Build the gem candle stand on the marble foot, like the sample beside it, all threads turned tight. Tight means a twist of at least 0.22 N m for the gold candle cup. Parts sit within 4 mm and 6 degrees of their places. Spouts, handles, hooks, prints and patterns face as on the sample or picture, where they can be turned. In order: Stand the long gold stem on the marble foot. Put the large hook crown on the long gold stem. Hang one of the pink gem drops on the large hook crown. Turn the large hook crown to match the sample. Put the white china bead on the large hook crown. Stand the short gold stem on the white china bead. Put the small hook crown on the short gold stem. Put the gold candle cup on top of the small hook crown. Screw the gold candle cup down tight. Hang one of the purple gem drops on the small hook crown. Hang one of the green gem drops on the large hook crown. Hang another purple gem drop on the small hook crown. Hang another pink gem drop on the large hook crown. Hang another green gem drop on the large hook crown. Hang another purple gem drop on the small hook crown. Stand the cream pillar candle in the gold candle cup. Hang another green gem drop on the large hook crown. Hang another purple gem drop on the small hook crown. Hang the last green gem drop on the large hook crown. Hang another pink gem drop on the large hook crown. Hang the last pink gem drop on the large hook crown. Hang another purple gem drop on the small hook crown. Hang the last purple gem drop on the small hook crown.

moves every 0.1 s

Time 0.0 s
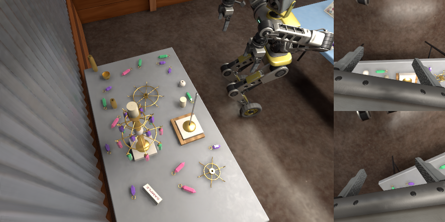C559 R588698523500600500509500400110e617656588 L613699440500600500509500400110e684657435

hold
B502500503
B509500510
B518500519
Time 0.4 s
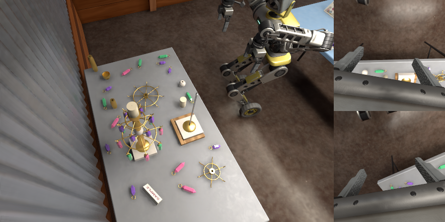C559 R587698521500600500511500401110e616656587 L613699439500600500511500401110e684657435

B528501529
B536501539
L500501499 B544502548
R500500499 B551503556
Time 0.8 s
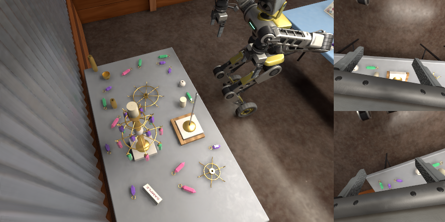C559 R574698507500600500523500403110e597656577 L610699428500600500523500403110e681657433

L500500499 B557503562
B562504568
L501500500 B566504572
R500501499 B568505575
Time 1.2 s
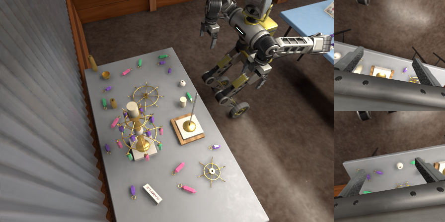C559 R558698479500600500542500409110e567656554 L609699410500600500542500409110e678657429

B570505577
B571505578
R500500499 B570505577
B568505575
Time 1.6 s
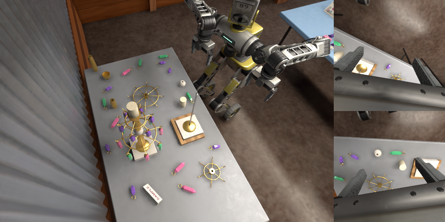C559 R547698445500600500562500421110e538656520 L613699389500600500562500422110e676657424

B565505571
B561504566
B555503561
B549502554
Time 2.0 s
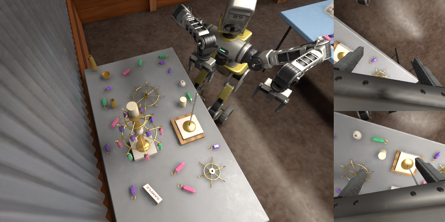C559 R544698415500600500576500435110e521657485 L619699373500600500576500435110e674657419

L500499500 B542502546
R500500501 B534501537
B525501528
L500500501 B517500519
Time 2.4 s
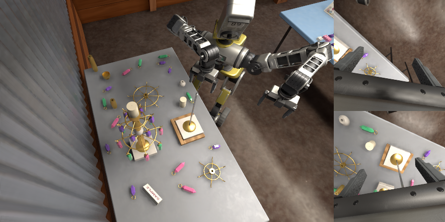C559 R544698399500600500582500443110e514656464 L624699365500600500582500443110e673657416

R500499501 B508500509
R499499501 L499500500 B501500508
B499500519
R501500500 B500500536
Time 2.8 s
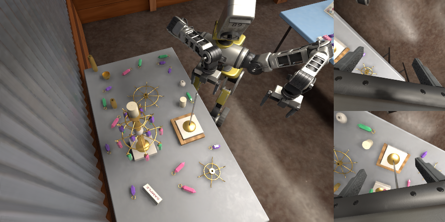C559 R548698397500600500585500447110e513656460 L629699366500600500585500447110e675657418

L501500500 B500500551
B500500562
L502500501 B500500569
R501500500 B501500571
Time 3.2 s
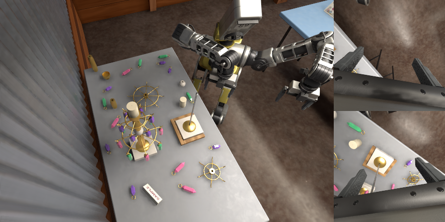C559 R566698390500600500593500464110e520656447 L651699375500600500593500464110e686657434

B501500568
R500500500 B500500562
B500500552
L499500500 B500500538
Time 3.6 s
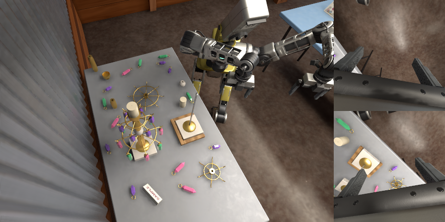C559 R583698387500600500598500480110e529657434 L670699388500600500598500480110e695657452

B500500521
R499500500
R498500500 L499499499
L499500499
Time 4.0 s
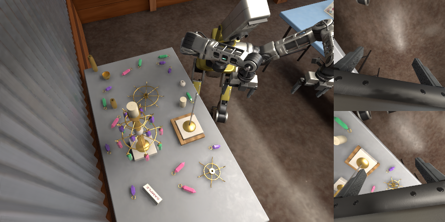C559 R585698387500600500598500482110e530656432 L672699389500600500598500483110e696657456

hold
hold
hold
R490499504500497501460
R478497508499494502460
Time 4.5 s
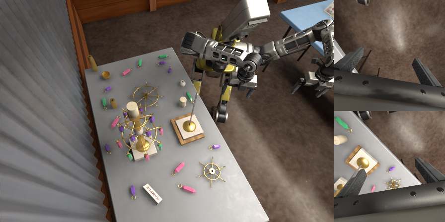C559 R584698388499600500599501484096e529656432 L672699389500600500598500483110e696657456

R462495511498490503468
R449495513497487504500e455494518
R441496513495485505500e449496524
R439498512494484505500e448502526
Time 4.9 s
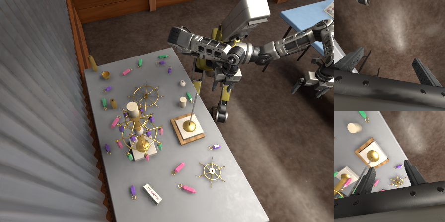C559 R564696393495600494600505502064e511654440 L672699389500600500598500483110e696657456

R438500510493483506500e448507527
R438501509493483506500e449512529
R438503509492483507500e451516531
R438506508491484507500e453522533
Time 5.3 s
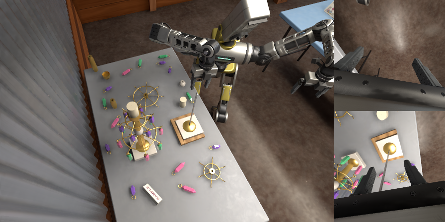C559 R537697397489598481595515526064e488659452 L672699389500600500598500483110e696657456

R438507507490485508500e456526535
R439508507490486510500e460530536
R439510507491487511500e465533537
R439511508491489512500e469537538
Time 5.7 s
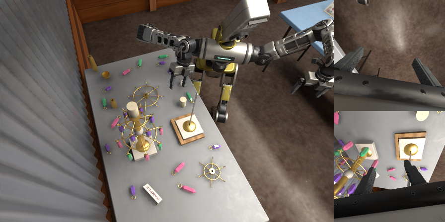C559 R511700400483592464585533542064e471672468 L672699389500600500598500483110e696657456

R438512510492490514500e473540538
R439512511493491515500e478543537
R439513513495493516500e484543536
R440514516497495517500
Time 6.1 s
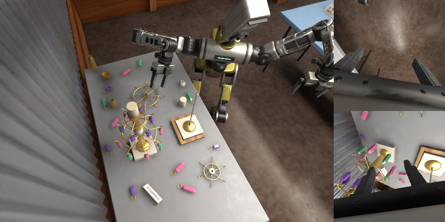C559 R485706405470582451570554548064e461690484 L672699389500600500598500483110e696657456

R441514520499497517500
R441515522501498518500
R442515525504500518500
R443515528506501518500
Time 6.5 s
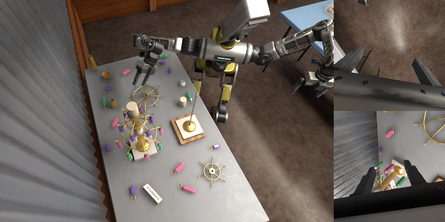C559 R460712414452572450552569551064e460709497 L672699389500600500598500483110e696657456

R445516532508502518500e508539527
R446516535510502517500e511536525
R448516537512503516500e513530524
R450516539514504516500e514524525
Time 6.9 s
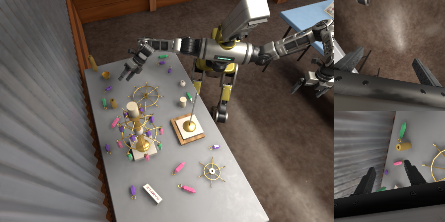C559 R437719429434564461536572559064e464724508 L672699389500600500598500483110e696657456

R453516542516504515500e515519525
R455516544518504514500e515515524
R457516547520504513500e516511525
R458517549521504512500e516507524
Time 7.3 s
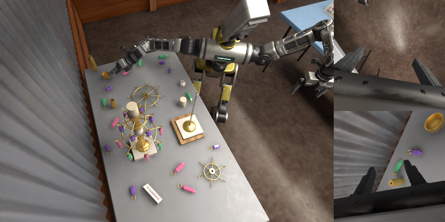C559 R417726447420556481525561575064e471732519 L672699389500600500598500483110e696657456

R461517550522505511500e515502523
R463517551524505510500e514499522
R465517551525504508500e513496520
R466518552526503507500e512494518
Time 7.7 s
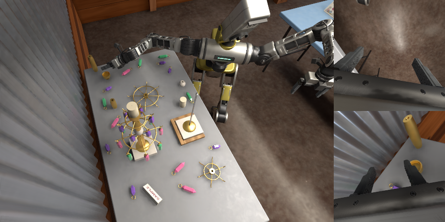C559 R401733469412547505524535591064e477732529 L672699389500600500598500483110e696657456

R467518550526503506500e510492516
R469518546524503504500e506491511
R475516534518502503500
R482512521511501502500
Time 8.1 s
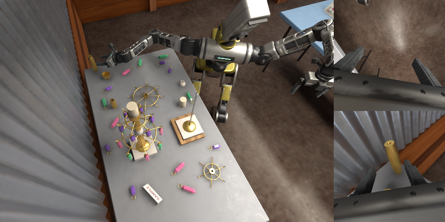C559 R388741488409536523526504597064e480728534 L672699389500600500598500483110e696657456

R490506509505500500500
hold
hold
hold
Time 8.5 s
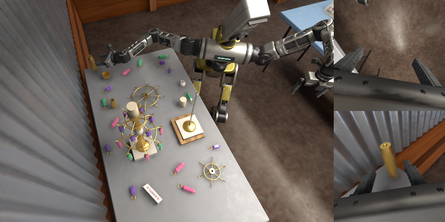C559 R385742491409535524526500597064e480727534 L672699389500600500598500483110e696657456

R494505501499500500490
R486509503
R477514505500500501500e493502491
R473517505e491503488
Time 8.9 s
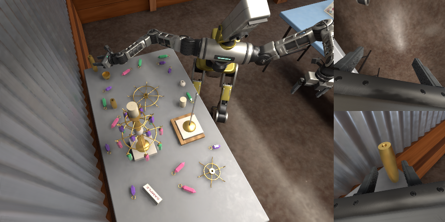C559 R378747492409534524526500597054e478727532 L672699389500600500598500483110e696657456

R474517506
R479513505
R484510504
R489507502
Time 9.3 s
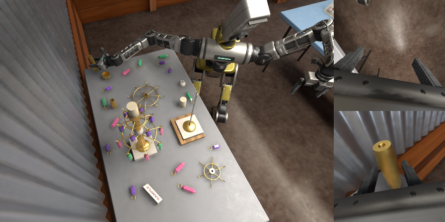C559 R370752494409534524526500597054e475727528 L672699389500600500598500483110e696657456

R494504502
hold
hold
R501500500500500500460
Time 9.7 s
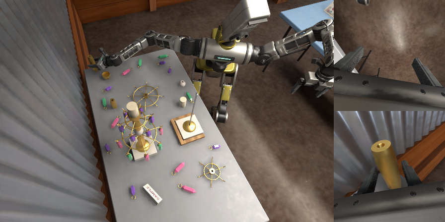C559 R369753494409534524526500597054e474727527 L672699389500600500598500483110e696657456

R500500500500500500460
R500500500500500500460
R500500500500500500490
R500500500500500500490
R500500500500500500490
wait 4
R500491500
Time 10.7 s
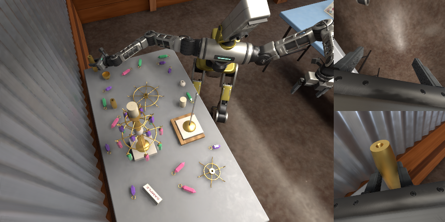C559 R369753495409534524526500597033e474727527 L672699389500600500598500483110e696657456

R501481498499500501500e500499501
R506470487497498507500e503503503
R512464474495495515500e505507504
R517460461492491521500e506510504
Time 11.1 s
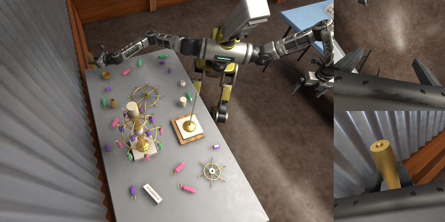C559 R371741489405525520522507597033e475727528 L672699389500600500598500483110e696657456

R520461454490488523500e506513502
R524462451488486522500e506515500
R527463451487484520500
R530463452487482518500
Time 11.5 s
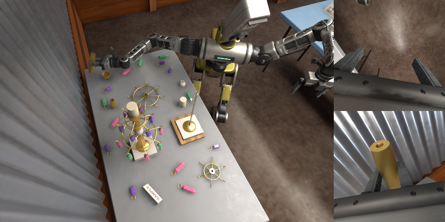C559 R381725469400495498497527596033e478733529 L672699389500600500598500483110e696657456

R532464454487482516500e504512498
R534465455488481515500e503513496
R536466456488480514500e502511495
R538466457489479512500e501509494
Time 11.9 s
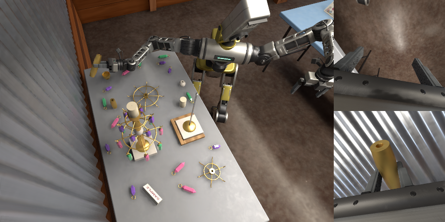C559 R396710449408471474464540584033e479738527 L672699389500600500598500483110e696657456

R540466459490479511500e499508493
R542467460492479510500e498506493
R543468460493478510500
R545469461495477509500
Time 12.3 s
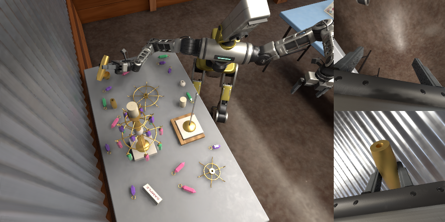C559 R414696432425454452434542563033e478740524 L672699389500600500598500483110e696657456

R546470462496477508500e493500491
R548471463498477508500e492498489
R548473463500477508500e490495488
R550475463502476508500e488491487
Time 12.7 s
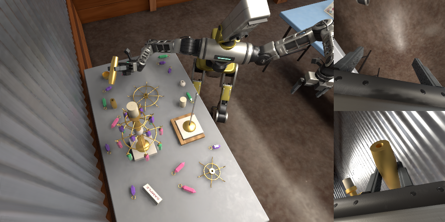C559 R434684416451445433413535535033e474739519 L672699389500600500598500483110e696657456

R550477463504476508500e486488485
R551479463506477508500e484482484
R552481463508477508500e483477482
R554483464511477508500e483471481
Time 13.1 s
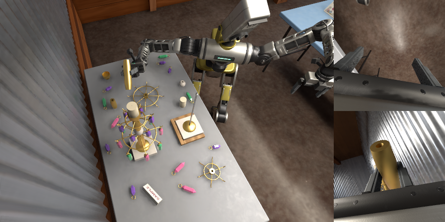C559 R456675400484447416403522504033e468731513 L672699389500600500598500483110e696657456

R554485465513477509500e483466479
R555487466515477510500
R555487468516478511500
R557487471516478512500
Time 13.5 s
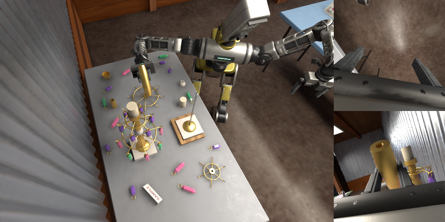C559 R479669385521467408404510475033e461714503 L672699389500600500598500483110e696657456

R558488475517478512500
R559486480517479513500
R560485485517480514500e502460457
R560485490516481514500e507457460
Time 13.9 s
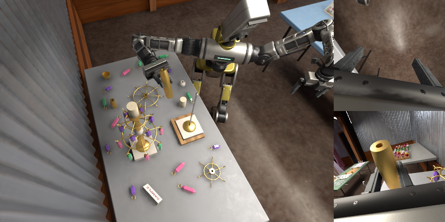C559 R505664376553498415415503447033e460698484 L672699389500600500598500483110e696657456

R560485495515482514500e513455460
R559488498514483514500e518457461
R556489500512485513500
R543494501509489510500
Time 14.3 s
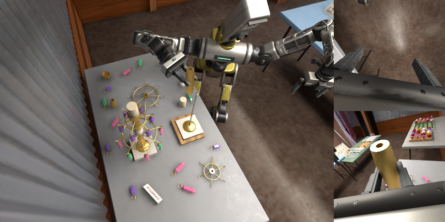C559 R530658375570527433431500428033e467680468 L672699389500600500598500483110e696657456

R529500500505493506500
R513501500502497502500
R504500499
R500499500500500500500
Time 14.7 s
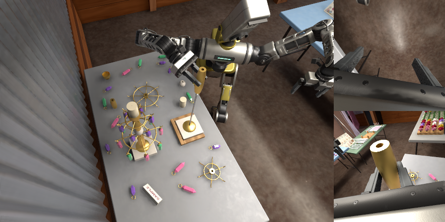C559 R538658375572534439435500424033e470676464 L672699389500600500598500483110e696657456

R500500500
hold
R499503500
R498505500
R498507500
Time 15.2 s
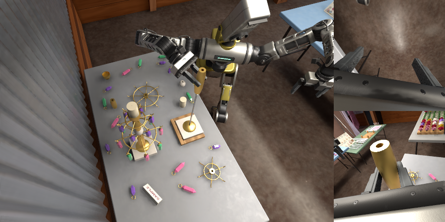C559 R537659375572534439435500424033e470677464 L672699389500600500598500483110e696657456

R499507500
R499507500501500500500
R499506500
R500504500
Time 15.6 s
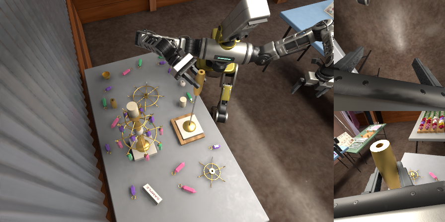C559 R537662375572534440435501424033e469678464 L672699389500600500598500483110e696657456

hold
hold
hold
R500509501
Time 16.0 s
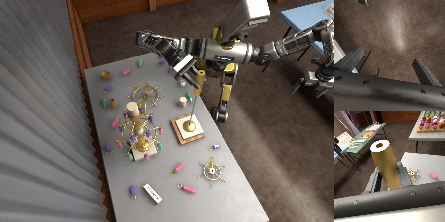C559 R537663374572534440435501424033e469678464 L672699389500600500598500483110e696657456

R500520501
R499534500
R499544499
R500549500e491518509
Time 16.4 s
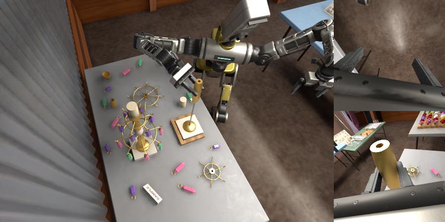C559 R537678374572534440435501424033e465684466 L672699389500600500598500483110e696657456

R499550500e492517509
R499550500e493518507
R499551500e494518505
R499550500
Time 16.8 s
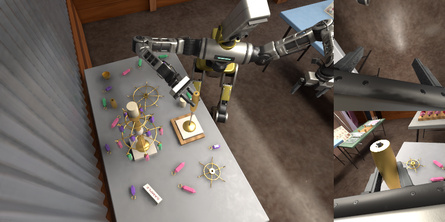C559 R537700375572534440436501424033e462692469 L672699389500600500598500483110e696657456

R499550500
R499550500
R499551500
R499551500
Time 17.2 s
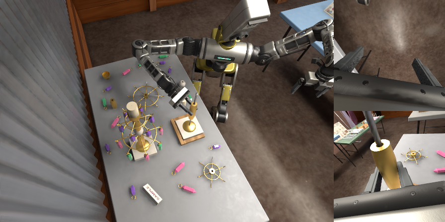C559 R537722375572534440436501424033e461700470 L672699389500600500598500483110e696657456

R499549500
R499542500
R499535500
R499525500
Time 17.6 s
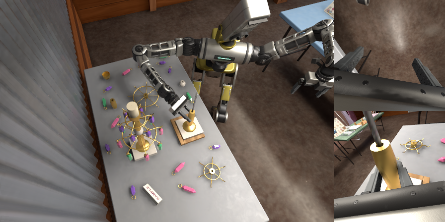C559 R537739375572535440436501423033e461707469 L672699389500600500598500483110e696657456

R499515500500500500500
R499506500
R499501500500500500521
hold
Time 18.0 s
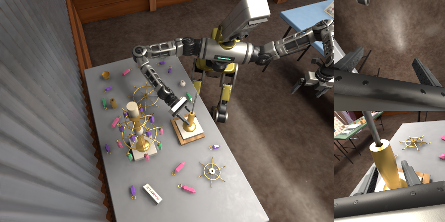C559 R537742375572535440436500424054e461709469 L672699389500600500598500483110e696657456

hold
hold
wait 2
R493496506
R485492513500500500504
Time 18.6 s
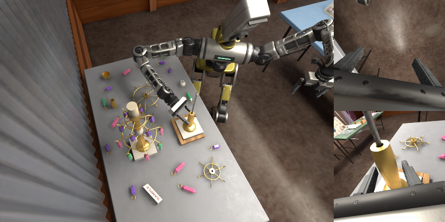C559 R536741375572535440436500423054e460709470 L672699389500600500598500483110e696657456

R476488521
R470489527502500502500
R464500535504501504500
R461512540505501505500
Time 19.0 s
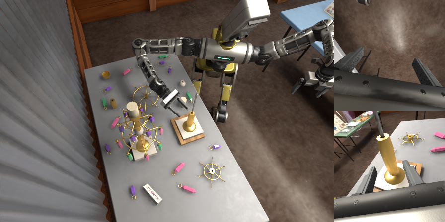C559 R523738387570538440435500424058e459709487 L672699389500600500598500483110e696657456

R459519542505501505500
R457519540504501504500e509506549 Le500501500
R455517540504501504500e512508546
R454514539503501503500
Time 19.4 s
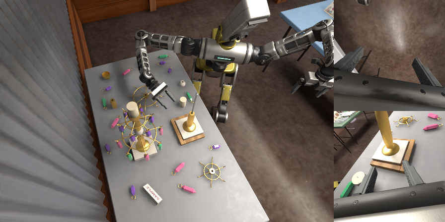C559 R505745404566546441433501426058e462711508 L672699389500600500598500483110e696657456

R453511539503501503500
R452508539502501503500
R452505538502501503500
R451504538502501502500e513503523
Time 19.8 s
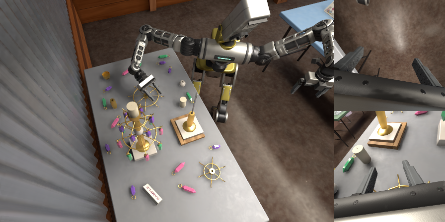C559 R485748421563551441432500427058e469712522 L672699389500600500598500483110e696657456

R452504537502502502500e511504517
R455505534501502502500e508503512
R467509524501501502500e504500506
R480513513502501502500e500501500
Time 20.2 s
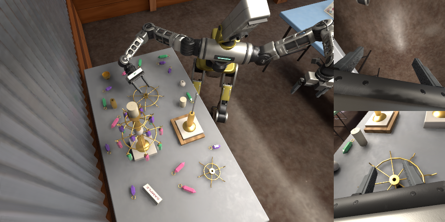C559 R467751435560553441430500429058e472713528 L672699389500600500598500483110e696657456

R491509504
hold
hold
hold
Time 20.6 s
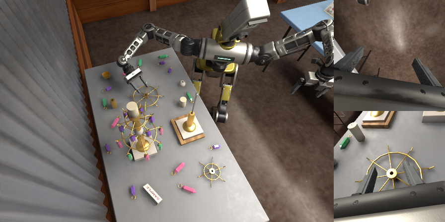C559 R465753436559555441430500429058e472713528 L672699389500600500598500483110e696657456

R503508498500500501490
R505516497
R506522496
R506523495
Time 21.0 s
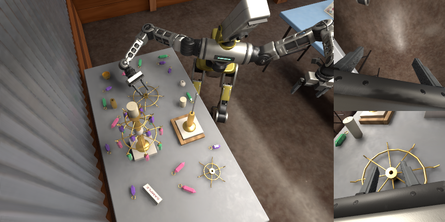C559 R467760435559555441430499429048e472714527 L672699389500600500598500483110e696657456

R506519496
R504514497
R502507498
hold
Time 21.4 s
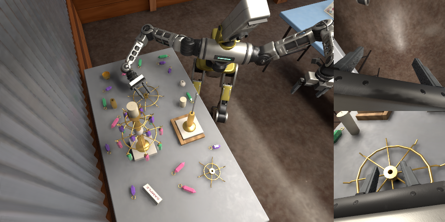C559 R468765434559555441430499429048e471714526 L672699389500600500598500483110e696657456

R500500500
R500500500500500500460
R500501500500500500460
R500500500500500500466
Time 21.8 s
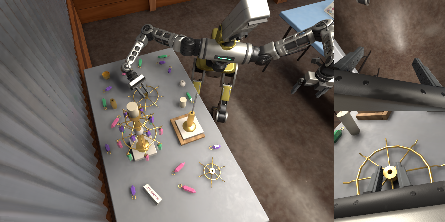C559 R468765434559555441430499429029e471714526 L672699389500600500598500483110e696657456

hold
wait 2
R500491500
R501480500
R506465500500499500500
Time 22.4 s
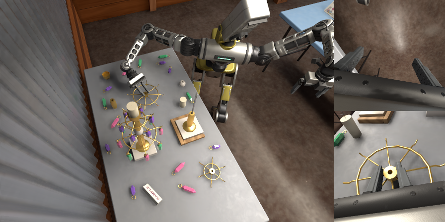C559 R469759434559555441430499429029e471713526 L672699389500600500598500483110e696657456

R511455500500498500500e505499507
R517447498499497500500
R522444495499497499500
R525443494500497499500
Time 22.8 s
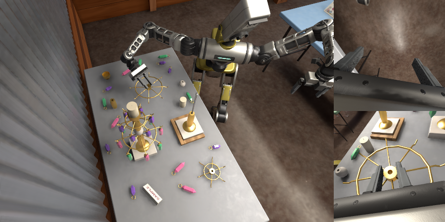C559 R476737432561555443432499426029e473712529 L672699389500600500598500483110e696657456

R526443492499497500500
R526444490499497500500e491499487
R526445488499497500500
R526445487500497499500
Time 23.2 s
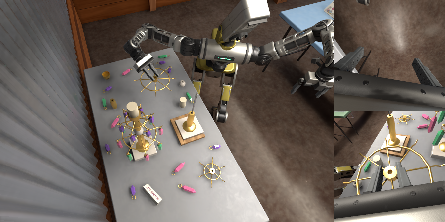C559 R487713428563555445436498424029e470710524 L672699389500600500598500483110e696657456

R527445485500497499500
R528446482499497500500
R528448480499497500500
R529450477499496499500
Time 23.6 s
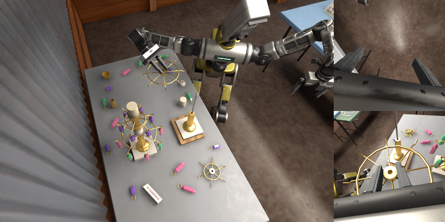C559 R499690420565555449439498421029e462707507 L672699389500600500598500483110e696657456

R530451475500496499500
R531455471500496500500e496481432
R532458467499496500500
R534464463499495500500
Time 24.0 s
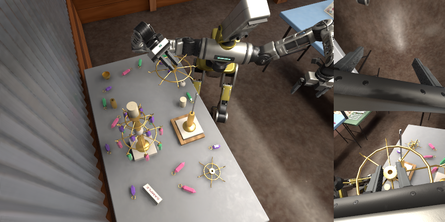C559 R513671407569555453445498417029e460699478 L672699389500600500598500483110e696657456

R535471459500494499500
R536480455500494499500
R537489453500494500500
R536502453500494500500
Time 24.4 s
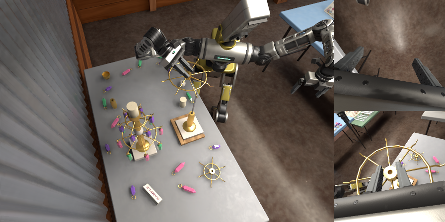C559 R528664388573556460453499412029e468690454 L672699389500600500598500483110e696657456

R533512456500494500500
R524517468500495499500
R515516481500496499500
R506510492
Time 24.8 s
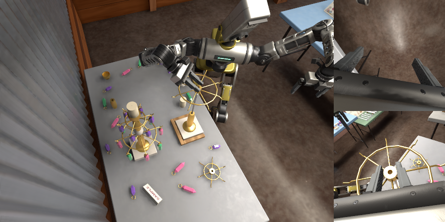C559 R537671376576555466459499409029e475691442 L672699389500600500598500483110e696657456

hold
hold
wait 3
R500502501
R500504501
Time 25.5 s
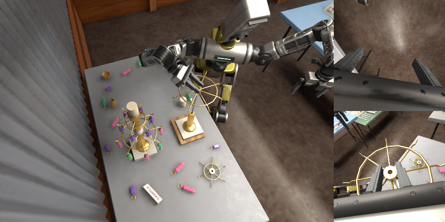C559 R537671376576555465459499409029e475691442 L672699389500600500598500483110e696657456

R499506501499500500500
R499506500
R500506500500500500500
R501505500
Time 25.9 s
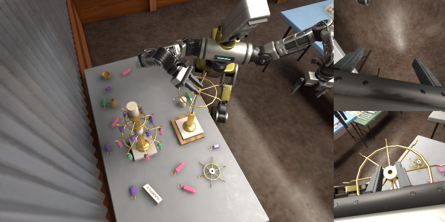C559 R537674376576555465459498409029e474693443 L672699389500600500598500483110e696657456

R501504501
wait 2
R501500501
R501501501
R501509501
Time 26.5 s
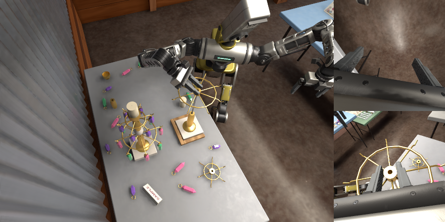C559 R537675376576555465459498409029e473694443 L672699389500600500598500483110e696657456

R501519501
R501532501
R501541501e489520512
R501547501e488520516
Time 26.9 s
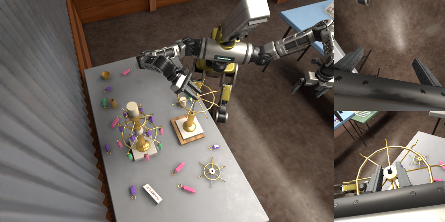C559 R537687376576555465459499409029e470700447 L672699389500600500598500483110e696657456

R501549501
R501549500
R501548500
R500541501
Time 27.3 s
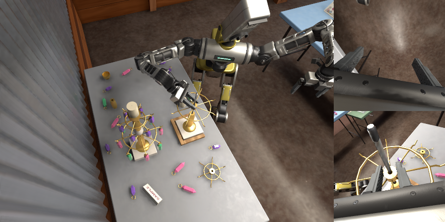C559 R537707376576555465459499409029e466709453 L672699389500600500598500483110e696657456

R500532501
R500522500
R500514500
R500507500
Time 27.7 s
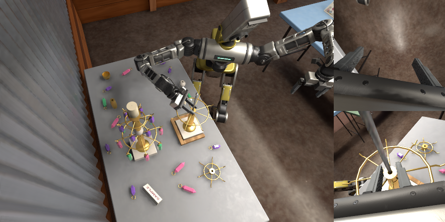C559 R537718376576555465459499409029e465713456 L672699389500600500598500483110e696657456

R500502500500500500510
R500499500500500500509
R500499500
hold
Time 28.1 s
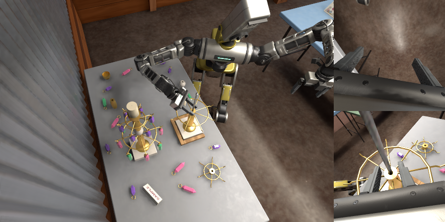C559 R537718376576555465459499409038e465713456 L672699389500600500598500483110e696657456

hold
hold
R492495504
R483489508500501500514
R473482511502505501500
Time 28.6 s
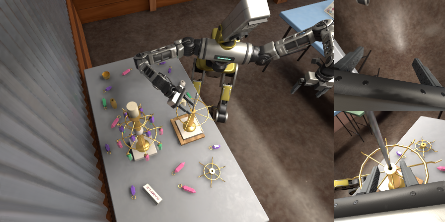C559 R532715378575555464458499409052e464712458 L672699389500600500598500483110e696657456

R465481512505509502500
R453489513508516503500
R443501513511523504500
R439510512512525504500
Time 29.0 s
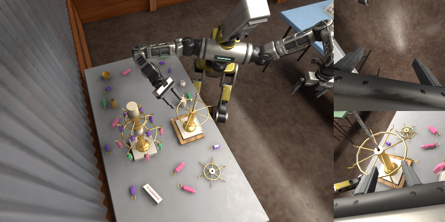C559 R511712384561564453435507424052e460709470 L672699389500600500598500483110e696657456

R439515510512524504500
R439519508511523504500
R439521507511522504500
R439523506511522504500
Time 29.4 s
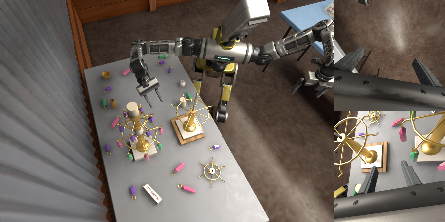C559 R485720387541575448413514452052e459708481 L672699389500600500598500483110e696657456

R440525505511522504500
R441526505511521504500
R441527504511521504500
R442528503511521504500
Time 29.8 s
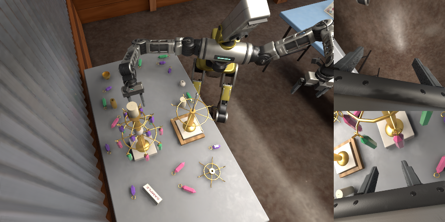C559 R459732389520585451402514484052e459708484 L672699389500600500598500483110e696657456

R443529501511521504500e500499490 Le500500499
R443530500511521505500
R445530499511522505500
R449534498512522504500
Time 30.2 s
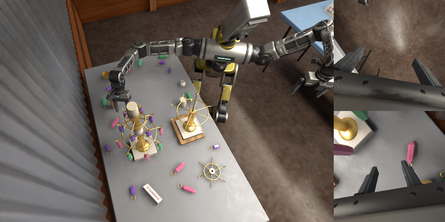C559 R435745390501593463402508518052e459709478 L672699389500600500598500483110e696657456

R454535497511522504500
R468531497509518504500
R482523498507513504500
R493512498504507503500
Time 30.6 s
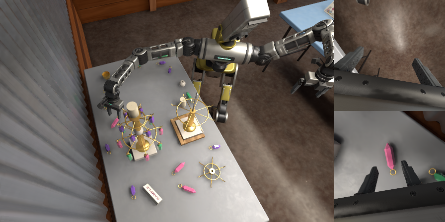C559 R423756389489597476409500541052e461711467 L672699389500600500598500483110e696657456

hold
R500500499
hold
R500502499500500500490
R500509498
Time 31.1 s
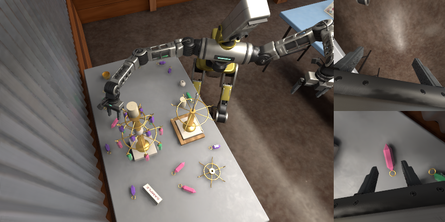C559 R423757389489596476409499542042e461711466 L672699389500600500598500483110e696657456

R499517498500500499500
R499524497
R499526497
R499522497500501500500
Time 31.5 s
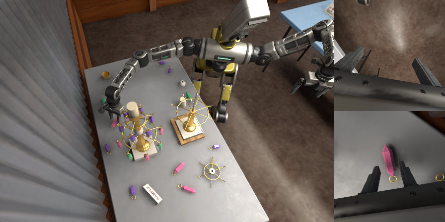C559 R423766387489597476409500542042e462714464 L672699389500600500598500483110e696657456

R499515498
R499508499
hold
hold
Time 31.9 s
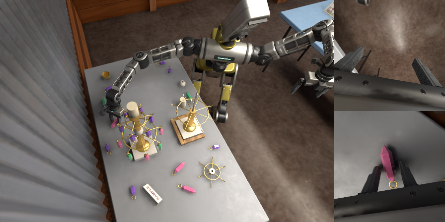C559 R422770387489597477409500542042e463715463 L672699389500600500598500483110e696657456

R500499500500500500460
R500500500500500500460
R500500500500500500463
hold
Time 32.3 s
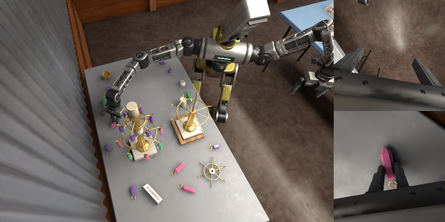C559 R422770387489597477409500542022e463715463 L672699389500600500598500483110e696657456

hold
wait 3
R500491500
R502481500501501498500
R512472503503507490500
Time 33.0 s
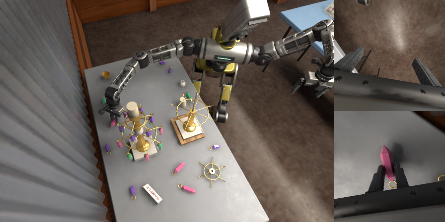C559 R423765387491597478410502544022e462714463 L672699389500600500598500483110e696657456

R524470506507515480500
R537472508510519474500
R549475509511521471500
R555477510512522470500
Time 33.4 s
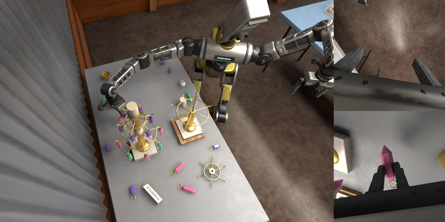C559 R440753390524596489432525569022e464711458 L672699389500600500598500483110e696657456

R558478509512522469500
R559479508512522469500
R560478508511522469500
R560477506511522469500
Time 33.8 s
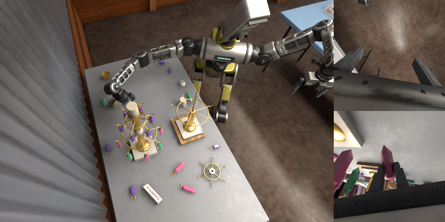C559 R465744394560579490472533590022e463713462 L672699389500600500598500483110e696657456

R558476504512522469500e493505528
R557475501512522469500e493500529
R556474499512523469500e494500532
R555476496511523469500
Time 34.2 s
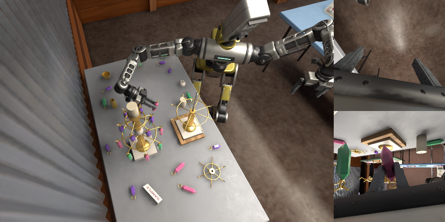C559 R489733394584550477515520597022e460714475 L672699389500600500598500483110e696657456

R551479493511522471500
R539486491509517476500
R526493492506512483500
R513498495503507491500
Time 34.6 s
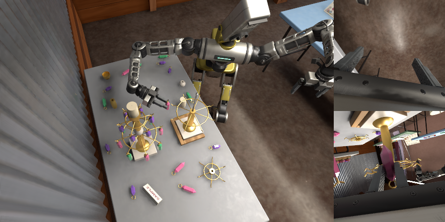C559 R504728391589527462539501592022e459713483 L672699389500600500598500483110e696657456

R505500498
hold
hold
R504502498
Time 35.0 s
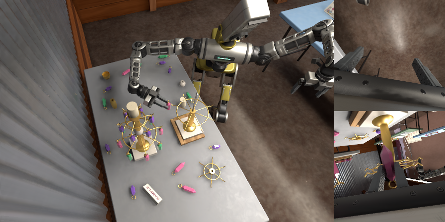C559 R504728390588526461540500592022e459713484 L672699389500600500598500483110e696657456

R508505497
R510507496
R509508496
R509507496
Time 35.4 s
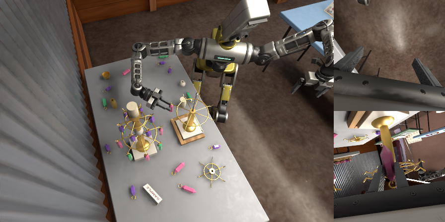C559 R508731389588526461540500592022e459714482 L672699389500600500598500483110e696657456

R508507496
R507507497
R506506497
R504503498
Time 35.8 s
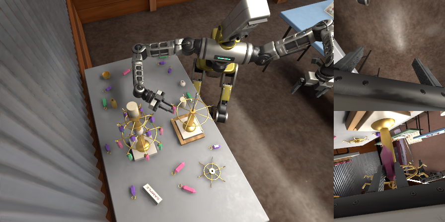C559 R511734387588526461540500592022e459716481 L672699389500600500598500483110e696657456

R502501499500500500524
hold
hold
hold
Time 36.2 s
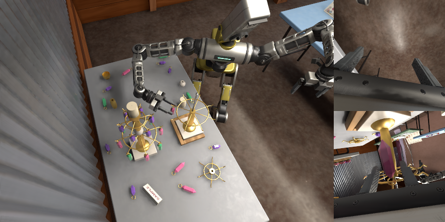C559 R512734387588526461540500592046e459716481 L672699389500600500598500483110e696657456

hold
hold
hold
hold
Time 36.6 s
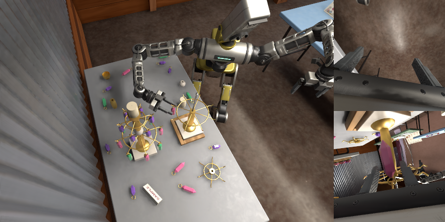C559 R512734387588526461540500592046e459716481 L672699389500600500598500483110e696657456

hold
hold
R491497504 L510502495493500501460
R482495508 L521505489485501501460
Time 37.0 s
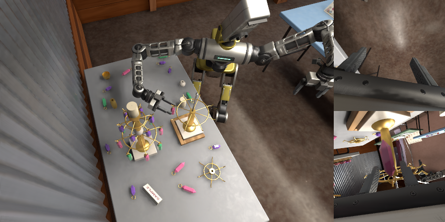C559 R509733388588526461540500591046e459715481 L674699387499600493598499483084e697658457

R472494514496501502500 L534507481476503501461
R464497518491501505500 L543507473470505500500e533546525
R462502520480502512500 L544504469467508498500e527546526
R463508521471503518500 L540501468467510495500e518538527
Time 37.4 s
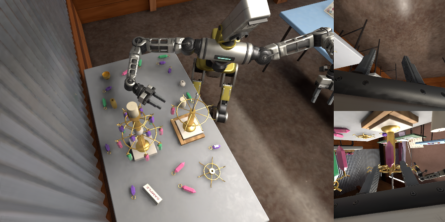C559 R494733396584528453541524588046e459711490 L692702376497588452596489476060e710676467

R464512521467503523500 L535498467467511492500e512533524
R465512519466503527500 L532495465466511489500e509530521
R466512517467503530500 L526492464466512487500e506524516
R465511517469504531500 L519488464467512485500
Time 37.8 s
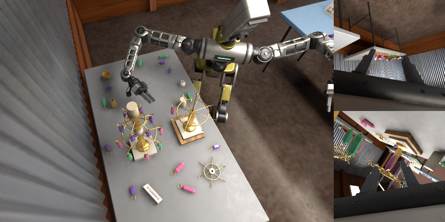C559 R479738404569531435524575561046e462702504 L704699361497555416588461471060e714689475

R463510517472503533500 L511485465467512484500
R462509517474503535500e510496526 L502482466467512483500
R461509517476503537500 L493479467467511482500
R460509517478503537500 L485477469468511481500
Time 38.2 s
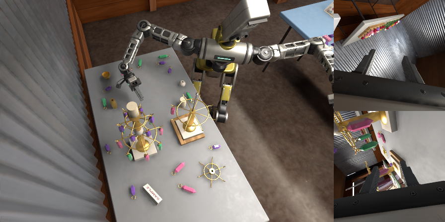C559 R463742411548534419481594528046e466700516 L703691347489512401569429484060e716696473

R463508516483502534500 L479479475471510483500
R468507514488502530500 L477482480475508486500e504523475
R470506512490502528500 L473483483477508487500e502523472
R465506513490502533500 L463479483475509485500e500517467
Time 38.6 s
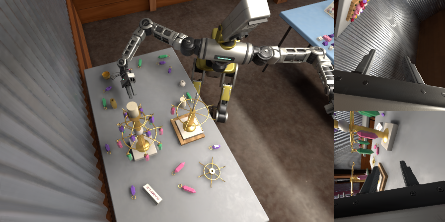C559 R449745417530536412441580513046e469701522 L692683338475479406550414506060e717704462

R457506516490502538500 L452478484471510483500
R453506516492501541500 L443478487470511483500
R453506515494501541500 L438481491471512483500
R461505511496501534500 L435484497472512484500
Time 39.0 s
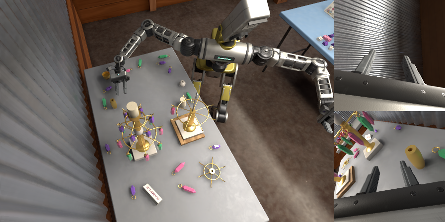C559 R429747424506536407407535507046e471706527 L667674333451452427531413537060e714709444

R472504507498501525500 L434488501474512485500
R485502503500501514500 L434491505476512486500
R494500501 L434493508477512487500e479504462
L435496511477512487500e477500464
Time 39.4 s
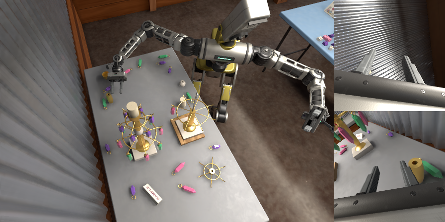C559 R423748425499536407402518508046e472709527 L638671335430443458523425562060e706712426

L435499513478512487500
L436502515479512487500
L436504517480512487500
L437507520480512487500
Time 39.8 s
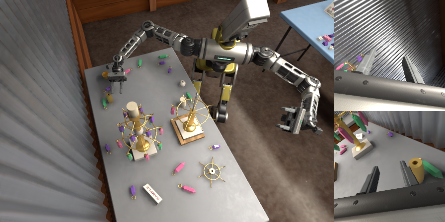C559 R423748425499536407402519508046e472709527 L611672342414450489523443579060e694712412

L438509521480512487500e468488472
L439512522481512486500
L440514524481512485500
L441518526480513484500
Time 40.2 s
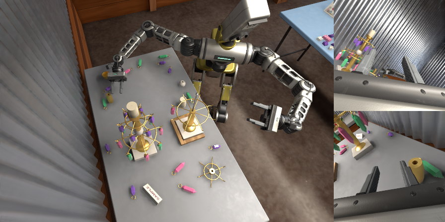C559 R424748425499536407402519508046e472709527 L584677352406470518529462588060e680707401

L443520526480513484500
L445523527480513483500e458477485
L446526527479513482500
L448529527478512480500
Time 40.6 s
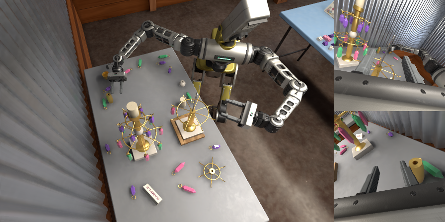C559 R424748425499536407402519508046e472709527 L561688364409503541539482590060e661698394

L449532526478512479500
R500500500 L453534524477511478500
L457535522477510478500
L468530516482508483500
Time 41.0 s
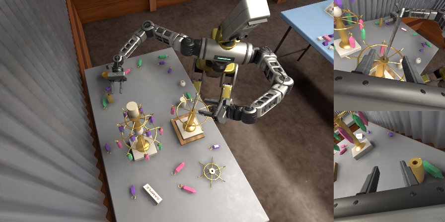C559 R423748425499536407402519508046e472709527 L541702374424545546551497586060e640689394

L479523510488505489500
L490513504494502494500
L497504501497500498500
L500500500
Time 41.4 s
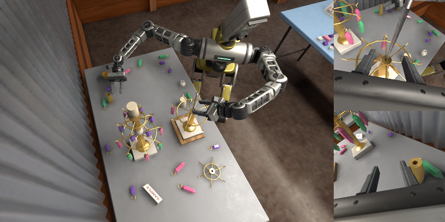C559 R423748425499536407402519508046e471709527 L537707375429555544553500585060e632686395

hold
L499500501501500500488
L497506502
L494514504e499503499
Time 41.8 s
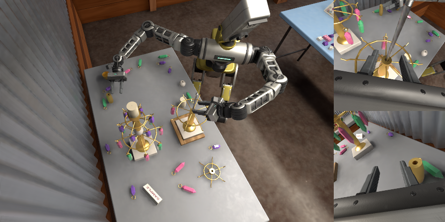C559 R423748425499536407402519508046e471709527 L537709376429554544553500585048e632687395

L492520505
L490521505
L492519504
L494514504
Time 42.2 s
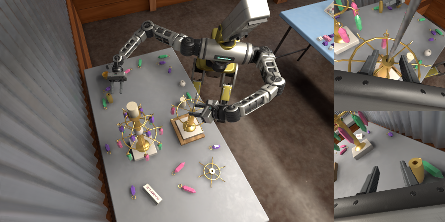C559 R423748425499536407402519508046e471709527 L533717378429554544553500585048e631690395

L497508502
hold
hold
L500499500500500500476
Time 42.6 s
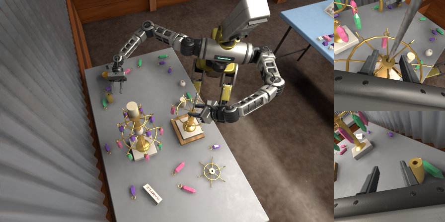C559 R424748425499536407402519508046e471709527 L532718378429554544553500585043e631691394

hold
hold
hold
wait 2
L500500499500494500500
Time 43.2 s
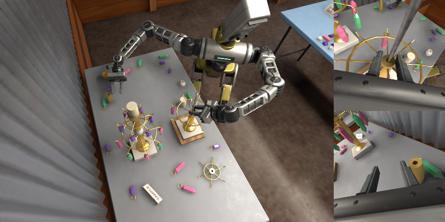C559 R424748425499536407402519508046e471709527 L532718378429554545553500585029e631691394

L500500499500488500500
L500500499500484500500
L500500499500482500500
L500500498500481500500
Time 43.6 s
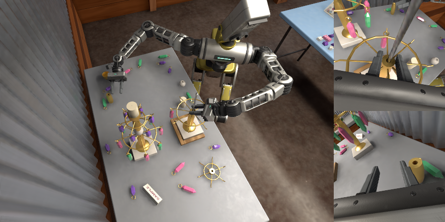C559 R424748425499536407402519508046e471709527 L532718378421554528533500594029e640686395

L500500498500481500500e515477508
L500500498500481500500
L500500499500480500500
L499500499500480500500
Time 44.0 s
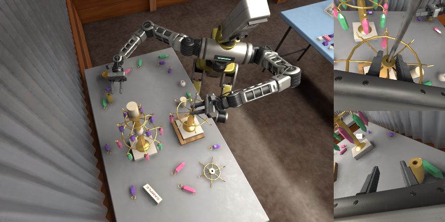C559 R423748425499536407402519508046e471709527 L532718377416554504505500600029e645675399

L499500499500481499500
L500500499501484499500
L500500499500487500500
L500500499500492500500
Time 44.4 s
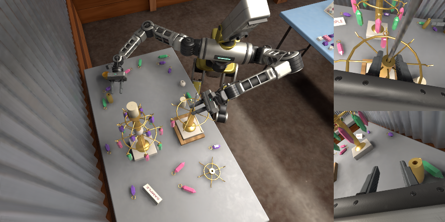C559 R423748425499536407402519508046e471709527 L532718376418554484480500598029e641662408

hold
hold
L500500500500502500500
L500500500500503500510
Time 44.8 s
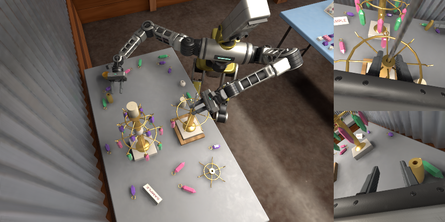C559 R424748425499536407402519508046e471709527 L532718376418555482478499598029e640661409

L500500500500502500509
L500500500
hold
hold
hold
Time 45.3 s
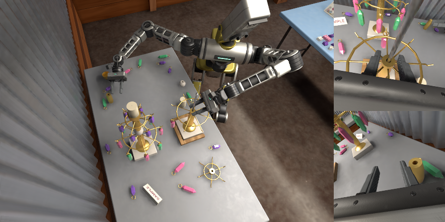C559 R424748425499536407402519508046e471709527 L532718376418555484480499598038e640662408

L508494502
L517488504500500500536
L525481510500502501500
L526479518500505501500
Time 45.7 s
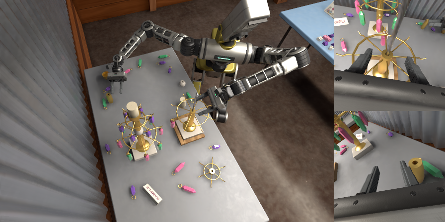C559 R423748425499536407402519508046e471709527 L540713379417554485482499598074e648659410

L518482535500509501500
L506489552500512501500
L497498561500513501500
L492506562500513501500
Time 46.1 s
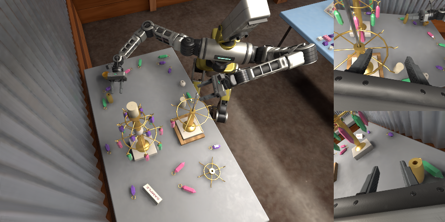C559 R423748425499536407402519508046e471709527 L542709401415553499499499600074e656657413

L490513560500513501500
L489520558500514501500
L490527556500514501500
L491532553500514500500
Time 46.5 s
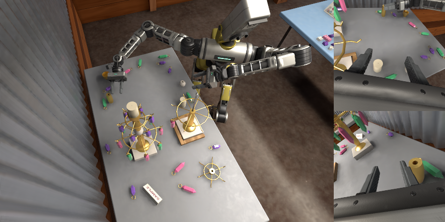C559 R424748425499536407402519508046e471709527 L538719426416552516518500598074e650658412

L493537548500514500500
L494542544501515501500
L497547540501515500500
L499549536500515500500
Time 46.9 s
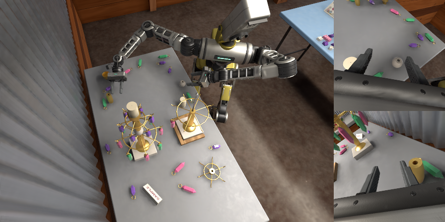C559 R424748425499536407402519508046e471709527 L536737444421551534539500592074e636668404

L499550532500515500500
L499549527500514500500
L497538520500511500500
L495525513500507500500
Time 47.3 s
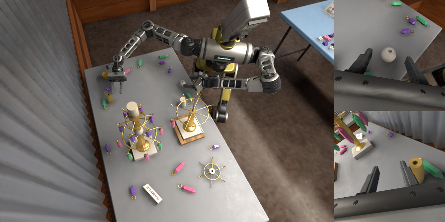C559 R424748425499536407402519508046e471709527 L534755455428551548555500583074e626687397

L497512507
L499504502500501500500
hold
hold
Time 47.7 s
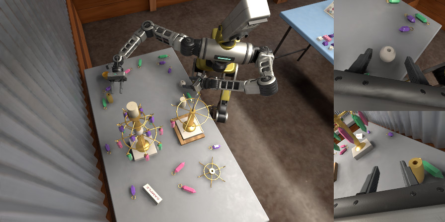C559 R423748425499536407402519508046e471709527 L534757456429551549557500582074e624691396

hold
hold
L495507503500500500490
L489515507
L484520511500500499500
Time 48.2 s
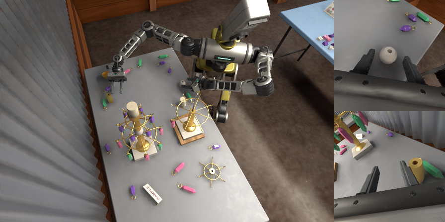C559 R423748425499536407402519508046e471709527 L531761458429551549557500582064e620693397

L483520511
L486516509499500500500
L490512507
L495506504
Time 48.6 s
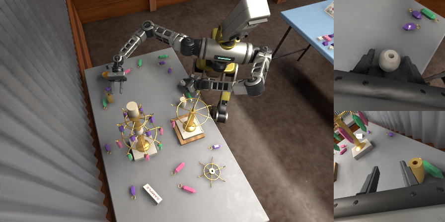C559 R424748425499536407402519508046e471709527 L525768462430552549557500582064e611696399

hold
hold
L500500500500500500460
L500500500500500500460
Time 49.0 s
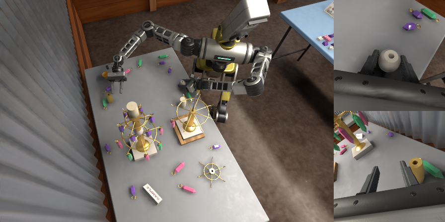C559 R424748425499536407402519508046e471709527 L525768462430552549557500582043e610697400

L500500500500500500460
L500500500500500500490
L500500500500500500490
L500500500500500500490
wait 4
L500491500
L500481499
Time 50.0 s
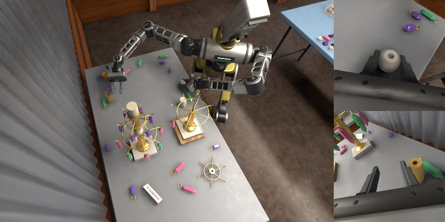C559 R423748425499536407402519508046e471709527 L525765462430552549557500582043e611696400

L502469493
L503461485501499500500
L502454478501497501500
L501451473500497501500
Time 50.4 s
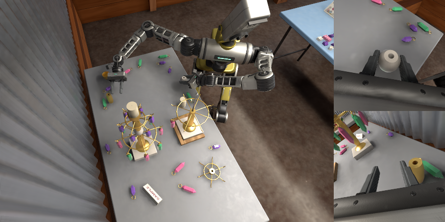C559 R424748425499536407402519508046e471709527 L526748454428551547555500584043e619686399

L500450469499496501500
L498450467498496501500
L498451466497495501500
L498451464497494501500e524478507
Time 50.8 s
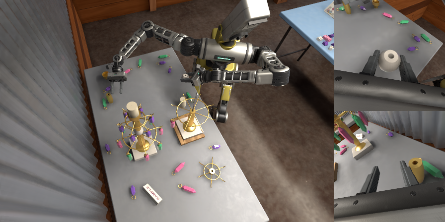C559 R423748425499536407402519508046e471709527 L526727440425552540549504587043e632676399

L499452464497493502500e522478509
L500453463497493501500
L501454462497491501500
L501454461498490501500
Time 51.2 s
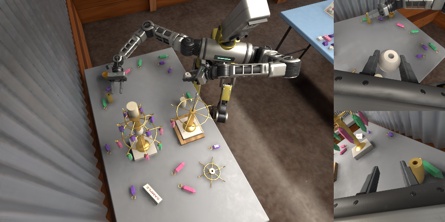C559 R424748425499536407402519508046e471709527 L526707424420552529538508592043e640668404

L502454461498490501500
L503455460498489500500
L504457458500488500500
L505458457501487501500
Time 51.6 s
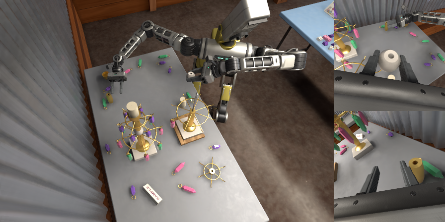C559 R423748425499536407402519508046e471709527 L527688407416552515523509597043e645661408

L506460454502485501500
L507463452503484500500e499487512
L506470450504484500500e494490509
L506479451505485500500e492495504
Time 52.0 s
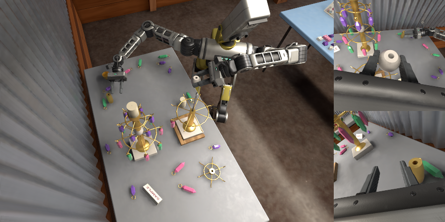C559 R424748425499536407402519508046e471709527 L530673386414552498500504600043e644657412

L504493461504489500500e493500499
L502503474503493500500e495503497
L500505487
hold
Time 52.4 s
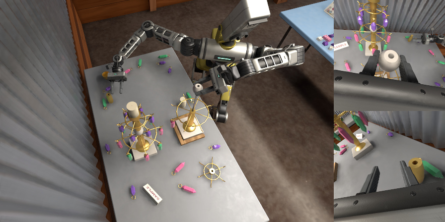C559 R423748425499536407402519508046e471709527 L531673376415552493491500600043e642657412

hold
hold
hold
L500503501500500501500
L501505501
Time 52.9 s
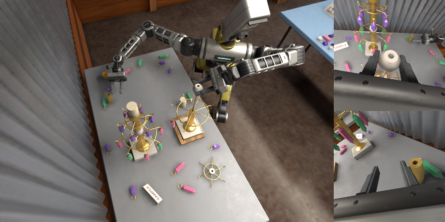C559 R423748425499536407402519508046e471709527 L531674377414551492491500600043e642657411

L501507500
L500507500
L500507500
L500506500
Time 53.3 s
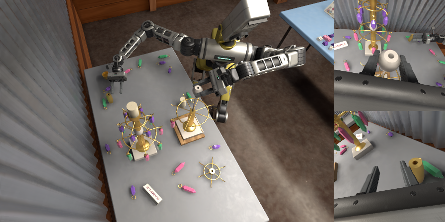C559 R423748425499536407402519508046e471709527 L531677377414551493491500600043e643658411

L500503500
L500501500
hold
hold
L500510500
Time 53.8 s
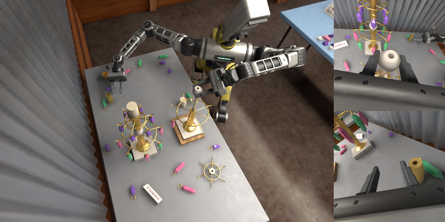C559 R424748425499536407402519508046e471709527 L531678377414551492491500600043e643658411

L500522500
L500536500
L500545500
L500551500
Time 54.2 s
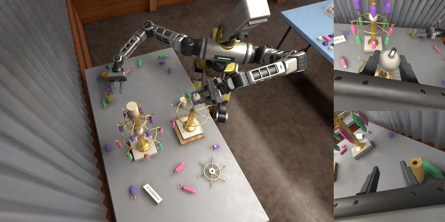C559 R424748425499536407402519508046e471709527 L531694377414551492491500600043e645662407

L500551500
L500546500
L500538500
L500526500
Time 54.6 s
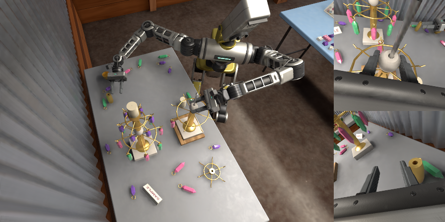C559 R423748425499536407402519508046e471709527 L531713377414551493491500600042e646669402

L500516501
L500507500
L500503500500500500522
hold
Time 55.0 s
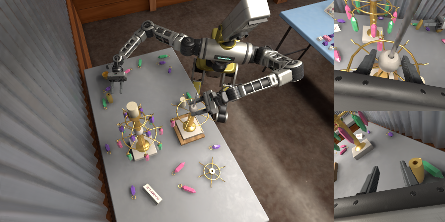C559 R424748425499536407402519508046e471709527 L531716377414551492491500600065e645671401

hold
hold
hold
hold
R495502505501499506516 L509494501
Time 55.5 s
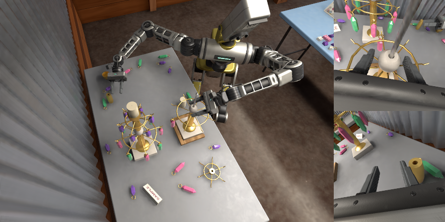C559 R423748425499536407402518508051e471709527 L531715377414551493491500600064e645671401

R490504510501498512500 L517489502
R488506509501500513500 L521487502
R489507503501502510500 L520489502
R494505500501502506500 L512493501
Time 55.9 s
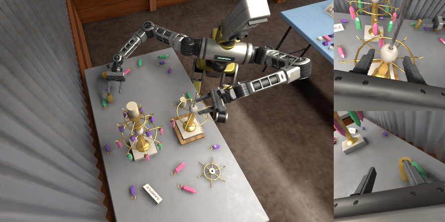C559 R419751428493537408400501508062e472710528 L540710377414551492491500600064e653669404

L504497501
hold
hold
R500500500
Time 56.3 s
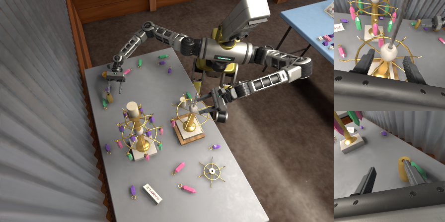C559 R419751428492537408400500509062e472711528 L540710378414551492491500600064e654668404

hold
R497500504
R493500509
R488500516
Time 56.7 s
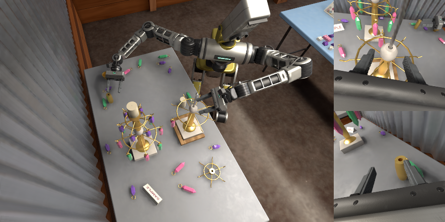C559 R417751431492537408400500509062e472711528 L540710378414551492491500600064e654668404

R484499521
R485499521
R489500516
R494500508
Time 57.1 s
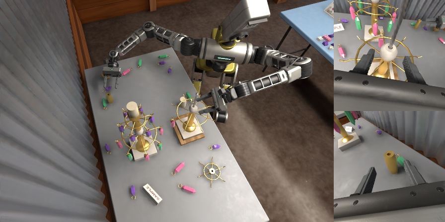C559 R411751438492537408400500509062e473712529 L540710378414551492491500600064e654668404

R497500503
hold
hold
R500504493500499500490
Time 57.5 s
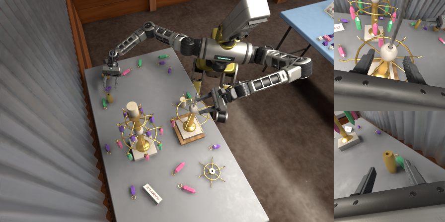C559 R411751439492537408400500509062e473712529 L540710378414551492491500600064e654668404

R500509485
R499515477
R498518473
R498518474
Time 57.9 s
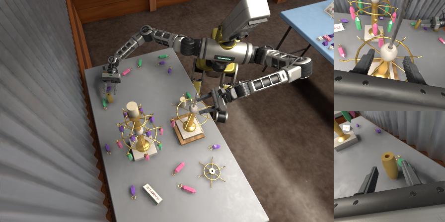C559 R410757428493537407400500508052e469714522 L540710378414551492491500600064e654668404

R498515479
R499511484
R499508489
R500504494
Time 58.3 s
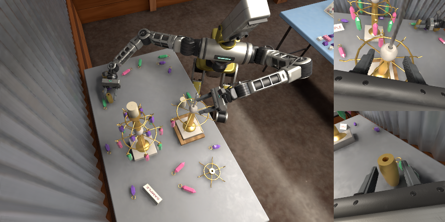C559 R410762422493537408400500508052e466715516 L540710378414551492491500600064e654668404

hold
hold
R500500500500500501460
R500500500500500501460
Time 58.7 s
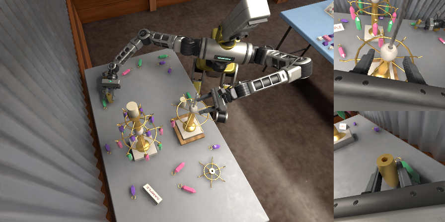C559 R410762422493537408400500508032e466715516 L540710378414551492491500600064e654668404

R500500500500500500468
hold
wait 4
R500491500
R502480499500499500500
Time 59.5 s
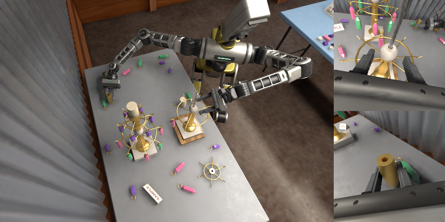C559 R410760422493537408400500508032e466715516 L540710378414551492491500600064e654668404

R515470497500493500500
R529465494499487501500e504494509
R541463489499484501500e504495509
R547463484499485501500
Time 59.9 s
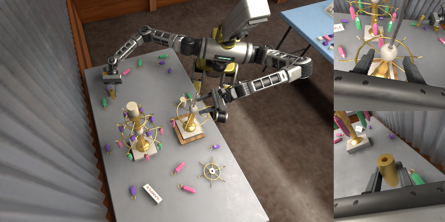C559 R420746419506537407400499493032e467712520 L540710378414551492491500600064e654668404

R551466481499485501500
R552466480499486501500
R552467480499486500500
R552467479499487500500
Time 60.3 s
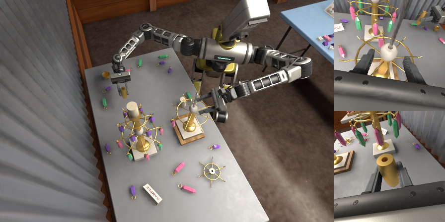C559 R442732411525536410404497472032e468708521 L540710378414551492491500600064e654668404

R551468479499487500500
R551468479499487501500
R550467479499487501500e492500483
R550466480499487500500e491502479
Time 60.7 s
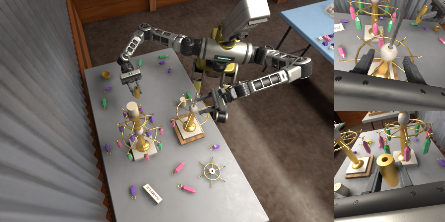C559 R464718402541536416411496455032e465707516 L540710378414551492491500600064e654669404

R550465480500488500500
R550465480500488500500
R549466481500488500500
R548465481500488499500
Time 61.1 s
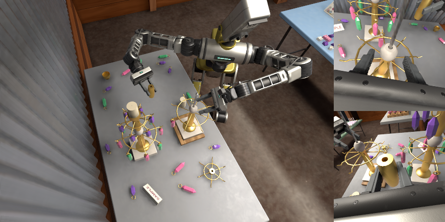C559 R486704394555536425421496439032e461707503 L540710378414551492491500600064e654669404

R548463482500488499500
R548463482500488500500
R548463482500489500500
R548463483501489499500e504487448
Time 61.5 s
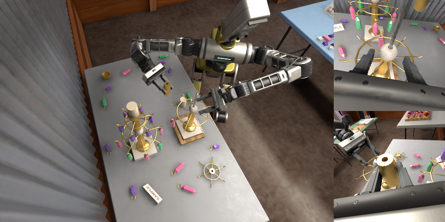C559 R506688386568537436432496426032e459705482 L540710378414551492491500600064e654669404

R548463484501488499500
R548463484501488500500
R548466484501488499500
R546470486501487499500
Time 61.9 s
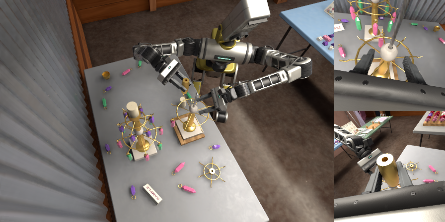C559 R527672379578538450447499415032e465697459 L540710378414551492491500600064e654668404

R538481489501488499500
R527492493501491500500
R513499497500495500500 L500500500
R504500499
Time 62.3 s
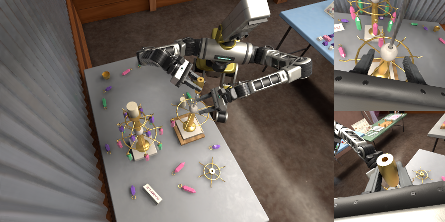C559 R539667376584538462459500409032e471693447 L540710378414551492491500600064e654668404

hold
hold
R498502500500500499500
R496505499
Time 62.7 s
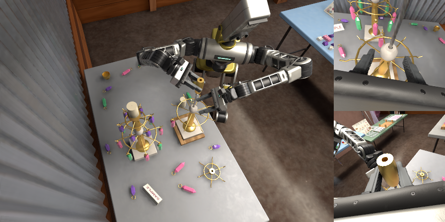C559 R538668375585537462459500409032e471694447 L540710378414551492491500600064e654668404

R496506499
R498506500
R500507500
R500506500
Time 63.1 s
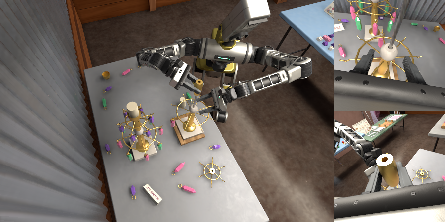C559 R538671375585537462459500409032e470696448 L540710378414551492491500600064e654669404

R500504500
hold
R500500500
hold
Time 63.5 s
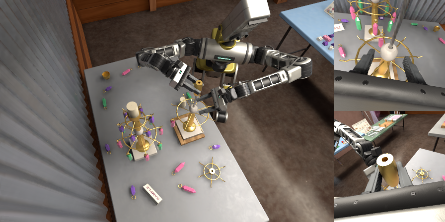C559 R538672375585537462459500409032e470696448 L540710378414551492491500600064e654669404

R500501500
R500510500
R500522500e494509508
R500537500e491514513
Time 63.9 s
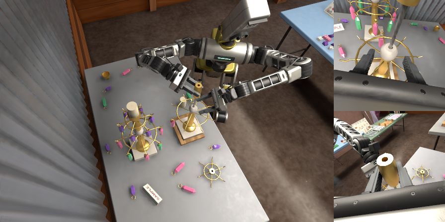C559 R538678375585537462459500409032e469698450 L540710378414551493491500600064e654669404

R500546500
R500547500
R500540500
R500528500
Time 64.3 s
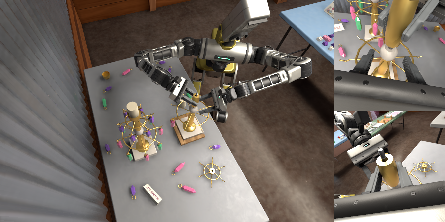C559 R538696375585537462459500409032e465706456 L540710378414551493491500600064e654669404

R500517500
R500508500
R500502500500500500520
hold
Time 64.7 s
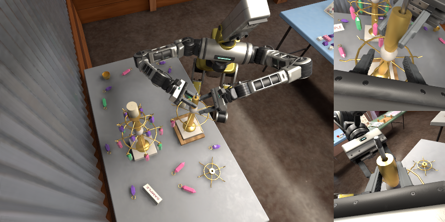C559 R538699375585537462459500409047e465708457 L540710378414551492491500600064e654669404

hold
hold
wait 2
R492496504 L508499493500498500494
R483493508 L518498484499496501500e514500503
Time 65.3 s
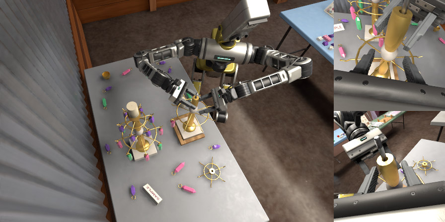C559 R537699376585537462459500409052e464708457 L541710376414551492490500600058e655669404

R473489512502502501500 L529498472500494502500e522505502
R465489516505505502500 L535501461500492503500
R458499522509508504500 L535508451501490503500
R454513527512511506500 L530514446501490502500
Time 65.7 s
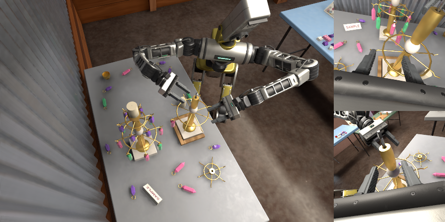C559 R523696383581542459453505412052e461706467 L555711361414548482479499598058e665673404

R453522529512512507500 L523522445502490501500
R453525529512511506500 L518528446502491501500
R453525529511510505500 L512534448501492500500
R453525529510509506500 L508538450501492498500
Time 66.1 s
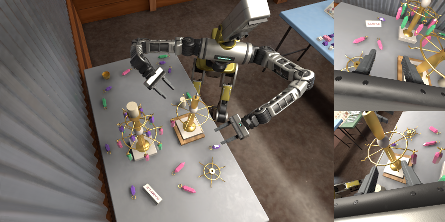C559 R502706395569556455438515423052e459706485 L563722338416547472467496594058e664686398

R453524530509509506500 L504541453500493497500
R452522530508508505500 L502544456500494497500
R452521530507508505500 L499548460500496496500
R452520530507508505500 L496547466499497495500
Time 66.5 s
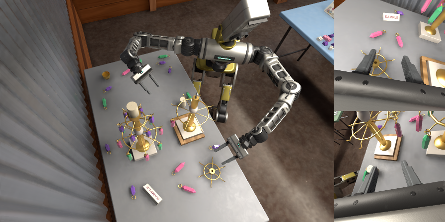C559 R482715408559567454427518434052e460706500 L564741319421552466459497591058e653701392

R451520530507507505500e504501522 L495538477
R451519530506507505500e504503518 L495526487499499498500
R451517530506507506500 L497514495
R452517531506507506500 L498504499
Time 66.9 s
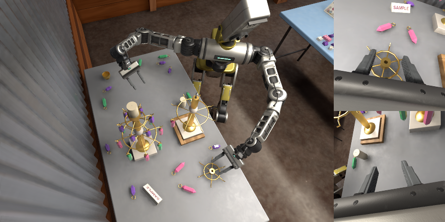C559 R461723421548575454419518444052e462706508 L563754312424554464457500590058e643710391

R453517530506507506500
R456515529506507506500
R466511522506507505500
R477507515505506504500
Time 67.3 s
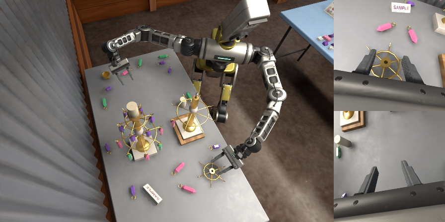C559 R443729433538582457413516454052e464705512 L563754312424554464457500590058e643710391

R488504507503503503500
hold
hold
hold
hold
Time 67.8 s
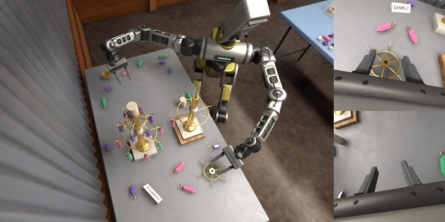C559 R440730435534584458411515457052e464705512 L563753312424554464457500590058e643710391

L498508498500500500490
L496516496
L494522496
L493522496
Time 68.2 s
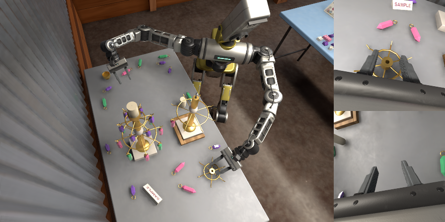C559 R440730435534584458411515456052e464705512 L561759311424554464457500590048e639715392

L494519497500501499500
L496514498
L498507499500500500500
L499503500
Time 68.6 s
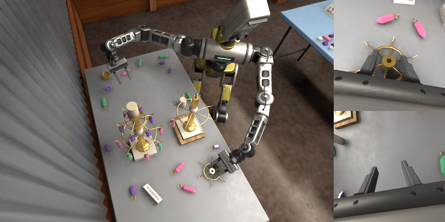C559 R440730435534584458411515456052e464705512 L559765310424555465458500591048e631720393

hold
hold
hold
L500500500500500500460
L500500500500500500460
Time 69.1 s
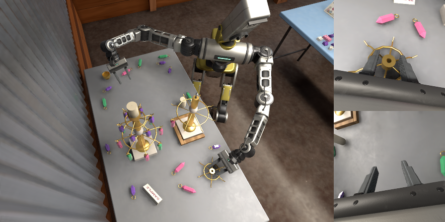C559 R440730435534584458411515456052e464705512 L559765310424554465458500591029e631720393

L500500500500500500471
hold
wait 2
L500491500
L500480500
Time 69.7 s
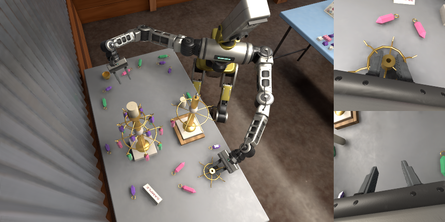C559 R440730435534584458411515456052e464705512 L559764310424555465458500591029e632719393

L499465501501501502500
L497456504501502503500
L495446507501503504500e514469497
Re500501501 L493442510501503506500e512468498
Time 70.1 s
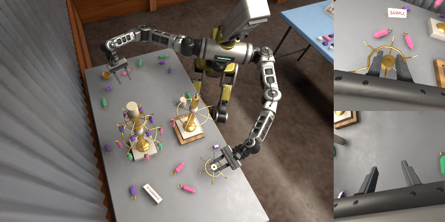C559 R440730435534584458411515456052e464705512 L558746311421552467460498592029e637709392

L491440512501504506500
L490442515501506506500
L489440518501507506500
L490442521501506505500
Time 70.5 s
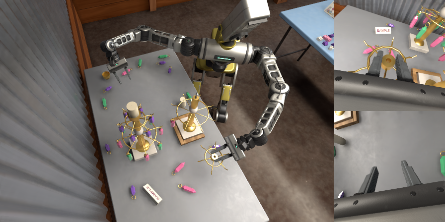C559 R440730435534584458411515456052e464705512 L554721318415545474468493594029e640697392

L490443524500507504500
L489445526500508503500
L489447528500508503500
L488449532499508502500
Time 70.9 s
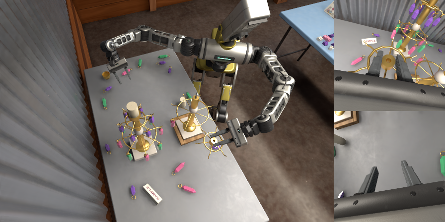C559 R440730435534584458411515456052e464705512 L549697329410541484478491597029e641687395

L489451535499509501500
L488453538499509500500e496473510
L488456541499509499500e495472512
L487460544498510497500e494474513
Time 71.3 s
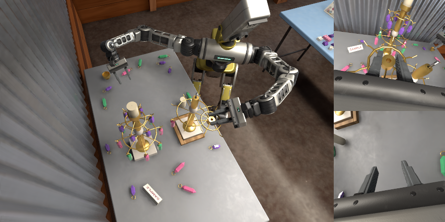C559 R440730435534584458411515456052e464705512 L544677345409541495491493599029e641676399

L485467548498510495500e493476513
L483475551497510494500e492477514
L481488552496509492500
L480500549496507492500
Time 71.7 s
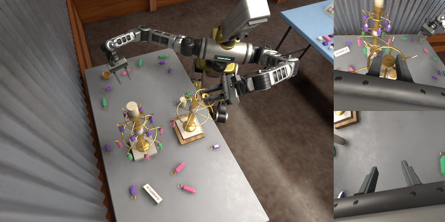C559 R440730435534584458411515456052e464705512 L537666366413549505505498600029e637666405

L484510536497505494500
L491514521
L496510508500501499500
hold
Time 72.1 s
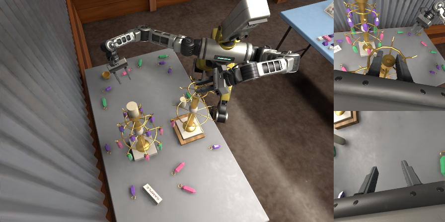C559 R440730435534584458411515456052e464705512 L532671377416554508509500600029e638663407

L500501500
hold
hold
L500502500
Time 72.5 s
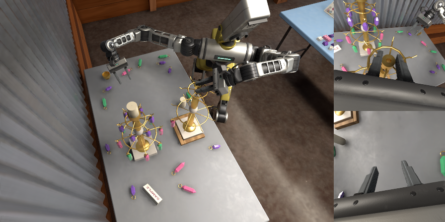C559 R440730435534584458411515456052e464705512 L532671377416554508509500600029e638663407

L501505500500499499500
L501507499
L500506499
L500506500
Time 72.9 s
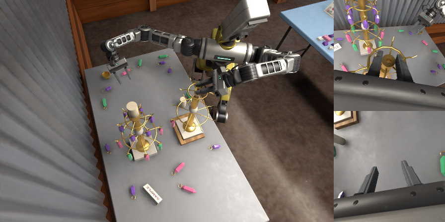C559 R440730435534584458411515456052e464705512 L532674377417555507508500600029e639664406

L500506500
hold
hold
hold
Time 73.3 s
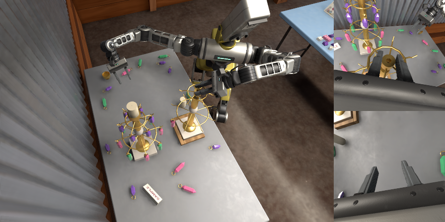C559 R440730435534584458411515456052e464705512 L532675377417555507509500600029e639664406

L501509500
L501518500
L501519500
L501514499
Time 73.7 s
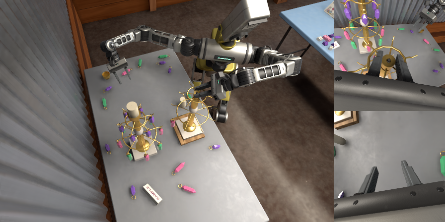C559 R440730435534584458411515456052e464705512 L532681377417555507509500600029e641666405

L501508499
L501504499499500500510
L501501500499500500509
hold
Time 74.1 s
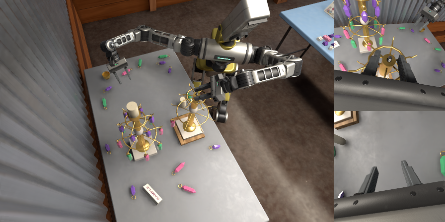C559 R440730435534584458411515456052e464705512 L533683377417555507509500600038e642667404

hold
hold
hold
R495504509504500501530 L507495499
R488508519509499502500 L516489498
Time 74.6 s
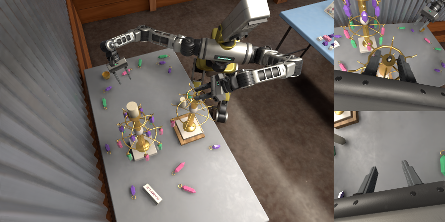C559 R439731436534585460411515457070e464705512 L533682377417555507509501600038e643667404

R476512530512499503500 L525482498
R464515537512500504500 L528478502502502498500e517491508
R456517541512502506500 L523478519508506493500
R453517542512503509500 L514481534513510489500
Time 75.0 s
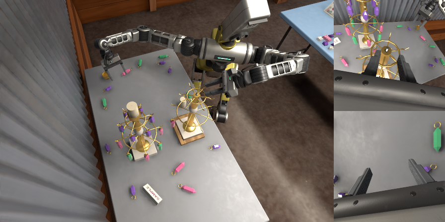C559 R425737451529592475410517460082e463704510 L544674379419558512512495599038e648663407

R451517542512504510500 L505489536512510489500
R451517541512505511500 L500494527509508492500
R452518541512506513500 L498498514505504496500
R456520538512506514500 L499500505
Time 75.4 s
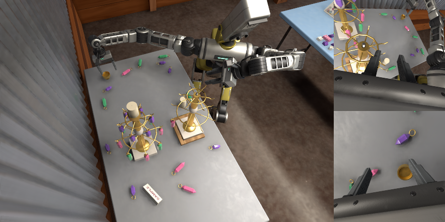C559 R405744468513599490405509469082e462704505 L545670390429564529521480596038e643661408

R468520528510505511500
R481519516507503508500
R492512507504501505500
hold
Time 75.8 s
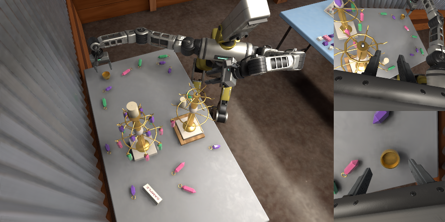C559 R396751477501600500403501474082e462704505 L545670391429564529521480596038e643661408

hold
R499500500
hold
hold
R500509499500500500490
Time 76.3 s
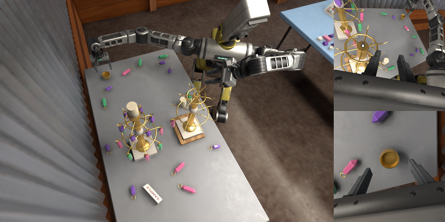C559 R396751477500600500403500474082e462704505 L545670391429564529521480596038e643661408

R500519499e500505502
R500526499
R500527499499500500500
R500523500
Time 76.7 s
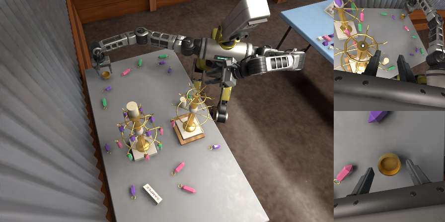C559 R396761476500600500403500474072e462705505 L545670391429564529521480596038e643661408

R500516501
R500508500
hold
R500500500
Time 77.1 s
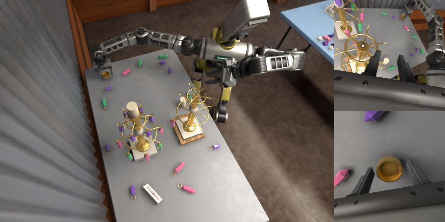C559 R396766476500600500403500474072e462706505 L545670391429564529521480596038e643661408

R500500500500500500460
R500500500500500500460
R500500500500500500460
R500500500500500500490
R500500500500500500490
R500500500500500500490
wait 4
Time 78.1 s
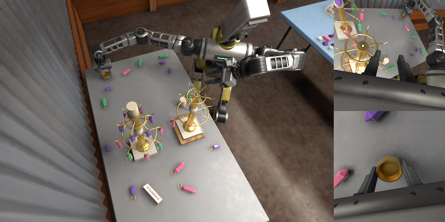C559 R396766477500600500403500474053e462706505 L545670391429564529521480596038e643661408

R500491500
R501480499500499500500
R508469498501492498500
R518462496501483496500
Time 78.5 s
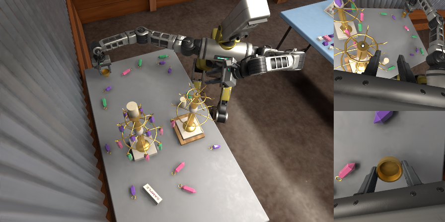C559 R398756476502600500406502466053e462705506 L545670391429564529521480596038e643661408

R532461496502476494500
R544464497502472493500
R552472502500471494500
R556479506497471496500e523480542
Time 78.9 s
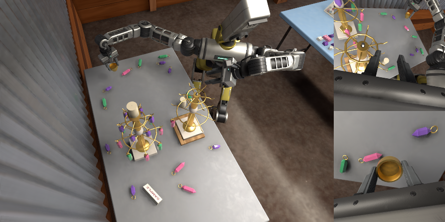C559 R417742476508600504427509432053e466701516 L545670391429564529521480596038e643661408

R557488511495472498500e531473546
R554494512493475499500e533481543
R543500510493480499500e528493534
R528502507495484499500
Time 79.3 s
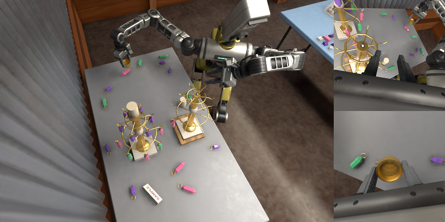C559 R437740480508600498454502411053e479693534 L545670391429564529521480596038e643661408

R514503504497491499500
hold
hold
hold
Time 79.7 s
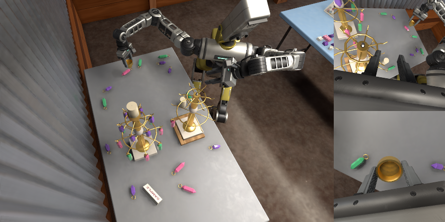C559 R439741481509600497459501409053e481694536 L545670391429564529521480596038e643661408

B500500503
B500500513
B501500528
R501499499500499500500 B501500543
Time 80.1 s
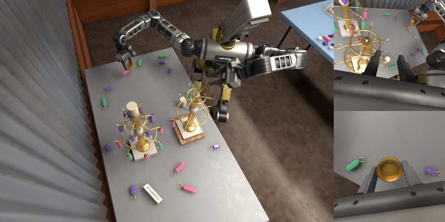C559 R439741472509600497464501407053e479694532 L551670388427564525516480597038e646661410

R501499498 L501500499 B501500555
B502500564
R500500499 B502500571
R500500499 B502500574
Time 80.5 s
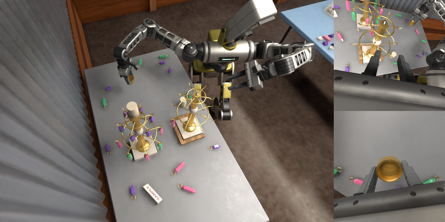C559 R445741442510600499484501401053e473694510 L571670381424564510497480598038e659661421

L501500500 B502500573
B502500569
L500500500 B501500562
B501500552
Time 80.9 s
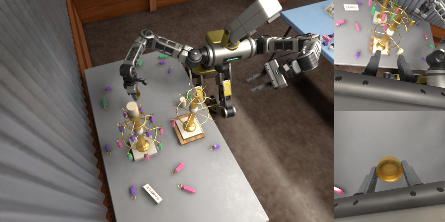C559 R457740413509600501504501400053e471694484 L592670379423564495478480595038e672661436

B501500539
R499500501 L499500500 B501500525
hold
R499500502 L498500500
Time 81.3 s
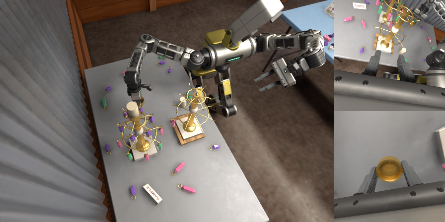C559 R462741405509600502510501400053e471694474 L599670379424564490472480594038e675661442

hold
hold
hold
hold
R500497500e500497500 L500497500e500497500
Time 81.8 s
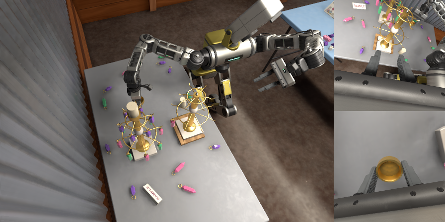C559 R462741406509600502510501400053e471694475 L598670379424564491472480594038e675661442

R500491500e500491500 L500491500e500491500
R500485500e500485500 L500485500e500485500
R500480500e500480500 L500480500e500481500
R500475500e500478500 L500476500e498478500
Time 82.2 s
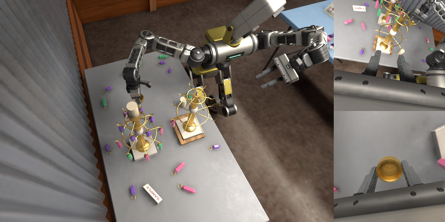C559 R462733406509600502510501400053e471688475 L598663379424564491472480594038e675655442

R500473500e500478500 L500474500e498477500
R500475500e500478500 L500475500e499477500
R500478500e500477500 L500478500e500478500
R500479500e500478500 L500479500e500479500
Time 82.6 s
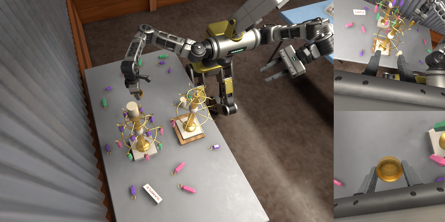C559 R462723406509600502510501400053e471678475 L598653379424564491472480594038e674646442

R500479500e500479500 L500479500e500479500
R500478500e500479500 L500478500e500479500
R500478500e500479500 L500479500e500479500
R500478500e500479500 L500479500e500479500
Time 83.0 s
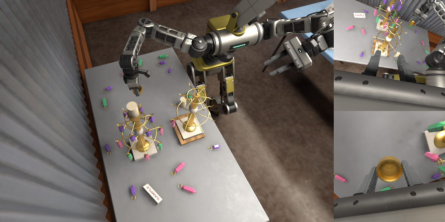C559 R462713406509600502510501400053e471669475 L598643379424564491472480594038e674637442

R500479500e500479500 L500480500e500479500
R500481500e500479500 L500480500e501479500
R500479500e500478500 L500479500e501478500
R500477500e500477500 L500478500e500478500
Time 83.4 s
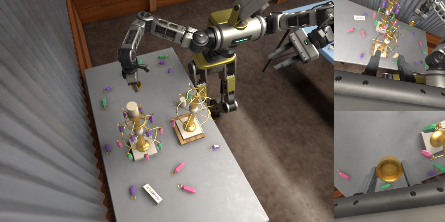C559 R462704406509600502510501400053e471660475 L598634379424564491472480594038e674627442

R500478500e500478500 L500479500e500479500
R500481500e500480500 L500481500e501480500
R500486500e500481501 L500486500e504481501
R501492500e500488501 L500492500e503488501
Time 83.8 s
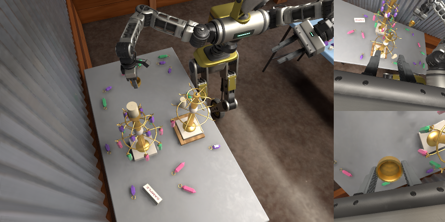C559 R462697406509600502510501400053e471651475 L598627379424564490472480594038e675619442

hold
hold
hold
hold
hold
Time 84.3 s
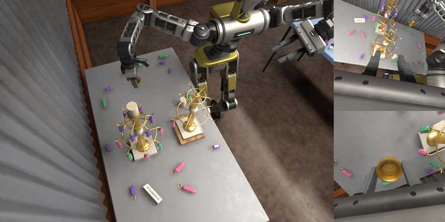C559 R462697406509600502510501400053e471650475 L598627379424564490472480594038e675618442

R505495494499495503500
R512490486498489505500
R524483477497484508500
R533478470497482510500
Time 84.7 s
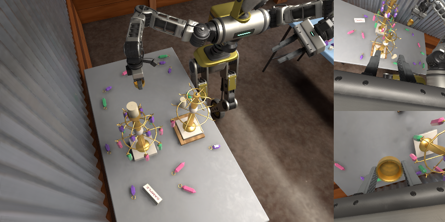C559 R469692399500600499527499404053e471649472 L598627379424564491472480594038e675618442

R540474466496481511500e497491468
R543474466496481510500e500485465
R546475469497480507500e504478465
R548477472499479505500e507476464
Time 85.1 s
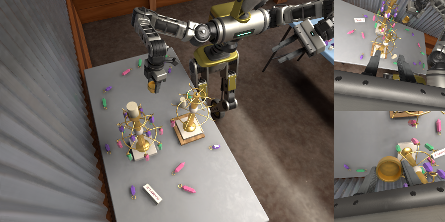C559 R488681385488599493553501415053e471643457 L598627379424564491472480594038e675618442

R548479476500479503500e507486461
R547481480501480501500e505499459
R547482485502480498500e508496463
R548483490503478497500e515476475
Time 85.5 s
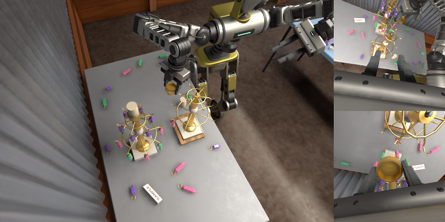C559 R508674377489599492576503435053e474639441 L598627379424564491472480594038e675618442

R551484494504475496500e521466481
R556487498506472494500e523468480
R554493501507470493500
R541501501506475495500
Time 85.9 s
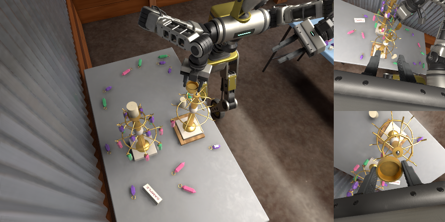C559 R530670377498600499596502471053e483626432 L598627379424564491472480594038e675617442

R526505501503482497500
R513504500501491498500
hold
hold
R499499500500500500500
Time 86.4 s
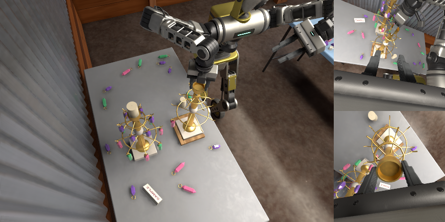C559 R535671377500600501598500483053e485625429 L598627379424564491472480594038e675617442

hold
R500500500
R500503500
R500506500
R500508500
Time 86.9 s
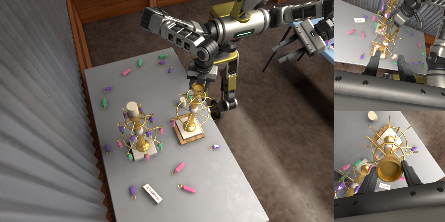C559 R535673377500600501598500483053e485625429 L598627379424564491472480594038e675617442

R500508500
R500508500
R500506500
hold
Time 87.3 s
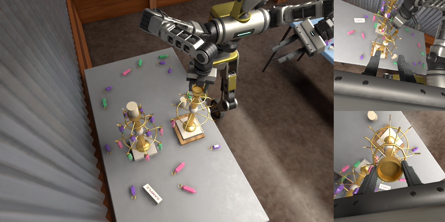C559 R535676377500600501598500482053e484626428 L598627379424564491472480594038e675617442

hold
hold
R501499499
R501499499500507500506
R501499499500527500500
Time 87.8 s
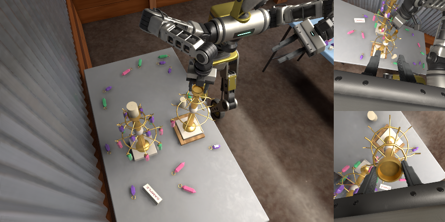C559 R535676377500600501598500479053e485626428 L598627379424564491472480594038e675617442

R500500499500546501500
R500500499500555501500
R500499499500557501500
R500499499500557501500
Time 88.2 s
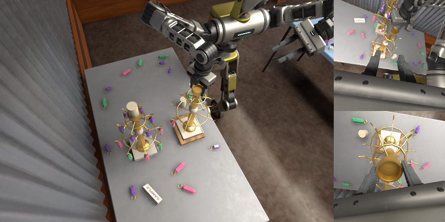C559 R535676377500600501558501419053e487620431 L598627379424564491472480594038e675617442

R500499500500556501500e516478511
R500499500500556501500e514481509
R500499500500556501500e506493502
R500499500500556501500e501499500
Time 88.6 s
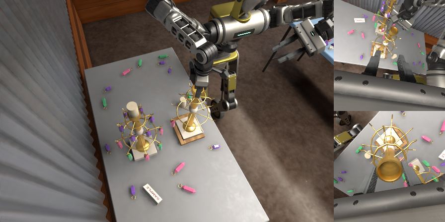C559 R535676377500600500480500402053e492614434 L598627379424564491472480594038e675618442

R500499500500556500500e501500499
R500499500500556500500e500500499
R500499500500556501500e500500499
R500499500500557501500e502498500
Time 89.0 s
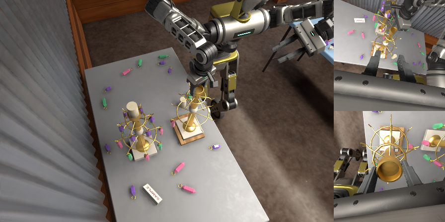C559 R535676377500600500415500448053e492614434 L598627379424564491472480594038e675617442

R500499500500557501500e502498501
R500499500500556501500e501499500
R500499500500556501500e501499500
R501499500500556501500e502497501
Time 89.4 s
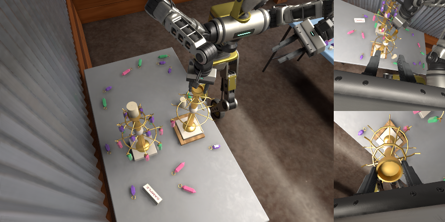C559 R534676377500600501404500528053e492614434 L598627379424564491472480594038e675618442

R501499500500556501500e502497501
R501499500500556501500e501499500
R501499500500556501500e502499500
R501499500500556501500e500501499
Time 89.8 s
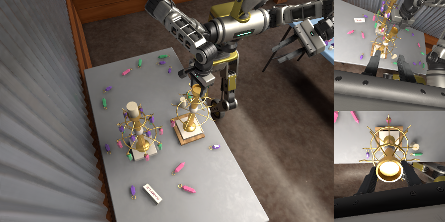C559 R534676377500600500455500589053e492614435 L598627379424564491472480594038e675618442

R501499500500557500500e501499499
R501499500500557500500e502497500
R501499500500549500500e505495501
R501499500500528500500
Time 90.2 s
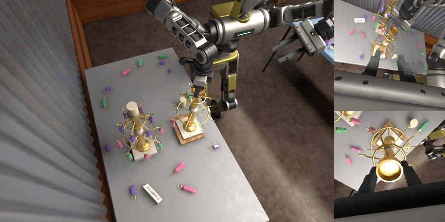C559 R534677377499600500532500595053e493613435 L598627379424564491472480594038e675617442

R501499499500510500500
hold
hold
R501499500
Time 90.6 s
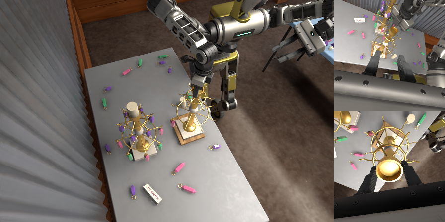C559 R534676377499600500541500591053e493612435 L598627379424564491472480594038e675618442

R501499500500499500513
hold
hold
hold
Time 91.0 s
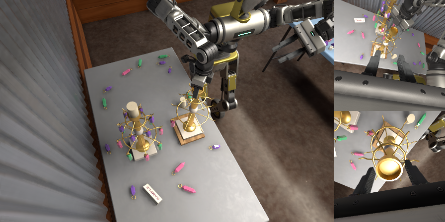C559 R535676377499600500540500592066e494612435 L598627379424564491472480594038e675618442

R500500500500490499500
R500500500500468499500
R500500500500451500500
R500501500500444500500 L500500500
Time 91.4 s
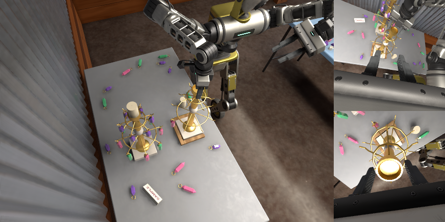C559 R535676377500600500490500600066e490616433 L598627379424564491472480594038e675618442

R500501500501444500500
R500500500501444500500e489520489
R500500500500444500500
R500500500500444499500
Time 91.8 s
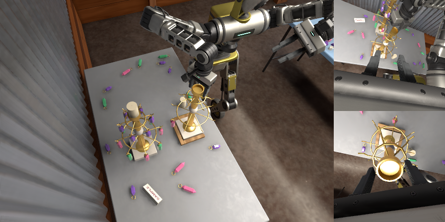C559 R535676377499600501420499560066e485625429 L598627379424564491472480594038e675618442

R500500500500443500500
R500500500500443500500
R500500500500444500500
R500500500500444499500
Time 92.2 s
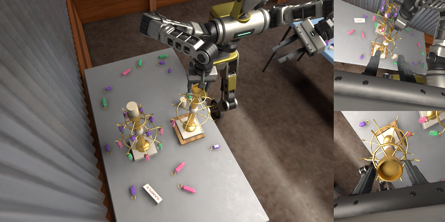C559 R535676377499600500402499482066e483630426 L598627379424564491472480594038e675618442

R500500500500444499500
R500500500500444500500e497511494
R500500500500444500500
R500500500501443500500
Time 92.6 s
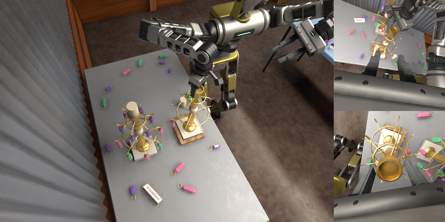C559 R535676377499600500447500415066e482634424 L598627379424564491472480594038e675618442

R500500500501443500500
R500500500500444499500
R500500500500444499500
R500500500500444500500e499508495
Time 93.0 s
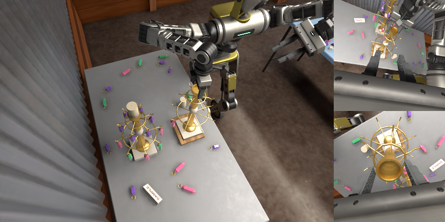C559 R535676377499600501527501404066e481636423 L598627379424564491472480594038e675618442

R500500500500443500500
R500501500500443499500
R500500500500444500500
R500500500500444500500
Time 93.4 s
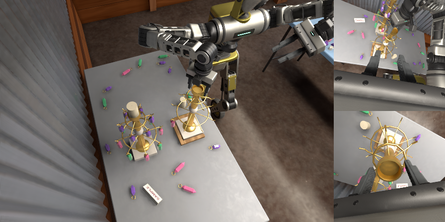C559 R535676377499600500589501455066e481639421 L598627379424564491472480594038e675618442

R500500500500444500500
R500500500501444500500
R500500500501454500500
R500501500500475500500
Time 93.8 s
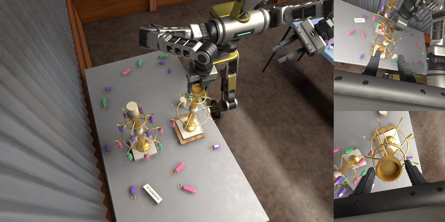C559 R535676377499600501597500524066e481640421 L598627379424564491472480594038e675618442

hold
hold
R500500500500500500483
hold
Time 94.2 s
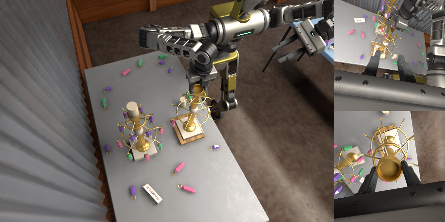C559 R534677377499600500596501527052e481640421 L598627379424564491472480594038e675618442

hold
hold
R501500500500503500500e500503498
R501500500500521500500
R500500500500543500500
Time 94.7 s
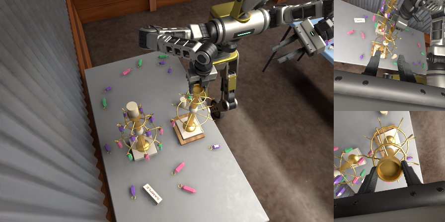C559 R534677377499600501599501515052e481641420 L598627379424564491472480594038e675618442

R500500500500554500500
R501500500500556500500
R501500500500557500500
R501500500500557501500e501496501
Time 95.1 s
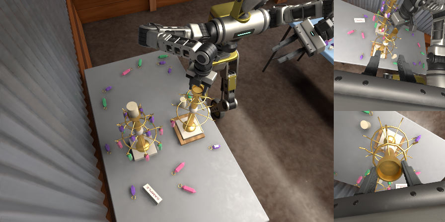C559 R534677377500600501579500439052e481639422 L598627379424564491472480594038e675618442

R501500500500556501500
R501500500500556500500
R501499500500557500500
R501499500500557500500
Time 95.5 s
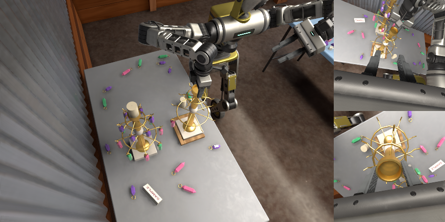C559 R534677377500600501508501400052e481637423 L598627379424564491472480594038e675618442

R501499500500556500500e501495502
R501499500500556501500
R501499500500556501500
R501499500499557500500
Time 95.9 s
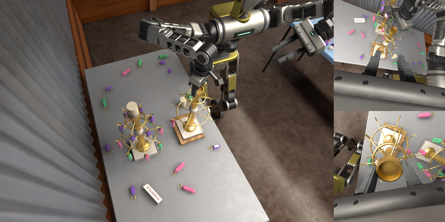C559 R534677377499600501432500426052e482634424 L598627379424564491472480594038e675617442

R501499500499557500500e502494504
R501499500500556500500
R501499500500556500500
R501499500500557501500
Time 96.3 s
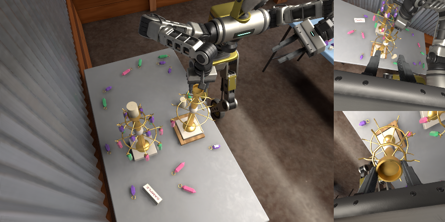C559 R535677377500600501400500500052e483630426 L598627379424564491472480594038e675618442

R501499500500557501500
R501499500500556501500e505488506
R501499500500556501500
R500499500500556500500
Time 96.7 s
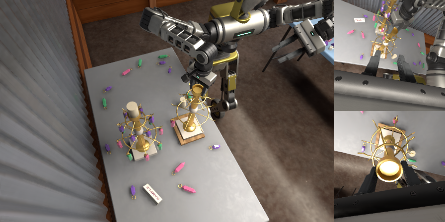C559 R535677377500600501433499574052e485625429 L598627379424564491472480594038e675618442

R501499500500557500500
R501499500500557501500
R500499500500556501500e512481508
R501499500500554501500
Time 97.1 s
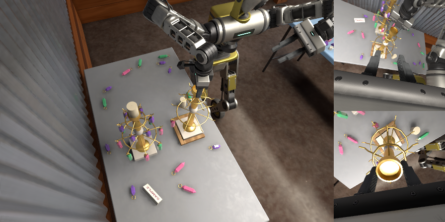C559 R535677377500600501509500600052e490617433 L598627379424564491472480594038e675618442

R500499500500536500500
R501499500500514500500
hold
hold
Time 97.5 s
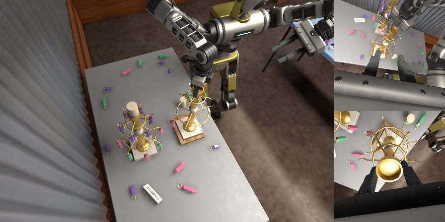C559 R535677377499600501541500591052e492613434 L598627379424564491472480594038e675618442

R500499500500499500514
hold
R500500500500500500500
hold
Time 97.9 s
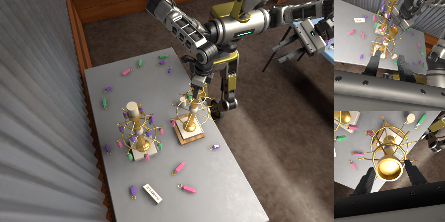C559 R535676377500600500540500591066e492613434 L598627379424564491472480594038e675618442

R500500500500497500500
R500500500500479500500
R500500500500458500500
R500500500501446500500
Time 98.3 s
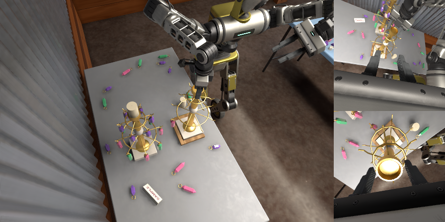C559 R535676377499600500501500600066e490616433 L598627379424564491472480594038e675618442

R500500500501444500500
R500500500500444499500e488521490
R500500500500444499500
R500501500500444500500
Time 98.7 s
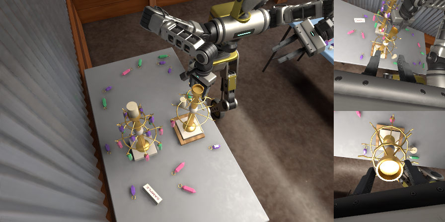C559 R535676377500600501427499568066e485625429 L598627379424564491472480594038e675618442

R500500500500444500500
R500500500500443500500
R500500500500443499500
R500500500500444499500e495514493
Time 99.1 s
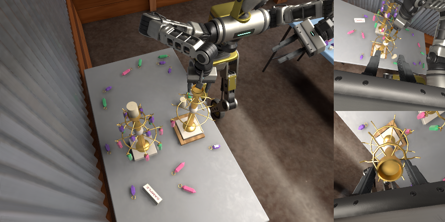C559 R535676377500600501400500491066e483630426 L598627379424564491472480594038e675618442

R500500500500444500500
R500501500500444500500
R500500500500444500500
R500500500500444500500
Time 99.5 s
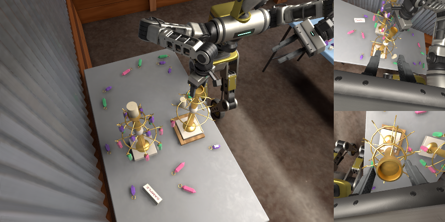C559 R535676377499600500439500421066e482634424 L598627379424564491472480594038e675617442

R500500500500443500500
R500500500501443499500e498510495
R500500500501444499500
R500500500500444500500
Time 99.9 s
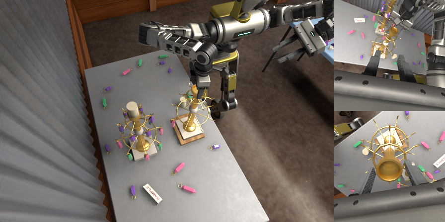C559 R535676377500600501517501401066e481637422 L598627379424564491472480594038e675617442

R500500500500444500500
R500500500500443500500
R500500500500443499500
R500500500500444500500
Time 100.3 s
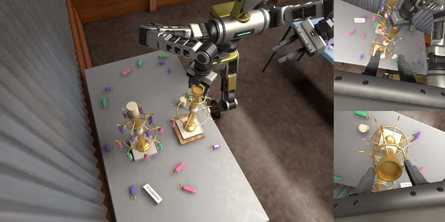C559 R535676377500600500584500446066e481639422 L598627379424564491472480594038e675617442

R500500500500444500500e500506496
R500500500500443500500
R500501500501446500500
R500501500501465500500
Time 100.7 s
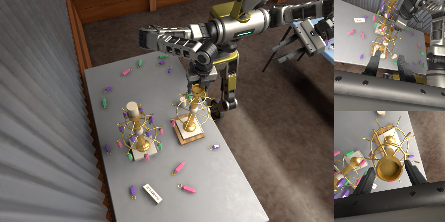C559 R535677377499600501598501521066e481641420 L598627379424564491472480594038e675617442

R500501500500486500500
hold
hold
R500500500500500500483
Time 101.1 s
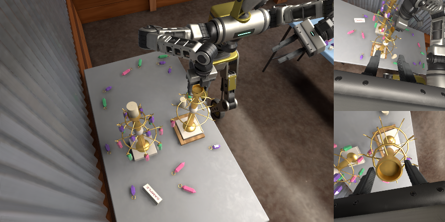C559 R535677377499600500596501527064e481641420 L598627379424564491472480594038e675617442

hold
hold
hold
R500500500500503500500
R500500500500521500500
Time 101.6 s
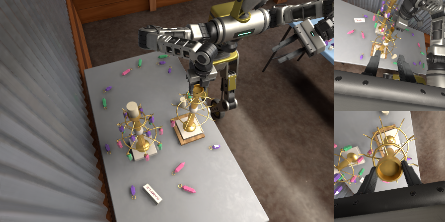C559 R535677377499600500597501525053e481641420 L598627379424564491472480594038e675617442

R500500500500543500500
R501500500500554500500e501497501
R501500500500556500500
R501500500500556500500
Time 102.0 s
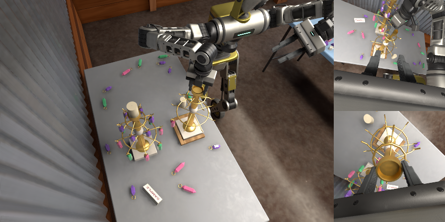C559 R534677377500600501590501456053e481640421 L598627379424564491472480594038e675618442

R501500500500556501500
R501500500500557501500e501496501
R501499500500557501500
R501499500500556500500
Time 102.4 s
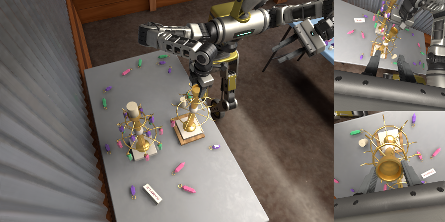C559 R534677377499600500528501404053e481638422 L598627379424564491472480594038e675618442

R501499500500556500500
R501499500500557500500
R501499500500557500500e502494502
R501499499500556501500
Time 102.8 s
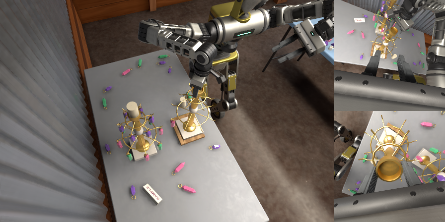C559 R534677377500600500448500414053e481635424 L598627379424564491472480594038e675618442

R501499499500556501500
R501499499500557500500e502493504
R501499499499557500500
R501499499499556501500
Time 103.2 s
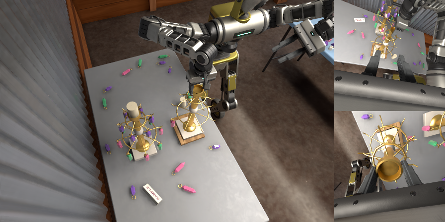C559 R534677377500600501402500480053e483632425 L598627379424564491472480594038e675618442

R501499499499556501500
R500499499499557501500e504488505
R500499499500557501500
R500499499500556501500
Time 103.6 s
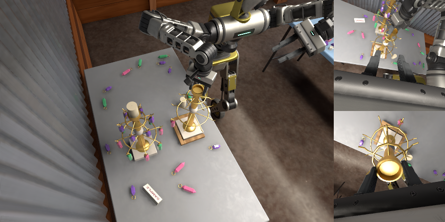C559 R535677377500600501419500559053e484627428 L598627379424564491472480594038e675617442

R500499499500556501500
R500499499500557501500e510483507
R500499499500557501500
R500499500500556501500
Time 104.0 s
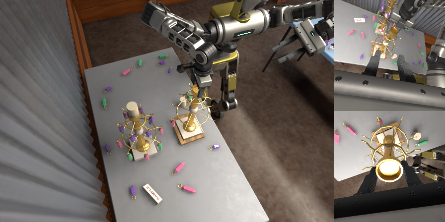C559 R535677377500600500489500599053e487620431 L598627379424564491472480594038e675618442

R500499500501554501500
R500499500501536501500e510487504
hold
R500499500500502500500
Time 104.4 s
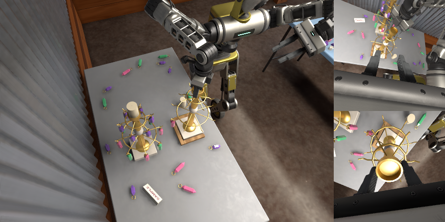C559 R535677377499600500540500592053e491615434 L598627379424564491472480594038e675618442

hold
R500499500500500500513
hold
R500499500
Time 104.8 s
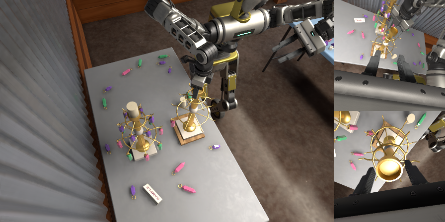C559 R535677377499600500540500592066e491615434 L598627379424564491472480594038e675617442

hold
R500500500500498500500
R500500500500479500500
R500500500501458500500
R500501500501446500500
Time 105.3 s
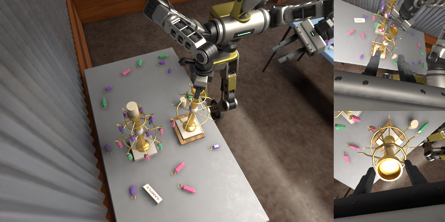C559 R535677377499600501511499599066e489618432 L598627379424564491472480594038e675618442

R500501500500444499500
R500500500500444499500
R500500500500444500500e491518491
R500500500500444500500
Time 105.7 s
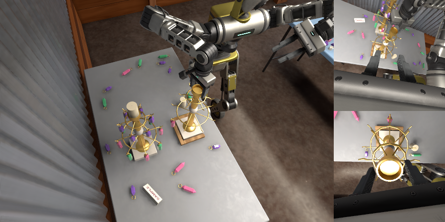C559 R535677377500600501434499575066e485625429 L598627379424564491472480594038e675618442

R500500500500444500500
R500500500500443500500
R500500500500443500500
R500500500500444499500
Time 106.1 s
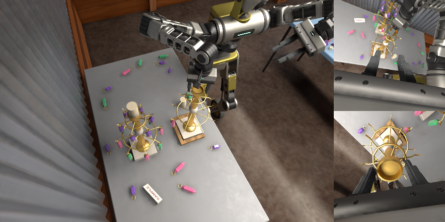C559 R535677377499600500400499502066e483630426 L598627379424564491472480594038e675618442

R500500500501444499500
R500500500500444500500e497511494
R500500500500444500500
R500501500500443500500
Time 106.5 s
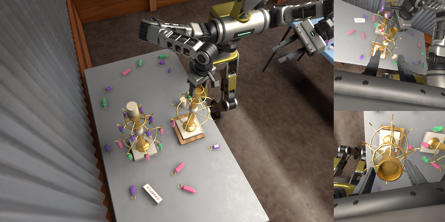C559 R535677377499600500431500428066e482635424 L598627379424564491472480594038e675617442

R500500500500443499500
R500500500500444499500
R500500500500444500500
R500500500500444500500e500506496
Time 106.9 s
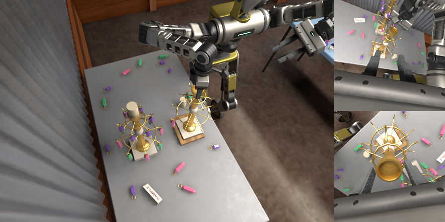C559 R535677377500600500507500400066e481637423 L598627379424564491472480594038e675617442

R500500500501443500500
R500500500501443500500
R500500500500444500500
R500500500500444499500
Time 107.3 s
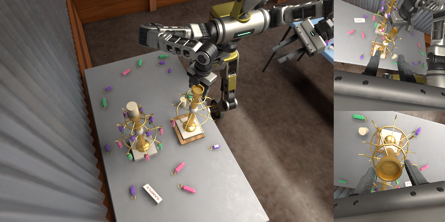C559 R535677377499600501578501438066e481639421 L598627379424564491472480594038e675618442

R500500500500444499500e499507497
R500500500500444500500
R500500500500446500500
R500500500500464500500
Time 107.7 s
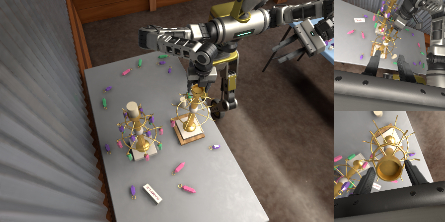C559 R535677377500600500599500514066e481641421 L598627379424564491472480594038e675618442

R500501500500486500500
hold
hold
R500500500500500500483
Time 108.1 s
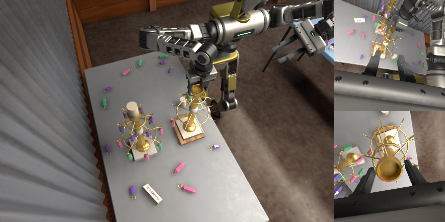C559 R535677377500600500596500526066e481641420 L598627379424564491472480594038e675618442

hold
hold
hold
R500500500500503500500
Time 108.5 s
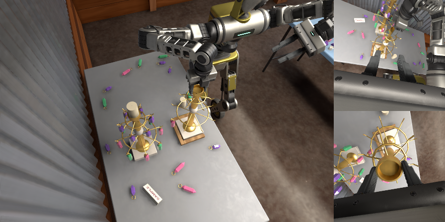C559 R535677377500600500596500526053e481641421 L598627379424564491472480594038e675618442

R500500500500521500500
R500500500500542500500
R500500500500553500500e501498500
R501500500500556500500
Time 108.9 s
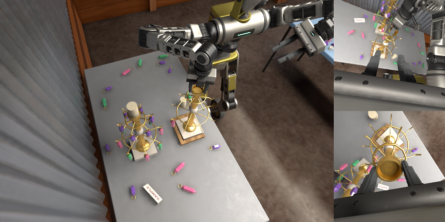C559 R534677377500600500597500476054e481640421 L598627379424564491472480594038e675618442

R501500500500557501500
R501500500500557501500
R501500500500556501500e501497501
R501500500500556500500
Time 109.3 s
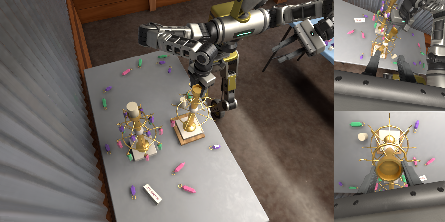C559 R534677377499600500548500412054e481639422 L598627379424564491472480594038e675618442

R501500500500557500500
R501500500500557500500
R501500500500556500500
R501500500500556500500
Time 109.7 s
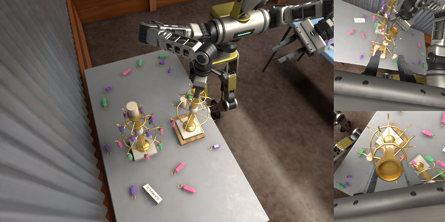C559 R534677377500600500468500405054e481637423 L598627379424564491472480594038e675618442

R501500499500557500500e502494502
R501500499500557501500
R501500499500556501500
R501500499500556500500
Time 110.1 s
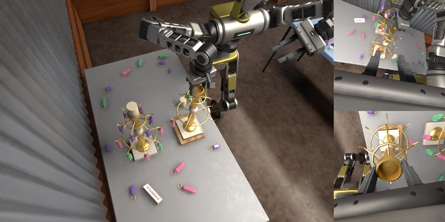C559 R534677377500600501408500460054e482633425 L598627379424564491472480594038e675618442

R501500499499557501500e502492504
R501499499499557501500
R500499499500556501500
R500499499500556501500
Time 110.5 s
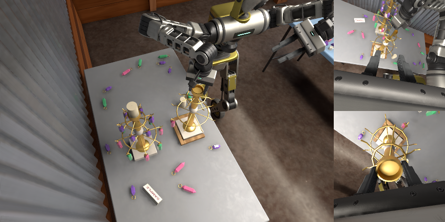C559 R535677377500600501409500540054e483630427 L598627379424564491472480594038e675618442

R500499499500557501500
R500499499500557501500e507485506
R500499499500557501500
R500499499500556501500
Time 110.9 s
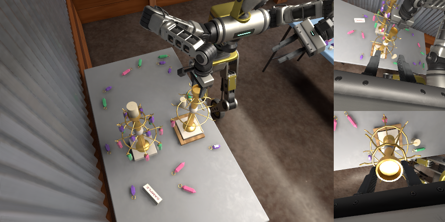C559 R535677377500600500469500595054e486624430 L598627379424564491472480594038e675618442

R500499500500556501500
R500499500500554501500e512482507
R500499500500536501500
R500499500500514500500
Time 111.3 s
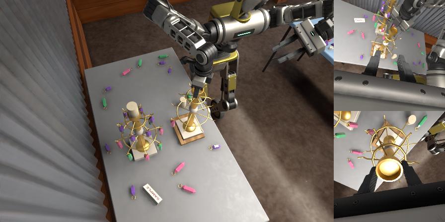C559 R535677377500600500538500592054e490617433 L598627379424564491472480594038e675617442

R500499500500503500500
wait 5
R500498500
hold
hold
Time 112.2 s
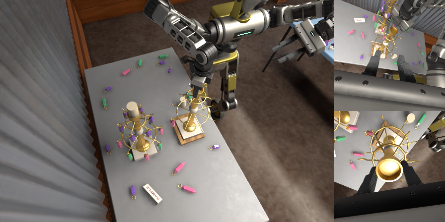C559 R535677377500600500541500591054e490616433 L598627379424564491472480594038e675618442

R500498500500500500512
hold
R500499500501499500500
R500501500501485500500
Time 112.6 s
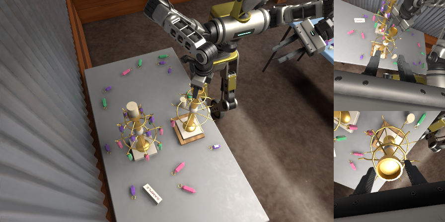C559 R535677377500600501538499592066e490616433 L598627379424564491472480594038e675617442

R500501500500463500500
R500500500500449500500
R500500500500444500500
R500500500500444500500
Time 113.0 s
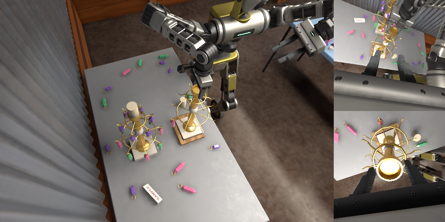C559 R535677377499600500466499594066e487622430 L598627379424564491472480594038e675617442

R500500500500444500500
R500500500500444500500e492518492
R500501500501443499500
R500501500501443499500
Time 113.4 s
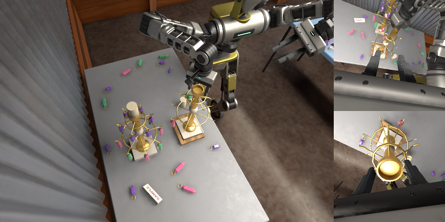C559 R535677377500600501408499538066e484629427 L598627379424564491472480594038e675618442

R500500500500444500500
R500500501500444500500
R500500500500444500500
R500500500500444499500
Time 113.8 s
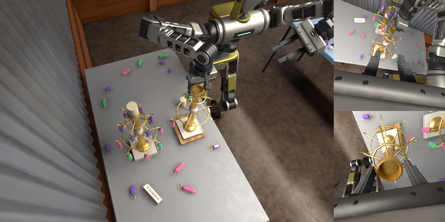C559 R535677377499600501409500458066e482633425 L598627379424564491472480594038e675618442

R500500500500444499500
R500500500500443500500e498510494
R500500500500443500500
R500500500500444500500
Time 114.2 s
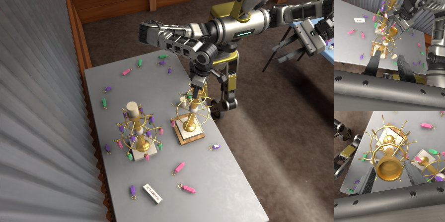C559 R535677377499600500470500405066e481637423 L598627379424564491472480594038e675617442

R500500500500444500500
R500500500501444500500
R500500500501443499500
R500500500500443499500
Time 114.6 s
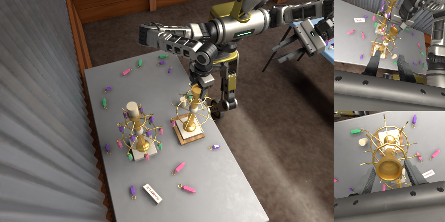C559 R535677377500600501550501414066e481638422 L598627379424564491472480594038e675618442

R500500500500444500500e499506497
R500500500500444500500
R500500500500444500500
R500500500500443500500
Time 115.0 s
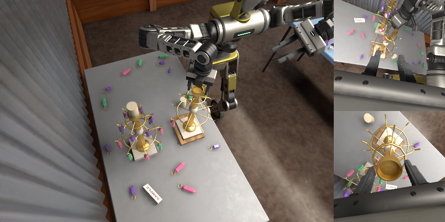C559 R535677377499600500598501478066e481640421 L598627379424564491472480594038e675618442

R500500500501444500500
R500500500501458500500
R500501500500480500500
hold
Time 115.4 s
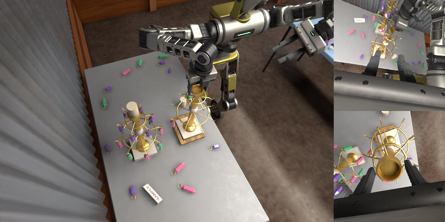C559 R535677377499600500596501527066e481641420 L598627379424564491472480594038e675618442

hold
R500500500500500500484
hold
hold
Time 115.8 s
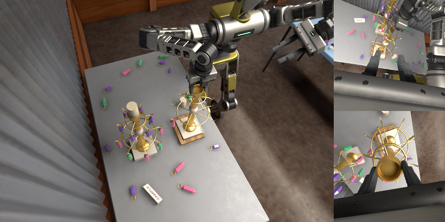C559 R535677377499600500596501527052e481641421 L598627379424564491472480594038e675618442

hold
R500500500500501500500
R500500500500515500497e500502499
R500500500500537500500
R500500500500551500500
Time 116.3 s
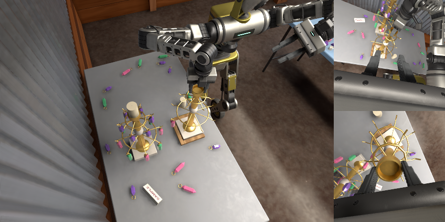C559 R535677377499600501600501492053e481641420 L598627379424564491472480594038e675618442

R500500500500556500500
R500500500500557500500
R500500500500556501500e500498501
R500500500500556501500
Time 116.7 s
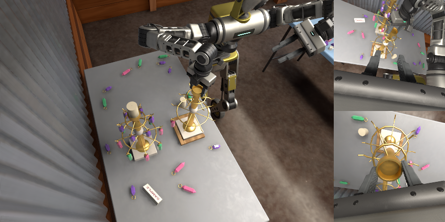C559 R534677377500600501562501421053e481640421 L598627379424564491472480594038e675618442

R501500500500557501500
R501500500500557500500
R501500500500556500500
R501500500500556500500e501496502
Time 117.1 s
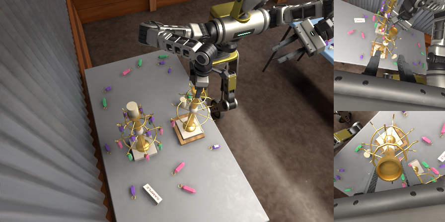C559 R534677377499600501484501401052e481637423 L598627379424564491472480594038e675618442

R501499500500557500500
R501499500500557500500
R501499500500556501500
R501499499500556501500e501494502
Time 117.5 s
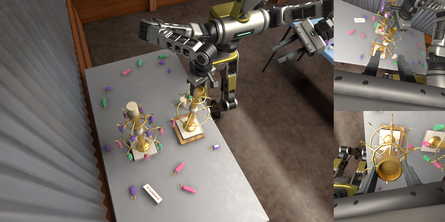C559 R534677377499600501416500445053e482635424 L598627379424564491472480594038e675618442

R500499499499557501500
R500499499499557501500
R500499500499556501500
R500499500500556501500
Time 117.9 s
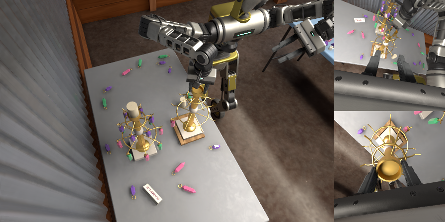C559 R535677377500600501403500525052e483632426 L598627379424564491472480594038e675618442

R500499500500557500500
R500499500500557501500e505488505
R500499500500557501500
R500499500500557501500
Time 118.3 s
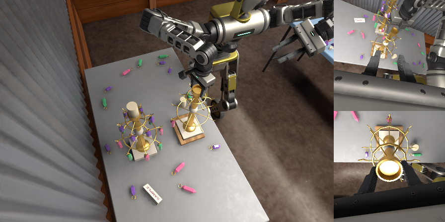C559 R535677377500600501452500588053e484626428 L598627379424564491472480594038e675618442

R500499499500557501500
R500500500500558501505e510483507
R500500499500557501500
R500500499501543500500
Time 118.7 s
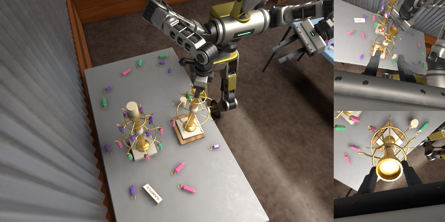C559 R535677377499600500530500595054e488619432 L598627379424564491472480594038e675618442

R499500500500522500500
hold
hold
hold
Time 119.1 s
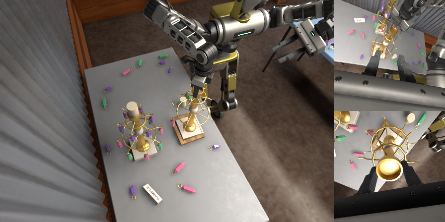C559 R535677377500600500540500592053e489617433 L598627379424564491472480594038e675618442

hold
hold
R499500500501500500517
hold
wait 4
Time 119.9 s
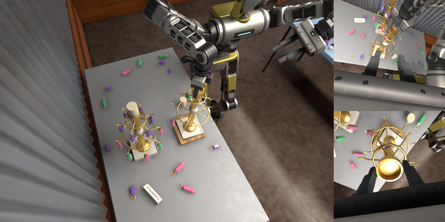C559 R535677377500600500541500591070e489617433 L598627379424564491472480594038e675618442

hold
hold
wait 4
R500501500
hold
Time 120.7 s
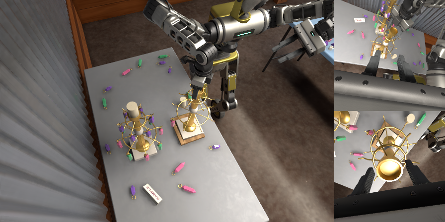C559 R534677377500600501540499592070e490617432 L598627379424564491472480594038e675618442

hold
hold
R501500501500477500496
R501500501500454500500
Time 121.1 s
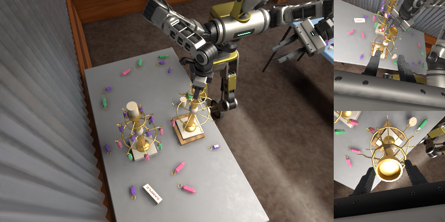C559 R535677377499600501519499598066e489618432 L598627379424564491472480594038e675618442

R500500500500444500500
R499500500500447500500
R500500500500466500500e493513494
R500500500500487500500
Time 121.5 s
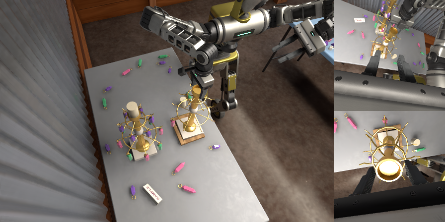C559 R535677377499600500459499591066e485625429 L598627379424564491472480594038e675618442

hold
hold
R500500500500501500483
hold
hold
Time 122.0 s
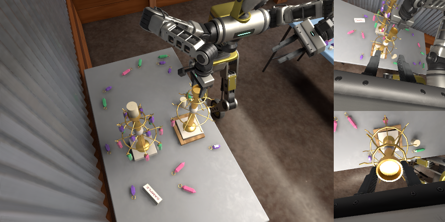C559 R535677377499600501459499591053e485625429 L598627379424564491472480594038e675618442

hold
R500500500500504500500
R500500500500523500500
R500500500500545500500
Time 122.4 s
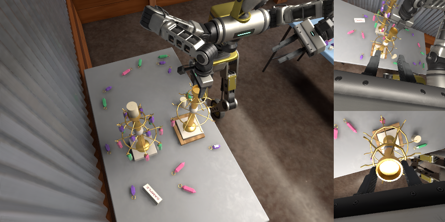C559 R535677377500600500479500598054e485624429 L598627379424564491472480594038e675618442

R499500500500556501500
R499500500501554501500
R499500500501535500500
R499500500500515500500
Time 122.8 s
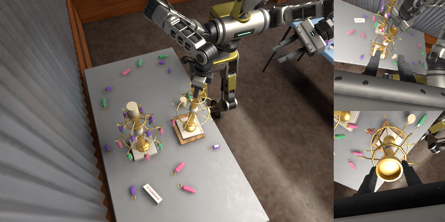C559 R535677377500600500539500592054e489617433 L599627379424564491472480594038e675618442

hold
hold
R499500500501500500517
hold
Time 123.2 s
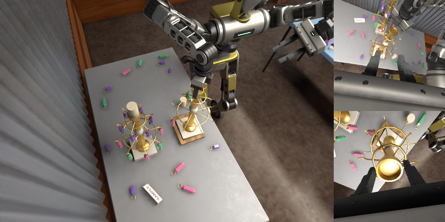C559 R535677377500600501540500592071e490617433 L598627379424564491472480594038e675618442

R500500500500500500500
Re498503499
hold
hold
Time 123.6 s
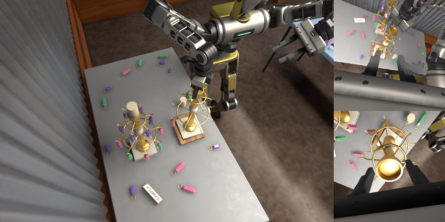C559 R535677377500600500540500592070e489618432 L598627379424564491472480594038e675618442

hold
hold
R500500500500484500496
R500500500500471500479
R500500500500478500500
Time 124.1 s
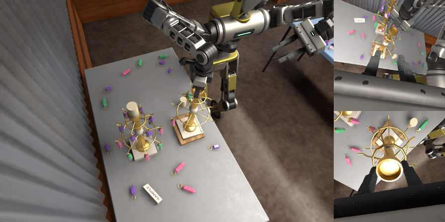C559 R535677377500600500521500598054e488620432 L598627379424564491472480594038e675618442

R500500500
hold
hold
R500500500501503500500
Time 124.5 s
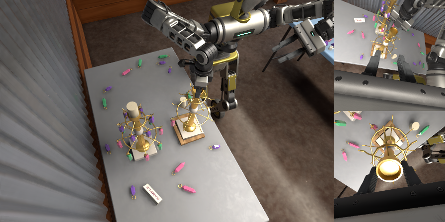C559 R535677377499600500514500599053e488620431 L598627379424564491472480594038e675618442

R500500500500507500500
hold
hold
R500500500501502500500
hold
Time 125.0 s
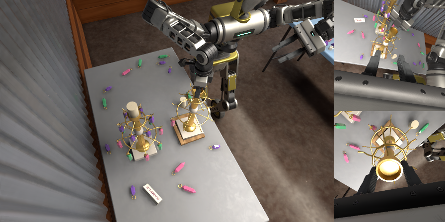C559 R535677377499600500519500598053e488620432 L598627379424564491472480594038e675618442

hold
R500500500500501500516
hold
hold
hold
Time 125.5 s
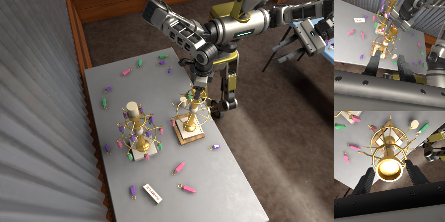C559 R535677377499600500520500598069e488620432 L598627379424564491472480594038e675618442

hold
hold
R500490500
R499479500500501500500
R493466502499503499500
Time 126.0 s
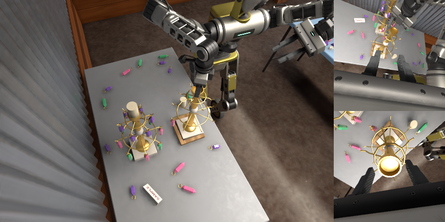C559 R534671377500600500521500598069e489618432 L598627379424564491472480594038e675618442

R485460505497506497500e492501517
R470462509495509495500
R457468513494511494500e478516534
R450471514494512494500e485509542
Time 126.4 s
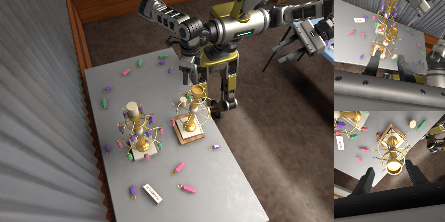C559 R520656381507599492534505594069e483622443 L598627379424564491472480594038e675618442

R450470515494513495500e493502543
R453467514494514494500e496502535
R458467512495514493500
R468473509496512494500
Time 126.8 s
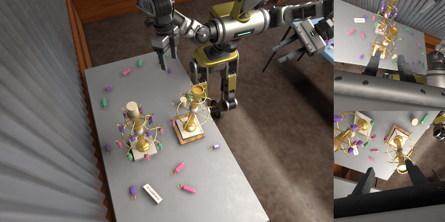C559 R501642387515597482553508584069e480623458 L598627379424564491472480594038e675617442

R480481506496510496500
R491490503498506498500
hold
hold
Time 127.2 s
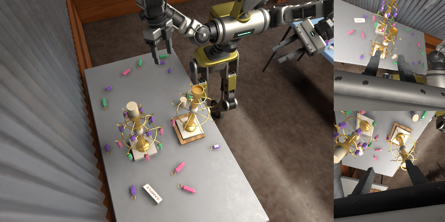C559 R498638388516596478559508580069e480624461 L598627379424564491472480594038e675617442

hold
hold
R500504500e500505500 L500504500e500504500
R500510500e500511500 L500511500e500511500
R500518500e500518500 L500518500e500518500
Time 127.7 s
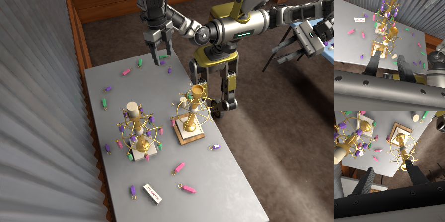C559 R498641388516596478559508580069e480626461 L598629379424564491472480594038e675620442

R500523500e499523501 L500523500e501522500
R500526500e498525501 L500526500e502524500
R500525500e499524501 L500525500e502523500
R500524500e499523501 L500523500e501522500
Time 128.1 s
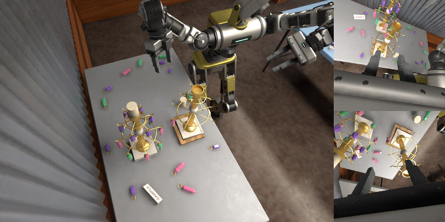C559 R498651388516596478559508580069e479636461 L598640379424564491472480594038e676629442

R500521500e500521500 L500521500e500521500
R500520500e500520500 L500520500e499521500
R500520500e501520500 L500520500e499521500
R500522500e500522500 L500522500e500522500
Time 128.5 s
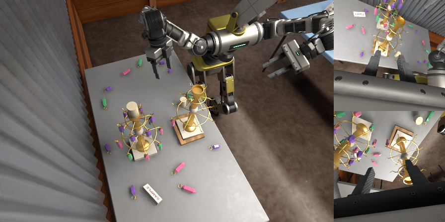C559 R498660388516596478559508580069e479645461 L598649379424564491472480594038e676638442

R500521500e500522500 L500521500e500521500
R500518500e501520500 L500518500e499520500
R500512500e502515499 L500512500e496517500
L500506500
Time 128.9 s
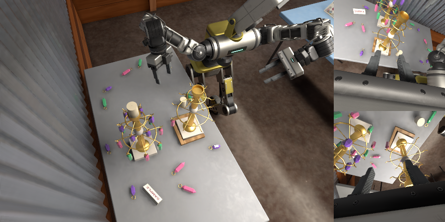C559 R498668388516596478559508580069e480653461 L598656379424564491472480594038e675647442

R500501500
hold
hold
hold
B501500500
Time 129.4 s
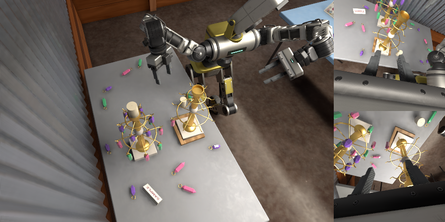C559 R498668388516596478559508580069e480653461 L598657379424564491472480594038e675647442

B509500500
B522500500
B538500500
B550500500
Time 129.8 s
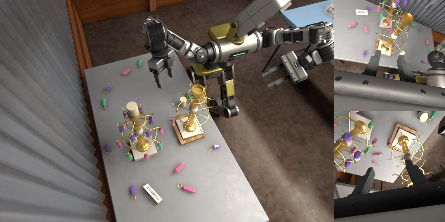C559 R500668380516596478559509580069e483653453 L601656372424564490472480594038e678647434

B556500500
B555500500
B549500501
B539500501
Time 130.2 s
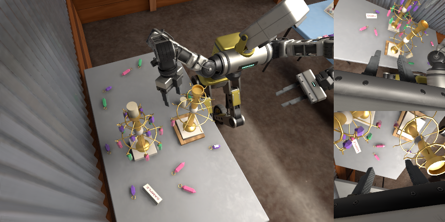C559 R508668358516596478559508580069e490653431 L609657349424564491472480594038e686647412

B524500500
B508500497
B495500486
B488500469
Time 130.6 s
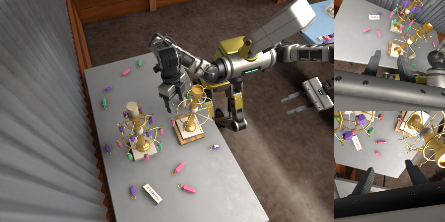C559 R509668354515596478560508580069e492653427 L609657344423564492473480594038e687647406

R498500501 B484501452
L498500500 B481501443
R499500501 B481501441
B484501448
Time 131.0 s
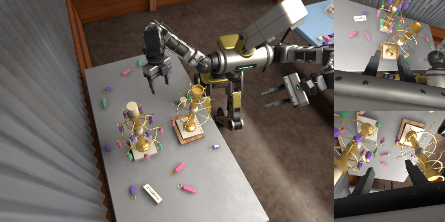C559 R492668378512596476572508569069e487654452 L590657352423564504488480597038e676647401

R501500500500501500500 B489501462
B495500482
R501500498 L502500499
R501501497500499500500
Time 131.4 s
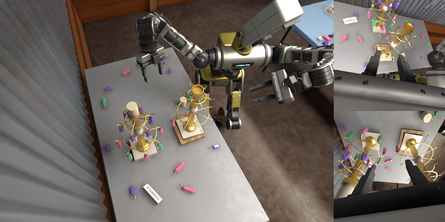C559 R487668389510596475577508563069e487653463 L582656356424564509495480598038e672647398

hold
R500500501
hold
hold
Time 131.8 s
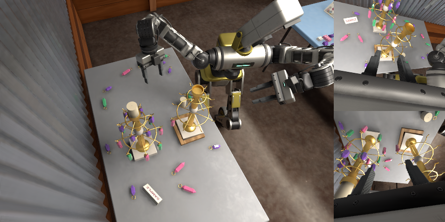C559 R487668388510596475576509564069e487654463 L583656355424564509495480598038e672647398

R495506504501494502483
R488513509501488504500e497508507
R477524516501484506500e497513514
R469533523502482507500e498516521
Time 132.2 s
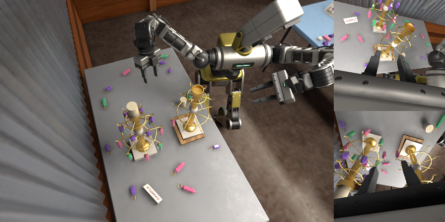C559 R482674392509597477566511575052e486657466 L583657355424564509495480598038e672647398

R464538526502482507500e499518523
R461538527502483507500e499521523
R461538528502483507500
R461538528502483507500
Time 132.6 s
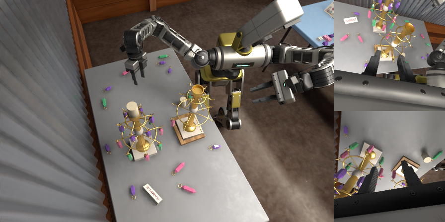C559 R466690403505598482543515589052e485666475 L583656355424564509495480598038e672647398

R461538528502483507500
R461537528502484507500
R461537529502484507500
R461537529502483507500
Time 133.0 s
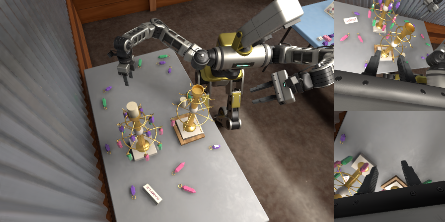C559 R449707415500599484519515597052e486675482 L583656355424564509495480598038e672647398

R461536529502483507500
R460536529502484507500
R461536530502483507500
R462536530502483508500e499519505
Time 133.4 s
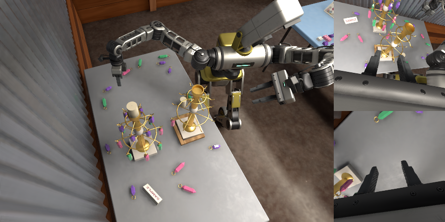C559 R433722428494599486493513599052e486681485 L583656355424564509495480598038e672647398

R462536530501483508500
R462537529502482507500
R463537529502482507500
R464538529502481508500
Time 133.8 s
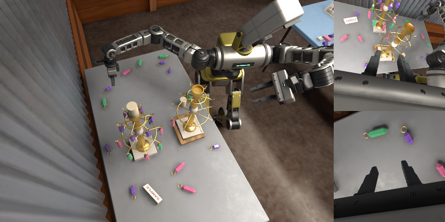C559 R417738440488598486466509594052e485689485 L583657355424564509495480598038e672647398

R466538528502481508500
R470538524502481508500
R478531516501484507500
R487523508501488505500
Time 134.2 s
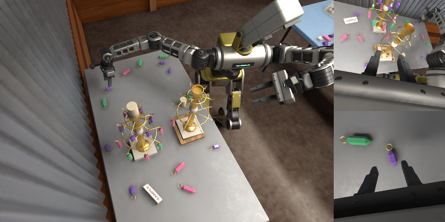C559 R404754451482597484442502582052e483697483 L583656355424564509495480598038e672647398

R494511503501494503500
R498503501
hold
hold
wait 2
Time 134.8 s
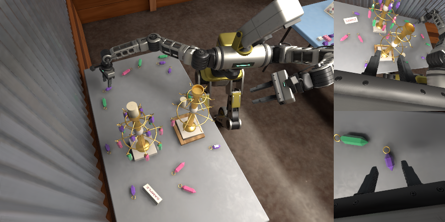C559 R403757451480597484438500579052e482698482 L583656355424564509495480598038e672647398

R500500499
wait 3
R499508499500498500490e500509498
R498517498e500513496
R498524497500497500500
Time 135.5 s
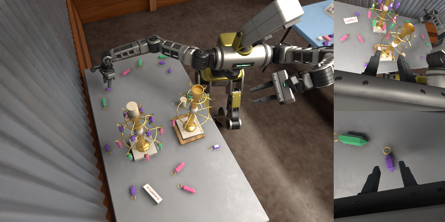C559 R402761451480597484437500577042e482701481 L583657355424564509495480598038e672647398

R498525498500497501500
R498521498
R498515499
R499507499
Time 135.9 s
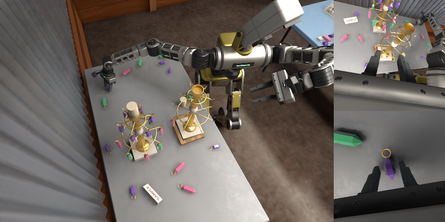C559 R402770450480596483435500576042e481705479 L583656355424564509495480598038e672647398

R500502500
hold
R500500500500500500460
R500500501500500500460
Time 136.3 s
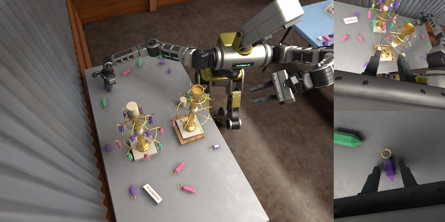C559 R401770450480596483435499576028e481705478 L583656355424564509495480598038e672647398

R500500500500500500460
R500500500500500500490
R500500500500500500490
R500500500500500500490
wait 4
R500491500
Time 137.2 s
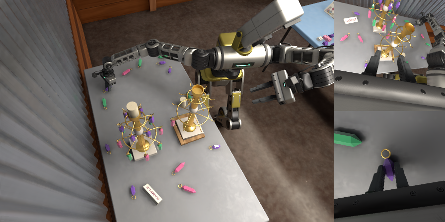C559 R402770450480596483435499576022e481705478 L583656355424564509495480598038e672647398

R502482499499499499500
R511473494497494497500
R522468487493487494500
R534467477488479492500
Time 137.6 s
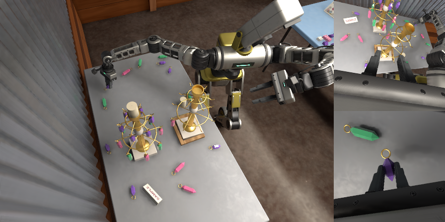C559 R408758446488596474426508566022e483701482 L583656355424564509495480598038e672647398

R543470468485474491500e508504512
R548473464483471491500
R549474463482471492500
R549475464481472493500
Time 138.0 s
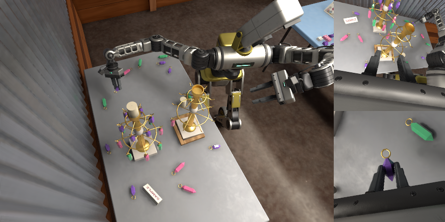C559 R428746431514587452408529527022e486703486 L583656355424564509495480598038e672647398

R550475464480473493500
R550474465480473494500e502518498
R550473467480474494500
R551472468479475494500
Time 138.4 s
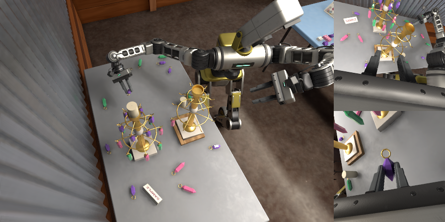C559 R449735417542569440410538481022e487710487 L583656355424564509495480598038e672647398

R551470470478475493500
R551470472478476492500e498512492
R551469472478477491500e497510491
R551467474477478490500
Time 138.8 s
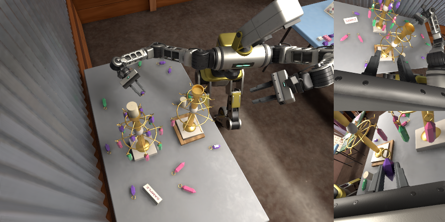C559 R471722406569543442428534440022e487715484 L583657355424564509495480598038e672647398

R550466475476478489500
R549465476476479488500
R547463476476480486500
R545462476476481484500
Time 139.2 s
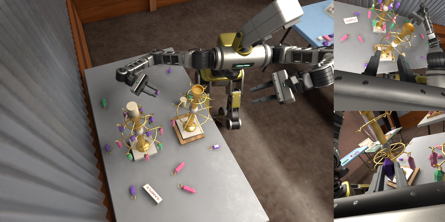C559 R491707395590510457456518412022e484722476 L583656356424564509495480598038e672647398

R543463475478483483500e494517469
R540466474481486483500
R537470474484488484500
R529479480490493488500
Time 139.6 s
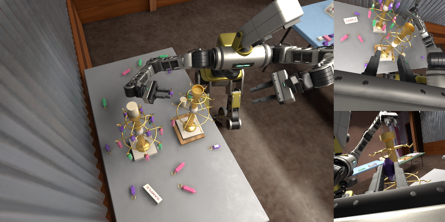C559 R508693385595478478478501403022e481727462 L583656355424564509495480598038e672647398

R521489487495497493500
R511496494
hold
hold
R499500500500500500500
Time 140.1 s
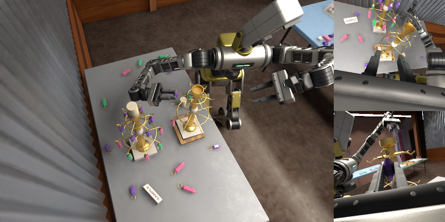C559 R512691382594474480479500402022e481727459 L583656355424564509495480598038e672647398

R500501499
R503503498
R506505497
R508506497
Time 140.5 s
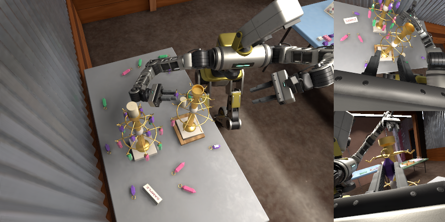C559 R514692382594474480479499402022e481727459 L583656355424564509495480598038e672648398

R509507497
R509507498
R508507498e503505500
R507506498
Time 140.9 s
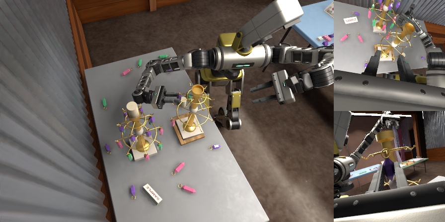C559 R517695381594474480479499402022e482728459 L583656356424564509495480598038e672647398

R506505499
hold
R501501500500500500524
hold
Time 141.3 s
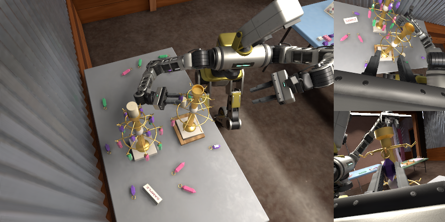C559 R519696380594474480479500402040e482729460 L583657355424564509495480598038e672647398

hold
R500500500
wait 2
R490503502
R478506505501500501506
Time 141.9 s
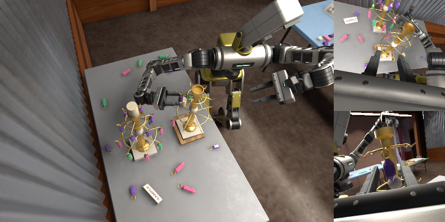C559 R517697381594474480479499402046e482729460 L583656355424564509495480598038e672647398

R466511508504504505500
R457516511508507510500e499493511
R450521515511510515500e499490514
R447524519513512518500e499486516
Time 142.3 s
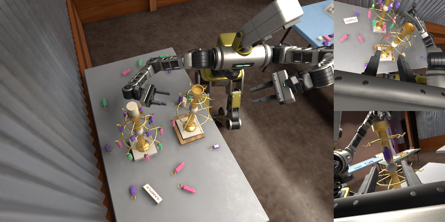C559 R500703385594489469470506405052e482726464 L583657355424564509495480598038e672648398

R445526521515513519500e498483515
R444527522515513519500
R444528522515513519500
R444529522514514519500e494467513
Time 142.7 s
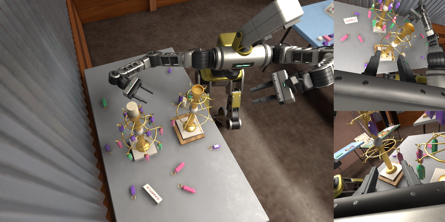C559 R476715395585523453449514415052e480718469 L583657355424564509495480598038e672647398

R443529522514514520500e493462511
R442529521515513520500e494461505
R442530521515513520500
R441530521514513521500
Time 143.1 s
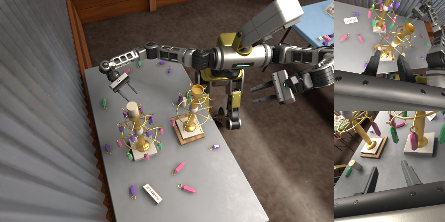C559 R452727404564555446430514430052e478703472 L583656355424564509495480598038e672647398

R440530521514514521500
R440531521514514521500
R440532521514514522500
R440533521515514522500
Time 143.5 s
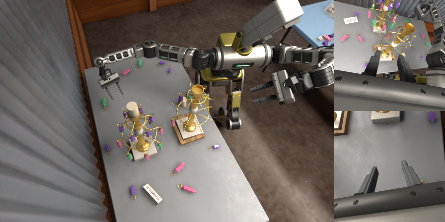C559 R427740413533580450415502448052e476698468 L583656355424564509495480598038e672647398

R441535519515515523500
R446535517514515523500
R460531512512512519500
R475524506509509514500
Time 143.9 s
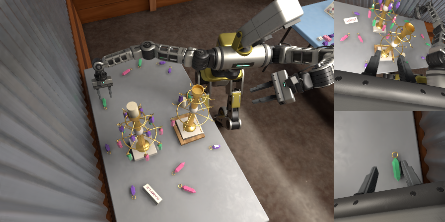C559 R405753420498593464408484465052e474697464 L583656356424564509495480598038e672647398

R488513501505505508500e502504503
R496504501
R499501500
hold
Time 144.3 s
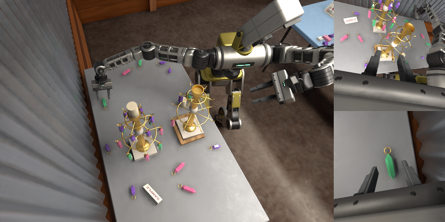C559 R402757421490594469408480468052e475698464 L583657356424564509495480598038e672647398

hold
hold
hold
R499508499501500501481
R498517497501501501500
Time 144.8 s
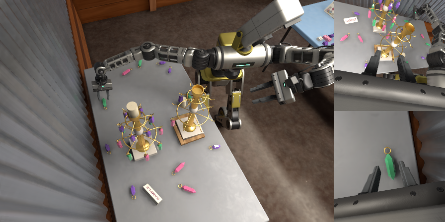C559 R402759420489595469408479468033e475698464 L583656355424564509495480598038e672647398

R497522496
R496523496500501500500
R497520497
R498515498
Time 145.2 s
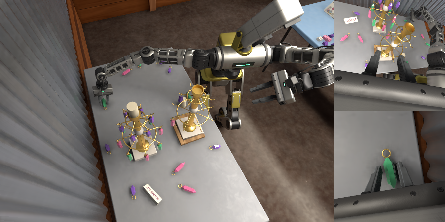C559 R401768419489595469407479469033e474702459 L583656355424564509495480598038e672647398

R499508499
hold
hold
hold
R500500500500501500467
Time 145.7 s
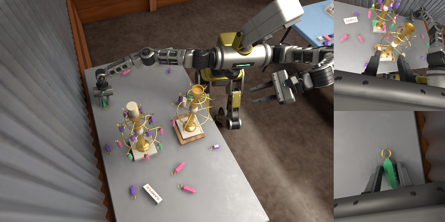C559 R401769419489595469407479469033e474703458 L583656355424564509495480598038e672647398

hold
R500500501
hold
hold
hold
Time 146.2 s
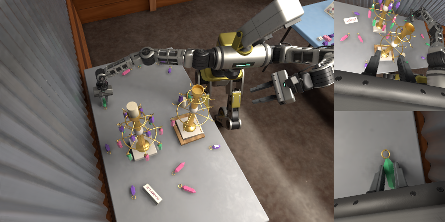C559 R401769419489595469407479470020e474703458 L583656355424564509495480598038e672647398

R500492500
R501482500501499499500
R508469500502494495500
R518462499502489490500
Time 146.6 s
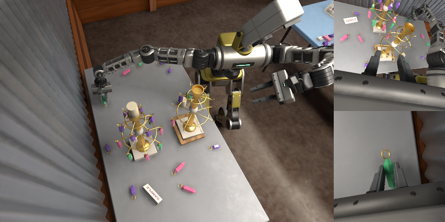C559 R403760419495595471408484464020e473699459 L583656355424564509495480598038e672647398

R533464495500482484500
R546469491497475479500
R553474488492472477500
R556478489488472478500e499506498
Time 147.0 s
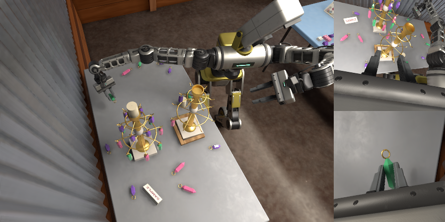C559 R422747415532590469425505435020e472695455 L583657355424564509495480598038e672647398

R558480490484472479500
R560481492480474479500e503507517
R563484493478478479500e505501526
R564486495477483478500e507502530
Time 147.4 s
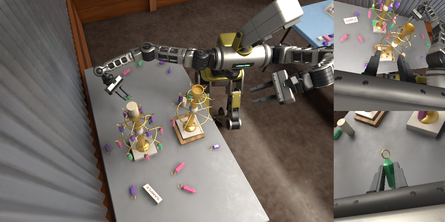C559 R447740411567565465453500412020e474698462 L583657355424564509495480598038e672648398

R565487494476489477500
R564487492476496476500
R563487490477502475500
R560487487479507475500
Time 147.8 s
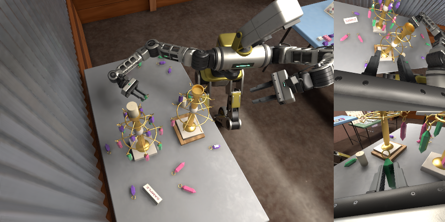C559 R474735408584525452454485412020e481705478 L583656356424564509495480598038e672648398

R557486483482512474500
R554485479485516473500e531521534
R550486475490518474500e525505528
R544488473494518476500e518495522
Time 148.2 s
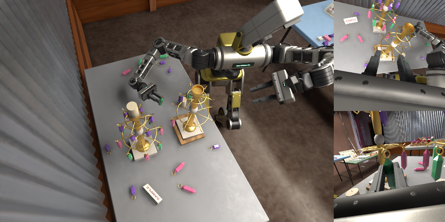C559 R496729398572485433431491428020e492713491 L583656356424564509495480598038e672647398

R533493477498514482500e509494512
R522496483500508490500e501492504
R511499490501504496500
R504500496
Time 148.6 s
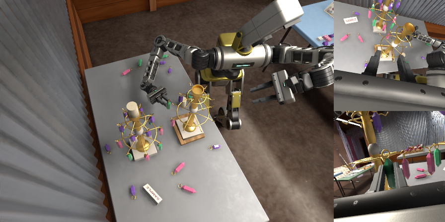C559 R504727392562476425423500436020e494710494 L583657355424564509495480598038e672647398

hold
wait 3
R504502498e497500496
R507504496499499499500e495499495
R509506495e494499494
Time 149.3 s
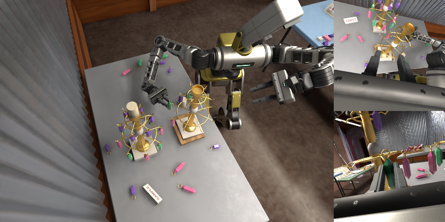C559 R505728391562475426423501436020e493710493 L583656356424564509495480598038e672647398

R509507496e495499495
R508506496e495498495
R507506496e495498495
R507506497e495497495
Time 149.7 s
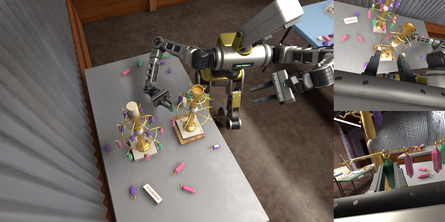C559 R509731390562474426423501436020e491710491 L583656355424564509495480598038e672647398

R506505498e496498496
R504503499e497498497
R501502499500500500526
hold
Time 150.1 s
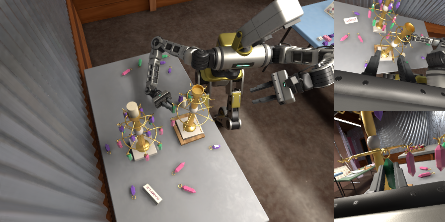C559 R511732389562474426423501436028e490709490 L583656355424564509495480598038e672647398

hold
hold
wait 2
R502502499499496500500
R504504498499492501500
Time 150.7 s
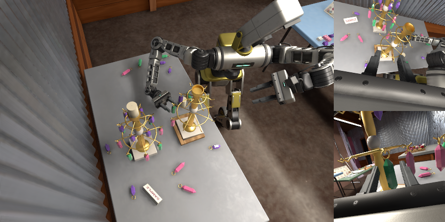C559 R511733389564474427425500434046e489709489 L583656356424564509495480598038e672647398

R503504498
R501502500500498500500
hold
R500500500
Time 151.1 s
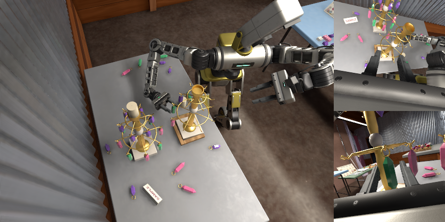C559 R511734388567474431428500430046e487710486 L583656355424564509495480598038e672647398

R500500500500500500460
R500500500500500500460
R500500500500500500460
R500500500500500500480
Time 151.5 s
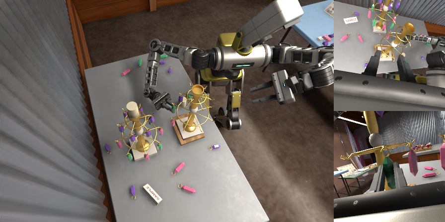C559 R512734388567474431428500430020e487710486 L583656355424564509495480598038e672647398

R500500500500501500500
R500499500500505500500e502495504
R500499499500510500500e505493509
R499499499500513500500e507493511
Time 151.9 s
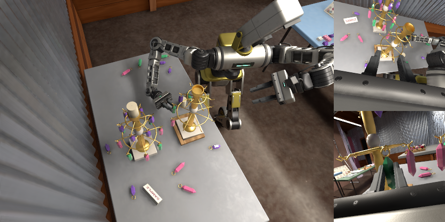C559 R512733388560474425422500438020e488708488 L583657355424564509495480598038e672647398

R499499500500513500500e507493510
hold
R500500500500502500526
hold
hold
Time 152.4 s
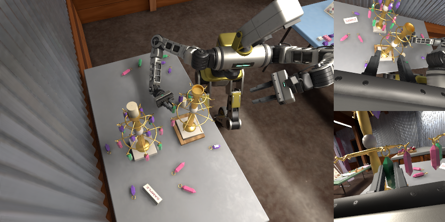C559 R511733388553474419416500445020e490706491 L583657355424564509495480598038e672647398

hold
hold
hold
hold
hold
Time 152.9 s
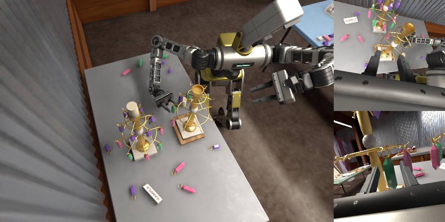C559 R511733388553474420417500445046e490706491 L583656355424564509495480598038e672647398

R495502508
R489505516500501500506
R479504522501504498500e503483507
R471501521504507496500e499472503
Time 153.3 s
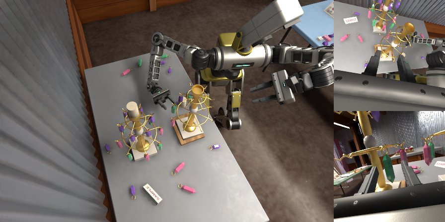C559 R505735395550474417414502448052e491703493 L583656355424564509495480598038e672647398

R464493508508515491500e498465502
R458487493512522485500e500462500
R453490485516525481500e497459493
R451497484518524479500e497464490
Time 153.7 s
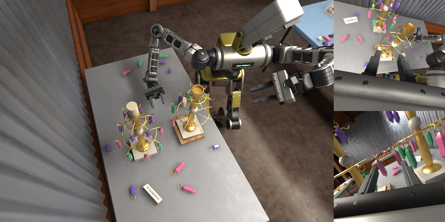C559 R486731392517485403407529479052e490687492 L583657355424564509495480598038e672647398

R449506487519522478500e496468487
R448512489519521476500e496475487
R447518490519521474500
R446522492518521473500
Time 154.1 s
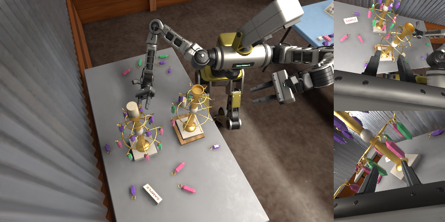C559 R464736388486512402423561519052e488676487 L583656355424564509495480598038e672647398

R445523492517522472500
R446524490516522471500
R447523487514523470500
R449521483511524468500
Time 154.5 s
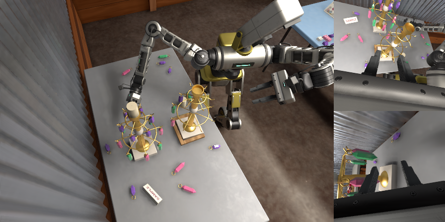C559 R441746383468543416466578553052e484674479 L583656355424564509495480598038e672647398

R453517476508525467500
R457513469506526466500
R466510462503526464500
R474507457500526463500
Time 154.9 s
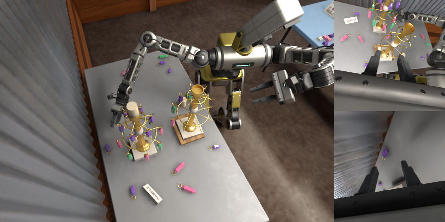C559 R425752369469566432528575560052e476678462 L583656355424564509495480598038e672647398

R483507454498525463500
R491508455498523464500
R496509465498517473500
R497510477499510484500
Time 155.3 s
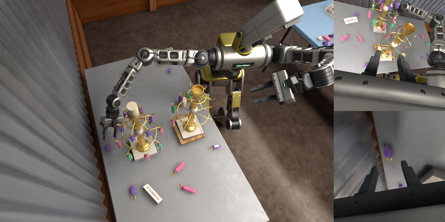C559 R422755352482576437573553543052e472688443 L583657355424564509495480598038e672647398

R498506488499504493500
hold
hold
hold
R496507496500501500476
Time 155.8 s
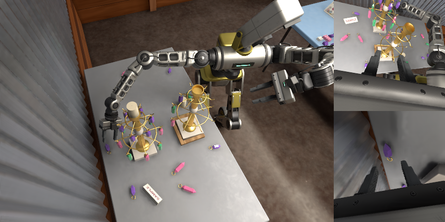C559 R421756350484576437576550541052e472691439 L583656355424564509495480598038e672647398

R494515492500502500500
R493521490501503501500
R491521490501503501500
R492518491
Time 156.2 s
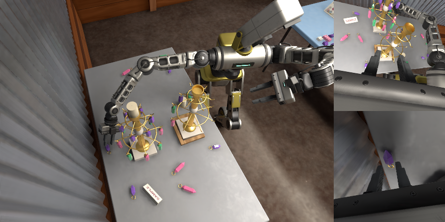C559 R418764346481577438577550539028e473697432 L583656355424564509495480598038e672647398

R495513493
R498507497
R499502499
hold
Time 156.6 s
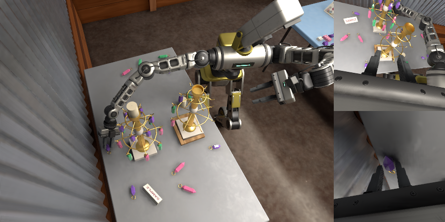C559 R417767345481577438577550539028e473700428 L583656356424564509495480598038e672647398

hold
R500500500500500500472
hold
hold
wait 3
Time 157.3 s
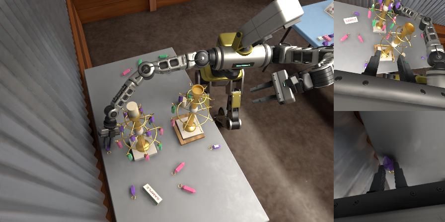C559 R417767345481577438577550539019e473700428 L583656355424564509495480598038e672647398

R500493500
R499483500
R497472504499502500500
R495465508498503500500
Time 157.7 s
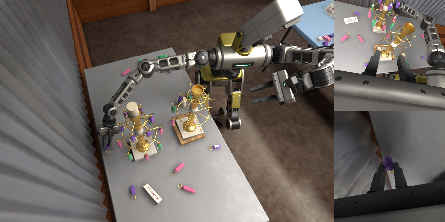C559 R416761345480576438578550538019e473697431 L583657355424564509495480598038e672647398

R493457513497505501500
R493452517497506501500
R500449519496508500500
R509451518495508498500
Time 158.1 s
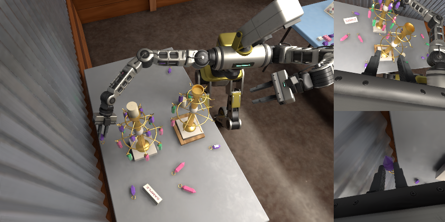C559 R414741352474573437580553528019e472688443 L583657355424564509495480598038e672647398

R516455518495507498500
R519460518495507497500
R516471516496506497500
R510482511497505498500
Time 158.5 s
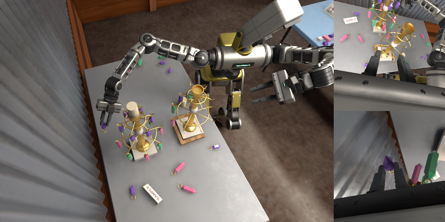C559 R421724360470569435584552516019e475677457 L583656356424564509495480598038e672647398

R505492506
hold
R500500500500500499500
hold
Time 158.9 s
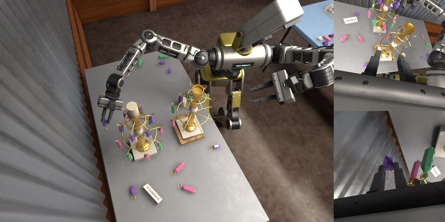C559 R423722361469569435585551513019e476675459 L583656355424564509495480598038e672647398

hold
hold
B500500494
B501500483
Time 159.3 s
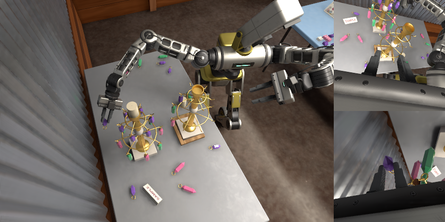C559 R422722363468569435585551512019e476675459 L582656356424564510496480598038e672647398

B501500471
R499500501 L499500500 B501500459
R499500502 B501500449
L499500501 B502500440
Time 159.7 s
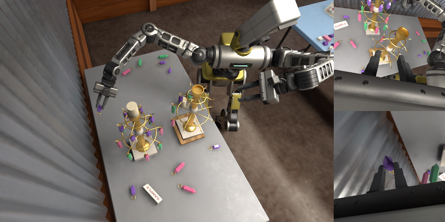C559 R410722387460569440586551501019e476675473 L568656358426564520509480598038e664647390

R499500501 B502500433
L499500500 B502500427
R500500501 B502500423
B502500421
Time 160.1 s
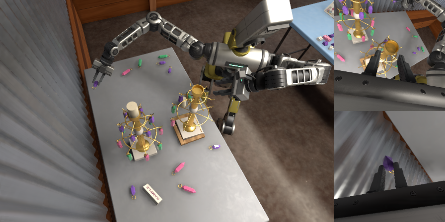C559 R398722430448569450584551482019e482675498 L546656367432564535530480593038e647647377

B502500421
R500500500 B502499423
B502499428
B501500434
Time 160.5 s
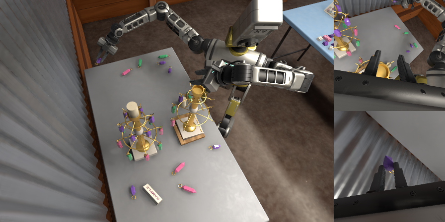C559 R396722475438569463578550464019e493675524 L526656381441564550550480584038e627647368

B501500442
B501500451
R500500499 B501500461
R500500498 B501500472
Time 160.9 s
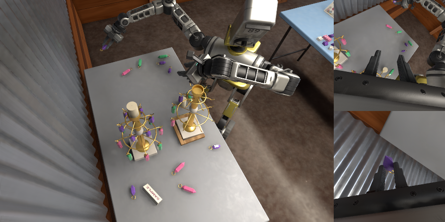C559 R400722502434569472573550453019e504675539 L516656392449564557561480577038e612647364

L501500499 B501500485
R499500498 L501500499 B497500492
B487500485
B473501468
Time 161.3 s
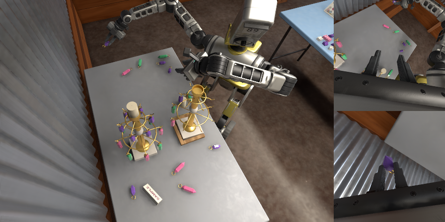C559 R404722512433570475571551450019e508675544 L515657397451564560564480574038e610647365

R501499504 B459502451
L501499503 B449503440
R502499502 B445503435
R501500501 B447503436
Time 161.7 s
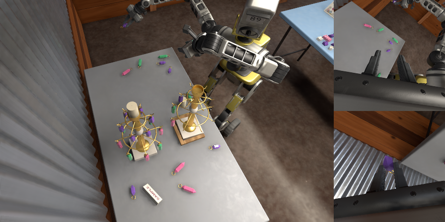C559 R432722563429569487560551438019e537675573 L520656430463564567577480561038e607647380

B453502443
B464502456
R499500498 B478501473
B492501490
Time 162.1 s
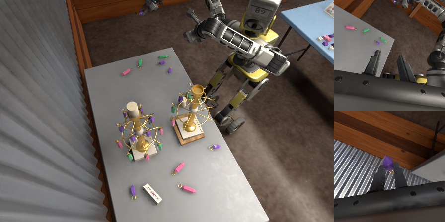C559 R454722592428569495553551432019e564675593 L527656450471564571583480552038e607647392

R498501496 L498501497
hold
hold
R500499501
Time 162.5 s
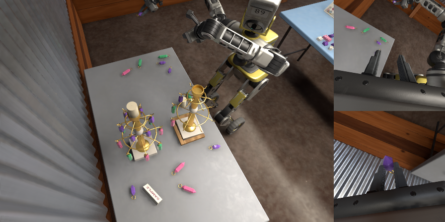C559 R453722591428569495553550432019e564675592 L526656449470564571583480552038e607647391

hold
hold
R499498490499498501500
R499496478499496502500
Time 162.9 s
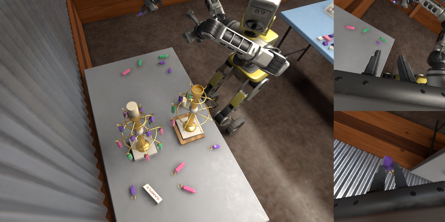C559 R453722588427569493554550433019e564675592 L526656449470564571583480552038e607647391

R498492461498494504500
R499490449496491505500
R500490441495489506500
R502490438494488506500
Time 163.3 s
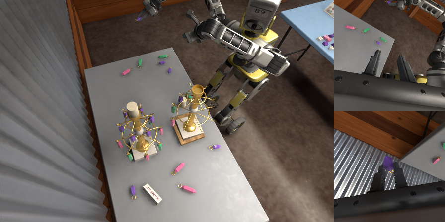C559 R452718566424562480559551437019e564674592 L526656449470564571583480552038e607647391

R506492437494487506500
R509492437494486506500
R511492438493486505500
R513492438493485504500
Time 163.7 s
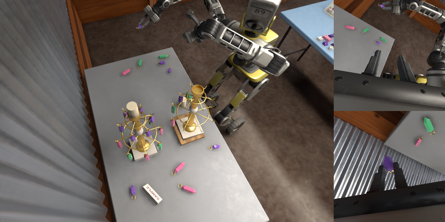C559 R456714539426553459567551445019e563676592 L526656449470564571583480552038e607647392

R516492438493485505500
R519493439492485505500
R522493440492485504500
R524493441492485504500
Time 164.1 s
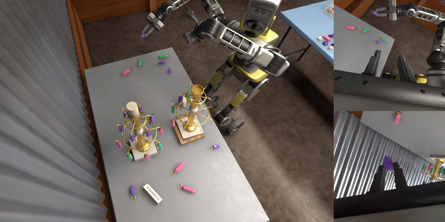C559 R465711513434543438574550455019e559680592 L526656449470564571583480552038e607647392

R526492442491485504500
R528492443490484504500
R531492444490484503500
R533491445489485503500
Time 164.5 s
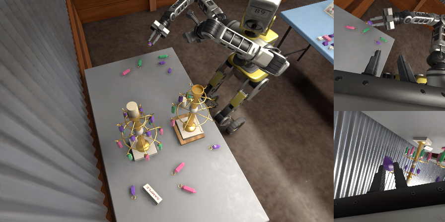C559 R477708489448530420581548466019e552685590 L526656449470564571583480552038e607647392

R534490446488485503500
R535490447488485503500
R536489448487485502500
R538488449485486501500
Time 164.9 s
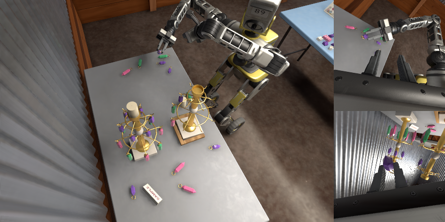C559 R492703467467511406585546475019e543692585 L526656449470564571583480552038e607647392

R538487450484487501500
R537487450484488500500
R536487450483489498500e469530466
R534488449482491496500
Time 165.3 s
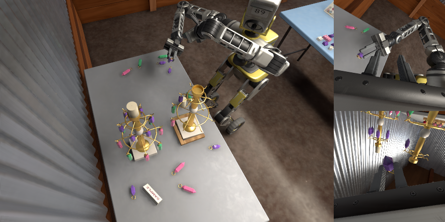C559 R508698446483488402590539480019e530702573 L526656449470564571583480552038e607647391

R532490449482492494500
R530490448483494492500
R527493448484496489500
R525493448485496488500
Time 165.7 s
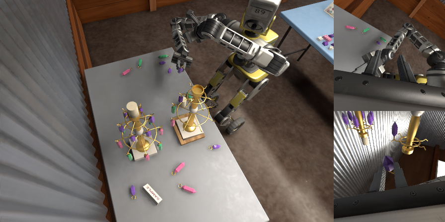C559 R520694423488465407596521479019e519717549 L526656449470564571583480552038e607647391

R522493448486497486500
R519493451488498486500
R514493461492499490500
R508494474496499494500
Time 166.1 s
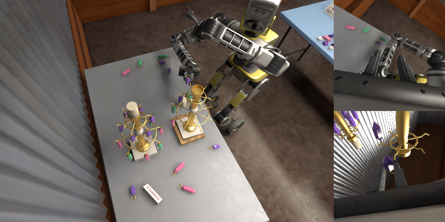C559 R527691404483454413598502480019e519728523 L526656449470564571583480552038e607647391

R503496488
R500499496
hold
hold
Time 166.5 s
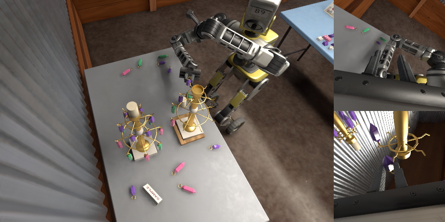C559 R528690402483454413598500481019e519728519 L526656449470564571583480552038e607647391

R501503497
R502505493
R503507490
R502507490500501500500
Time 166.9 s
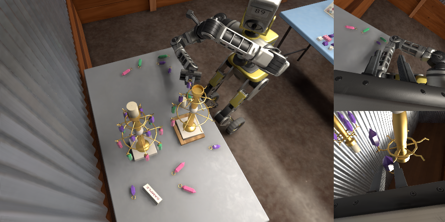C559 R528692399483454413598500480019e520730517 L526656449470564571583480552038e607647391

R503508491
R503508492
R503507492
R501506493
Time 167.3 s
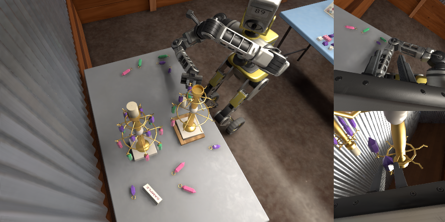C559 R530695396482453413598500480019e522732513 L526656449470564571583480552038e607647391

R501503496
R501501499500500500527
hold
hold
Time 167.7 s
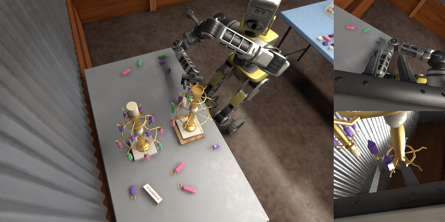C559 R530696395482453413598500480046e522733512 L526656449470564571583480552038e607647391

hold
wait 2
R501504508
R502509518500500500506
R500514529502499501500
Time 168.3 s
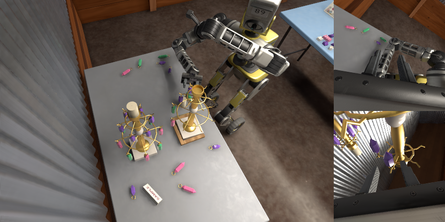C559 R530698400482454413598500480052e522734516 L526656449470564571583480552038e607647391

R496517536505497502500
R485520540512494505500
R473522540519492507500
R464524537525492506500
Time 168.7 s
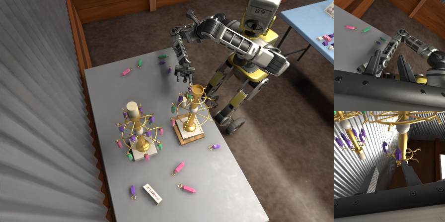C559 R522707417493472404599511490052e520727538 L526656449470564571583480552038e607647391

R459527534528495504500
R456529532528499502500
R454528532527502499500
R453526532525506497500
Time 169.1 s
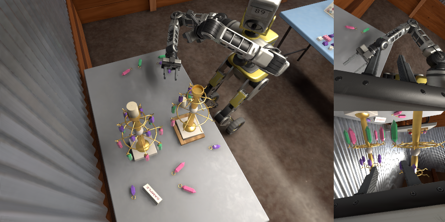C559 R504719431494512401599515496052e520710555 L526656449470564571583480552038e607647391

R451525533523509496500
R450524534521510496500
R451523535520512495500
R451522535519513494500
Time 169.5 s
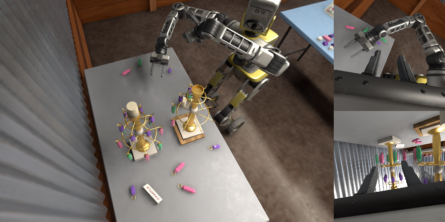C559 R483729446481542411598511484052e520698560 L526656449470564571583480552038e607647391

R451521536518515494500e499488501
R453521537518516494500e499489498
R453520538517517494500e498493495
R454521539516518494500e497494493
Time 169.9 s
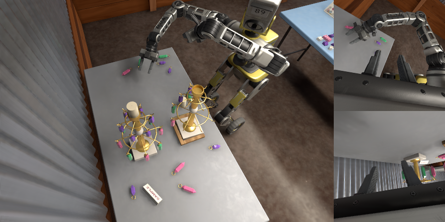C559 R462738462467565432593508463052e520694560 L526656449470564571583480552038e607647391

R455521541516519494500
R456521541516519494500
R457523541516520495500
R459525539516520496500
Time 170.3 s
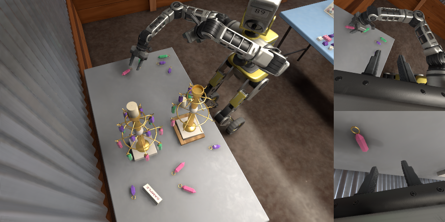C559 R444748480458581460579512440052e517693554 L526656449470564571583480552038e607647391

R463525535516518498500
R473522524512513499500e491502475
R483519512507507500500e494503482
R492511504e498502490
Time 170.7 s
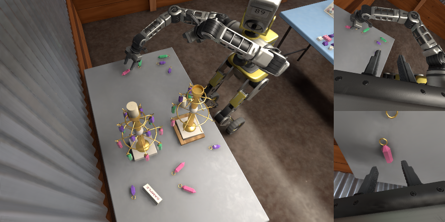C559 R433756488454586480569520431052e514694545 L526656449470564571583480552038e607647391

R498504501501501500500
hold
hold
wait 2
R500501499
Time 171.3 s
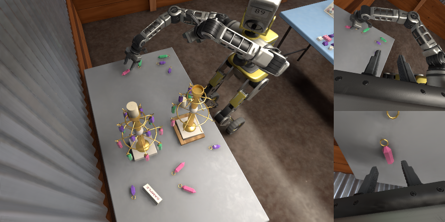C559 R433757489454586480569521430052e513694544 L526656449470564571583480552038e607647392

hold
hold
hold
R497508500500500500481
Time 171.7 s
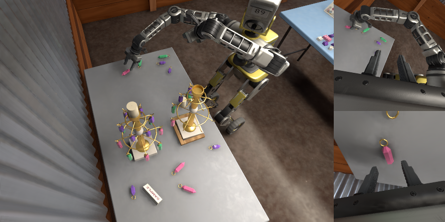C559 R433757488454586480569521430052e513694543 L526656449470564571583480552038e607647392

R494516500500499500500
R492522500
R492522500499499501500
R494519499
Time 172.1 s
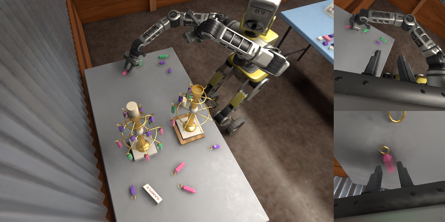C559 R430766488454586479570521431033e513699540 L526656449470564571583480552038e607647392

R495514500
R497507499
R499503500
R500500500
hold
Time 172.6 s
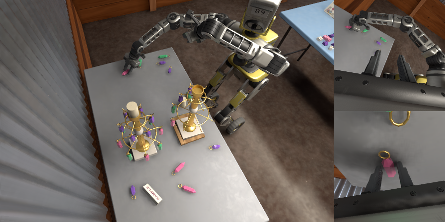C559 R429769488454586479570521431033e512701538 L526656449470564571583480552038e607647392

R500500500501500500467
hold
R500500500500500500500
hold
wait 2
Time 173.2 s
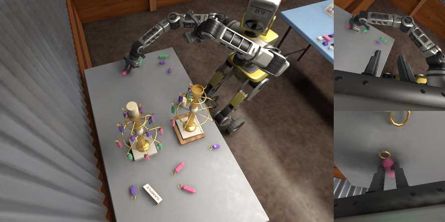C559 R429769488454586479570521431022e512701538 L526656449470564571583480552038e607647392

R500490500
R502481498499501499500
R513474489494505495500
R526475478489509490500e502484511
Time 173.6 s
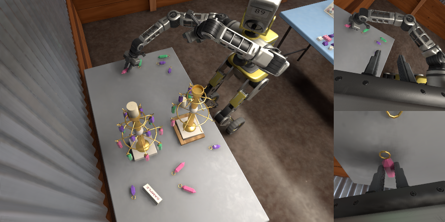C559 R431762486455587477568516429022e513698540 L526656449470564571583480552038e607647392

R538479467484513485500e502486509
R545484460481517482500
R548487457480518479500
R549487457481519477500
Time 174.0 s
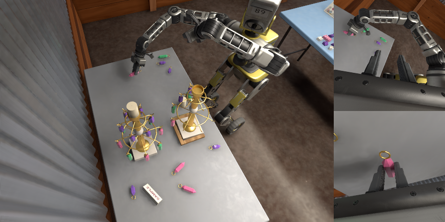C559 R449755470470588463549481415022e513694543 L526656449470564571583480552038e607647391

R550487457483519476500e500497499 Le500500501
R550486458484519475500e499497497
R551485459485519473500e499498496
R551484461487519470500e499500495
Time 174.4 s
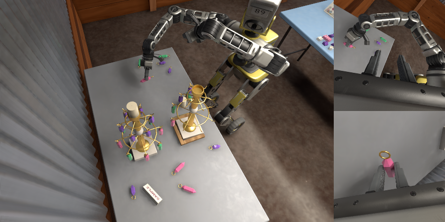C559 R470749453490585448511449415022e513693542 L526656449470564571583480552038e607647392

R552483462489519469500e498500492
R552483462490518467500e498499490
R552482462492518465500
R552481463494518463500
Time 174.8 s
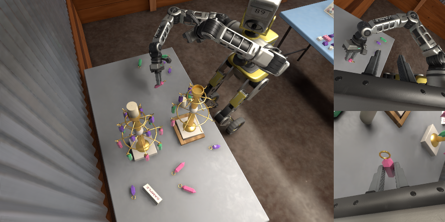C559 R493741436513575436462444426022e512693538 L526656449470564571583480552038e607647392

R552479463496517461500
R551479463497515460500
R548480462499514460500e497505478
R543483463500512463500
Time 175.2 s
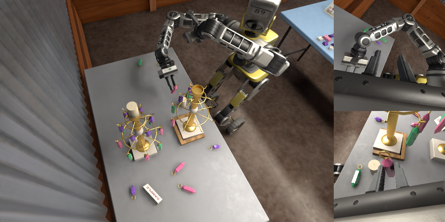C559 R514733420537558427422477442022e511695530 L526656449470564571583480552038e607647392

R531489469501508474500
R519496478500504485500
R509499488
R503500496500500498500
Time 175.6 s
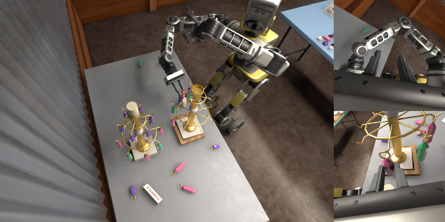C559 R524730410545547424414499448022e511698523 L526656449470564571583480552038e607647392

R500500500500500500500
hold
hold
hold
hold
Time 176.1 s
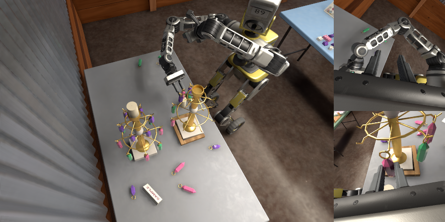C559 R524730410545547424414499448022e511698523 L526656449470564571583480552038e607647392

R501502496
R501505492
R502507490
R502507490501500500500
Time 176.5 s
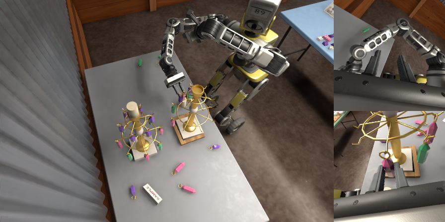C559 R525732407545547424414499448022e511699520 L526656449470564571583480552038e607647392

R503507491
R503507492
R503506493
R502505494
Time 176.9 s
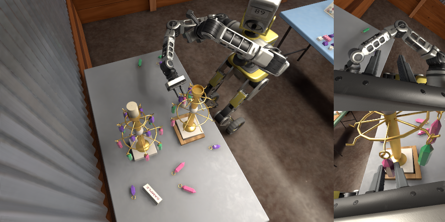C559 R526735404545548425414500448022e511700516 L526656449470564571583480552038e607647392

R501503496
R500501498500500500524
R500500500
hold
hold
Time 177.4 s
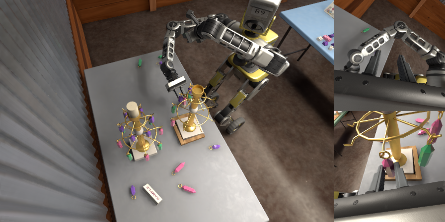C559 R526735403545548425414500448022e511701515 L526656449470564571583480552038e607647392

hold
hold
hold
hold
R495495508
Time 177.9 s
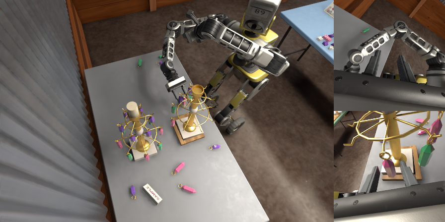C559 R526735403545548425414500448046e511701515 L526656449470564571583480552038e607647392

R490491517500499501506
R486489530499498503500e498491527
R485493541500496507500
R487502552500491516500
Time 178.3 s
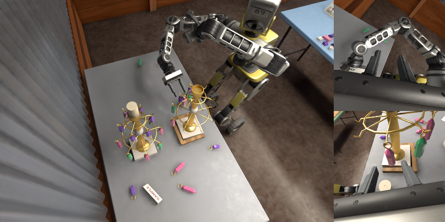C559 R521732415545550426416495446052e511698526 L526656449470564571583480552038e607647392

R490512558500487524500
R491518561501485527500
R490521562503484529500
R488521562504484529500e513492543
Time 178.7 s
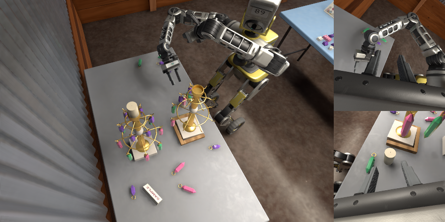C559 R517738440537567435436467430052e514696546 L526656449470564571583480552038e607647392

R486520562505484529500e517492542
R485518562507484528500e519494540
R484517562509485527500
R483514562510486525500
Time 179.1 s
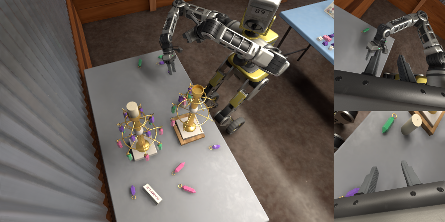C559 R510746467518584448471455416052e522693563 L526656449470564571583480552038e607647391

R483512563511487524500
R484511564513487522500
R484509564514488521500
R485508565516489519500
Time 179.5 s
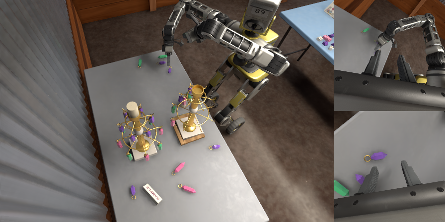C559 R503750494497594466501466406052e535694578 L526656449470564571583480552038e607647392

R487507565517490517500
R489508564517490515500
R491509560517491512500e532504519
R494511544513494508500e522505511
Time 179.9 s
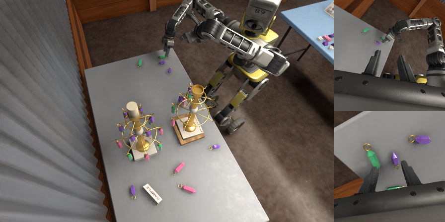C559 R499754521478597487521492402052e549695589 L526656449470564571583480552038e607647392

R496513526509497504500
R497509512504499502500
hold
hold
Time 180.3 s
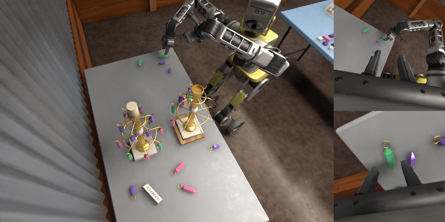C559 R497757528475597494524500403052e552696590 L526656449470564571583480552038e607647392

hold
R499508499500501500490
R499518498
R498524499
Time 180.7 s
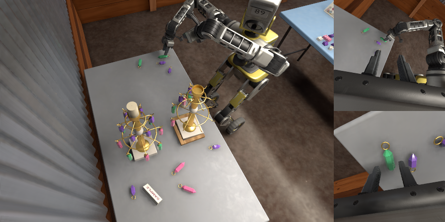C559 R497761528475597494523500403042e551696590 L526656449470564571583480552038e607647392

R498524499500501500500
R498521499
R498515500
R499508500
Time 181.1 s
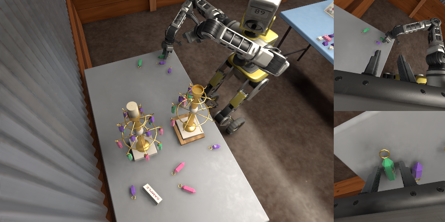C559 R496770527475597494522500402042e548696588 L526656449470564571583480552038e607647392

hold
hold
R500500500500500500460
R500500500500500500460
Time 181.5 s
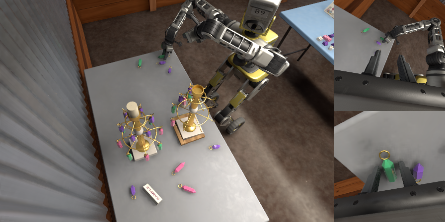C559 R496770527475597494522500402030e548696588 L526656449470564571583480552038e607647392

R500500500500500500470
hold
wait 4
R500491500
R500482498501499500500
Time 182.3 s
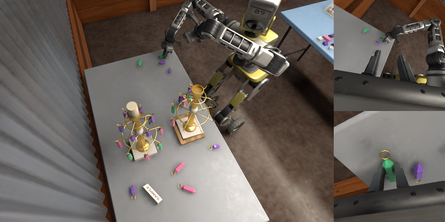C559 R496769527475597494522500402022e548696588 L526656449470564571583480552038e607647392

R498474488503490503500
R497471475506479506500
R496472462510469509500
R495476454513462512500
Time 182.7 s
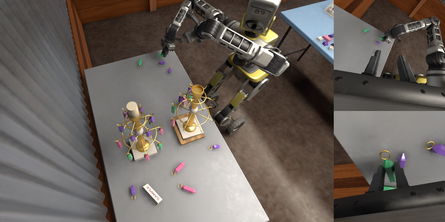C559 R495757518468595495547511413022e543695585 L526656449470564571583480552038e607647392

R497480450514459513500
R499482449514459514500e467495470
R502483449514460515500e469493468 Le501496498
R505484448514460516500e471493466 Le500502500
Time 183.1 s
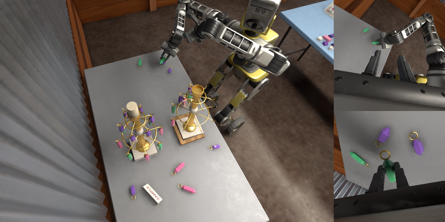C559 R495749496453588491582539459022e529694572 L526656449470564571583480552038e608646391

R508485449515461517500e473494464
R510485449515462517500e475494463
R515485449514462518500e479492461 Le500500500
R518486449514462518500
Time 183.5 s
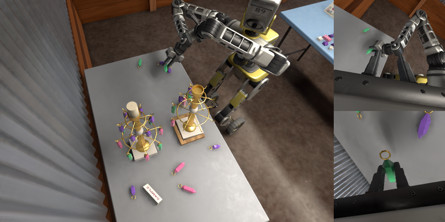C559 R499743474441577478576563518022e518691556 L526656449470564571583480552038e607647391

R521486449514463520500
R525486450514464521500
R528487451513465522500e490487455
R531487452513465523500
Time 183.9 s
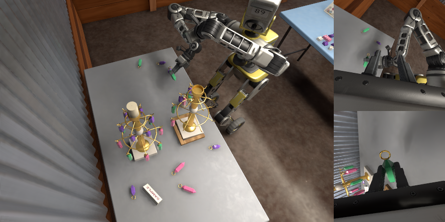C559 R510737453435564459532571563022e512687537 L526656449470564571583480552038e607647392

R534488454513466524500
R537489456512467525500
R539490458511468526500
R541490459511469528500e508482451
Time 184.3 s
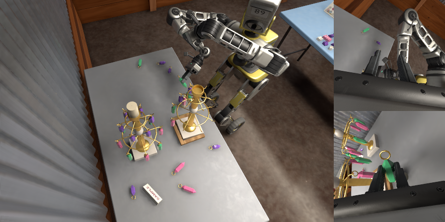C559 R525732433439550438471558576022e512681517 L526656449470564571583480552038e607647392

R543490461510470529500e514480449
R543492462509471530500e518481451
R541494463508473532500e522484452
R537496464506476532500e524485455
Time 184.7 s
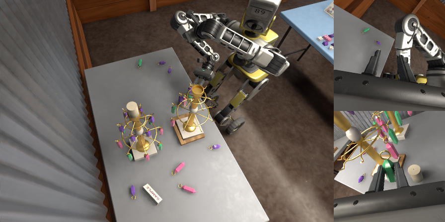C559 R543729417450534420422523558022e519673496 L526657449470564571583480552038e607647392

R524498469504483524500
R510501477503491514500
R502501488501496506500
R500500496
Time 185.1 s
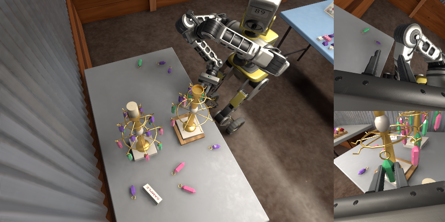C559 R550729407457526414410499545022e526670486 L526656449470564571583480552038e607647392

hold
hold
hold
R499503497501501499500
R498506493
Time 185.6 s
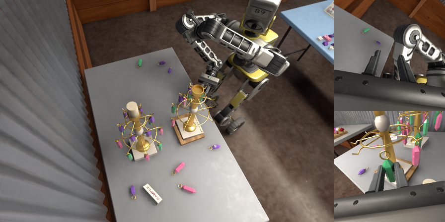C559 R549730406457527414411500545022e526671485 L526656449470564571583480552038e607647391

R497507491500501500500
R496507491500501500500
R496507492
R496507493
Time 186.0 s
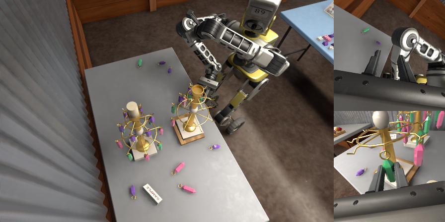C559 R548732402456527414411500546022e526673483 L526656449470564571583480552038e607647391

R497506494
R497505495
R498503496
R499501499500500500524
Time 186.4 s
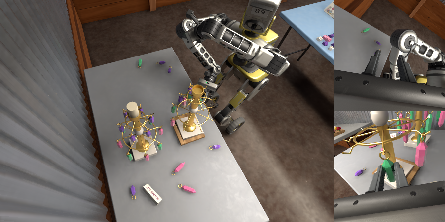C559 R547734400456527414411500546025e526675482 L526656449470564571583480552038e607647392

hold
R500499500
hold
hold
hold
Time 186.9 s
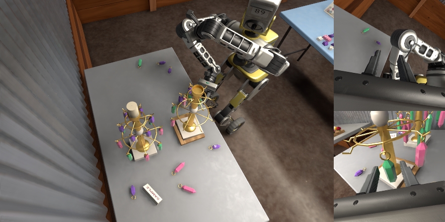C559 R547734400456527414411500546046e526675482 L526656449470564571583480552038e607647391

R505497509
R509494520500501499506
R506493532502505497500
R498494541505511494500
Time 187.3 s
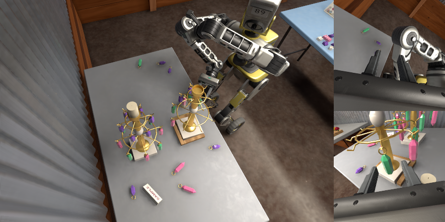C559 R549732410453530417413501550052e525673484 L526656449470564571583480552038e607647391

R483500546509519489500e490492521
R469508548514524484500e488490530
R463515551517525481500e483494541
R463518554518523479500e482496551
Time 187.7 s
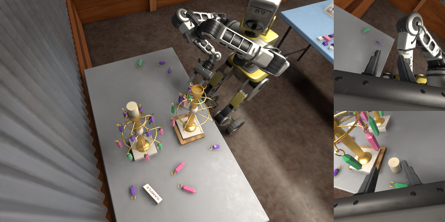C559 R537736431440558445436506576052e520670497 L526656449470564571583480552038e607647391

R466520556517520478500
R470521556516517478500
R472521557514514480500
R473519557512512481500
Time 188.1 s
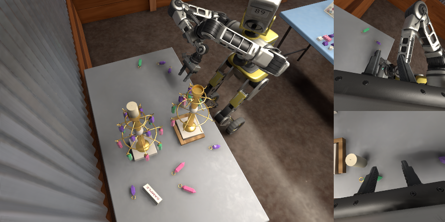C559 R524744455452584473457504590052e514671523 L526656449470564571583480552038e607647391

R474518557510511482500
R474516556508510484500
R474514556506509487500
R473512556505508489500
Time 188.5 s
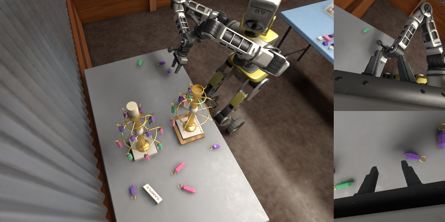C559 R513751479470595488471503596052e518678551 L526656449470564571583480552038e607647391

R472510556504507492500
R471508556503506495500
R471506555502505498500
R472506550502504499500
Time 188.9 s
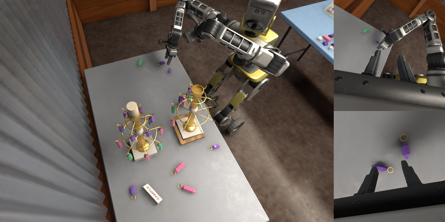C559 R500754503476597493479502598052e530689573 L526656449470564571583480552038e607647391

R478508538502503501500
R485510524
R492507511
hold
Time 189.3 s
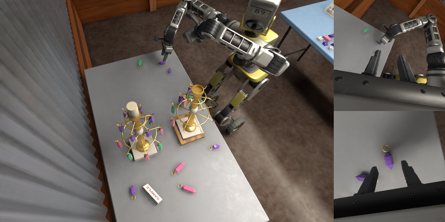C559 R495757512475597495481500598052e537694580 L526656449470564571583480552038e607647391

hold
hold
hold
R498508499500500500490
R496517498500499500500
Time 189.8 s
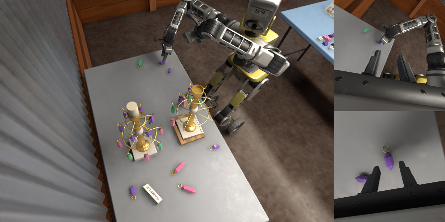C559 R494760511475597495481500598042e536694580 L526656449470564571583480552038e607647391

R495524498500498500500
R495525498500498501500
R496521498
R498515499e495503497
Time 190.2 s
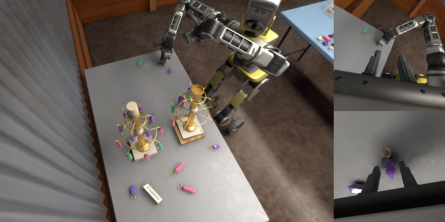C559 R492769510475597495479499598042e533693577 L526656449470564571583480552038e607647392

R499508500e498503499
Re499502500
hold
hold
hold
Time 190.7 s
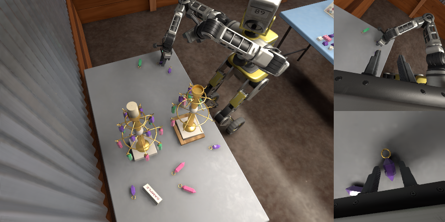C559 R492770511474597495479500598042e533694576 L526656449470564571583480552038e607647392

R500500500500500500460
R500500500500500500460
R500500500500500500475
hold
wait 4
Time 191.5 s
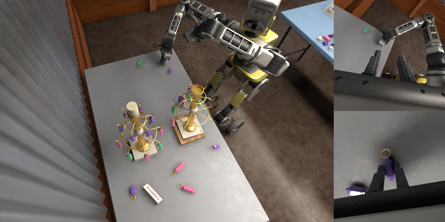C559 R492770511474597495479500598022e533694576 L526656449470564571583480552038e607647392

R500491500
R500480497499500501500
R502472485496498507500
R504468471493496514500
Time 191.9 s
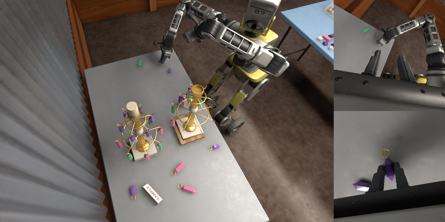C559 R493763508471595492478501597022e534694578 L526656449470564571583480552038e607647392

R507468457493495517500
R509471448493496516500
R512475444493496515500
R515476444493496514500
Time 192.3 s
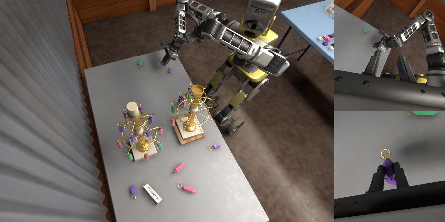C559 R496751487450584480471505596022e526690569 L526656449470564571583480552038e607647392

R517476444492496514500
R518476444492496514500
R520475445493496514500
R522474446493496514500
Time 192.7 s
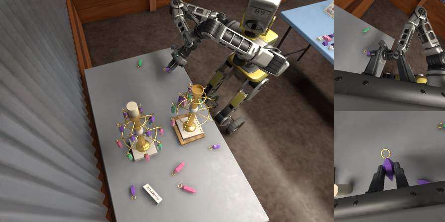C559 R504740464435569469464508593022e515685547 L526656449470564571583480552038e607647392

R524474447492495515500
R525473448491494515500e494490437
R527471450491494515500e500489438
R529470452492494515500e507491437
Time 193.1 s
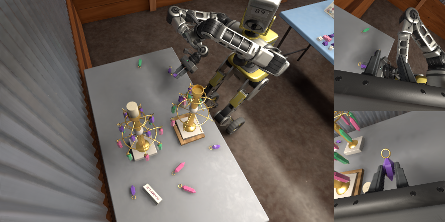C559 R515728441425549456455511589022e512681519 L526656449470564571583480552038e607647392

R532470453491493516500e512490440
R533468454491493516500e517490443
R534467456491493517500e521490447
R536466457490493517500e525488451
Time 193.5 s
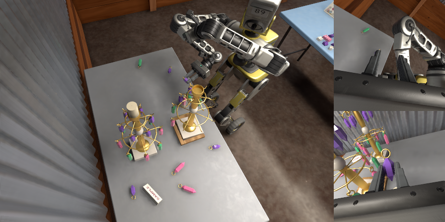C559 R529715422421524444444509582022e519677495 L526656449470564571583480552038e607647391

R537466458490492517500
R537465459490491518500
R535465460489491519500
R532466462489491519500
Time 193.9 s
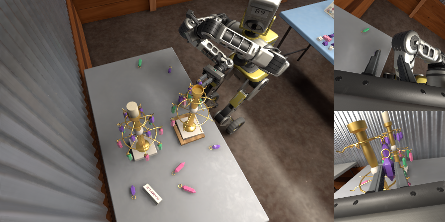C559 R544700404426494433433505574022e531672477 L526656449470564571583480552038e607647392

R521473469491493516500
R510482477493495512500
R502491488496497506500
R500497496499498502500
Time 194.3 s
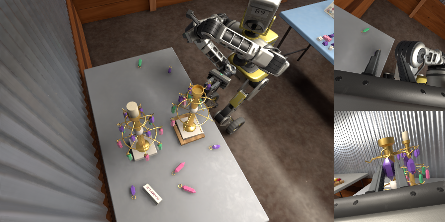C559 R550691394434474429427500568022e538669472 L526656449470564571583480552038e607647392

hold
hold
hold
hold
R497503498
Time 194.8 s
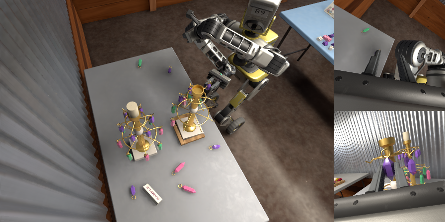C559 R550691394435474429426500568022e538669472 L526656449470564571583480552038e607647392

R495506495
R494508494
R494508494
R494507494
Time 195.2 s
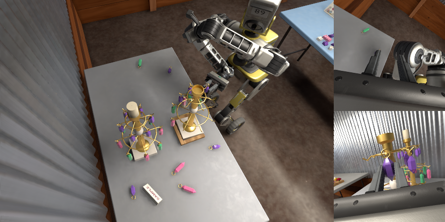C559 R548694392435474429426500568022e538671471 L526656449470564571583480552038e607647392

R495507494
R495506495
R496505496
R498503497
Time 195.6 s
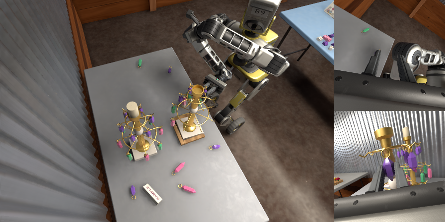C559 R546697389435474429426500568022e537673471 L526656449470564571583480552038e607647392

R499501499500500499524
R500500500
hold
hold
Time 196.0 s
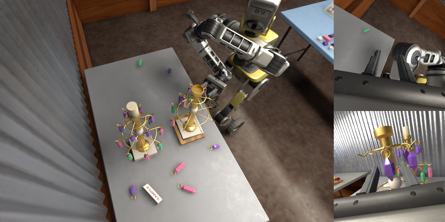C559 R546697389434475429426501568046e537673471 L526656449470564571583480552038e607647392

hold
hold
R506502507
R511505515
R511508525501502497500
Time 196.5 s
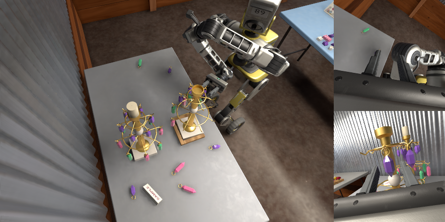C559 R549698393434475429426501568046e537673470 L526656449470564571583480552038e607647392

R503510533504505493500e493500506
R483511538507508485500e481498520
R462511539508511479500e467501536
R452510540508512476500e462504547
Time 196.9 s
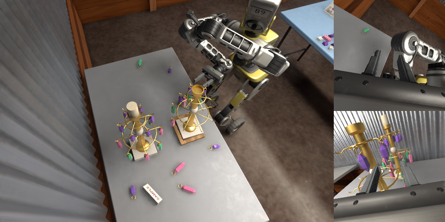C559 R539703409423499437437510577046e529673479 L526656449470564571583480552038e607647391

R452510540507511475500e466505552
R455510541505511474500
R458510543503512474500
R461510545500512474500
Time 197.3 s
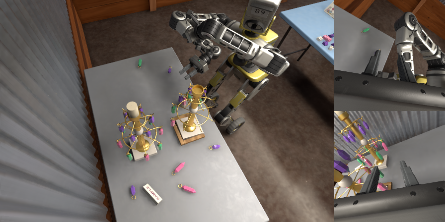C559 R520707427420533451457525587046e516676502 L526656449470564571583480552038e607647391

R463509547498513474500 L499501501501500501531
R465509549496514474500 L495505505505501504500
R467508550494515475500 L490510510510501507500
R469509551492516476500e505510562 L483515515518499512500
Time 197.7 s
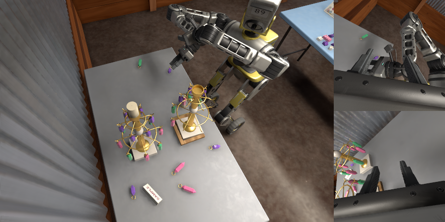C559 R506711448429560463489543590046e512682529 L523659452466554577585481550069e607651388

R472508551491518477500 L479519517524495516500
R475507551490521478500 L478522513526490517500
R477508548489522481500 L479522507525485516500
R483507538491518486500 L481525499522479513500
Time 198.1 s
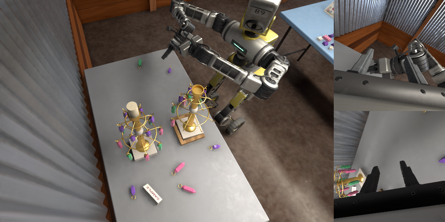C559 R495714469440575472529553579046e517687553 L514669457444513582580482557069e606669376

R489506526494513491500 L483529491519474509500
R495503513498507496500 L487535483515471504500
R498501504 L491541478512469499500
L498546473507468494500e503493500
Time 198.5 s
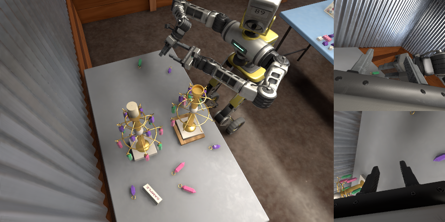C559 R493715474442577474539554575046e520688559 L510685449415497552551470581069e608679371

R500500500500500500500 L504552470503469490500e500489503
R500500500 L510555468498470487500
L515556470496473484500
L520556472494475481500
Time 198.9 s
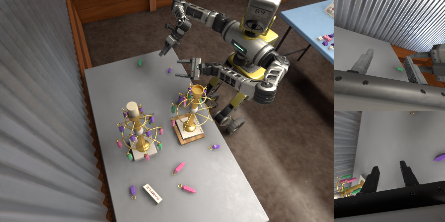C559 R493715474442577474539554574046e520688559 L515709437402517513507467594069e607675373

L525556474493478479500
L529554477491480477500
L532552479491482475500
L534551482491484473500e485490517
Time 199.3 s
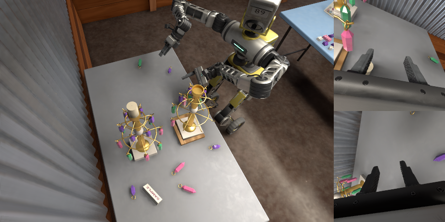C559 R493715474442577474539554575046e520688558 L528732427415549483471483594069e603671378

L533548484491487474500e484494518
L521538489493491480500
L508527493497494488500
L501514497499497494500
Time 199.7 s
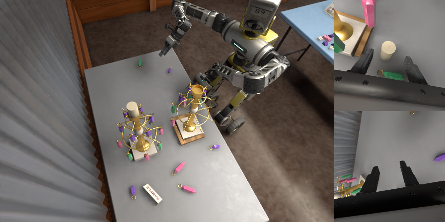C559 R493715474442577474539554575046e520688558 L536746423432566469458500591069e597671383

L500504499
hold
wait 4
L499500499
hold
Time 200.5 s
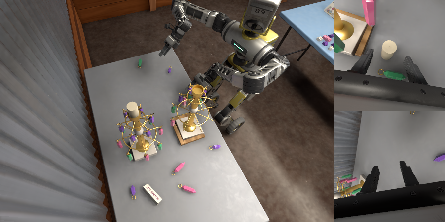C559 R493715474442577474539554575046e520688559 L536747423433567468458500591069e597671384

hold
hold
L496506498500500500490
L490513496
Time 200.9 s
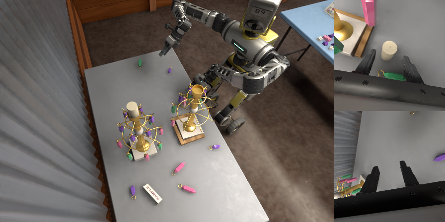C559 R493715474442577474539554575046e520688559 L534748422433567468458500591059e596672384

L485521493
L481526492
L482525492
L485520494
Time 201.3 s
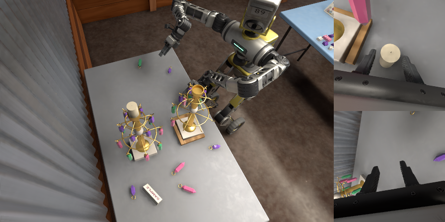C559 R493715474442577474539554575046e520688559 L527758419433567468457500590059e593679384

L490515495
L493511496
L496505498
hold
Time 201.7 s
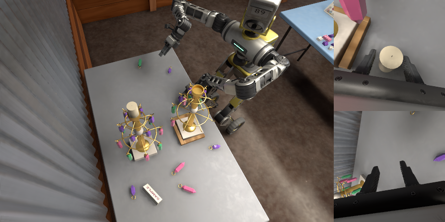C559 R493715474442577474539554575046e520688559 L524762417433567468458500591059e592683385

hold
L500500500500500500477
hold
hold
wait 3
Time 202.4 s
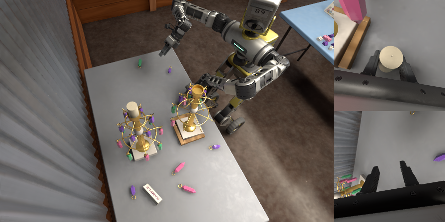C559 R493715474442577474539554575046e520688558 L524762417433567469458500591040e592683385

L500490500
L501479501
L503465507503498501500
L506455513505496501500
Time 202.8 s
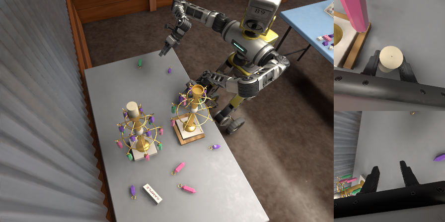C559 R493715474442577474539554575046e520688559 L525754418433567469457498590040e594678384

L508447516507495500500e512466502
L508442515508494500500e515464502
L507439510507495501500e519466500
L505438504505496501500
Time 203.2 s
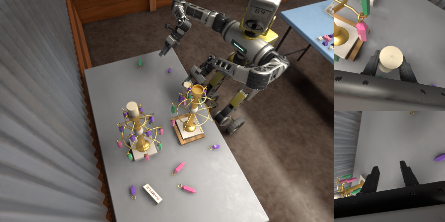C559 R493715474442577474539554575046e520688559 L528730424435570471450489586040e600663384

L503438498504497501500
L501438492503497501500
L500439485502498501500
L500440481501499502500
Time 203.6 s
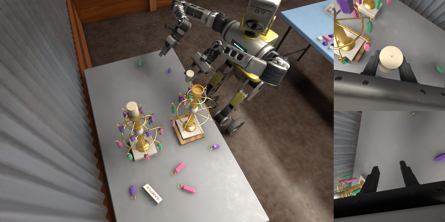C559 R493715474442577474539554575046e520688559 L529703421435570472447484583040e611653382

L500441475e526485495
L500444471498500502500e525488495
L500447466497500502500e522492495
L501450461496500501500e520495495
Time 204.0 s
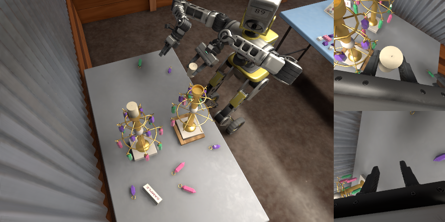C559 R493715474442577474539554575046e520688559 L529679409433568470447484583040e621649380

L503454456496499500500e518496495
L505459452494498499500
L506469447493498498500
L506478446492497497500
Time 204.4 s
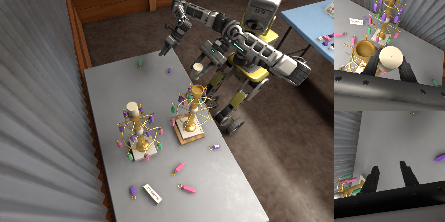C559 R493715474442577474539554575046e520688559 L531662389435567464445492583040e628648378

L506493456493497496500
L504504472495498496500
L502506487
L500503496
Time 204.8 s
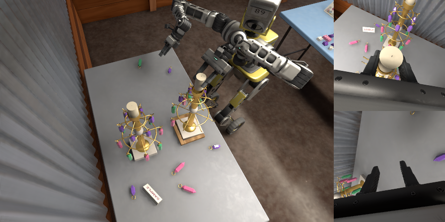C559 R493715474442577474539554575046e520688559 L533661375439567457443500582040e630650375

hold
hold
L500500501
hold
hold
L500500501
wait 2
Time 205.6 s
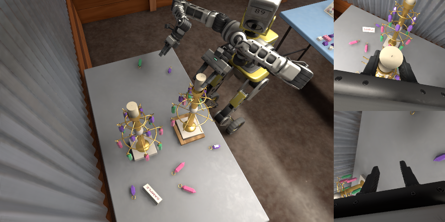C559 R493715474442577474539554575046e520688558 L533661376439567457443500582040e630650375

hold
L500502500
L499505499e502499500
L499507499
L500507500
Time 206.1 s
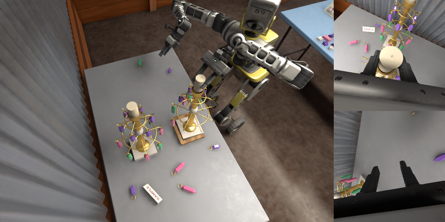C559 R493715474442577474539554575046e520688558 L533663375439567457443500582040e630650375

L500508500
L500508500
L500507500
L500506500
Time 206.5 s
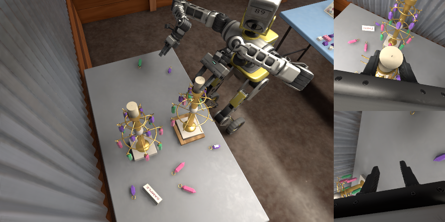C559 R493715474442577474539554575046e520688559 L533667375439567458443500582040e630651374

L500504499
hold
hold
hold
L500500501500500500519
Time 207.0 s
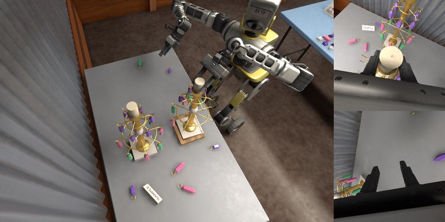C559 R493715474442577474539554575046e520688559 L532668375439567458443500582040e631651374

hold
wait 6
L500500499
hold
L500500499
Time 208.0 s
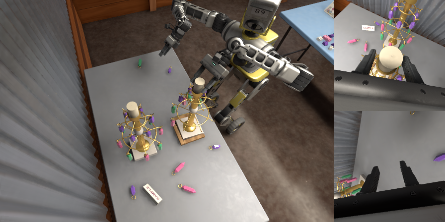C559 R493715474442577474539554575046e520688559 L532668375439567458443500582059e631651374

hold
hold
L506493504
L513486510500499500493
L521482518503495500500
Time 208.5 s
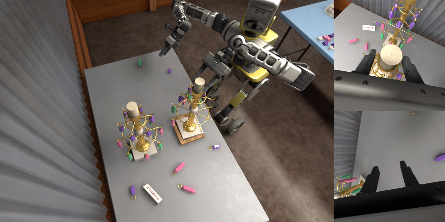C559 R493715474442577474539554575046e520688558 L535665377439567457442500582055e632650374

L524486525507491498500
L520506534510486496500e496485514
L514529541513482496500e488488515
L509544542514481496500e482495512
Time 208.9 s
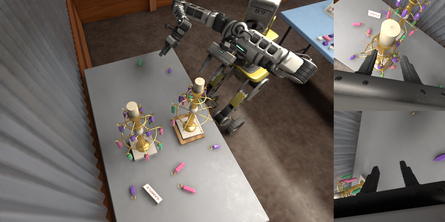C559 R493715474442577474539554575046e520688559 L543667391450575456428492569052e631645379

L506550538513483496500e478500509
L503553535512484496500e476503507
L502554532512483496500e474506507
L501555530512483496500e472509507
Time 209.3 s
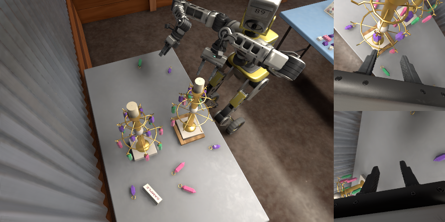C559 R493715474442577474539554575046e520688558 L545689406465585460412486546052e621646383

L499556529513483496500e471513506
L497557527513483497500e470516506
L496558525512482497500e470520506
L496558523512482496500e471523505
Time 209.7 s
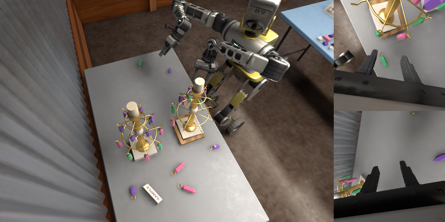C559 R493715474442577474539554575046e520688558 L544714418479593469403485520052e608652386

L495557522513481496500e472527504
L493558521513480496500e474531503
L492558520514480496500e476534503
L492557518514479496500e480535501
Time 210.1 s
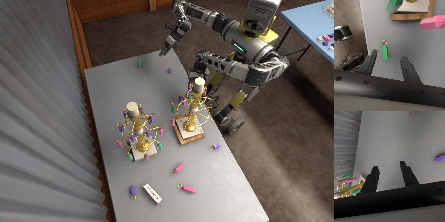C559 R493715474442577474539554575046e520688559 L542739427492598484401490488052e596665388

L493553515513480496500
L495542510511484497500
L497529506508489498500
L498514502504494499500
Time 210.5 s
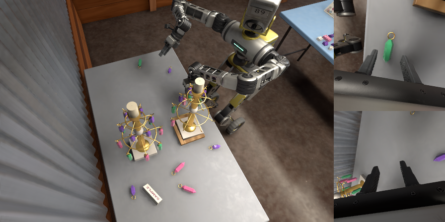C559 R493715474442577474539554575046e520688558 L539757432500600499407499464052e591679387

hold
hold
hold
hold
hold
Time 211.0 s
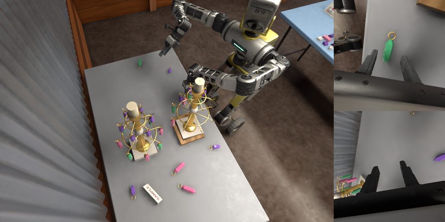C559 R493715474442577474539554575046e520688559 L539758432500600500407500462052e591679387

L501508500500500500490
L501518500
L501524500501499500500
L500524500e497509502
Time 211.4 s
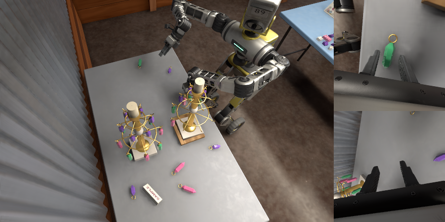C559 R493715474442577474539554575046e520688559 L539765432500600501408500461042e590683387

L500520500e497509502
L500515501e497508502
L500508500
L500503500
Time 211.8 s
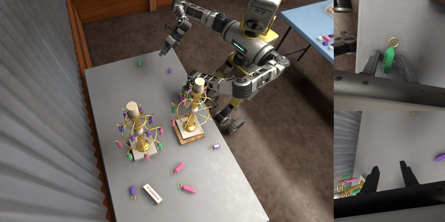C559 R493715474442577474539554575046e520688559 L539771432500600500408500461042e589686388

L500500500
L500500500500500500460
L500500500500500500460
L500500500500500500472
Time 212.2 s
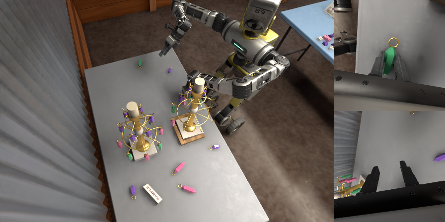C559 R493715474442577474539554575046e520688559 L539771432500600500408500461023e589686388

hold
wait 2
L500490500
L502480498498502501500
L509475487492510508500
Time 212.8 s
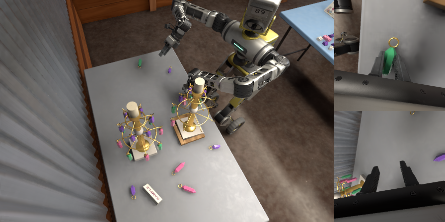C559 R493715474442577474539554575046e520688559 L540766431498600498407497464023e590684387

L518476473486519514500
L527480460483524516500e535464476
L533486454483524516500e543470472
L534489450484523516500
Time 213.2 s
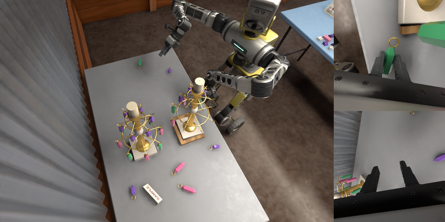C559 R493715474442577474539554575046e520688559 L552758414470593480405470501023e604670378

L533490449484523516500e562499461
L531491449483523516500e572511461
L528490450483523516500
L522489456485520515500
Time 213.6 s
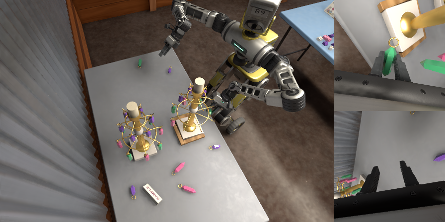C559 R493715474442577474539554575046e520688559 L565754392442577475421454540023e634672362

L516490464487517513500
L513491467488516512500
L512489468488517513500
L511487467487518515500
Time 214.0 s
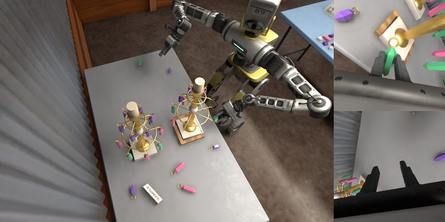C559 R493715474442577474539554575046e520688559 L570749378423560480444450566023e668684361

L510486467486519515500
L506483468484521517500e553535527
L504479470483522519500e531517519
L501477473482524520500e512502508
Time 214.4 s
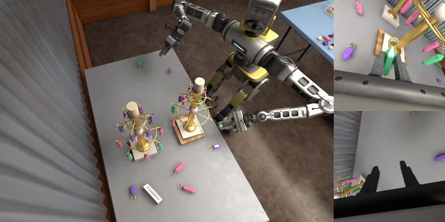C559 R493715474442577474539554575046e520688559 L573742365406535495480458589023e691699371

L497474479481526521500e496496496
L490471487480527522500
L485472495480527522500e468492481
Re499502499 L483477502483523520500e465495481
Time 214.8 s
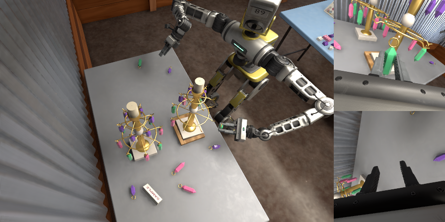C559 R493715474442577474539554575046e520688559 L568731360404508527526487596023e685696367

Re499501499 L484486507488518515500e468498485
L489493508493511509500
L495497504497505504500
L499499501499501501500
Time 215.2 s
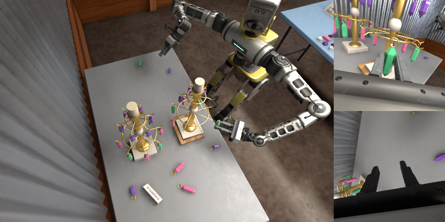C559 R493715474442577474539554575046e520689558 L564728362408500540540500592023e675695363

L500500500
hold
L498502501
L494504503
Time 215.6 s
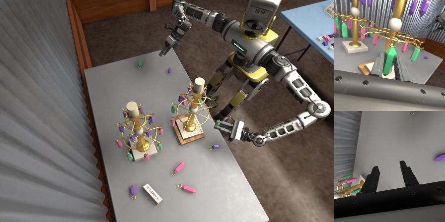C559 R493715474442577474539554575046e520689558 L564729362408500539539500592023e675695362

L491506504
L490507504500500499500
L491508504
L492507505
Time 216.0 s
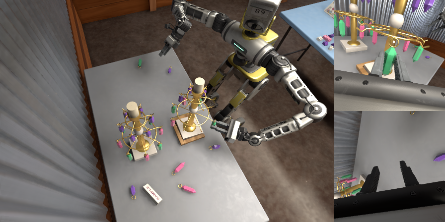C559 R493715474442577474539554575046e520689558 L560732364408501540540499592023e671696361

L493507504
L493506503
L495504502
L498502501500500500524
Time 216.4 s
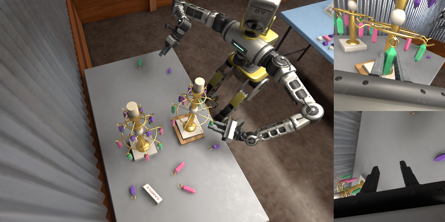C559 R493715474442577474539554575046e520689558 L557734365408501539539499592023e668697360

hold
hold
hold
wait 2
L509500496
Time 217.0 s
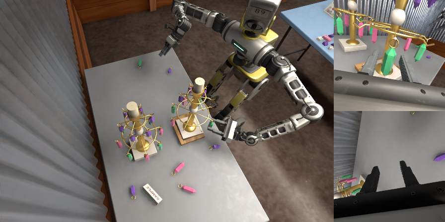C559 R493715474442577474539554575046e520689558 L558734365408501540540499592047e668697360

L519501493
L529505496498502500500
L533511504495505499500
L528519523492509499500
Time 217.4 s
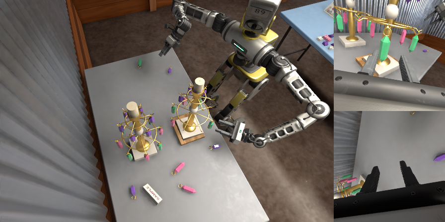C559 R493715474442577474539554575046e520689558 L570737365410504543544503590047e676697363

L520525543489513499500
L512524555488516500500
L507519559487518500500
L504513561487519502500
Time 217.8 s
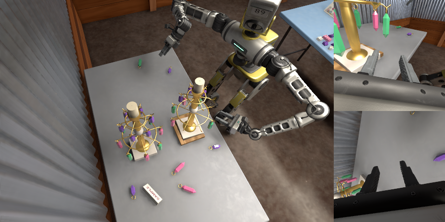C559 R493715474442577474539554575046e520689558 L575746389423513562564519575047e677698363

L502508561487520503500
L500501561486521504500
L498495561485523506500
L496490559484524507500
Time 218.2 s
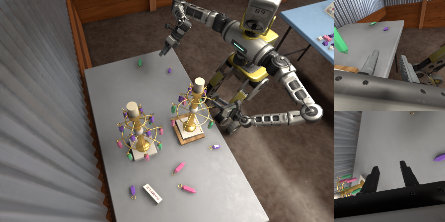C559 R493715474442577474539554575046e520689558 L574746415445523580581537545047e668698360

L494485556482525508500
L490478550479526509500
L486473542476526508500e443460498
L480468532473523507500e439444508
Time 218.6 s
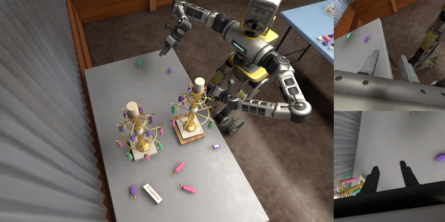C559 R493715474442577474539554575046e520689558 L569736435472546584584554498047e648688358

L476464523472520506500e445436518
L473460516474515504500e453436528
L471457513476510502500e463439535
L474456512479506502500e473446538
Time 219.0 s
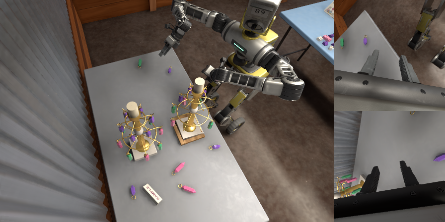C559 R493715474442577474539554575046e520689558 L558719442485574565577550461047e627661369

L478457512482503501500
L485466510487502501500
L490476508492501501500
L496488503497500500500
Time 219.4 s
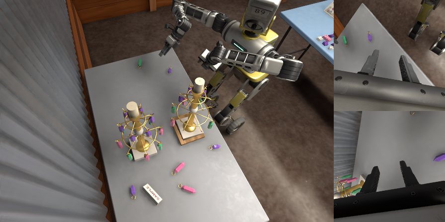C559 R493715474442577474539554575046e520689558 L552706446485584552575543451047e621647381

L499496501
hold
hold
hold
B501500496
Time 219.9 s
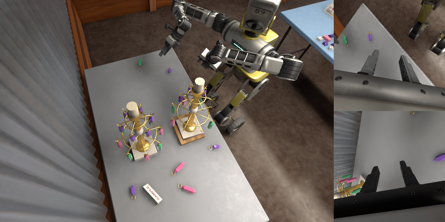C559 R493715474442577474539554575046e520689558 L552706446486584552576543451047e621646382

B503500489
B505500480
B506500472
B508500464
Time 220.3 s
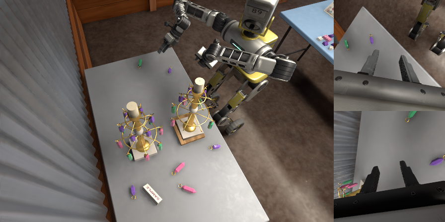C559 R491715482440577478544554572046e522689563 L548706450489584553572543446047e614647381

R500500501 B509500457
B511499450
L500500501 B512499443
B514499437
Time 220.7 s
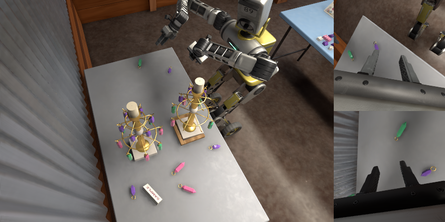C559 R488715501438577488554554564046e531689575 L539706461498584554563543436047e595647382

B515499432
R500500501 B516499428
B516499424
B517499421
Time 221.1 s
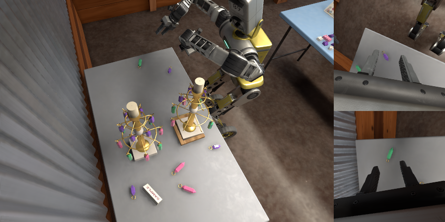C559 R489715528436577502567554551046e547689591 L530706477509584553548543423047e568647388

B518499418
B518499416
B518498415
L500500501 B518498416
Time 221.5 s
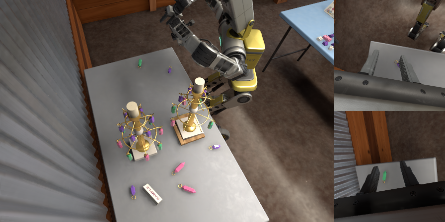C559 R497715557439577517577554533046e569689604 L524706498522584549527543414047e539647402

B518499417
B518499418
B518499421
B517499424
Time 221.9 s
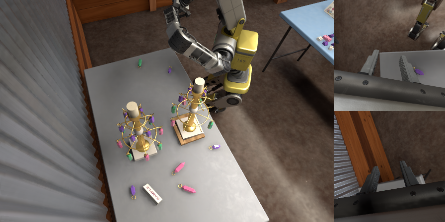C559 R511715583445577531583554513046e592689611 L523706519534584542506543410047e515647422

B515499428
B514499433
B513499439
B512499445
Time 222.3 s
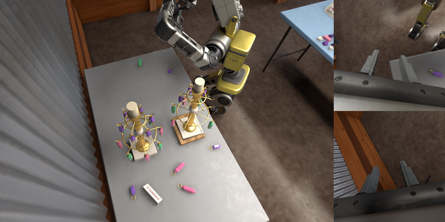C559 R527715600452577542584554497046e613689612 L527706535541584535488543411047e499647443

L500500499 B511499451
R500500499 B509500458
R499500499 B508500466
B506500473
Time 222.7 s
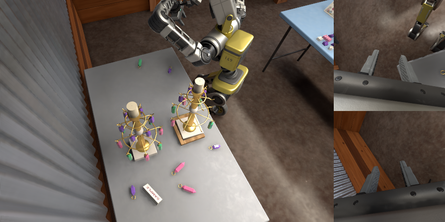C559 R538715609457577547583554487046e626689611 L530706545545584530478543413047e491647458

L499500500 B504500481
B502500490
R499500499
R499500500
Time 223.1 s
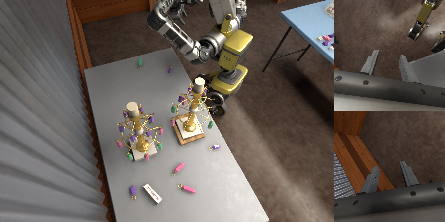C559 R541715611458577548583554485046e629689610 L531706547546584529475543413047e489647462

hold
hold
R500500500 L492505495497495499506
L482511489493490497500
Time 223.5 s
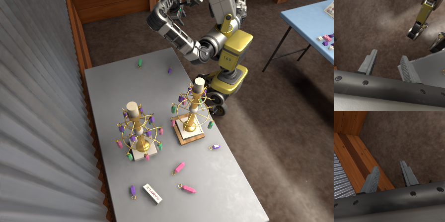C559 R541715611458577548583554485046e629689610 L529707546545584529480541411053e489647461

L468518483489482495500
L457524479486475493500e493505480
L451527477484471493500e492508479
L449529477484470493500e485520479
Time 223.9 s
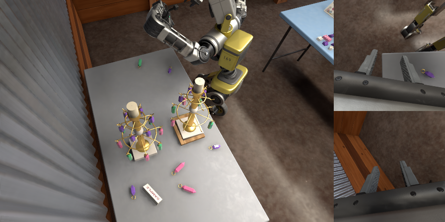C559 R541715611458577548583554485046e629689610 L510717537544586527518522404053e486650453

L448530478484469493500e480531478
L448530479485468494500e481534478
L448529479485468495500e483536479
L448529478486468496500e487533481
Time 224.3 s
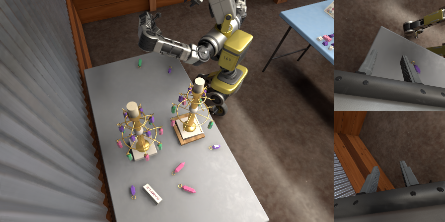C559 R541715611458577548583554485046e629689610 L488730527539588528561498421053e478664444

L447529477487468496500e491528483
L448529477487468497500e494523486
L448529476488469497500e496520488
L449529475489469498500e496520491
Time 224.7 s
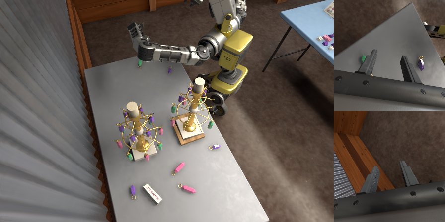C559 R541715611458577548583554485046e629689610 L466743517531591527589482459053e475675437

L451530475489470499500e497517494
L456530477490472500500e498515496
L468527484494479501500e498514497
L482522491497488501500e498512499
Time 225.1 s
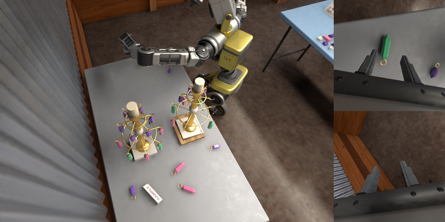C559 R541715611458577548583554485046e629689610 L449755509522594526598479495053e474682435

L493513497498495501500
hold
hold
hold
hold
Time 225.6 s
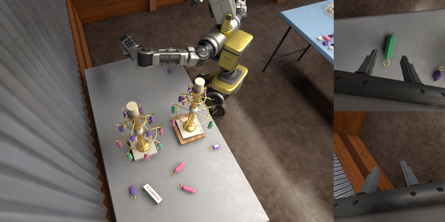C559 R541715611458577548583554485046e629689610 L448757508520595525598479498053e473683436

hold
L502508502501500500481
L504517503
L506523503
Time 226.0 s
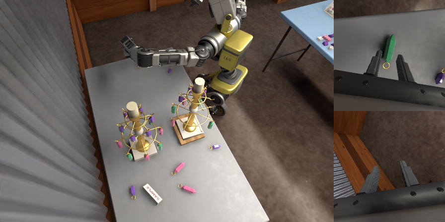C559 R541715611458577548583554485046e629689610 L450761509520594526598479498034e473685436

L506523504
L504520503500499500500
L502515502
L502508501
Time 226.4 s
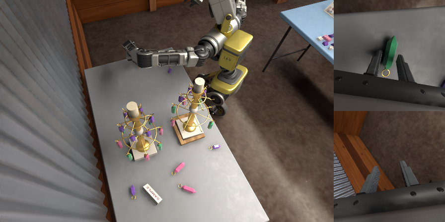C559 R541715611458577548583554485046e629689610 L451769510520594526598479499034e472688438

hold
hold
hold
L499500500500500500467
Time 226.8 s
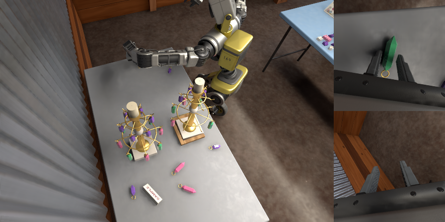C559 R541715611458577548583554485046e629689610 L451769510520594526598479499031e472688438

hold
hold
L500502499
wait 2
R496504491498499500506 L500493499
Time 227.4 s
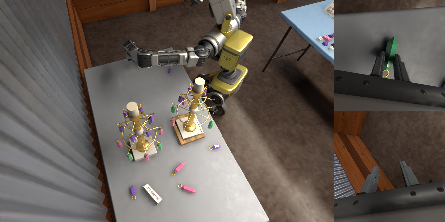C559 R541715611458577548583554485046e629689610 L451769510520594526598479499020e472688438

R492509480496498500500 L501483500
R487515466493497500500 L503470505500500503500
R483520455490497500500 L507462510499500505500
R481523448488496499500 L513456518498499507500e504472505
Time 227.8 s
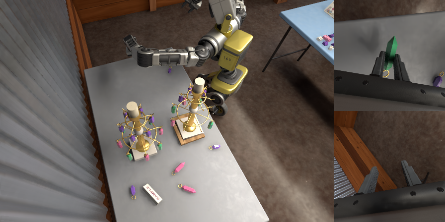C559 R535721598457581539583553482052e621690612 L453758512516595526599483499020e473683436

R481524445486496498500 L519454524498499507500e505468510
R482524444485495497500 L522454527498499507500
R483524444485495497500 L522454527498500507500
R483523444485495496500e459509494 L522454526498500508500
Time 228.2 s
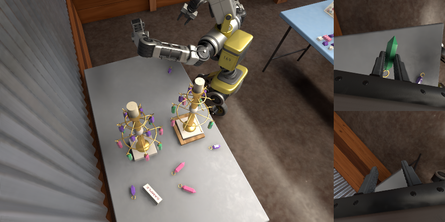C559 R528731574458589518586545478052e604693611 L461738523506597523600494500020e475670442

R483521443485495495500e458508491 L522452525499500508500
R484519442485495494500 L521452524499500508500
R485519441485495493500 L520451522498501508500
R485517441485495493500 L519449521498501509500e518468521
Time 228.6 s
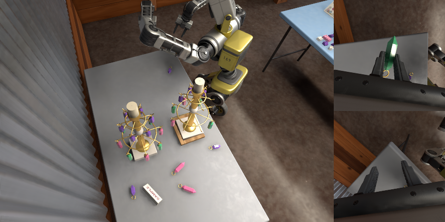C559 R521740549466594495592532475052e586698606 L470717533494598521600507500020e481658450

R485516441485495493500 L519449520498501509500e520468521
R486514441486495493500 L518450519498501510500e521472521
R486514441486495492500 L517454517498502510500e522476519
R485513441487495492500 L513464512499502508500
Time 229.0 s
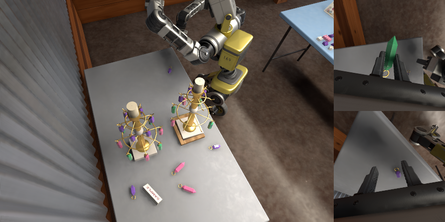C559 R514747524478594473596516477052e569705595 L478696541480596518598521498020e490646459

R485512442488494493500 L508476508499501506500
R486514444488494494500 L504489504499500504500
R487516449490495494500 L501496502
R490517463493496496500 L500500500
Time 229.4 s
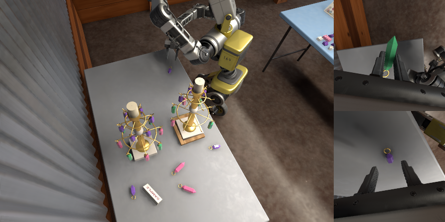C559 R509753500491590457599502484052e557713580 L481689543474595517596527497020e494642462

R494516479
R498510492498500500500
R499503498
hold
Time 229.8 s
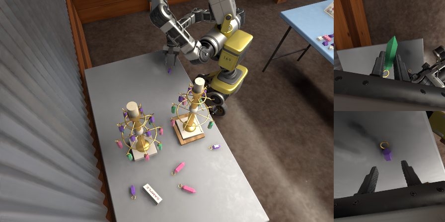C559 R507757494493588453599500485052e555717576 L480690543474595517596527497020e493642462

hold
R500500501
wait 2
R501500501
hold
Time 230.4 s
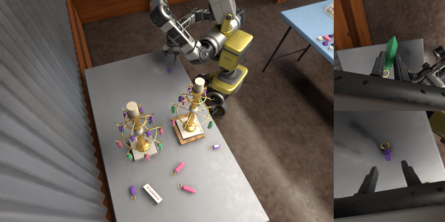C559 R507757494493588453599500485052e555717576 L480690543474595517596527497020e493642462

hold
hold
R499508498500500500490
R499517496
R499523494500501500500
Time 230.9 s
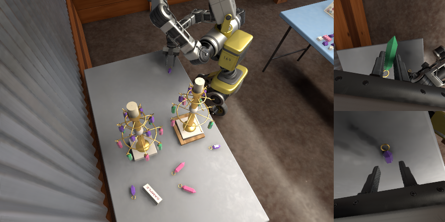C559 R507761493493588453599500485042e555718576 L480690543474595517596527497020e493642462

R498524494
R498520495500501500500
R499515497
R500508498
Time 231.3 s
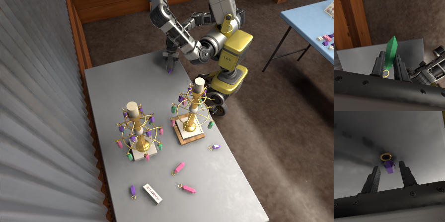C559 R506769491493588453599500484042e556723573 L480690543474595517596527497020e493642462

hold
hold
R500500500501500500460
R500500500500500500460
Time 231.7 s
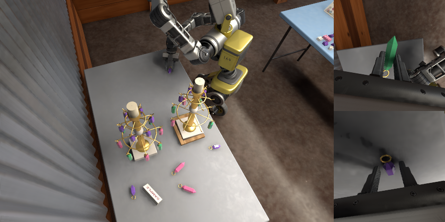C559 R506770491492588454599500484031e556723573 L480690543474595517596527497020e493642462

R500500500500500500469
hold
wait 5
R500500499
hold
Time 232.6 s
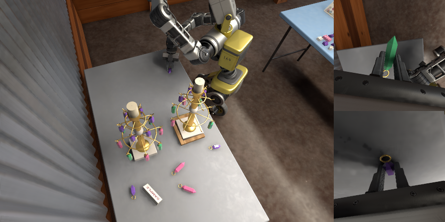C559 R506770491492588454599500484022e555723573 L480690543474595517596527497020e493642462

hold
hold
R500492500
R499483500e496487503
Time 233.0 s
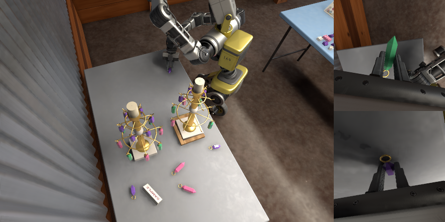C559 R506768491492588454599500484022e555723573 L480690543474595517596527497020e493642462

R497473501500498502500e495483504
R494469501500496505500
R488475501501493509500
R484486500502492510500
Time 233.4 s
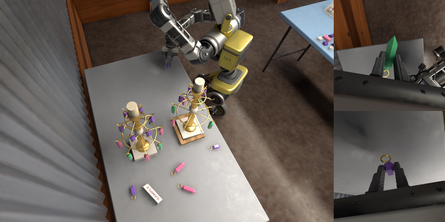C559 R503757491488588454599509491022e553716574 L480690543474595517596527497020e493642462

R489494499501494507500
R496498499500498503500
hold
hold
hold
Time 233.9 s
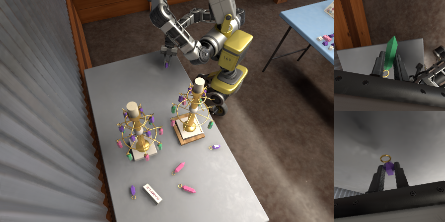C559 R501756491485588454599514494022e552715573 L480690543474595517596527497020e493642462

hold
B497500497
B489500487
B477501473
R501499500 L502499500 B464501458
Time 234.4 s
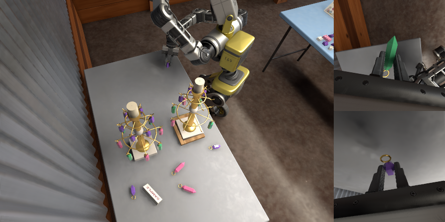C559 R504756492484588455599513491022e559715572 L486690545475595518596527493020e496643463

B454502446
R501499501 L502499500 B446503436
L501499500 B440504430
L501499500501501500500 B437504426
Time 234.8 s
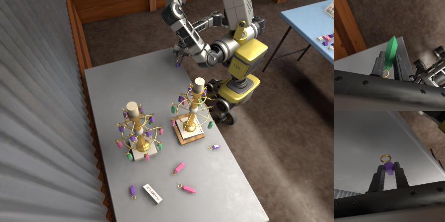C559 R523756492476588458595513473022e592715561 L515690547478595522593527476020e510642465

B437504425
B439504428
B444504434
L499500500 B451503442
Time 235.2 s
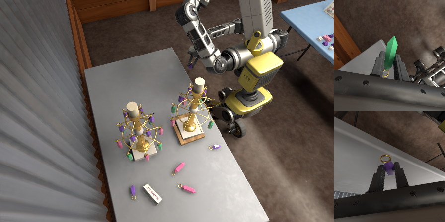C559 R545756488467588465587514453022e626715540 L549689543484595527586527456020e526643464

B461502452
B472501465
R499501500 L498501500 B484501480
B493500494
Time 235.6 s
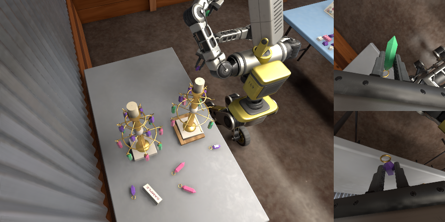C559 R555756484463588468582514444022e642715527 L565689539487595529580527447020e533643463

B492500500
L499500500500499500500 B482500501
B469500500
L501498498 B458500500
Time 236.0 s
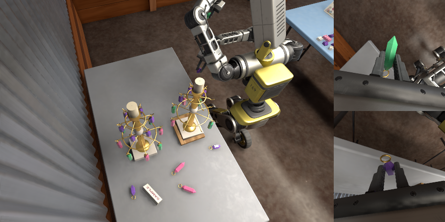C559 R557756477464588468582513444022e644715520 L566690532487595528581527447020e535643456

B449500500
B442500500
B437500499
B434500499
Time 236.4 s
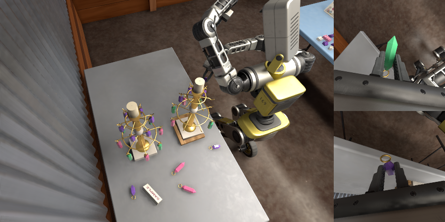C559 R565756455464588468582514444022e652715498 L575689510487595529581527447020e544642433

B433500500
B434500500
B436500500
B441500500
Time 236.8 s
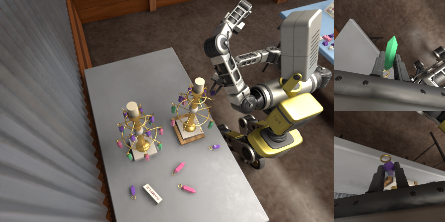C559 R575756428464588468582514444022e662715471 L585689483487595529581527447020e554642407

B448500500
B456500499
B465500499
B476500500
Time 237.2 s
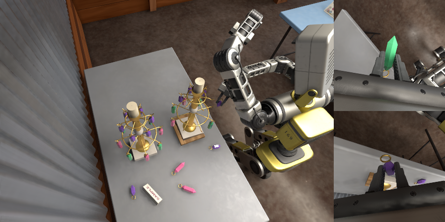C559 R582756410464588469581514444022e669715453 L592689465487595529580527447020e561642388

L499501501499500500500 B487500500
B493500504
L500501501 B489500514
B477499528
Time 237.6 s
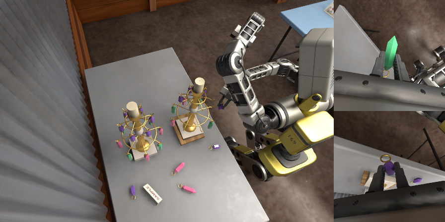C559 R583756404464588468582513445022e669715448 L592690460486595527581527448020e562643382

R500499498 B463499543
R500499497 L500498497 B452498555
L499499498 B444497565
B439496571
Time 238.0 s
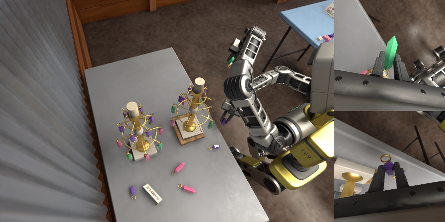C559 R584756375470588463590513458022e663715432 L584690431482595525588527461020e567643350

B436496574
R500500500 B437496573
B441496569
B448496562
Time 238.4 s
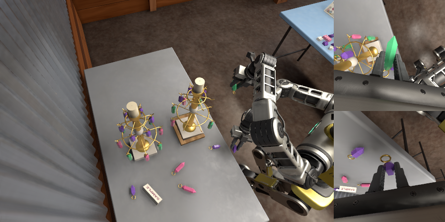C559 R594756334478588457597514479022e658715407 L582689389477595521595527481020e582643307

B456497552
B467498539
B479500525
R499500502 L500501502 B492500511
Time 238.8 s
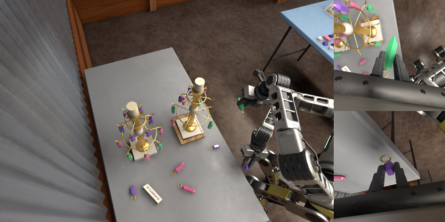C559 R603756313484588455599514491022e658715393 L585689366475595518596527493020e595643284

R499500502 L500501502
hold
hold
hold
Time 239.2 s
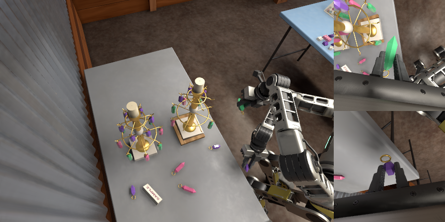C559 R603756313484588455599514491022e658715394 L585690366475595518596527493020e595643284

hold
hold
R494493507503496505500 L492502497504502501500
R486485515507491510500 L481506494508504502500
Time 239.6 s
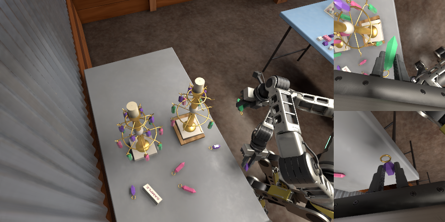C559 R602754315481588457598519496022e658714394 L583690365474594522596528493020e594643283

R476475526513485517500 L465511488512505502500
R469466534518481522500 L453515484513506502500
R465460538522478525500 L447516481514506503500
R465458539524477526500 L445516481514506504500
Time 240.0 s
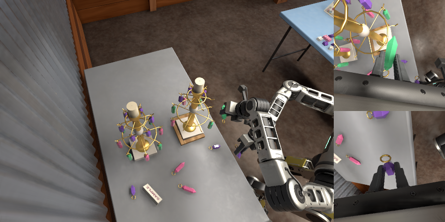C559 R588739329463589473584545532022e657702397 L563696358473587542594533491020e585653266

R466455540527478526500 L444515481514506504500e487531462
R467453541528480525500 L444514481513506504500
R470452540530481523500 L444512481514506504500
R472452541531482521500e510466507 L443512481515506504500
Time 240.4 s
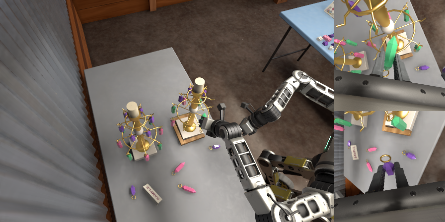C559 R575719347437578494551546573022e659687400 L539702350474575561591540490020e580667251

R474451541533484520500e512467507 L444510481515507505500
R476450542533486519500e513471507 L448508483515507505500
R477452542532489517500 L460505488513506505500
R477456540530491515500 L473503492510505504500
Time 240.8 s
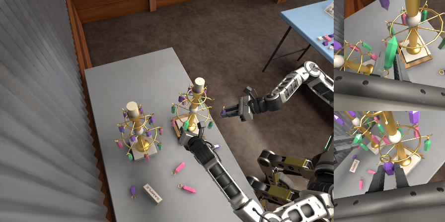C559 R565698365419557513526515596022e664675403 L519706344476559577587548490020e578679246

R479470531523494511500 L487500496506503502500
R482485520513497506500
R489495509506499502500
hold
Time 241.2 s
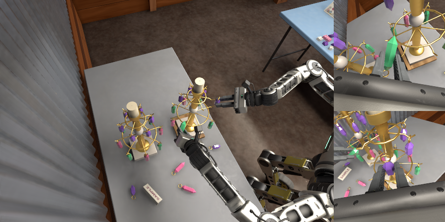C559 R558692372414547519521499598022e665672402 L517706343477556579587549491020e578682246

R500500500
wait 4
R500500501
hold
L500500501
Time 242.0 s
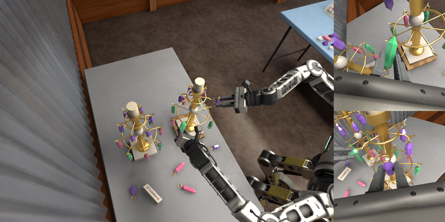C559 R558692372414547519521499598022e665672402 L517706343477556579587549491020e578682246

hold
L500500500
R498502500
R494504500500500501500
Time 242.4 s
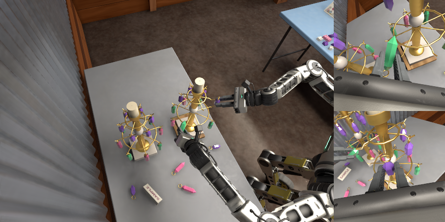C559 R558692372414547519521499598022e665672402 L517705343477556579587549491020e578682246

R491506500
R490507501
R490507501
R491507502
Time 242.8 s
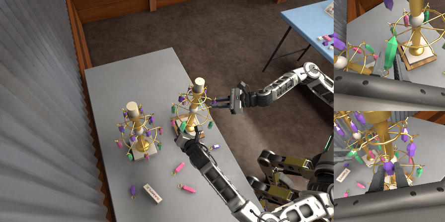C559 R554695373414547519521499598022e663674400 L517706343477556579587549491020e578682246

R492506502
R492506501
R494505501
hold
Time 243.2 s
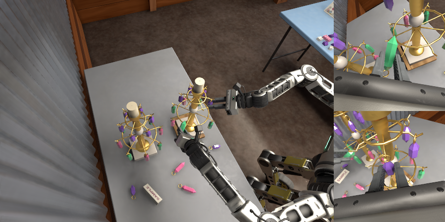C559 R551698373414547519521499598022e661676399 L517706343477556579587549491020e578682246

R500500500500500500524
hold
hold
hold
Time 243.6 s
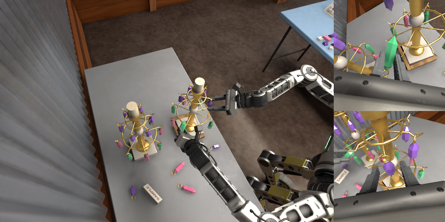C559 R551698373414547519521499598046e661676399 L517705343477556579587549491020e578682246

hold
hold
hold
hold
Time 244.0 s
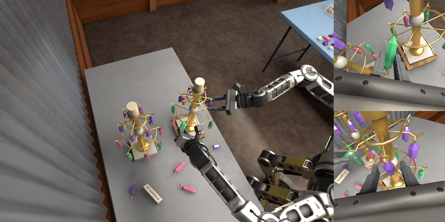C559 R551698373414547519521499598046e661676399 L517706343477556579587549491020e578682246

hold
hold
hold
R509495498 L500501500503495492500
R519490497499500500500 L500503500506490482500
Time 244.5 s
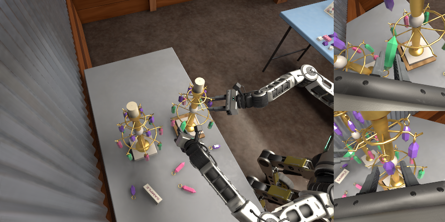C559 R552697373414547519521499598046e661676400 L517706343477556580589546494020e578682246

R530483498498500501500 L500505499509485470500
R537479500496500500500 L501507500512481462500
R539471511492500500500 L501509500513479457500
R538464521489500500500 L501510499512478456500
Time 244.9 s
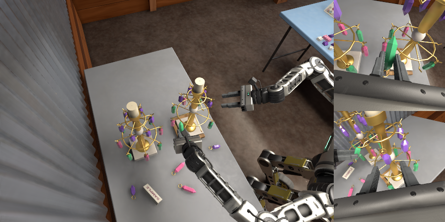C559 R567688374413547516521506598046e671671408 L517708343484553583597494522020e577683247

R535462528489501500500 L501510499511479456500e500502500
R533464527489501499500 L501509498511479456500e500500500
R526473521491500499500e529493514 L501509498510479456500
R518483514493500499500 L501510498509480455500
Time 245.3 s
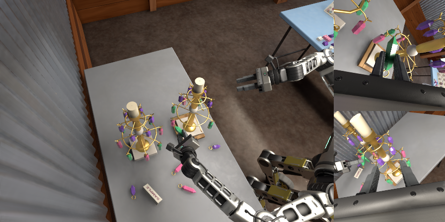C559 R580674385414549509522521595046e686668417 L518713343490547588562434542020e577684247

R509492507 L501511498509480454500
R503498503499500500500 L501511498509480454500
L501511498508481454500
L501511497508482454500
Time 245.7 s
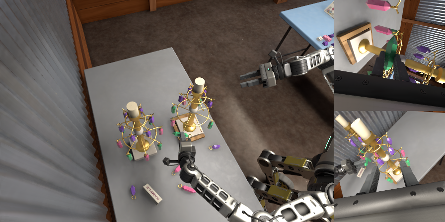C559 R583672386414550507522524595046e688667418 L518717342494540591493409540020e577687246

L501511498508482454500
L501512498507482453500
L501512499507483453500
L500513500507484453500
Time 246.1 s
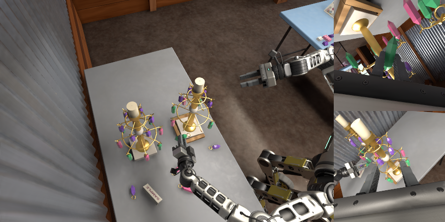C559 R583672387414550507522524595046e688667418 L519722341495533594427434520020e577689246

L500514503507484453500
L500515506506485455500
L501513511505488465500e497502509
L502511514504492477500e497501510
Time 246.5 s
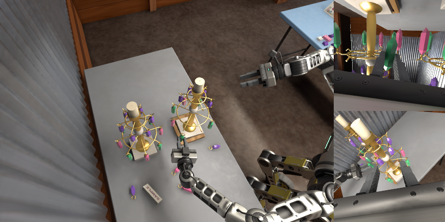C559 R583672386414550507522524595046e688668418 L519728343494528596401490497020e576691248

L502505510502496488500
L500502503
hold
hold
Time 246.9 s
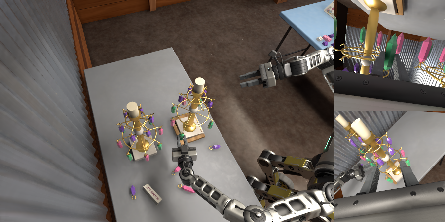C559 R583672386414550507522523595046e688667418 L519730346494526596400500493020e575691250

L503502504
L505505507
L505507509
L504507509
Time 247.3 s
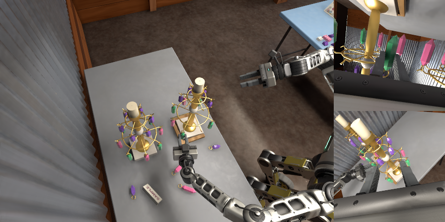C559 R583672387414550507522524595046e688667418 L520731348494527596400500493020e575692251

L505507509
L504507508
L503506507
L503505506
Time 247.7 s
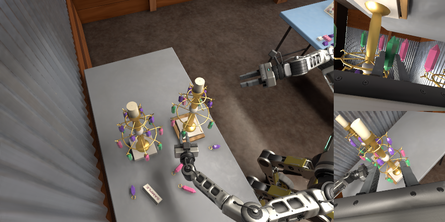C559 R583672387414550507522524595046e688667418 L522734352494526596400500494020e575693253

hold
L501501501500500500526
L500500500
hold
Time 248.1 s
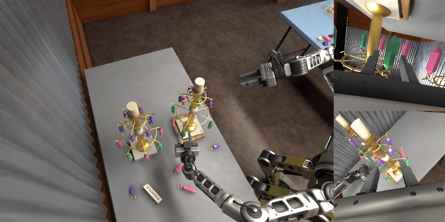C559 R583672387414550507522524595046e688667418 L523735353494526596400500494046e574694253

hold
hold
hold
hold
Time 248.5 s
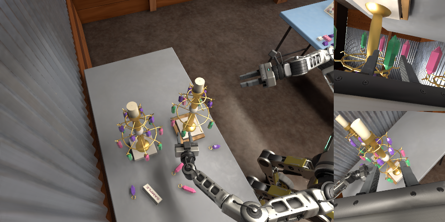C559 R583672387414550507522524595046e688667418 L523735353494526596400500494046e574694253

L499500501500498500500
L499499501500495500500
L499499502500494500500
L499498502500494501500
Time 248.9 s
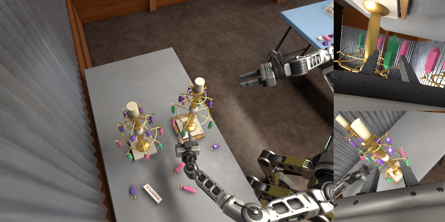C559 R583672386414550507522524595046e688667418 L522735353488526596401500488046e575694252

L499499501500496500500
hold
hold
L500501500500500500460
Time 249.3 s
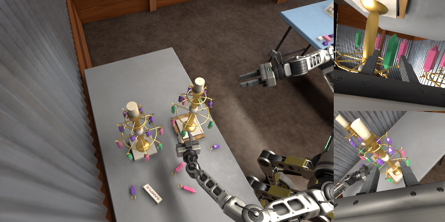C559 R583672387414550507522524595046e688667418 L522735354485526595401500484046e575694251

L500500500500500500460
L500500500500500500460
hold
hold
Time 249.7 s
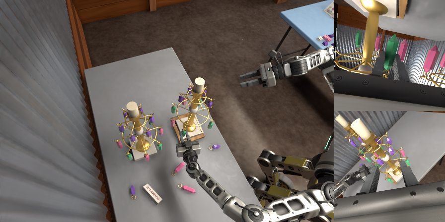C559 R583672387414550507522524595046e688667418 L522735354485526595401500484020e575694251

L500500501500503500500
L500499501500505500500
L501498501500507500500
L501498500500506500500
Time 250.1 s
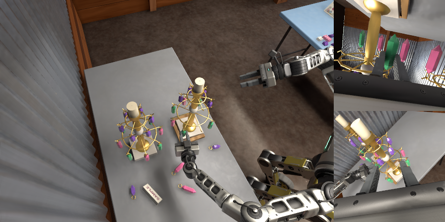C559 R583672387414550507522524595046e688667418 L522734354492526596400500492020e574694253

L501499500500504500500
L500500500500501500526
hold
hold
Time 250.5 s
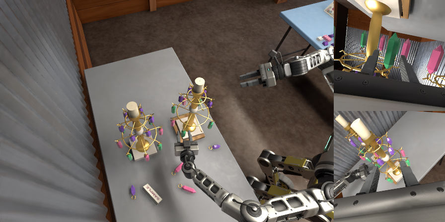C559 R583672387414550507522524595046e688667418 L522734354494527596400500494046e574694254

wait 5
L499500500
hold
hold
hold
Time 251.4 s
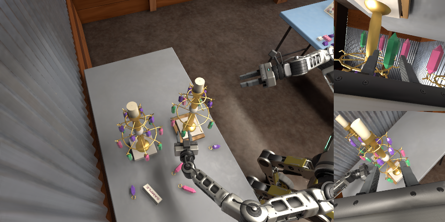C559 R583672387414550507522524595046e688667418 L522734354494526596400500494046e574694255

L501498491
L501495480500501501506
L500495467498503504500
L501500461494506508500
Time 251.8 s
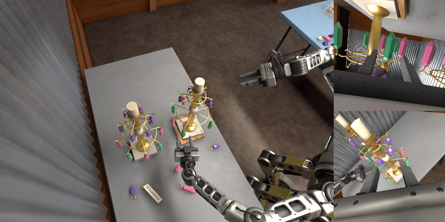C559 R583672386414550507522524595046e688667418 L522733344496528596400496497052e576692249

L501515460488512516500
L501530462482518524500
L500535460479521527500e501501497
L498532455478521528500e502501493
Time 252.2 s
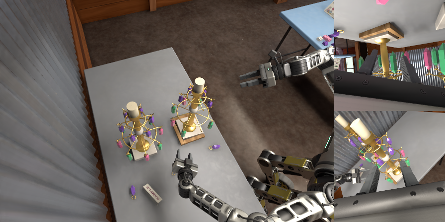C559 R583672387414550507522524595046e688668418 L523744327505553585410466527052e577691244

L495528449478521527500e504499490
R500500499 L493524450480520526500e505500488
L493522465484515520500e503504492
L494520484489510513500e501503500
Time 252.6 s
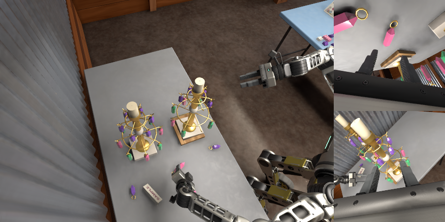C559 R583672386414550507522523595046e688668418 L520754309503574567436450558052e579692240

L497513496494505507500e498500504
hold
hold
hold
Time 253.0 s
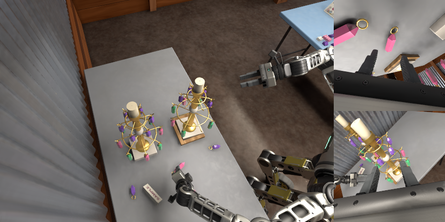C559 R583672386414550507522524595046e688668418 L520757309502577564439450562052e579692241

L499508505500500500477
L498515510
L496520513501501499500
L496520513
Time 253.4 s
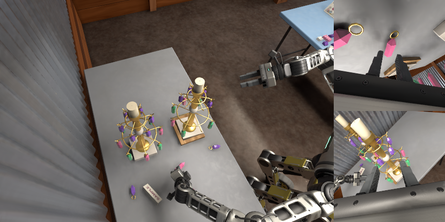C559 R583672386414550507522524595046e688668418 L518763313503576565440450562029e577694245

L497518511
L498513508
L499507504
hold
L500502501500500500471
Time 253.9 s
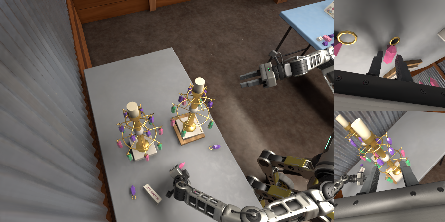C559 R583672386414550507522524595046e688668418 L518767315503576565439450562029e575698250

hold
hold
hold
hold
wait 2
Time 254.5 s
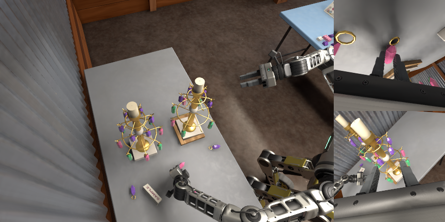C559 R583672386414550507522524595046e688668418 L518767316503576565440450562020e575698250

hold
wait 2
L500492500
L502482500499500501500
L511474502496501506500
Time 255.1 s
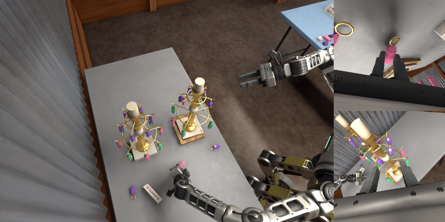C559 R583672386414550507522524595046e688668418 L518763316502577564440450563020e576696249

L523472504494502511500
L535472510493502514500e517480464
L544475515492502515500
L549478521492503515500e512492479
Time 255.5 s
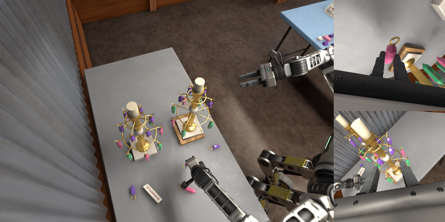C559 R583672386414550507522524595046e688668418 L534752321487582555453446570020e582687235

L551480524492503515500e506501489
L549482526491502515500e499500502
L547482529491502515500
L545482533491503516500
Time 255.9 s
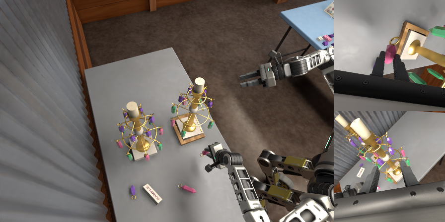C559 R583672386414550507522524595046e688668418 L555743332470584545469447578020e582685236

L543483535490503517500
L539484539489504518500
L535485543489504518500e490469576
L530486547488505519500e499469585
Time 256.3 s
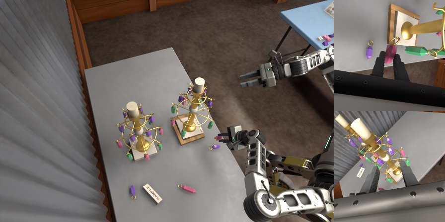C559 R583672386414550507522523595046e688668418 L571737349450580534487454588020e576675261

L525485550486506521500e510473589
L518486554485506522500e521480589
L510488557484507522500e530487583
L499490557483508523500
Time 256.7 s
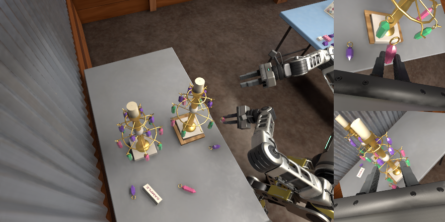C559 R583672386414550507522523595046e688667418 L577731373429566523507475597020e584665298

L490492554483508524500
L484495541486507521500
L482498525489505516500
L486500511494503509500
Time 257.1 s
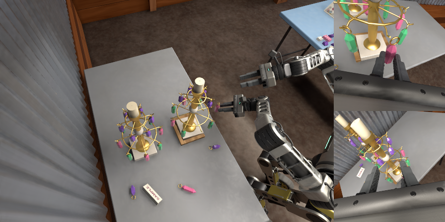C559 R583672386414550507522523595046e688667418 L571729388414548517519498598020e595668318

L493501503
hold
hold
L500500500499500500500
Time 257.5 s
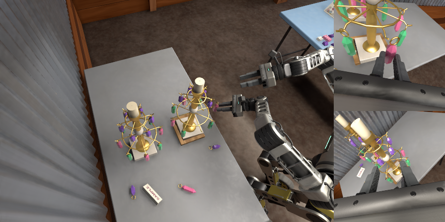C559 R583672386414550507522524595046e688667418 L570729388414548518520499598020e596669318

hold
L499501499
L495504498
L492507496
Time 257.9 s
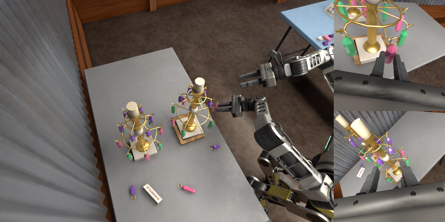C559 R583672386414550507522524595046e688667418 L568730387414548518520499598020e595669318

L490508496499501500500
L491508496
L491508497
L492507497
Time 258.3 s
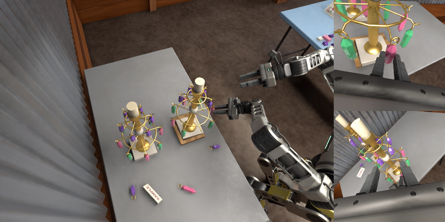C559 R583672386414550507522524595046e688667418 L564734386414548518521500598020e593671317

L492506497
L494505498
hold
L500500500500500500527
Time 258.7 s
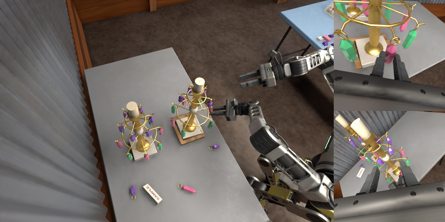C559 R583672386414550507522524595046e688667418 L562735385414548518520500598020e592672316

hold
L500500500
hold
hold
hold
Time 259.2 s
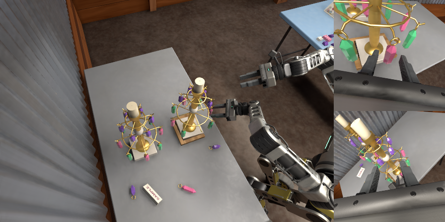C559 R583672386414550507522524595046e688667418 L562735385414548518520500598047e592672316

L509495498
L518491495500500499506e506489501
L526491487498499496500
L527496476496499491500
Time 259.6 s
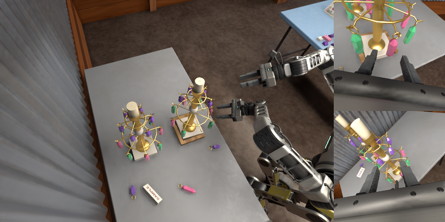C559 R583672387414550507522524595046e688668418 L571732381416552516520501598053e593668315

L516505460494499482500
L501513447492499475500
L489515442493500473500
L483513443494501474500e473502430
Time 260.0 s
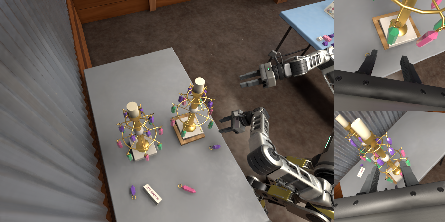C559 R583672386414550507522524595046e688668418 L571737359439578510521504598053e583665296

L477509446496502478500
L473507448497503482500
L471507449499503485500
L469506450500503488500
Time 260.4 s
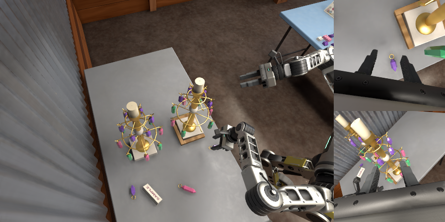C559 R583672386414550507522524595046e688668418 L559740337461592510526500597053e577670266

L468507451500503490500e504516445
L467508451499503492500e507519451
L467508452499503495500e508526456
L467510450499503496500e511524459
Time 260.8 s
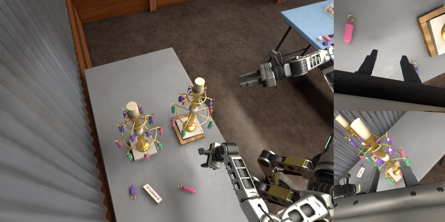C559 R583672386414550507522524595046e688668418 L545744317472595511530498595053e579679244

L468512450499503497500e512518467
L469514451498503498500e512514473
L470518453497503499500e510514479
L473521457497503499500e508515484
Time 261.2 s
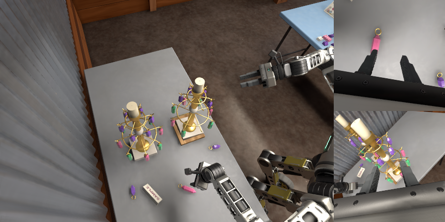C559 R583672386414550507522524595046e688667418 L532750296475596510534499594053e584686231

L481521469e505513490
L489518483
L495510494499500501500
hold
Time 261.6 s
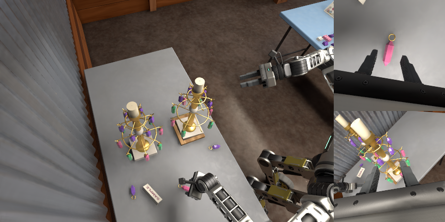C559 R583672386414550507522524595046e688667418 L528757289475597509535501594053e585690229

L500500500
L500500500
L500501500500500500490
L499509501
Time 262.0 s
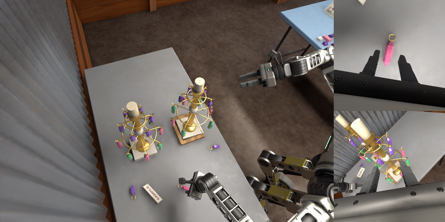C559 R583672386414550507522524595046e688667418 L528757289475597508535501594043e585690229

L497518501
L496524501500500499500
L496526501501500499500
L498522501
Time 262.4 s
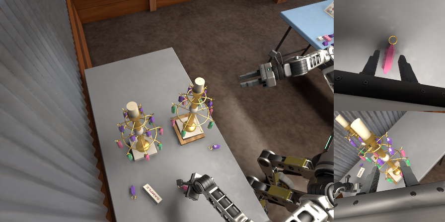C559 R583672386414550507522524595046e688667418 L526767290476597509535500594043e583691232

L498516501
L499508501
hold
hold
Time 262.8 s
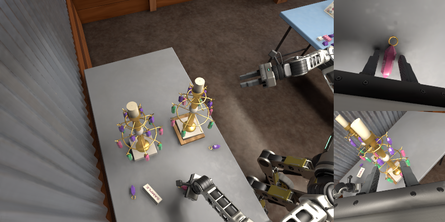C559 R583672386414550507522524595046e688667418 L526770290476597509535500594043e583692233

L500500500500501500460
L500500500500501500460
L500500500500500500477
hold
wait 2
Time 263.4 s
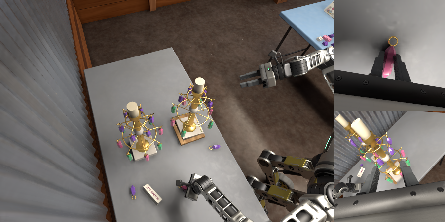C559 R583672386414550507522524595046e688667418 L526770290476597509536500593023e583692233

L500491500
L501482502501501501500
L505477512509504504500
L509479524517507507500
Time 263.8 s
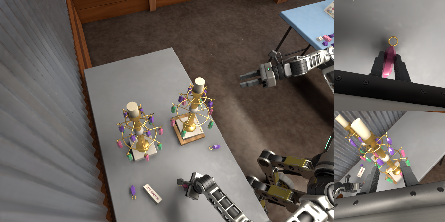C559 R583672386414550507522524595046e688667418 L527764292474596515538496592023e585692230

L510482533523511510500
L510483538527513513500
L510480538528513516500
L510475537527513519500
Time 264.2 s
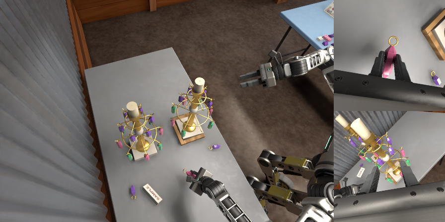C559 R583672386414550507522524595046e688667418 L531756307464577552556473578023e591695221

L510471536526513521500
L510469533524513521500
L510471528521511520500
L511474525519510518500
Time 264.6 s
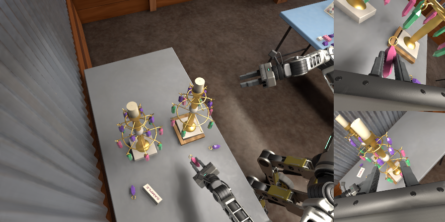C559 R583672386414550507522524595046e688667418 L535744321458542581577470556023e594696219

L513475524518509518500
L515473525520509521500
L516472529522509525500
L518477533523507526500
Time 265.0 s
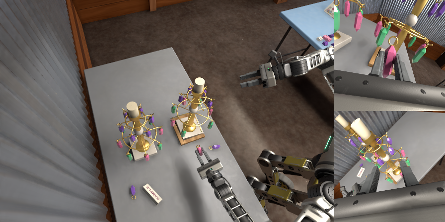C559 R583672386414550507522523595046e688667418 L541733332463504593591483537023e589697223

L515483534521505523500
L508489530514502516500
L502494522507501508500
L500497511502500503500
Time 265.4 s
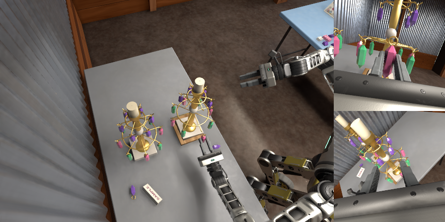C559 R583672386414550507522524595046e688667418 L545728344470475592595499531023e581701237

hold
hold
hold
L498503504
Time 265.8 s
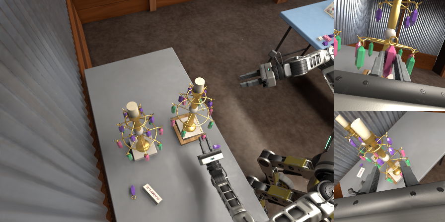C559 R583672386414550507522524595046e688667418 L545728345470475592595500531023e581701237

L497506508501500500500
L497507510
L497507509
L497507508
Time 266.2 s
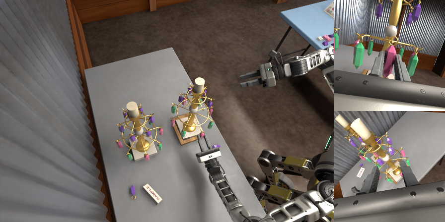C559 R583672386414550507522524595046e688667418 L544731349470474592595500531023e579703242

L497507508
L498506508
L498506507
hold
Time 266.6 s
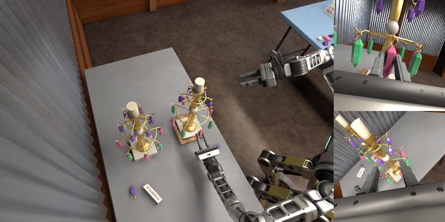C559 R583672386414550507522524595046e688667418 L543733352470474592595500531023e577705246

L499501501500500500524
hold
L500500500
hold
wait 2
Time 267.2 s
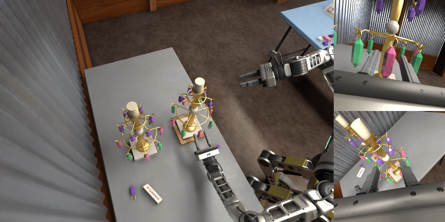C559 R583672386414550507522524595046e688667418 L543733352470474592595500531047e577705246

L503503491
L507506481499499499506
L512512472497495495500
L518518469495491490500
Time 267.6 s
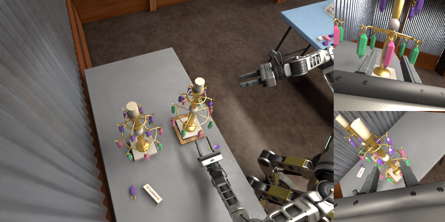C559 R583672386414550507522524595046e688667418 L547737344464479591593496536053e580704240

L527527477492486484500
L535533490489482479500
L537533501488480477500
L534529506487480476500e489508525
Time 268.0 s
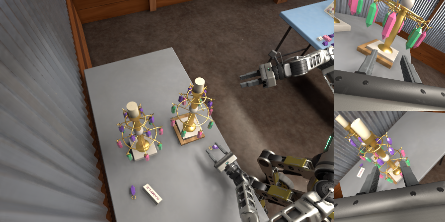C559 R583672386414550507522524595046e688667418 L561750340439507579576477561053e582707236

L528524509487480475500
L524519511486481475500
L520514512485481474500
L517508511485481474500
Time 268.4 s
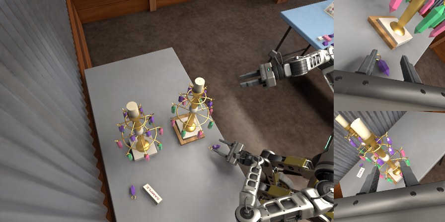C559 R583672386414550507522523595046e688667418 L571756345430545555545469584053e576709252

L512503509486481474500
L508499507486481474500e492485538
L504496504486482473500e496484533
L503495502486482473500
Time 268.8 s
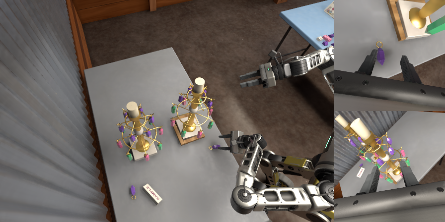C559 R583672386414550507522524595046e688668418 L573755348443578524509477597053e573705269

L501497500486482473500
L499500499486483474500
L499505498489486478500
L500508497492489484500
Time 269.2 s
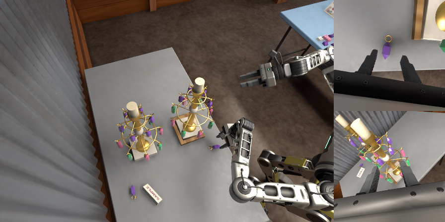C559 R583672386414550507522523595046e688667418 L573756347471596498482496598053e573702277

L500507497496494492500
hold
L500501500500500500500
hold
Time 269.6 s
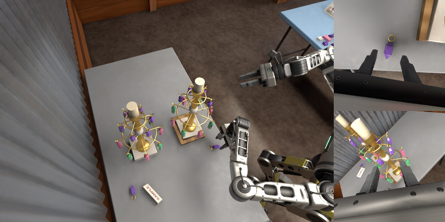C559 R583672386414550507522523595046e688667418 L573757347475597495479499598053e573703279

L500502500500500500490
L499508499
L497516499499500500500
L496523499499501500500
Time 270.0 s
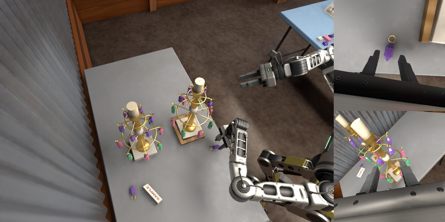C559 R583672386414550507522524595046e688668418 L572762347475597494479500598043e573705279

L496525499
L496522499
L497516499
L499509500
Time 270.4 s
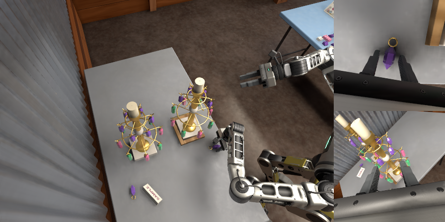C559 R583672386414550507522524595046e688668418 L571770346475597494479500598043e574709278

hold
hold
L500500500500500500460
L500500500500500500460
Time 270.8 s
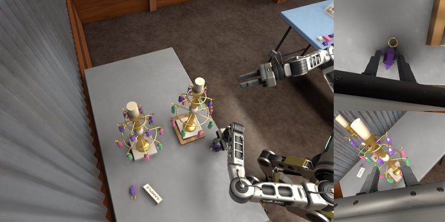C559 R583672386414550507522524595046e688668418 L571771346475597494479500598024e574709278

L500500500500500500462
hold
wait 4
L500491500
L500482500500501502500
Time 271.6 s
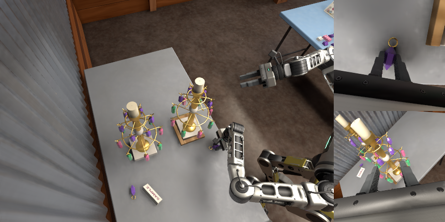C559 R583672386414550507522524595046e688668418 L571769346475597494479500598023e574709278

L499472503504506509500
L498467505507511517500
L497466505509515523500
L495467504510516526500e498486487
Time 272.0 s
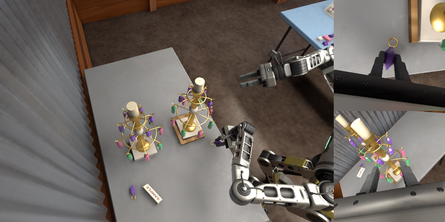C559 R583672386414550507522524595046e688668418 L570756348454589508495489599023e573703275

L492466503511517526500e498486480
L489465501511517526500e499490474
L486463499512518525500e502492467
L484461498512519525500e504491458
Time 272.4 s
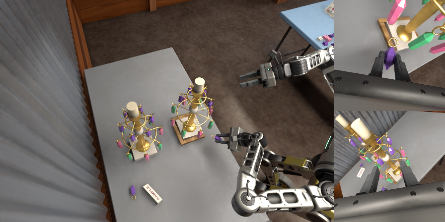C559 R583672386414550507522524595046e688667418 L566741348431563536527476593023e573699264

L481457498513519524500e508494450
L479455499514520523500e513495446
L477452500514520523500
L477449501514520523500
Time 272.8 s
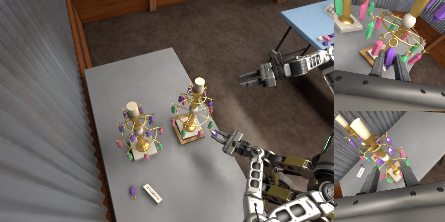C559 R583672386414550507522524595046e688668418 L557722348430528565560475576023e578696243

L476448503514521523500
L476451504513521522500
L481460506510518518500
L486470508508514513500
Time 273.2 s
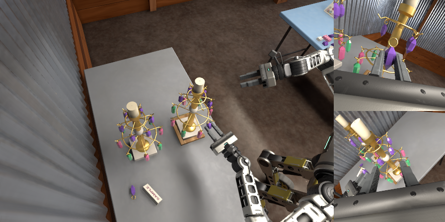C559 R583672386414550507522524595046e688668418 L548702349448495585585486551023e584697231

L489475509508512511500
L490478509507511511500
L492483510506509510500
L494488511505507509500
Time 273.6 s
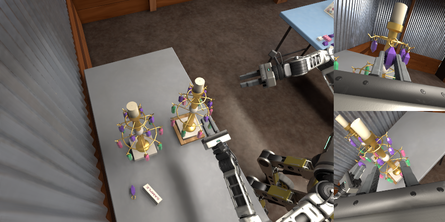C559 R583672386414550507522524595046e688668418 L543693353464479591593496536023e582701234

L497494508503505506500
L499498503
hold
L500499500
hold
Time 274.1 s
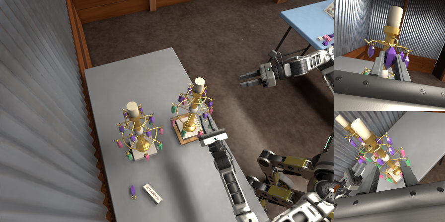C559 R583672386414550507522524595046e688668418 L542691355469475592595500532023e581703236

hold
L499503504501500500500
L498506507
L497507509
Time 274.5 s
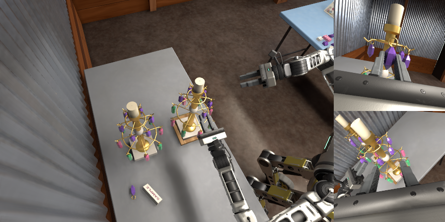C559 R583672386414550507522524595046e688668418 L541693357470474592595500531023e581704238

L497506509
L497507508
L498507508
L497506507
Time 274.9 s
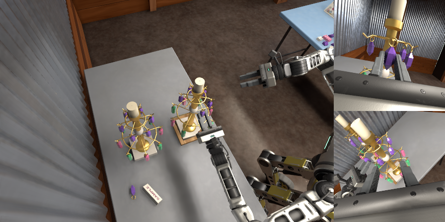C559 R583672386414550507522524595046e688668418 L540695361469474592595500532023e579706241

L498505506
L499504504
L500501501500500500524
L500500500
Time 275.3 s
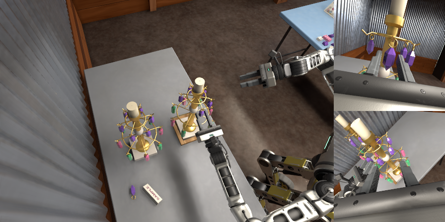C559 R583672386414550507522524595046e688668418 L540697362469474592595500531046e579706243

hold
hold
hold
hold
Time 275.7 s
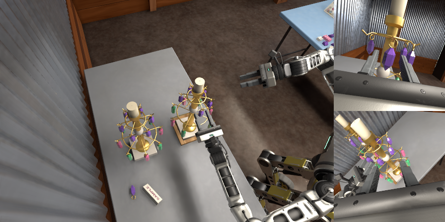C559 R583672386414550507522524595046e688668418 L540697362469474592595500531047e579706243

hold
L500500499
L503502491
L506504482
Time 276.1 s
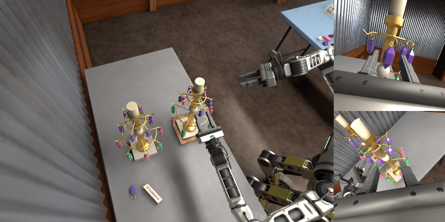C559 R583672386414550507522524595046e688668418 L541697359469474592595500531047e579706242

L511503470500500498500
L515499463501501494500
L519488458501503488500
L522477457501504481500
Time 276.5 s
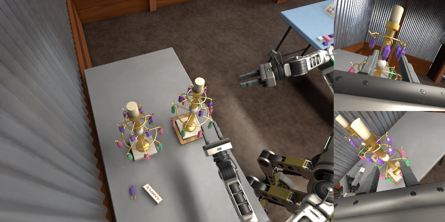C559 R583672386414550507522524595046e688668418 L547695343469477592595487529047e587701227

L524471457500503476500
L524470458500502473500
L523473459500501472500
L521477460500500472500
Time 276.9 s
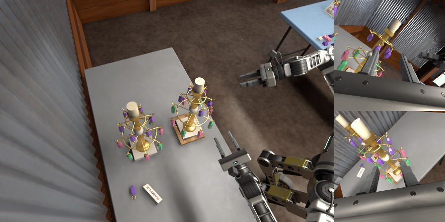C559 R583672386414550507522524595046e688668418 L557683325464491593583451527047e604691210

L521479458500498470500e548496472
L521480454500497468500e551502476
L519481450501494467500e553502480
L518481449502492468500
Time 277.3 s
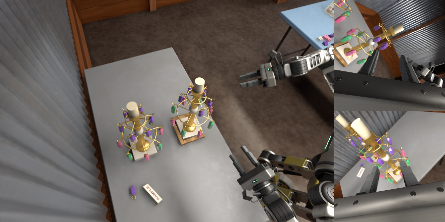C559 R583672386414550507522524595046e688667418 L566674305457509590550419531047e626690199

L515480450502490470500
L512479451502489473500e539497495
L508481460502489479500
L504485472502491487500
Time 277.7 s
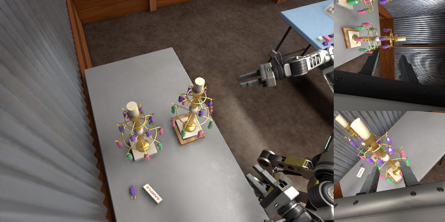C559 R583672386414550507522524595046e688668418 L571667286449522583513407533047e644689197

L501491485501495493500
L499496494
L499499499
hold
hold
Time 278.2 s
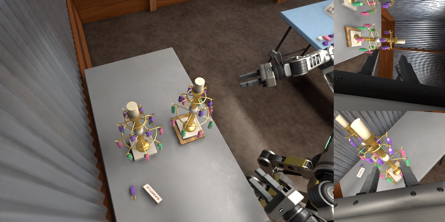C559 R583672386414550507522524595046e688668418 L571665283448524582508406533047e647687197

B506500501
B518500504
B534500509
B547500512
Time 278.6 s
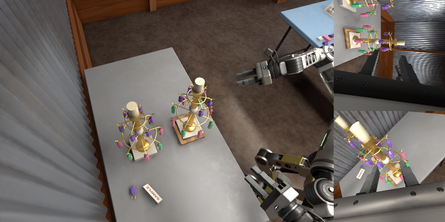C559 R577671389413550506520523595046e682667423 L566665286446524581508406533047e643687201

B555501514
B558501515
B554501514
B546500512
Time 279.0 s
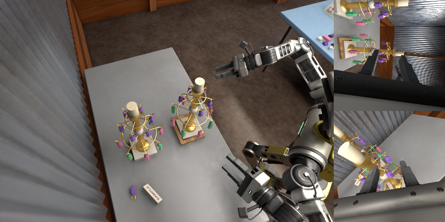C559 R554672400413550503517524596046e658667437 L548665296443524579507406534047e629687214

B533500508
B517500505
B508500496
B514500481
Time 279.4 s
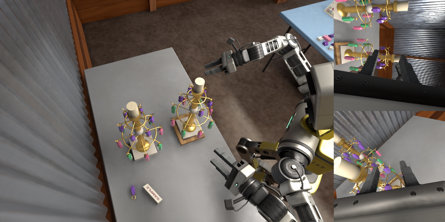C559 R545672404413550502515523596046e649668443 L541665301442524578506406534047e622687219

B528499463
R498503504 L497501504 B543498449
B552498439
R500500502 B555497435
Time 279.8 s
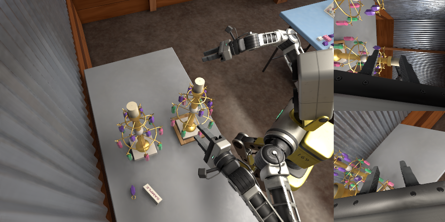C559 R545672430414550514528523593046e653668454 L526665328454524585511406532047e595687236

R500500501 B553497437
B546498445
B534499459
B519499477
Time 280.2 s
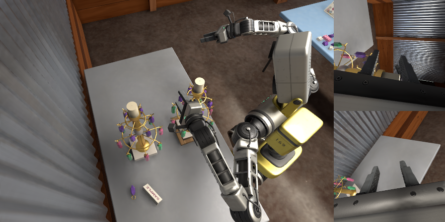C559 R548672461418550527543524587046e658668467 L512665364468524592516406530047e565687261

R500498497
L501499497
hold
hold
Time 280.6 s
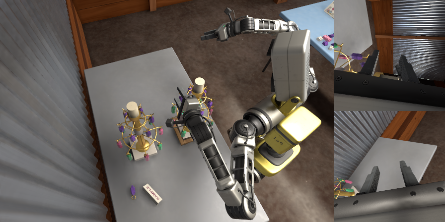C559 R548671462418550528544524587046e658668467 L512665365469524592517406530047e564687263

hold
hold
L497506493499495493506
L494513484498491485500e515496497
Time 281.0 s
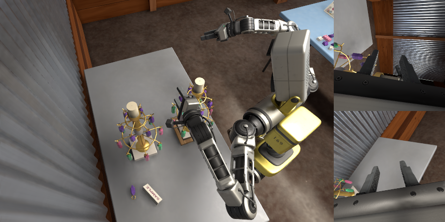C559 R548672463418550528544524587046e658668467 L511666365468526591512406531053e565686262

L489524470497487480500e515510496
L483534458497485477500e512525496
Re501500500 L480540453497484477500e509534497
L479542452497485478500e504536500
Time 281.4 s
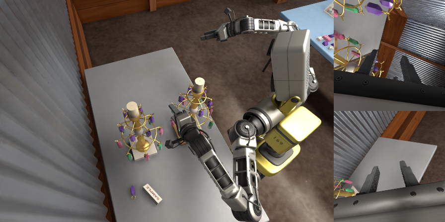C559 R548672462418550528544524587046e658667467 L505679349460540582476409533053e571695261

L478543453497486479500e502529502
L477543455497486480500e502522502
L477543456496487480500e505507500
L476544457496487481500e505496499
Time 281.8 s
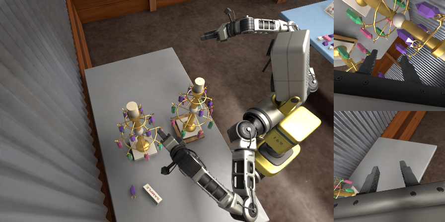C559 R548672463418550528544524587046e658667467 L495697329459556573443422528053e572705262

L474544458497487481500e501491499
L473544459497487481500e496490499
L472544460497488482500e487490501
L472544461497488482500
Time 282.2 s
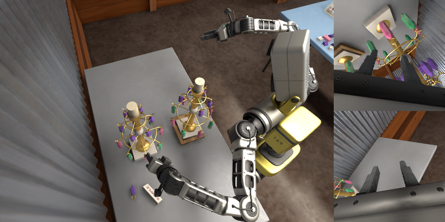C559 R548672463418550528544524587046e658667467 L484716312465569563420443518053e570701261

L470544463497488482500
L469544465497487482500
L468544467497487482500
L468545468497487481500
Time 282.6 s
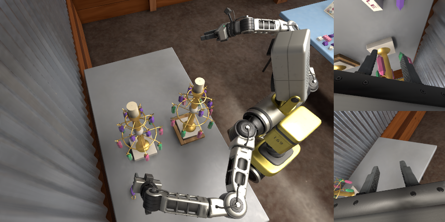C559 R548672463418550528544524587046e659667467 L471735296474580555406467504053e557697264

L470543473497488482500
L473540478497488483500
L479534485497489485500
L485528493497491487500
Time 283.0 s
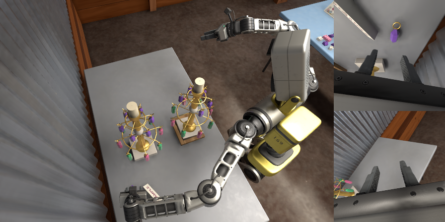C559 R548672463418550528544524587046e659667467 L460753286487587548401493488053e537696275

L491518498498494491500
L496507499
hold
L500500500
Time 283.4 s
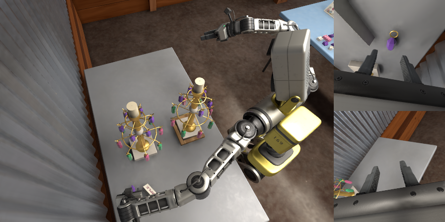C559 R548672463418550528544524587046e659667467 L458757285492588546402500482053e531697281

L500500501500500500490
L499505502500499500500
L499513503500498501500
L498520504500498501500
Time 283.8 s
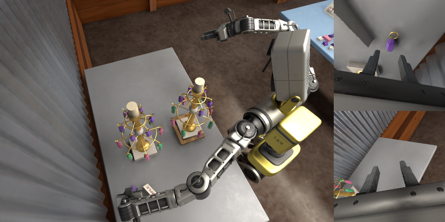C559 R548672463418550528544524587046e659667467 L458760286491588546402500481043e531698280

L498524504500497500500
L498522505
L499517504e498508503
L499510502
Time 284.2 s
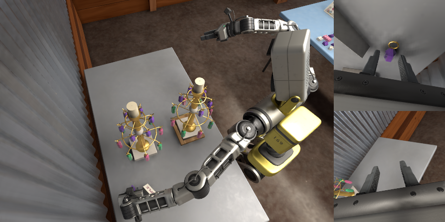C559 R548672463418550528544524587046e658667467 L457769288490588546402500478043e530700282

hold
hold
L500500500500500500460
L500500500500500500460
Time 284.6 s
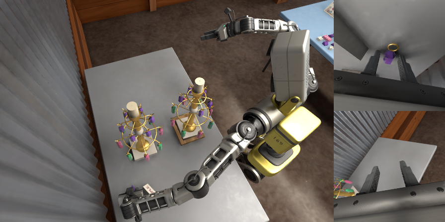C559 R548672463418550528544524587046e658667467 L457770288490588546402500478025e529701282

L500500500500500500475
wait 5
L501500499
hold
hold
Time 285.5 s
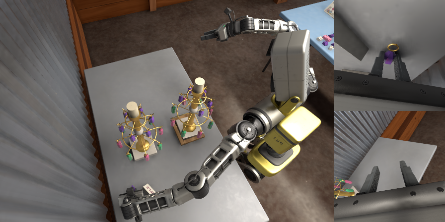C559 R548672463418550528544524587046e658667467 L458770288490588546402500478023e530701282

L500498500
L500491500
L501481499500501501500
L504468496501507504500
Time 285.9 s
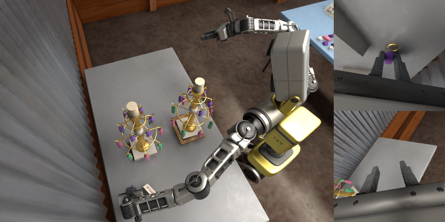C559 R548672463418550528544524587046e658667467 L458766288489588546402499479023e531700281

L507457493504515509500
L513449491506524516500
L519446491508532521500
L522446493507537526500
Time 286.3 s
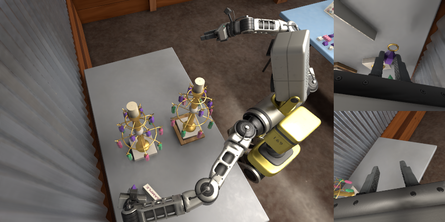C559 R548672463418550528544524587046e658667467 L463745284488582556403479510023e538696274

L523448497506538528500e519501488
L523449502505537530500e519501488
L523450506504537531500e516498490
L524452511503537531500e513498492
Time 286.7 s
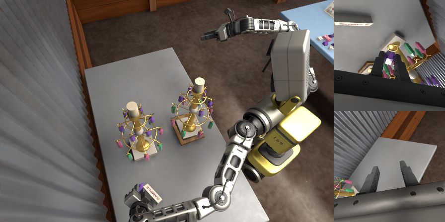C559 R548672463418550528544524587046e658668467 L472723284488573567439441553023e546696269

L524453515502537531500e513493492
Re500498500 L525456519502537531500e515484493
L525458524501537531500e515478494
L525461530501537530500e512478496
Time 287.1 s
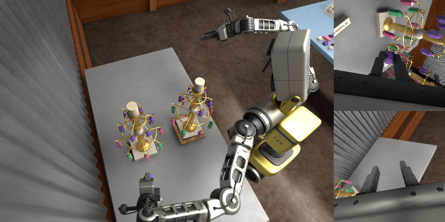C559 R548672463418550528544523587046e659667467 L483704292495568573506427568023e553690266

L525463534502538529500e507483499
L525468538503538528500e505486500
L526473543504539527500e497494502
L527478547506539525500e493500503
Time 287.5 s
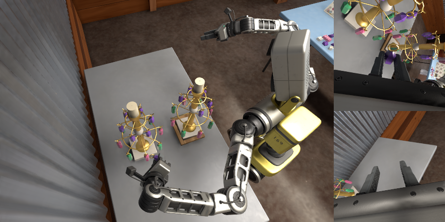C559 R548672463418550528544524587046e659667467 L494690308509566575568441544023e555684266

L526484550508539523500e488502505
L526489552510539521500
L527495554512539519500
L527501555515537516500
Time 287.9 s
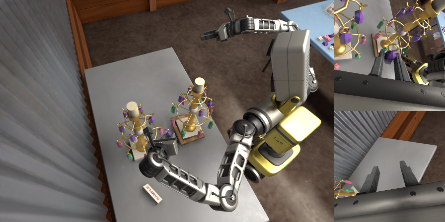C559 R548672463418550528544524587046e659667467 L505685330531562572593466489023e547687269

L525506554517535514500
L523511552519532512500
L521515549520527509500
L517515537515518506500
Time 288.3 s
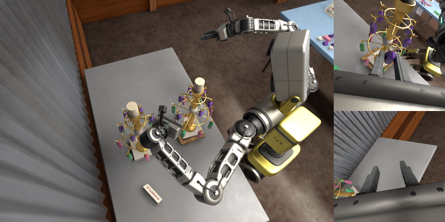C559 R548672463418550528544523587046e659667467 L516689353554551567580493441023e537692275

L511511524509509503500
L505506511504503501500
L501502503
L500500500
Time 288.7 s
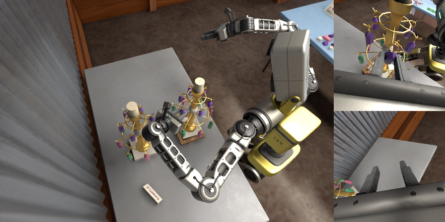C559 R548672463418550528544523587046e659667467 L519692359558547566575500434023e535693277

hold
hold
L502502503500501500500
L504505506
L506507508
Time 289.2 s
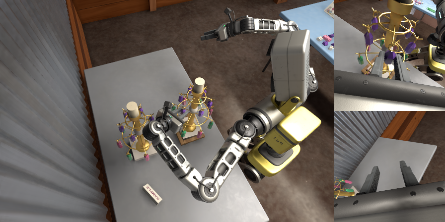C559 R548672463418550528544524587046e659667467 L520693360559547565574500433023e535693277

L506507507
L506507506
L505507506500501499500
L505506506
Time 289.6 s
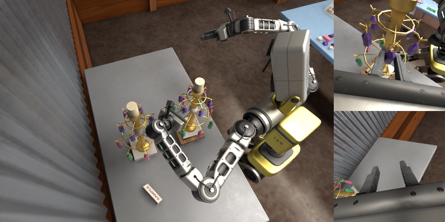C559 R548672463418550528544524587046e659667467 L522696363559547565574500433023e536692276

L504505505
L503503503
L501501501500500501524
hold
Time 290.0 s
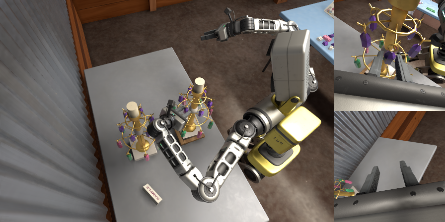C559 R548672463418550528544524587046e659667467 L524698365560547565574500432043e535692276

L500499499500500500500
hold
L500500500
hold
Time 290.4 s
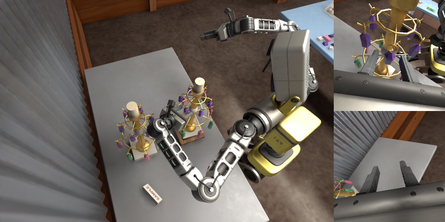C559 R548672463418550528544524587046e659667467 L524697365560547565574500432047e536692276

hold
hold
hold
hold
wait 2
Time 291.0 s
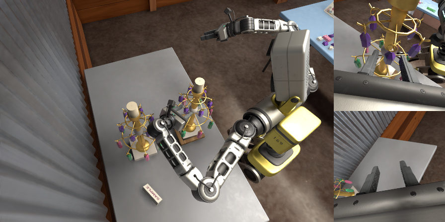C559 R548672463418550528544524587046e659667467 L524697365560547565574500432047e536692276

L494495494
L488490486
L487483477
L490476470500500500524
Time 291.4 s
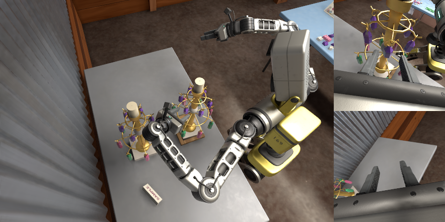C559 R548672463418550528544524587046e659667467 L519692357560547565574500432047e536692276

L496472465
L500472465
L502476471
L502483480
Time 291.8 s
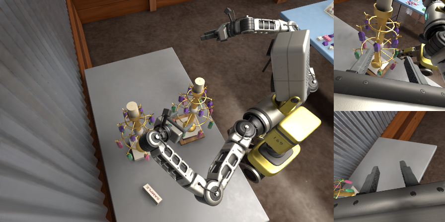C559 R548672463418550528544524587046e659667467 L519681344559547565574500433071e538692274

L501491490
hold
L500500500
hold
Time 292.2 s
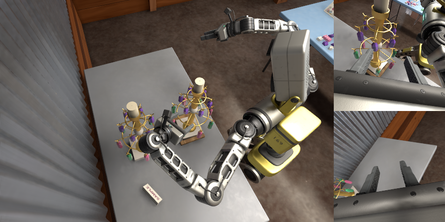C559 R548672463418550528544524587046e659667467 L519680342560547565574500432071e538692274

hold
hold
hold
hold
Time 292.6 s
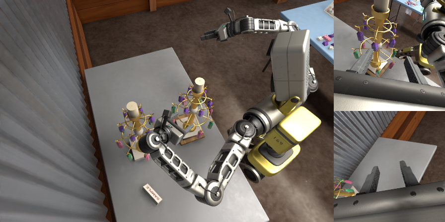C559 R548672463418550528544524587046e659667467 L519680342560547565574500432071e538692274

hold
hold
hold
hold
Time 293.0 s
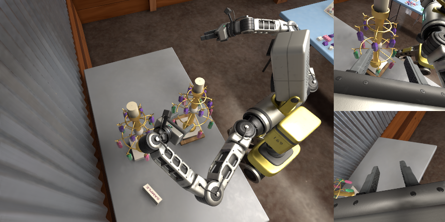C559 R548672463418550528544524587046e659667467 L519680342560547565574500432071e538692274

done
